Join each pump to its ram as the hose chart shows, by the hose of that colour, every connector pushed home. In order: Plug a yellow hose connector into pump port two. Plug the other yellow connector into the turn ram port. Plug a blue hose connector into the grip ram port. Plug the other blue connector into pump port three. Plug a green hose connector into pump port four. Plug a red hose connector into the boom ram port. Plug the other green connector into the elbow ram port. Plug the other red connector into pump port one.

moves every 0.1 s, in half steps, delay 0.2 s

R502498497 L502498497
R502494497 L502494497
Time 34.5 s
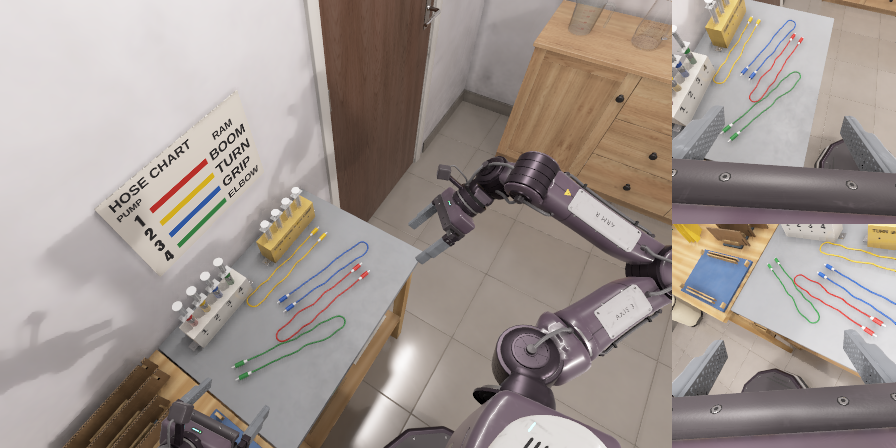C556 R529695368429566476500534594110e633671333 L441693290528567569592502460110e446667173

R500484496e498484503 L502484497e499486502
R499470497e498468503 L500470496e499470502
R501458498e498460503 L500458496e499460502
R502450497e497460505 L502452497e500458504
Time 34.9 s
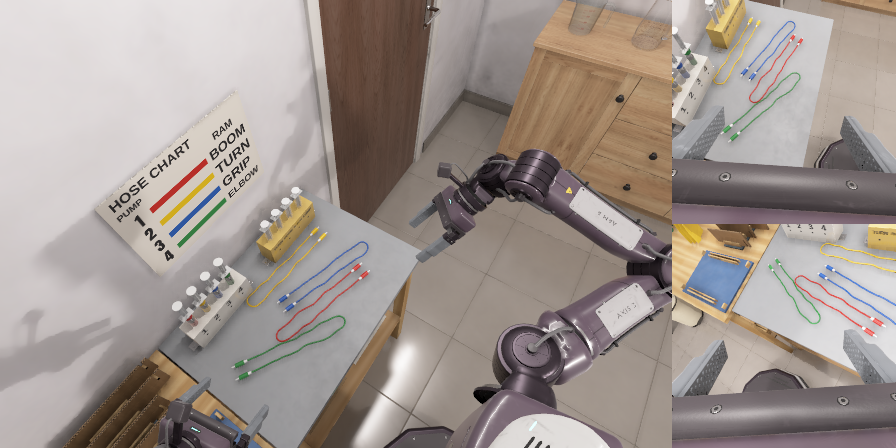C556 R529691368429566476500534594110e633667333 L441689290528567569592502460110e446664173

R502454497e497462505 L501454498e500460504
R502464497e498466503 L501462498e498466503
R499464497e498464503 L501464498e499464502
R499464497e498464503 L502466497e499464502
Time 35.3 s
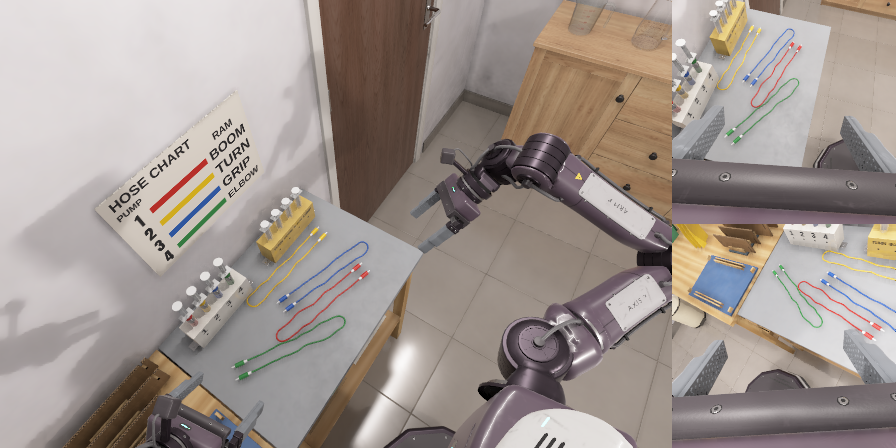C556 R529683368429566476500534594110e633661333 L441680290528567569592502460110e447657173

R502462497e498464503 L500464496e499464502
R502462497e498464503 L500462496e499464502
R502462497e498464503 L502462497e499464502
R502460497e498462503 L502460497e499462502
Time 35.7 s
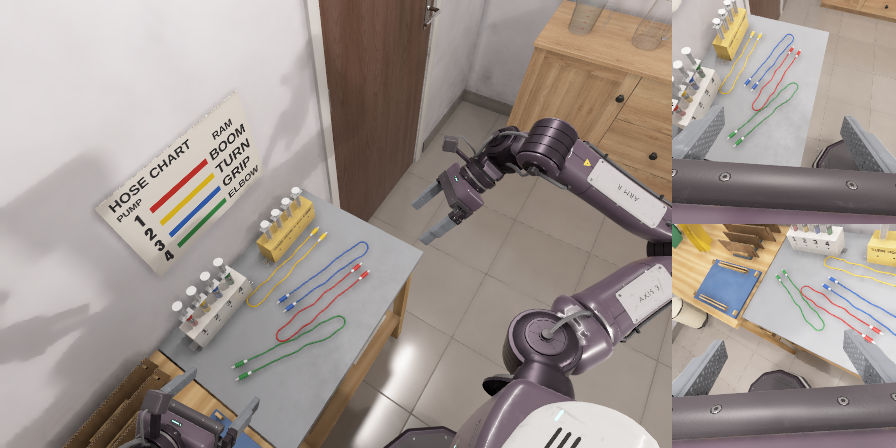C556 R529674368429566476500534594110e633651333 L441671290528567569592502460110e447647173

R500460496e498460503 L499460497e499462502
R500464496e499462502 L499464497e499464502
R502474497e499466502 L502476497e500470500
R502486497e499480502 L502488497e498482499
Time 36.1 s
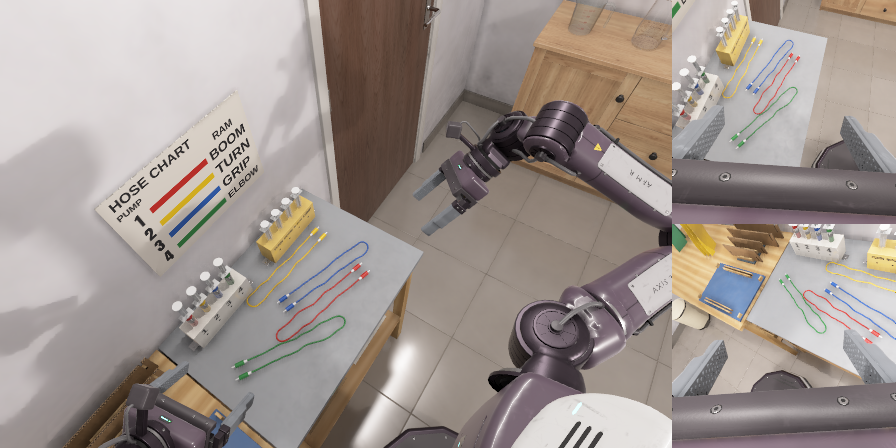C556 R529665368429566476500534594110e633642333 L441663290528567569592502460110e447639174

hold
hold
R499498497
hold
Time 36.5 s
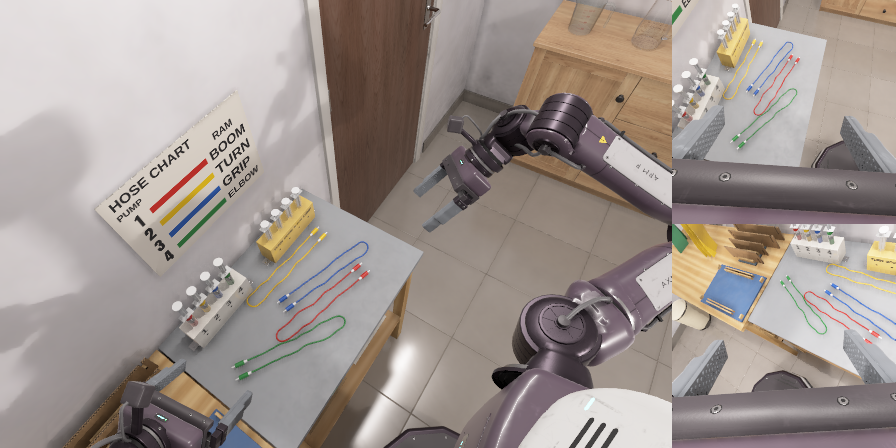C556 R529664368429566476500534594110e633640333 L441662290528567569592502460110e446636173

hold
B501497497
B504490492
L503498499 B507482486
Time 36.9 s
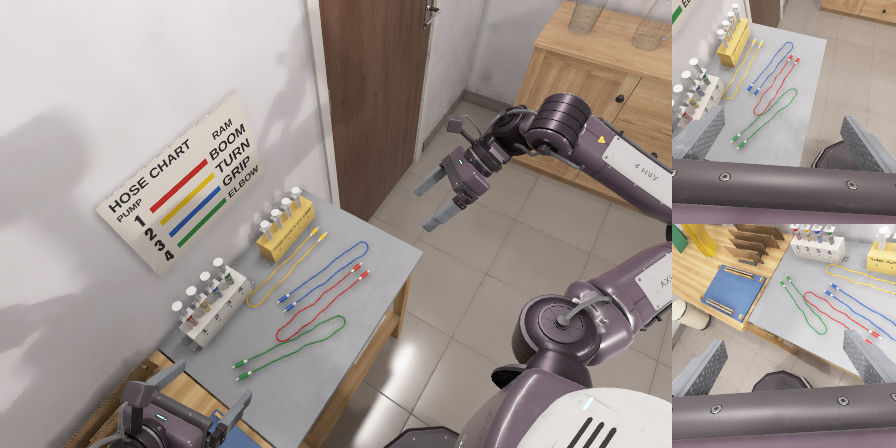C556 R529664368429566476501534594110e633640333 L441662291529567569591502460110e446636174

B509474480
B511467474
B513460469
B515455465
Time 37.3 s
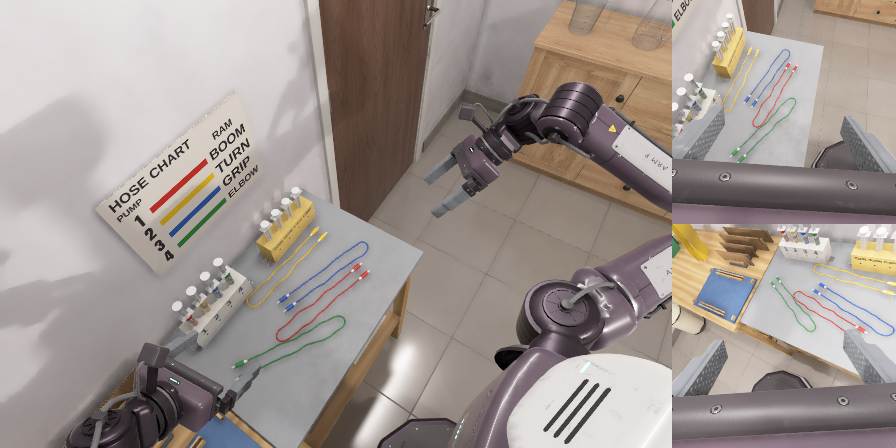C556 R538664381428567481506534594110e640640340 L445662308533567567589502454110e444636192

B516451462
B517447459
B517444456
B518443455
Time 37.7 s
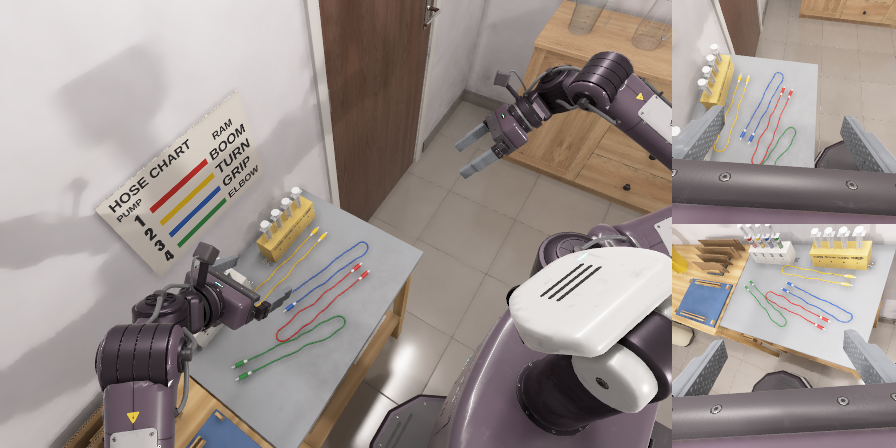C556 R556664402426567488516534593110e651640349 L457662339539567563584502446110e443636218

B518442454
B518442455
B518444456
B517447458
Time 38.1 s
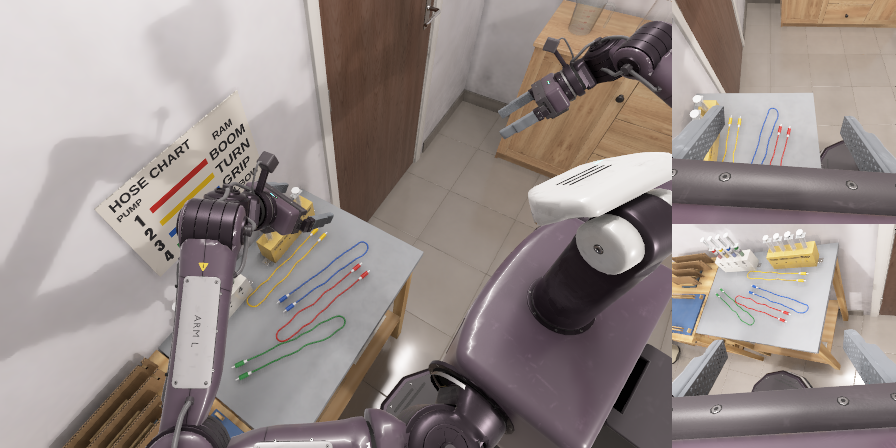C556 R588664430425566500530534589110e676640363 L480662384549567556574502433110e448636271

B516450461
B515455465
B513461469
B511467474
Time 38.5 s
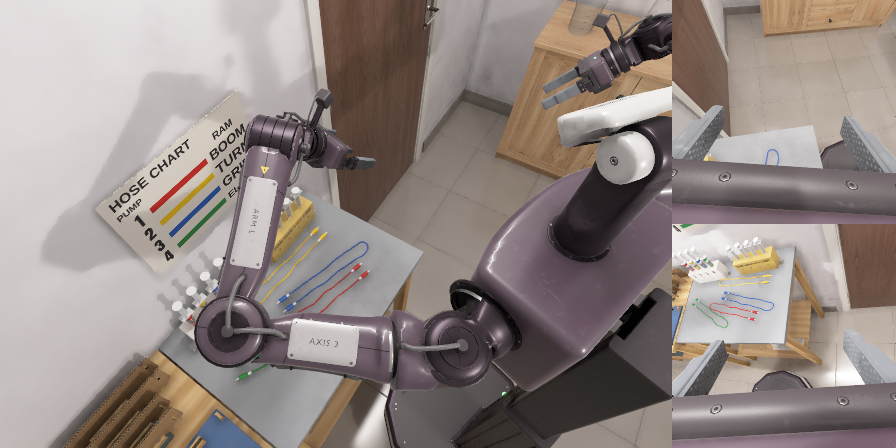C556 R613664446426566508539534585110e690640370 L500662412554567550566502425110e454636299

B509473479
B507481485
B504489491
hold
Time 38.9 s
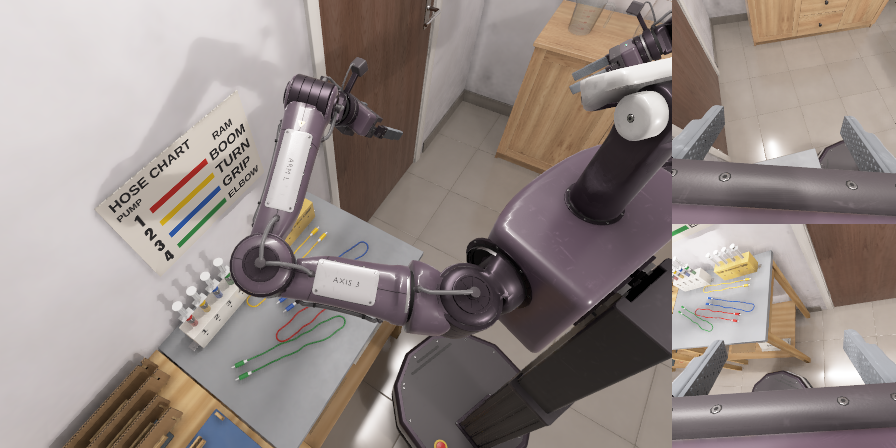C556 R632664457426566514546534582110e704640374 L517662432558567546560502420110e463637326

hold
hold
hold
hold
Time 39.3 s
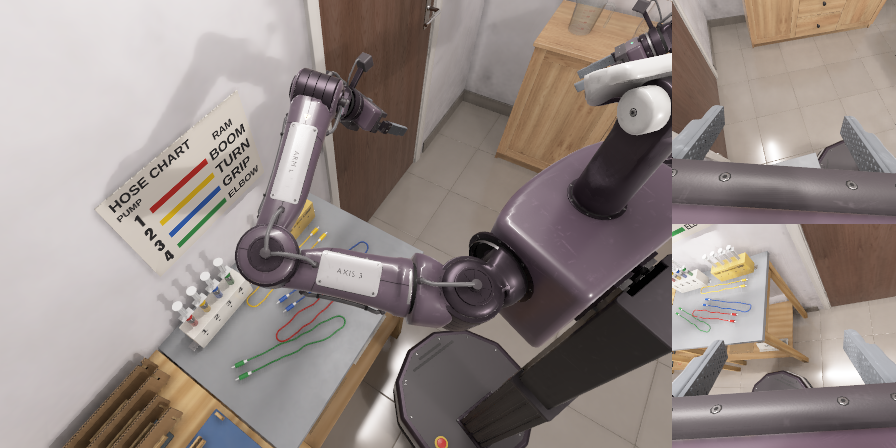C556 R632664456427567514547534582110e705640375 L517662432559567546560502420110e464637328

hold
hold
hold
hold
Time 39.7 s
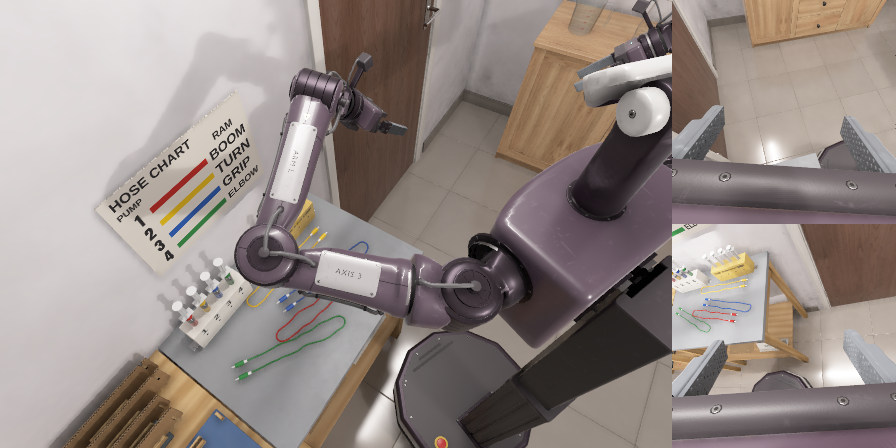C556 R633664457427566514547534581110e705640375 L518662433559567546560502420110e464636329

hold
L490514494500500500460
L478532491500500500460
L458556483500498500460
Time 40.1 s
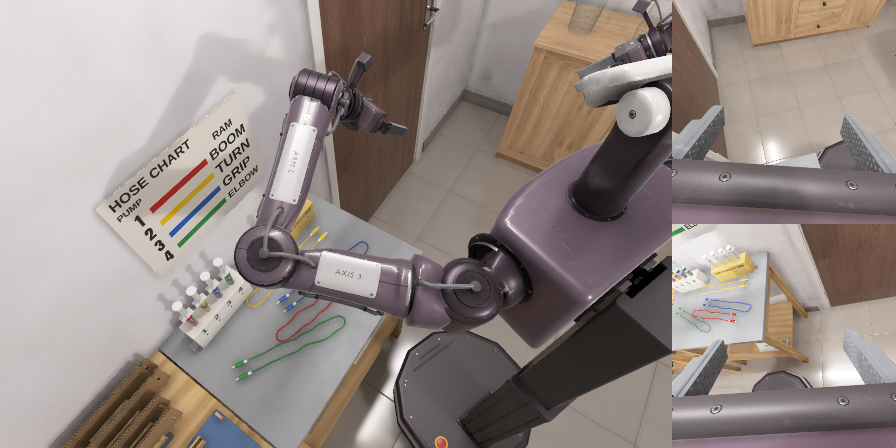C556 R632664457427566514547534582110e705640375 L516663432559567546560502420110e464637328

L441578477500496500460
L432592474500494500460
L430596472500492500462
L432596474500488500500
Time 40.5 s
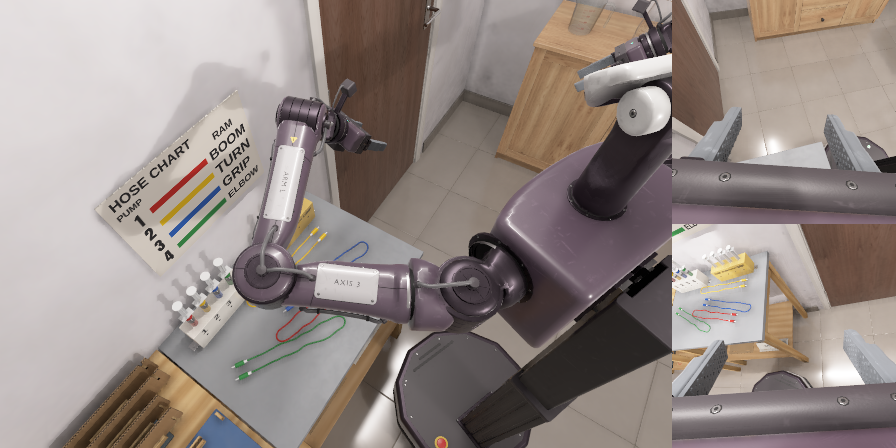C556 R632664457427566514547534582110e705640375 L505679429557567547562502421063e462644320

L432598476500486500500
L431598478500482500500
L431598478500478500500
L429596477500476500500
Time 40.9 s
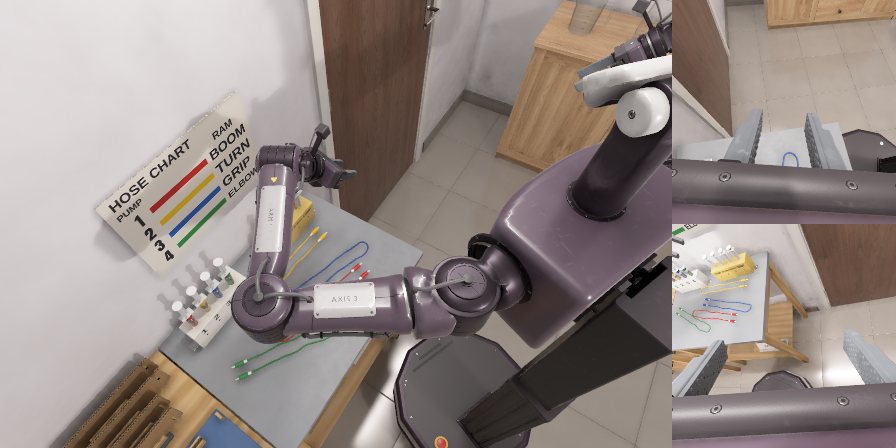C556 R632664457427566514547534582110e705640375 L489701424552567553570502429039e462651311

L429596477500474500500
L430596480500472500500
L430598480500472500500
L432598481500470500500e505522492
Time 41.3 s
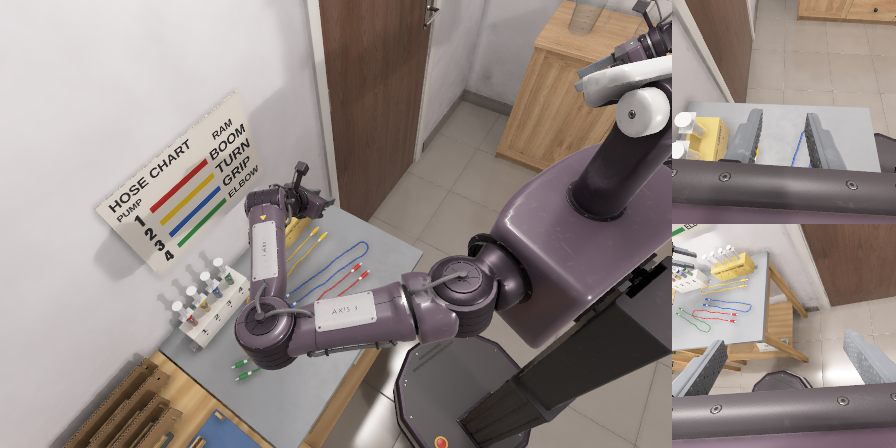C556 R632664457427566514547534582110e705640375 L474723419541567562583501444039e463657304

L432598481500466500500e503524499
L432598484500464500500e506528499
L434596485502462501500
L436594486502458501500
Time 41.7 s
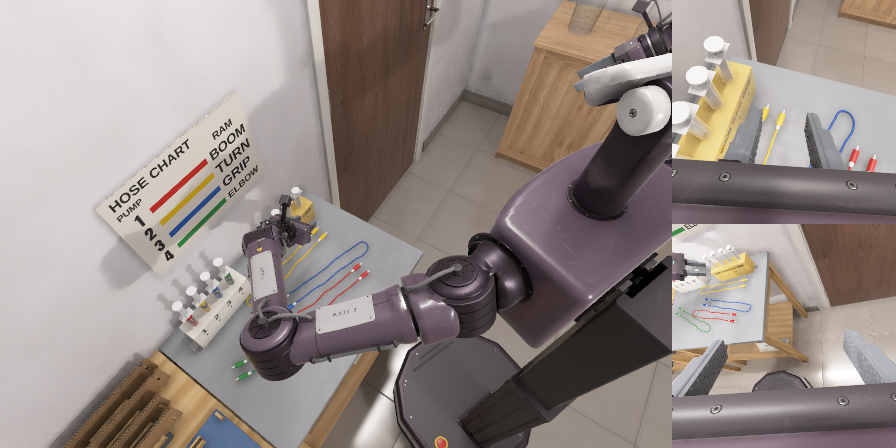C556 R632664457427566514547534582110e705640375 L458746415525567570594500466039e464663303

L437594487501456498500
L449586491501460498500
L460576496500468500500
L476554501500480500500
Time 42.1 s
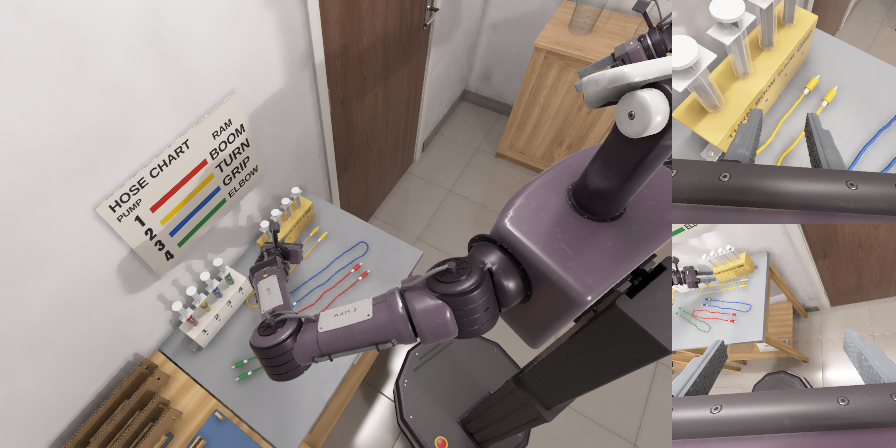C556 R632664457427566514547534582110e705640375 L444767413503567574600500496039e466673306

L488532504
L494516506
L494512506500498500500
hold
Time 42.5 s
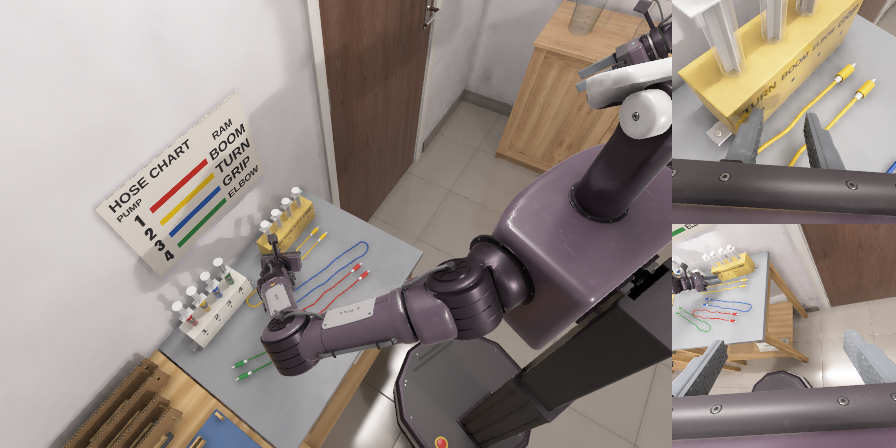C556 R633664456426566514547534582110e705640375 L441775412496567574600500505038e468678309

hold
L507506511
L520508517
L533510530
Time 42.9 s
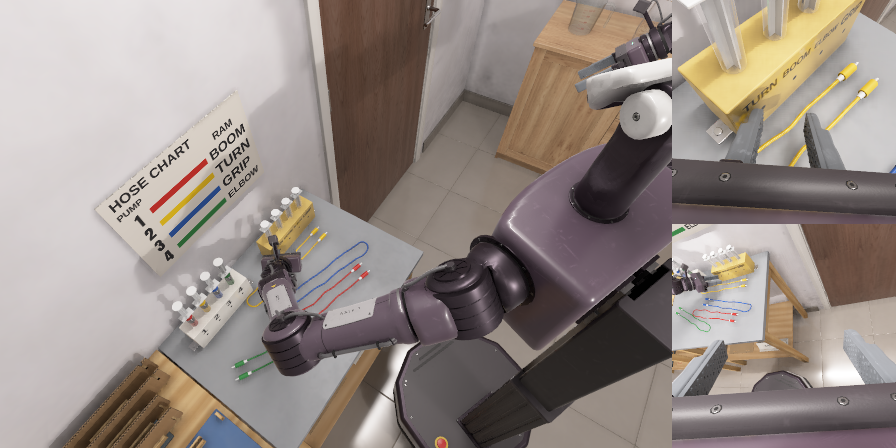C556 R633664456427566514547534582110e705640376 L441775412495566575600501506039e468678309

L541510533
L543514534
L538518533
L524524529
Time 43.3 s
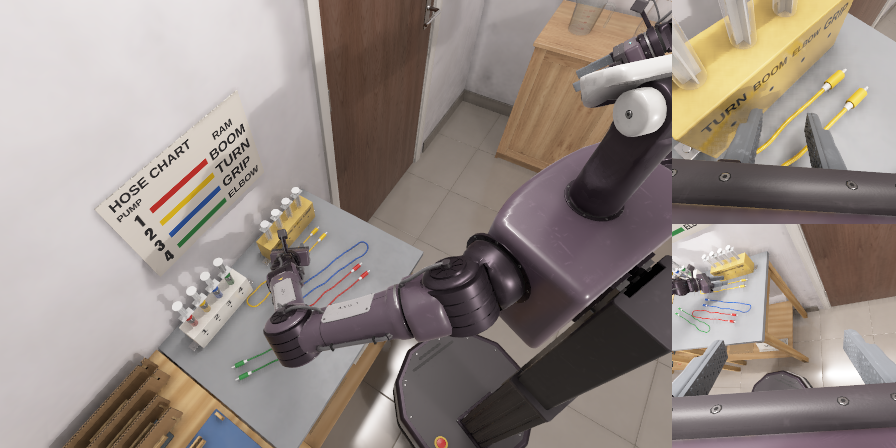C556 R632664457427567514547534581110e705640375 L448779419496567574600500505039e468680313

L514528523
L506522513
L503514502500500500509
L507506493
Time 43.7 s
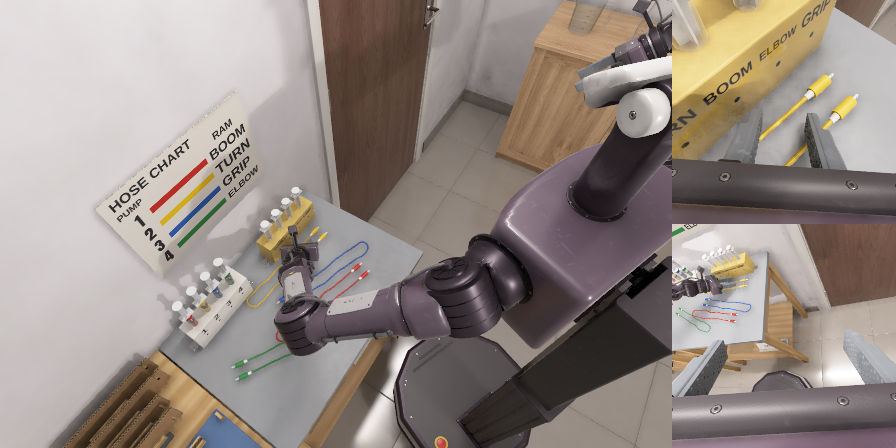C556 R632664457427566514547534582110e705640375 L453785426496567574600500505039e472686320

L516500486
L524498480
L531498477
L529498480
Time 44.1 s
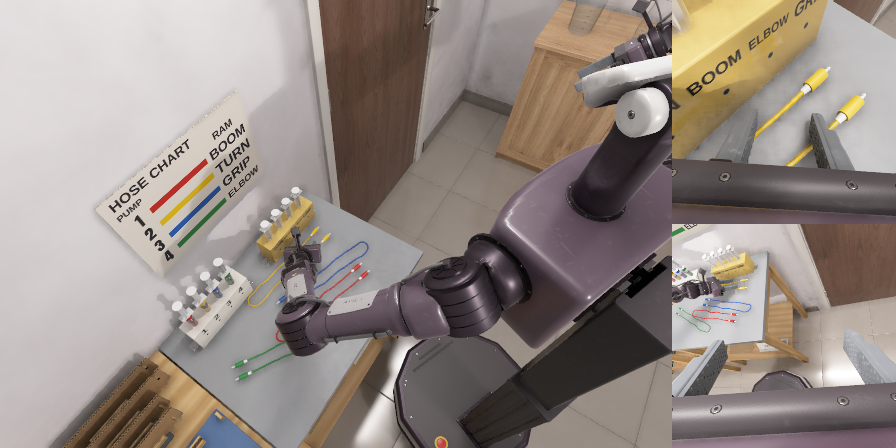C556 R632664457427566514547534582110e705640375 L456786423496567574600500505048e472686318

L522496483
L515484491502510501500
L508470498503522499490
L506470501506538499483
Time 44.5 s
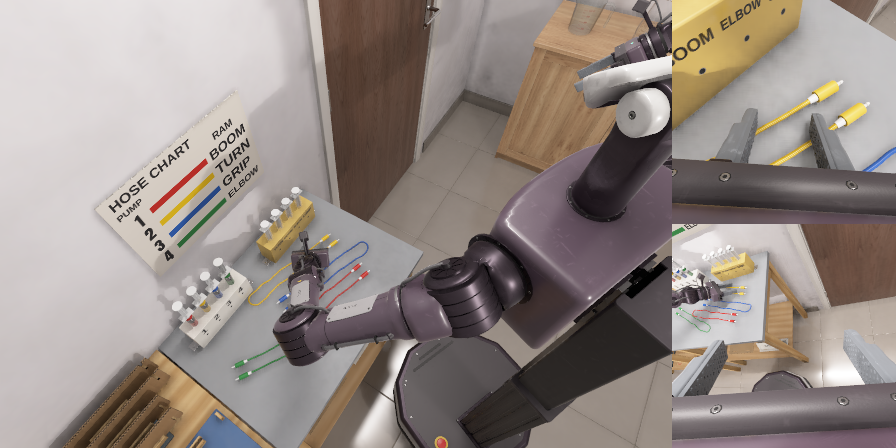C556 R632664457427566514547534582110e705640375 L461784420498567575600501502048e471685314

L511476502507550500500
L509480501506548499500
L509484501505542496500
L507488500504530498500
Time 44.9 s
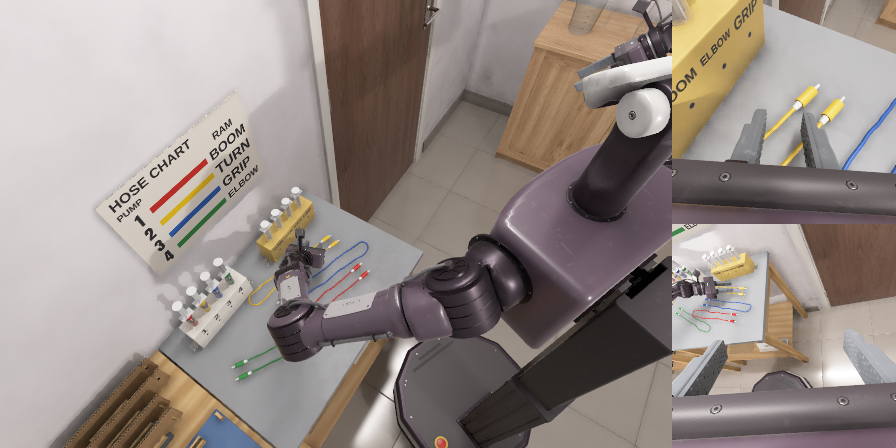C556 R632664457427566514547534582110e705640375 L463779421523563574595501470031e469681317

L503490499503516499500
hold
L500498496500502500500
hold
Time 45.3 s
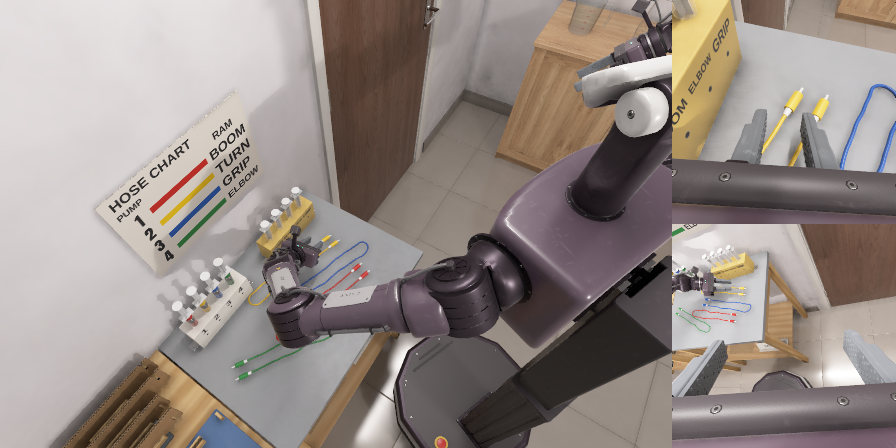C556 R632664457427566514547534582110e705640375 L464777421535561571590500456031e469680321

hold
L508504510
L518508521500502500500
L526514530500506500500
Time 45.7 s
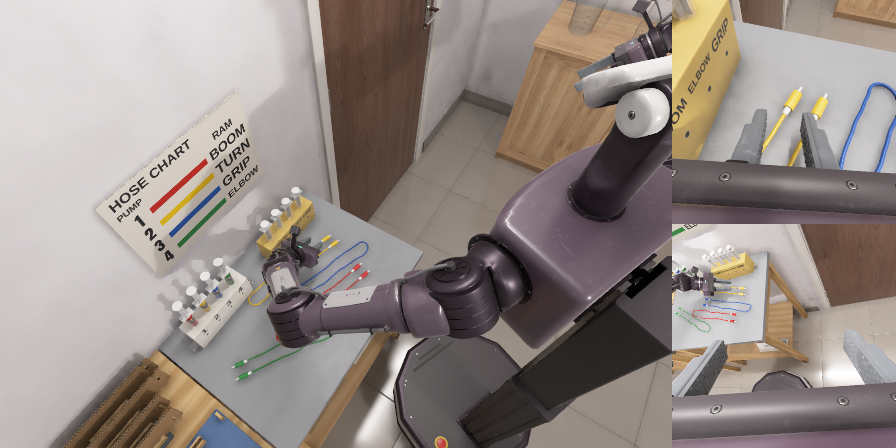C556 R632664457427566514547534582110e705640375 L464777422535562571590500456031e469681322

L530520535500506500500
L527526531500504500500
L518528521502502501500
L508522510
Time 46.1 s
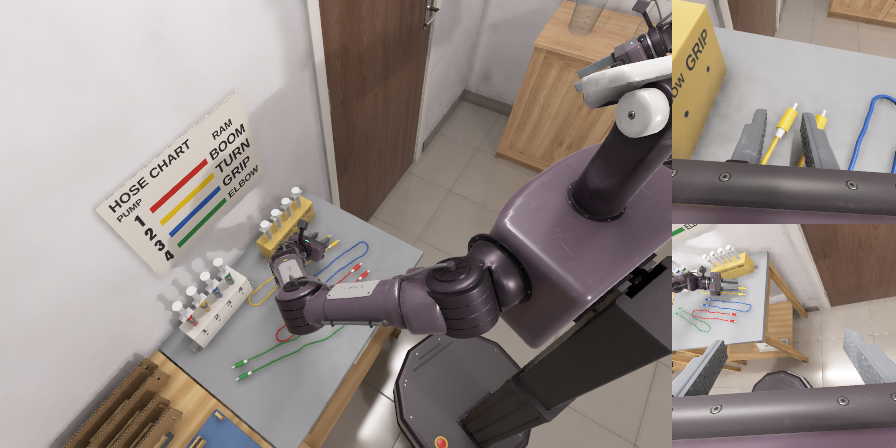C556 R632664457427566514547534582110e705640375 L470782429538562569588500452031e472685330

L502514501500500500500
L499506497
hold
hold
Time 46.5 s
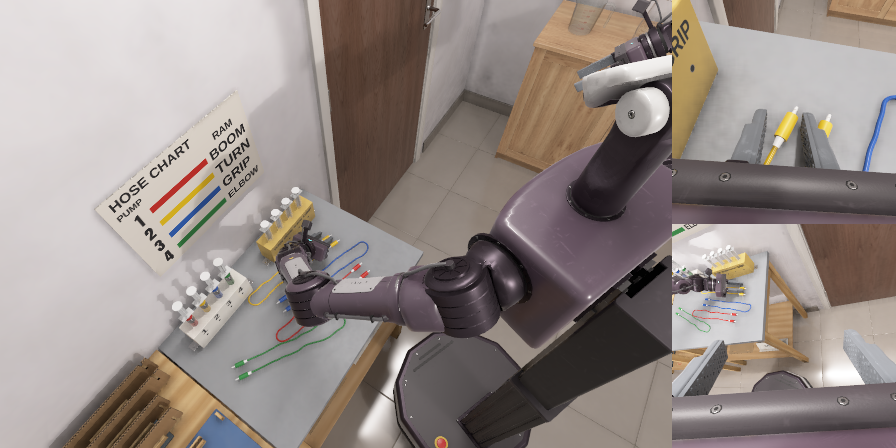C556 R632664457427566514547534582110e705640375 L471786431538561569587500452031e475688333

L501498498500500500468
hold
hold
hold
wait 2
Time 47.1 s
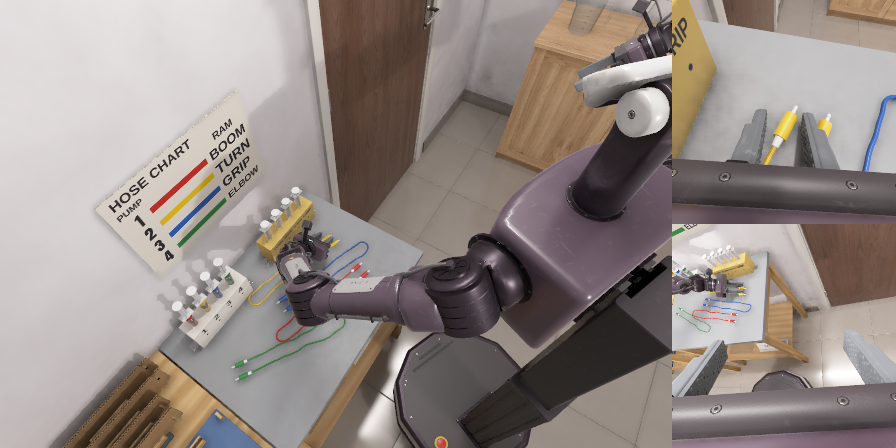C556 R632664457427566514547534582110e705640375 L471786431538561569587500452021e475688333

hold
hold
L499488497
L499470497
L499458497
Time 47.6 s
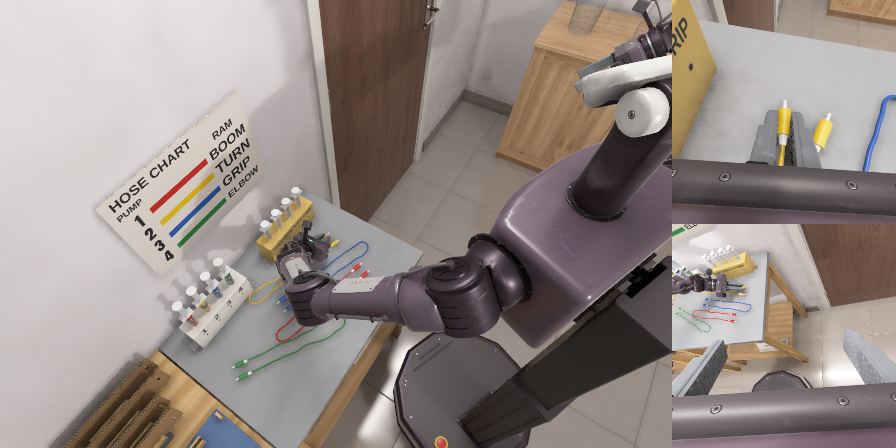C556 R632664457427566514547534582110e705640375 L471785431538561569587500452011e474687333

L499454497
L501464498
L501482498
L501496498
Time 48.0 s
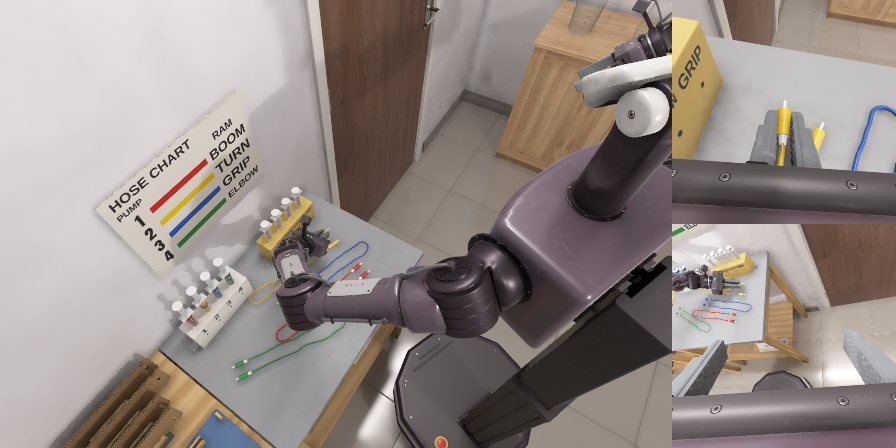C556 R632664457427566514547534582110e705640375 L471778431538561569588500452011e471683329

hold
hold
L497484489
L494466480500498500500
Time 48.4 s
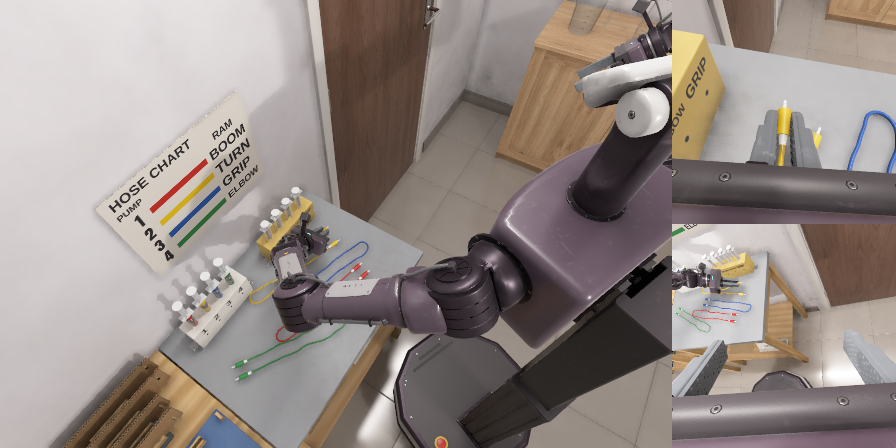C556 R632664457427566514547534582110e705640375 L471776431538561569587500452011e470681329

L482444461500492500500
L474430444501486498500
L462428429501476498500e483448407
L455436422500468500500e493448401
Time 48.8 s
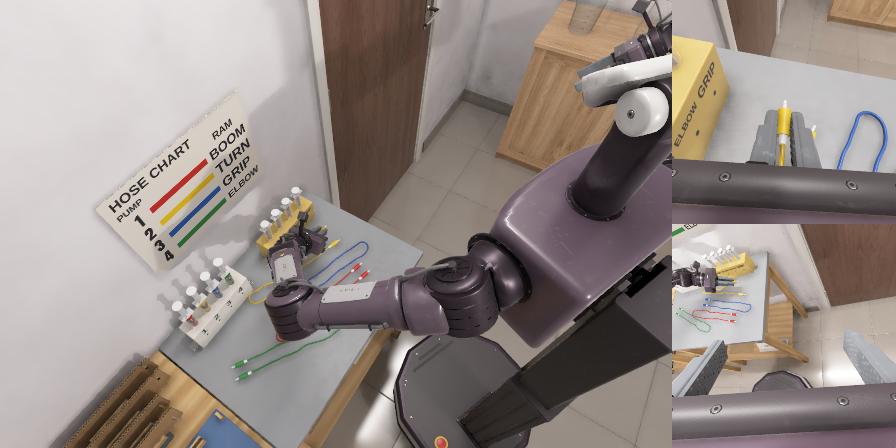C556 R632664457427566514547534581110e705640375 L469769427536562570589500454011e467676321

L448448420500460500500e505454402
L447458419500456500500
L443468417500454500500
L441478418500454500500
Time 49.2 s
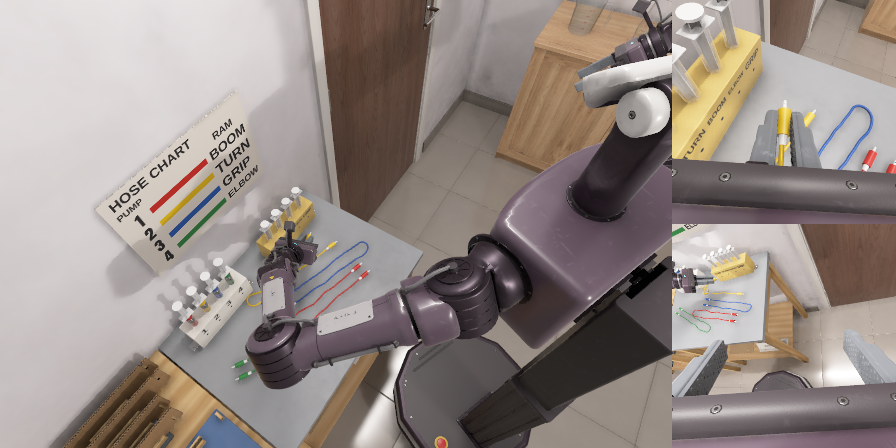C556 R632664456427566514547534582110e705640375 L459755410518562577597500477011e465665298

L437486416502454501500
L437494413502454501500
L437504413500452500500
L437510416500452500500
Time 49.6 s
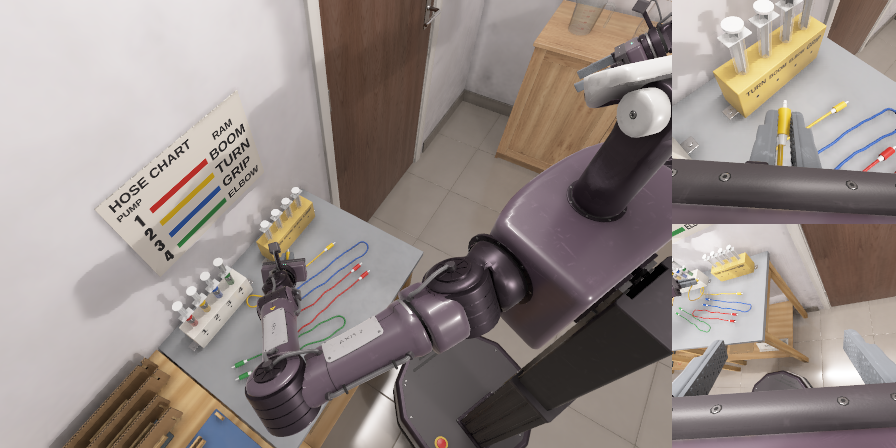C556 R632664457427566514547534582110e705640375 L444749389486562578599500517011e471655280

L439518417500452500500
L438526418500450500500
L439532424499450502500
L440540427499450502500
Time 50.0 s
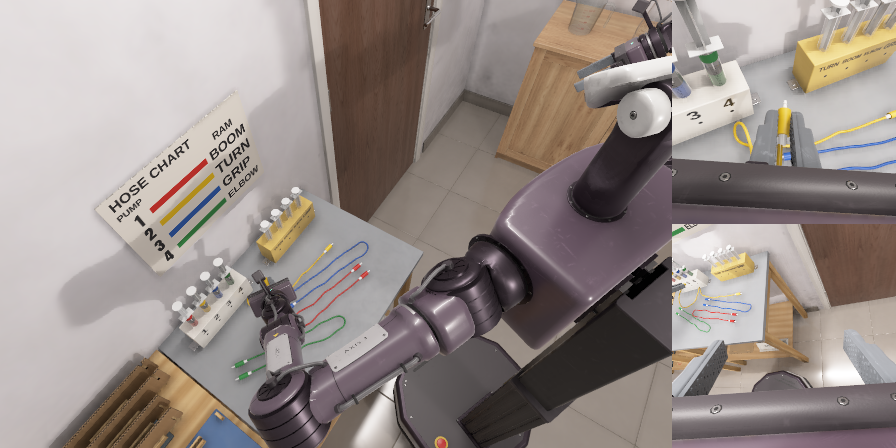C556 R632664457427566514547534582110e705640375 L432752373463562569588500548011e473652276

L438554430500456500500
L437564439500466500500
L444568458500480500500
L453562477e487544544
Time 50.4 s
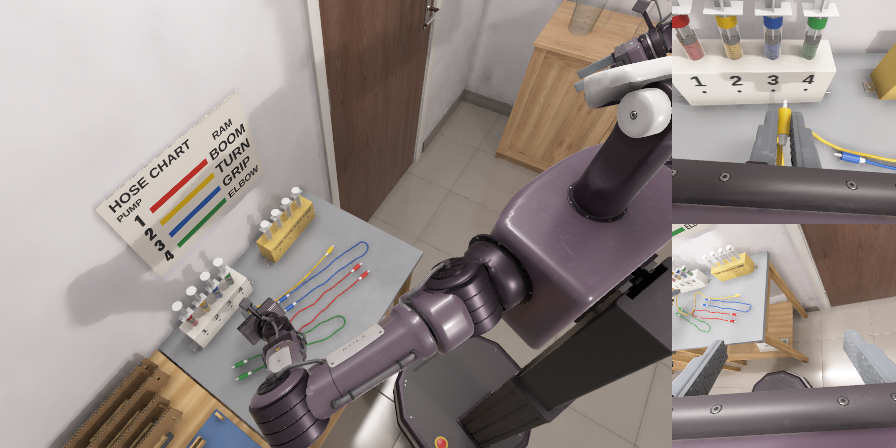C556 R632664457427566514547534582110e705640375 L416763355439562549562500578011e471658280

L465546495
L478524505
L494512501
hold
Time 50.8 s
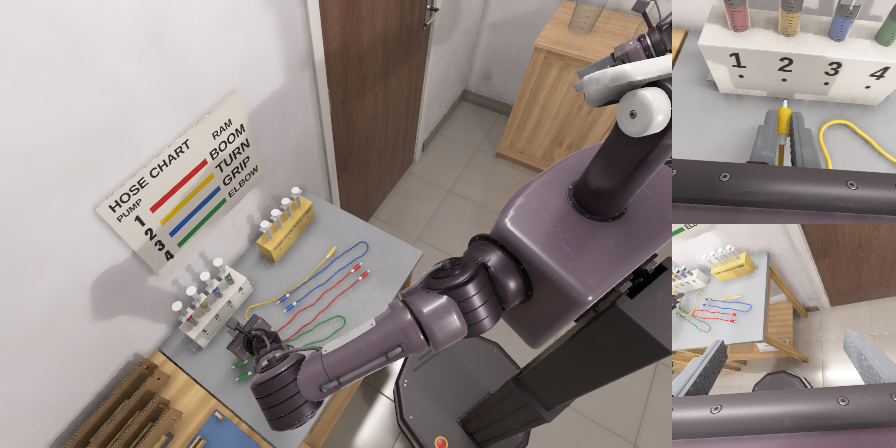C556 R632664457427567514547534582110e705640375 L406775351436562546558499582011e469666288

hold
hold
hold
hold
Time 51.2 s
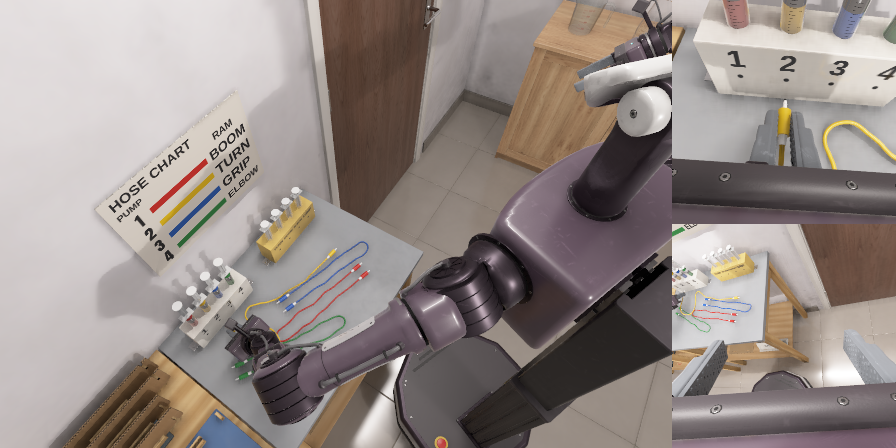C556 R632664456427566514547534582110e705640375 L406776351436562545558500582011e469666288

L502498501
hold
hold
hold
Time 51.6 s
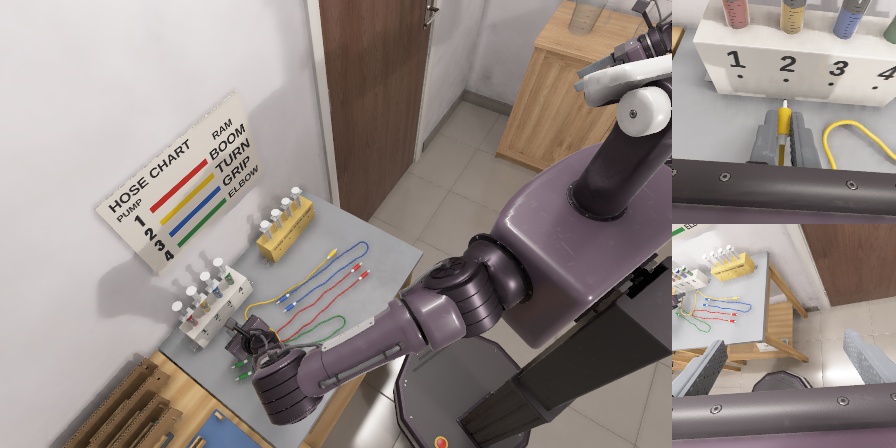C556 R632664457427567514547534582110e705640375 L405776351436562545558500582011e469666288

hold
hold
hold
hold
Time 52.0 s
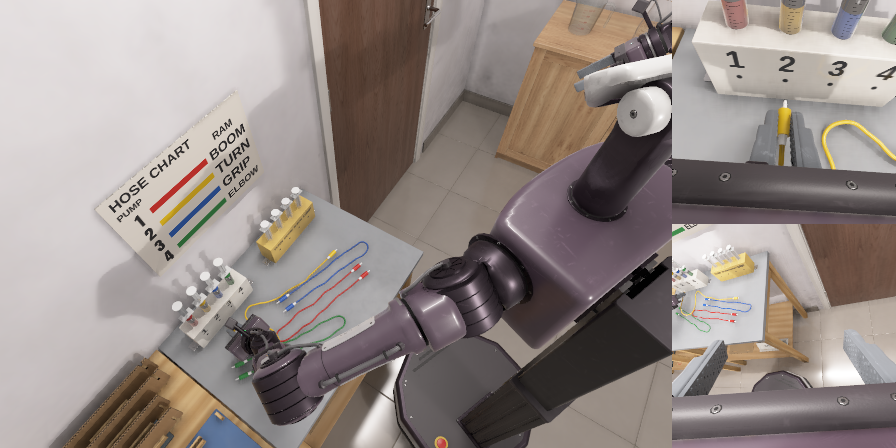C556 R632664457427566514547534582110e705640375 L406776351436562546558500582011e469666288

hold
L496498502
L489500507
L484502511
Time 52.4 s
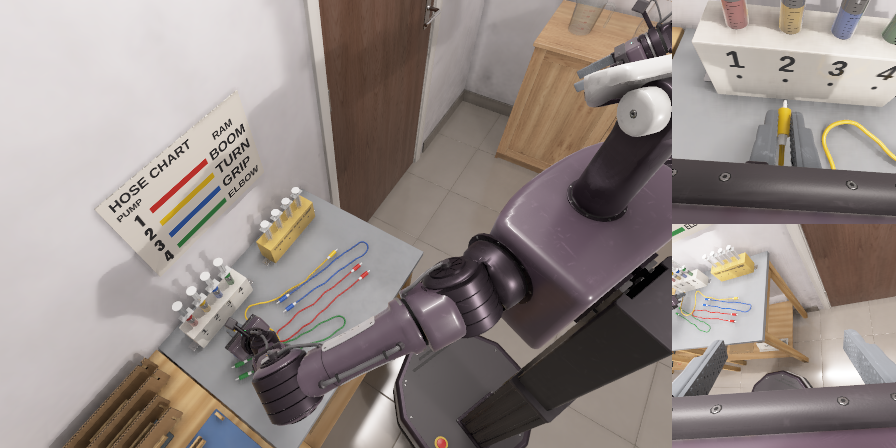C556 R632664457427566514547534582110e705640375 L405776351436562545558500582011e469667288

L482502510498498499500
L485500509
L490498508500500500500
L491498506
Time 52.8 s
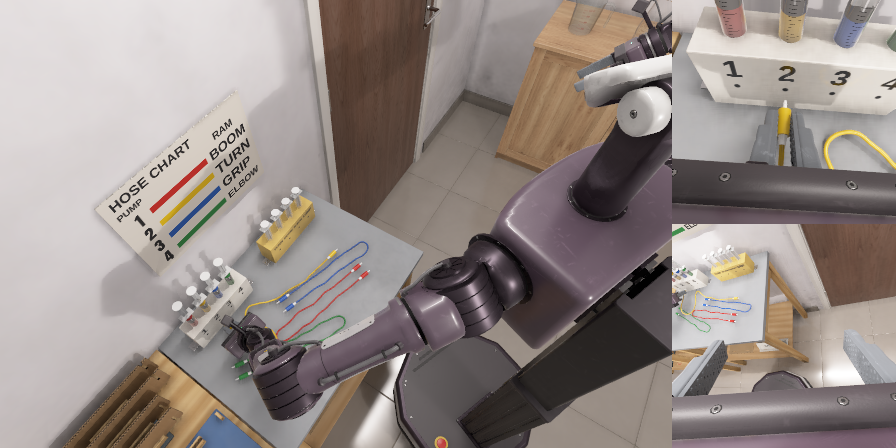C556 R632664457427567514547534582110e705640375 L401777354436562545557500582011e469668291

L490498505
L489498507
L487498509
L486498510
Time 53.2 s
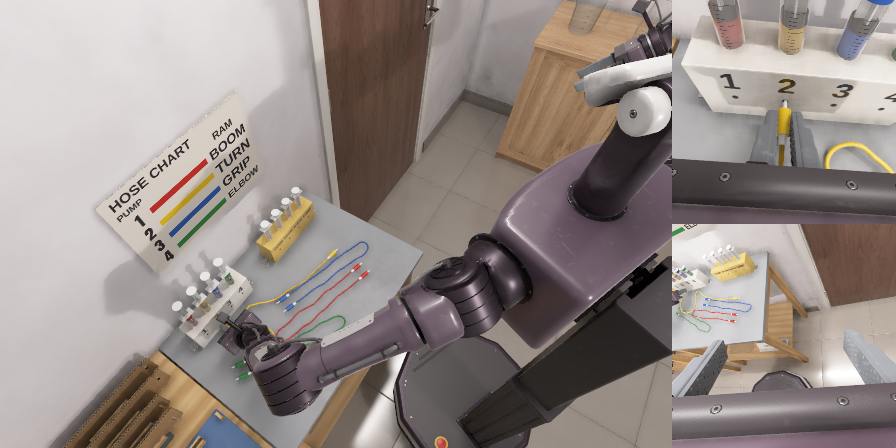C556 R632664456427566514547534582110e705640375 L399777355436562545557500582011e469669292

L484498511
L484498511
L489498507
L498498499
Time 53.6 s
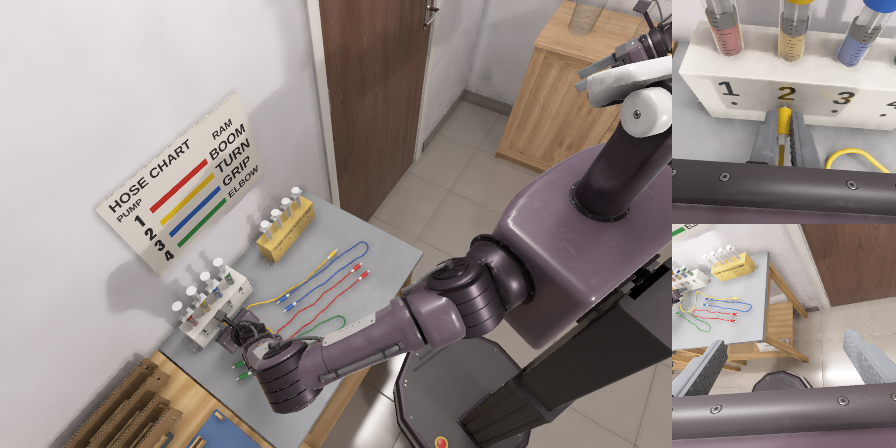C556 R633664456427566514547534582110e705640375 L398777356436563544557500582011e468670293

L505498496
L506498494
hold
hold
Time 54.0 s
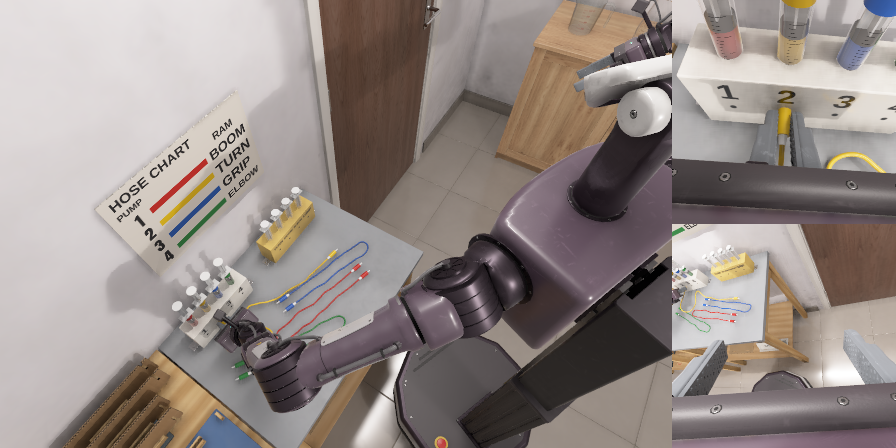C556 R632664457427567514547534581110e705640375 L397777357436562545557500582011e468670293

L507498497500500500516
hold
hold
hold
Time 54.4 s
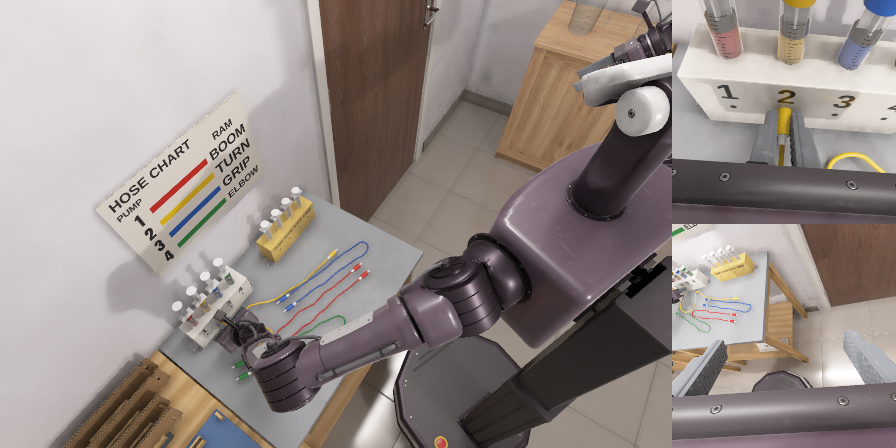C556 R632664457427567514547534581110e705640375 L397777357436562545557500582011e468670293

L501496498
hold
L506492499
L515480495500502500500
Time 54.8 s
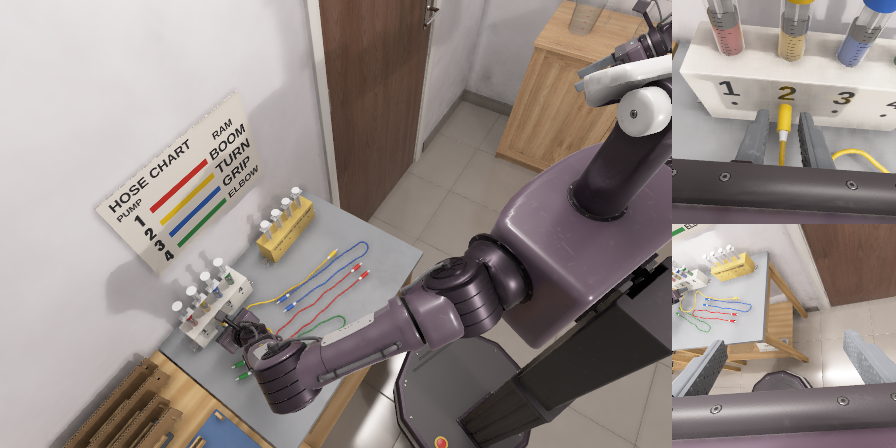C556 R632664456427566514547534582110e705640375 L398777356436562545557500582027e468669292

L529468495500516500500
L544462502500536500500
L554466512500550500500
L557474522498556499500
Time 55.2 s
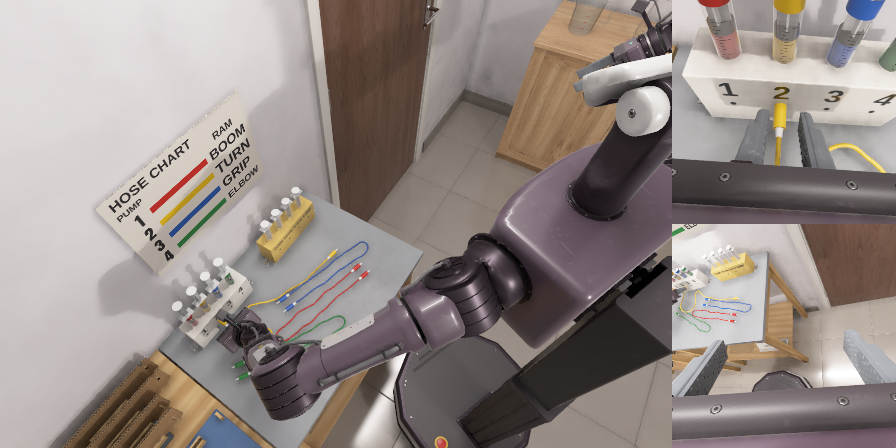C556 R632664457427567514547534582110e705640375 L403772356440562550564500577027e469664286

L559480530498560499500
L561484538500560500500
L567488544498558499500
L571490549498558499500
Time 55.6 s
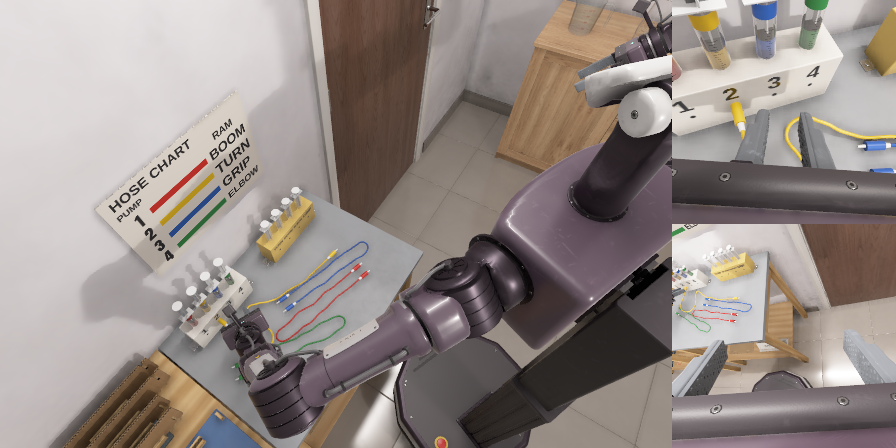C556 R632664456427566514547534582110e705640375 L415766361467563570590501543027e470660283

L575492554500558500500
L576496555498556499500
L576498560498554499500
L575500561498552499500
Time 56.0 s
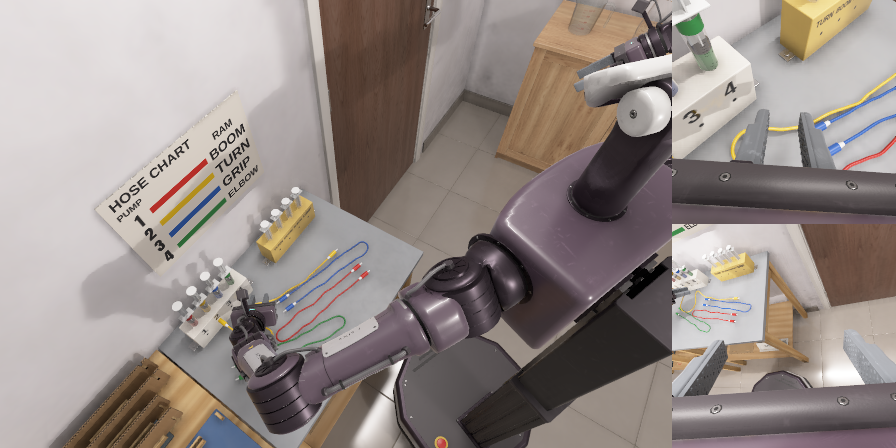C556 R632664457427567514547534582110e705640375 L431765373500564577600501500027e469661287

L577504562498552499500e481510564
L575508561498554499500e483510576
L574510563499552502500
L576516564499550502500
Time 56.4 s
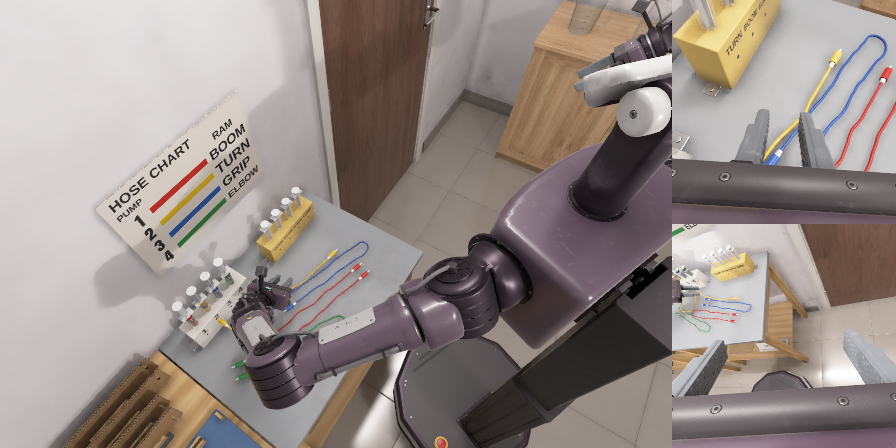C556 R632664457427567514547534582110e705640375 L448766387531565570592500460027e465664300

L569522562500542500500
L561528557500532500500
L548530544499520502500
L529524525499508502500
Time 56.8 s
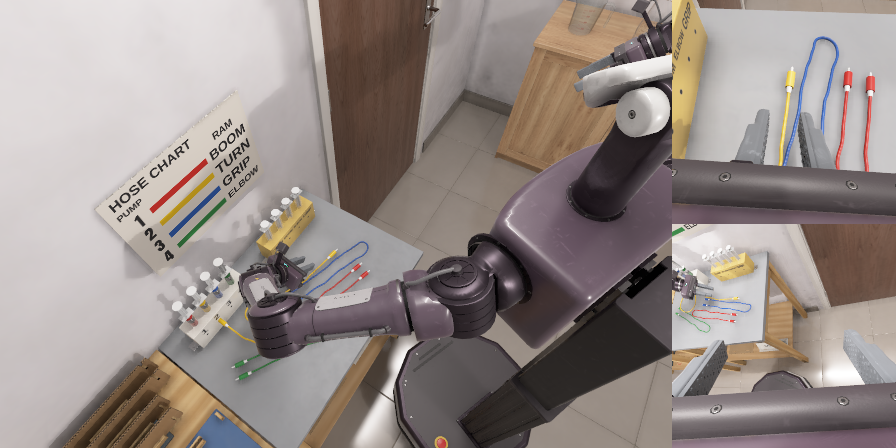C556 R632664457427567514547534582110e705640375 L463770401553565555572500431027e465669320

L514516509
L503506502500500500500
hold
hold
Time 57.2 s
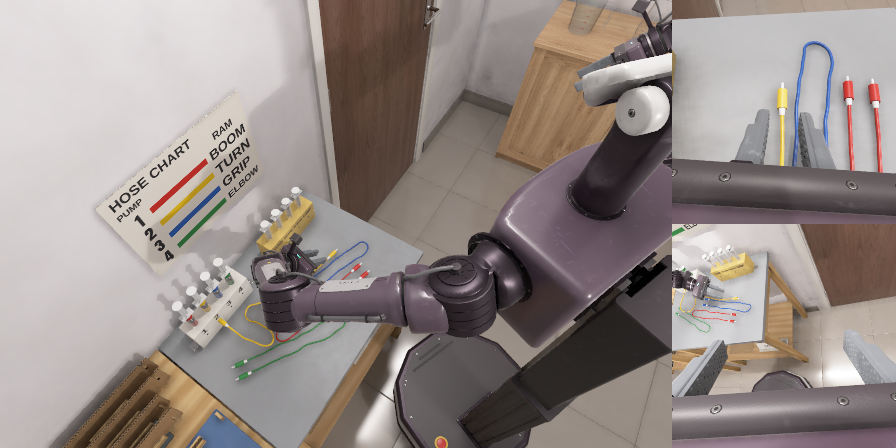C556 R632664457427566514547534582110e705640375 L469775407556566551567500426027e466672325

hold
hold
hold
L500498496
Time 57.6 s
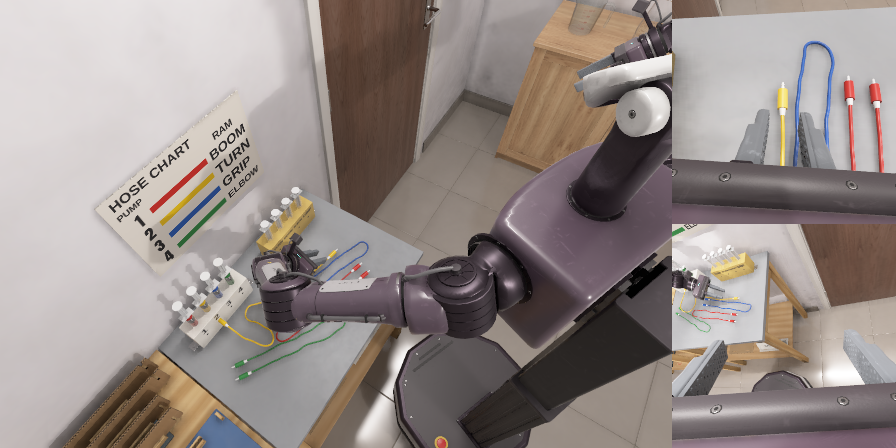C556 R632664457427566514547534582110e705640375 L469775407556566551567500426027e466672325

hold
hold
hold
L508502505501500498493
L518508516502498497500
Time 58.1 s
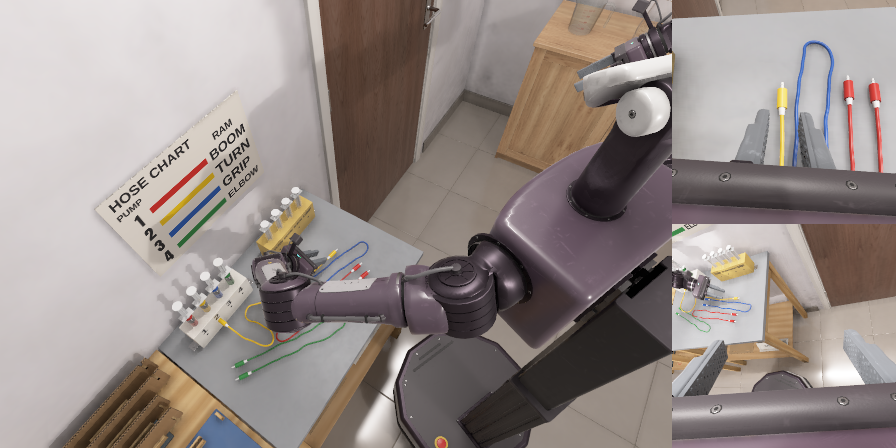C556 R632664457427566514547534582110e705640375 L469775406556566551567500426027e466672325

L526514526505494496500
L530520531509492494500
L526526526506494494500
L519528519502496497500
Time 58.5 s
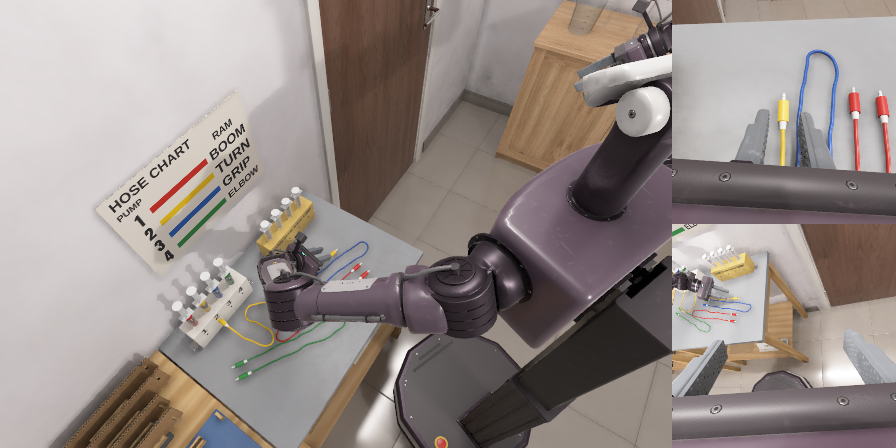C556 R632664457427566514547534582110e705640375 L474778412556562555570500429021e468677327

L511522512
L505514503
L502504501502500501500
L498502499
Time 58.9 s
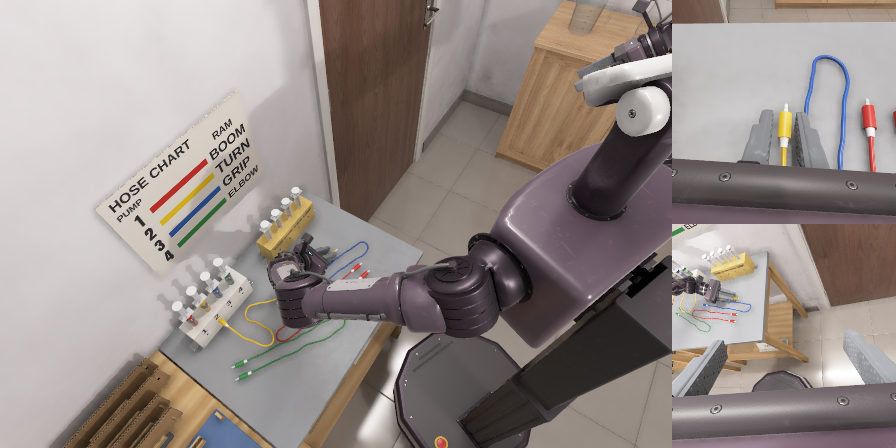C556 R632664457427566514547534582110e705640375 L477783415556560557571500430020e471682330

L497500501
L497500501
L499506502
L500510500
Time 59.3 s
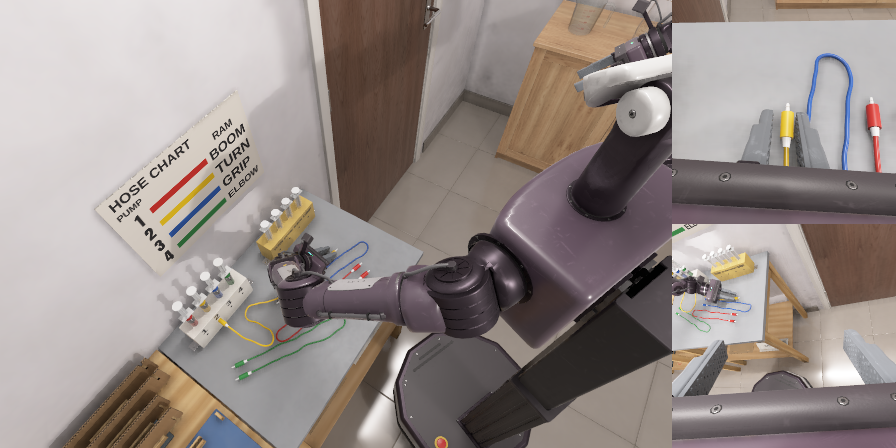C556 R632664457427566514547534582110e705640375 L476784416556560557571500430020e471683331

L499506497
L499502497
hold
L501498498500500500480
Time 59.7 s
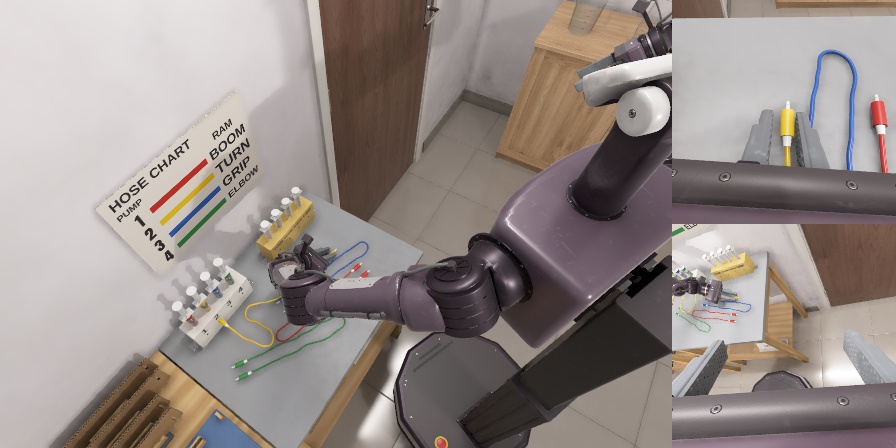C556 R632664457427566514547534582110e705640375 L476786416556560557571500430020e472684332

hold
hold
hold
hold
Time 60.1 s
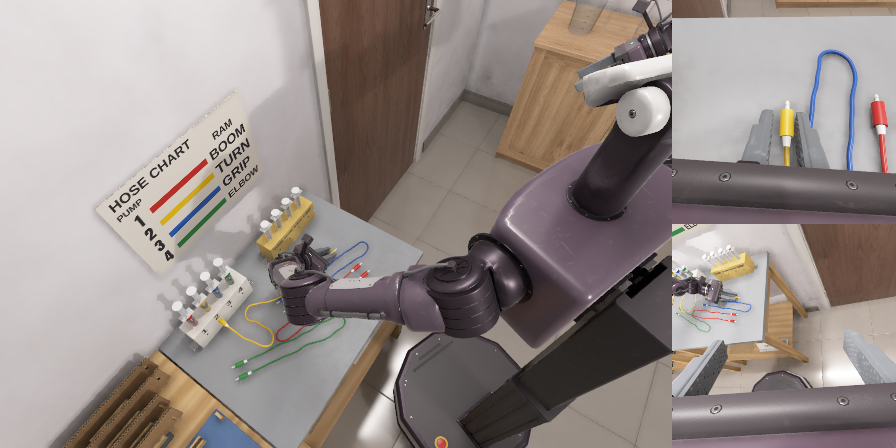C556 R632664457427566514547534582110e705640375 L476786416556560557571500430020e472684332

hold
L499496497
L499480497
L501462498
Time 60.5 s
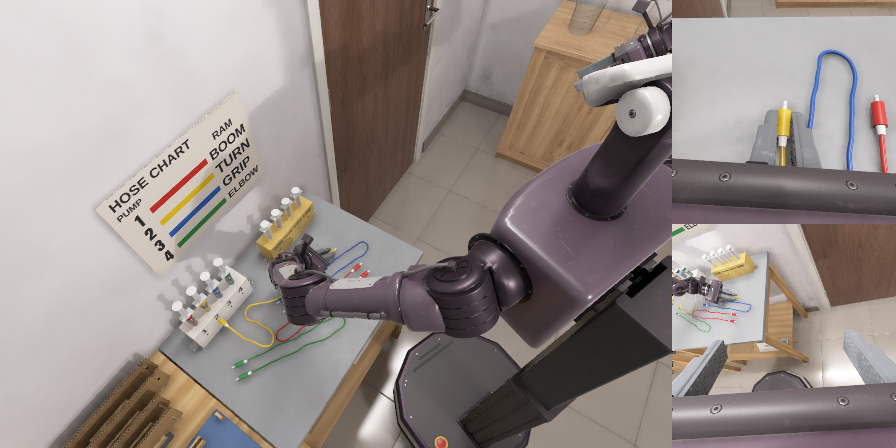C556 R632664457427566514547534582110e705640375 L476785416556560557571500430011e472684332

L499454497
L500456496
L500472496
L501490498
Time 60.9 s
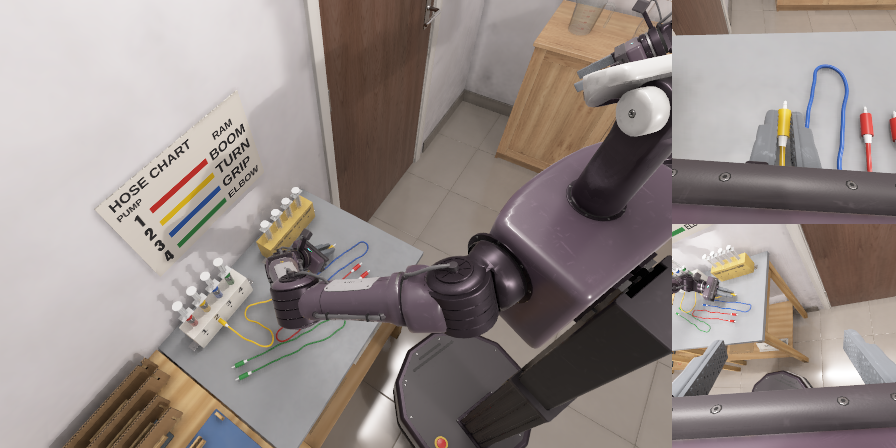C556 R632664457427566514547534582110e705640375 L476778416556560557571500430011e469679329

hold
hold
hold
L502480497
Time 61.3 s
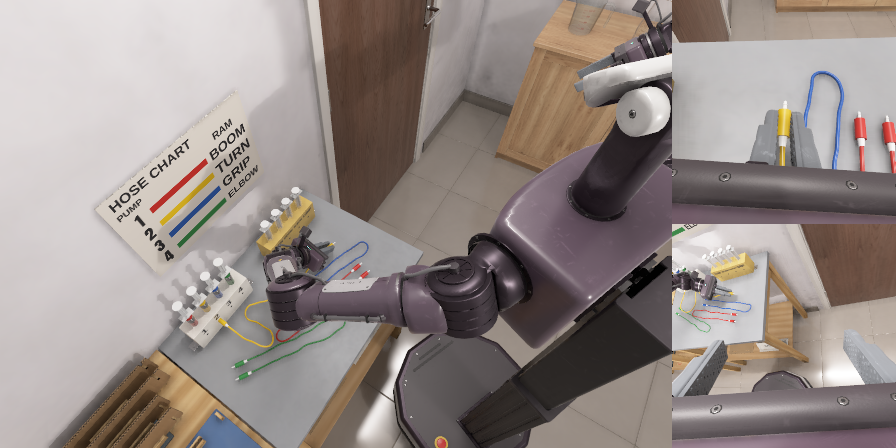C556 R632664457427566514547534582110e705640375 L476776416556560557571500430011e468676327

L506454494
L511420490500496500500
L520392484500492500500
L530380474500486500500
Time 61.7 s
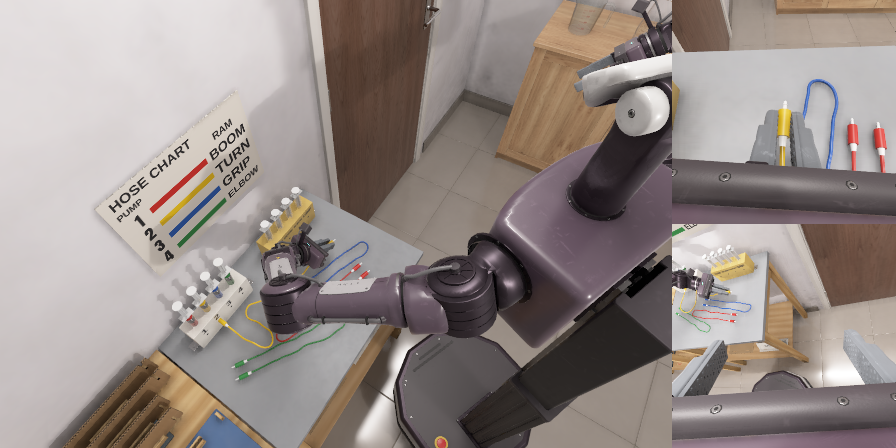C556 R632664457427566514547534581110e705640375 L477766415555560558572500431011e465669321

L542380467501478498500
L549396460500466500500
L551414456498454499500
L548442454498446499500
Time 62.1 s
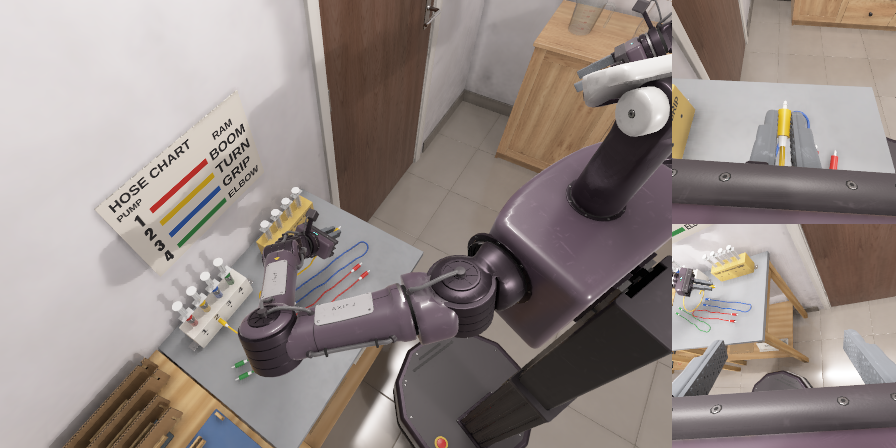C556 R632664457427566514547534582110e705640375 L485741408543561567584501445011e464657297

L542466456498440499500
L527490460500438500500
L513510464499436502500
L496528469497434501500
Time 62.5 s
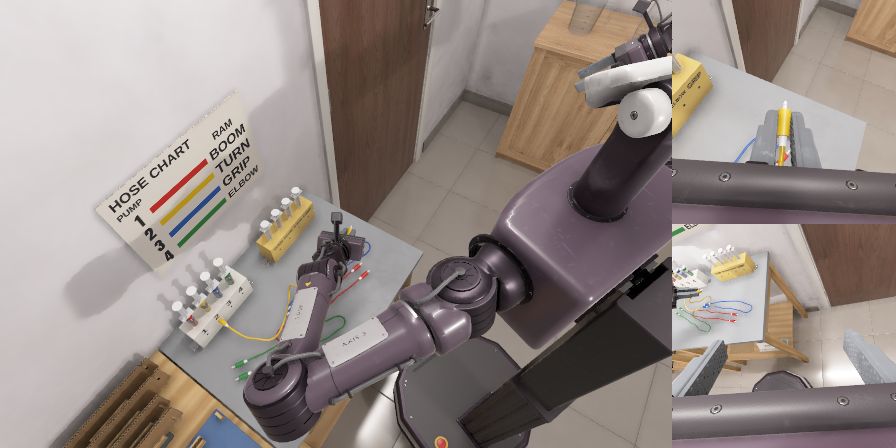C556 R632664456427566514547534582110e705640375 L494732399510562578599500487011e471653280

L480542476498436499500
L464554482498436499500e475542567
L452562486497436501500
L438566497497438501500
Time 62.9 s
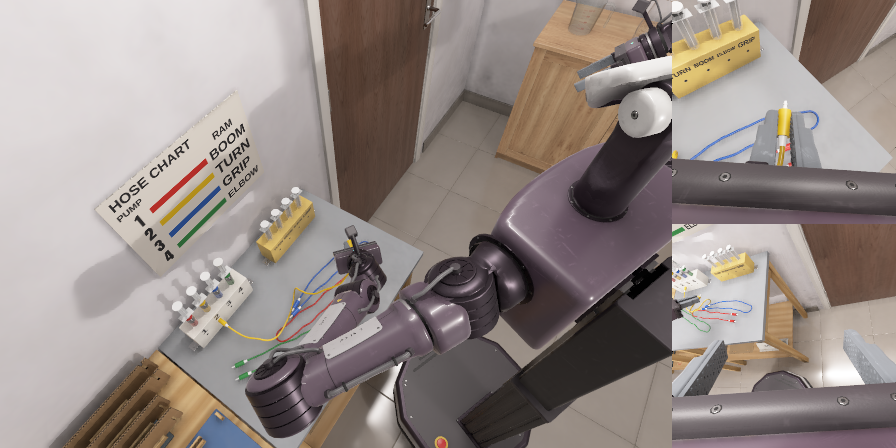C556 R632664457427566514547534582110e705640375 L491739394477563574595499531011e469657283

L431570504497440501500
L418572517497448501500
L405574528498458499500
L397572537500472500500
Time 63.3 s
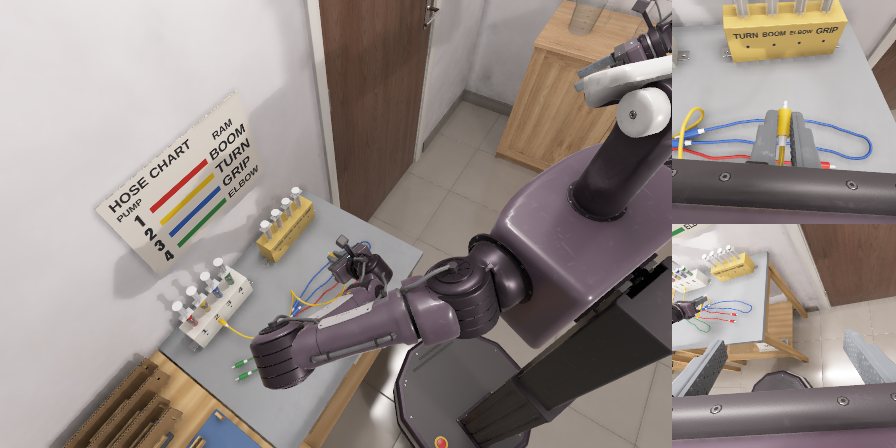C556 R632664457427567514547534582110e705640375 L477754394447565554571500570011e466669301

L398566542500486500500
L409556544
L422546541
L445530531
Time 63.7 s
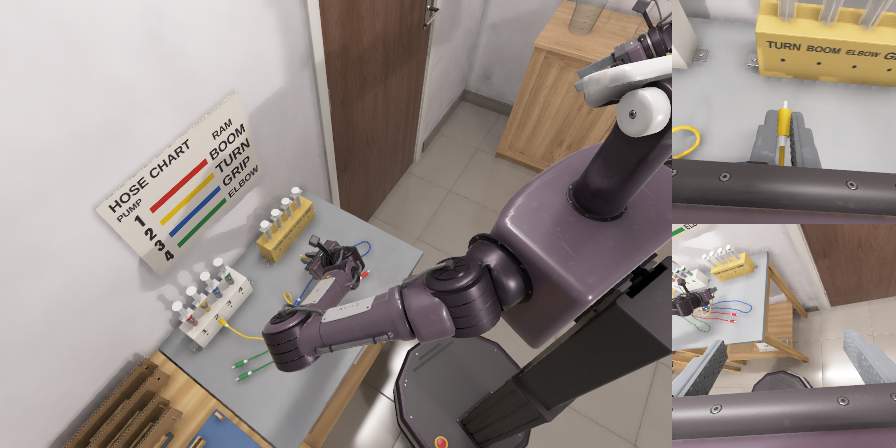C556 R632664457427567514547534582110e705640375 L452772404437565543557500582011e468680312

L469516519
L486506508
hold
hold
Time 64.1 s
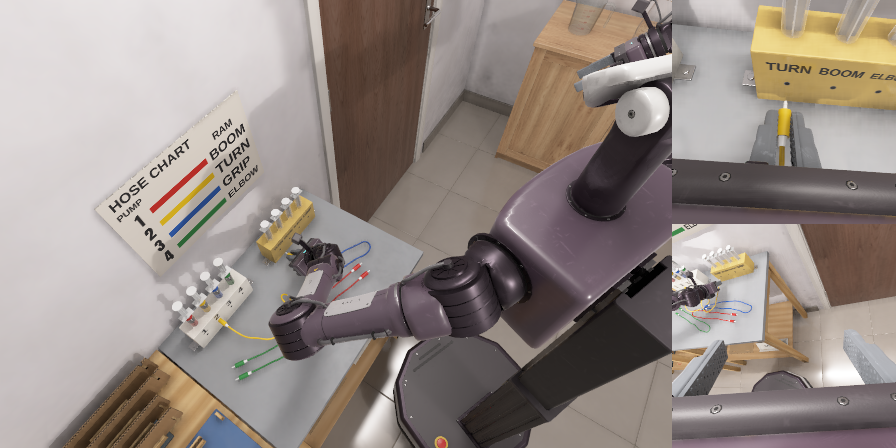C556 R632664457427566514547534582110e705640375 L444777409437565543557500582011e470683316

hold
L493500503
L487500509
L484500511
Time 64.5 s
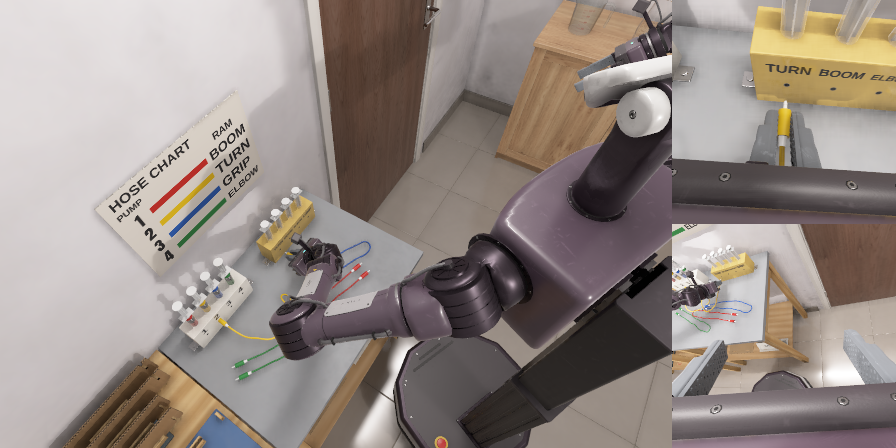C556 R632664457427566514547534582110e705640375 L443777410438565544557500582011e470683317

L486500510
L489498507
L490498505
L487498506
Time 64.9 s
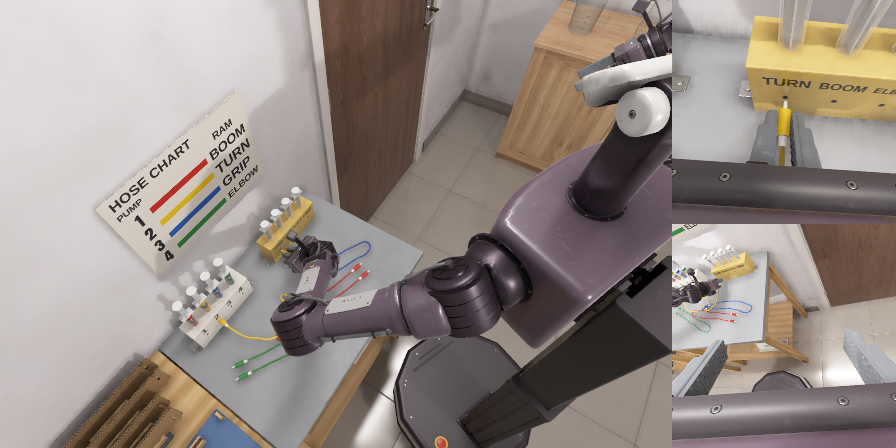C556 R632664457427566514547534582110e705640375 L440777412438565544557500582011e470683318

L487498509
L485498509
L482498510502500501500
L484498511
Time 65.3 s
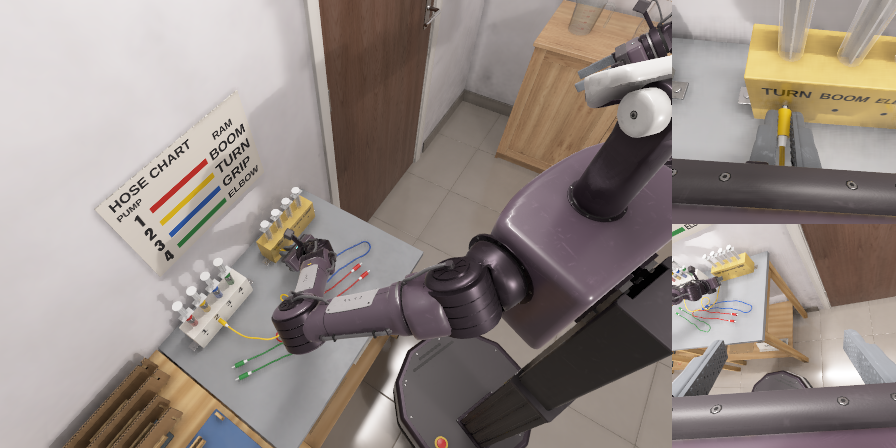C556 R633664456427566514547534582110e705640375 L438777413438565543557500582011e470684320

L489498507
L498498499
L503498495
L506498494
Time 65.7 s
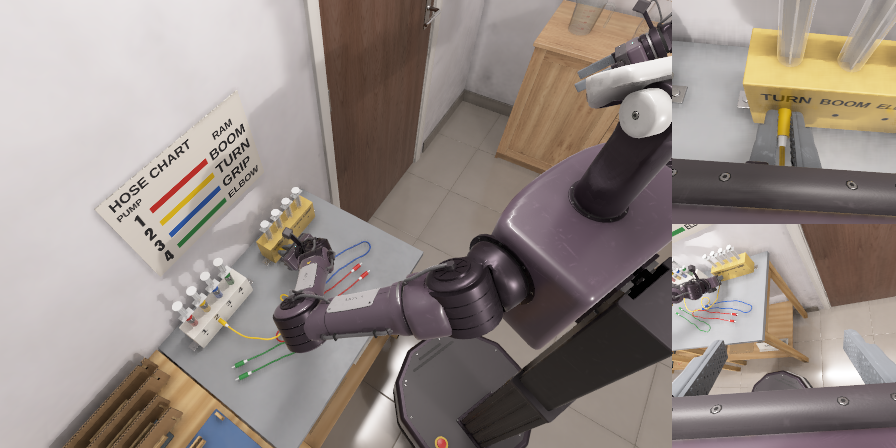C556 R632664457427566514547534582110e705640375 L437777414438565543557500582011e470684320

hold
hold
L505498496500500500516
hold
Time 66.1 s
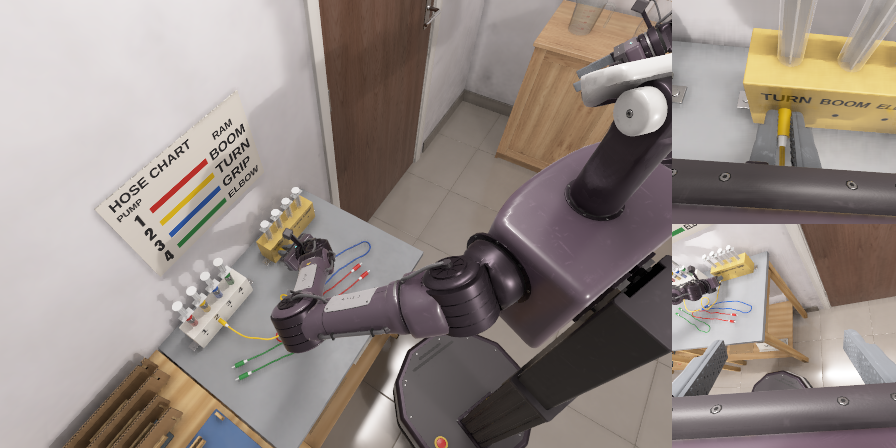C556 R632664457427567514547534581110e705640375 L437777414437564544557500582011e470684320

hold
hold
hold
hold
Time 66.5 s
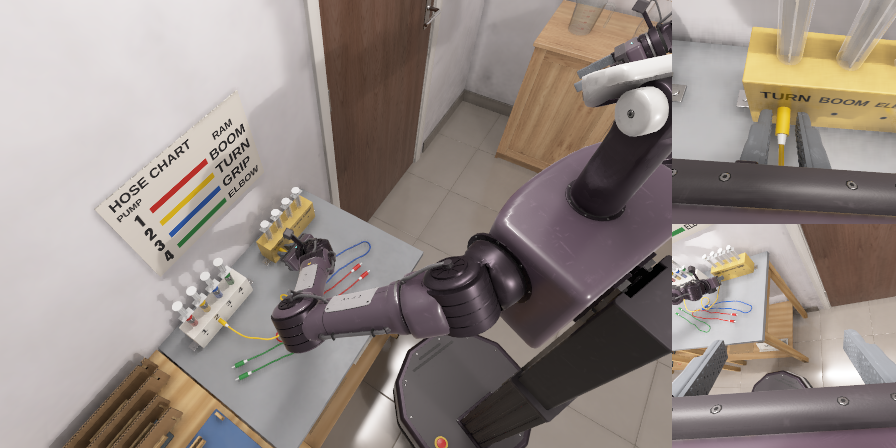C556 R632664457427566514547534582110e705640375 L438777414437564544557500582027e470684320

L505492496
L514480490
L536466487500502500500
L567454488500504500500
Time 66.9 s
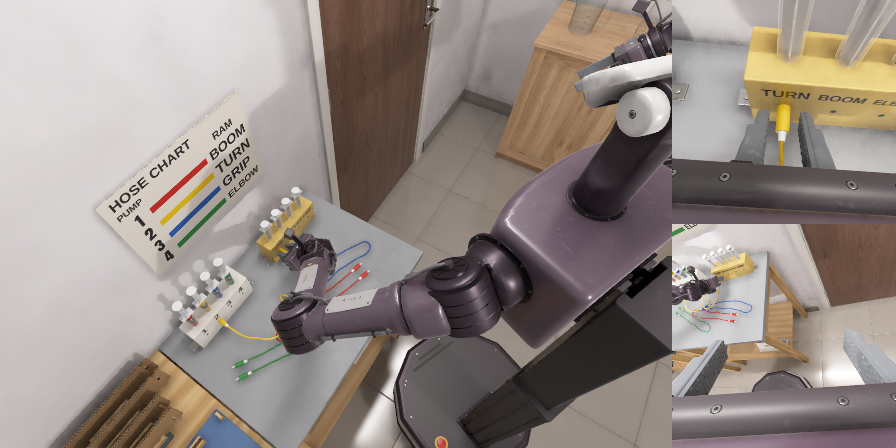C556 R632664457427566514547534582110e705640375 L439776413437564544557500582027e470683319

L590456495498506499500
L605470507498508499500
L613484516499508497500
L615494523499508497500
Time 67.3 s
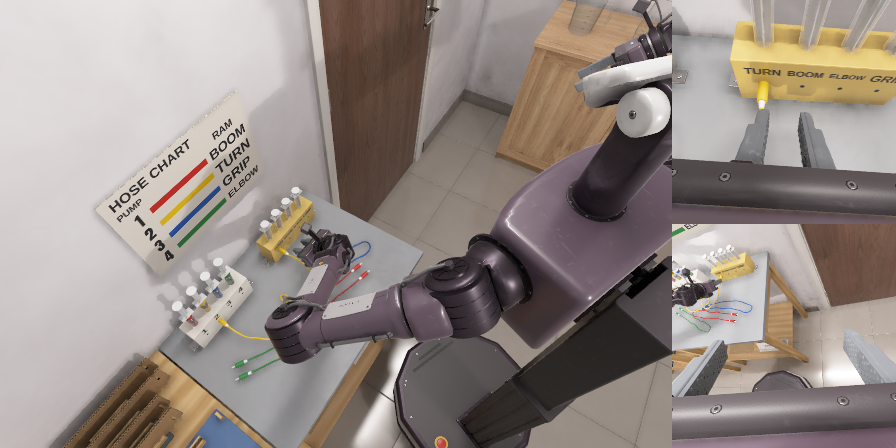C556 R632664456427566514547534582110e705640375 L458766412440565546561500579027e469680315

L612504528498506499500
L611514530498506499500
L608526530498508499500
L602540529499510497500
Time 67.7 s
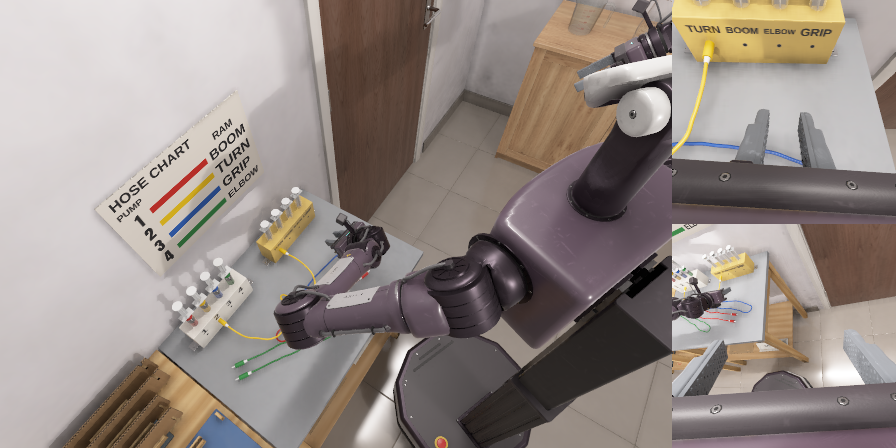C556 R632664457427566514547534582110e705640375 L484767419443567548565500576027e472686325

L584554524499510497500
L556568516498508499500
L530564509
L511544502
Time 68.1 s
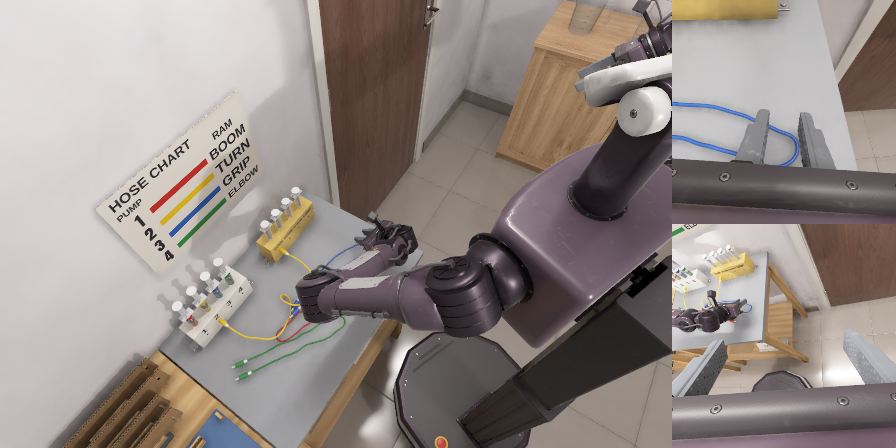C556 R633664457427566514547534581110e705640375 L502779425447568551570501571027e481694338

L506524501
L512508510
L526500526
L542498543
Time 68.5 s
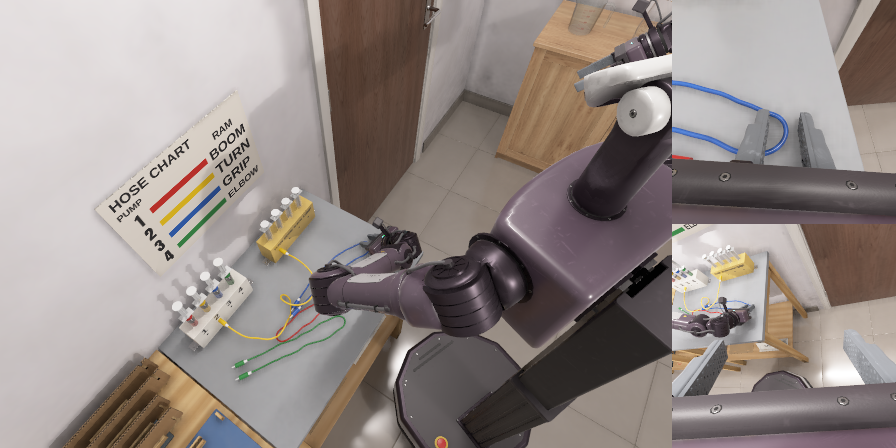C556 R632664457427566514547534582110e705640375 L504786426448568551571501571027e484696341

L556498554
L562498560
L560498559
L560500559
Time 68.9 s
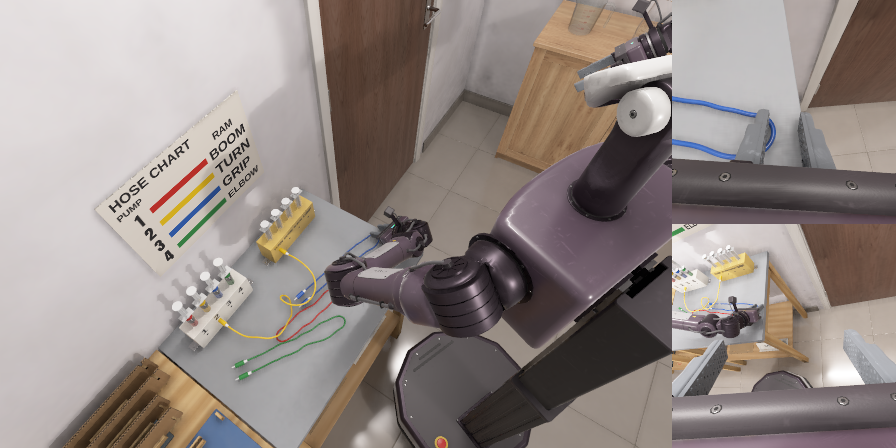C556 R632664457427566514547534581110e705640375 L516786439448568551570501571027e496701350

L558504558
L556508557
L548510544
L531508529
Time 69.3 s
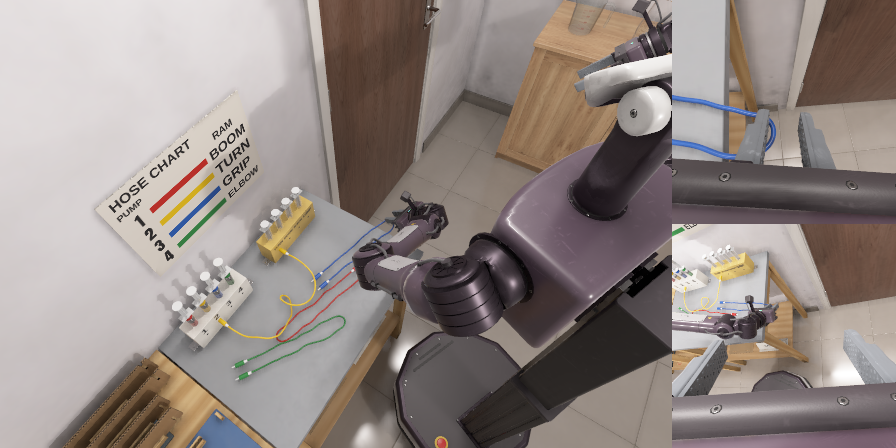C556 R632664457427566514547534582110e705640375 L527787451447568551570501571027e507704358

L514492509
L499466487
L472450466501492498500
L442444445501476498500
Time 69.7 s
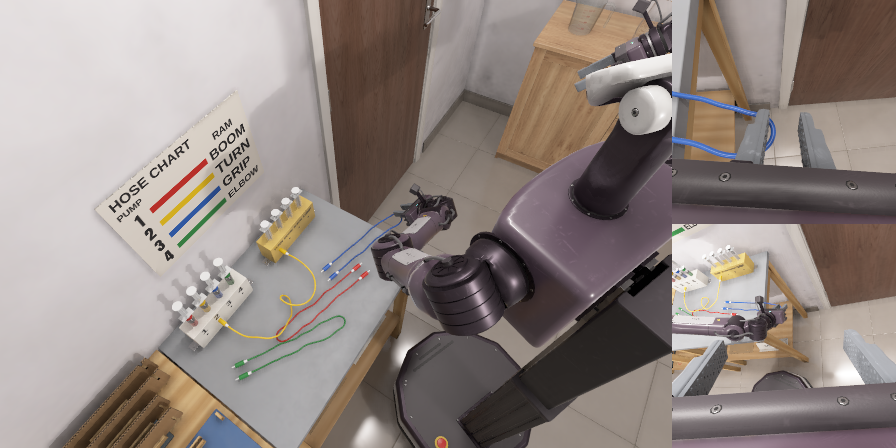C556 R633664457427566514547534581110e705640375 L533785455448568551570501571027e515704362

L424448436500460500500
L425462439501448503500
L428474441501442503500
L431478440500440500500
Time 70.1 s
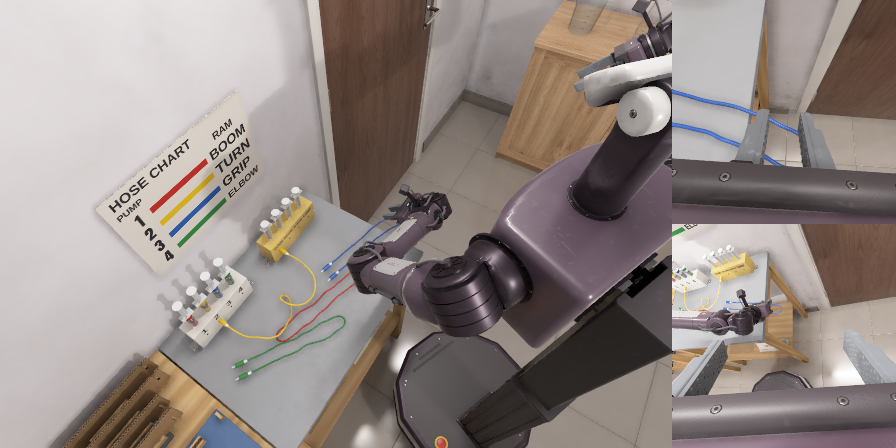C556 R632664457427566514547534582110e705640375 L519775443436568536549500587027e504704355

L428482438500438500500
L428486438499438502500
L431490440499440502500
L433492441501440503500
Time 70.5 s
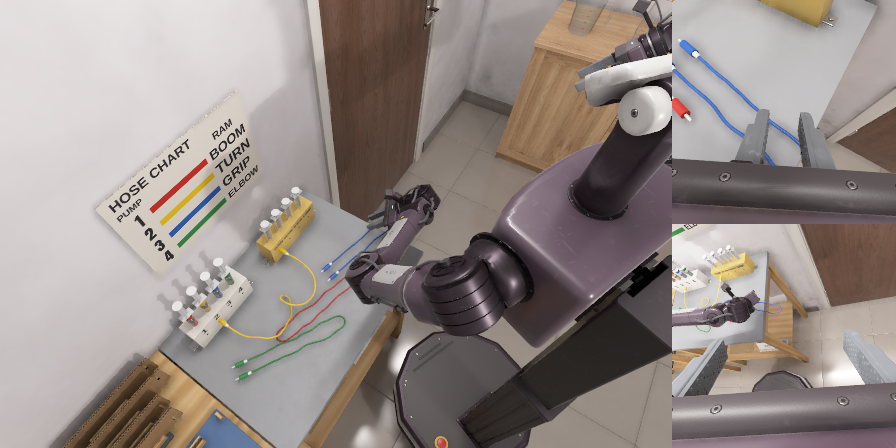C556 R632664457427566514547534581110e705640375 L503771430427568503504500600027e504707351

L439496443499440502500
L446500447499440502500
L452506453499442502500
L457512456499448502500
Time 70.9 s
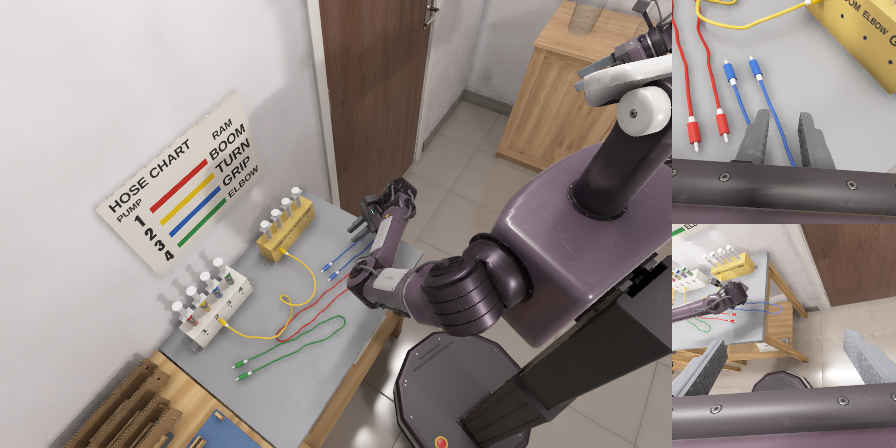C556 R632664457427566514547534582110e705640375 L489770418433567469459500591027e506708350

L466516464500462500500
L478518479502480501500
L487516487502492501500
hold
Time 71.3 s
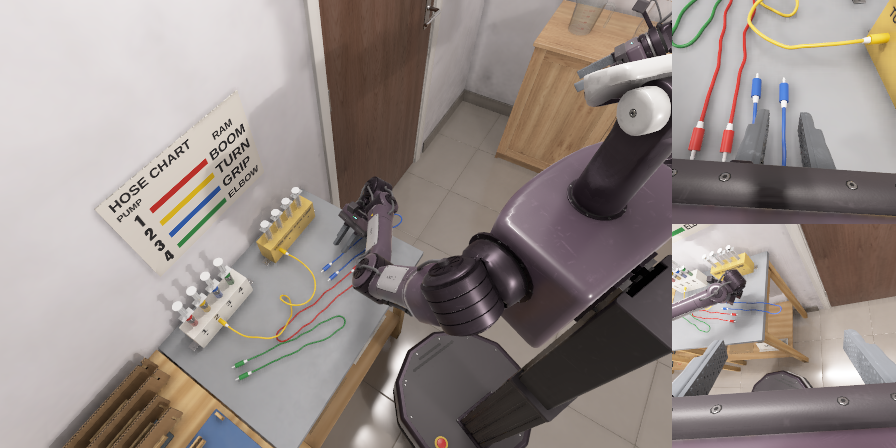C556 R632664457427566514547534581110e705640375 L482773411444567451435501576027e508708352

L500500496500500500500
hold
hold
L489504491
L478512482
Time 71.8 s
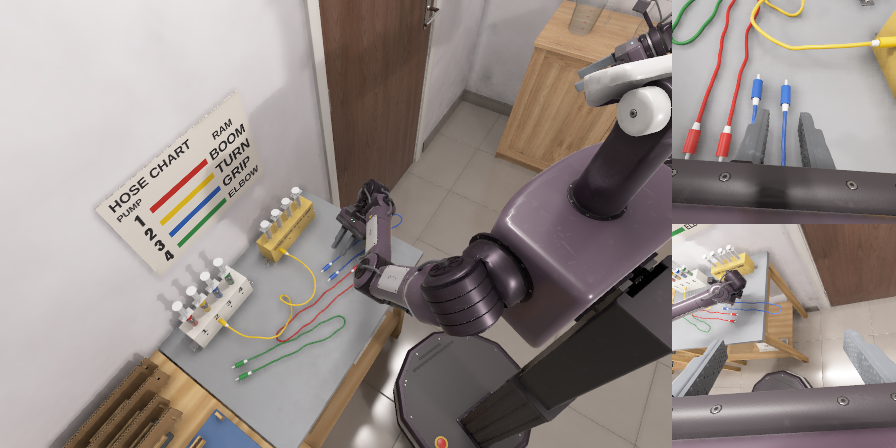C556 R632664457427566514547534582110e705640375 L481775410445567450433500574027e508708353

L467520470500498500500
L461526464500496500500
L466532467
L475534475
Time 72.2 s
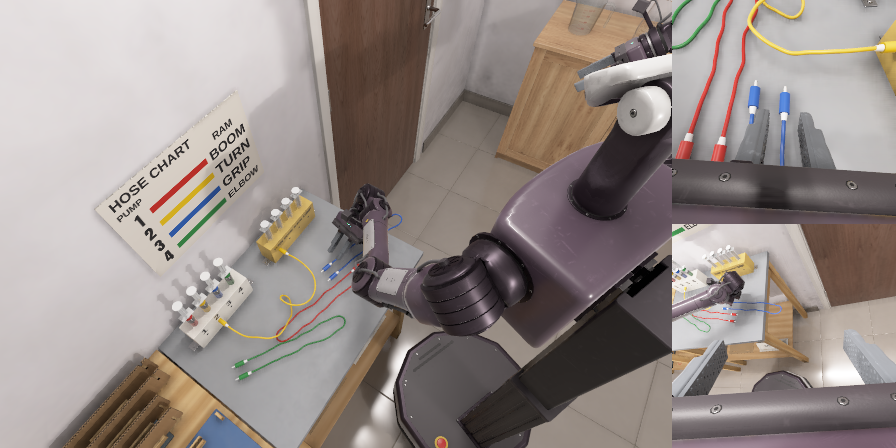C556 R632664457427566514547534582110e705640375 L476778406445567449432500574027e506709349

L488526485
L494516494
L498508496
hold
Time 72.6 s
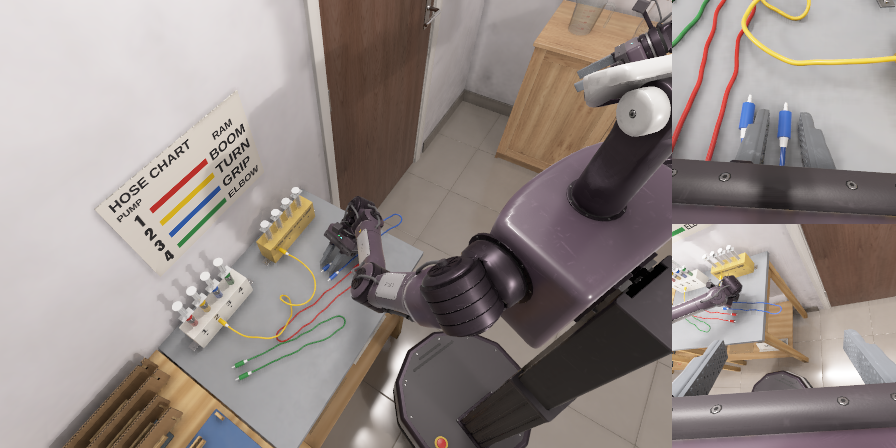C556 R632664457427566514547534582110e705640375 L472785402446567449432500573027e507710349

hold
L499498497500500500473
hold
hold
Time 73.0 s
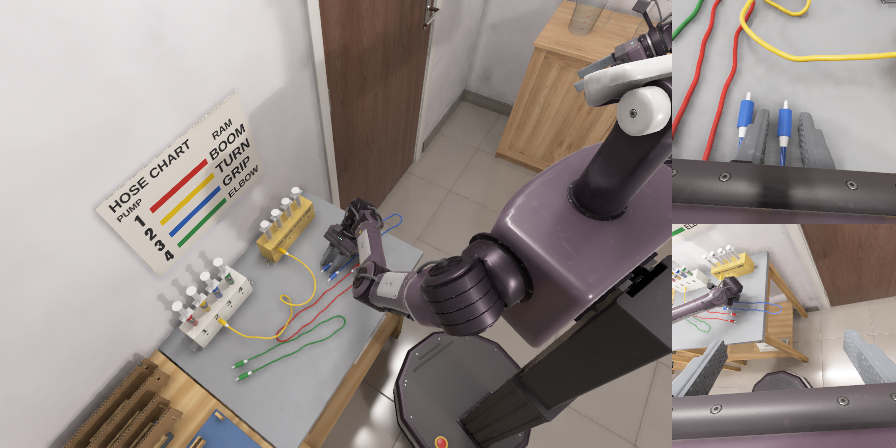C556 R632664457427566514547534582110e705640375 L471786402446567449432500573027e507710349

hold
hold
hold
L499496497
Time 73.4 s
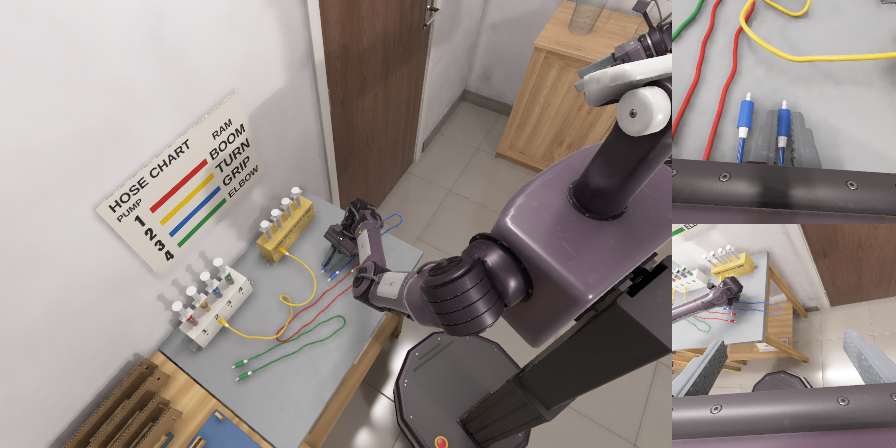C556 R632664457427566514547534582110e705640375 L471786402446567449432500573011e507710349

L499480497
L499462497
L499454497
L499458497
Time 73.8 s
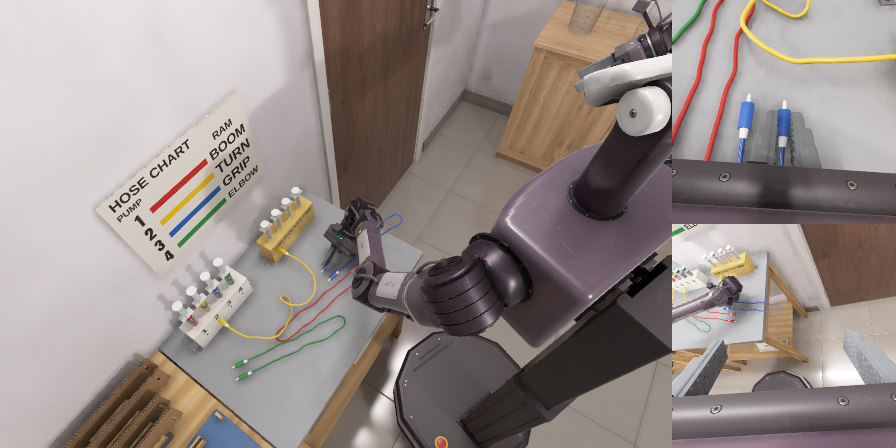C556 R632664457427566514547534582110e705640375 L471783402446567449432500573011e505710346

L499474497
L499490497
hold
hold
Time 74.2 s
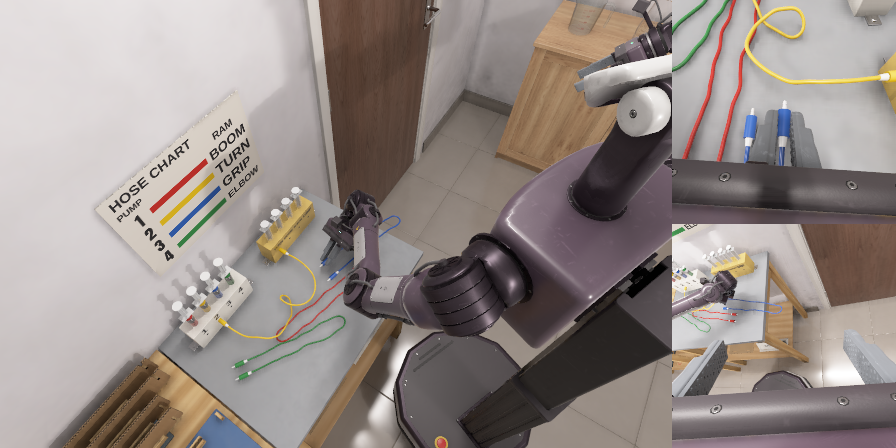C556 R632664457427566514547534582110e705640375 L471776402446567449432500573011e502709345

hold
hold
L497490508500506500500
L496482521500516500500
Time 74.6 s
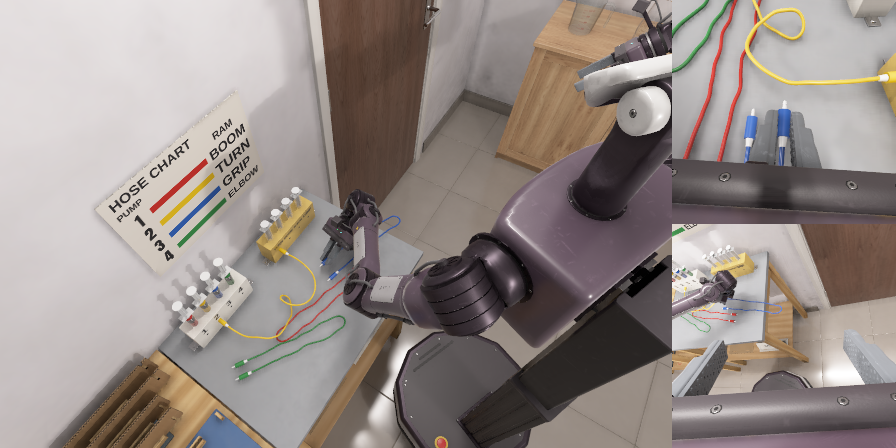C556 R632664457427566514547534582110e705640375 L471776402446567449432500573011e502709345

L495480535503532499500
L494482543503550499500
L495482546500558500500
L496486547500560500500
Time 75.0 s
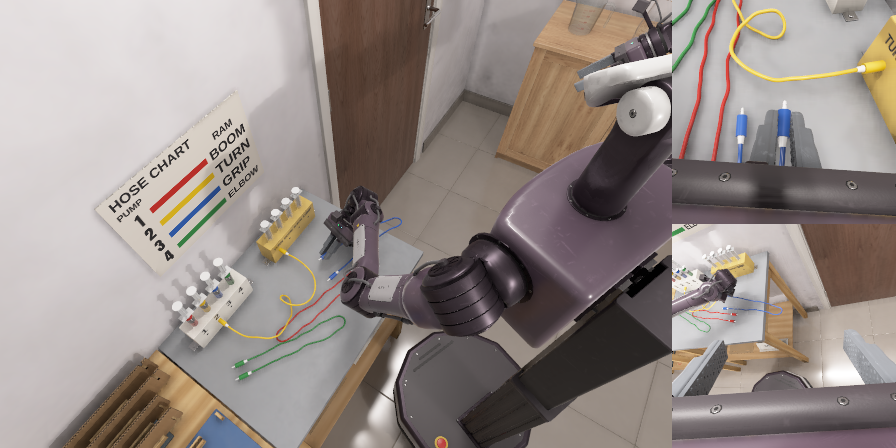C556 R632664457427566514547534582110e705640375 L470772408437567460447500585011e499708343

L496490547501562498500
L498492548501562498500
L498496548500562500500e469482478
L498498548500562500500
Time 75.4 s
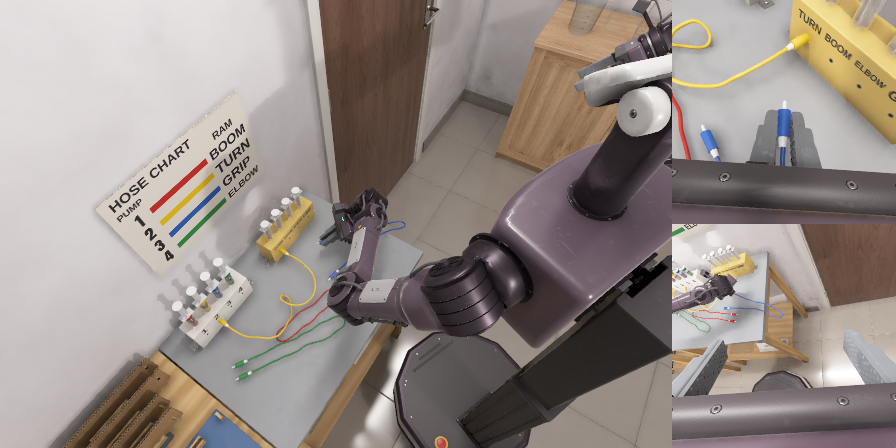C556 R632664457427566514547534582110e705640375 L470770418427567489485500599011e493705339

L499502547501562498500
L497508546501560498500
L489518547501548498500
L480526547501534498500
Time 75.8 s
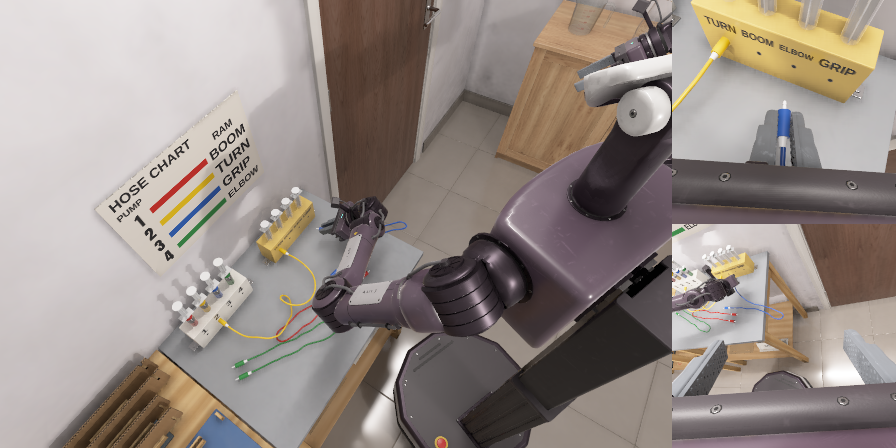C556 R632664457427566514547534582110e705640375 L470770431431567528538501593011e484700333

L480526535502520501500
L483520520
L490510508501500498500
hold
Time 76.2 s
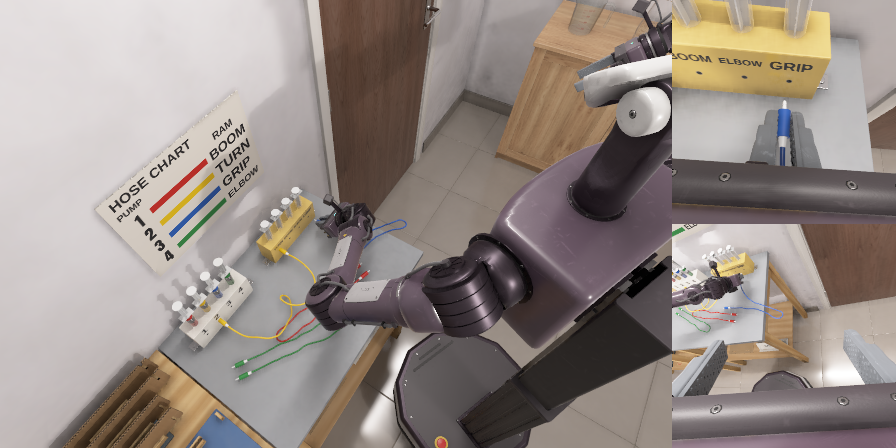C556 R632664457427566514547534582110e705640375 L466776440439567542558501582011e484699337

hold
hold
hold
L492500502
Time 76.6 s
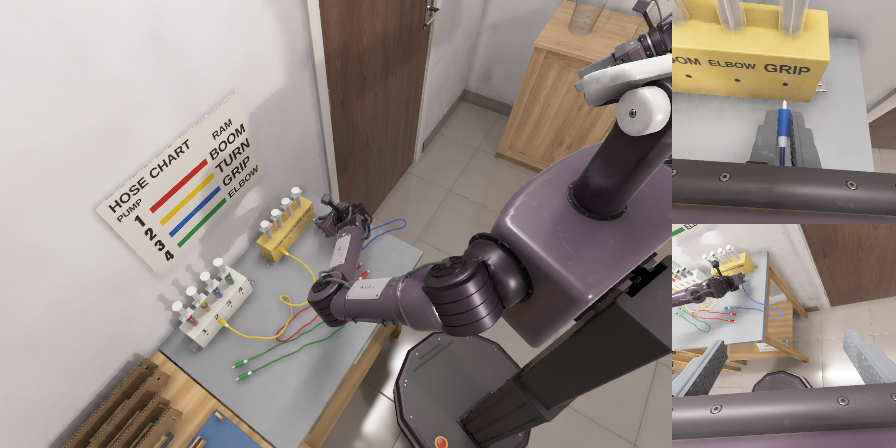C556 R632664457427566514547534582110e705640375 L465776440440567542557500582011e485699337

L484502507
L481500507
L484498507
L487498506
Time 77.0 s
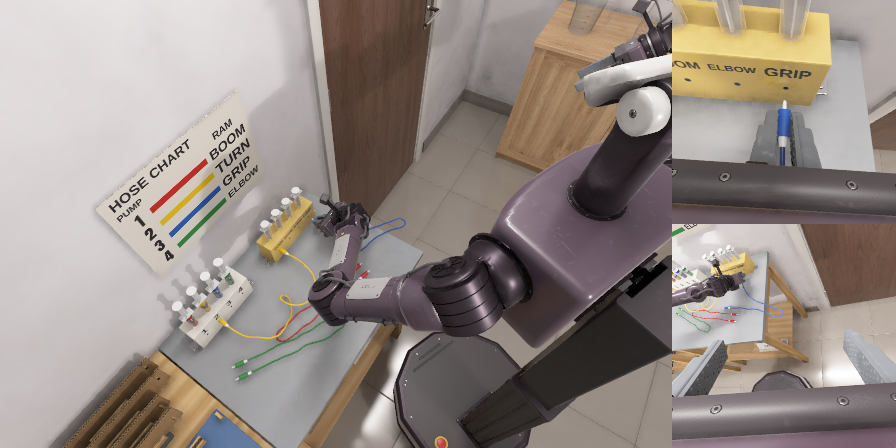C556 R632664457427566514547534582110e705640375 L463777442439568542557500582011e485699338

L488500504
L487498506
L485498505
L483498508
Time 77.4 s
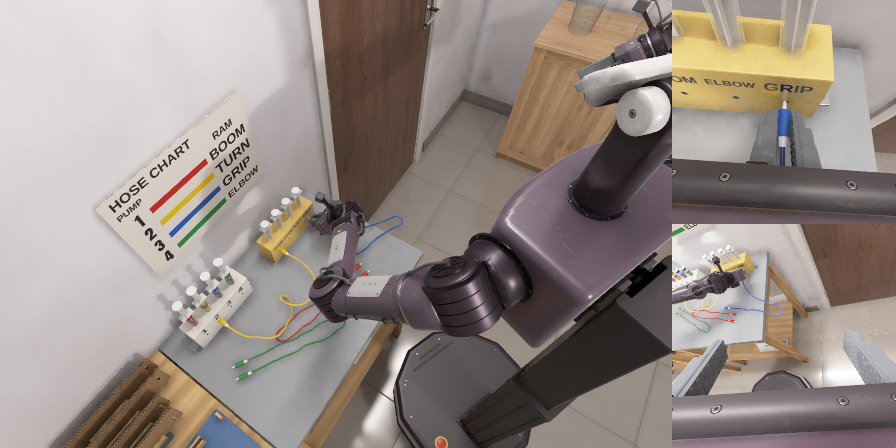C556 R632664457427566514547534582110e705640375 L461777444440567542557500582011e486698340

L480498509
L481498507
L488498504
L497498498
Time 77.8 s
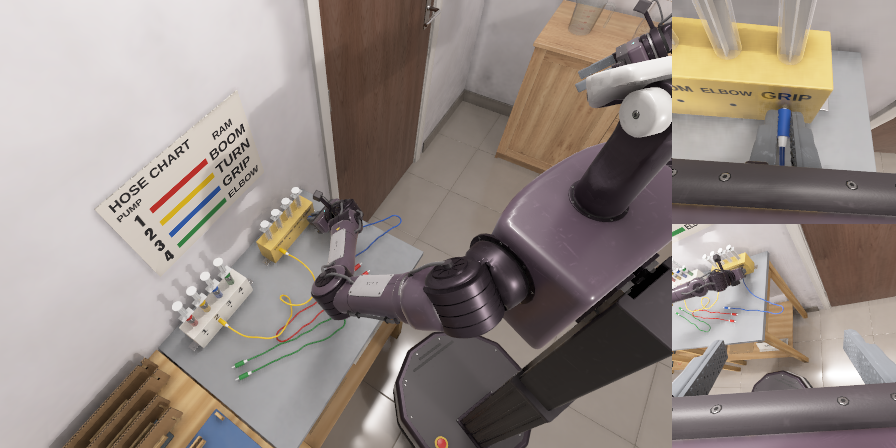C556 R633664456427566514547534582110e705640375 L459777445440568542558500582011e486698341

L503498492
L504498490
hold
hold
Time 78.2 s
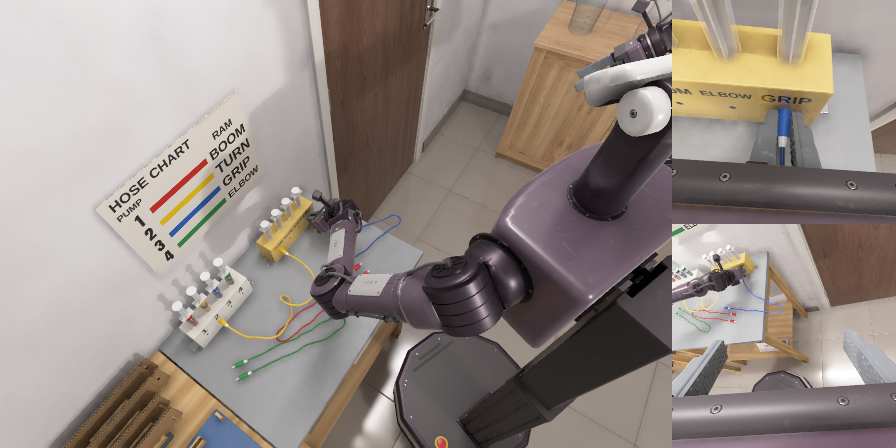C556 R632664457427567514547534581110e705640375 L459777445440567543557500582011e486698341

hold
L504498493499500502516
hold
hold
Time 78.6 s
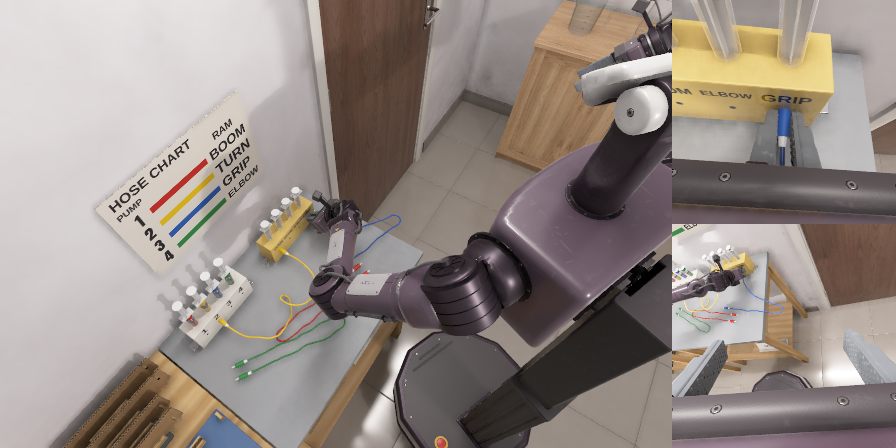C556 R632664457427566514547534581110e705640375 L459777445440567543558500582011e486698341

hold
hold
hold
L499498497
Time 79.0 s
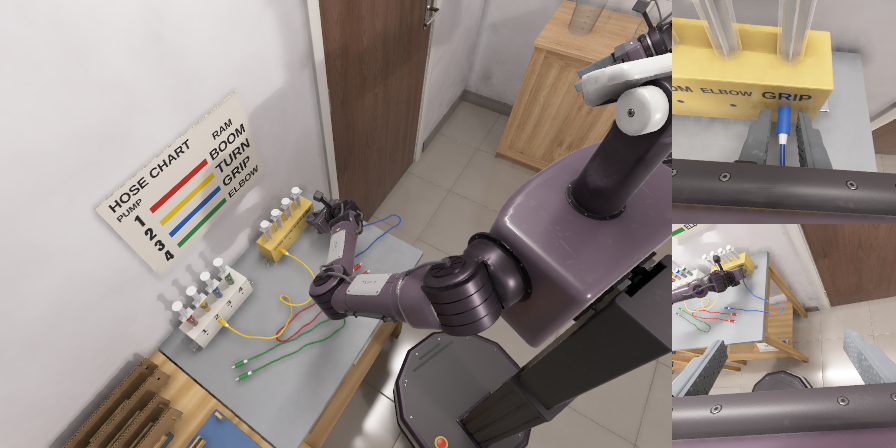C556 R632664457427566514547534582110e705640375 L459777444439567543558500582027e486698340

L507486493500498500500
L516472482500492500500
L527462468501474498500
L535458456501454498500
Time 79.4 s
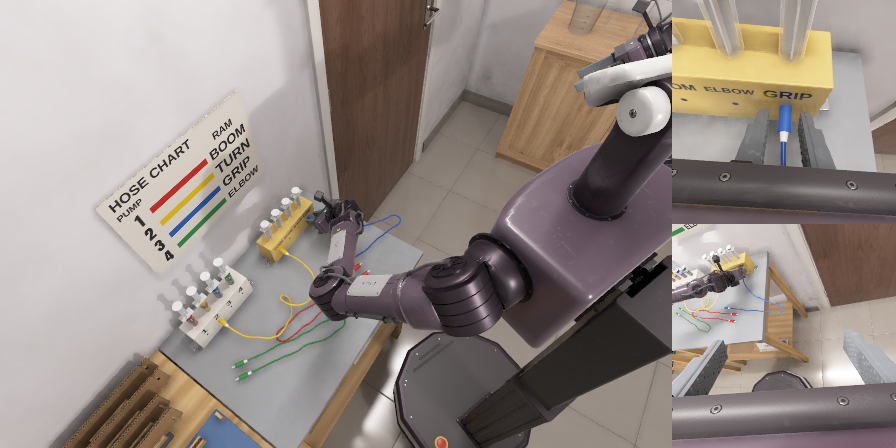C556 R632664457427566514547534582110e705640375 L460775443438567541556501583027e485698339

L537464452500444500500
L536474450499438502500
L537482445500436500500
L540488440500436500500
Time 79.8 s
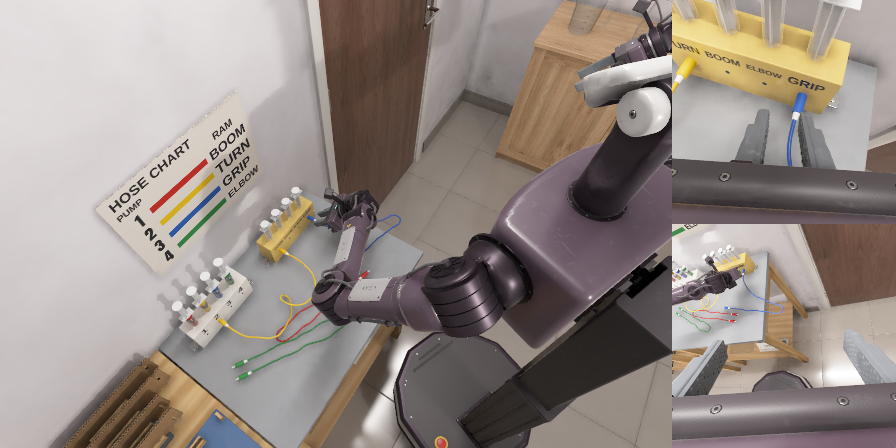C556 R633664457427566514547534582110e705640375 L468767434428567518525500597027e490702341

L543494435500436500500
L544500433500436500500
L541508434498436499500
L540516436497436501500
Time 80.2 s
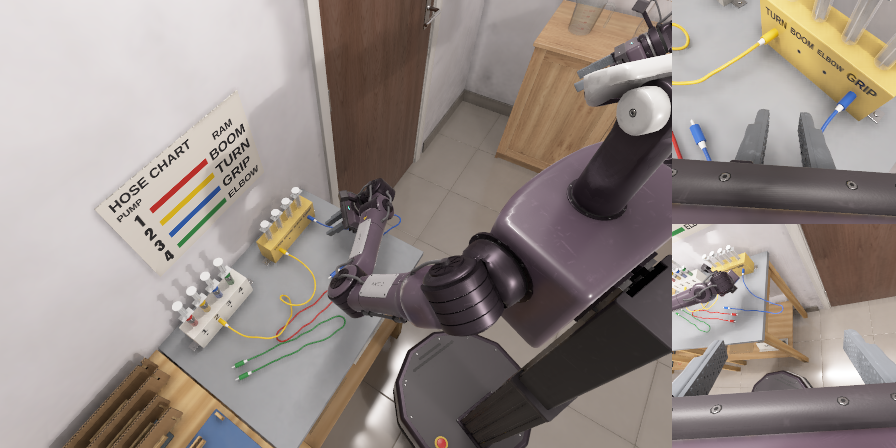C556 R632664457427566514547534582110e705640375 L476765423427568488483500599027e496705344

L536528440499444502500
L528538444500458500500
L513534461500476500500
L504528479500490500500
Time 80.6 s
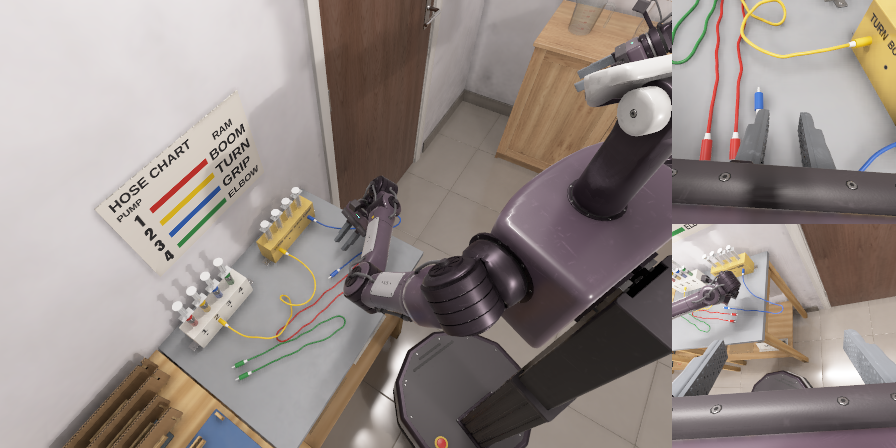C556 R632664457427566514547534581110e705640375 L485770408442567454437500578027e505710347

L499514490
hold
L498500499
hold
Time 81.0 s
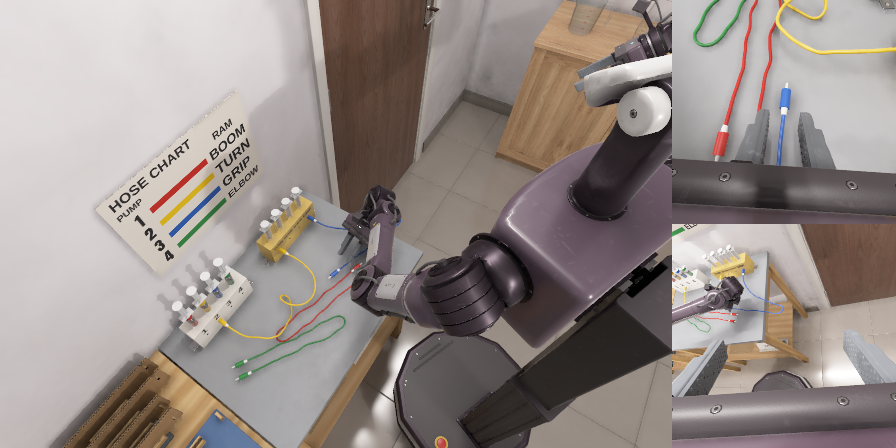C556 R632664457427566514547534582110e705640375 L486775404446567449432500573027e507711346

L498500496
L490504489
L481512481500502500500
L472522473500504500500
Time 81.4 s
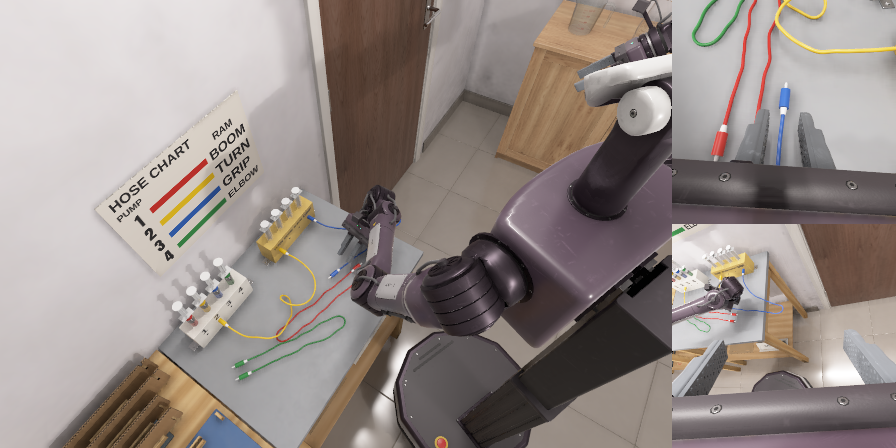C556 R632664457427566514547534582110e705640375 L486775404446567449432500573027e506711346

L465528469500506500500
L469532471
L478534479
L487526487
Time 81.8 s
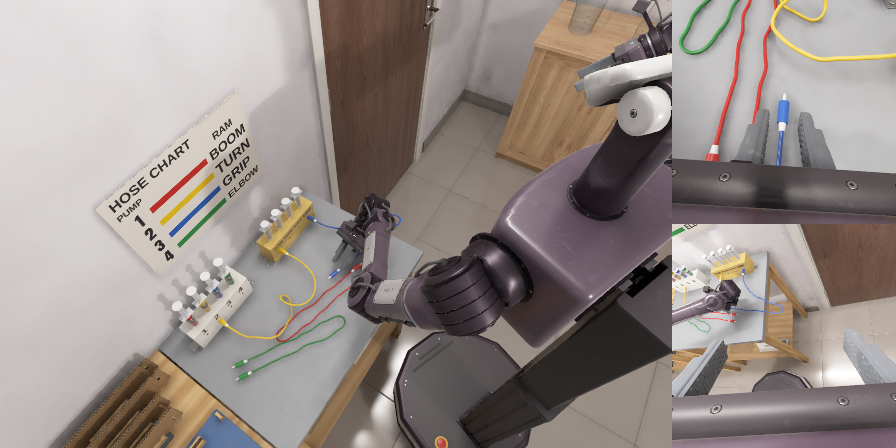C556 R632664457427566514547534582110e705640375 L479780398445567451434500575027e504712341

L494516494
hold
hold
L499500497501500498473
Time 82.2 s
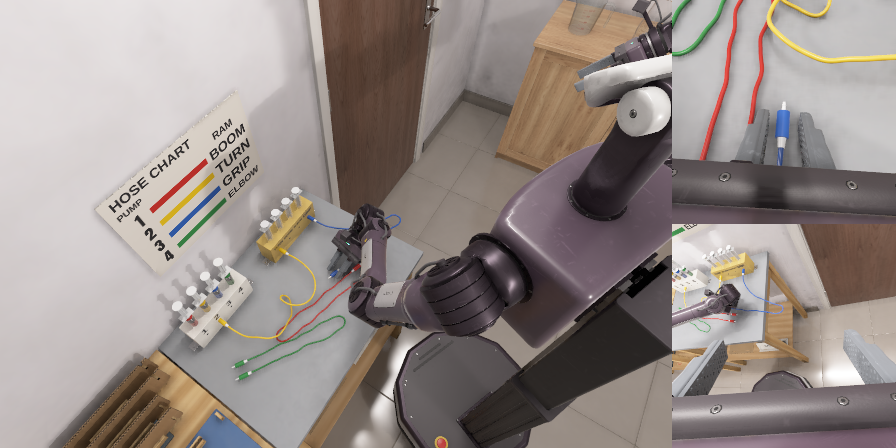C556 R632664457427566514547534582110e705640375 L477786396444567451434500575027e505712341

hold
hold
hold
hold
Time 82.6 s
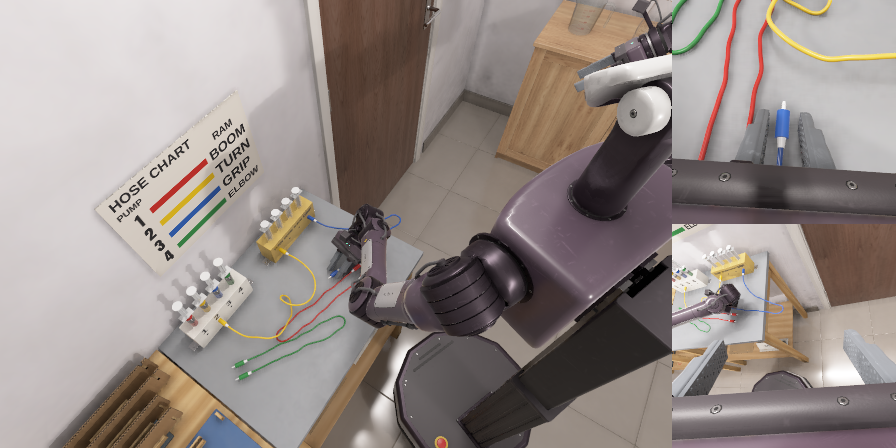C556 R632664457427566514547534582110e705640375 L477786396445568451434501575025e505713341

hold
L499496497
L499480497
L499462497
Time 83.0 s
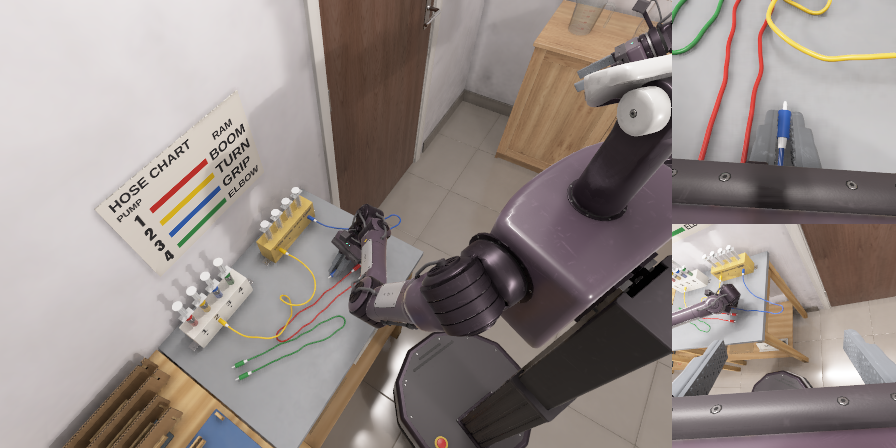C556 R632664457427566514547534582110e705640375 L477786396445568451434501575011e505713340

L499454497
L499458497
L499474497
L499490497
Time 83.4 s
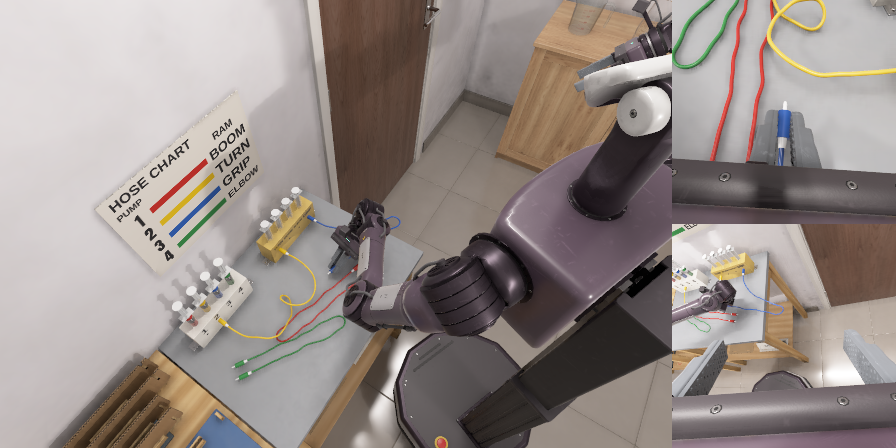C556 R632664457427566514547534582110e705640375 L477778396445568451434500575011e502712338

hold
hold
L496482495502502501500
L491462492504502500500e474488486
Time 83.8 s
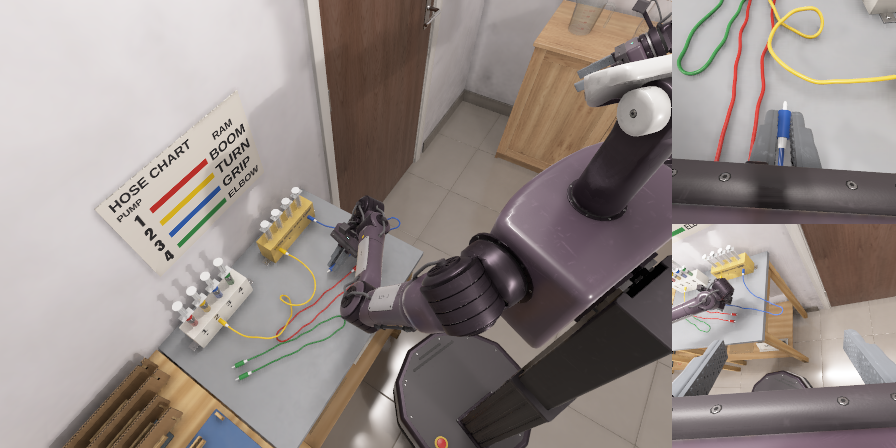C556 R632664457427566514547534582110e705640375 L477776396445568451434501575011e501711337

L480434487513508499500
L468414483521516497500
L462412478531524496500
L457420478538530496500
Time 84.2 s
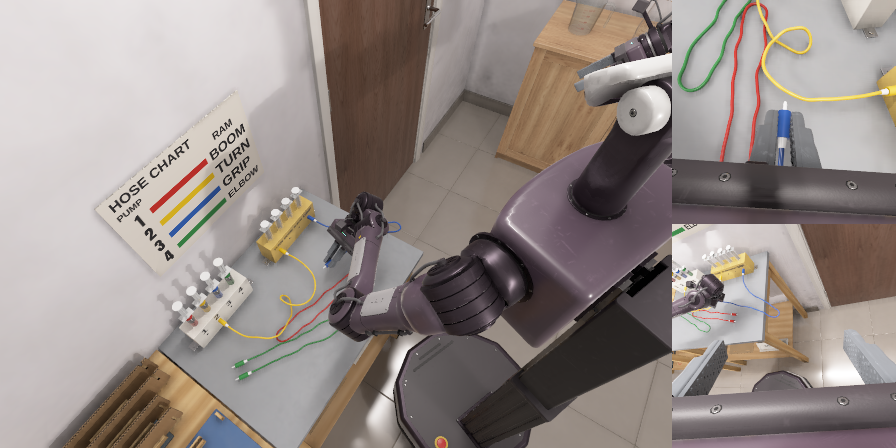C556 R632664457427566514547534582110e705640375 L473762394443573462440494580011e491708327

L456428477540538497500
L456438477538544500500
L461454480530540505500
L466466483524534508500
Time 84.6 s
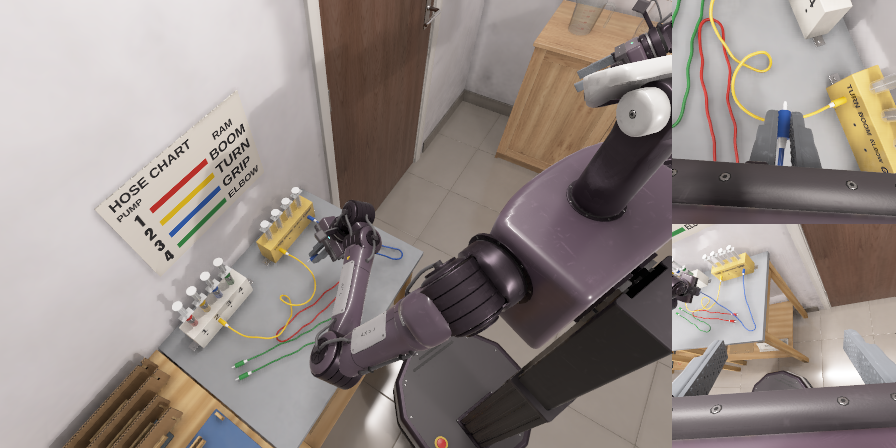C556 R632664457427566514547534582110e705640375 L465748390440580496459473587011e486704308

L468472487522530507500e596542433
L462476481518530509500e642560450
L455482470512530515500e663554470
L451484462508530517500e660542501
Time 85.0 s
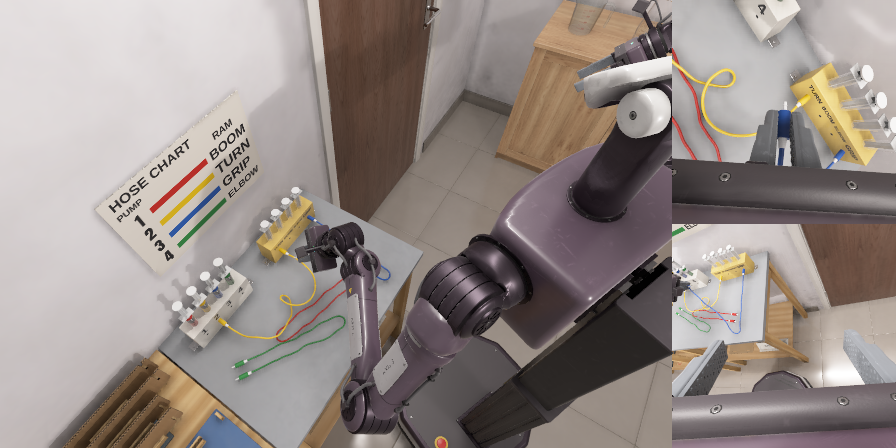C556 R632664457427566514547534582110e705640375 L457740387440575527484456589011e500709287

L443496452496532518500e614526517
L433514441478536519500
L427532440470538521500
L426544442467538522500
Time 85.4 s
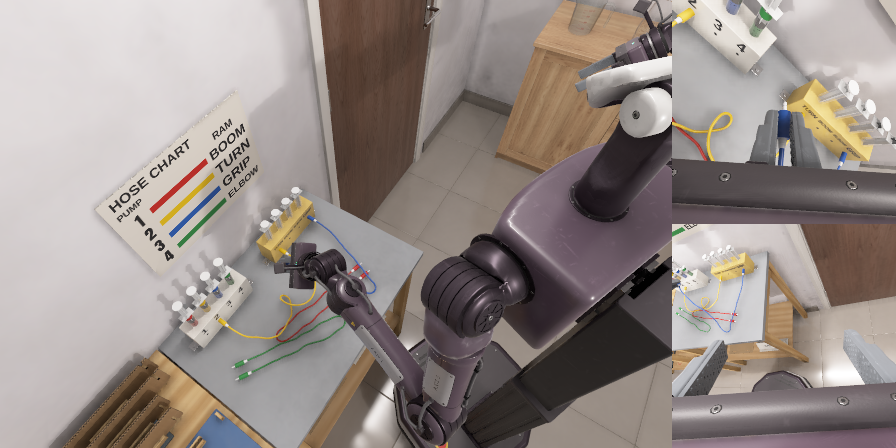C556 R633664457427566514547534581110e705640375 L443738377439567542517460590011e533718286

L430556446467536522500e451476462
L434568454470534521500e450474466
L436580462475530517500e450476478
L436590470480522513500e453484496
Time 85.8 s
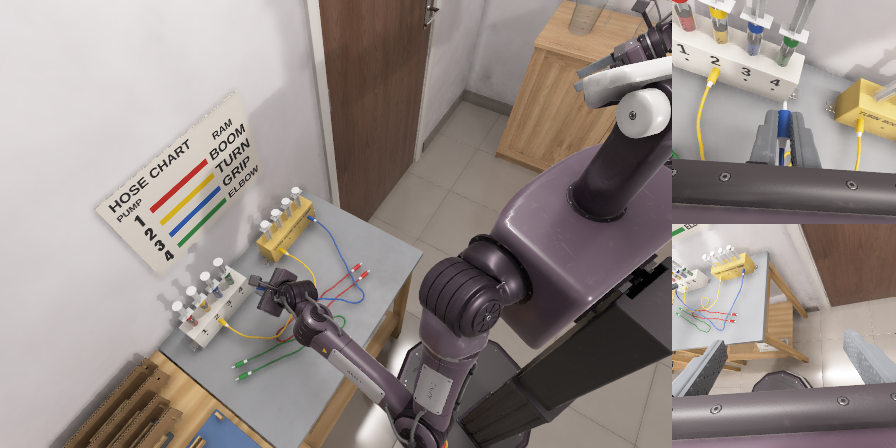C556 R632664457427566514547534582110e705640375 L427751366440568542547488587011e523713278

L442590480487512509500e457496516
L450584492495504504500e465504530
L461564502e473508535
L475540506
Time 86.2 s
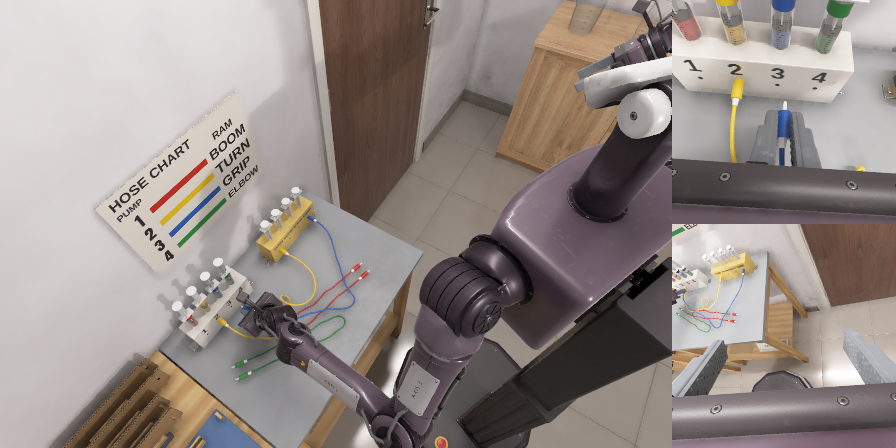C556 R632664457427566514547534582110e705640375 L415768361440568542557500582011e515711279

L490518505
L498504503
hold
L501500498
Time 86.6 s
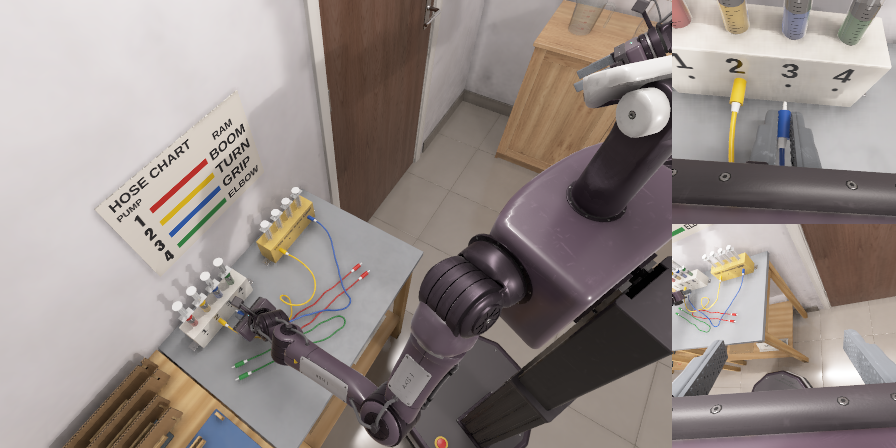C556 R632664457427566514547534582110e705640375 L410776363439568542557500582011e510713285

hold
L496500502
L490500508
L486502510
L485502509
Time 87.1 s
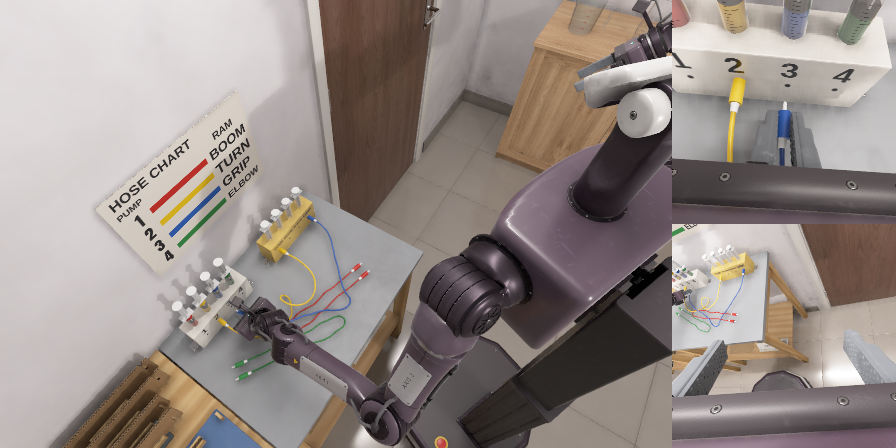C556 R632664457427566514547534582110e705640375 L410777363439568542557500582011e509713286

L487500509
L489498507
L490498505
L489498507
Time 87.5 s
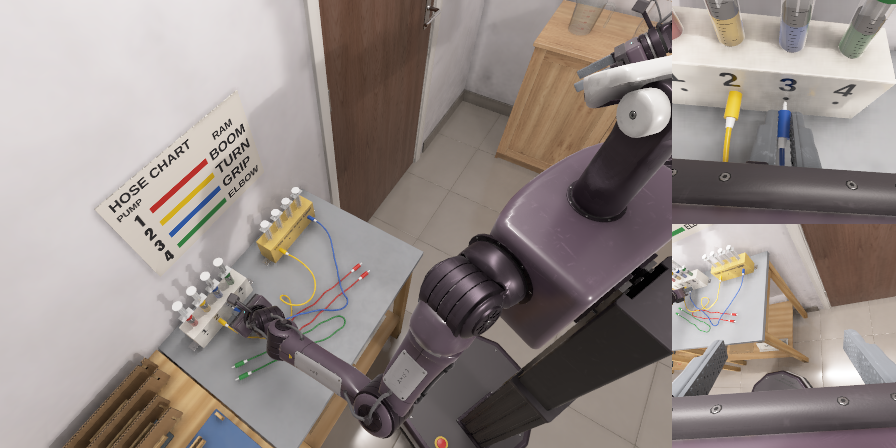C556 R632664457427566514547534582110e705640375 L407777366440568542557500582011e506713289

L486498508
L482498510
L482498510
hold
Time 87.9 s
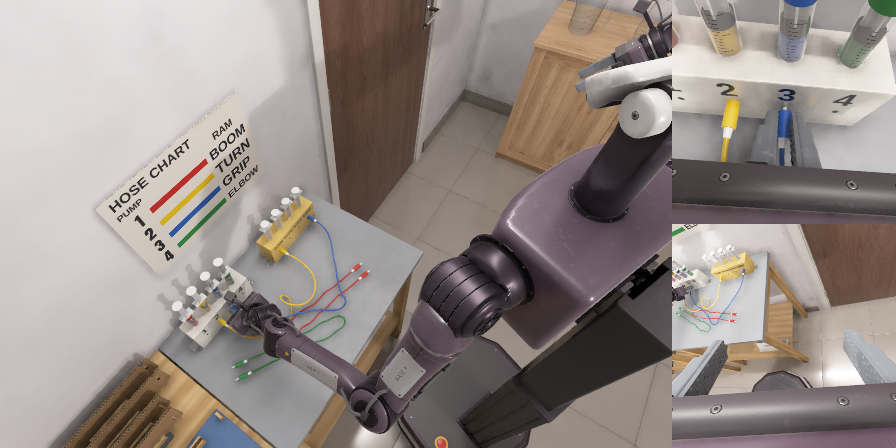C556 R633664456427566514547534582110e705640375 L405777367440568542557500582011e504712291

L494500501
L502500497
L504498493
L506498494
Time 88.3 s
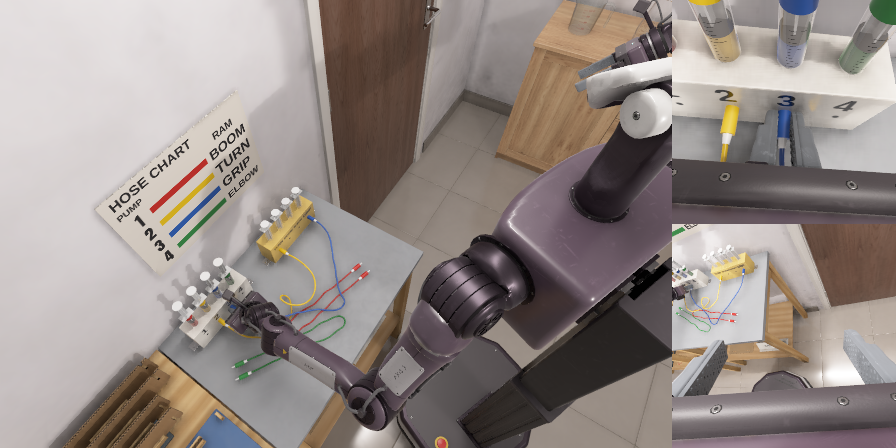C556 R632664457427566514547534582110e705640375 L404777367440568541557500582011e504712291

hold
hold
L505498496498500499516
hold
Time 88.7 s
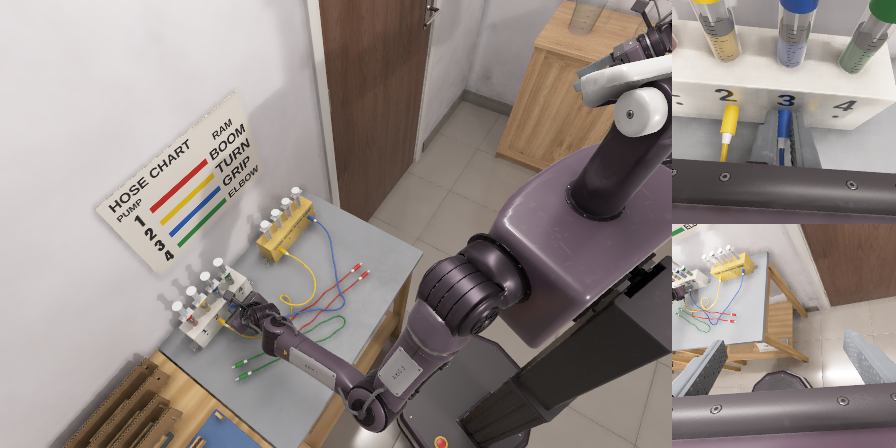C556 R632664457427567514547534581110e705640375 L404777367439568542557500582011e505712290

hold
hold
hold
hold
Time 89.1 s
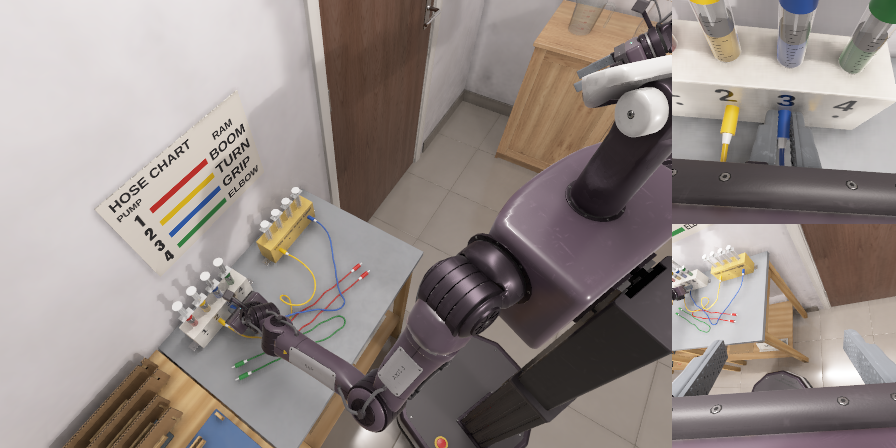C556 R632664457427567514547534582110e705640375 L404777367440568542557500582013e505712290

hold
L505492496
L514480490e516502486
L522466476502486501500
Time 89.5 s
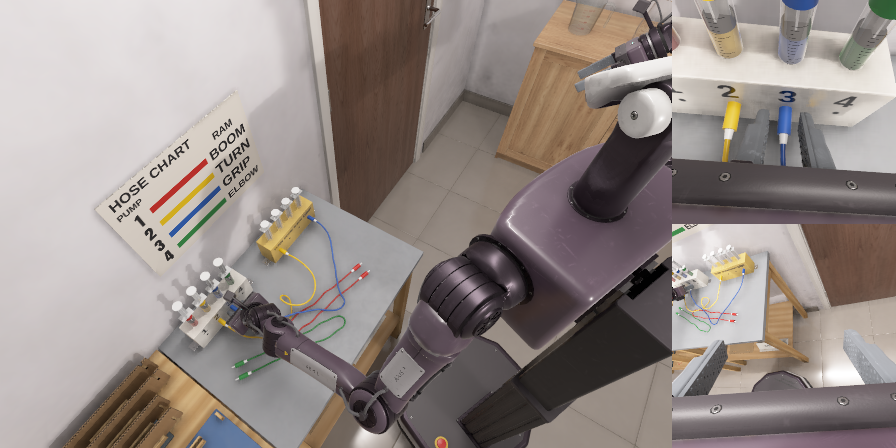C556 R632664457427566514547534582110e705640375 L405777367440568541557500582027e505712290

L533456462502466504500
L537458452503452507500
L535470449503444507500
L532482445501442506500e528510501
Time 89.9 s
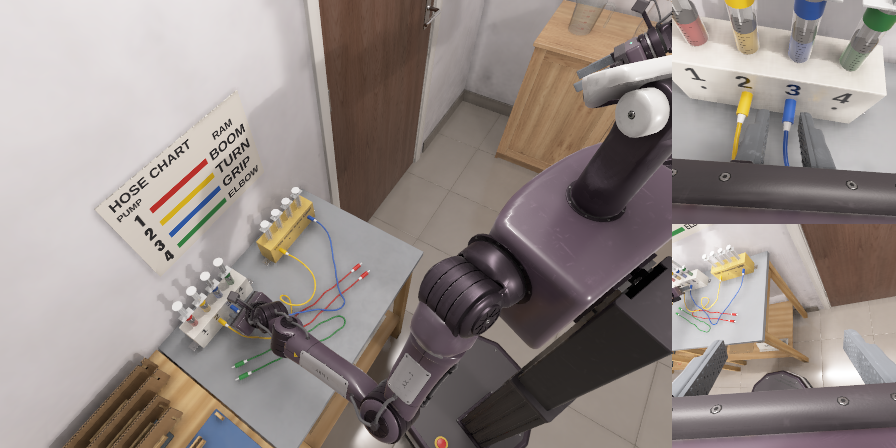C556 R632664456427566514547534582110e705640375 L410769360432567531542500591027e515714284

L531494439500442504500e512508507
L530504436500440507500e492506516
L529514435500440507500
L522526438499446506500
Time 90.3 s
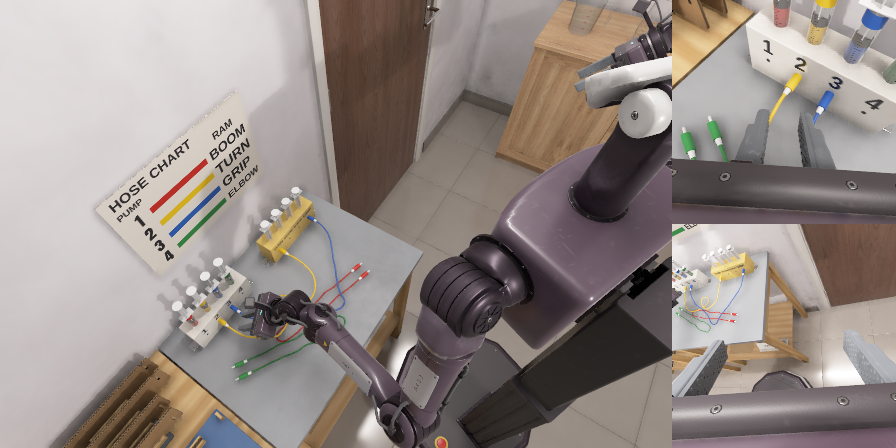C556 R632664457427566514547534582110e705640375 L417765350423564504505500600027e519715284

L516538444497454505500
L508540458496468502500
L499532476497484501500
L496520488
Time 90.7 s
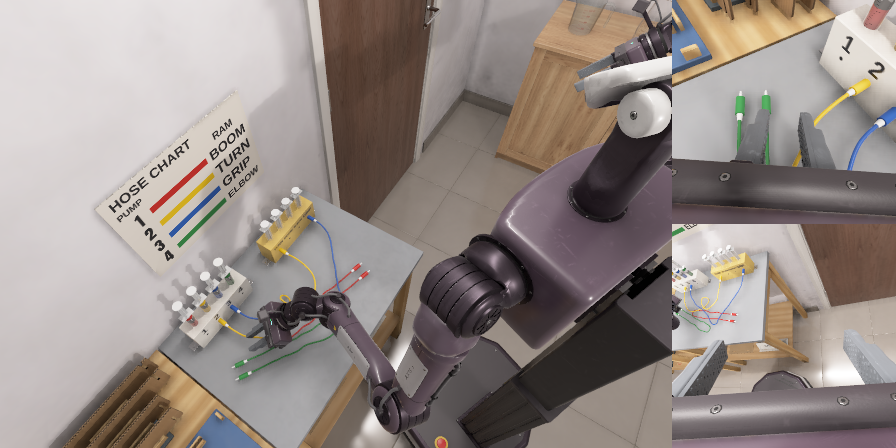C556 R632664457427566514547534582110e705640375 L422772336426560471463500593027e515718293

hold
hold
hold
L498500499
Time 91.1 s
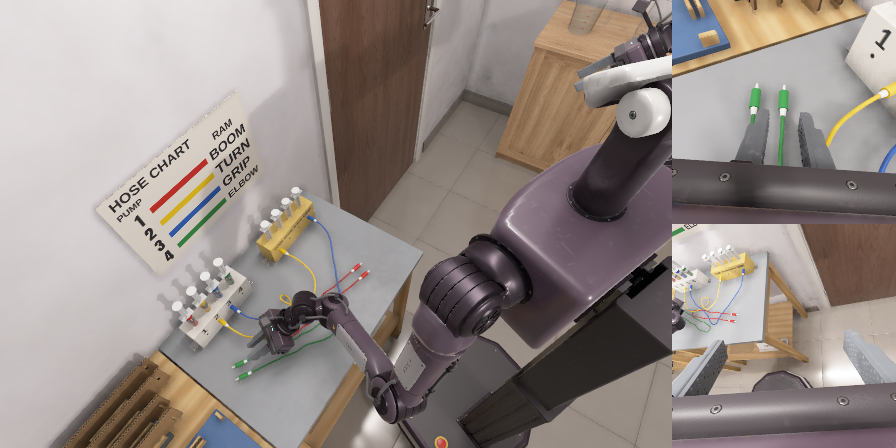C556 R632664457427566514547534582110e705640375 L422776334427560467459501591027e515718294

L490504494
L477510488
L464518482502498501500
L458526476
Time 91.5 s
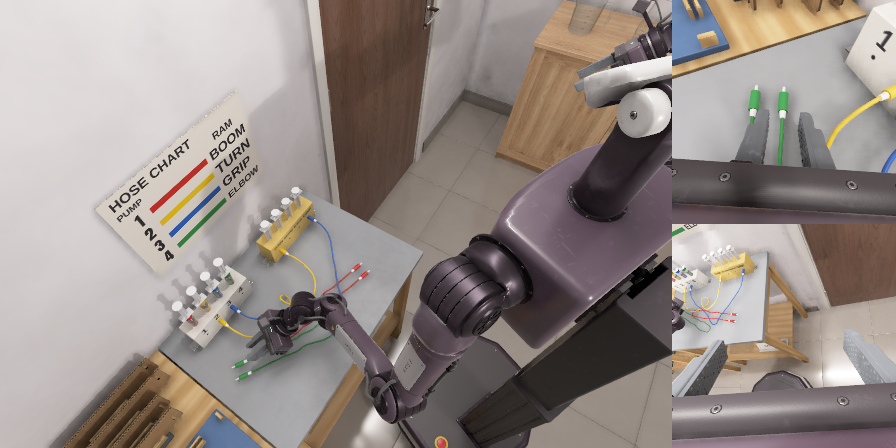C556 R632664457427566514547534582110e705640375 L419777333427560467459501591027e515718295

L463530479501498498500
L474530486
L485524490
L494516494
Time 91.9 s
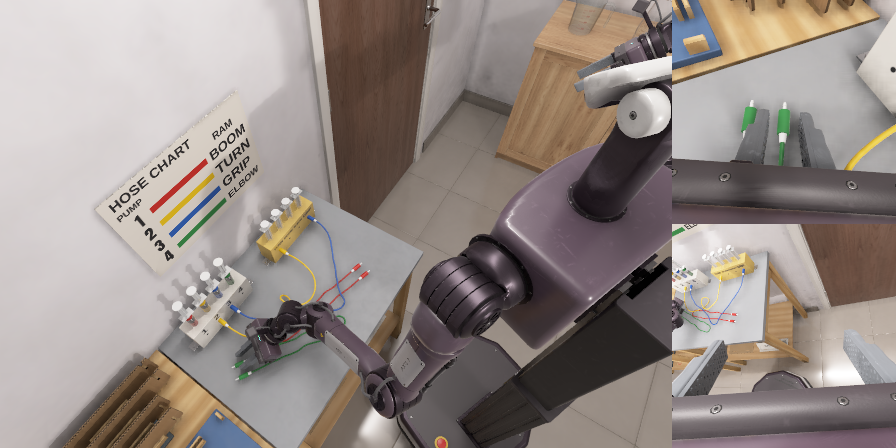C556 R632664457427566514547534582110e705640375 L412782329428560466458500591027e513718297

L499508497
hold
hold
L501500498500500500473
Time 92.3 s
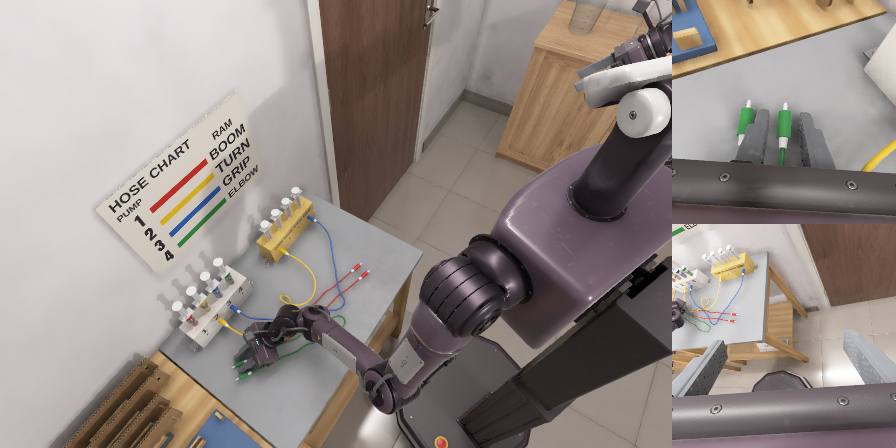C556 R632664457427566514547534582110e705640375 L410786328428560466458500591027e512718299

hold
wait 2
L499500497
hold
L499496497
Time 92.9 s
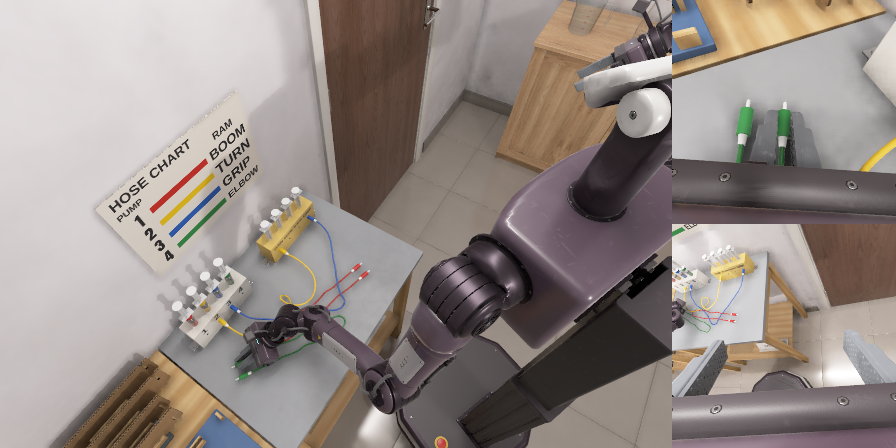C556 R632664457427566514547534582110e705640375 L411786329428560466458500591011e512718299

L499480497
L499462497
L501454498e501496487
L501458498
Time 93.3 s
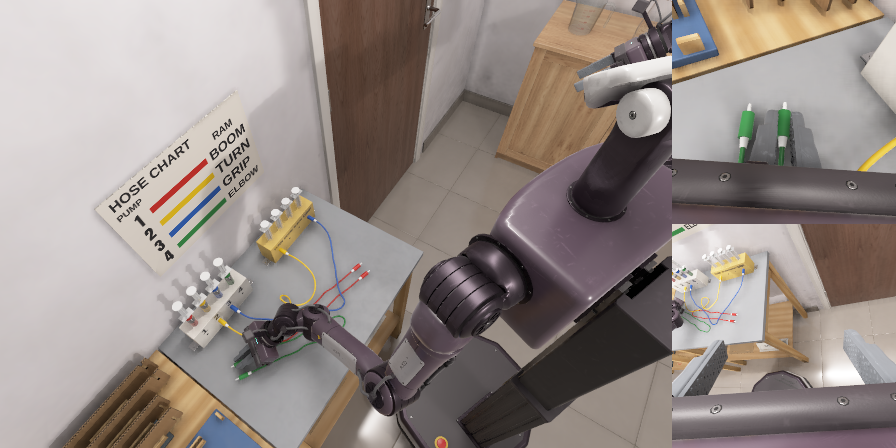C556 R632664457427566514547534582110e705640375 L410781328428560466458500591011e512718297

L501474498
L498492499
L498500499
hold
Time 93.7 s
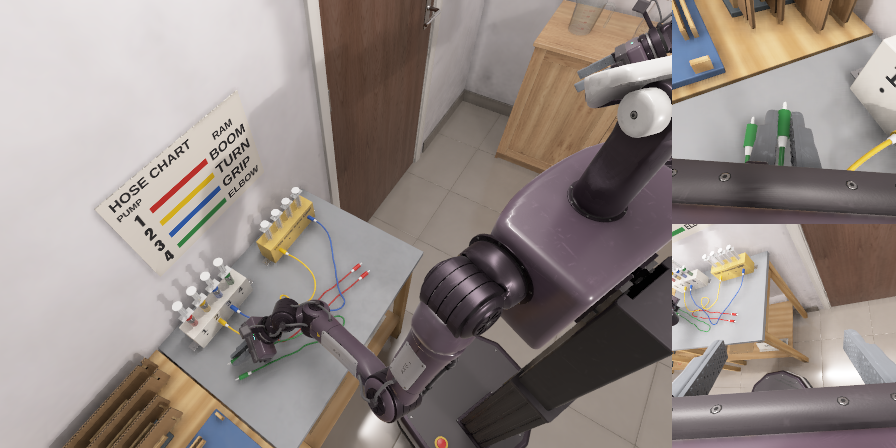C556 R632664457427566514547534582110e705640375 L411776328428560466458500591011e512717295

L501498498
L503484507500502500500
L506470520500508500500
L511460542500526500500
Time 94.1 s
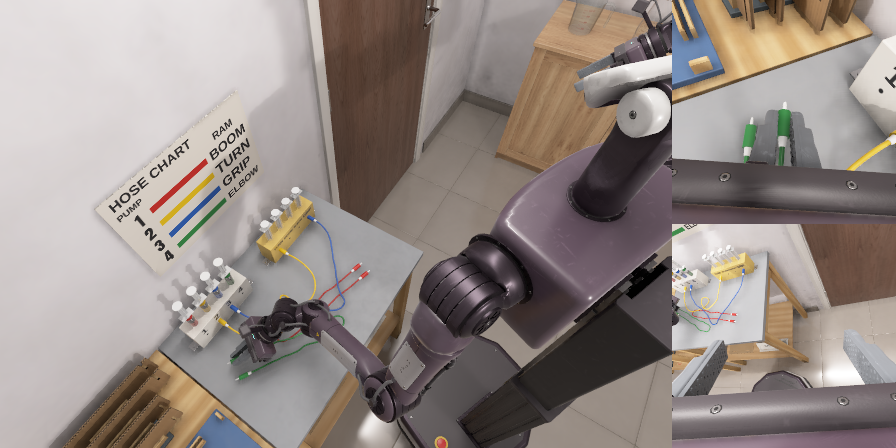C556 R632664457427566514547534582110e705640375 L411774329428560467458500591011e512717295

L516456562500546500500
L522464570501556498500
L524476574501560498500
L523488576503564499500e529490461
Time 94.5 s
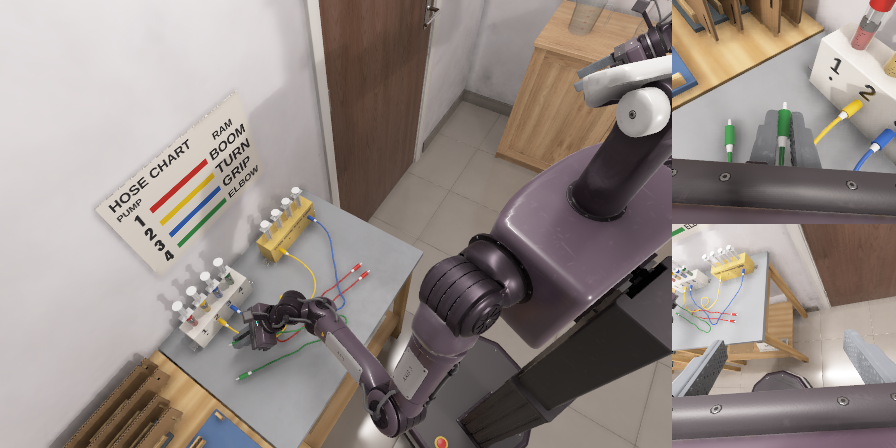C556 R632664457427566514547534582110e705640375 L414766342421561489487501599011e515715285

L522500578501564498500e519490470
L521514575501564498500
L517524570501562498500
L509540565501548498500
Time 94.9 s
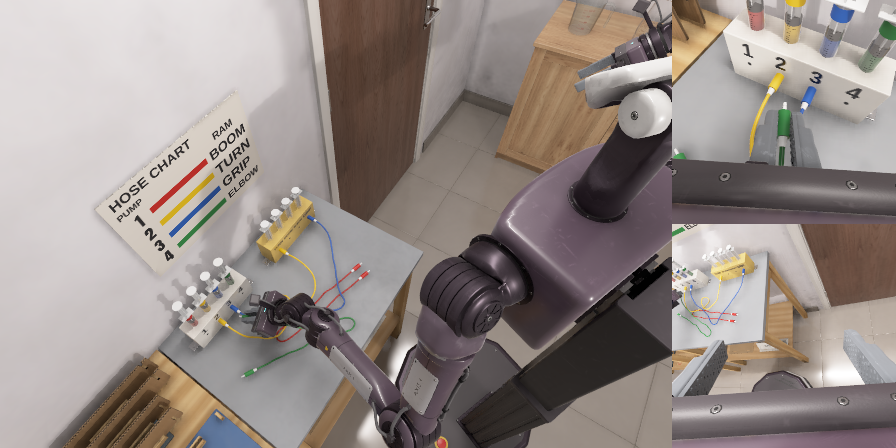C556 R632664457427566514547534582110e705640375 L419765359425561526534501594011e518712278

L496550559502530497500
L488542542501514498500
L487526520
L494512506
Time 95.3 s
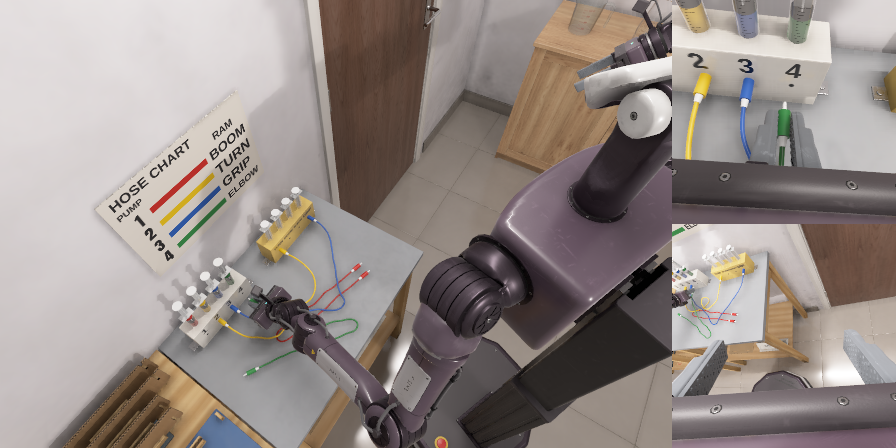C556 R632664457427566514547534582110e705640375 L419774371435562544556500583011e512711281

hold
hold
hold
hold
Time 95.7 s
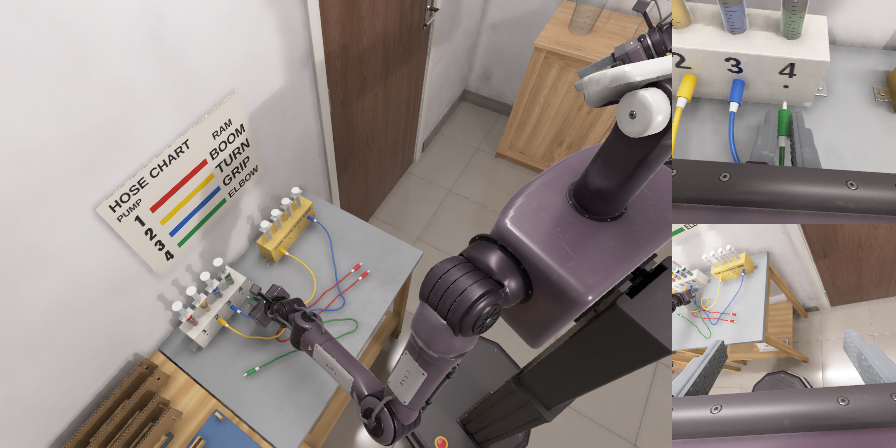C556 R632664457427566514547534582110e705640375 L418776373435562544557500582011e510712285

L492500505502502501500e500504512
L485502509
L483502508502500501500
L486500508
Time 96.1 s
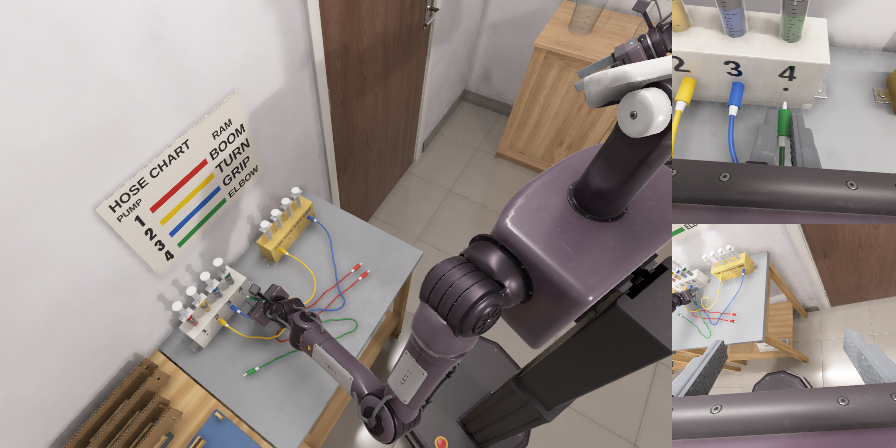C556 R632664457427566514547534582110e705640375 L416777374435561545557500582011e510713287

L489498507
L489498507
L490498505
L487500506
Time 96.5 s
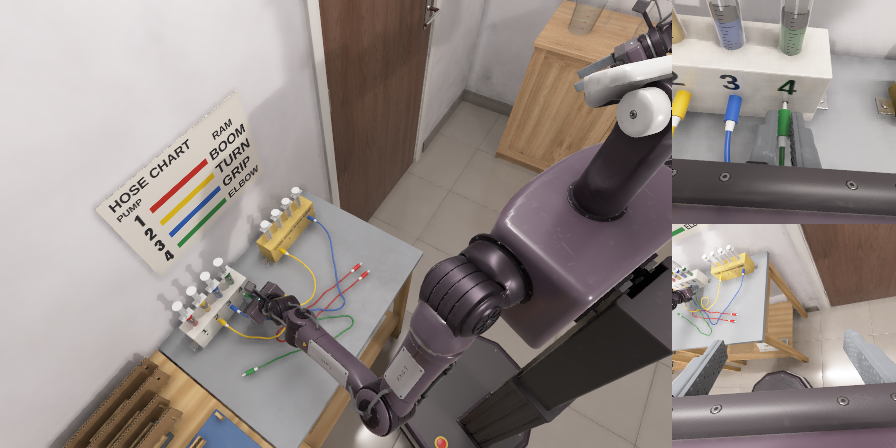C556 R632664457427566514547534582110e705640375 L413777376435561546557500582011e508713289

L483500508
L482500510
L483500508
hold
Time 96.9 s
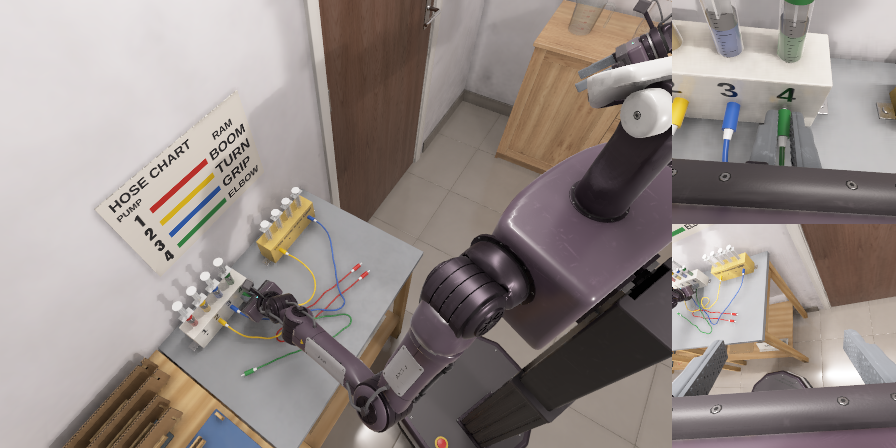C556 R633664456427566514547534582110e705640375 L412777377435561545557500582011e507713291

L497498498
L503498495
L504498493
hold
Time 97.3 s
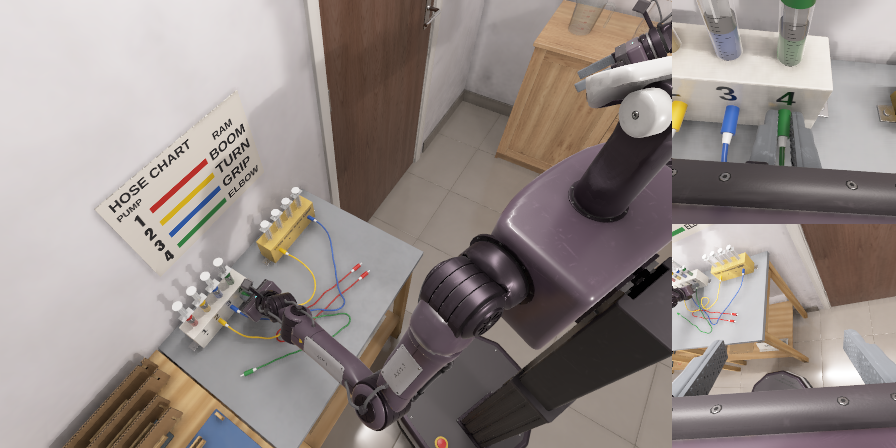C556 R632664457427566514547534581110e705640375 L411777377435561545557500582011e506713291

hold
L503498495500500500516
hold
hold
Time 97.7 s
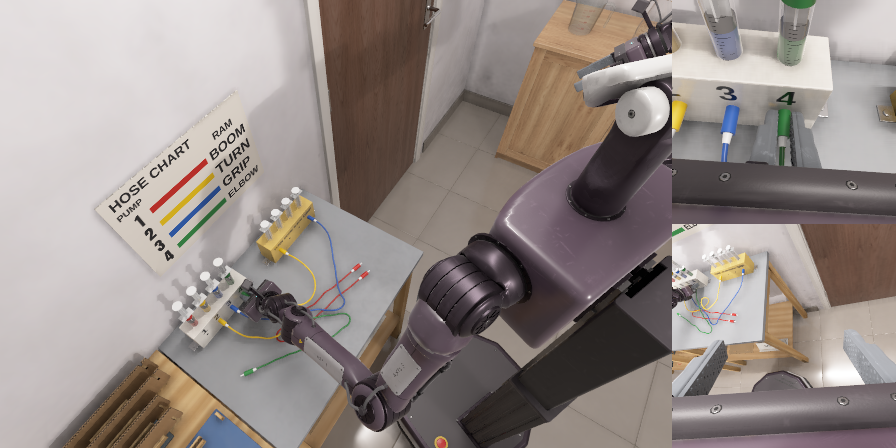C556 R632664457427567514547534581110e705640375 L411777377435561546558500582011e506713291

hold
hold
hold
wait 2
L501500498
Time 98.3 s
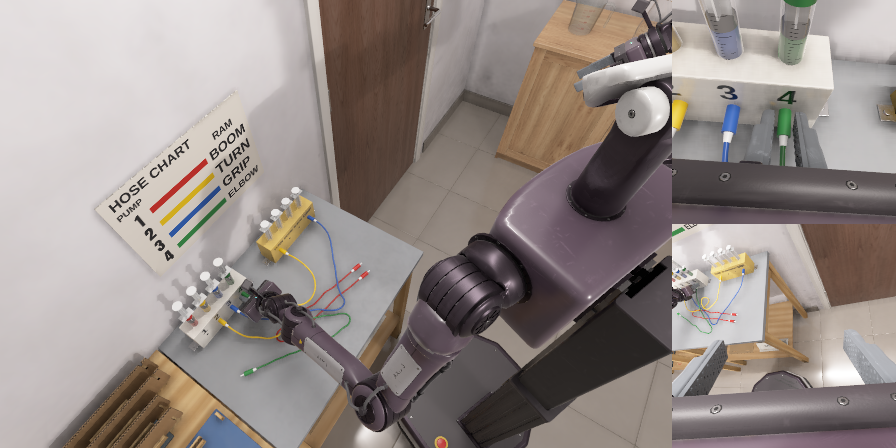C556 R632664457427566514547534582110e705640375 L412777377435561546557500582027e507713290

hold
L506492499
L515478491500502500500
L529468488500516500500e508488460
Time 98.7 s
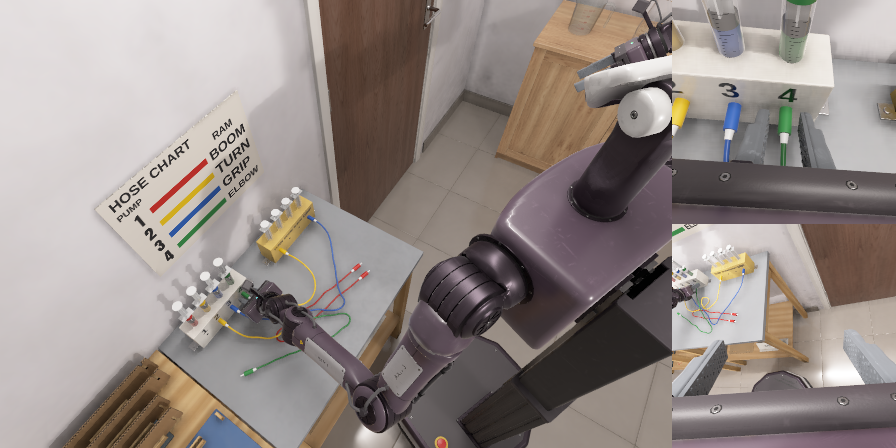C556 R632664457427567514547534582110e705640375 L412776377435561546557500582027e507713290

L546462494500538500500
L558466501498556499500
L562474506498562499500
L566482511499564497500
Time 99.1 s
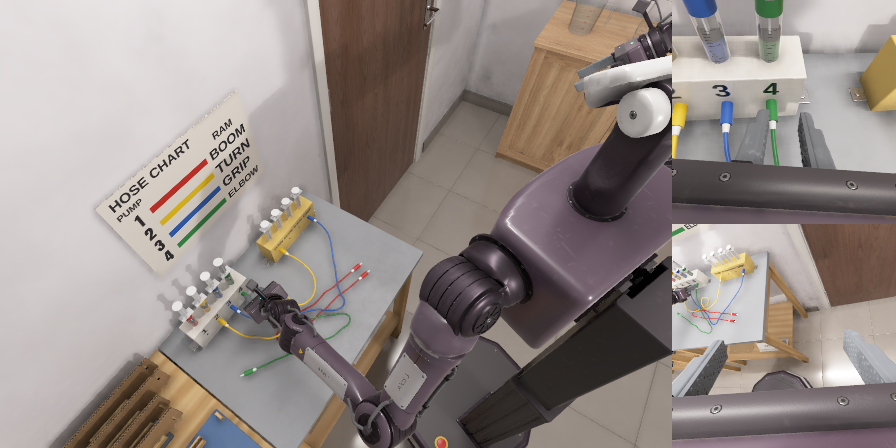C556 R632664456427566514547534582110e705640375 L422769376449561560576501565027e506707278

L571486514499566497500e460458482
L579488517498566499500
L585490518498564499500
L590492521498564499500
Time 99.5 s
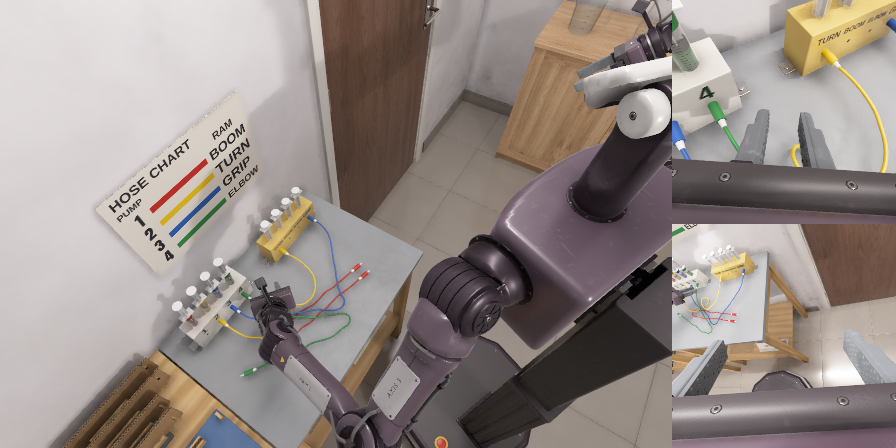C556 R632664457427567514547534582110e705640376 L438766379483562576598501521027e497697273

L592496522498562499500
L592502522498562499500e457486539
L593506525497562501500e460496553
L592510527497562501500e462504564
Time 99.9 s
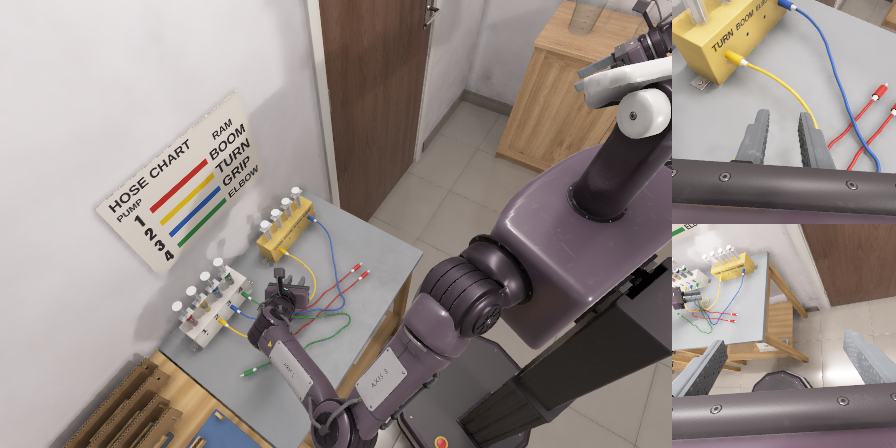C556 R632664457427566514547534582110e705640375 L455765384515564576598500480027e489692276

L593514525500562500500e465508575
L589520528500554500500e471506576
L581528529499544502500e470494571
L562530522497528501500e472488556
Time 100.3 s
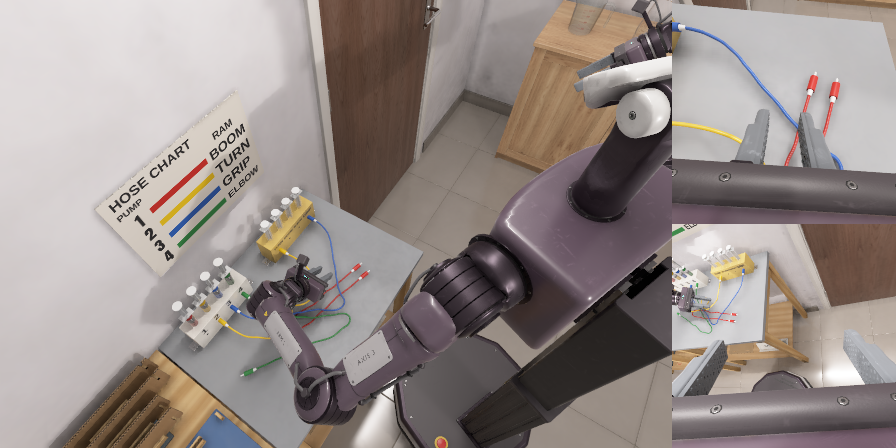C556 R632664457427567514547534582110e705640375 L478769391550565558576500435027e480693293

L535528512498512499500e488496535
L517520503500504500500e497502517
hold
hold
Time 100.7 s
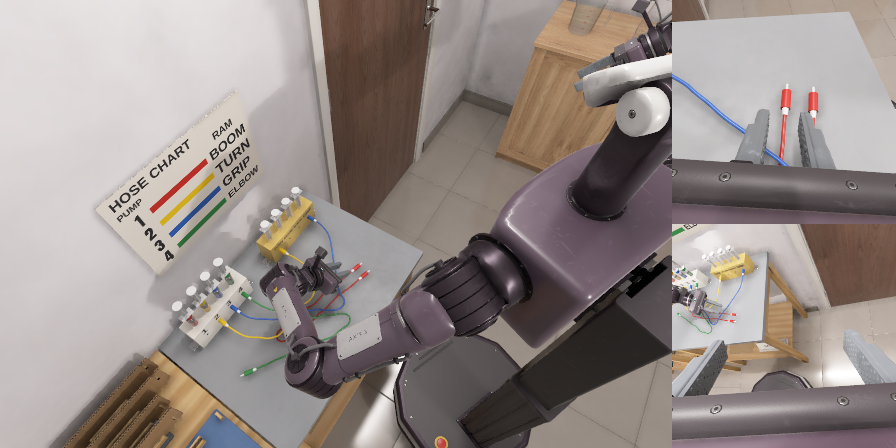C556 R632664457427566514547534582110e705640375 L487775395557565550566500425027e476692301

hold
hold
L510506506
L521512516e498500515
L530520524e494498525
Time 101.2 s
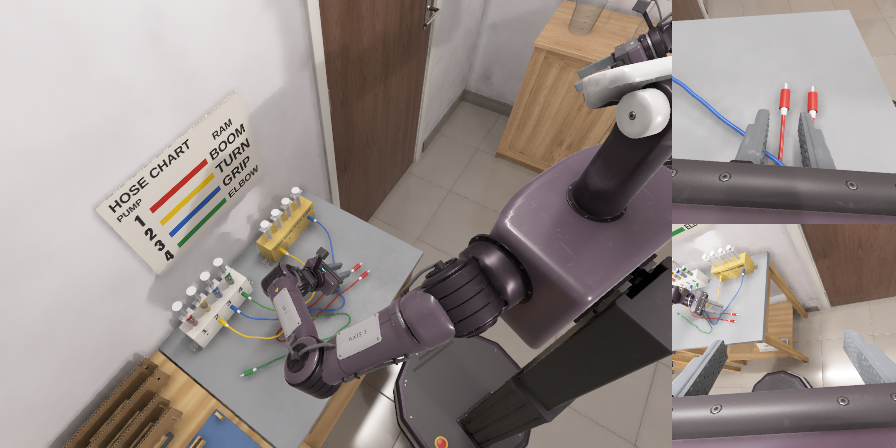C556 R632664457427566514547534582110e705640375 L487775395557565550566500425027e477692302

L532526527500502500500e497502531
L530532524e500508533
L523532517e502508530
L514526509e503506521
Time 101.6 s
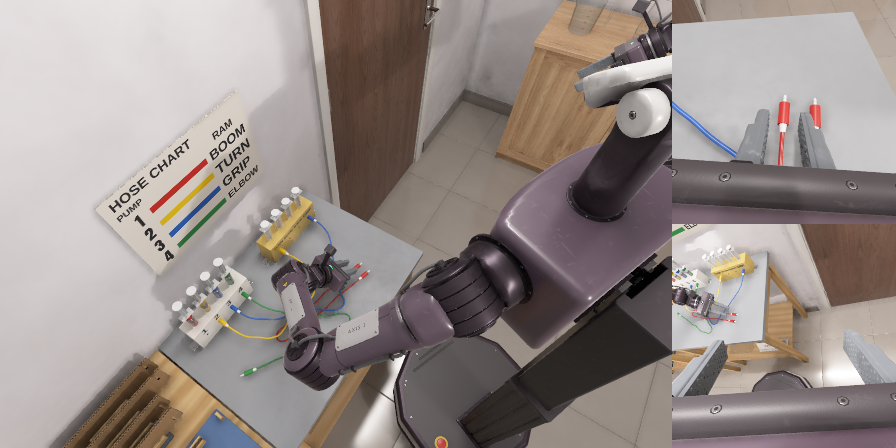C556 R632664457427566514547534582110e705640375 L494781400558565549565500424027e476693308

L505514503e501502513
L501506498
hold
hold
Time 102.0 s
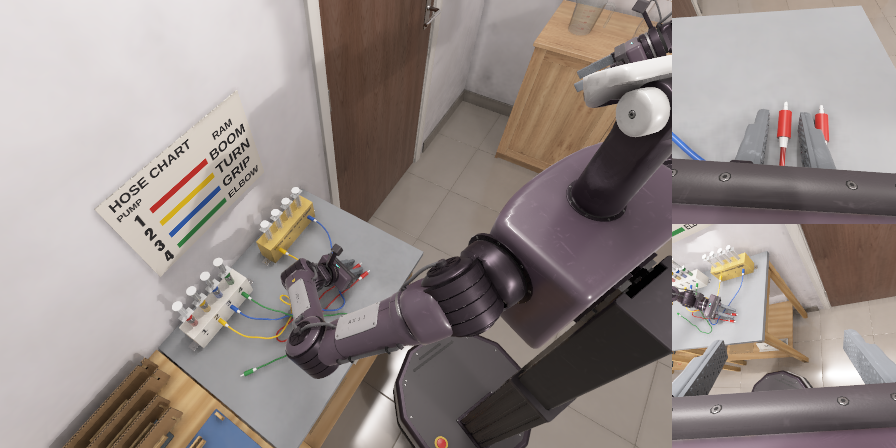C556 R632664457427566514547534582110e705640375 L496786403558565549565500424027e476693311

L501498498500500500473
hold
hold
hold
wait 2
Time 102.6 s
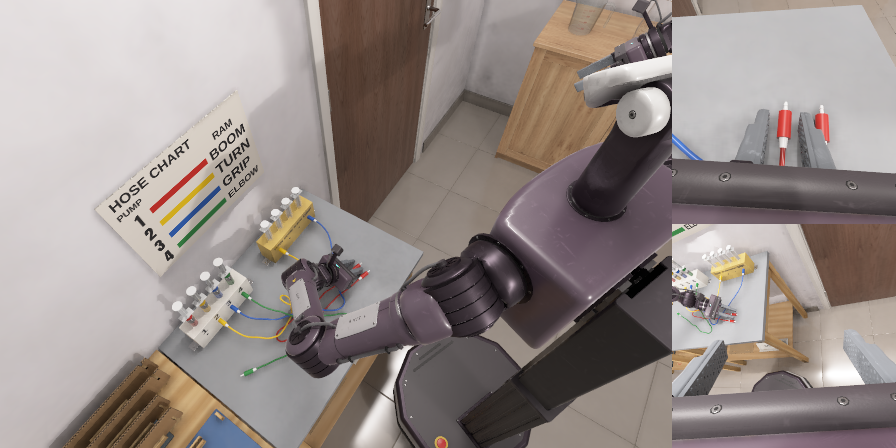C556 R632664457427566514547534582110e705640375 L496786403558565549565500424025e476693311

hold
hold
L499496497
L499480497
L501462498
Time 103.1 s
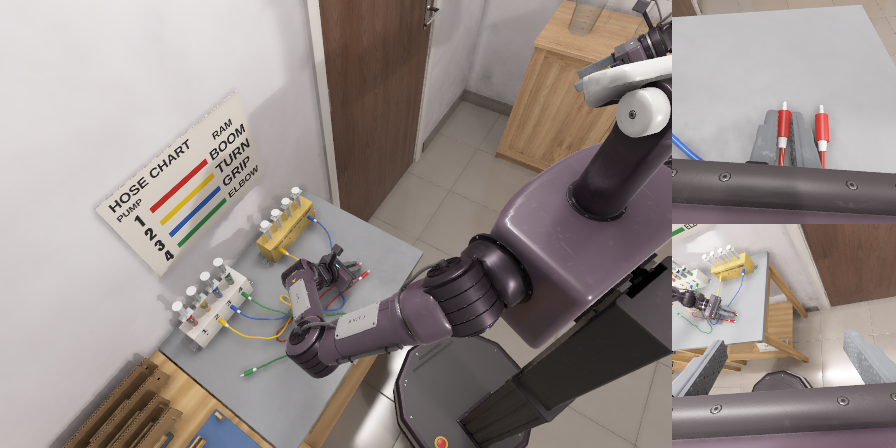C556 R632664457427566514547534582110e705640375 L496786402558565549565500424011e476693311

L501456498
L501458498
L498472499
hold
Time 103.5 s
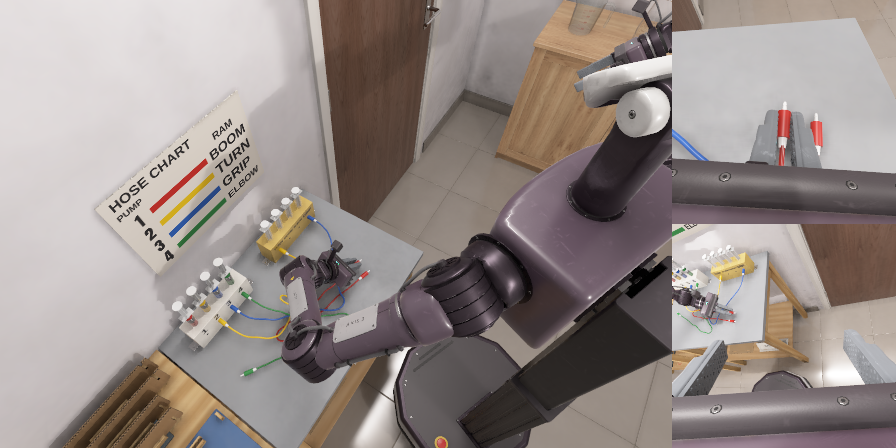C556 R632664457427566514547534582110e705640375 L496778402557565549565500424011e474689307

hold
hold
L511486490502498501500
L522470481502494501500
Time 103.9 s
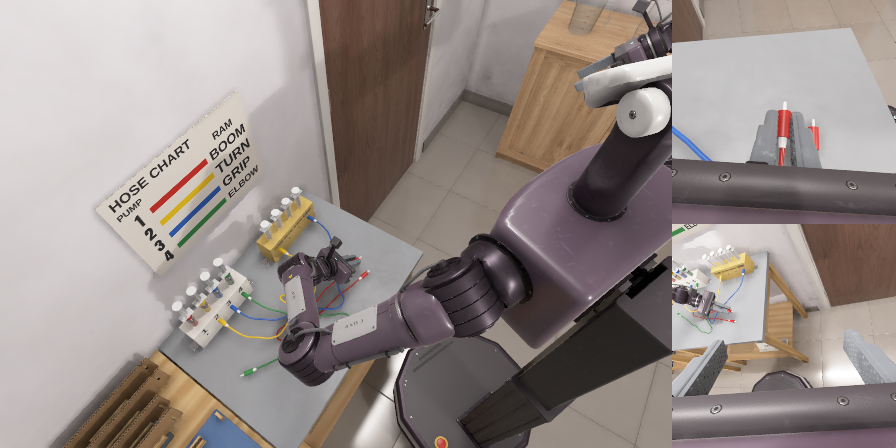C556 R632664457427566514547534582110e705640375 L496776403558565549565500424011e474689307

L531450473500480500500
L537436467500464500500
L529440469503450499500
L519450477503444499500
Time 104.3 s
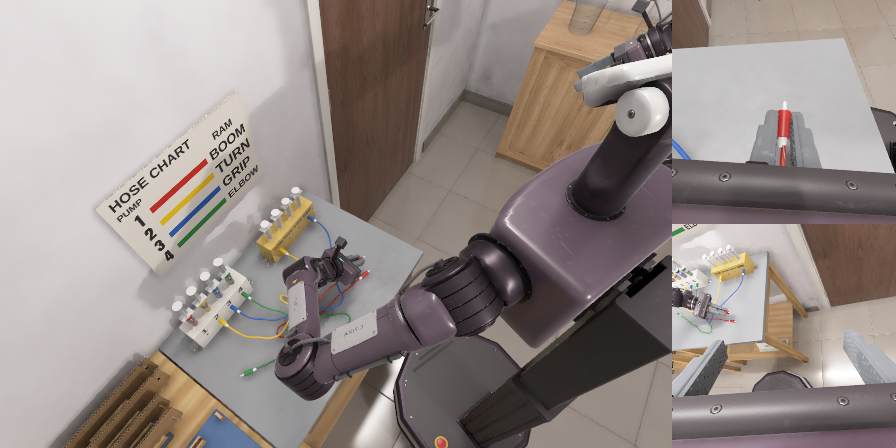C556 R632664457427566514547534582110e705640375 L501768398551566555573500432011e473682292

L509458482501440498500
L501466487501440498500
L492474490502440501500
L485478493502440501500
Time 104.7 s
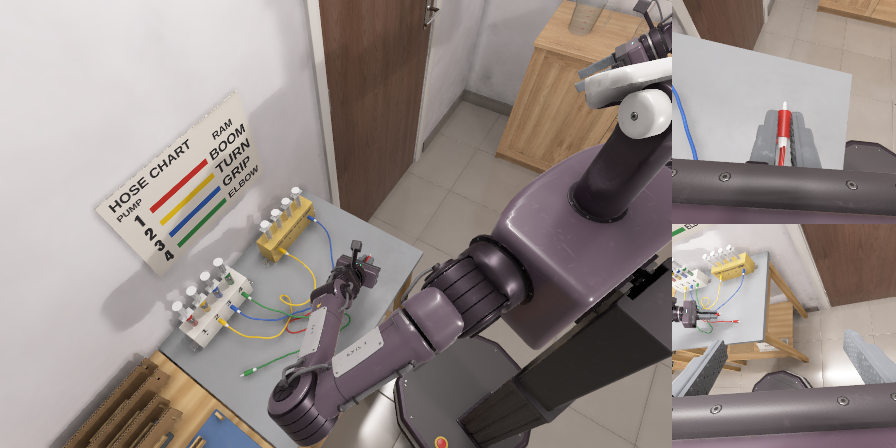C556 R632664456427566514547534582110e705640375 L505757393523565572595500470011e475671280

L479484496502438501500
L475490498502438501500
L468496501500440500500
L464500505500440500500
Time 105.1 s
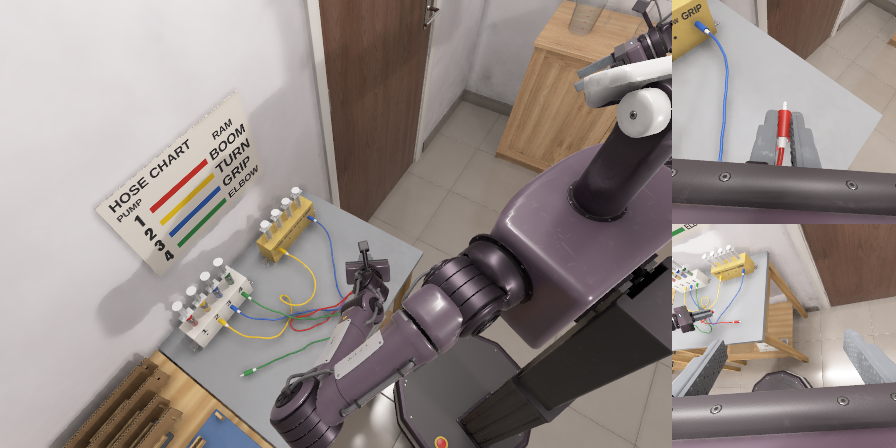C556 R632664457427566514547534582110e705640375 L501753392488565575599500516011e478677278

L456506510501440503500
L452512512499440502500
L442522520499442502500
L429530534499448502500
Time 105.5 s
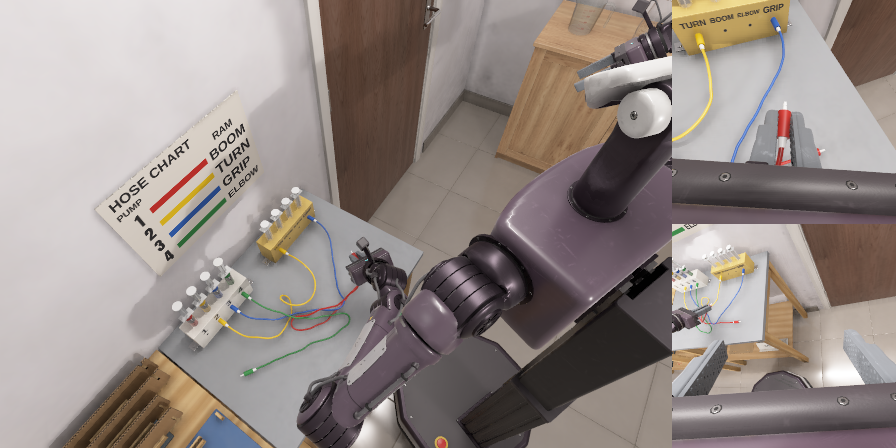C556 R632664457427566514547534582110e705640376 L492753394456565562581499559011e489697283

L417540549499466502500
L408546560499484502500
L404552563
L407554562
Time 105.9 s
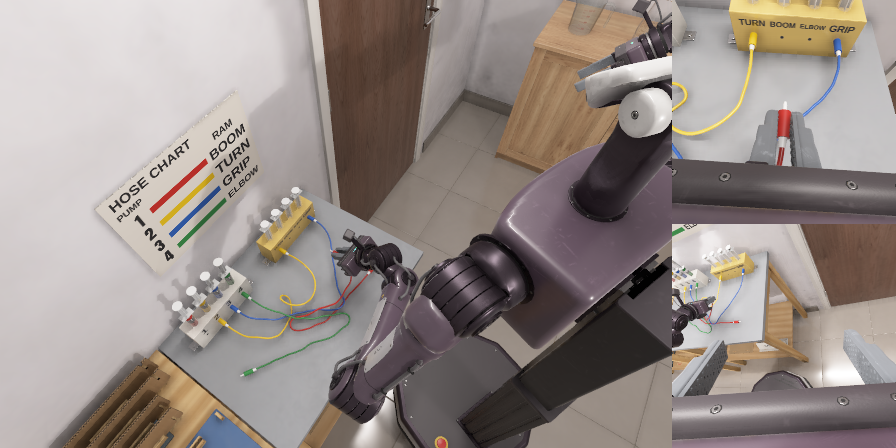C556 R633664457427566514547534581110e705640375 L476761403438565544558500582011e496710298

L417550557
L431542549
L454530535
L475518522e509508527
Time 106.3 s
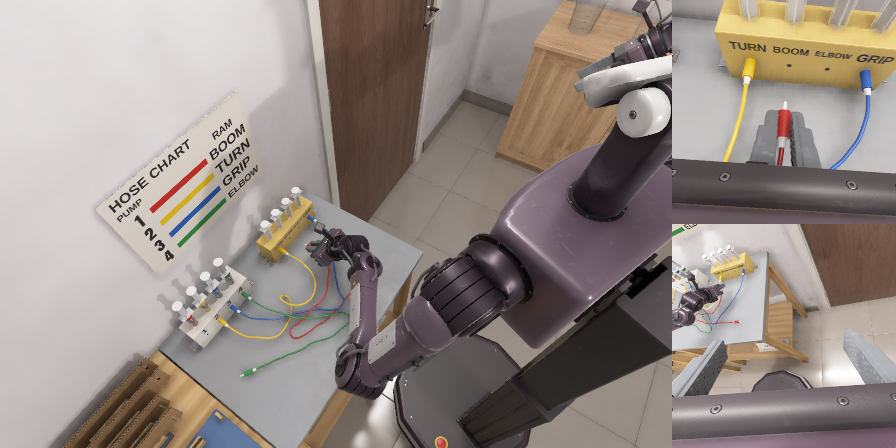C556 R632664457427566514547534582110e705640375 L456773416437565542556501583011e498713308

L486506510
L496500502
hold
hold
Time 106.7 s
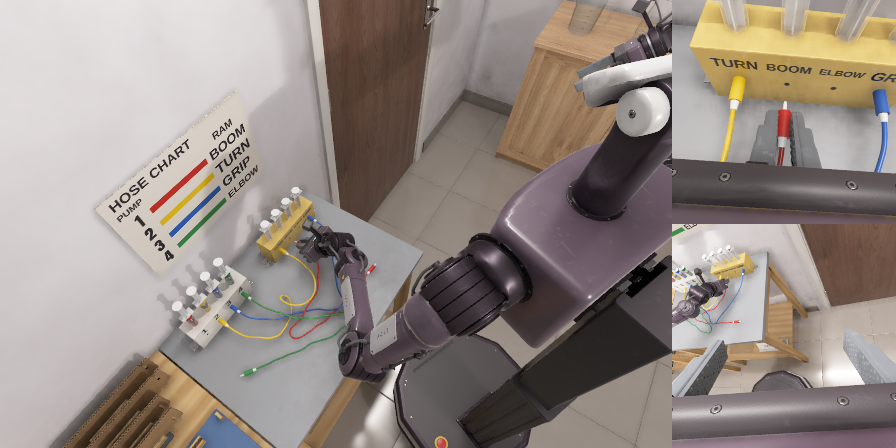C556 R632664457427566514547534581110e705640375 L451776420437565543557500582011e499714311

L492502505
L485502509
L484500511501500498500
L486500508
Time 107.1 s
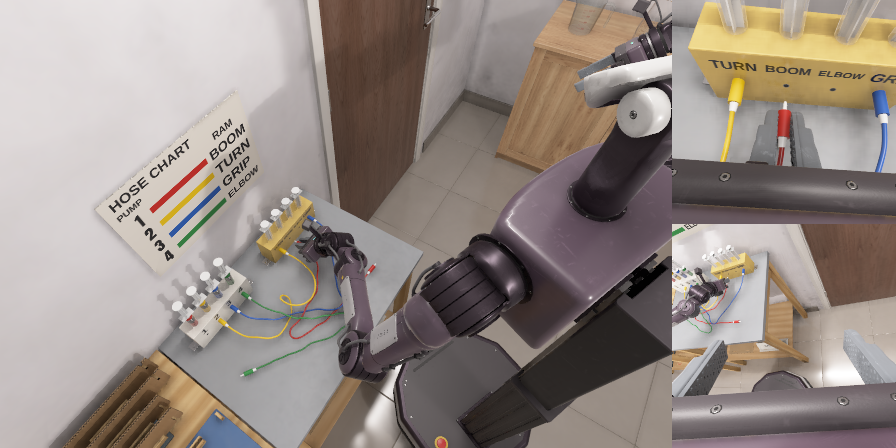C556 R632664457427566514547534582110e705640375 L450777421437565543557501582011e499714313

L487500506
L488498504
L488498504
L487500506
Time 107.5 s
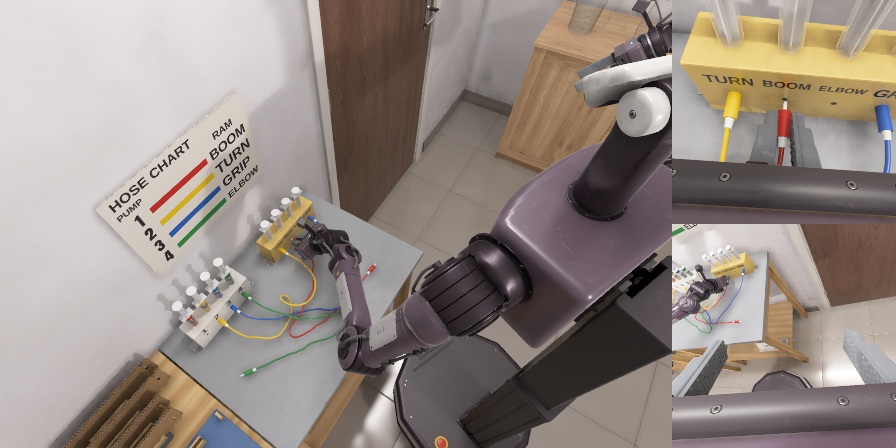C556 R632664457427566514547534582110e705640375 L447777423438565543557500582011e499714315

L485500509
L482500510
L483500508
L490500505
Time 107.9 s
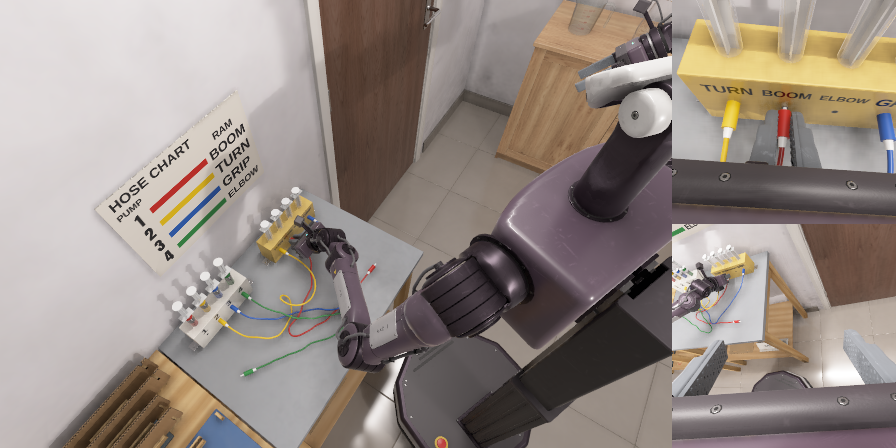C556 R633664456427566514547534582110e705640375 L445777424438565543557500582011e498714317

L498500499
L503500495
L506500494
hold
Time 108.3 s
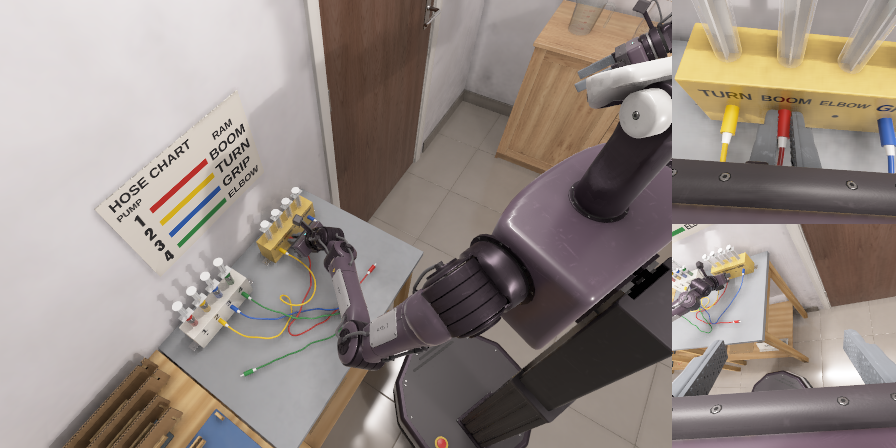C556 R632664457427566514547534582110e705640375 L444777425438565543557500582011e498714317

hold
L505498496498500499516
hold
hold
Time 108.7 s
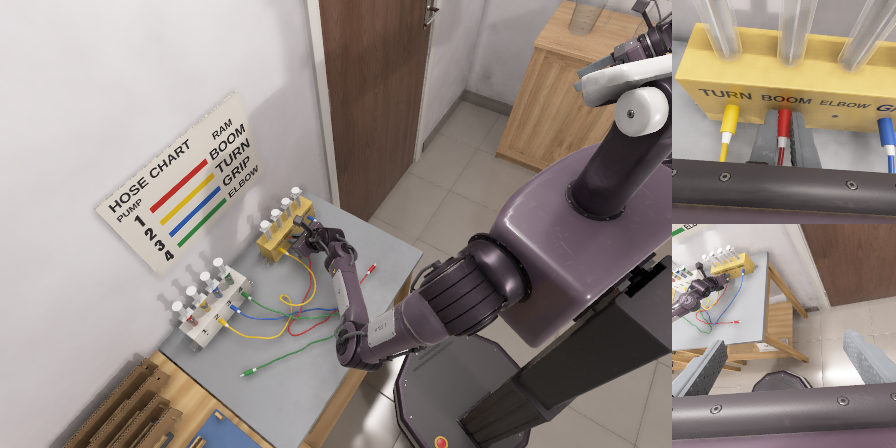C556 R632664457427566514547534581110e705640375 L444777425438565544557500582011e498714317

hold
L500498496
hold
L501494494
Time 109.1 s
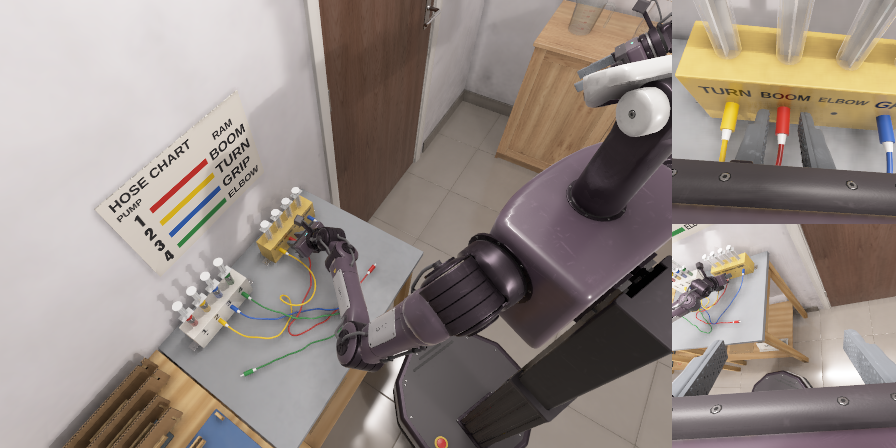C556 R632664457427566514547534582110e705640375 L445777424438565543557500582027e498714317

L510480488
L514468466502490501500
L513458437501472503500
L510460416501460503500
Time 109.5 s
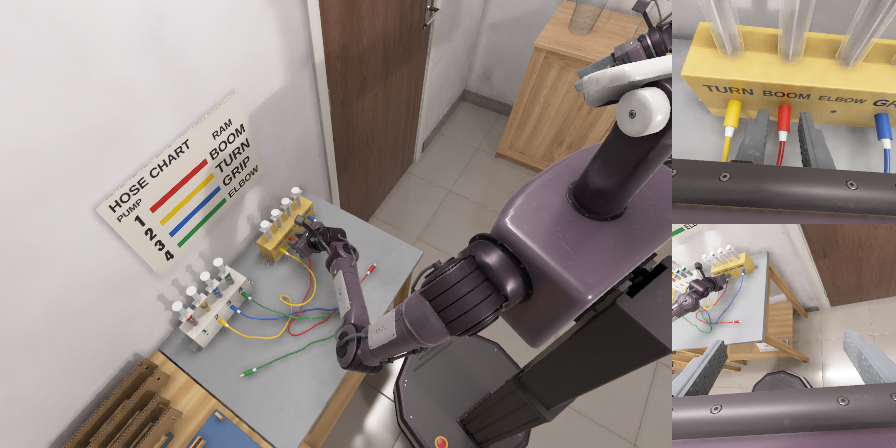C556 R632664457427566514547534582110e705640375 L446774422437565542556500583027e498713313

L501472401501454503500e491492480
L491482390501454503500
L487488385501458503500
L482494382501460503500
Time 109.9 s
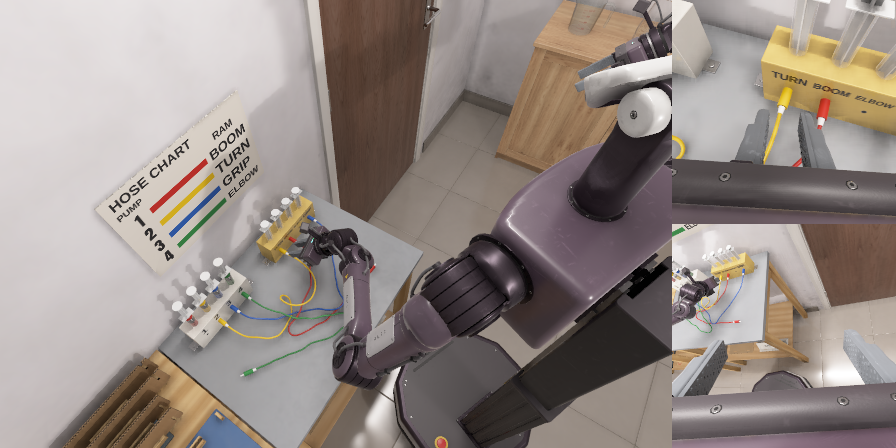C556 R633664457427566514547534582110e705640375 L448766403426564523529500596027e495711306

L477498379501462503500
L474500380498464503500
L473504381498466503500
L472508383499468502500e478466460
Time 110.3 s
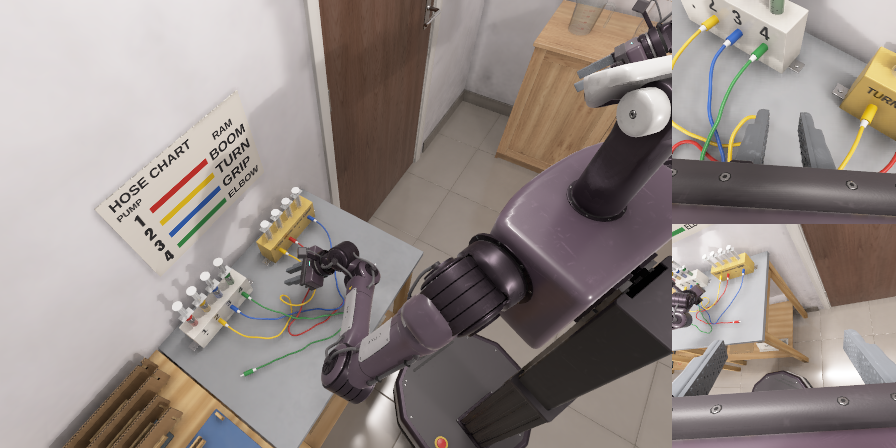C556 R632664457427566514547534582110e705640375 L444765378422562501501500600027e489705299

L470512382499468502500e482464453
L467514383499468502500e505480451
L468520385499470502500e529498447
L471524396499476502500e541508450
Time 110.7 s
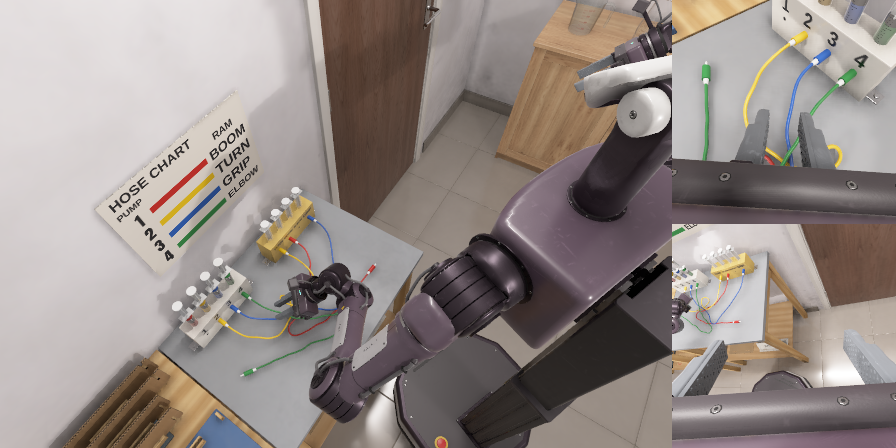C556 R632664457427566514547534582110e705640375 L438767352423561482477500597027e488699289

L471528411499484502500
L477528436499490502500
L484524462
L491516485
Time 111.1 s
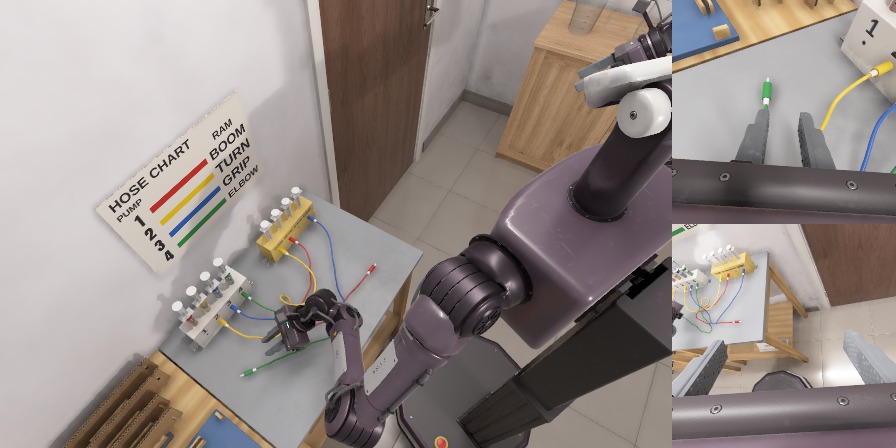C556 R632664457427566514547534582110e705640375 L432772333426560470462500593027e495701280

hold
L501500498
hold
hold
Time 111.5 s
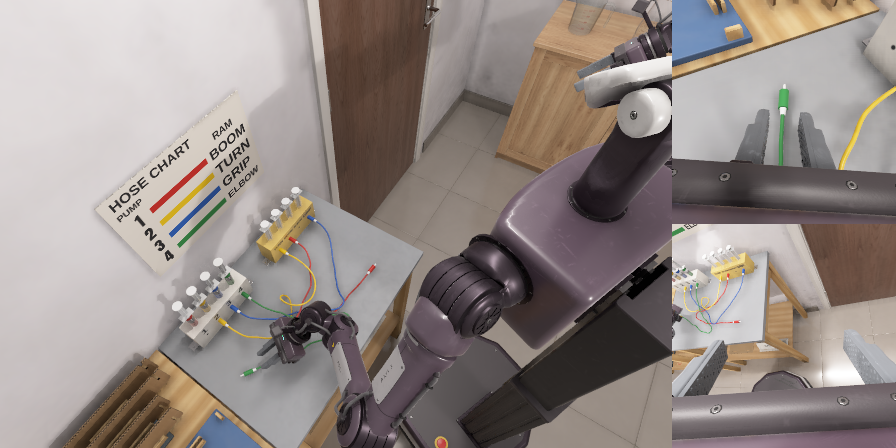C556 R632664457427566514547534582110e705640375 L429776328427560468460501592027e499702278

L488504493
L475510487
L464518482
L458524481
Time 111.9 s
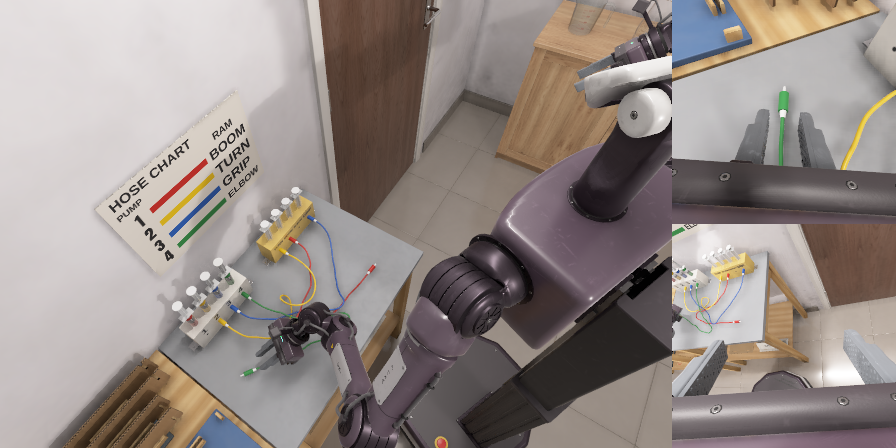C556 R632664457427566514547534582110e705640375 L427777327427560468460501592027e500703278

L462530481
L474530486
L485524490
L492514495
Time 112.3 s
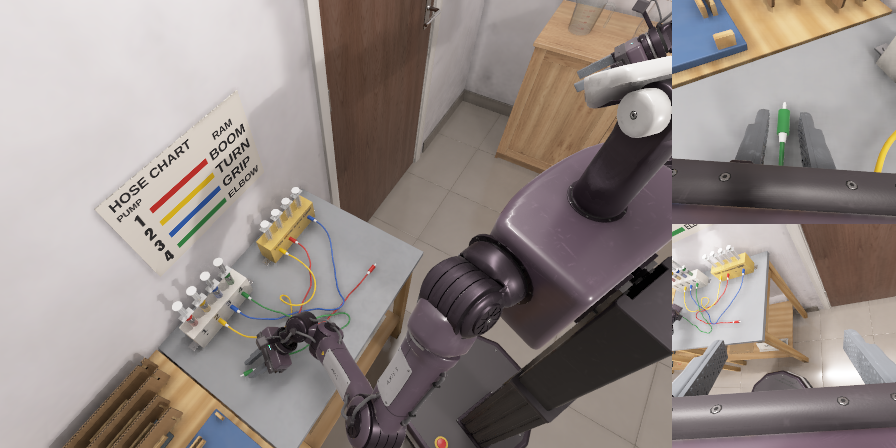C556 R632664457427566514547534582110e705640375 L419784323427560468460501592027e503707281

L498508499
hold
hold
L501498498500500500473
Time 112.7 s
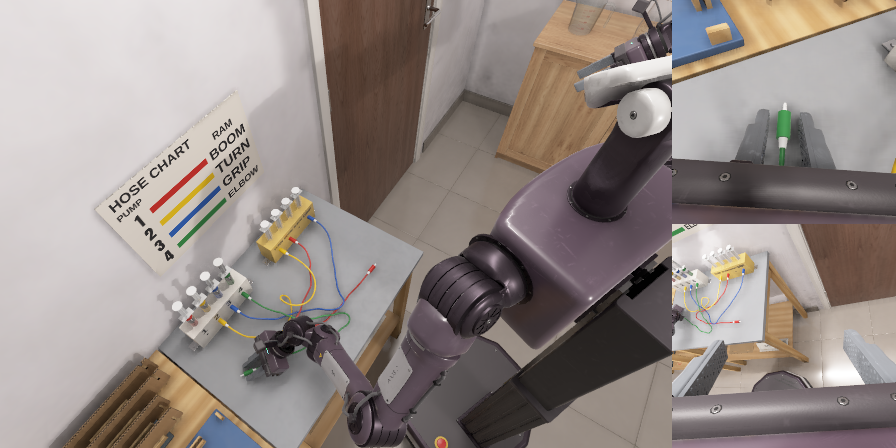C556 R632664457427566514547534582110e705640375 L418786323427560468460500592027e503707282

hold
hold
hold
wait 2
L501496498
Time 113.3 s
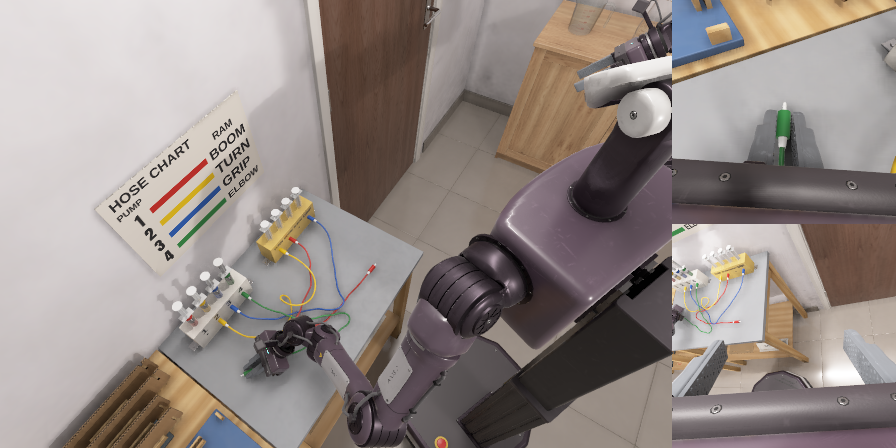C556 R632664457427566514547534582110e705640375 L418786323427560468460501592011e503707282

L501480498
L499462497
L499456497
L501458498e501490484
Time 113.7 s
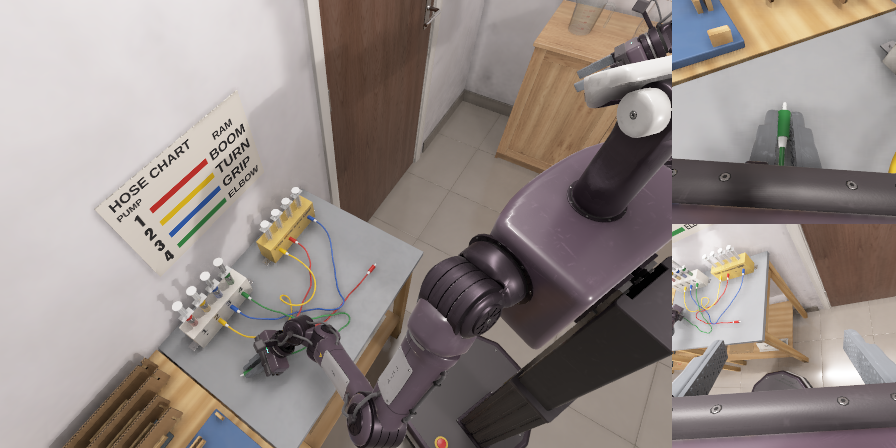C556 R632664457427566514547534582110e705640375 L418784323427560468461501592011e503707281

L501474498e503496492
Le499498497
hold
hold
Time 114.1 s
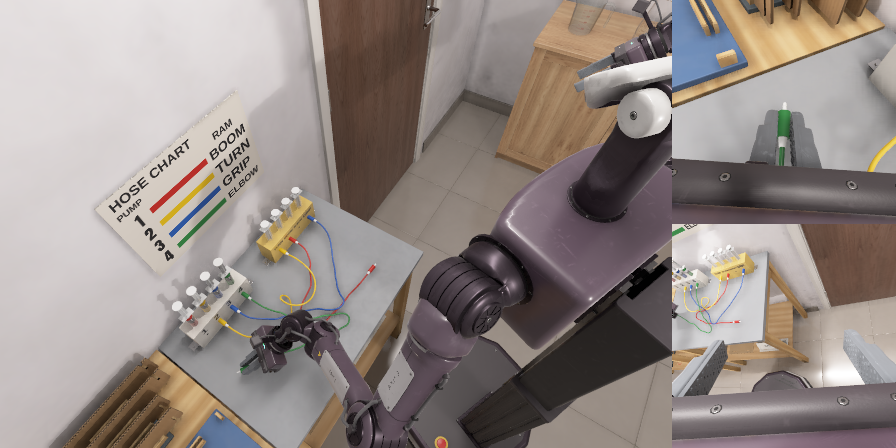C556 R632664457427566514547534582110e705640375 L418776323427560468461501592011e503704277

L503484507
L508464514
L515438533500504500500
L524420553500508500500
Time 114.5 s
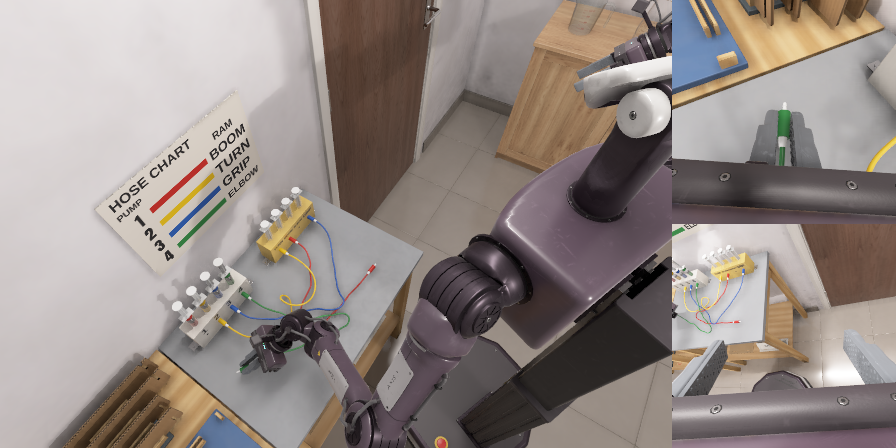C556 R632664457427566514547534582110e705640375 L418773324426560468461500592011e501702276

L534418571501514498500
L538424583500520500500
L541436592500526500500
L544446599500530500500
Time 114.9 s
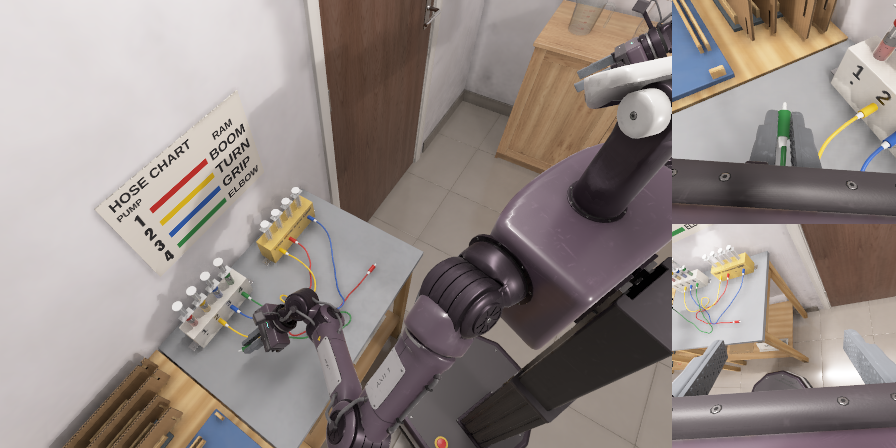C556 R632664457427566514547534582110e705640375 L424757337424560475469500595011e490692276

L550460605500534500500
L552470606501534498500
L554482610501534498500
L555492612502536501500
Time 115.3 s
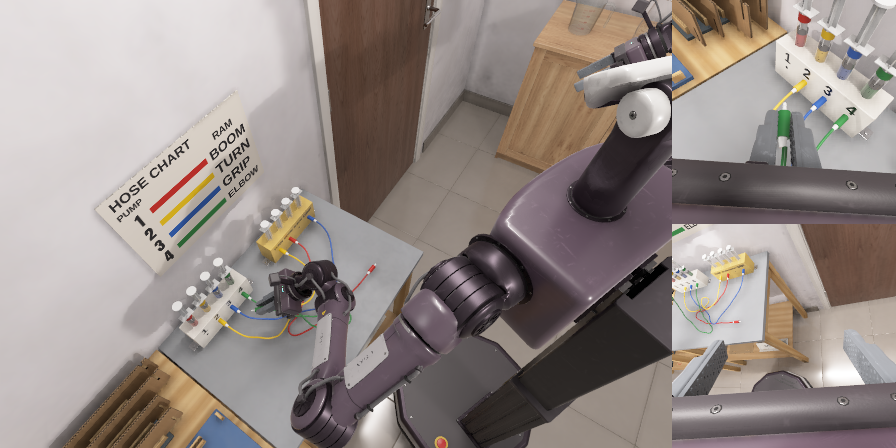C556 R632664457427566514547534582110e705640375 L433747357420560490488501599011e480685282

L555504612503538499500e489524559
L555516612501538498500e505540555
L554528610500538500500e510542551
L548534608502538501500e518544547
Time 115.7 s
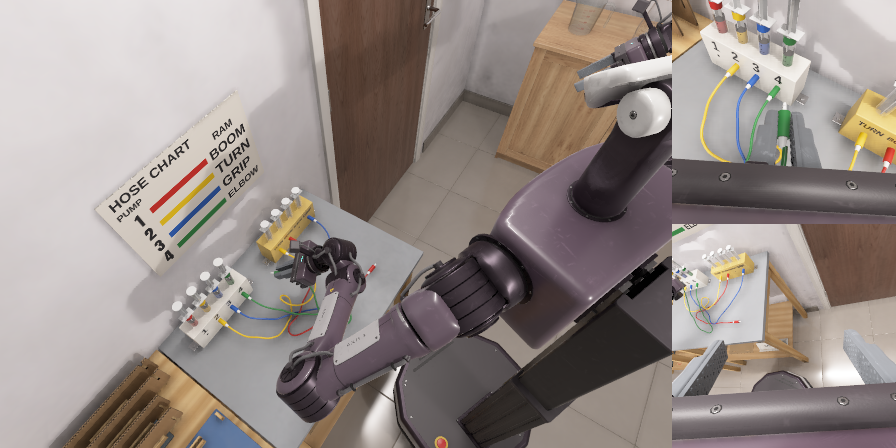C556 R632664457427567514547534582110e705640375 L446746384422560515518500598011e476688296

L546546604501538498500
L543556600501536498500
L536568593501530498500
L525574589501524498500
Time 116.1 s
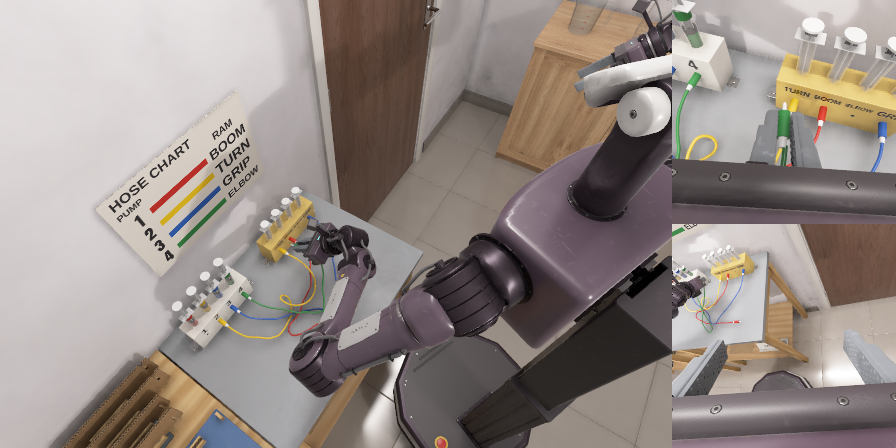C556 R632664457427566514547534581110e705640375 L455753405427560533542501591011e479695304

L510576575501514498500
L497570557
L489550536
L487528518
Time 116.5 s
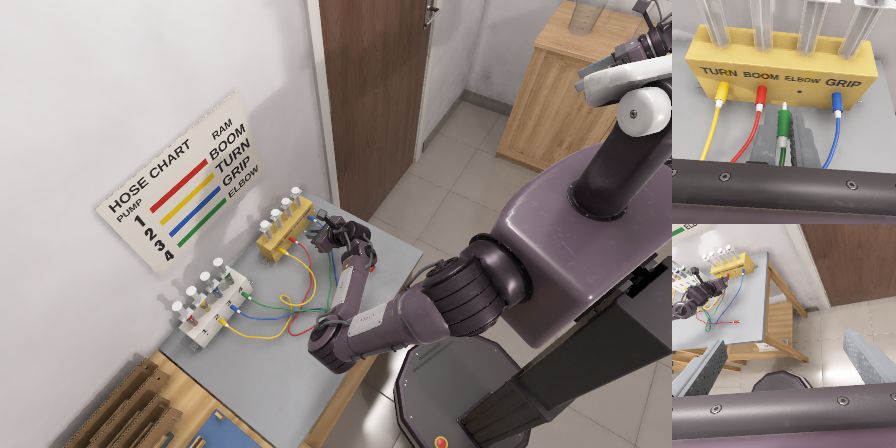C556 R632664457427566514547534581110e705640375 L460771426434560545557500582011e488706320

L492512505
hold
hold
hold
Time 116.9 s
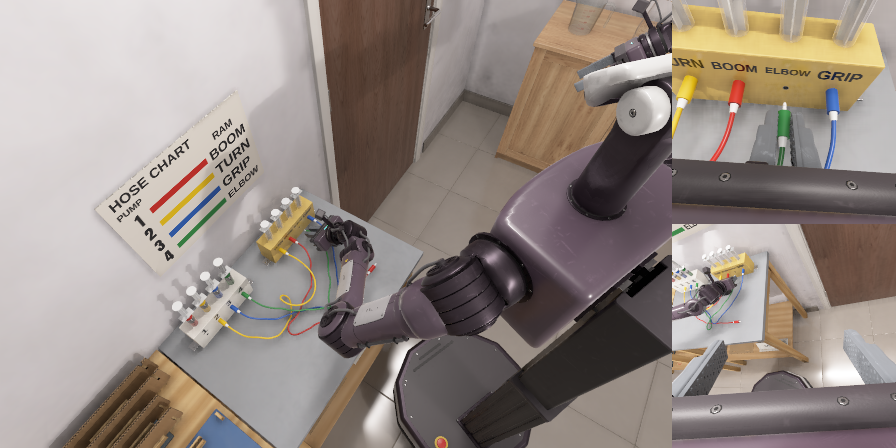C556 R632664457427566514547534582110e705640375 L458776430435561545557500582011e490707324

L491502504
L484502507501500503500
L483500508
L486498508
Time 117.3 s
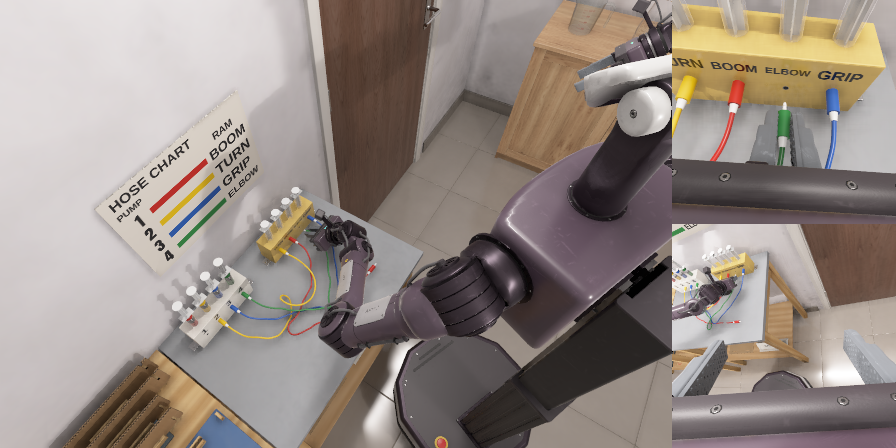C556 R632664457427566514547534582110e705640375 L457777431434560545557500582011e490707325

L489498507
L488500504
L487498506
L487498506
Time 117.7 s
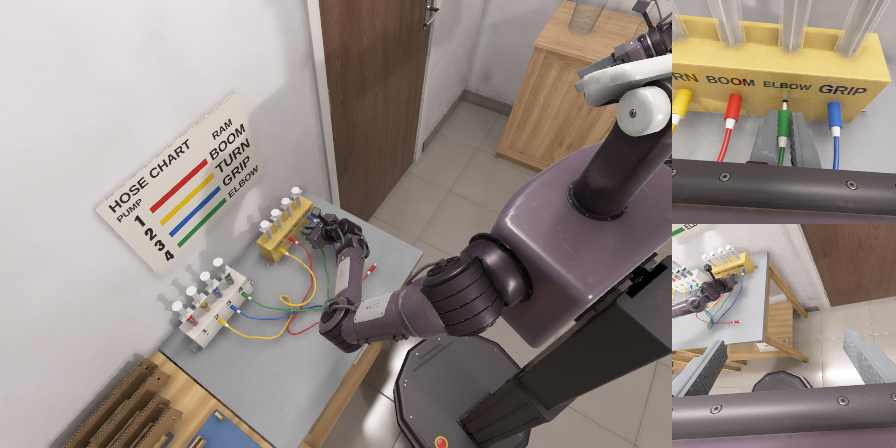C556 R632664457427566514547534582110e705640375 L454777433434560546557501582011e490707326

L483498508
L480500509
L483500508
hold
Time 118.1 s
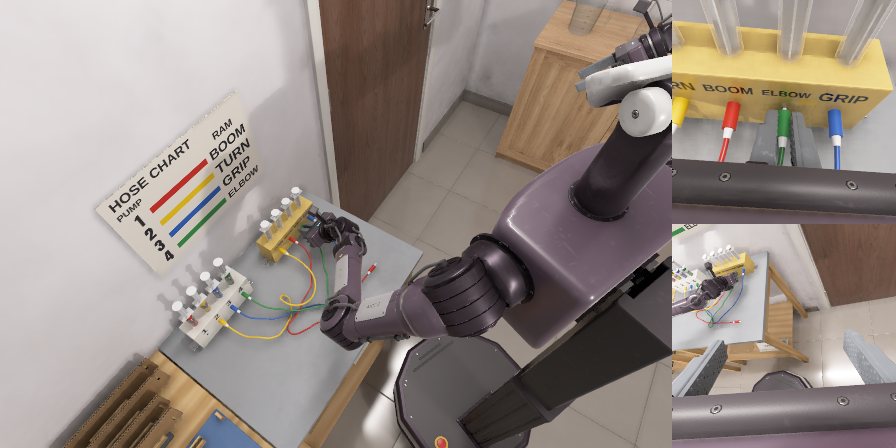C556 R633664456427566514547534582110e705640375 L452777434434560545557501582011e490707328

L497500498
L503500495
L504500493
hold
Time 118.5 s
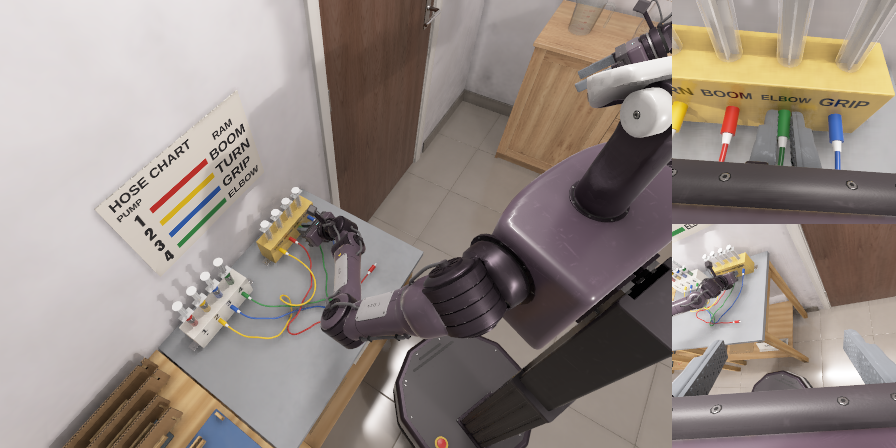C556 R632664457427566514547534582110e705640375 L451777435434560545557501582011e490707328

hold
L503498495501500498516
hold
hold
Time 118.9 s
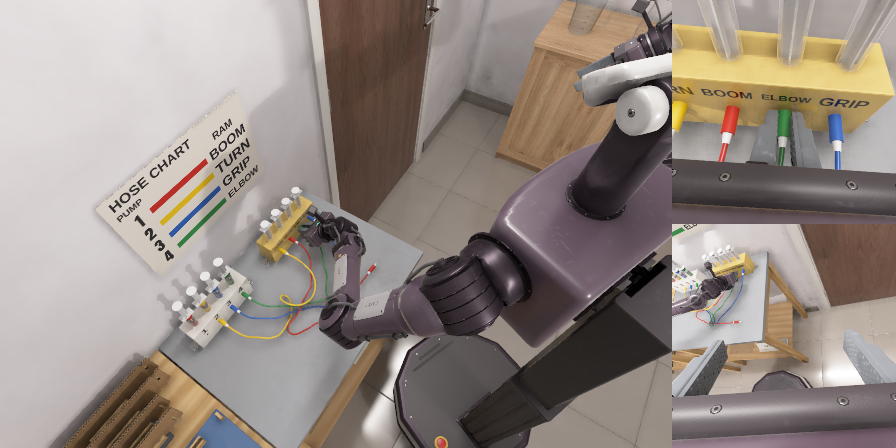C556 R632664457427566514547534581110e705640375 L451777435434559546557500582011e490707328

hold
hold
L499500497
L503492495
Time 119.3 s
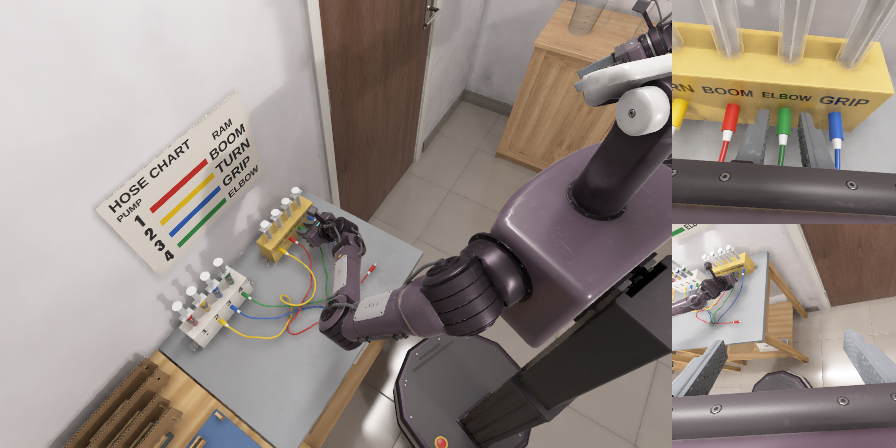C556 R632664457427566514547534582110e705640375 L452777434434560546557500582027e490707327

L514478490500502500500
L524468480500516500500
L538462470498538499500
L547464463498554499500
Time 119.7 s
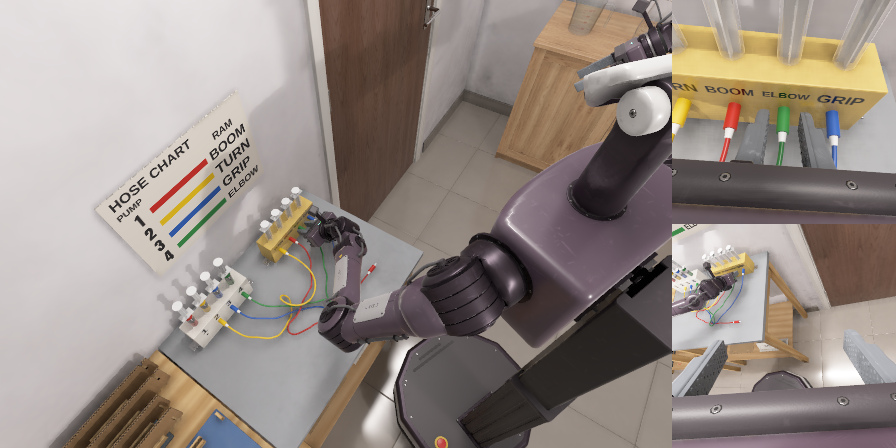C556 R632664457427566514547534581110e705640375 L454774433435560548559500581027e487705322

L549472460500560500500
L553480458498564499500
L556486452497564498500
L558490445499564497500
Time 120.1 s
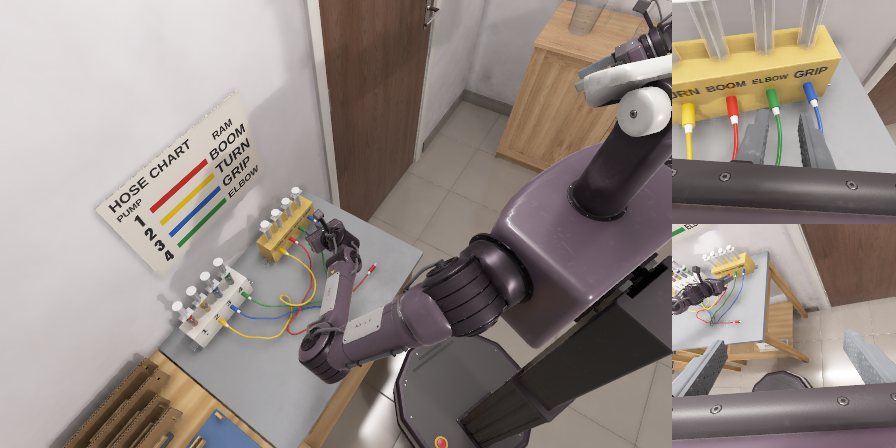C556 R632664456427566514547534582110e705640375 L463767426455560566583501556027e480698308

L563494438499564497500
L563498433498564499500
L561504432498562499500
L561510430498562499500
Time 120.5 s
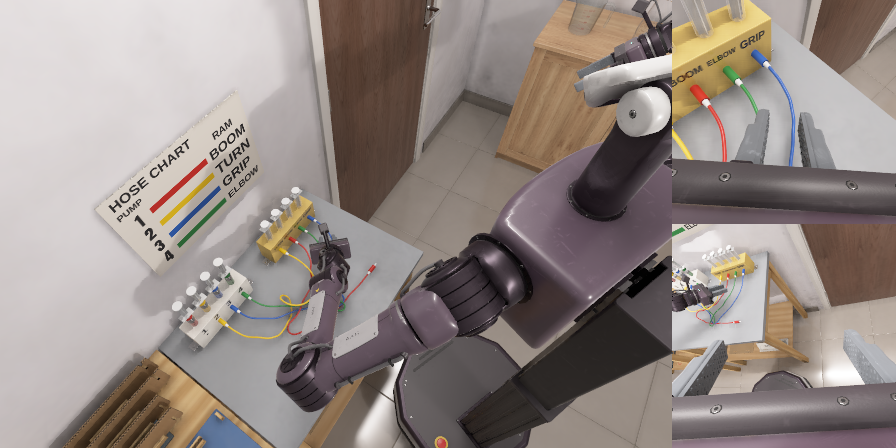C556 R632664457427566514547534582110e705640375 L476765415491562578599500511027e474684294

L561516430497564501500
L558524435497558501500
L553532439498548499500
L543536454500534500500
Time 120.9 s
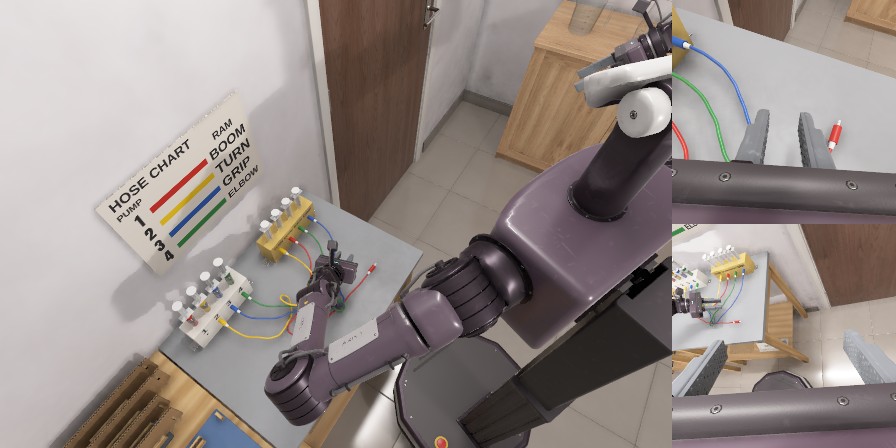C556 R632664457427566514547534582110e705640375 L491767398531564571591501459027e471675290

L525532478500516500500
L513522491
L507508497500502500500
hold
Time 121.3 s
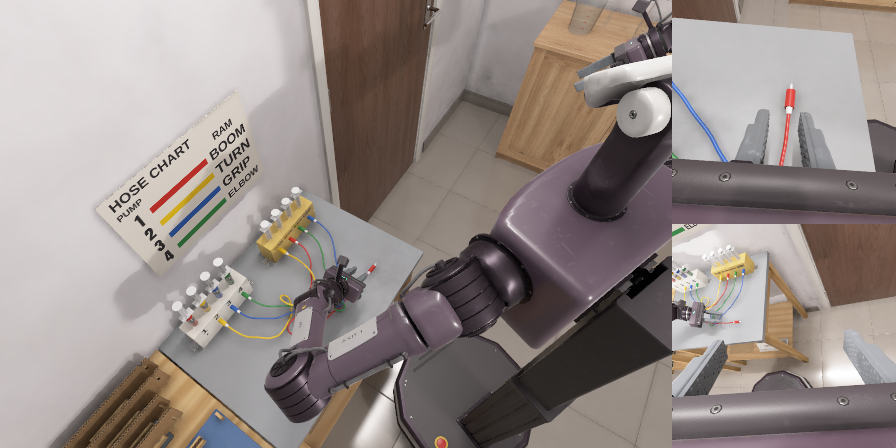C556 R632664457427566514547534582110e705640375 L499775390545564562581500441027e472678291

hold
L506504509
L516510520
L529518530500504500500
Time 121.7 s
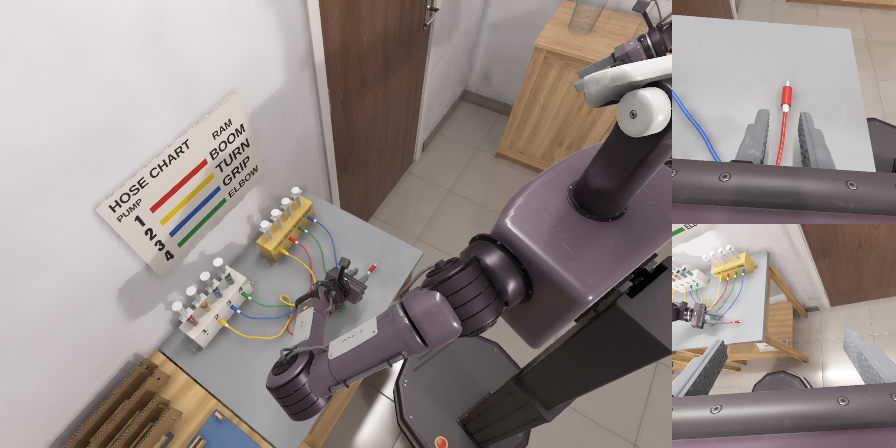C556 R632664457427566514547534582110e705640375 L500775390545564562581500441027e472678291

L533526537500506500500
L529532533
L521532523500502500500
L513524513
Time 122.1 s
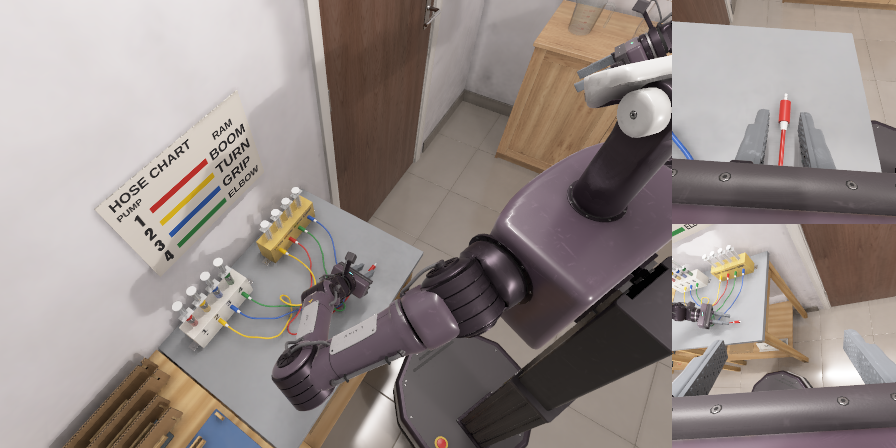C556 R632664457427566514547534582110e705640375 L506781398547564561579500439027e474686299

L506516506
hold
L499502497
L499500497500500500473
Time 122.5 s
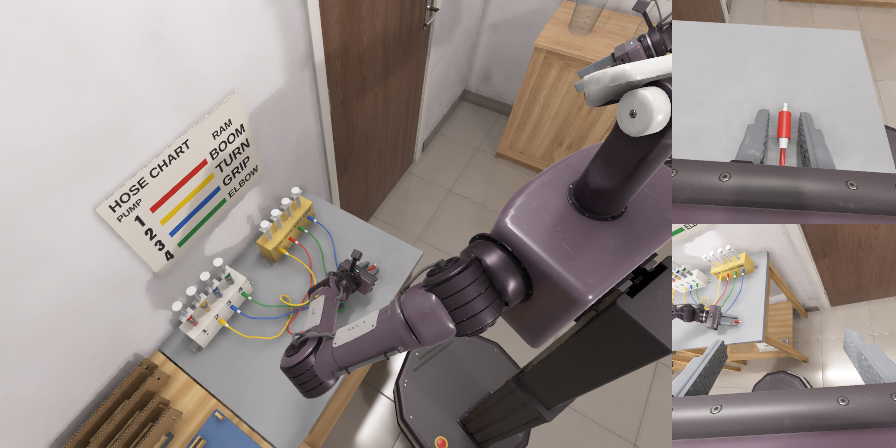C556 R632664457427566514547534582110e705640375 L508786401548564560578500438027e475690302

hold
hold
hold
hold
hold
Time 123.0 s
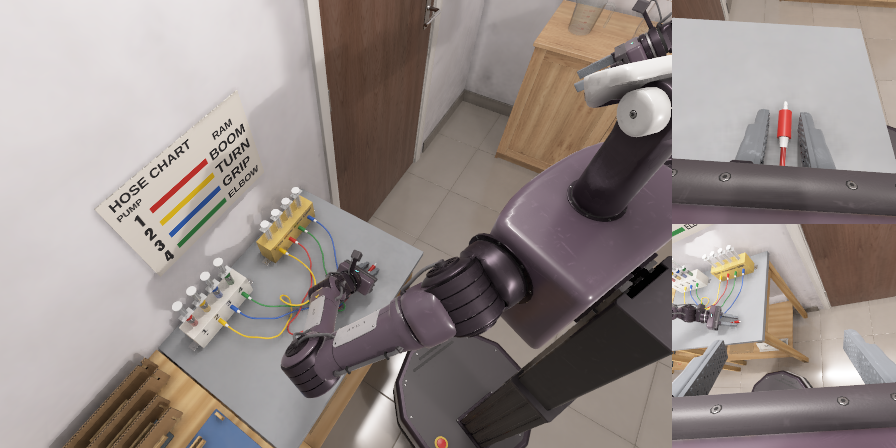C556 R632664457427566514547534582110e705640375 L508786401548564560578500438021e475690302

L501496498
L501480498
L499462497
L499454497
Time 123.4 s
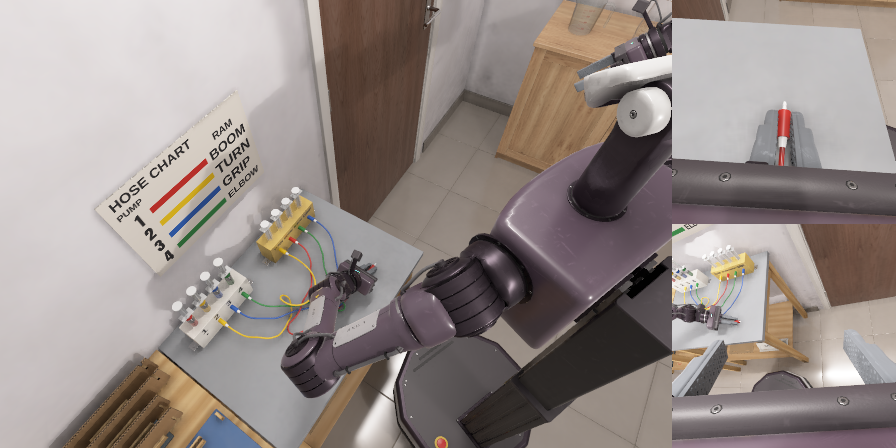C556 R632664457427566514547534582110e705640375 L509785401548564560578500438011e475689301

L501456498
L500472500
hold
hold
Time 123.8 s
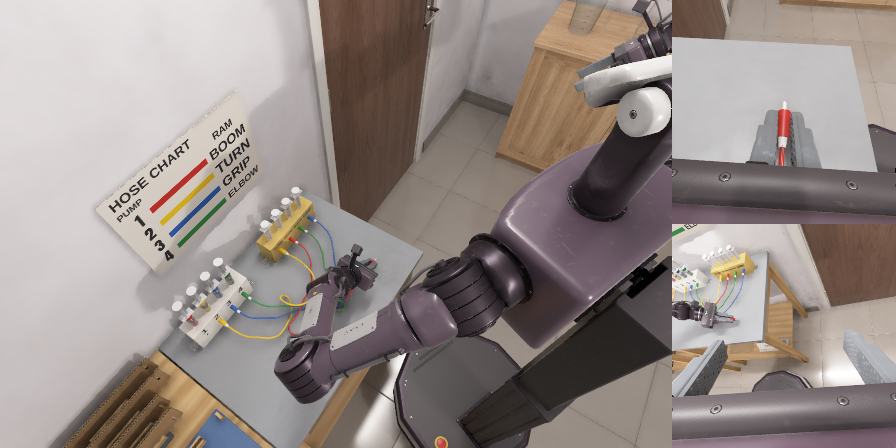C556 R632664457427566514547534582110e705640375 L508776401548564560579500438011e473684298

hold
L501484487500498500500
L501466472500496500500
L491444447500490500500
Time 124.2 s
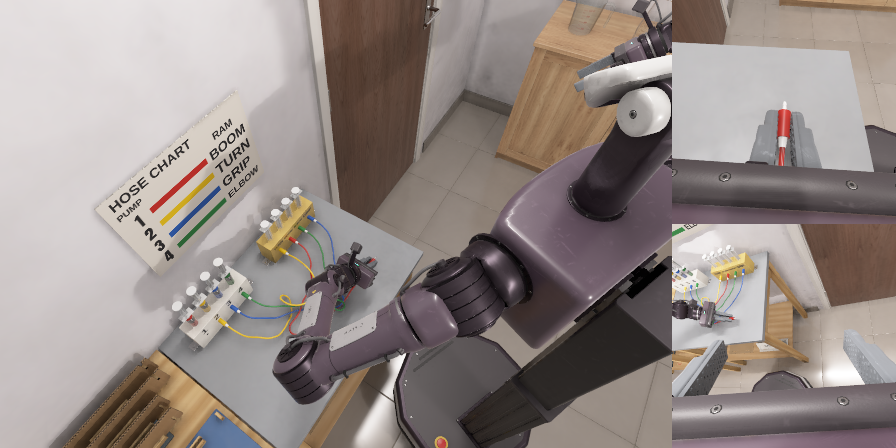C556 R632664457427566514547534582110e705640375 L508776401548564560578500438011e473684299

L477428427500482500500
L462428414503472499500
L445438411503462499500
L433448415500456500500
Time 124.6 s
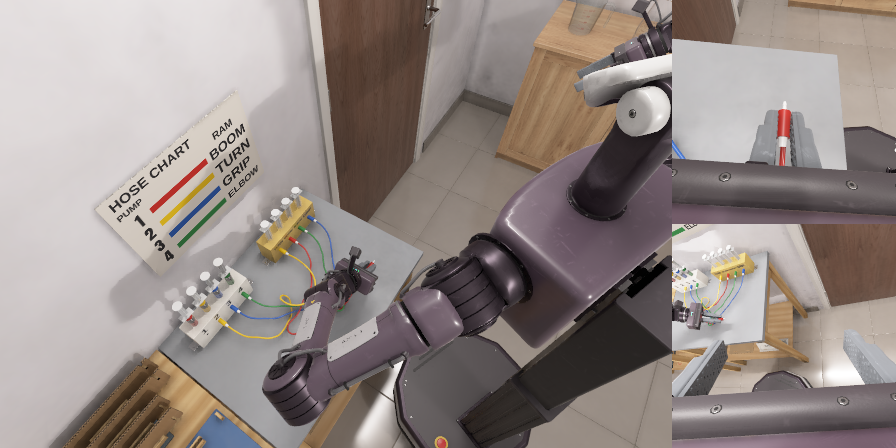C556 R632664457427566514547534582110e705640375 L505762388540564565585500447011e472665282

L424458417500452500500
L415468421503450499500
L408476421503450499500
L402484422500452500500
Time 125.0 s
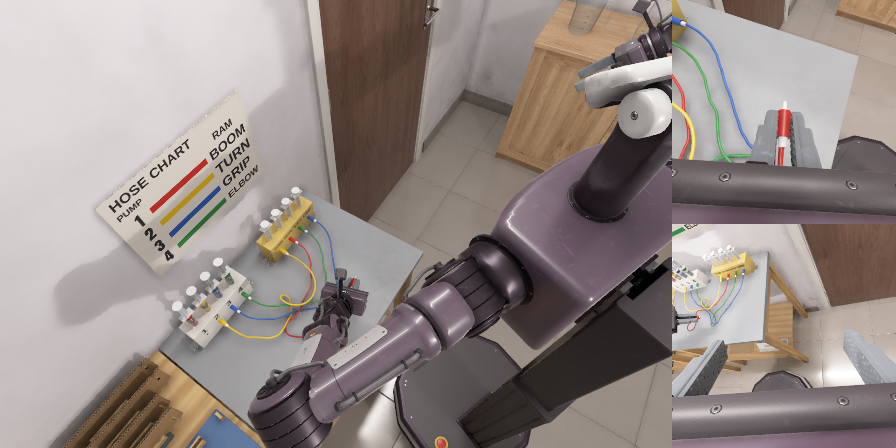C556 R632664457427566514547534582110e705640375 L489752369516564575598500479011e475642274

L396492425499450502500
L393500430500450500500
L393506437502450501500e505498492
L391512444501450503500e504512490
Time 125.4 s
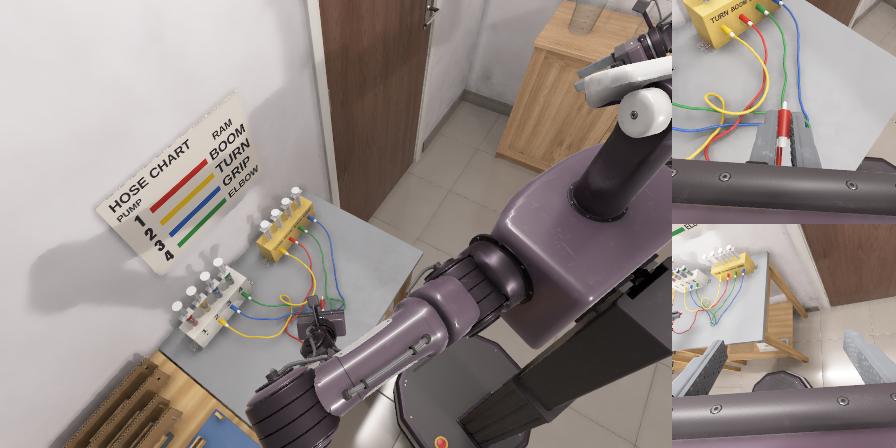C556 R632664457427566514547534582110e705640375 L467749353487564576599500517011e477634273

L390518450499448502500
L391526455500448500500
L391532462500448500500
L390540471499450502500
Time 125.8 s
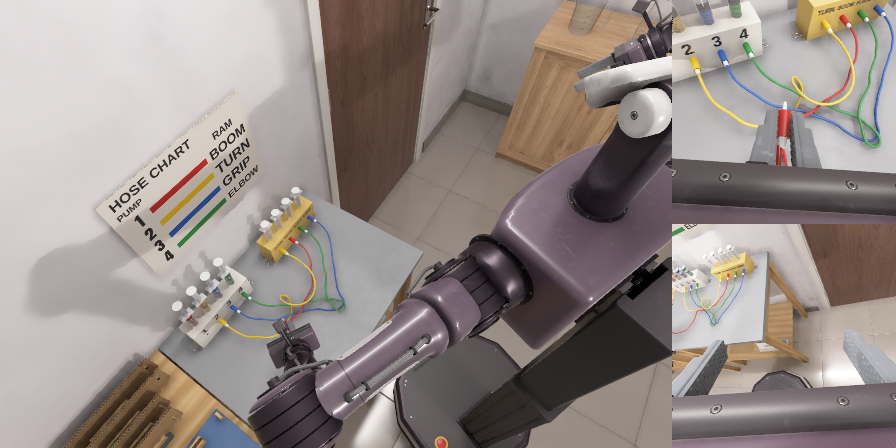C556 R632664457427566514547534582110e705640375 L443752341459564565585500553011e477638272

L388548479499456502500
L388556494500470500500
L393562508498482499500
L409562521497490501500
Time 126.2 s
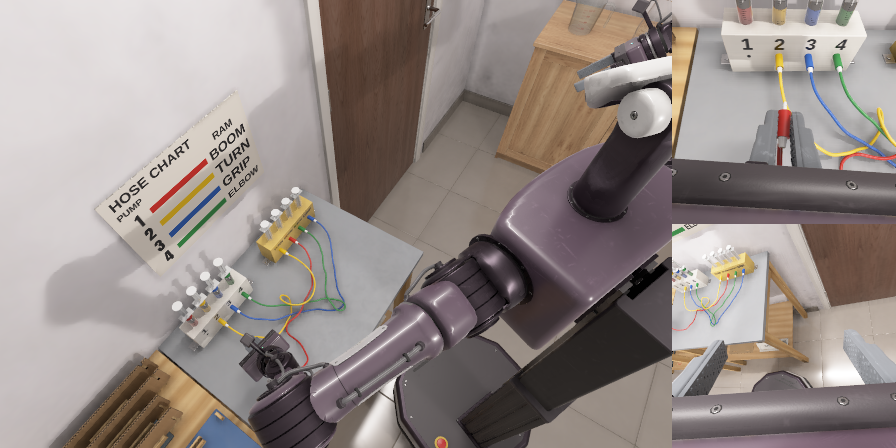C556 R632664457427566514547534582110e705640375 L421760335441564549564500577011e475647274

L428554528
L452536527
L474520519
L491508511
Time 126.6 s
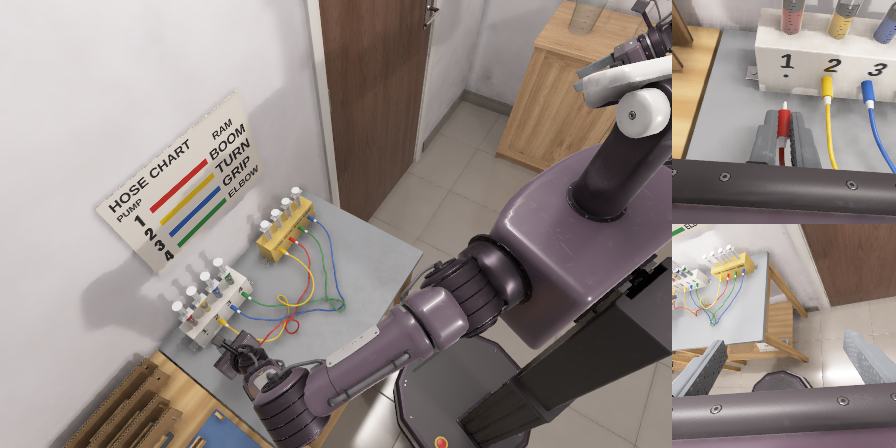C556 R632664457427567514547534582110e705640375 L399775340437564544557500582011e472667282

hold
hold
hold
L492500505
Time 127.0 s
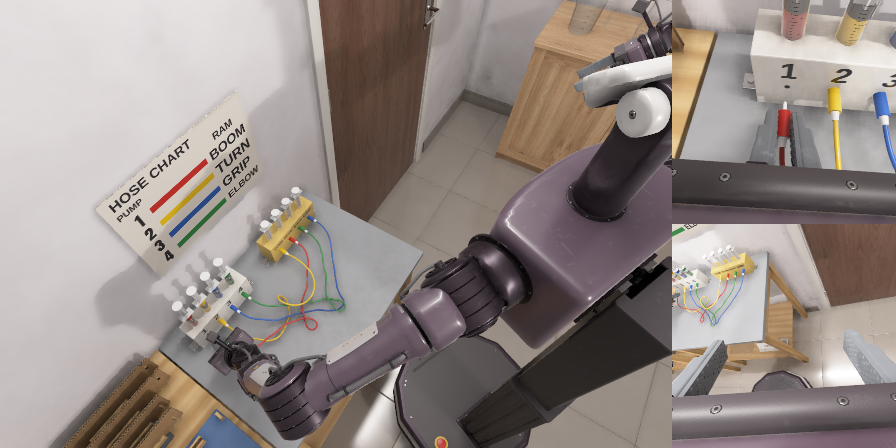C556 R632664456427566514547534582110e705640375 L396776342437564544557500582011e472669284

L486502510
L486502510
L489500510
L489496507
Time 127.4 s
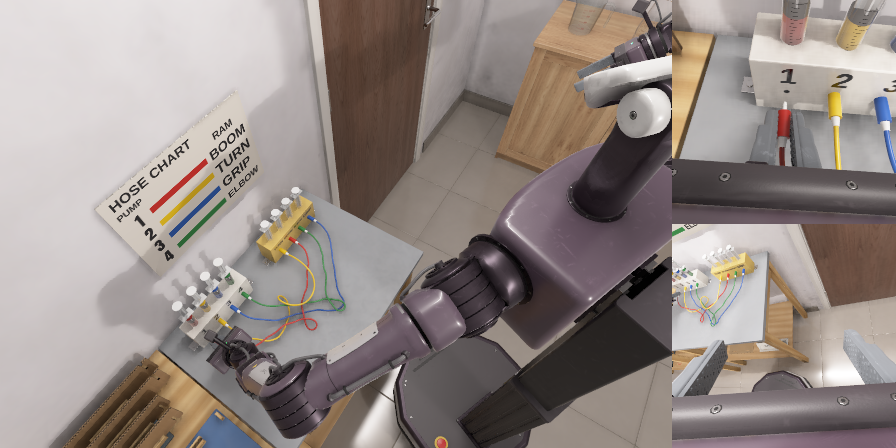C556 R632664457427567514547534582110e705640375 L394777344437564544557500582011e472671285

L489496507
L490498508
L489498507500500500500
L485498509
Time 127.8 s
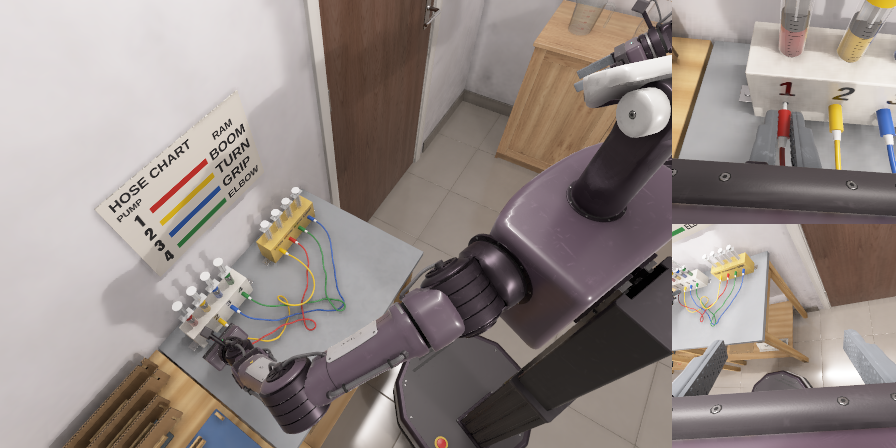C556 R632664457427567514547534582110e705640375 L392777345437564544557500582011e472672286

L482498510
L483498508
hold
L498498499
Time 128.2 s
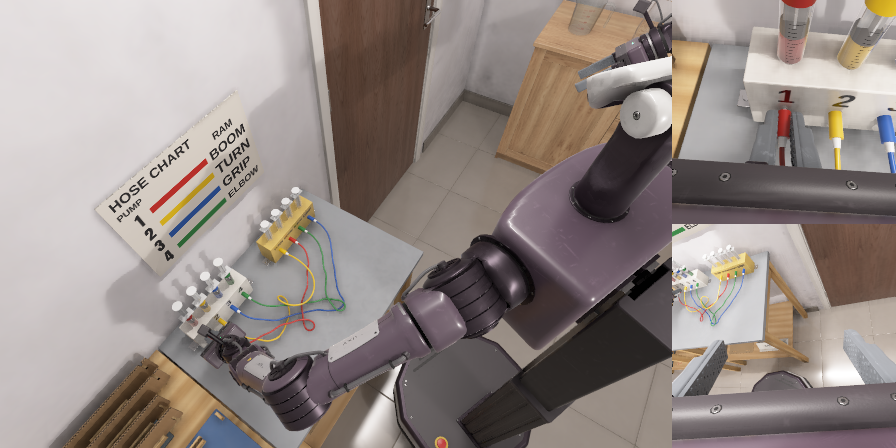C556 R633664456427566514547534582110e705640375 L390777347437565544557500582011e471673288

L503498495
L506498494
hold
hold
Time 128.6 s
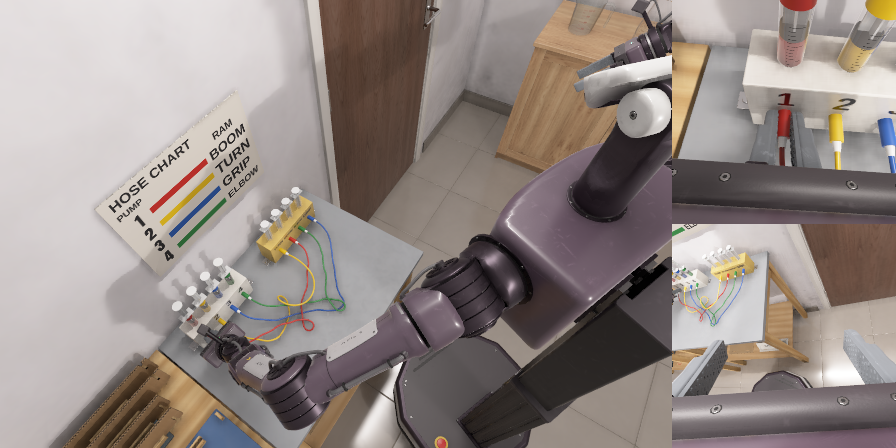C556 R632664457427567514547534581110e705640375 L390777347437564544557500582011e471673287

hold
L505498496500500500519
hold
hold
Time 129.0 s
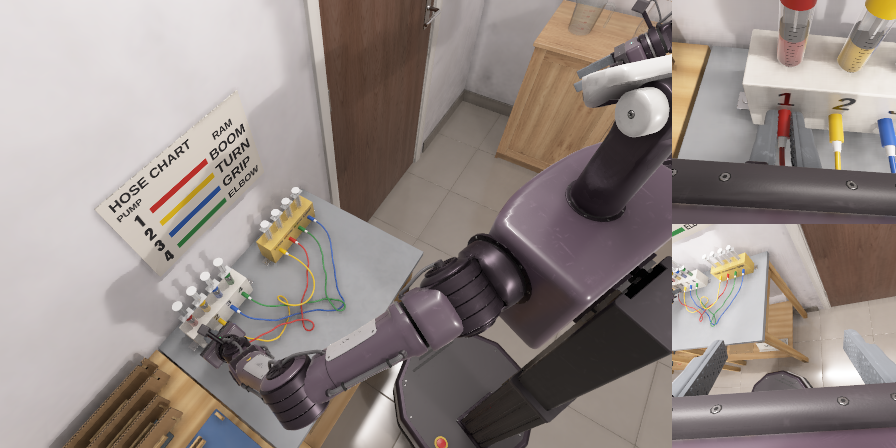C556 R632664457427567514547534582110e705640375 L390777347437564544557500582011e471673287

hold
hold
hold
L503496499
L509488496
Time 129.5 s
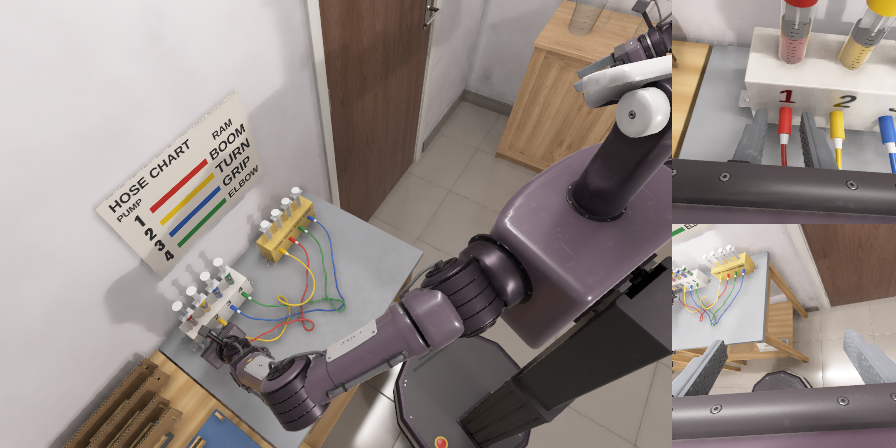C556 R632664456427566514547534582110e705640375 L390777346437564544557500582030e471673287

L520474491
L543454484
L564436481500500500540
L578430485500500500540
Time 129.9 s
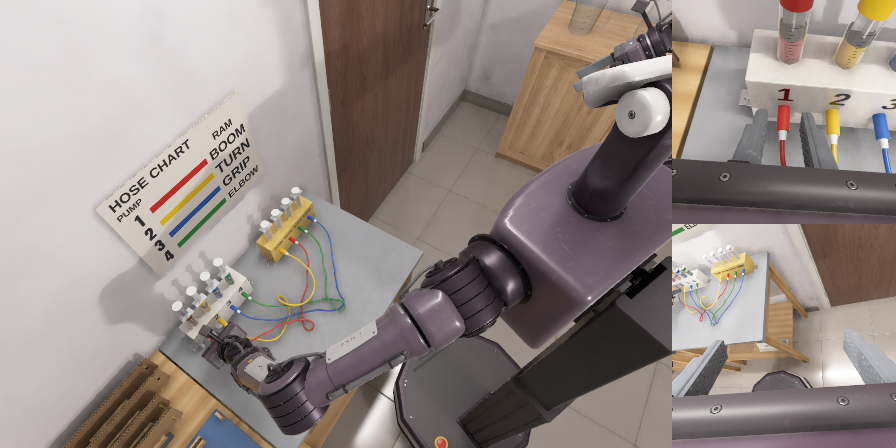C556 R632664457427567514547534582110e705640375 L394773345437564544557500582030e472665282

L585430489500500500540
L585432492501502498540
L586436495501502498540
L579444495500500500533
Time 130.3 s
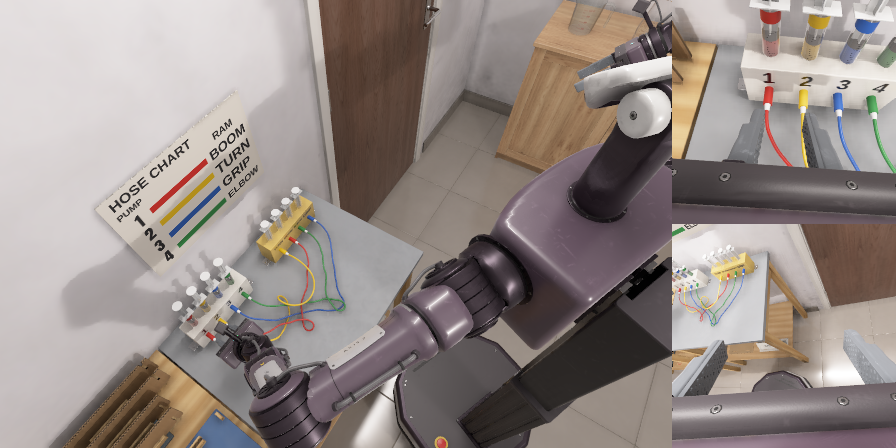C556 R632664456427566514547534582110e705640375 L411758342437564543557501582049e474647274

L568452498e521454482
L549466498
L529478499
L513492499
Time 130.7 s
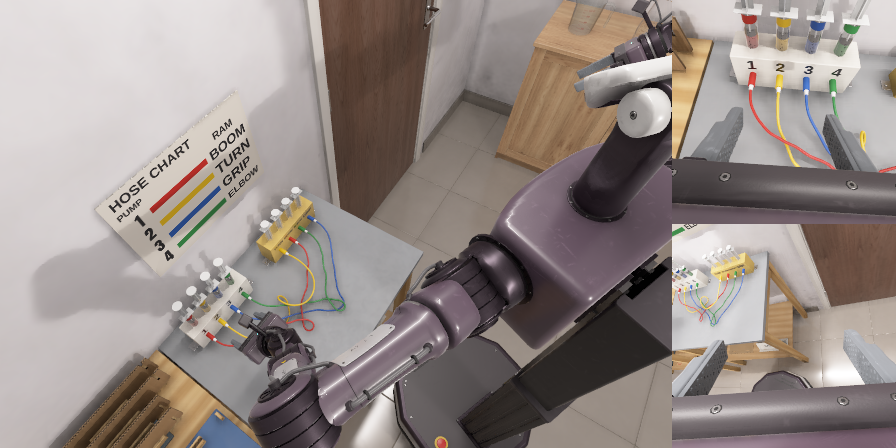C556 R632664457427566514547534582110e705640375 L427746341437564543557500582089e479636270

L503498499
hold
hold
hold
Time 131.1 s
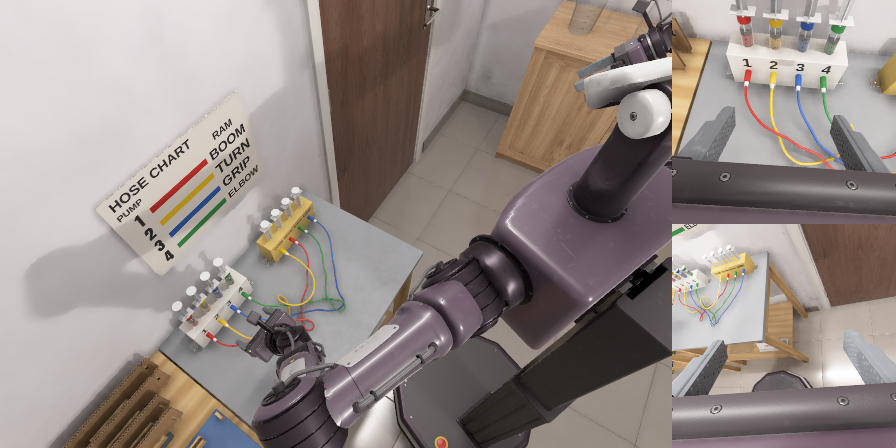C556 R632664457427567514547534582110e705640376 L429744341437564544557500582090e479634270

hold
hold
hold
hold
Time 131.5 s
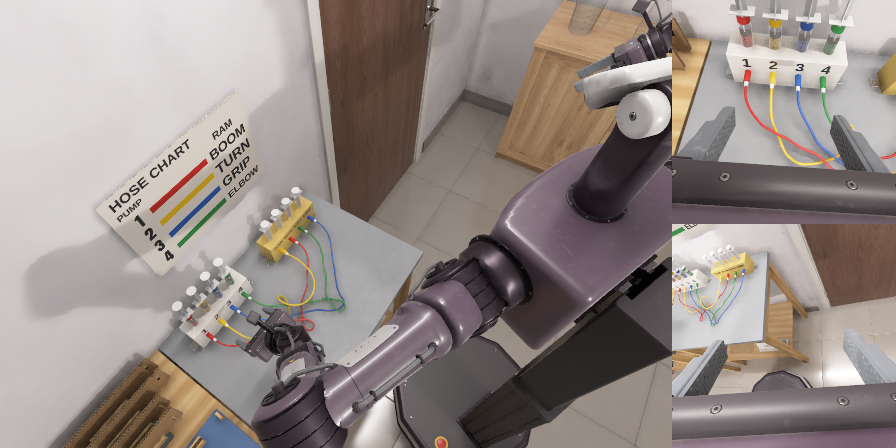C556 R632664457427566514547534582110e705640375 L429744341437564544557500582090e479634270

hold
hold
hold
hold
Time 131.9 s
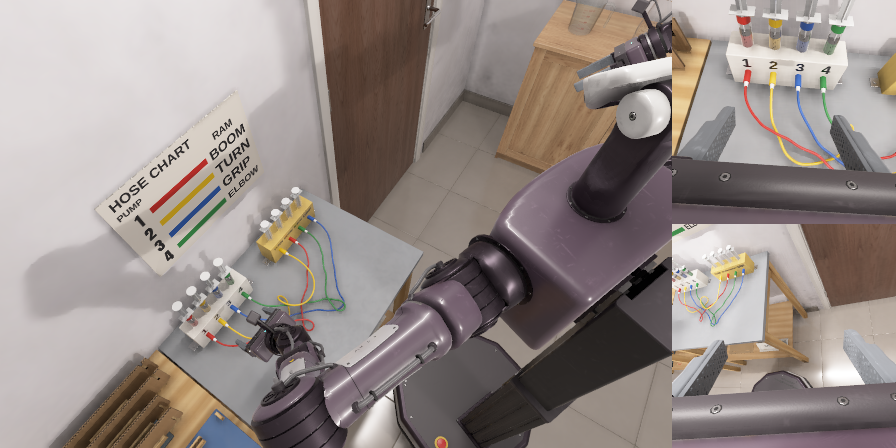C556 R632664457427567514547534582110e705640376 L429744341437564544557500582090e479634270

hold
hold
hold
hold
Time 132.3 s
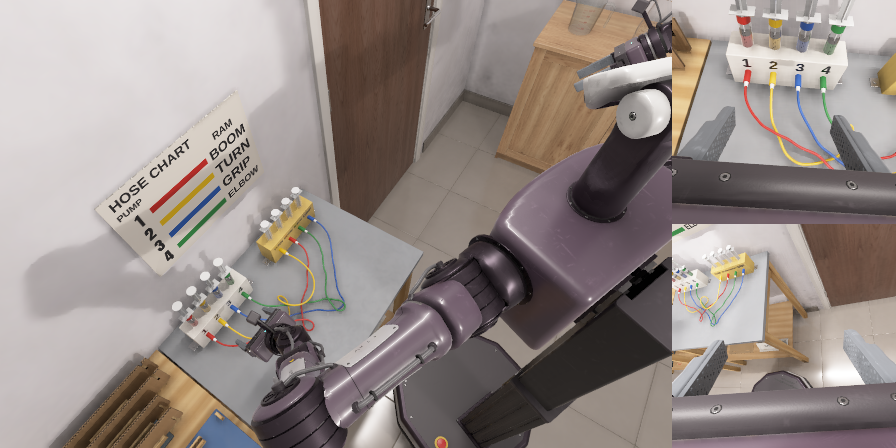C556 R632664457427566514547534582110e705640375 L429744341437564544557500582090e479634270

done
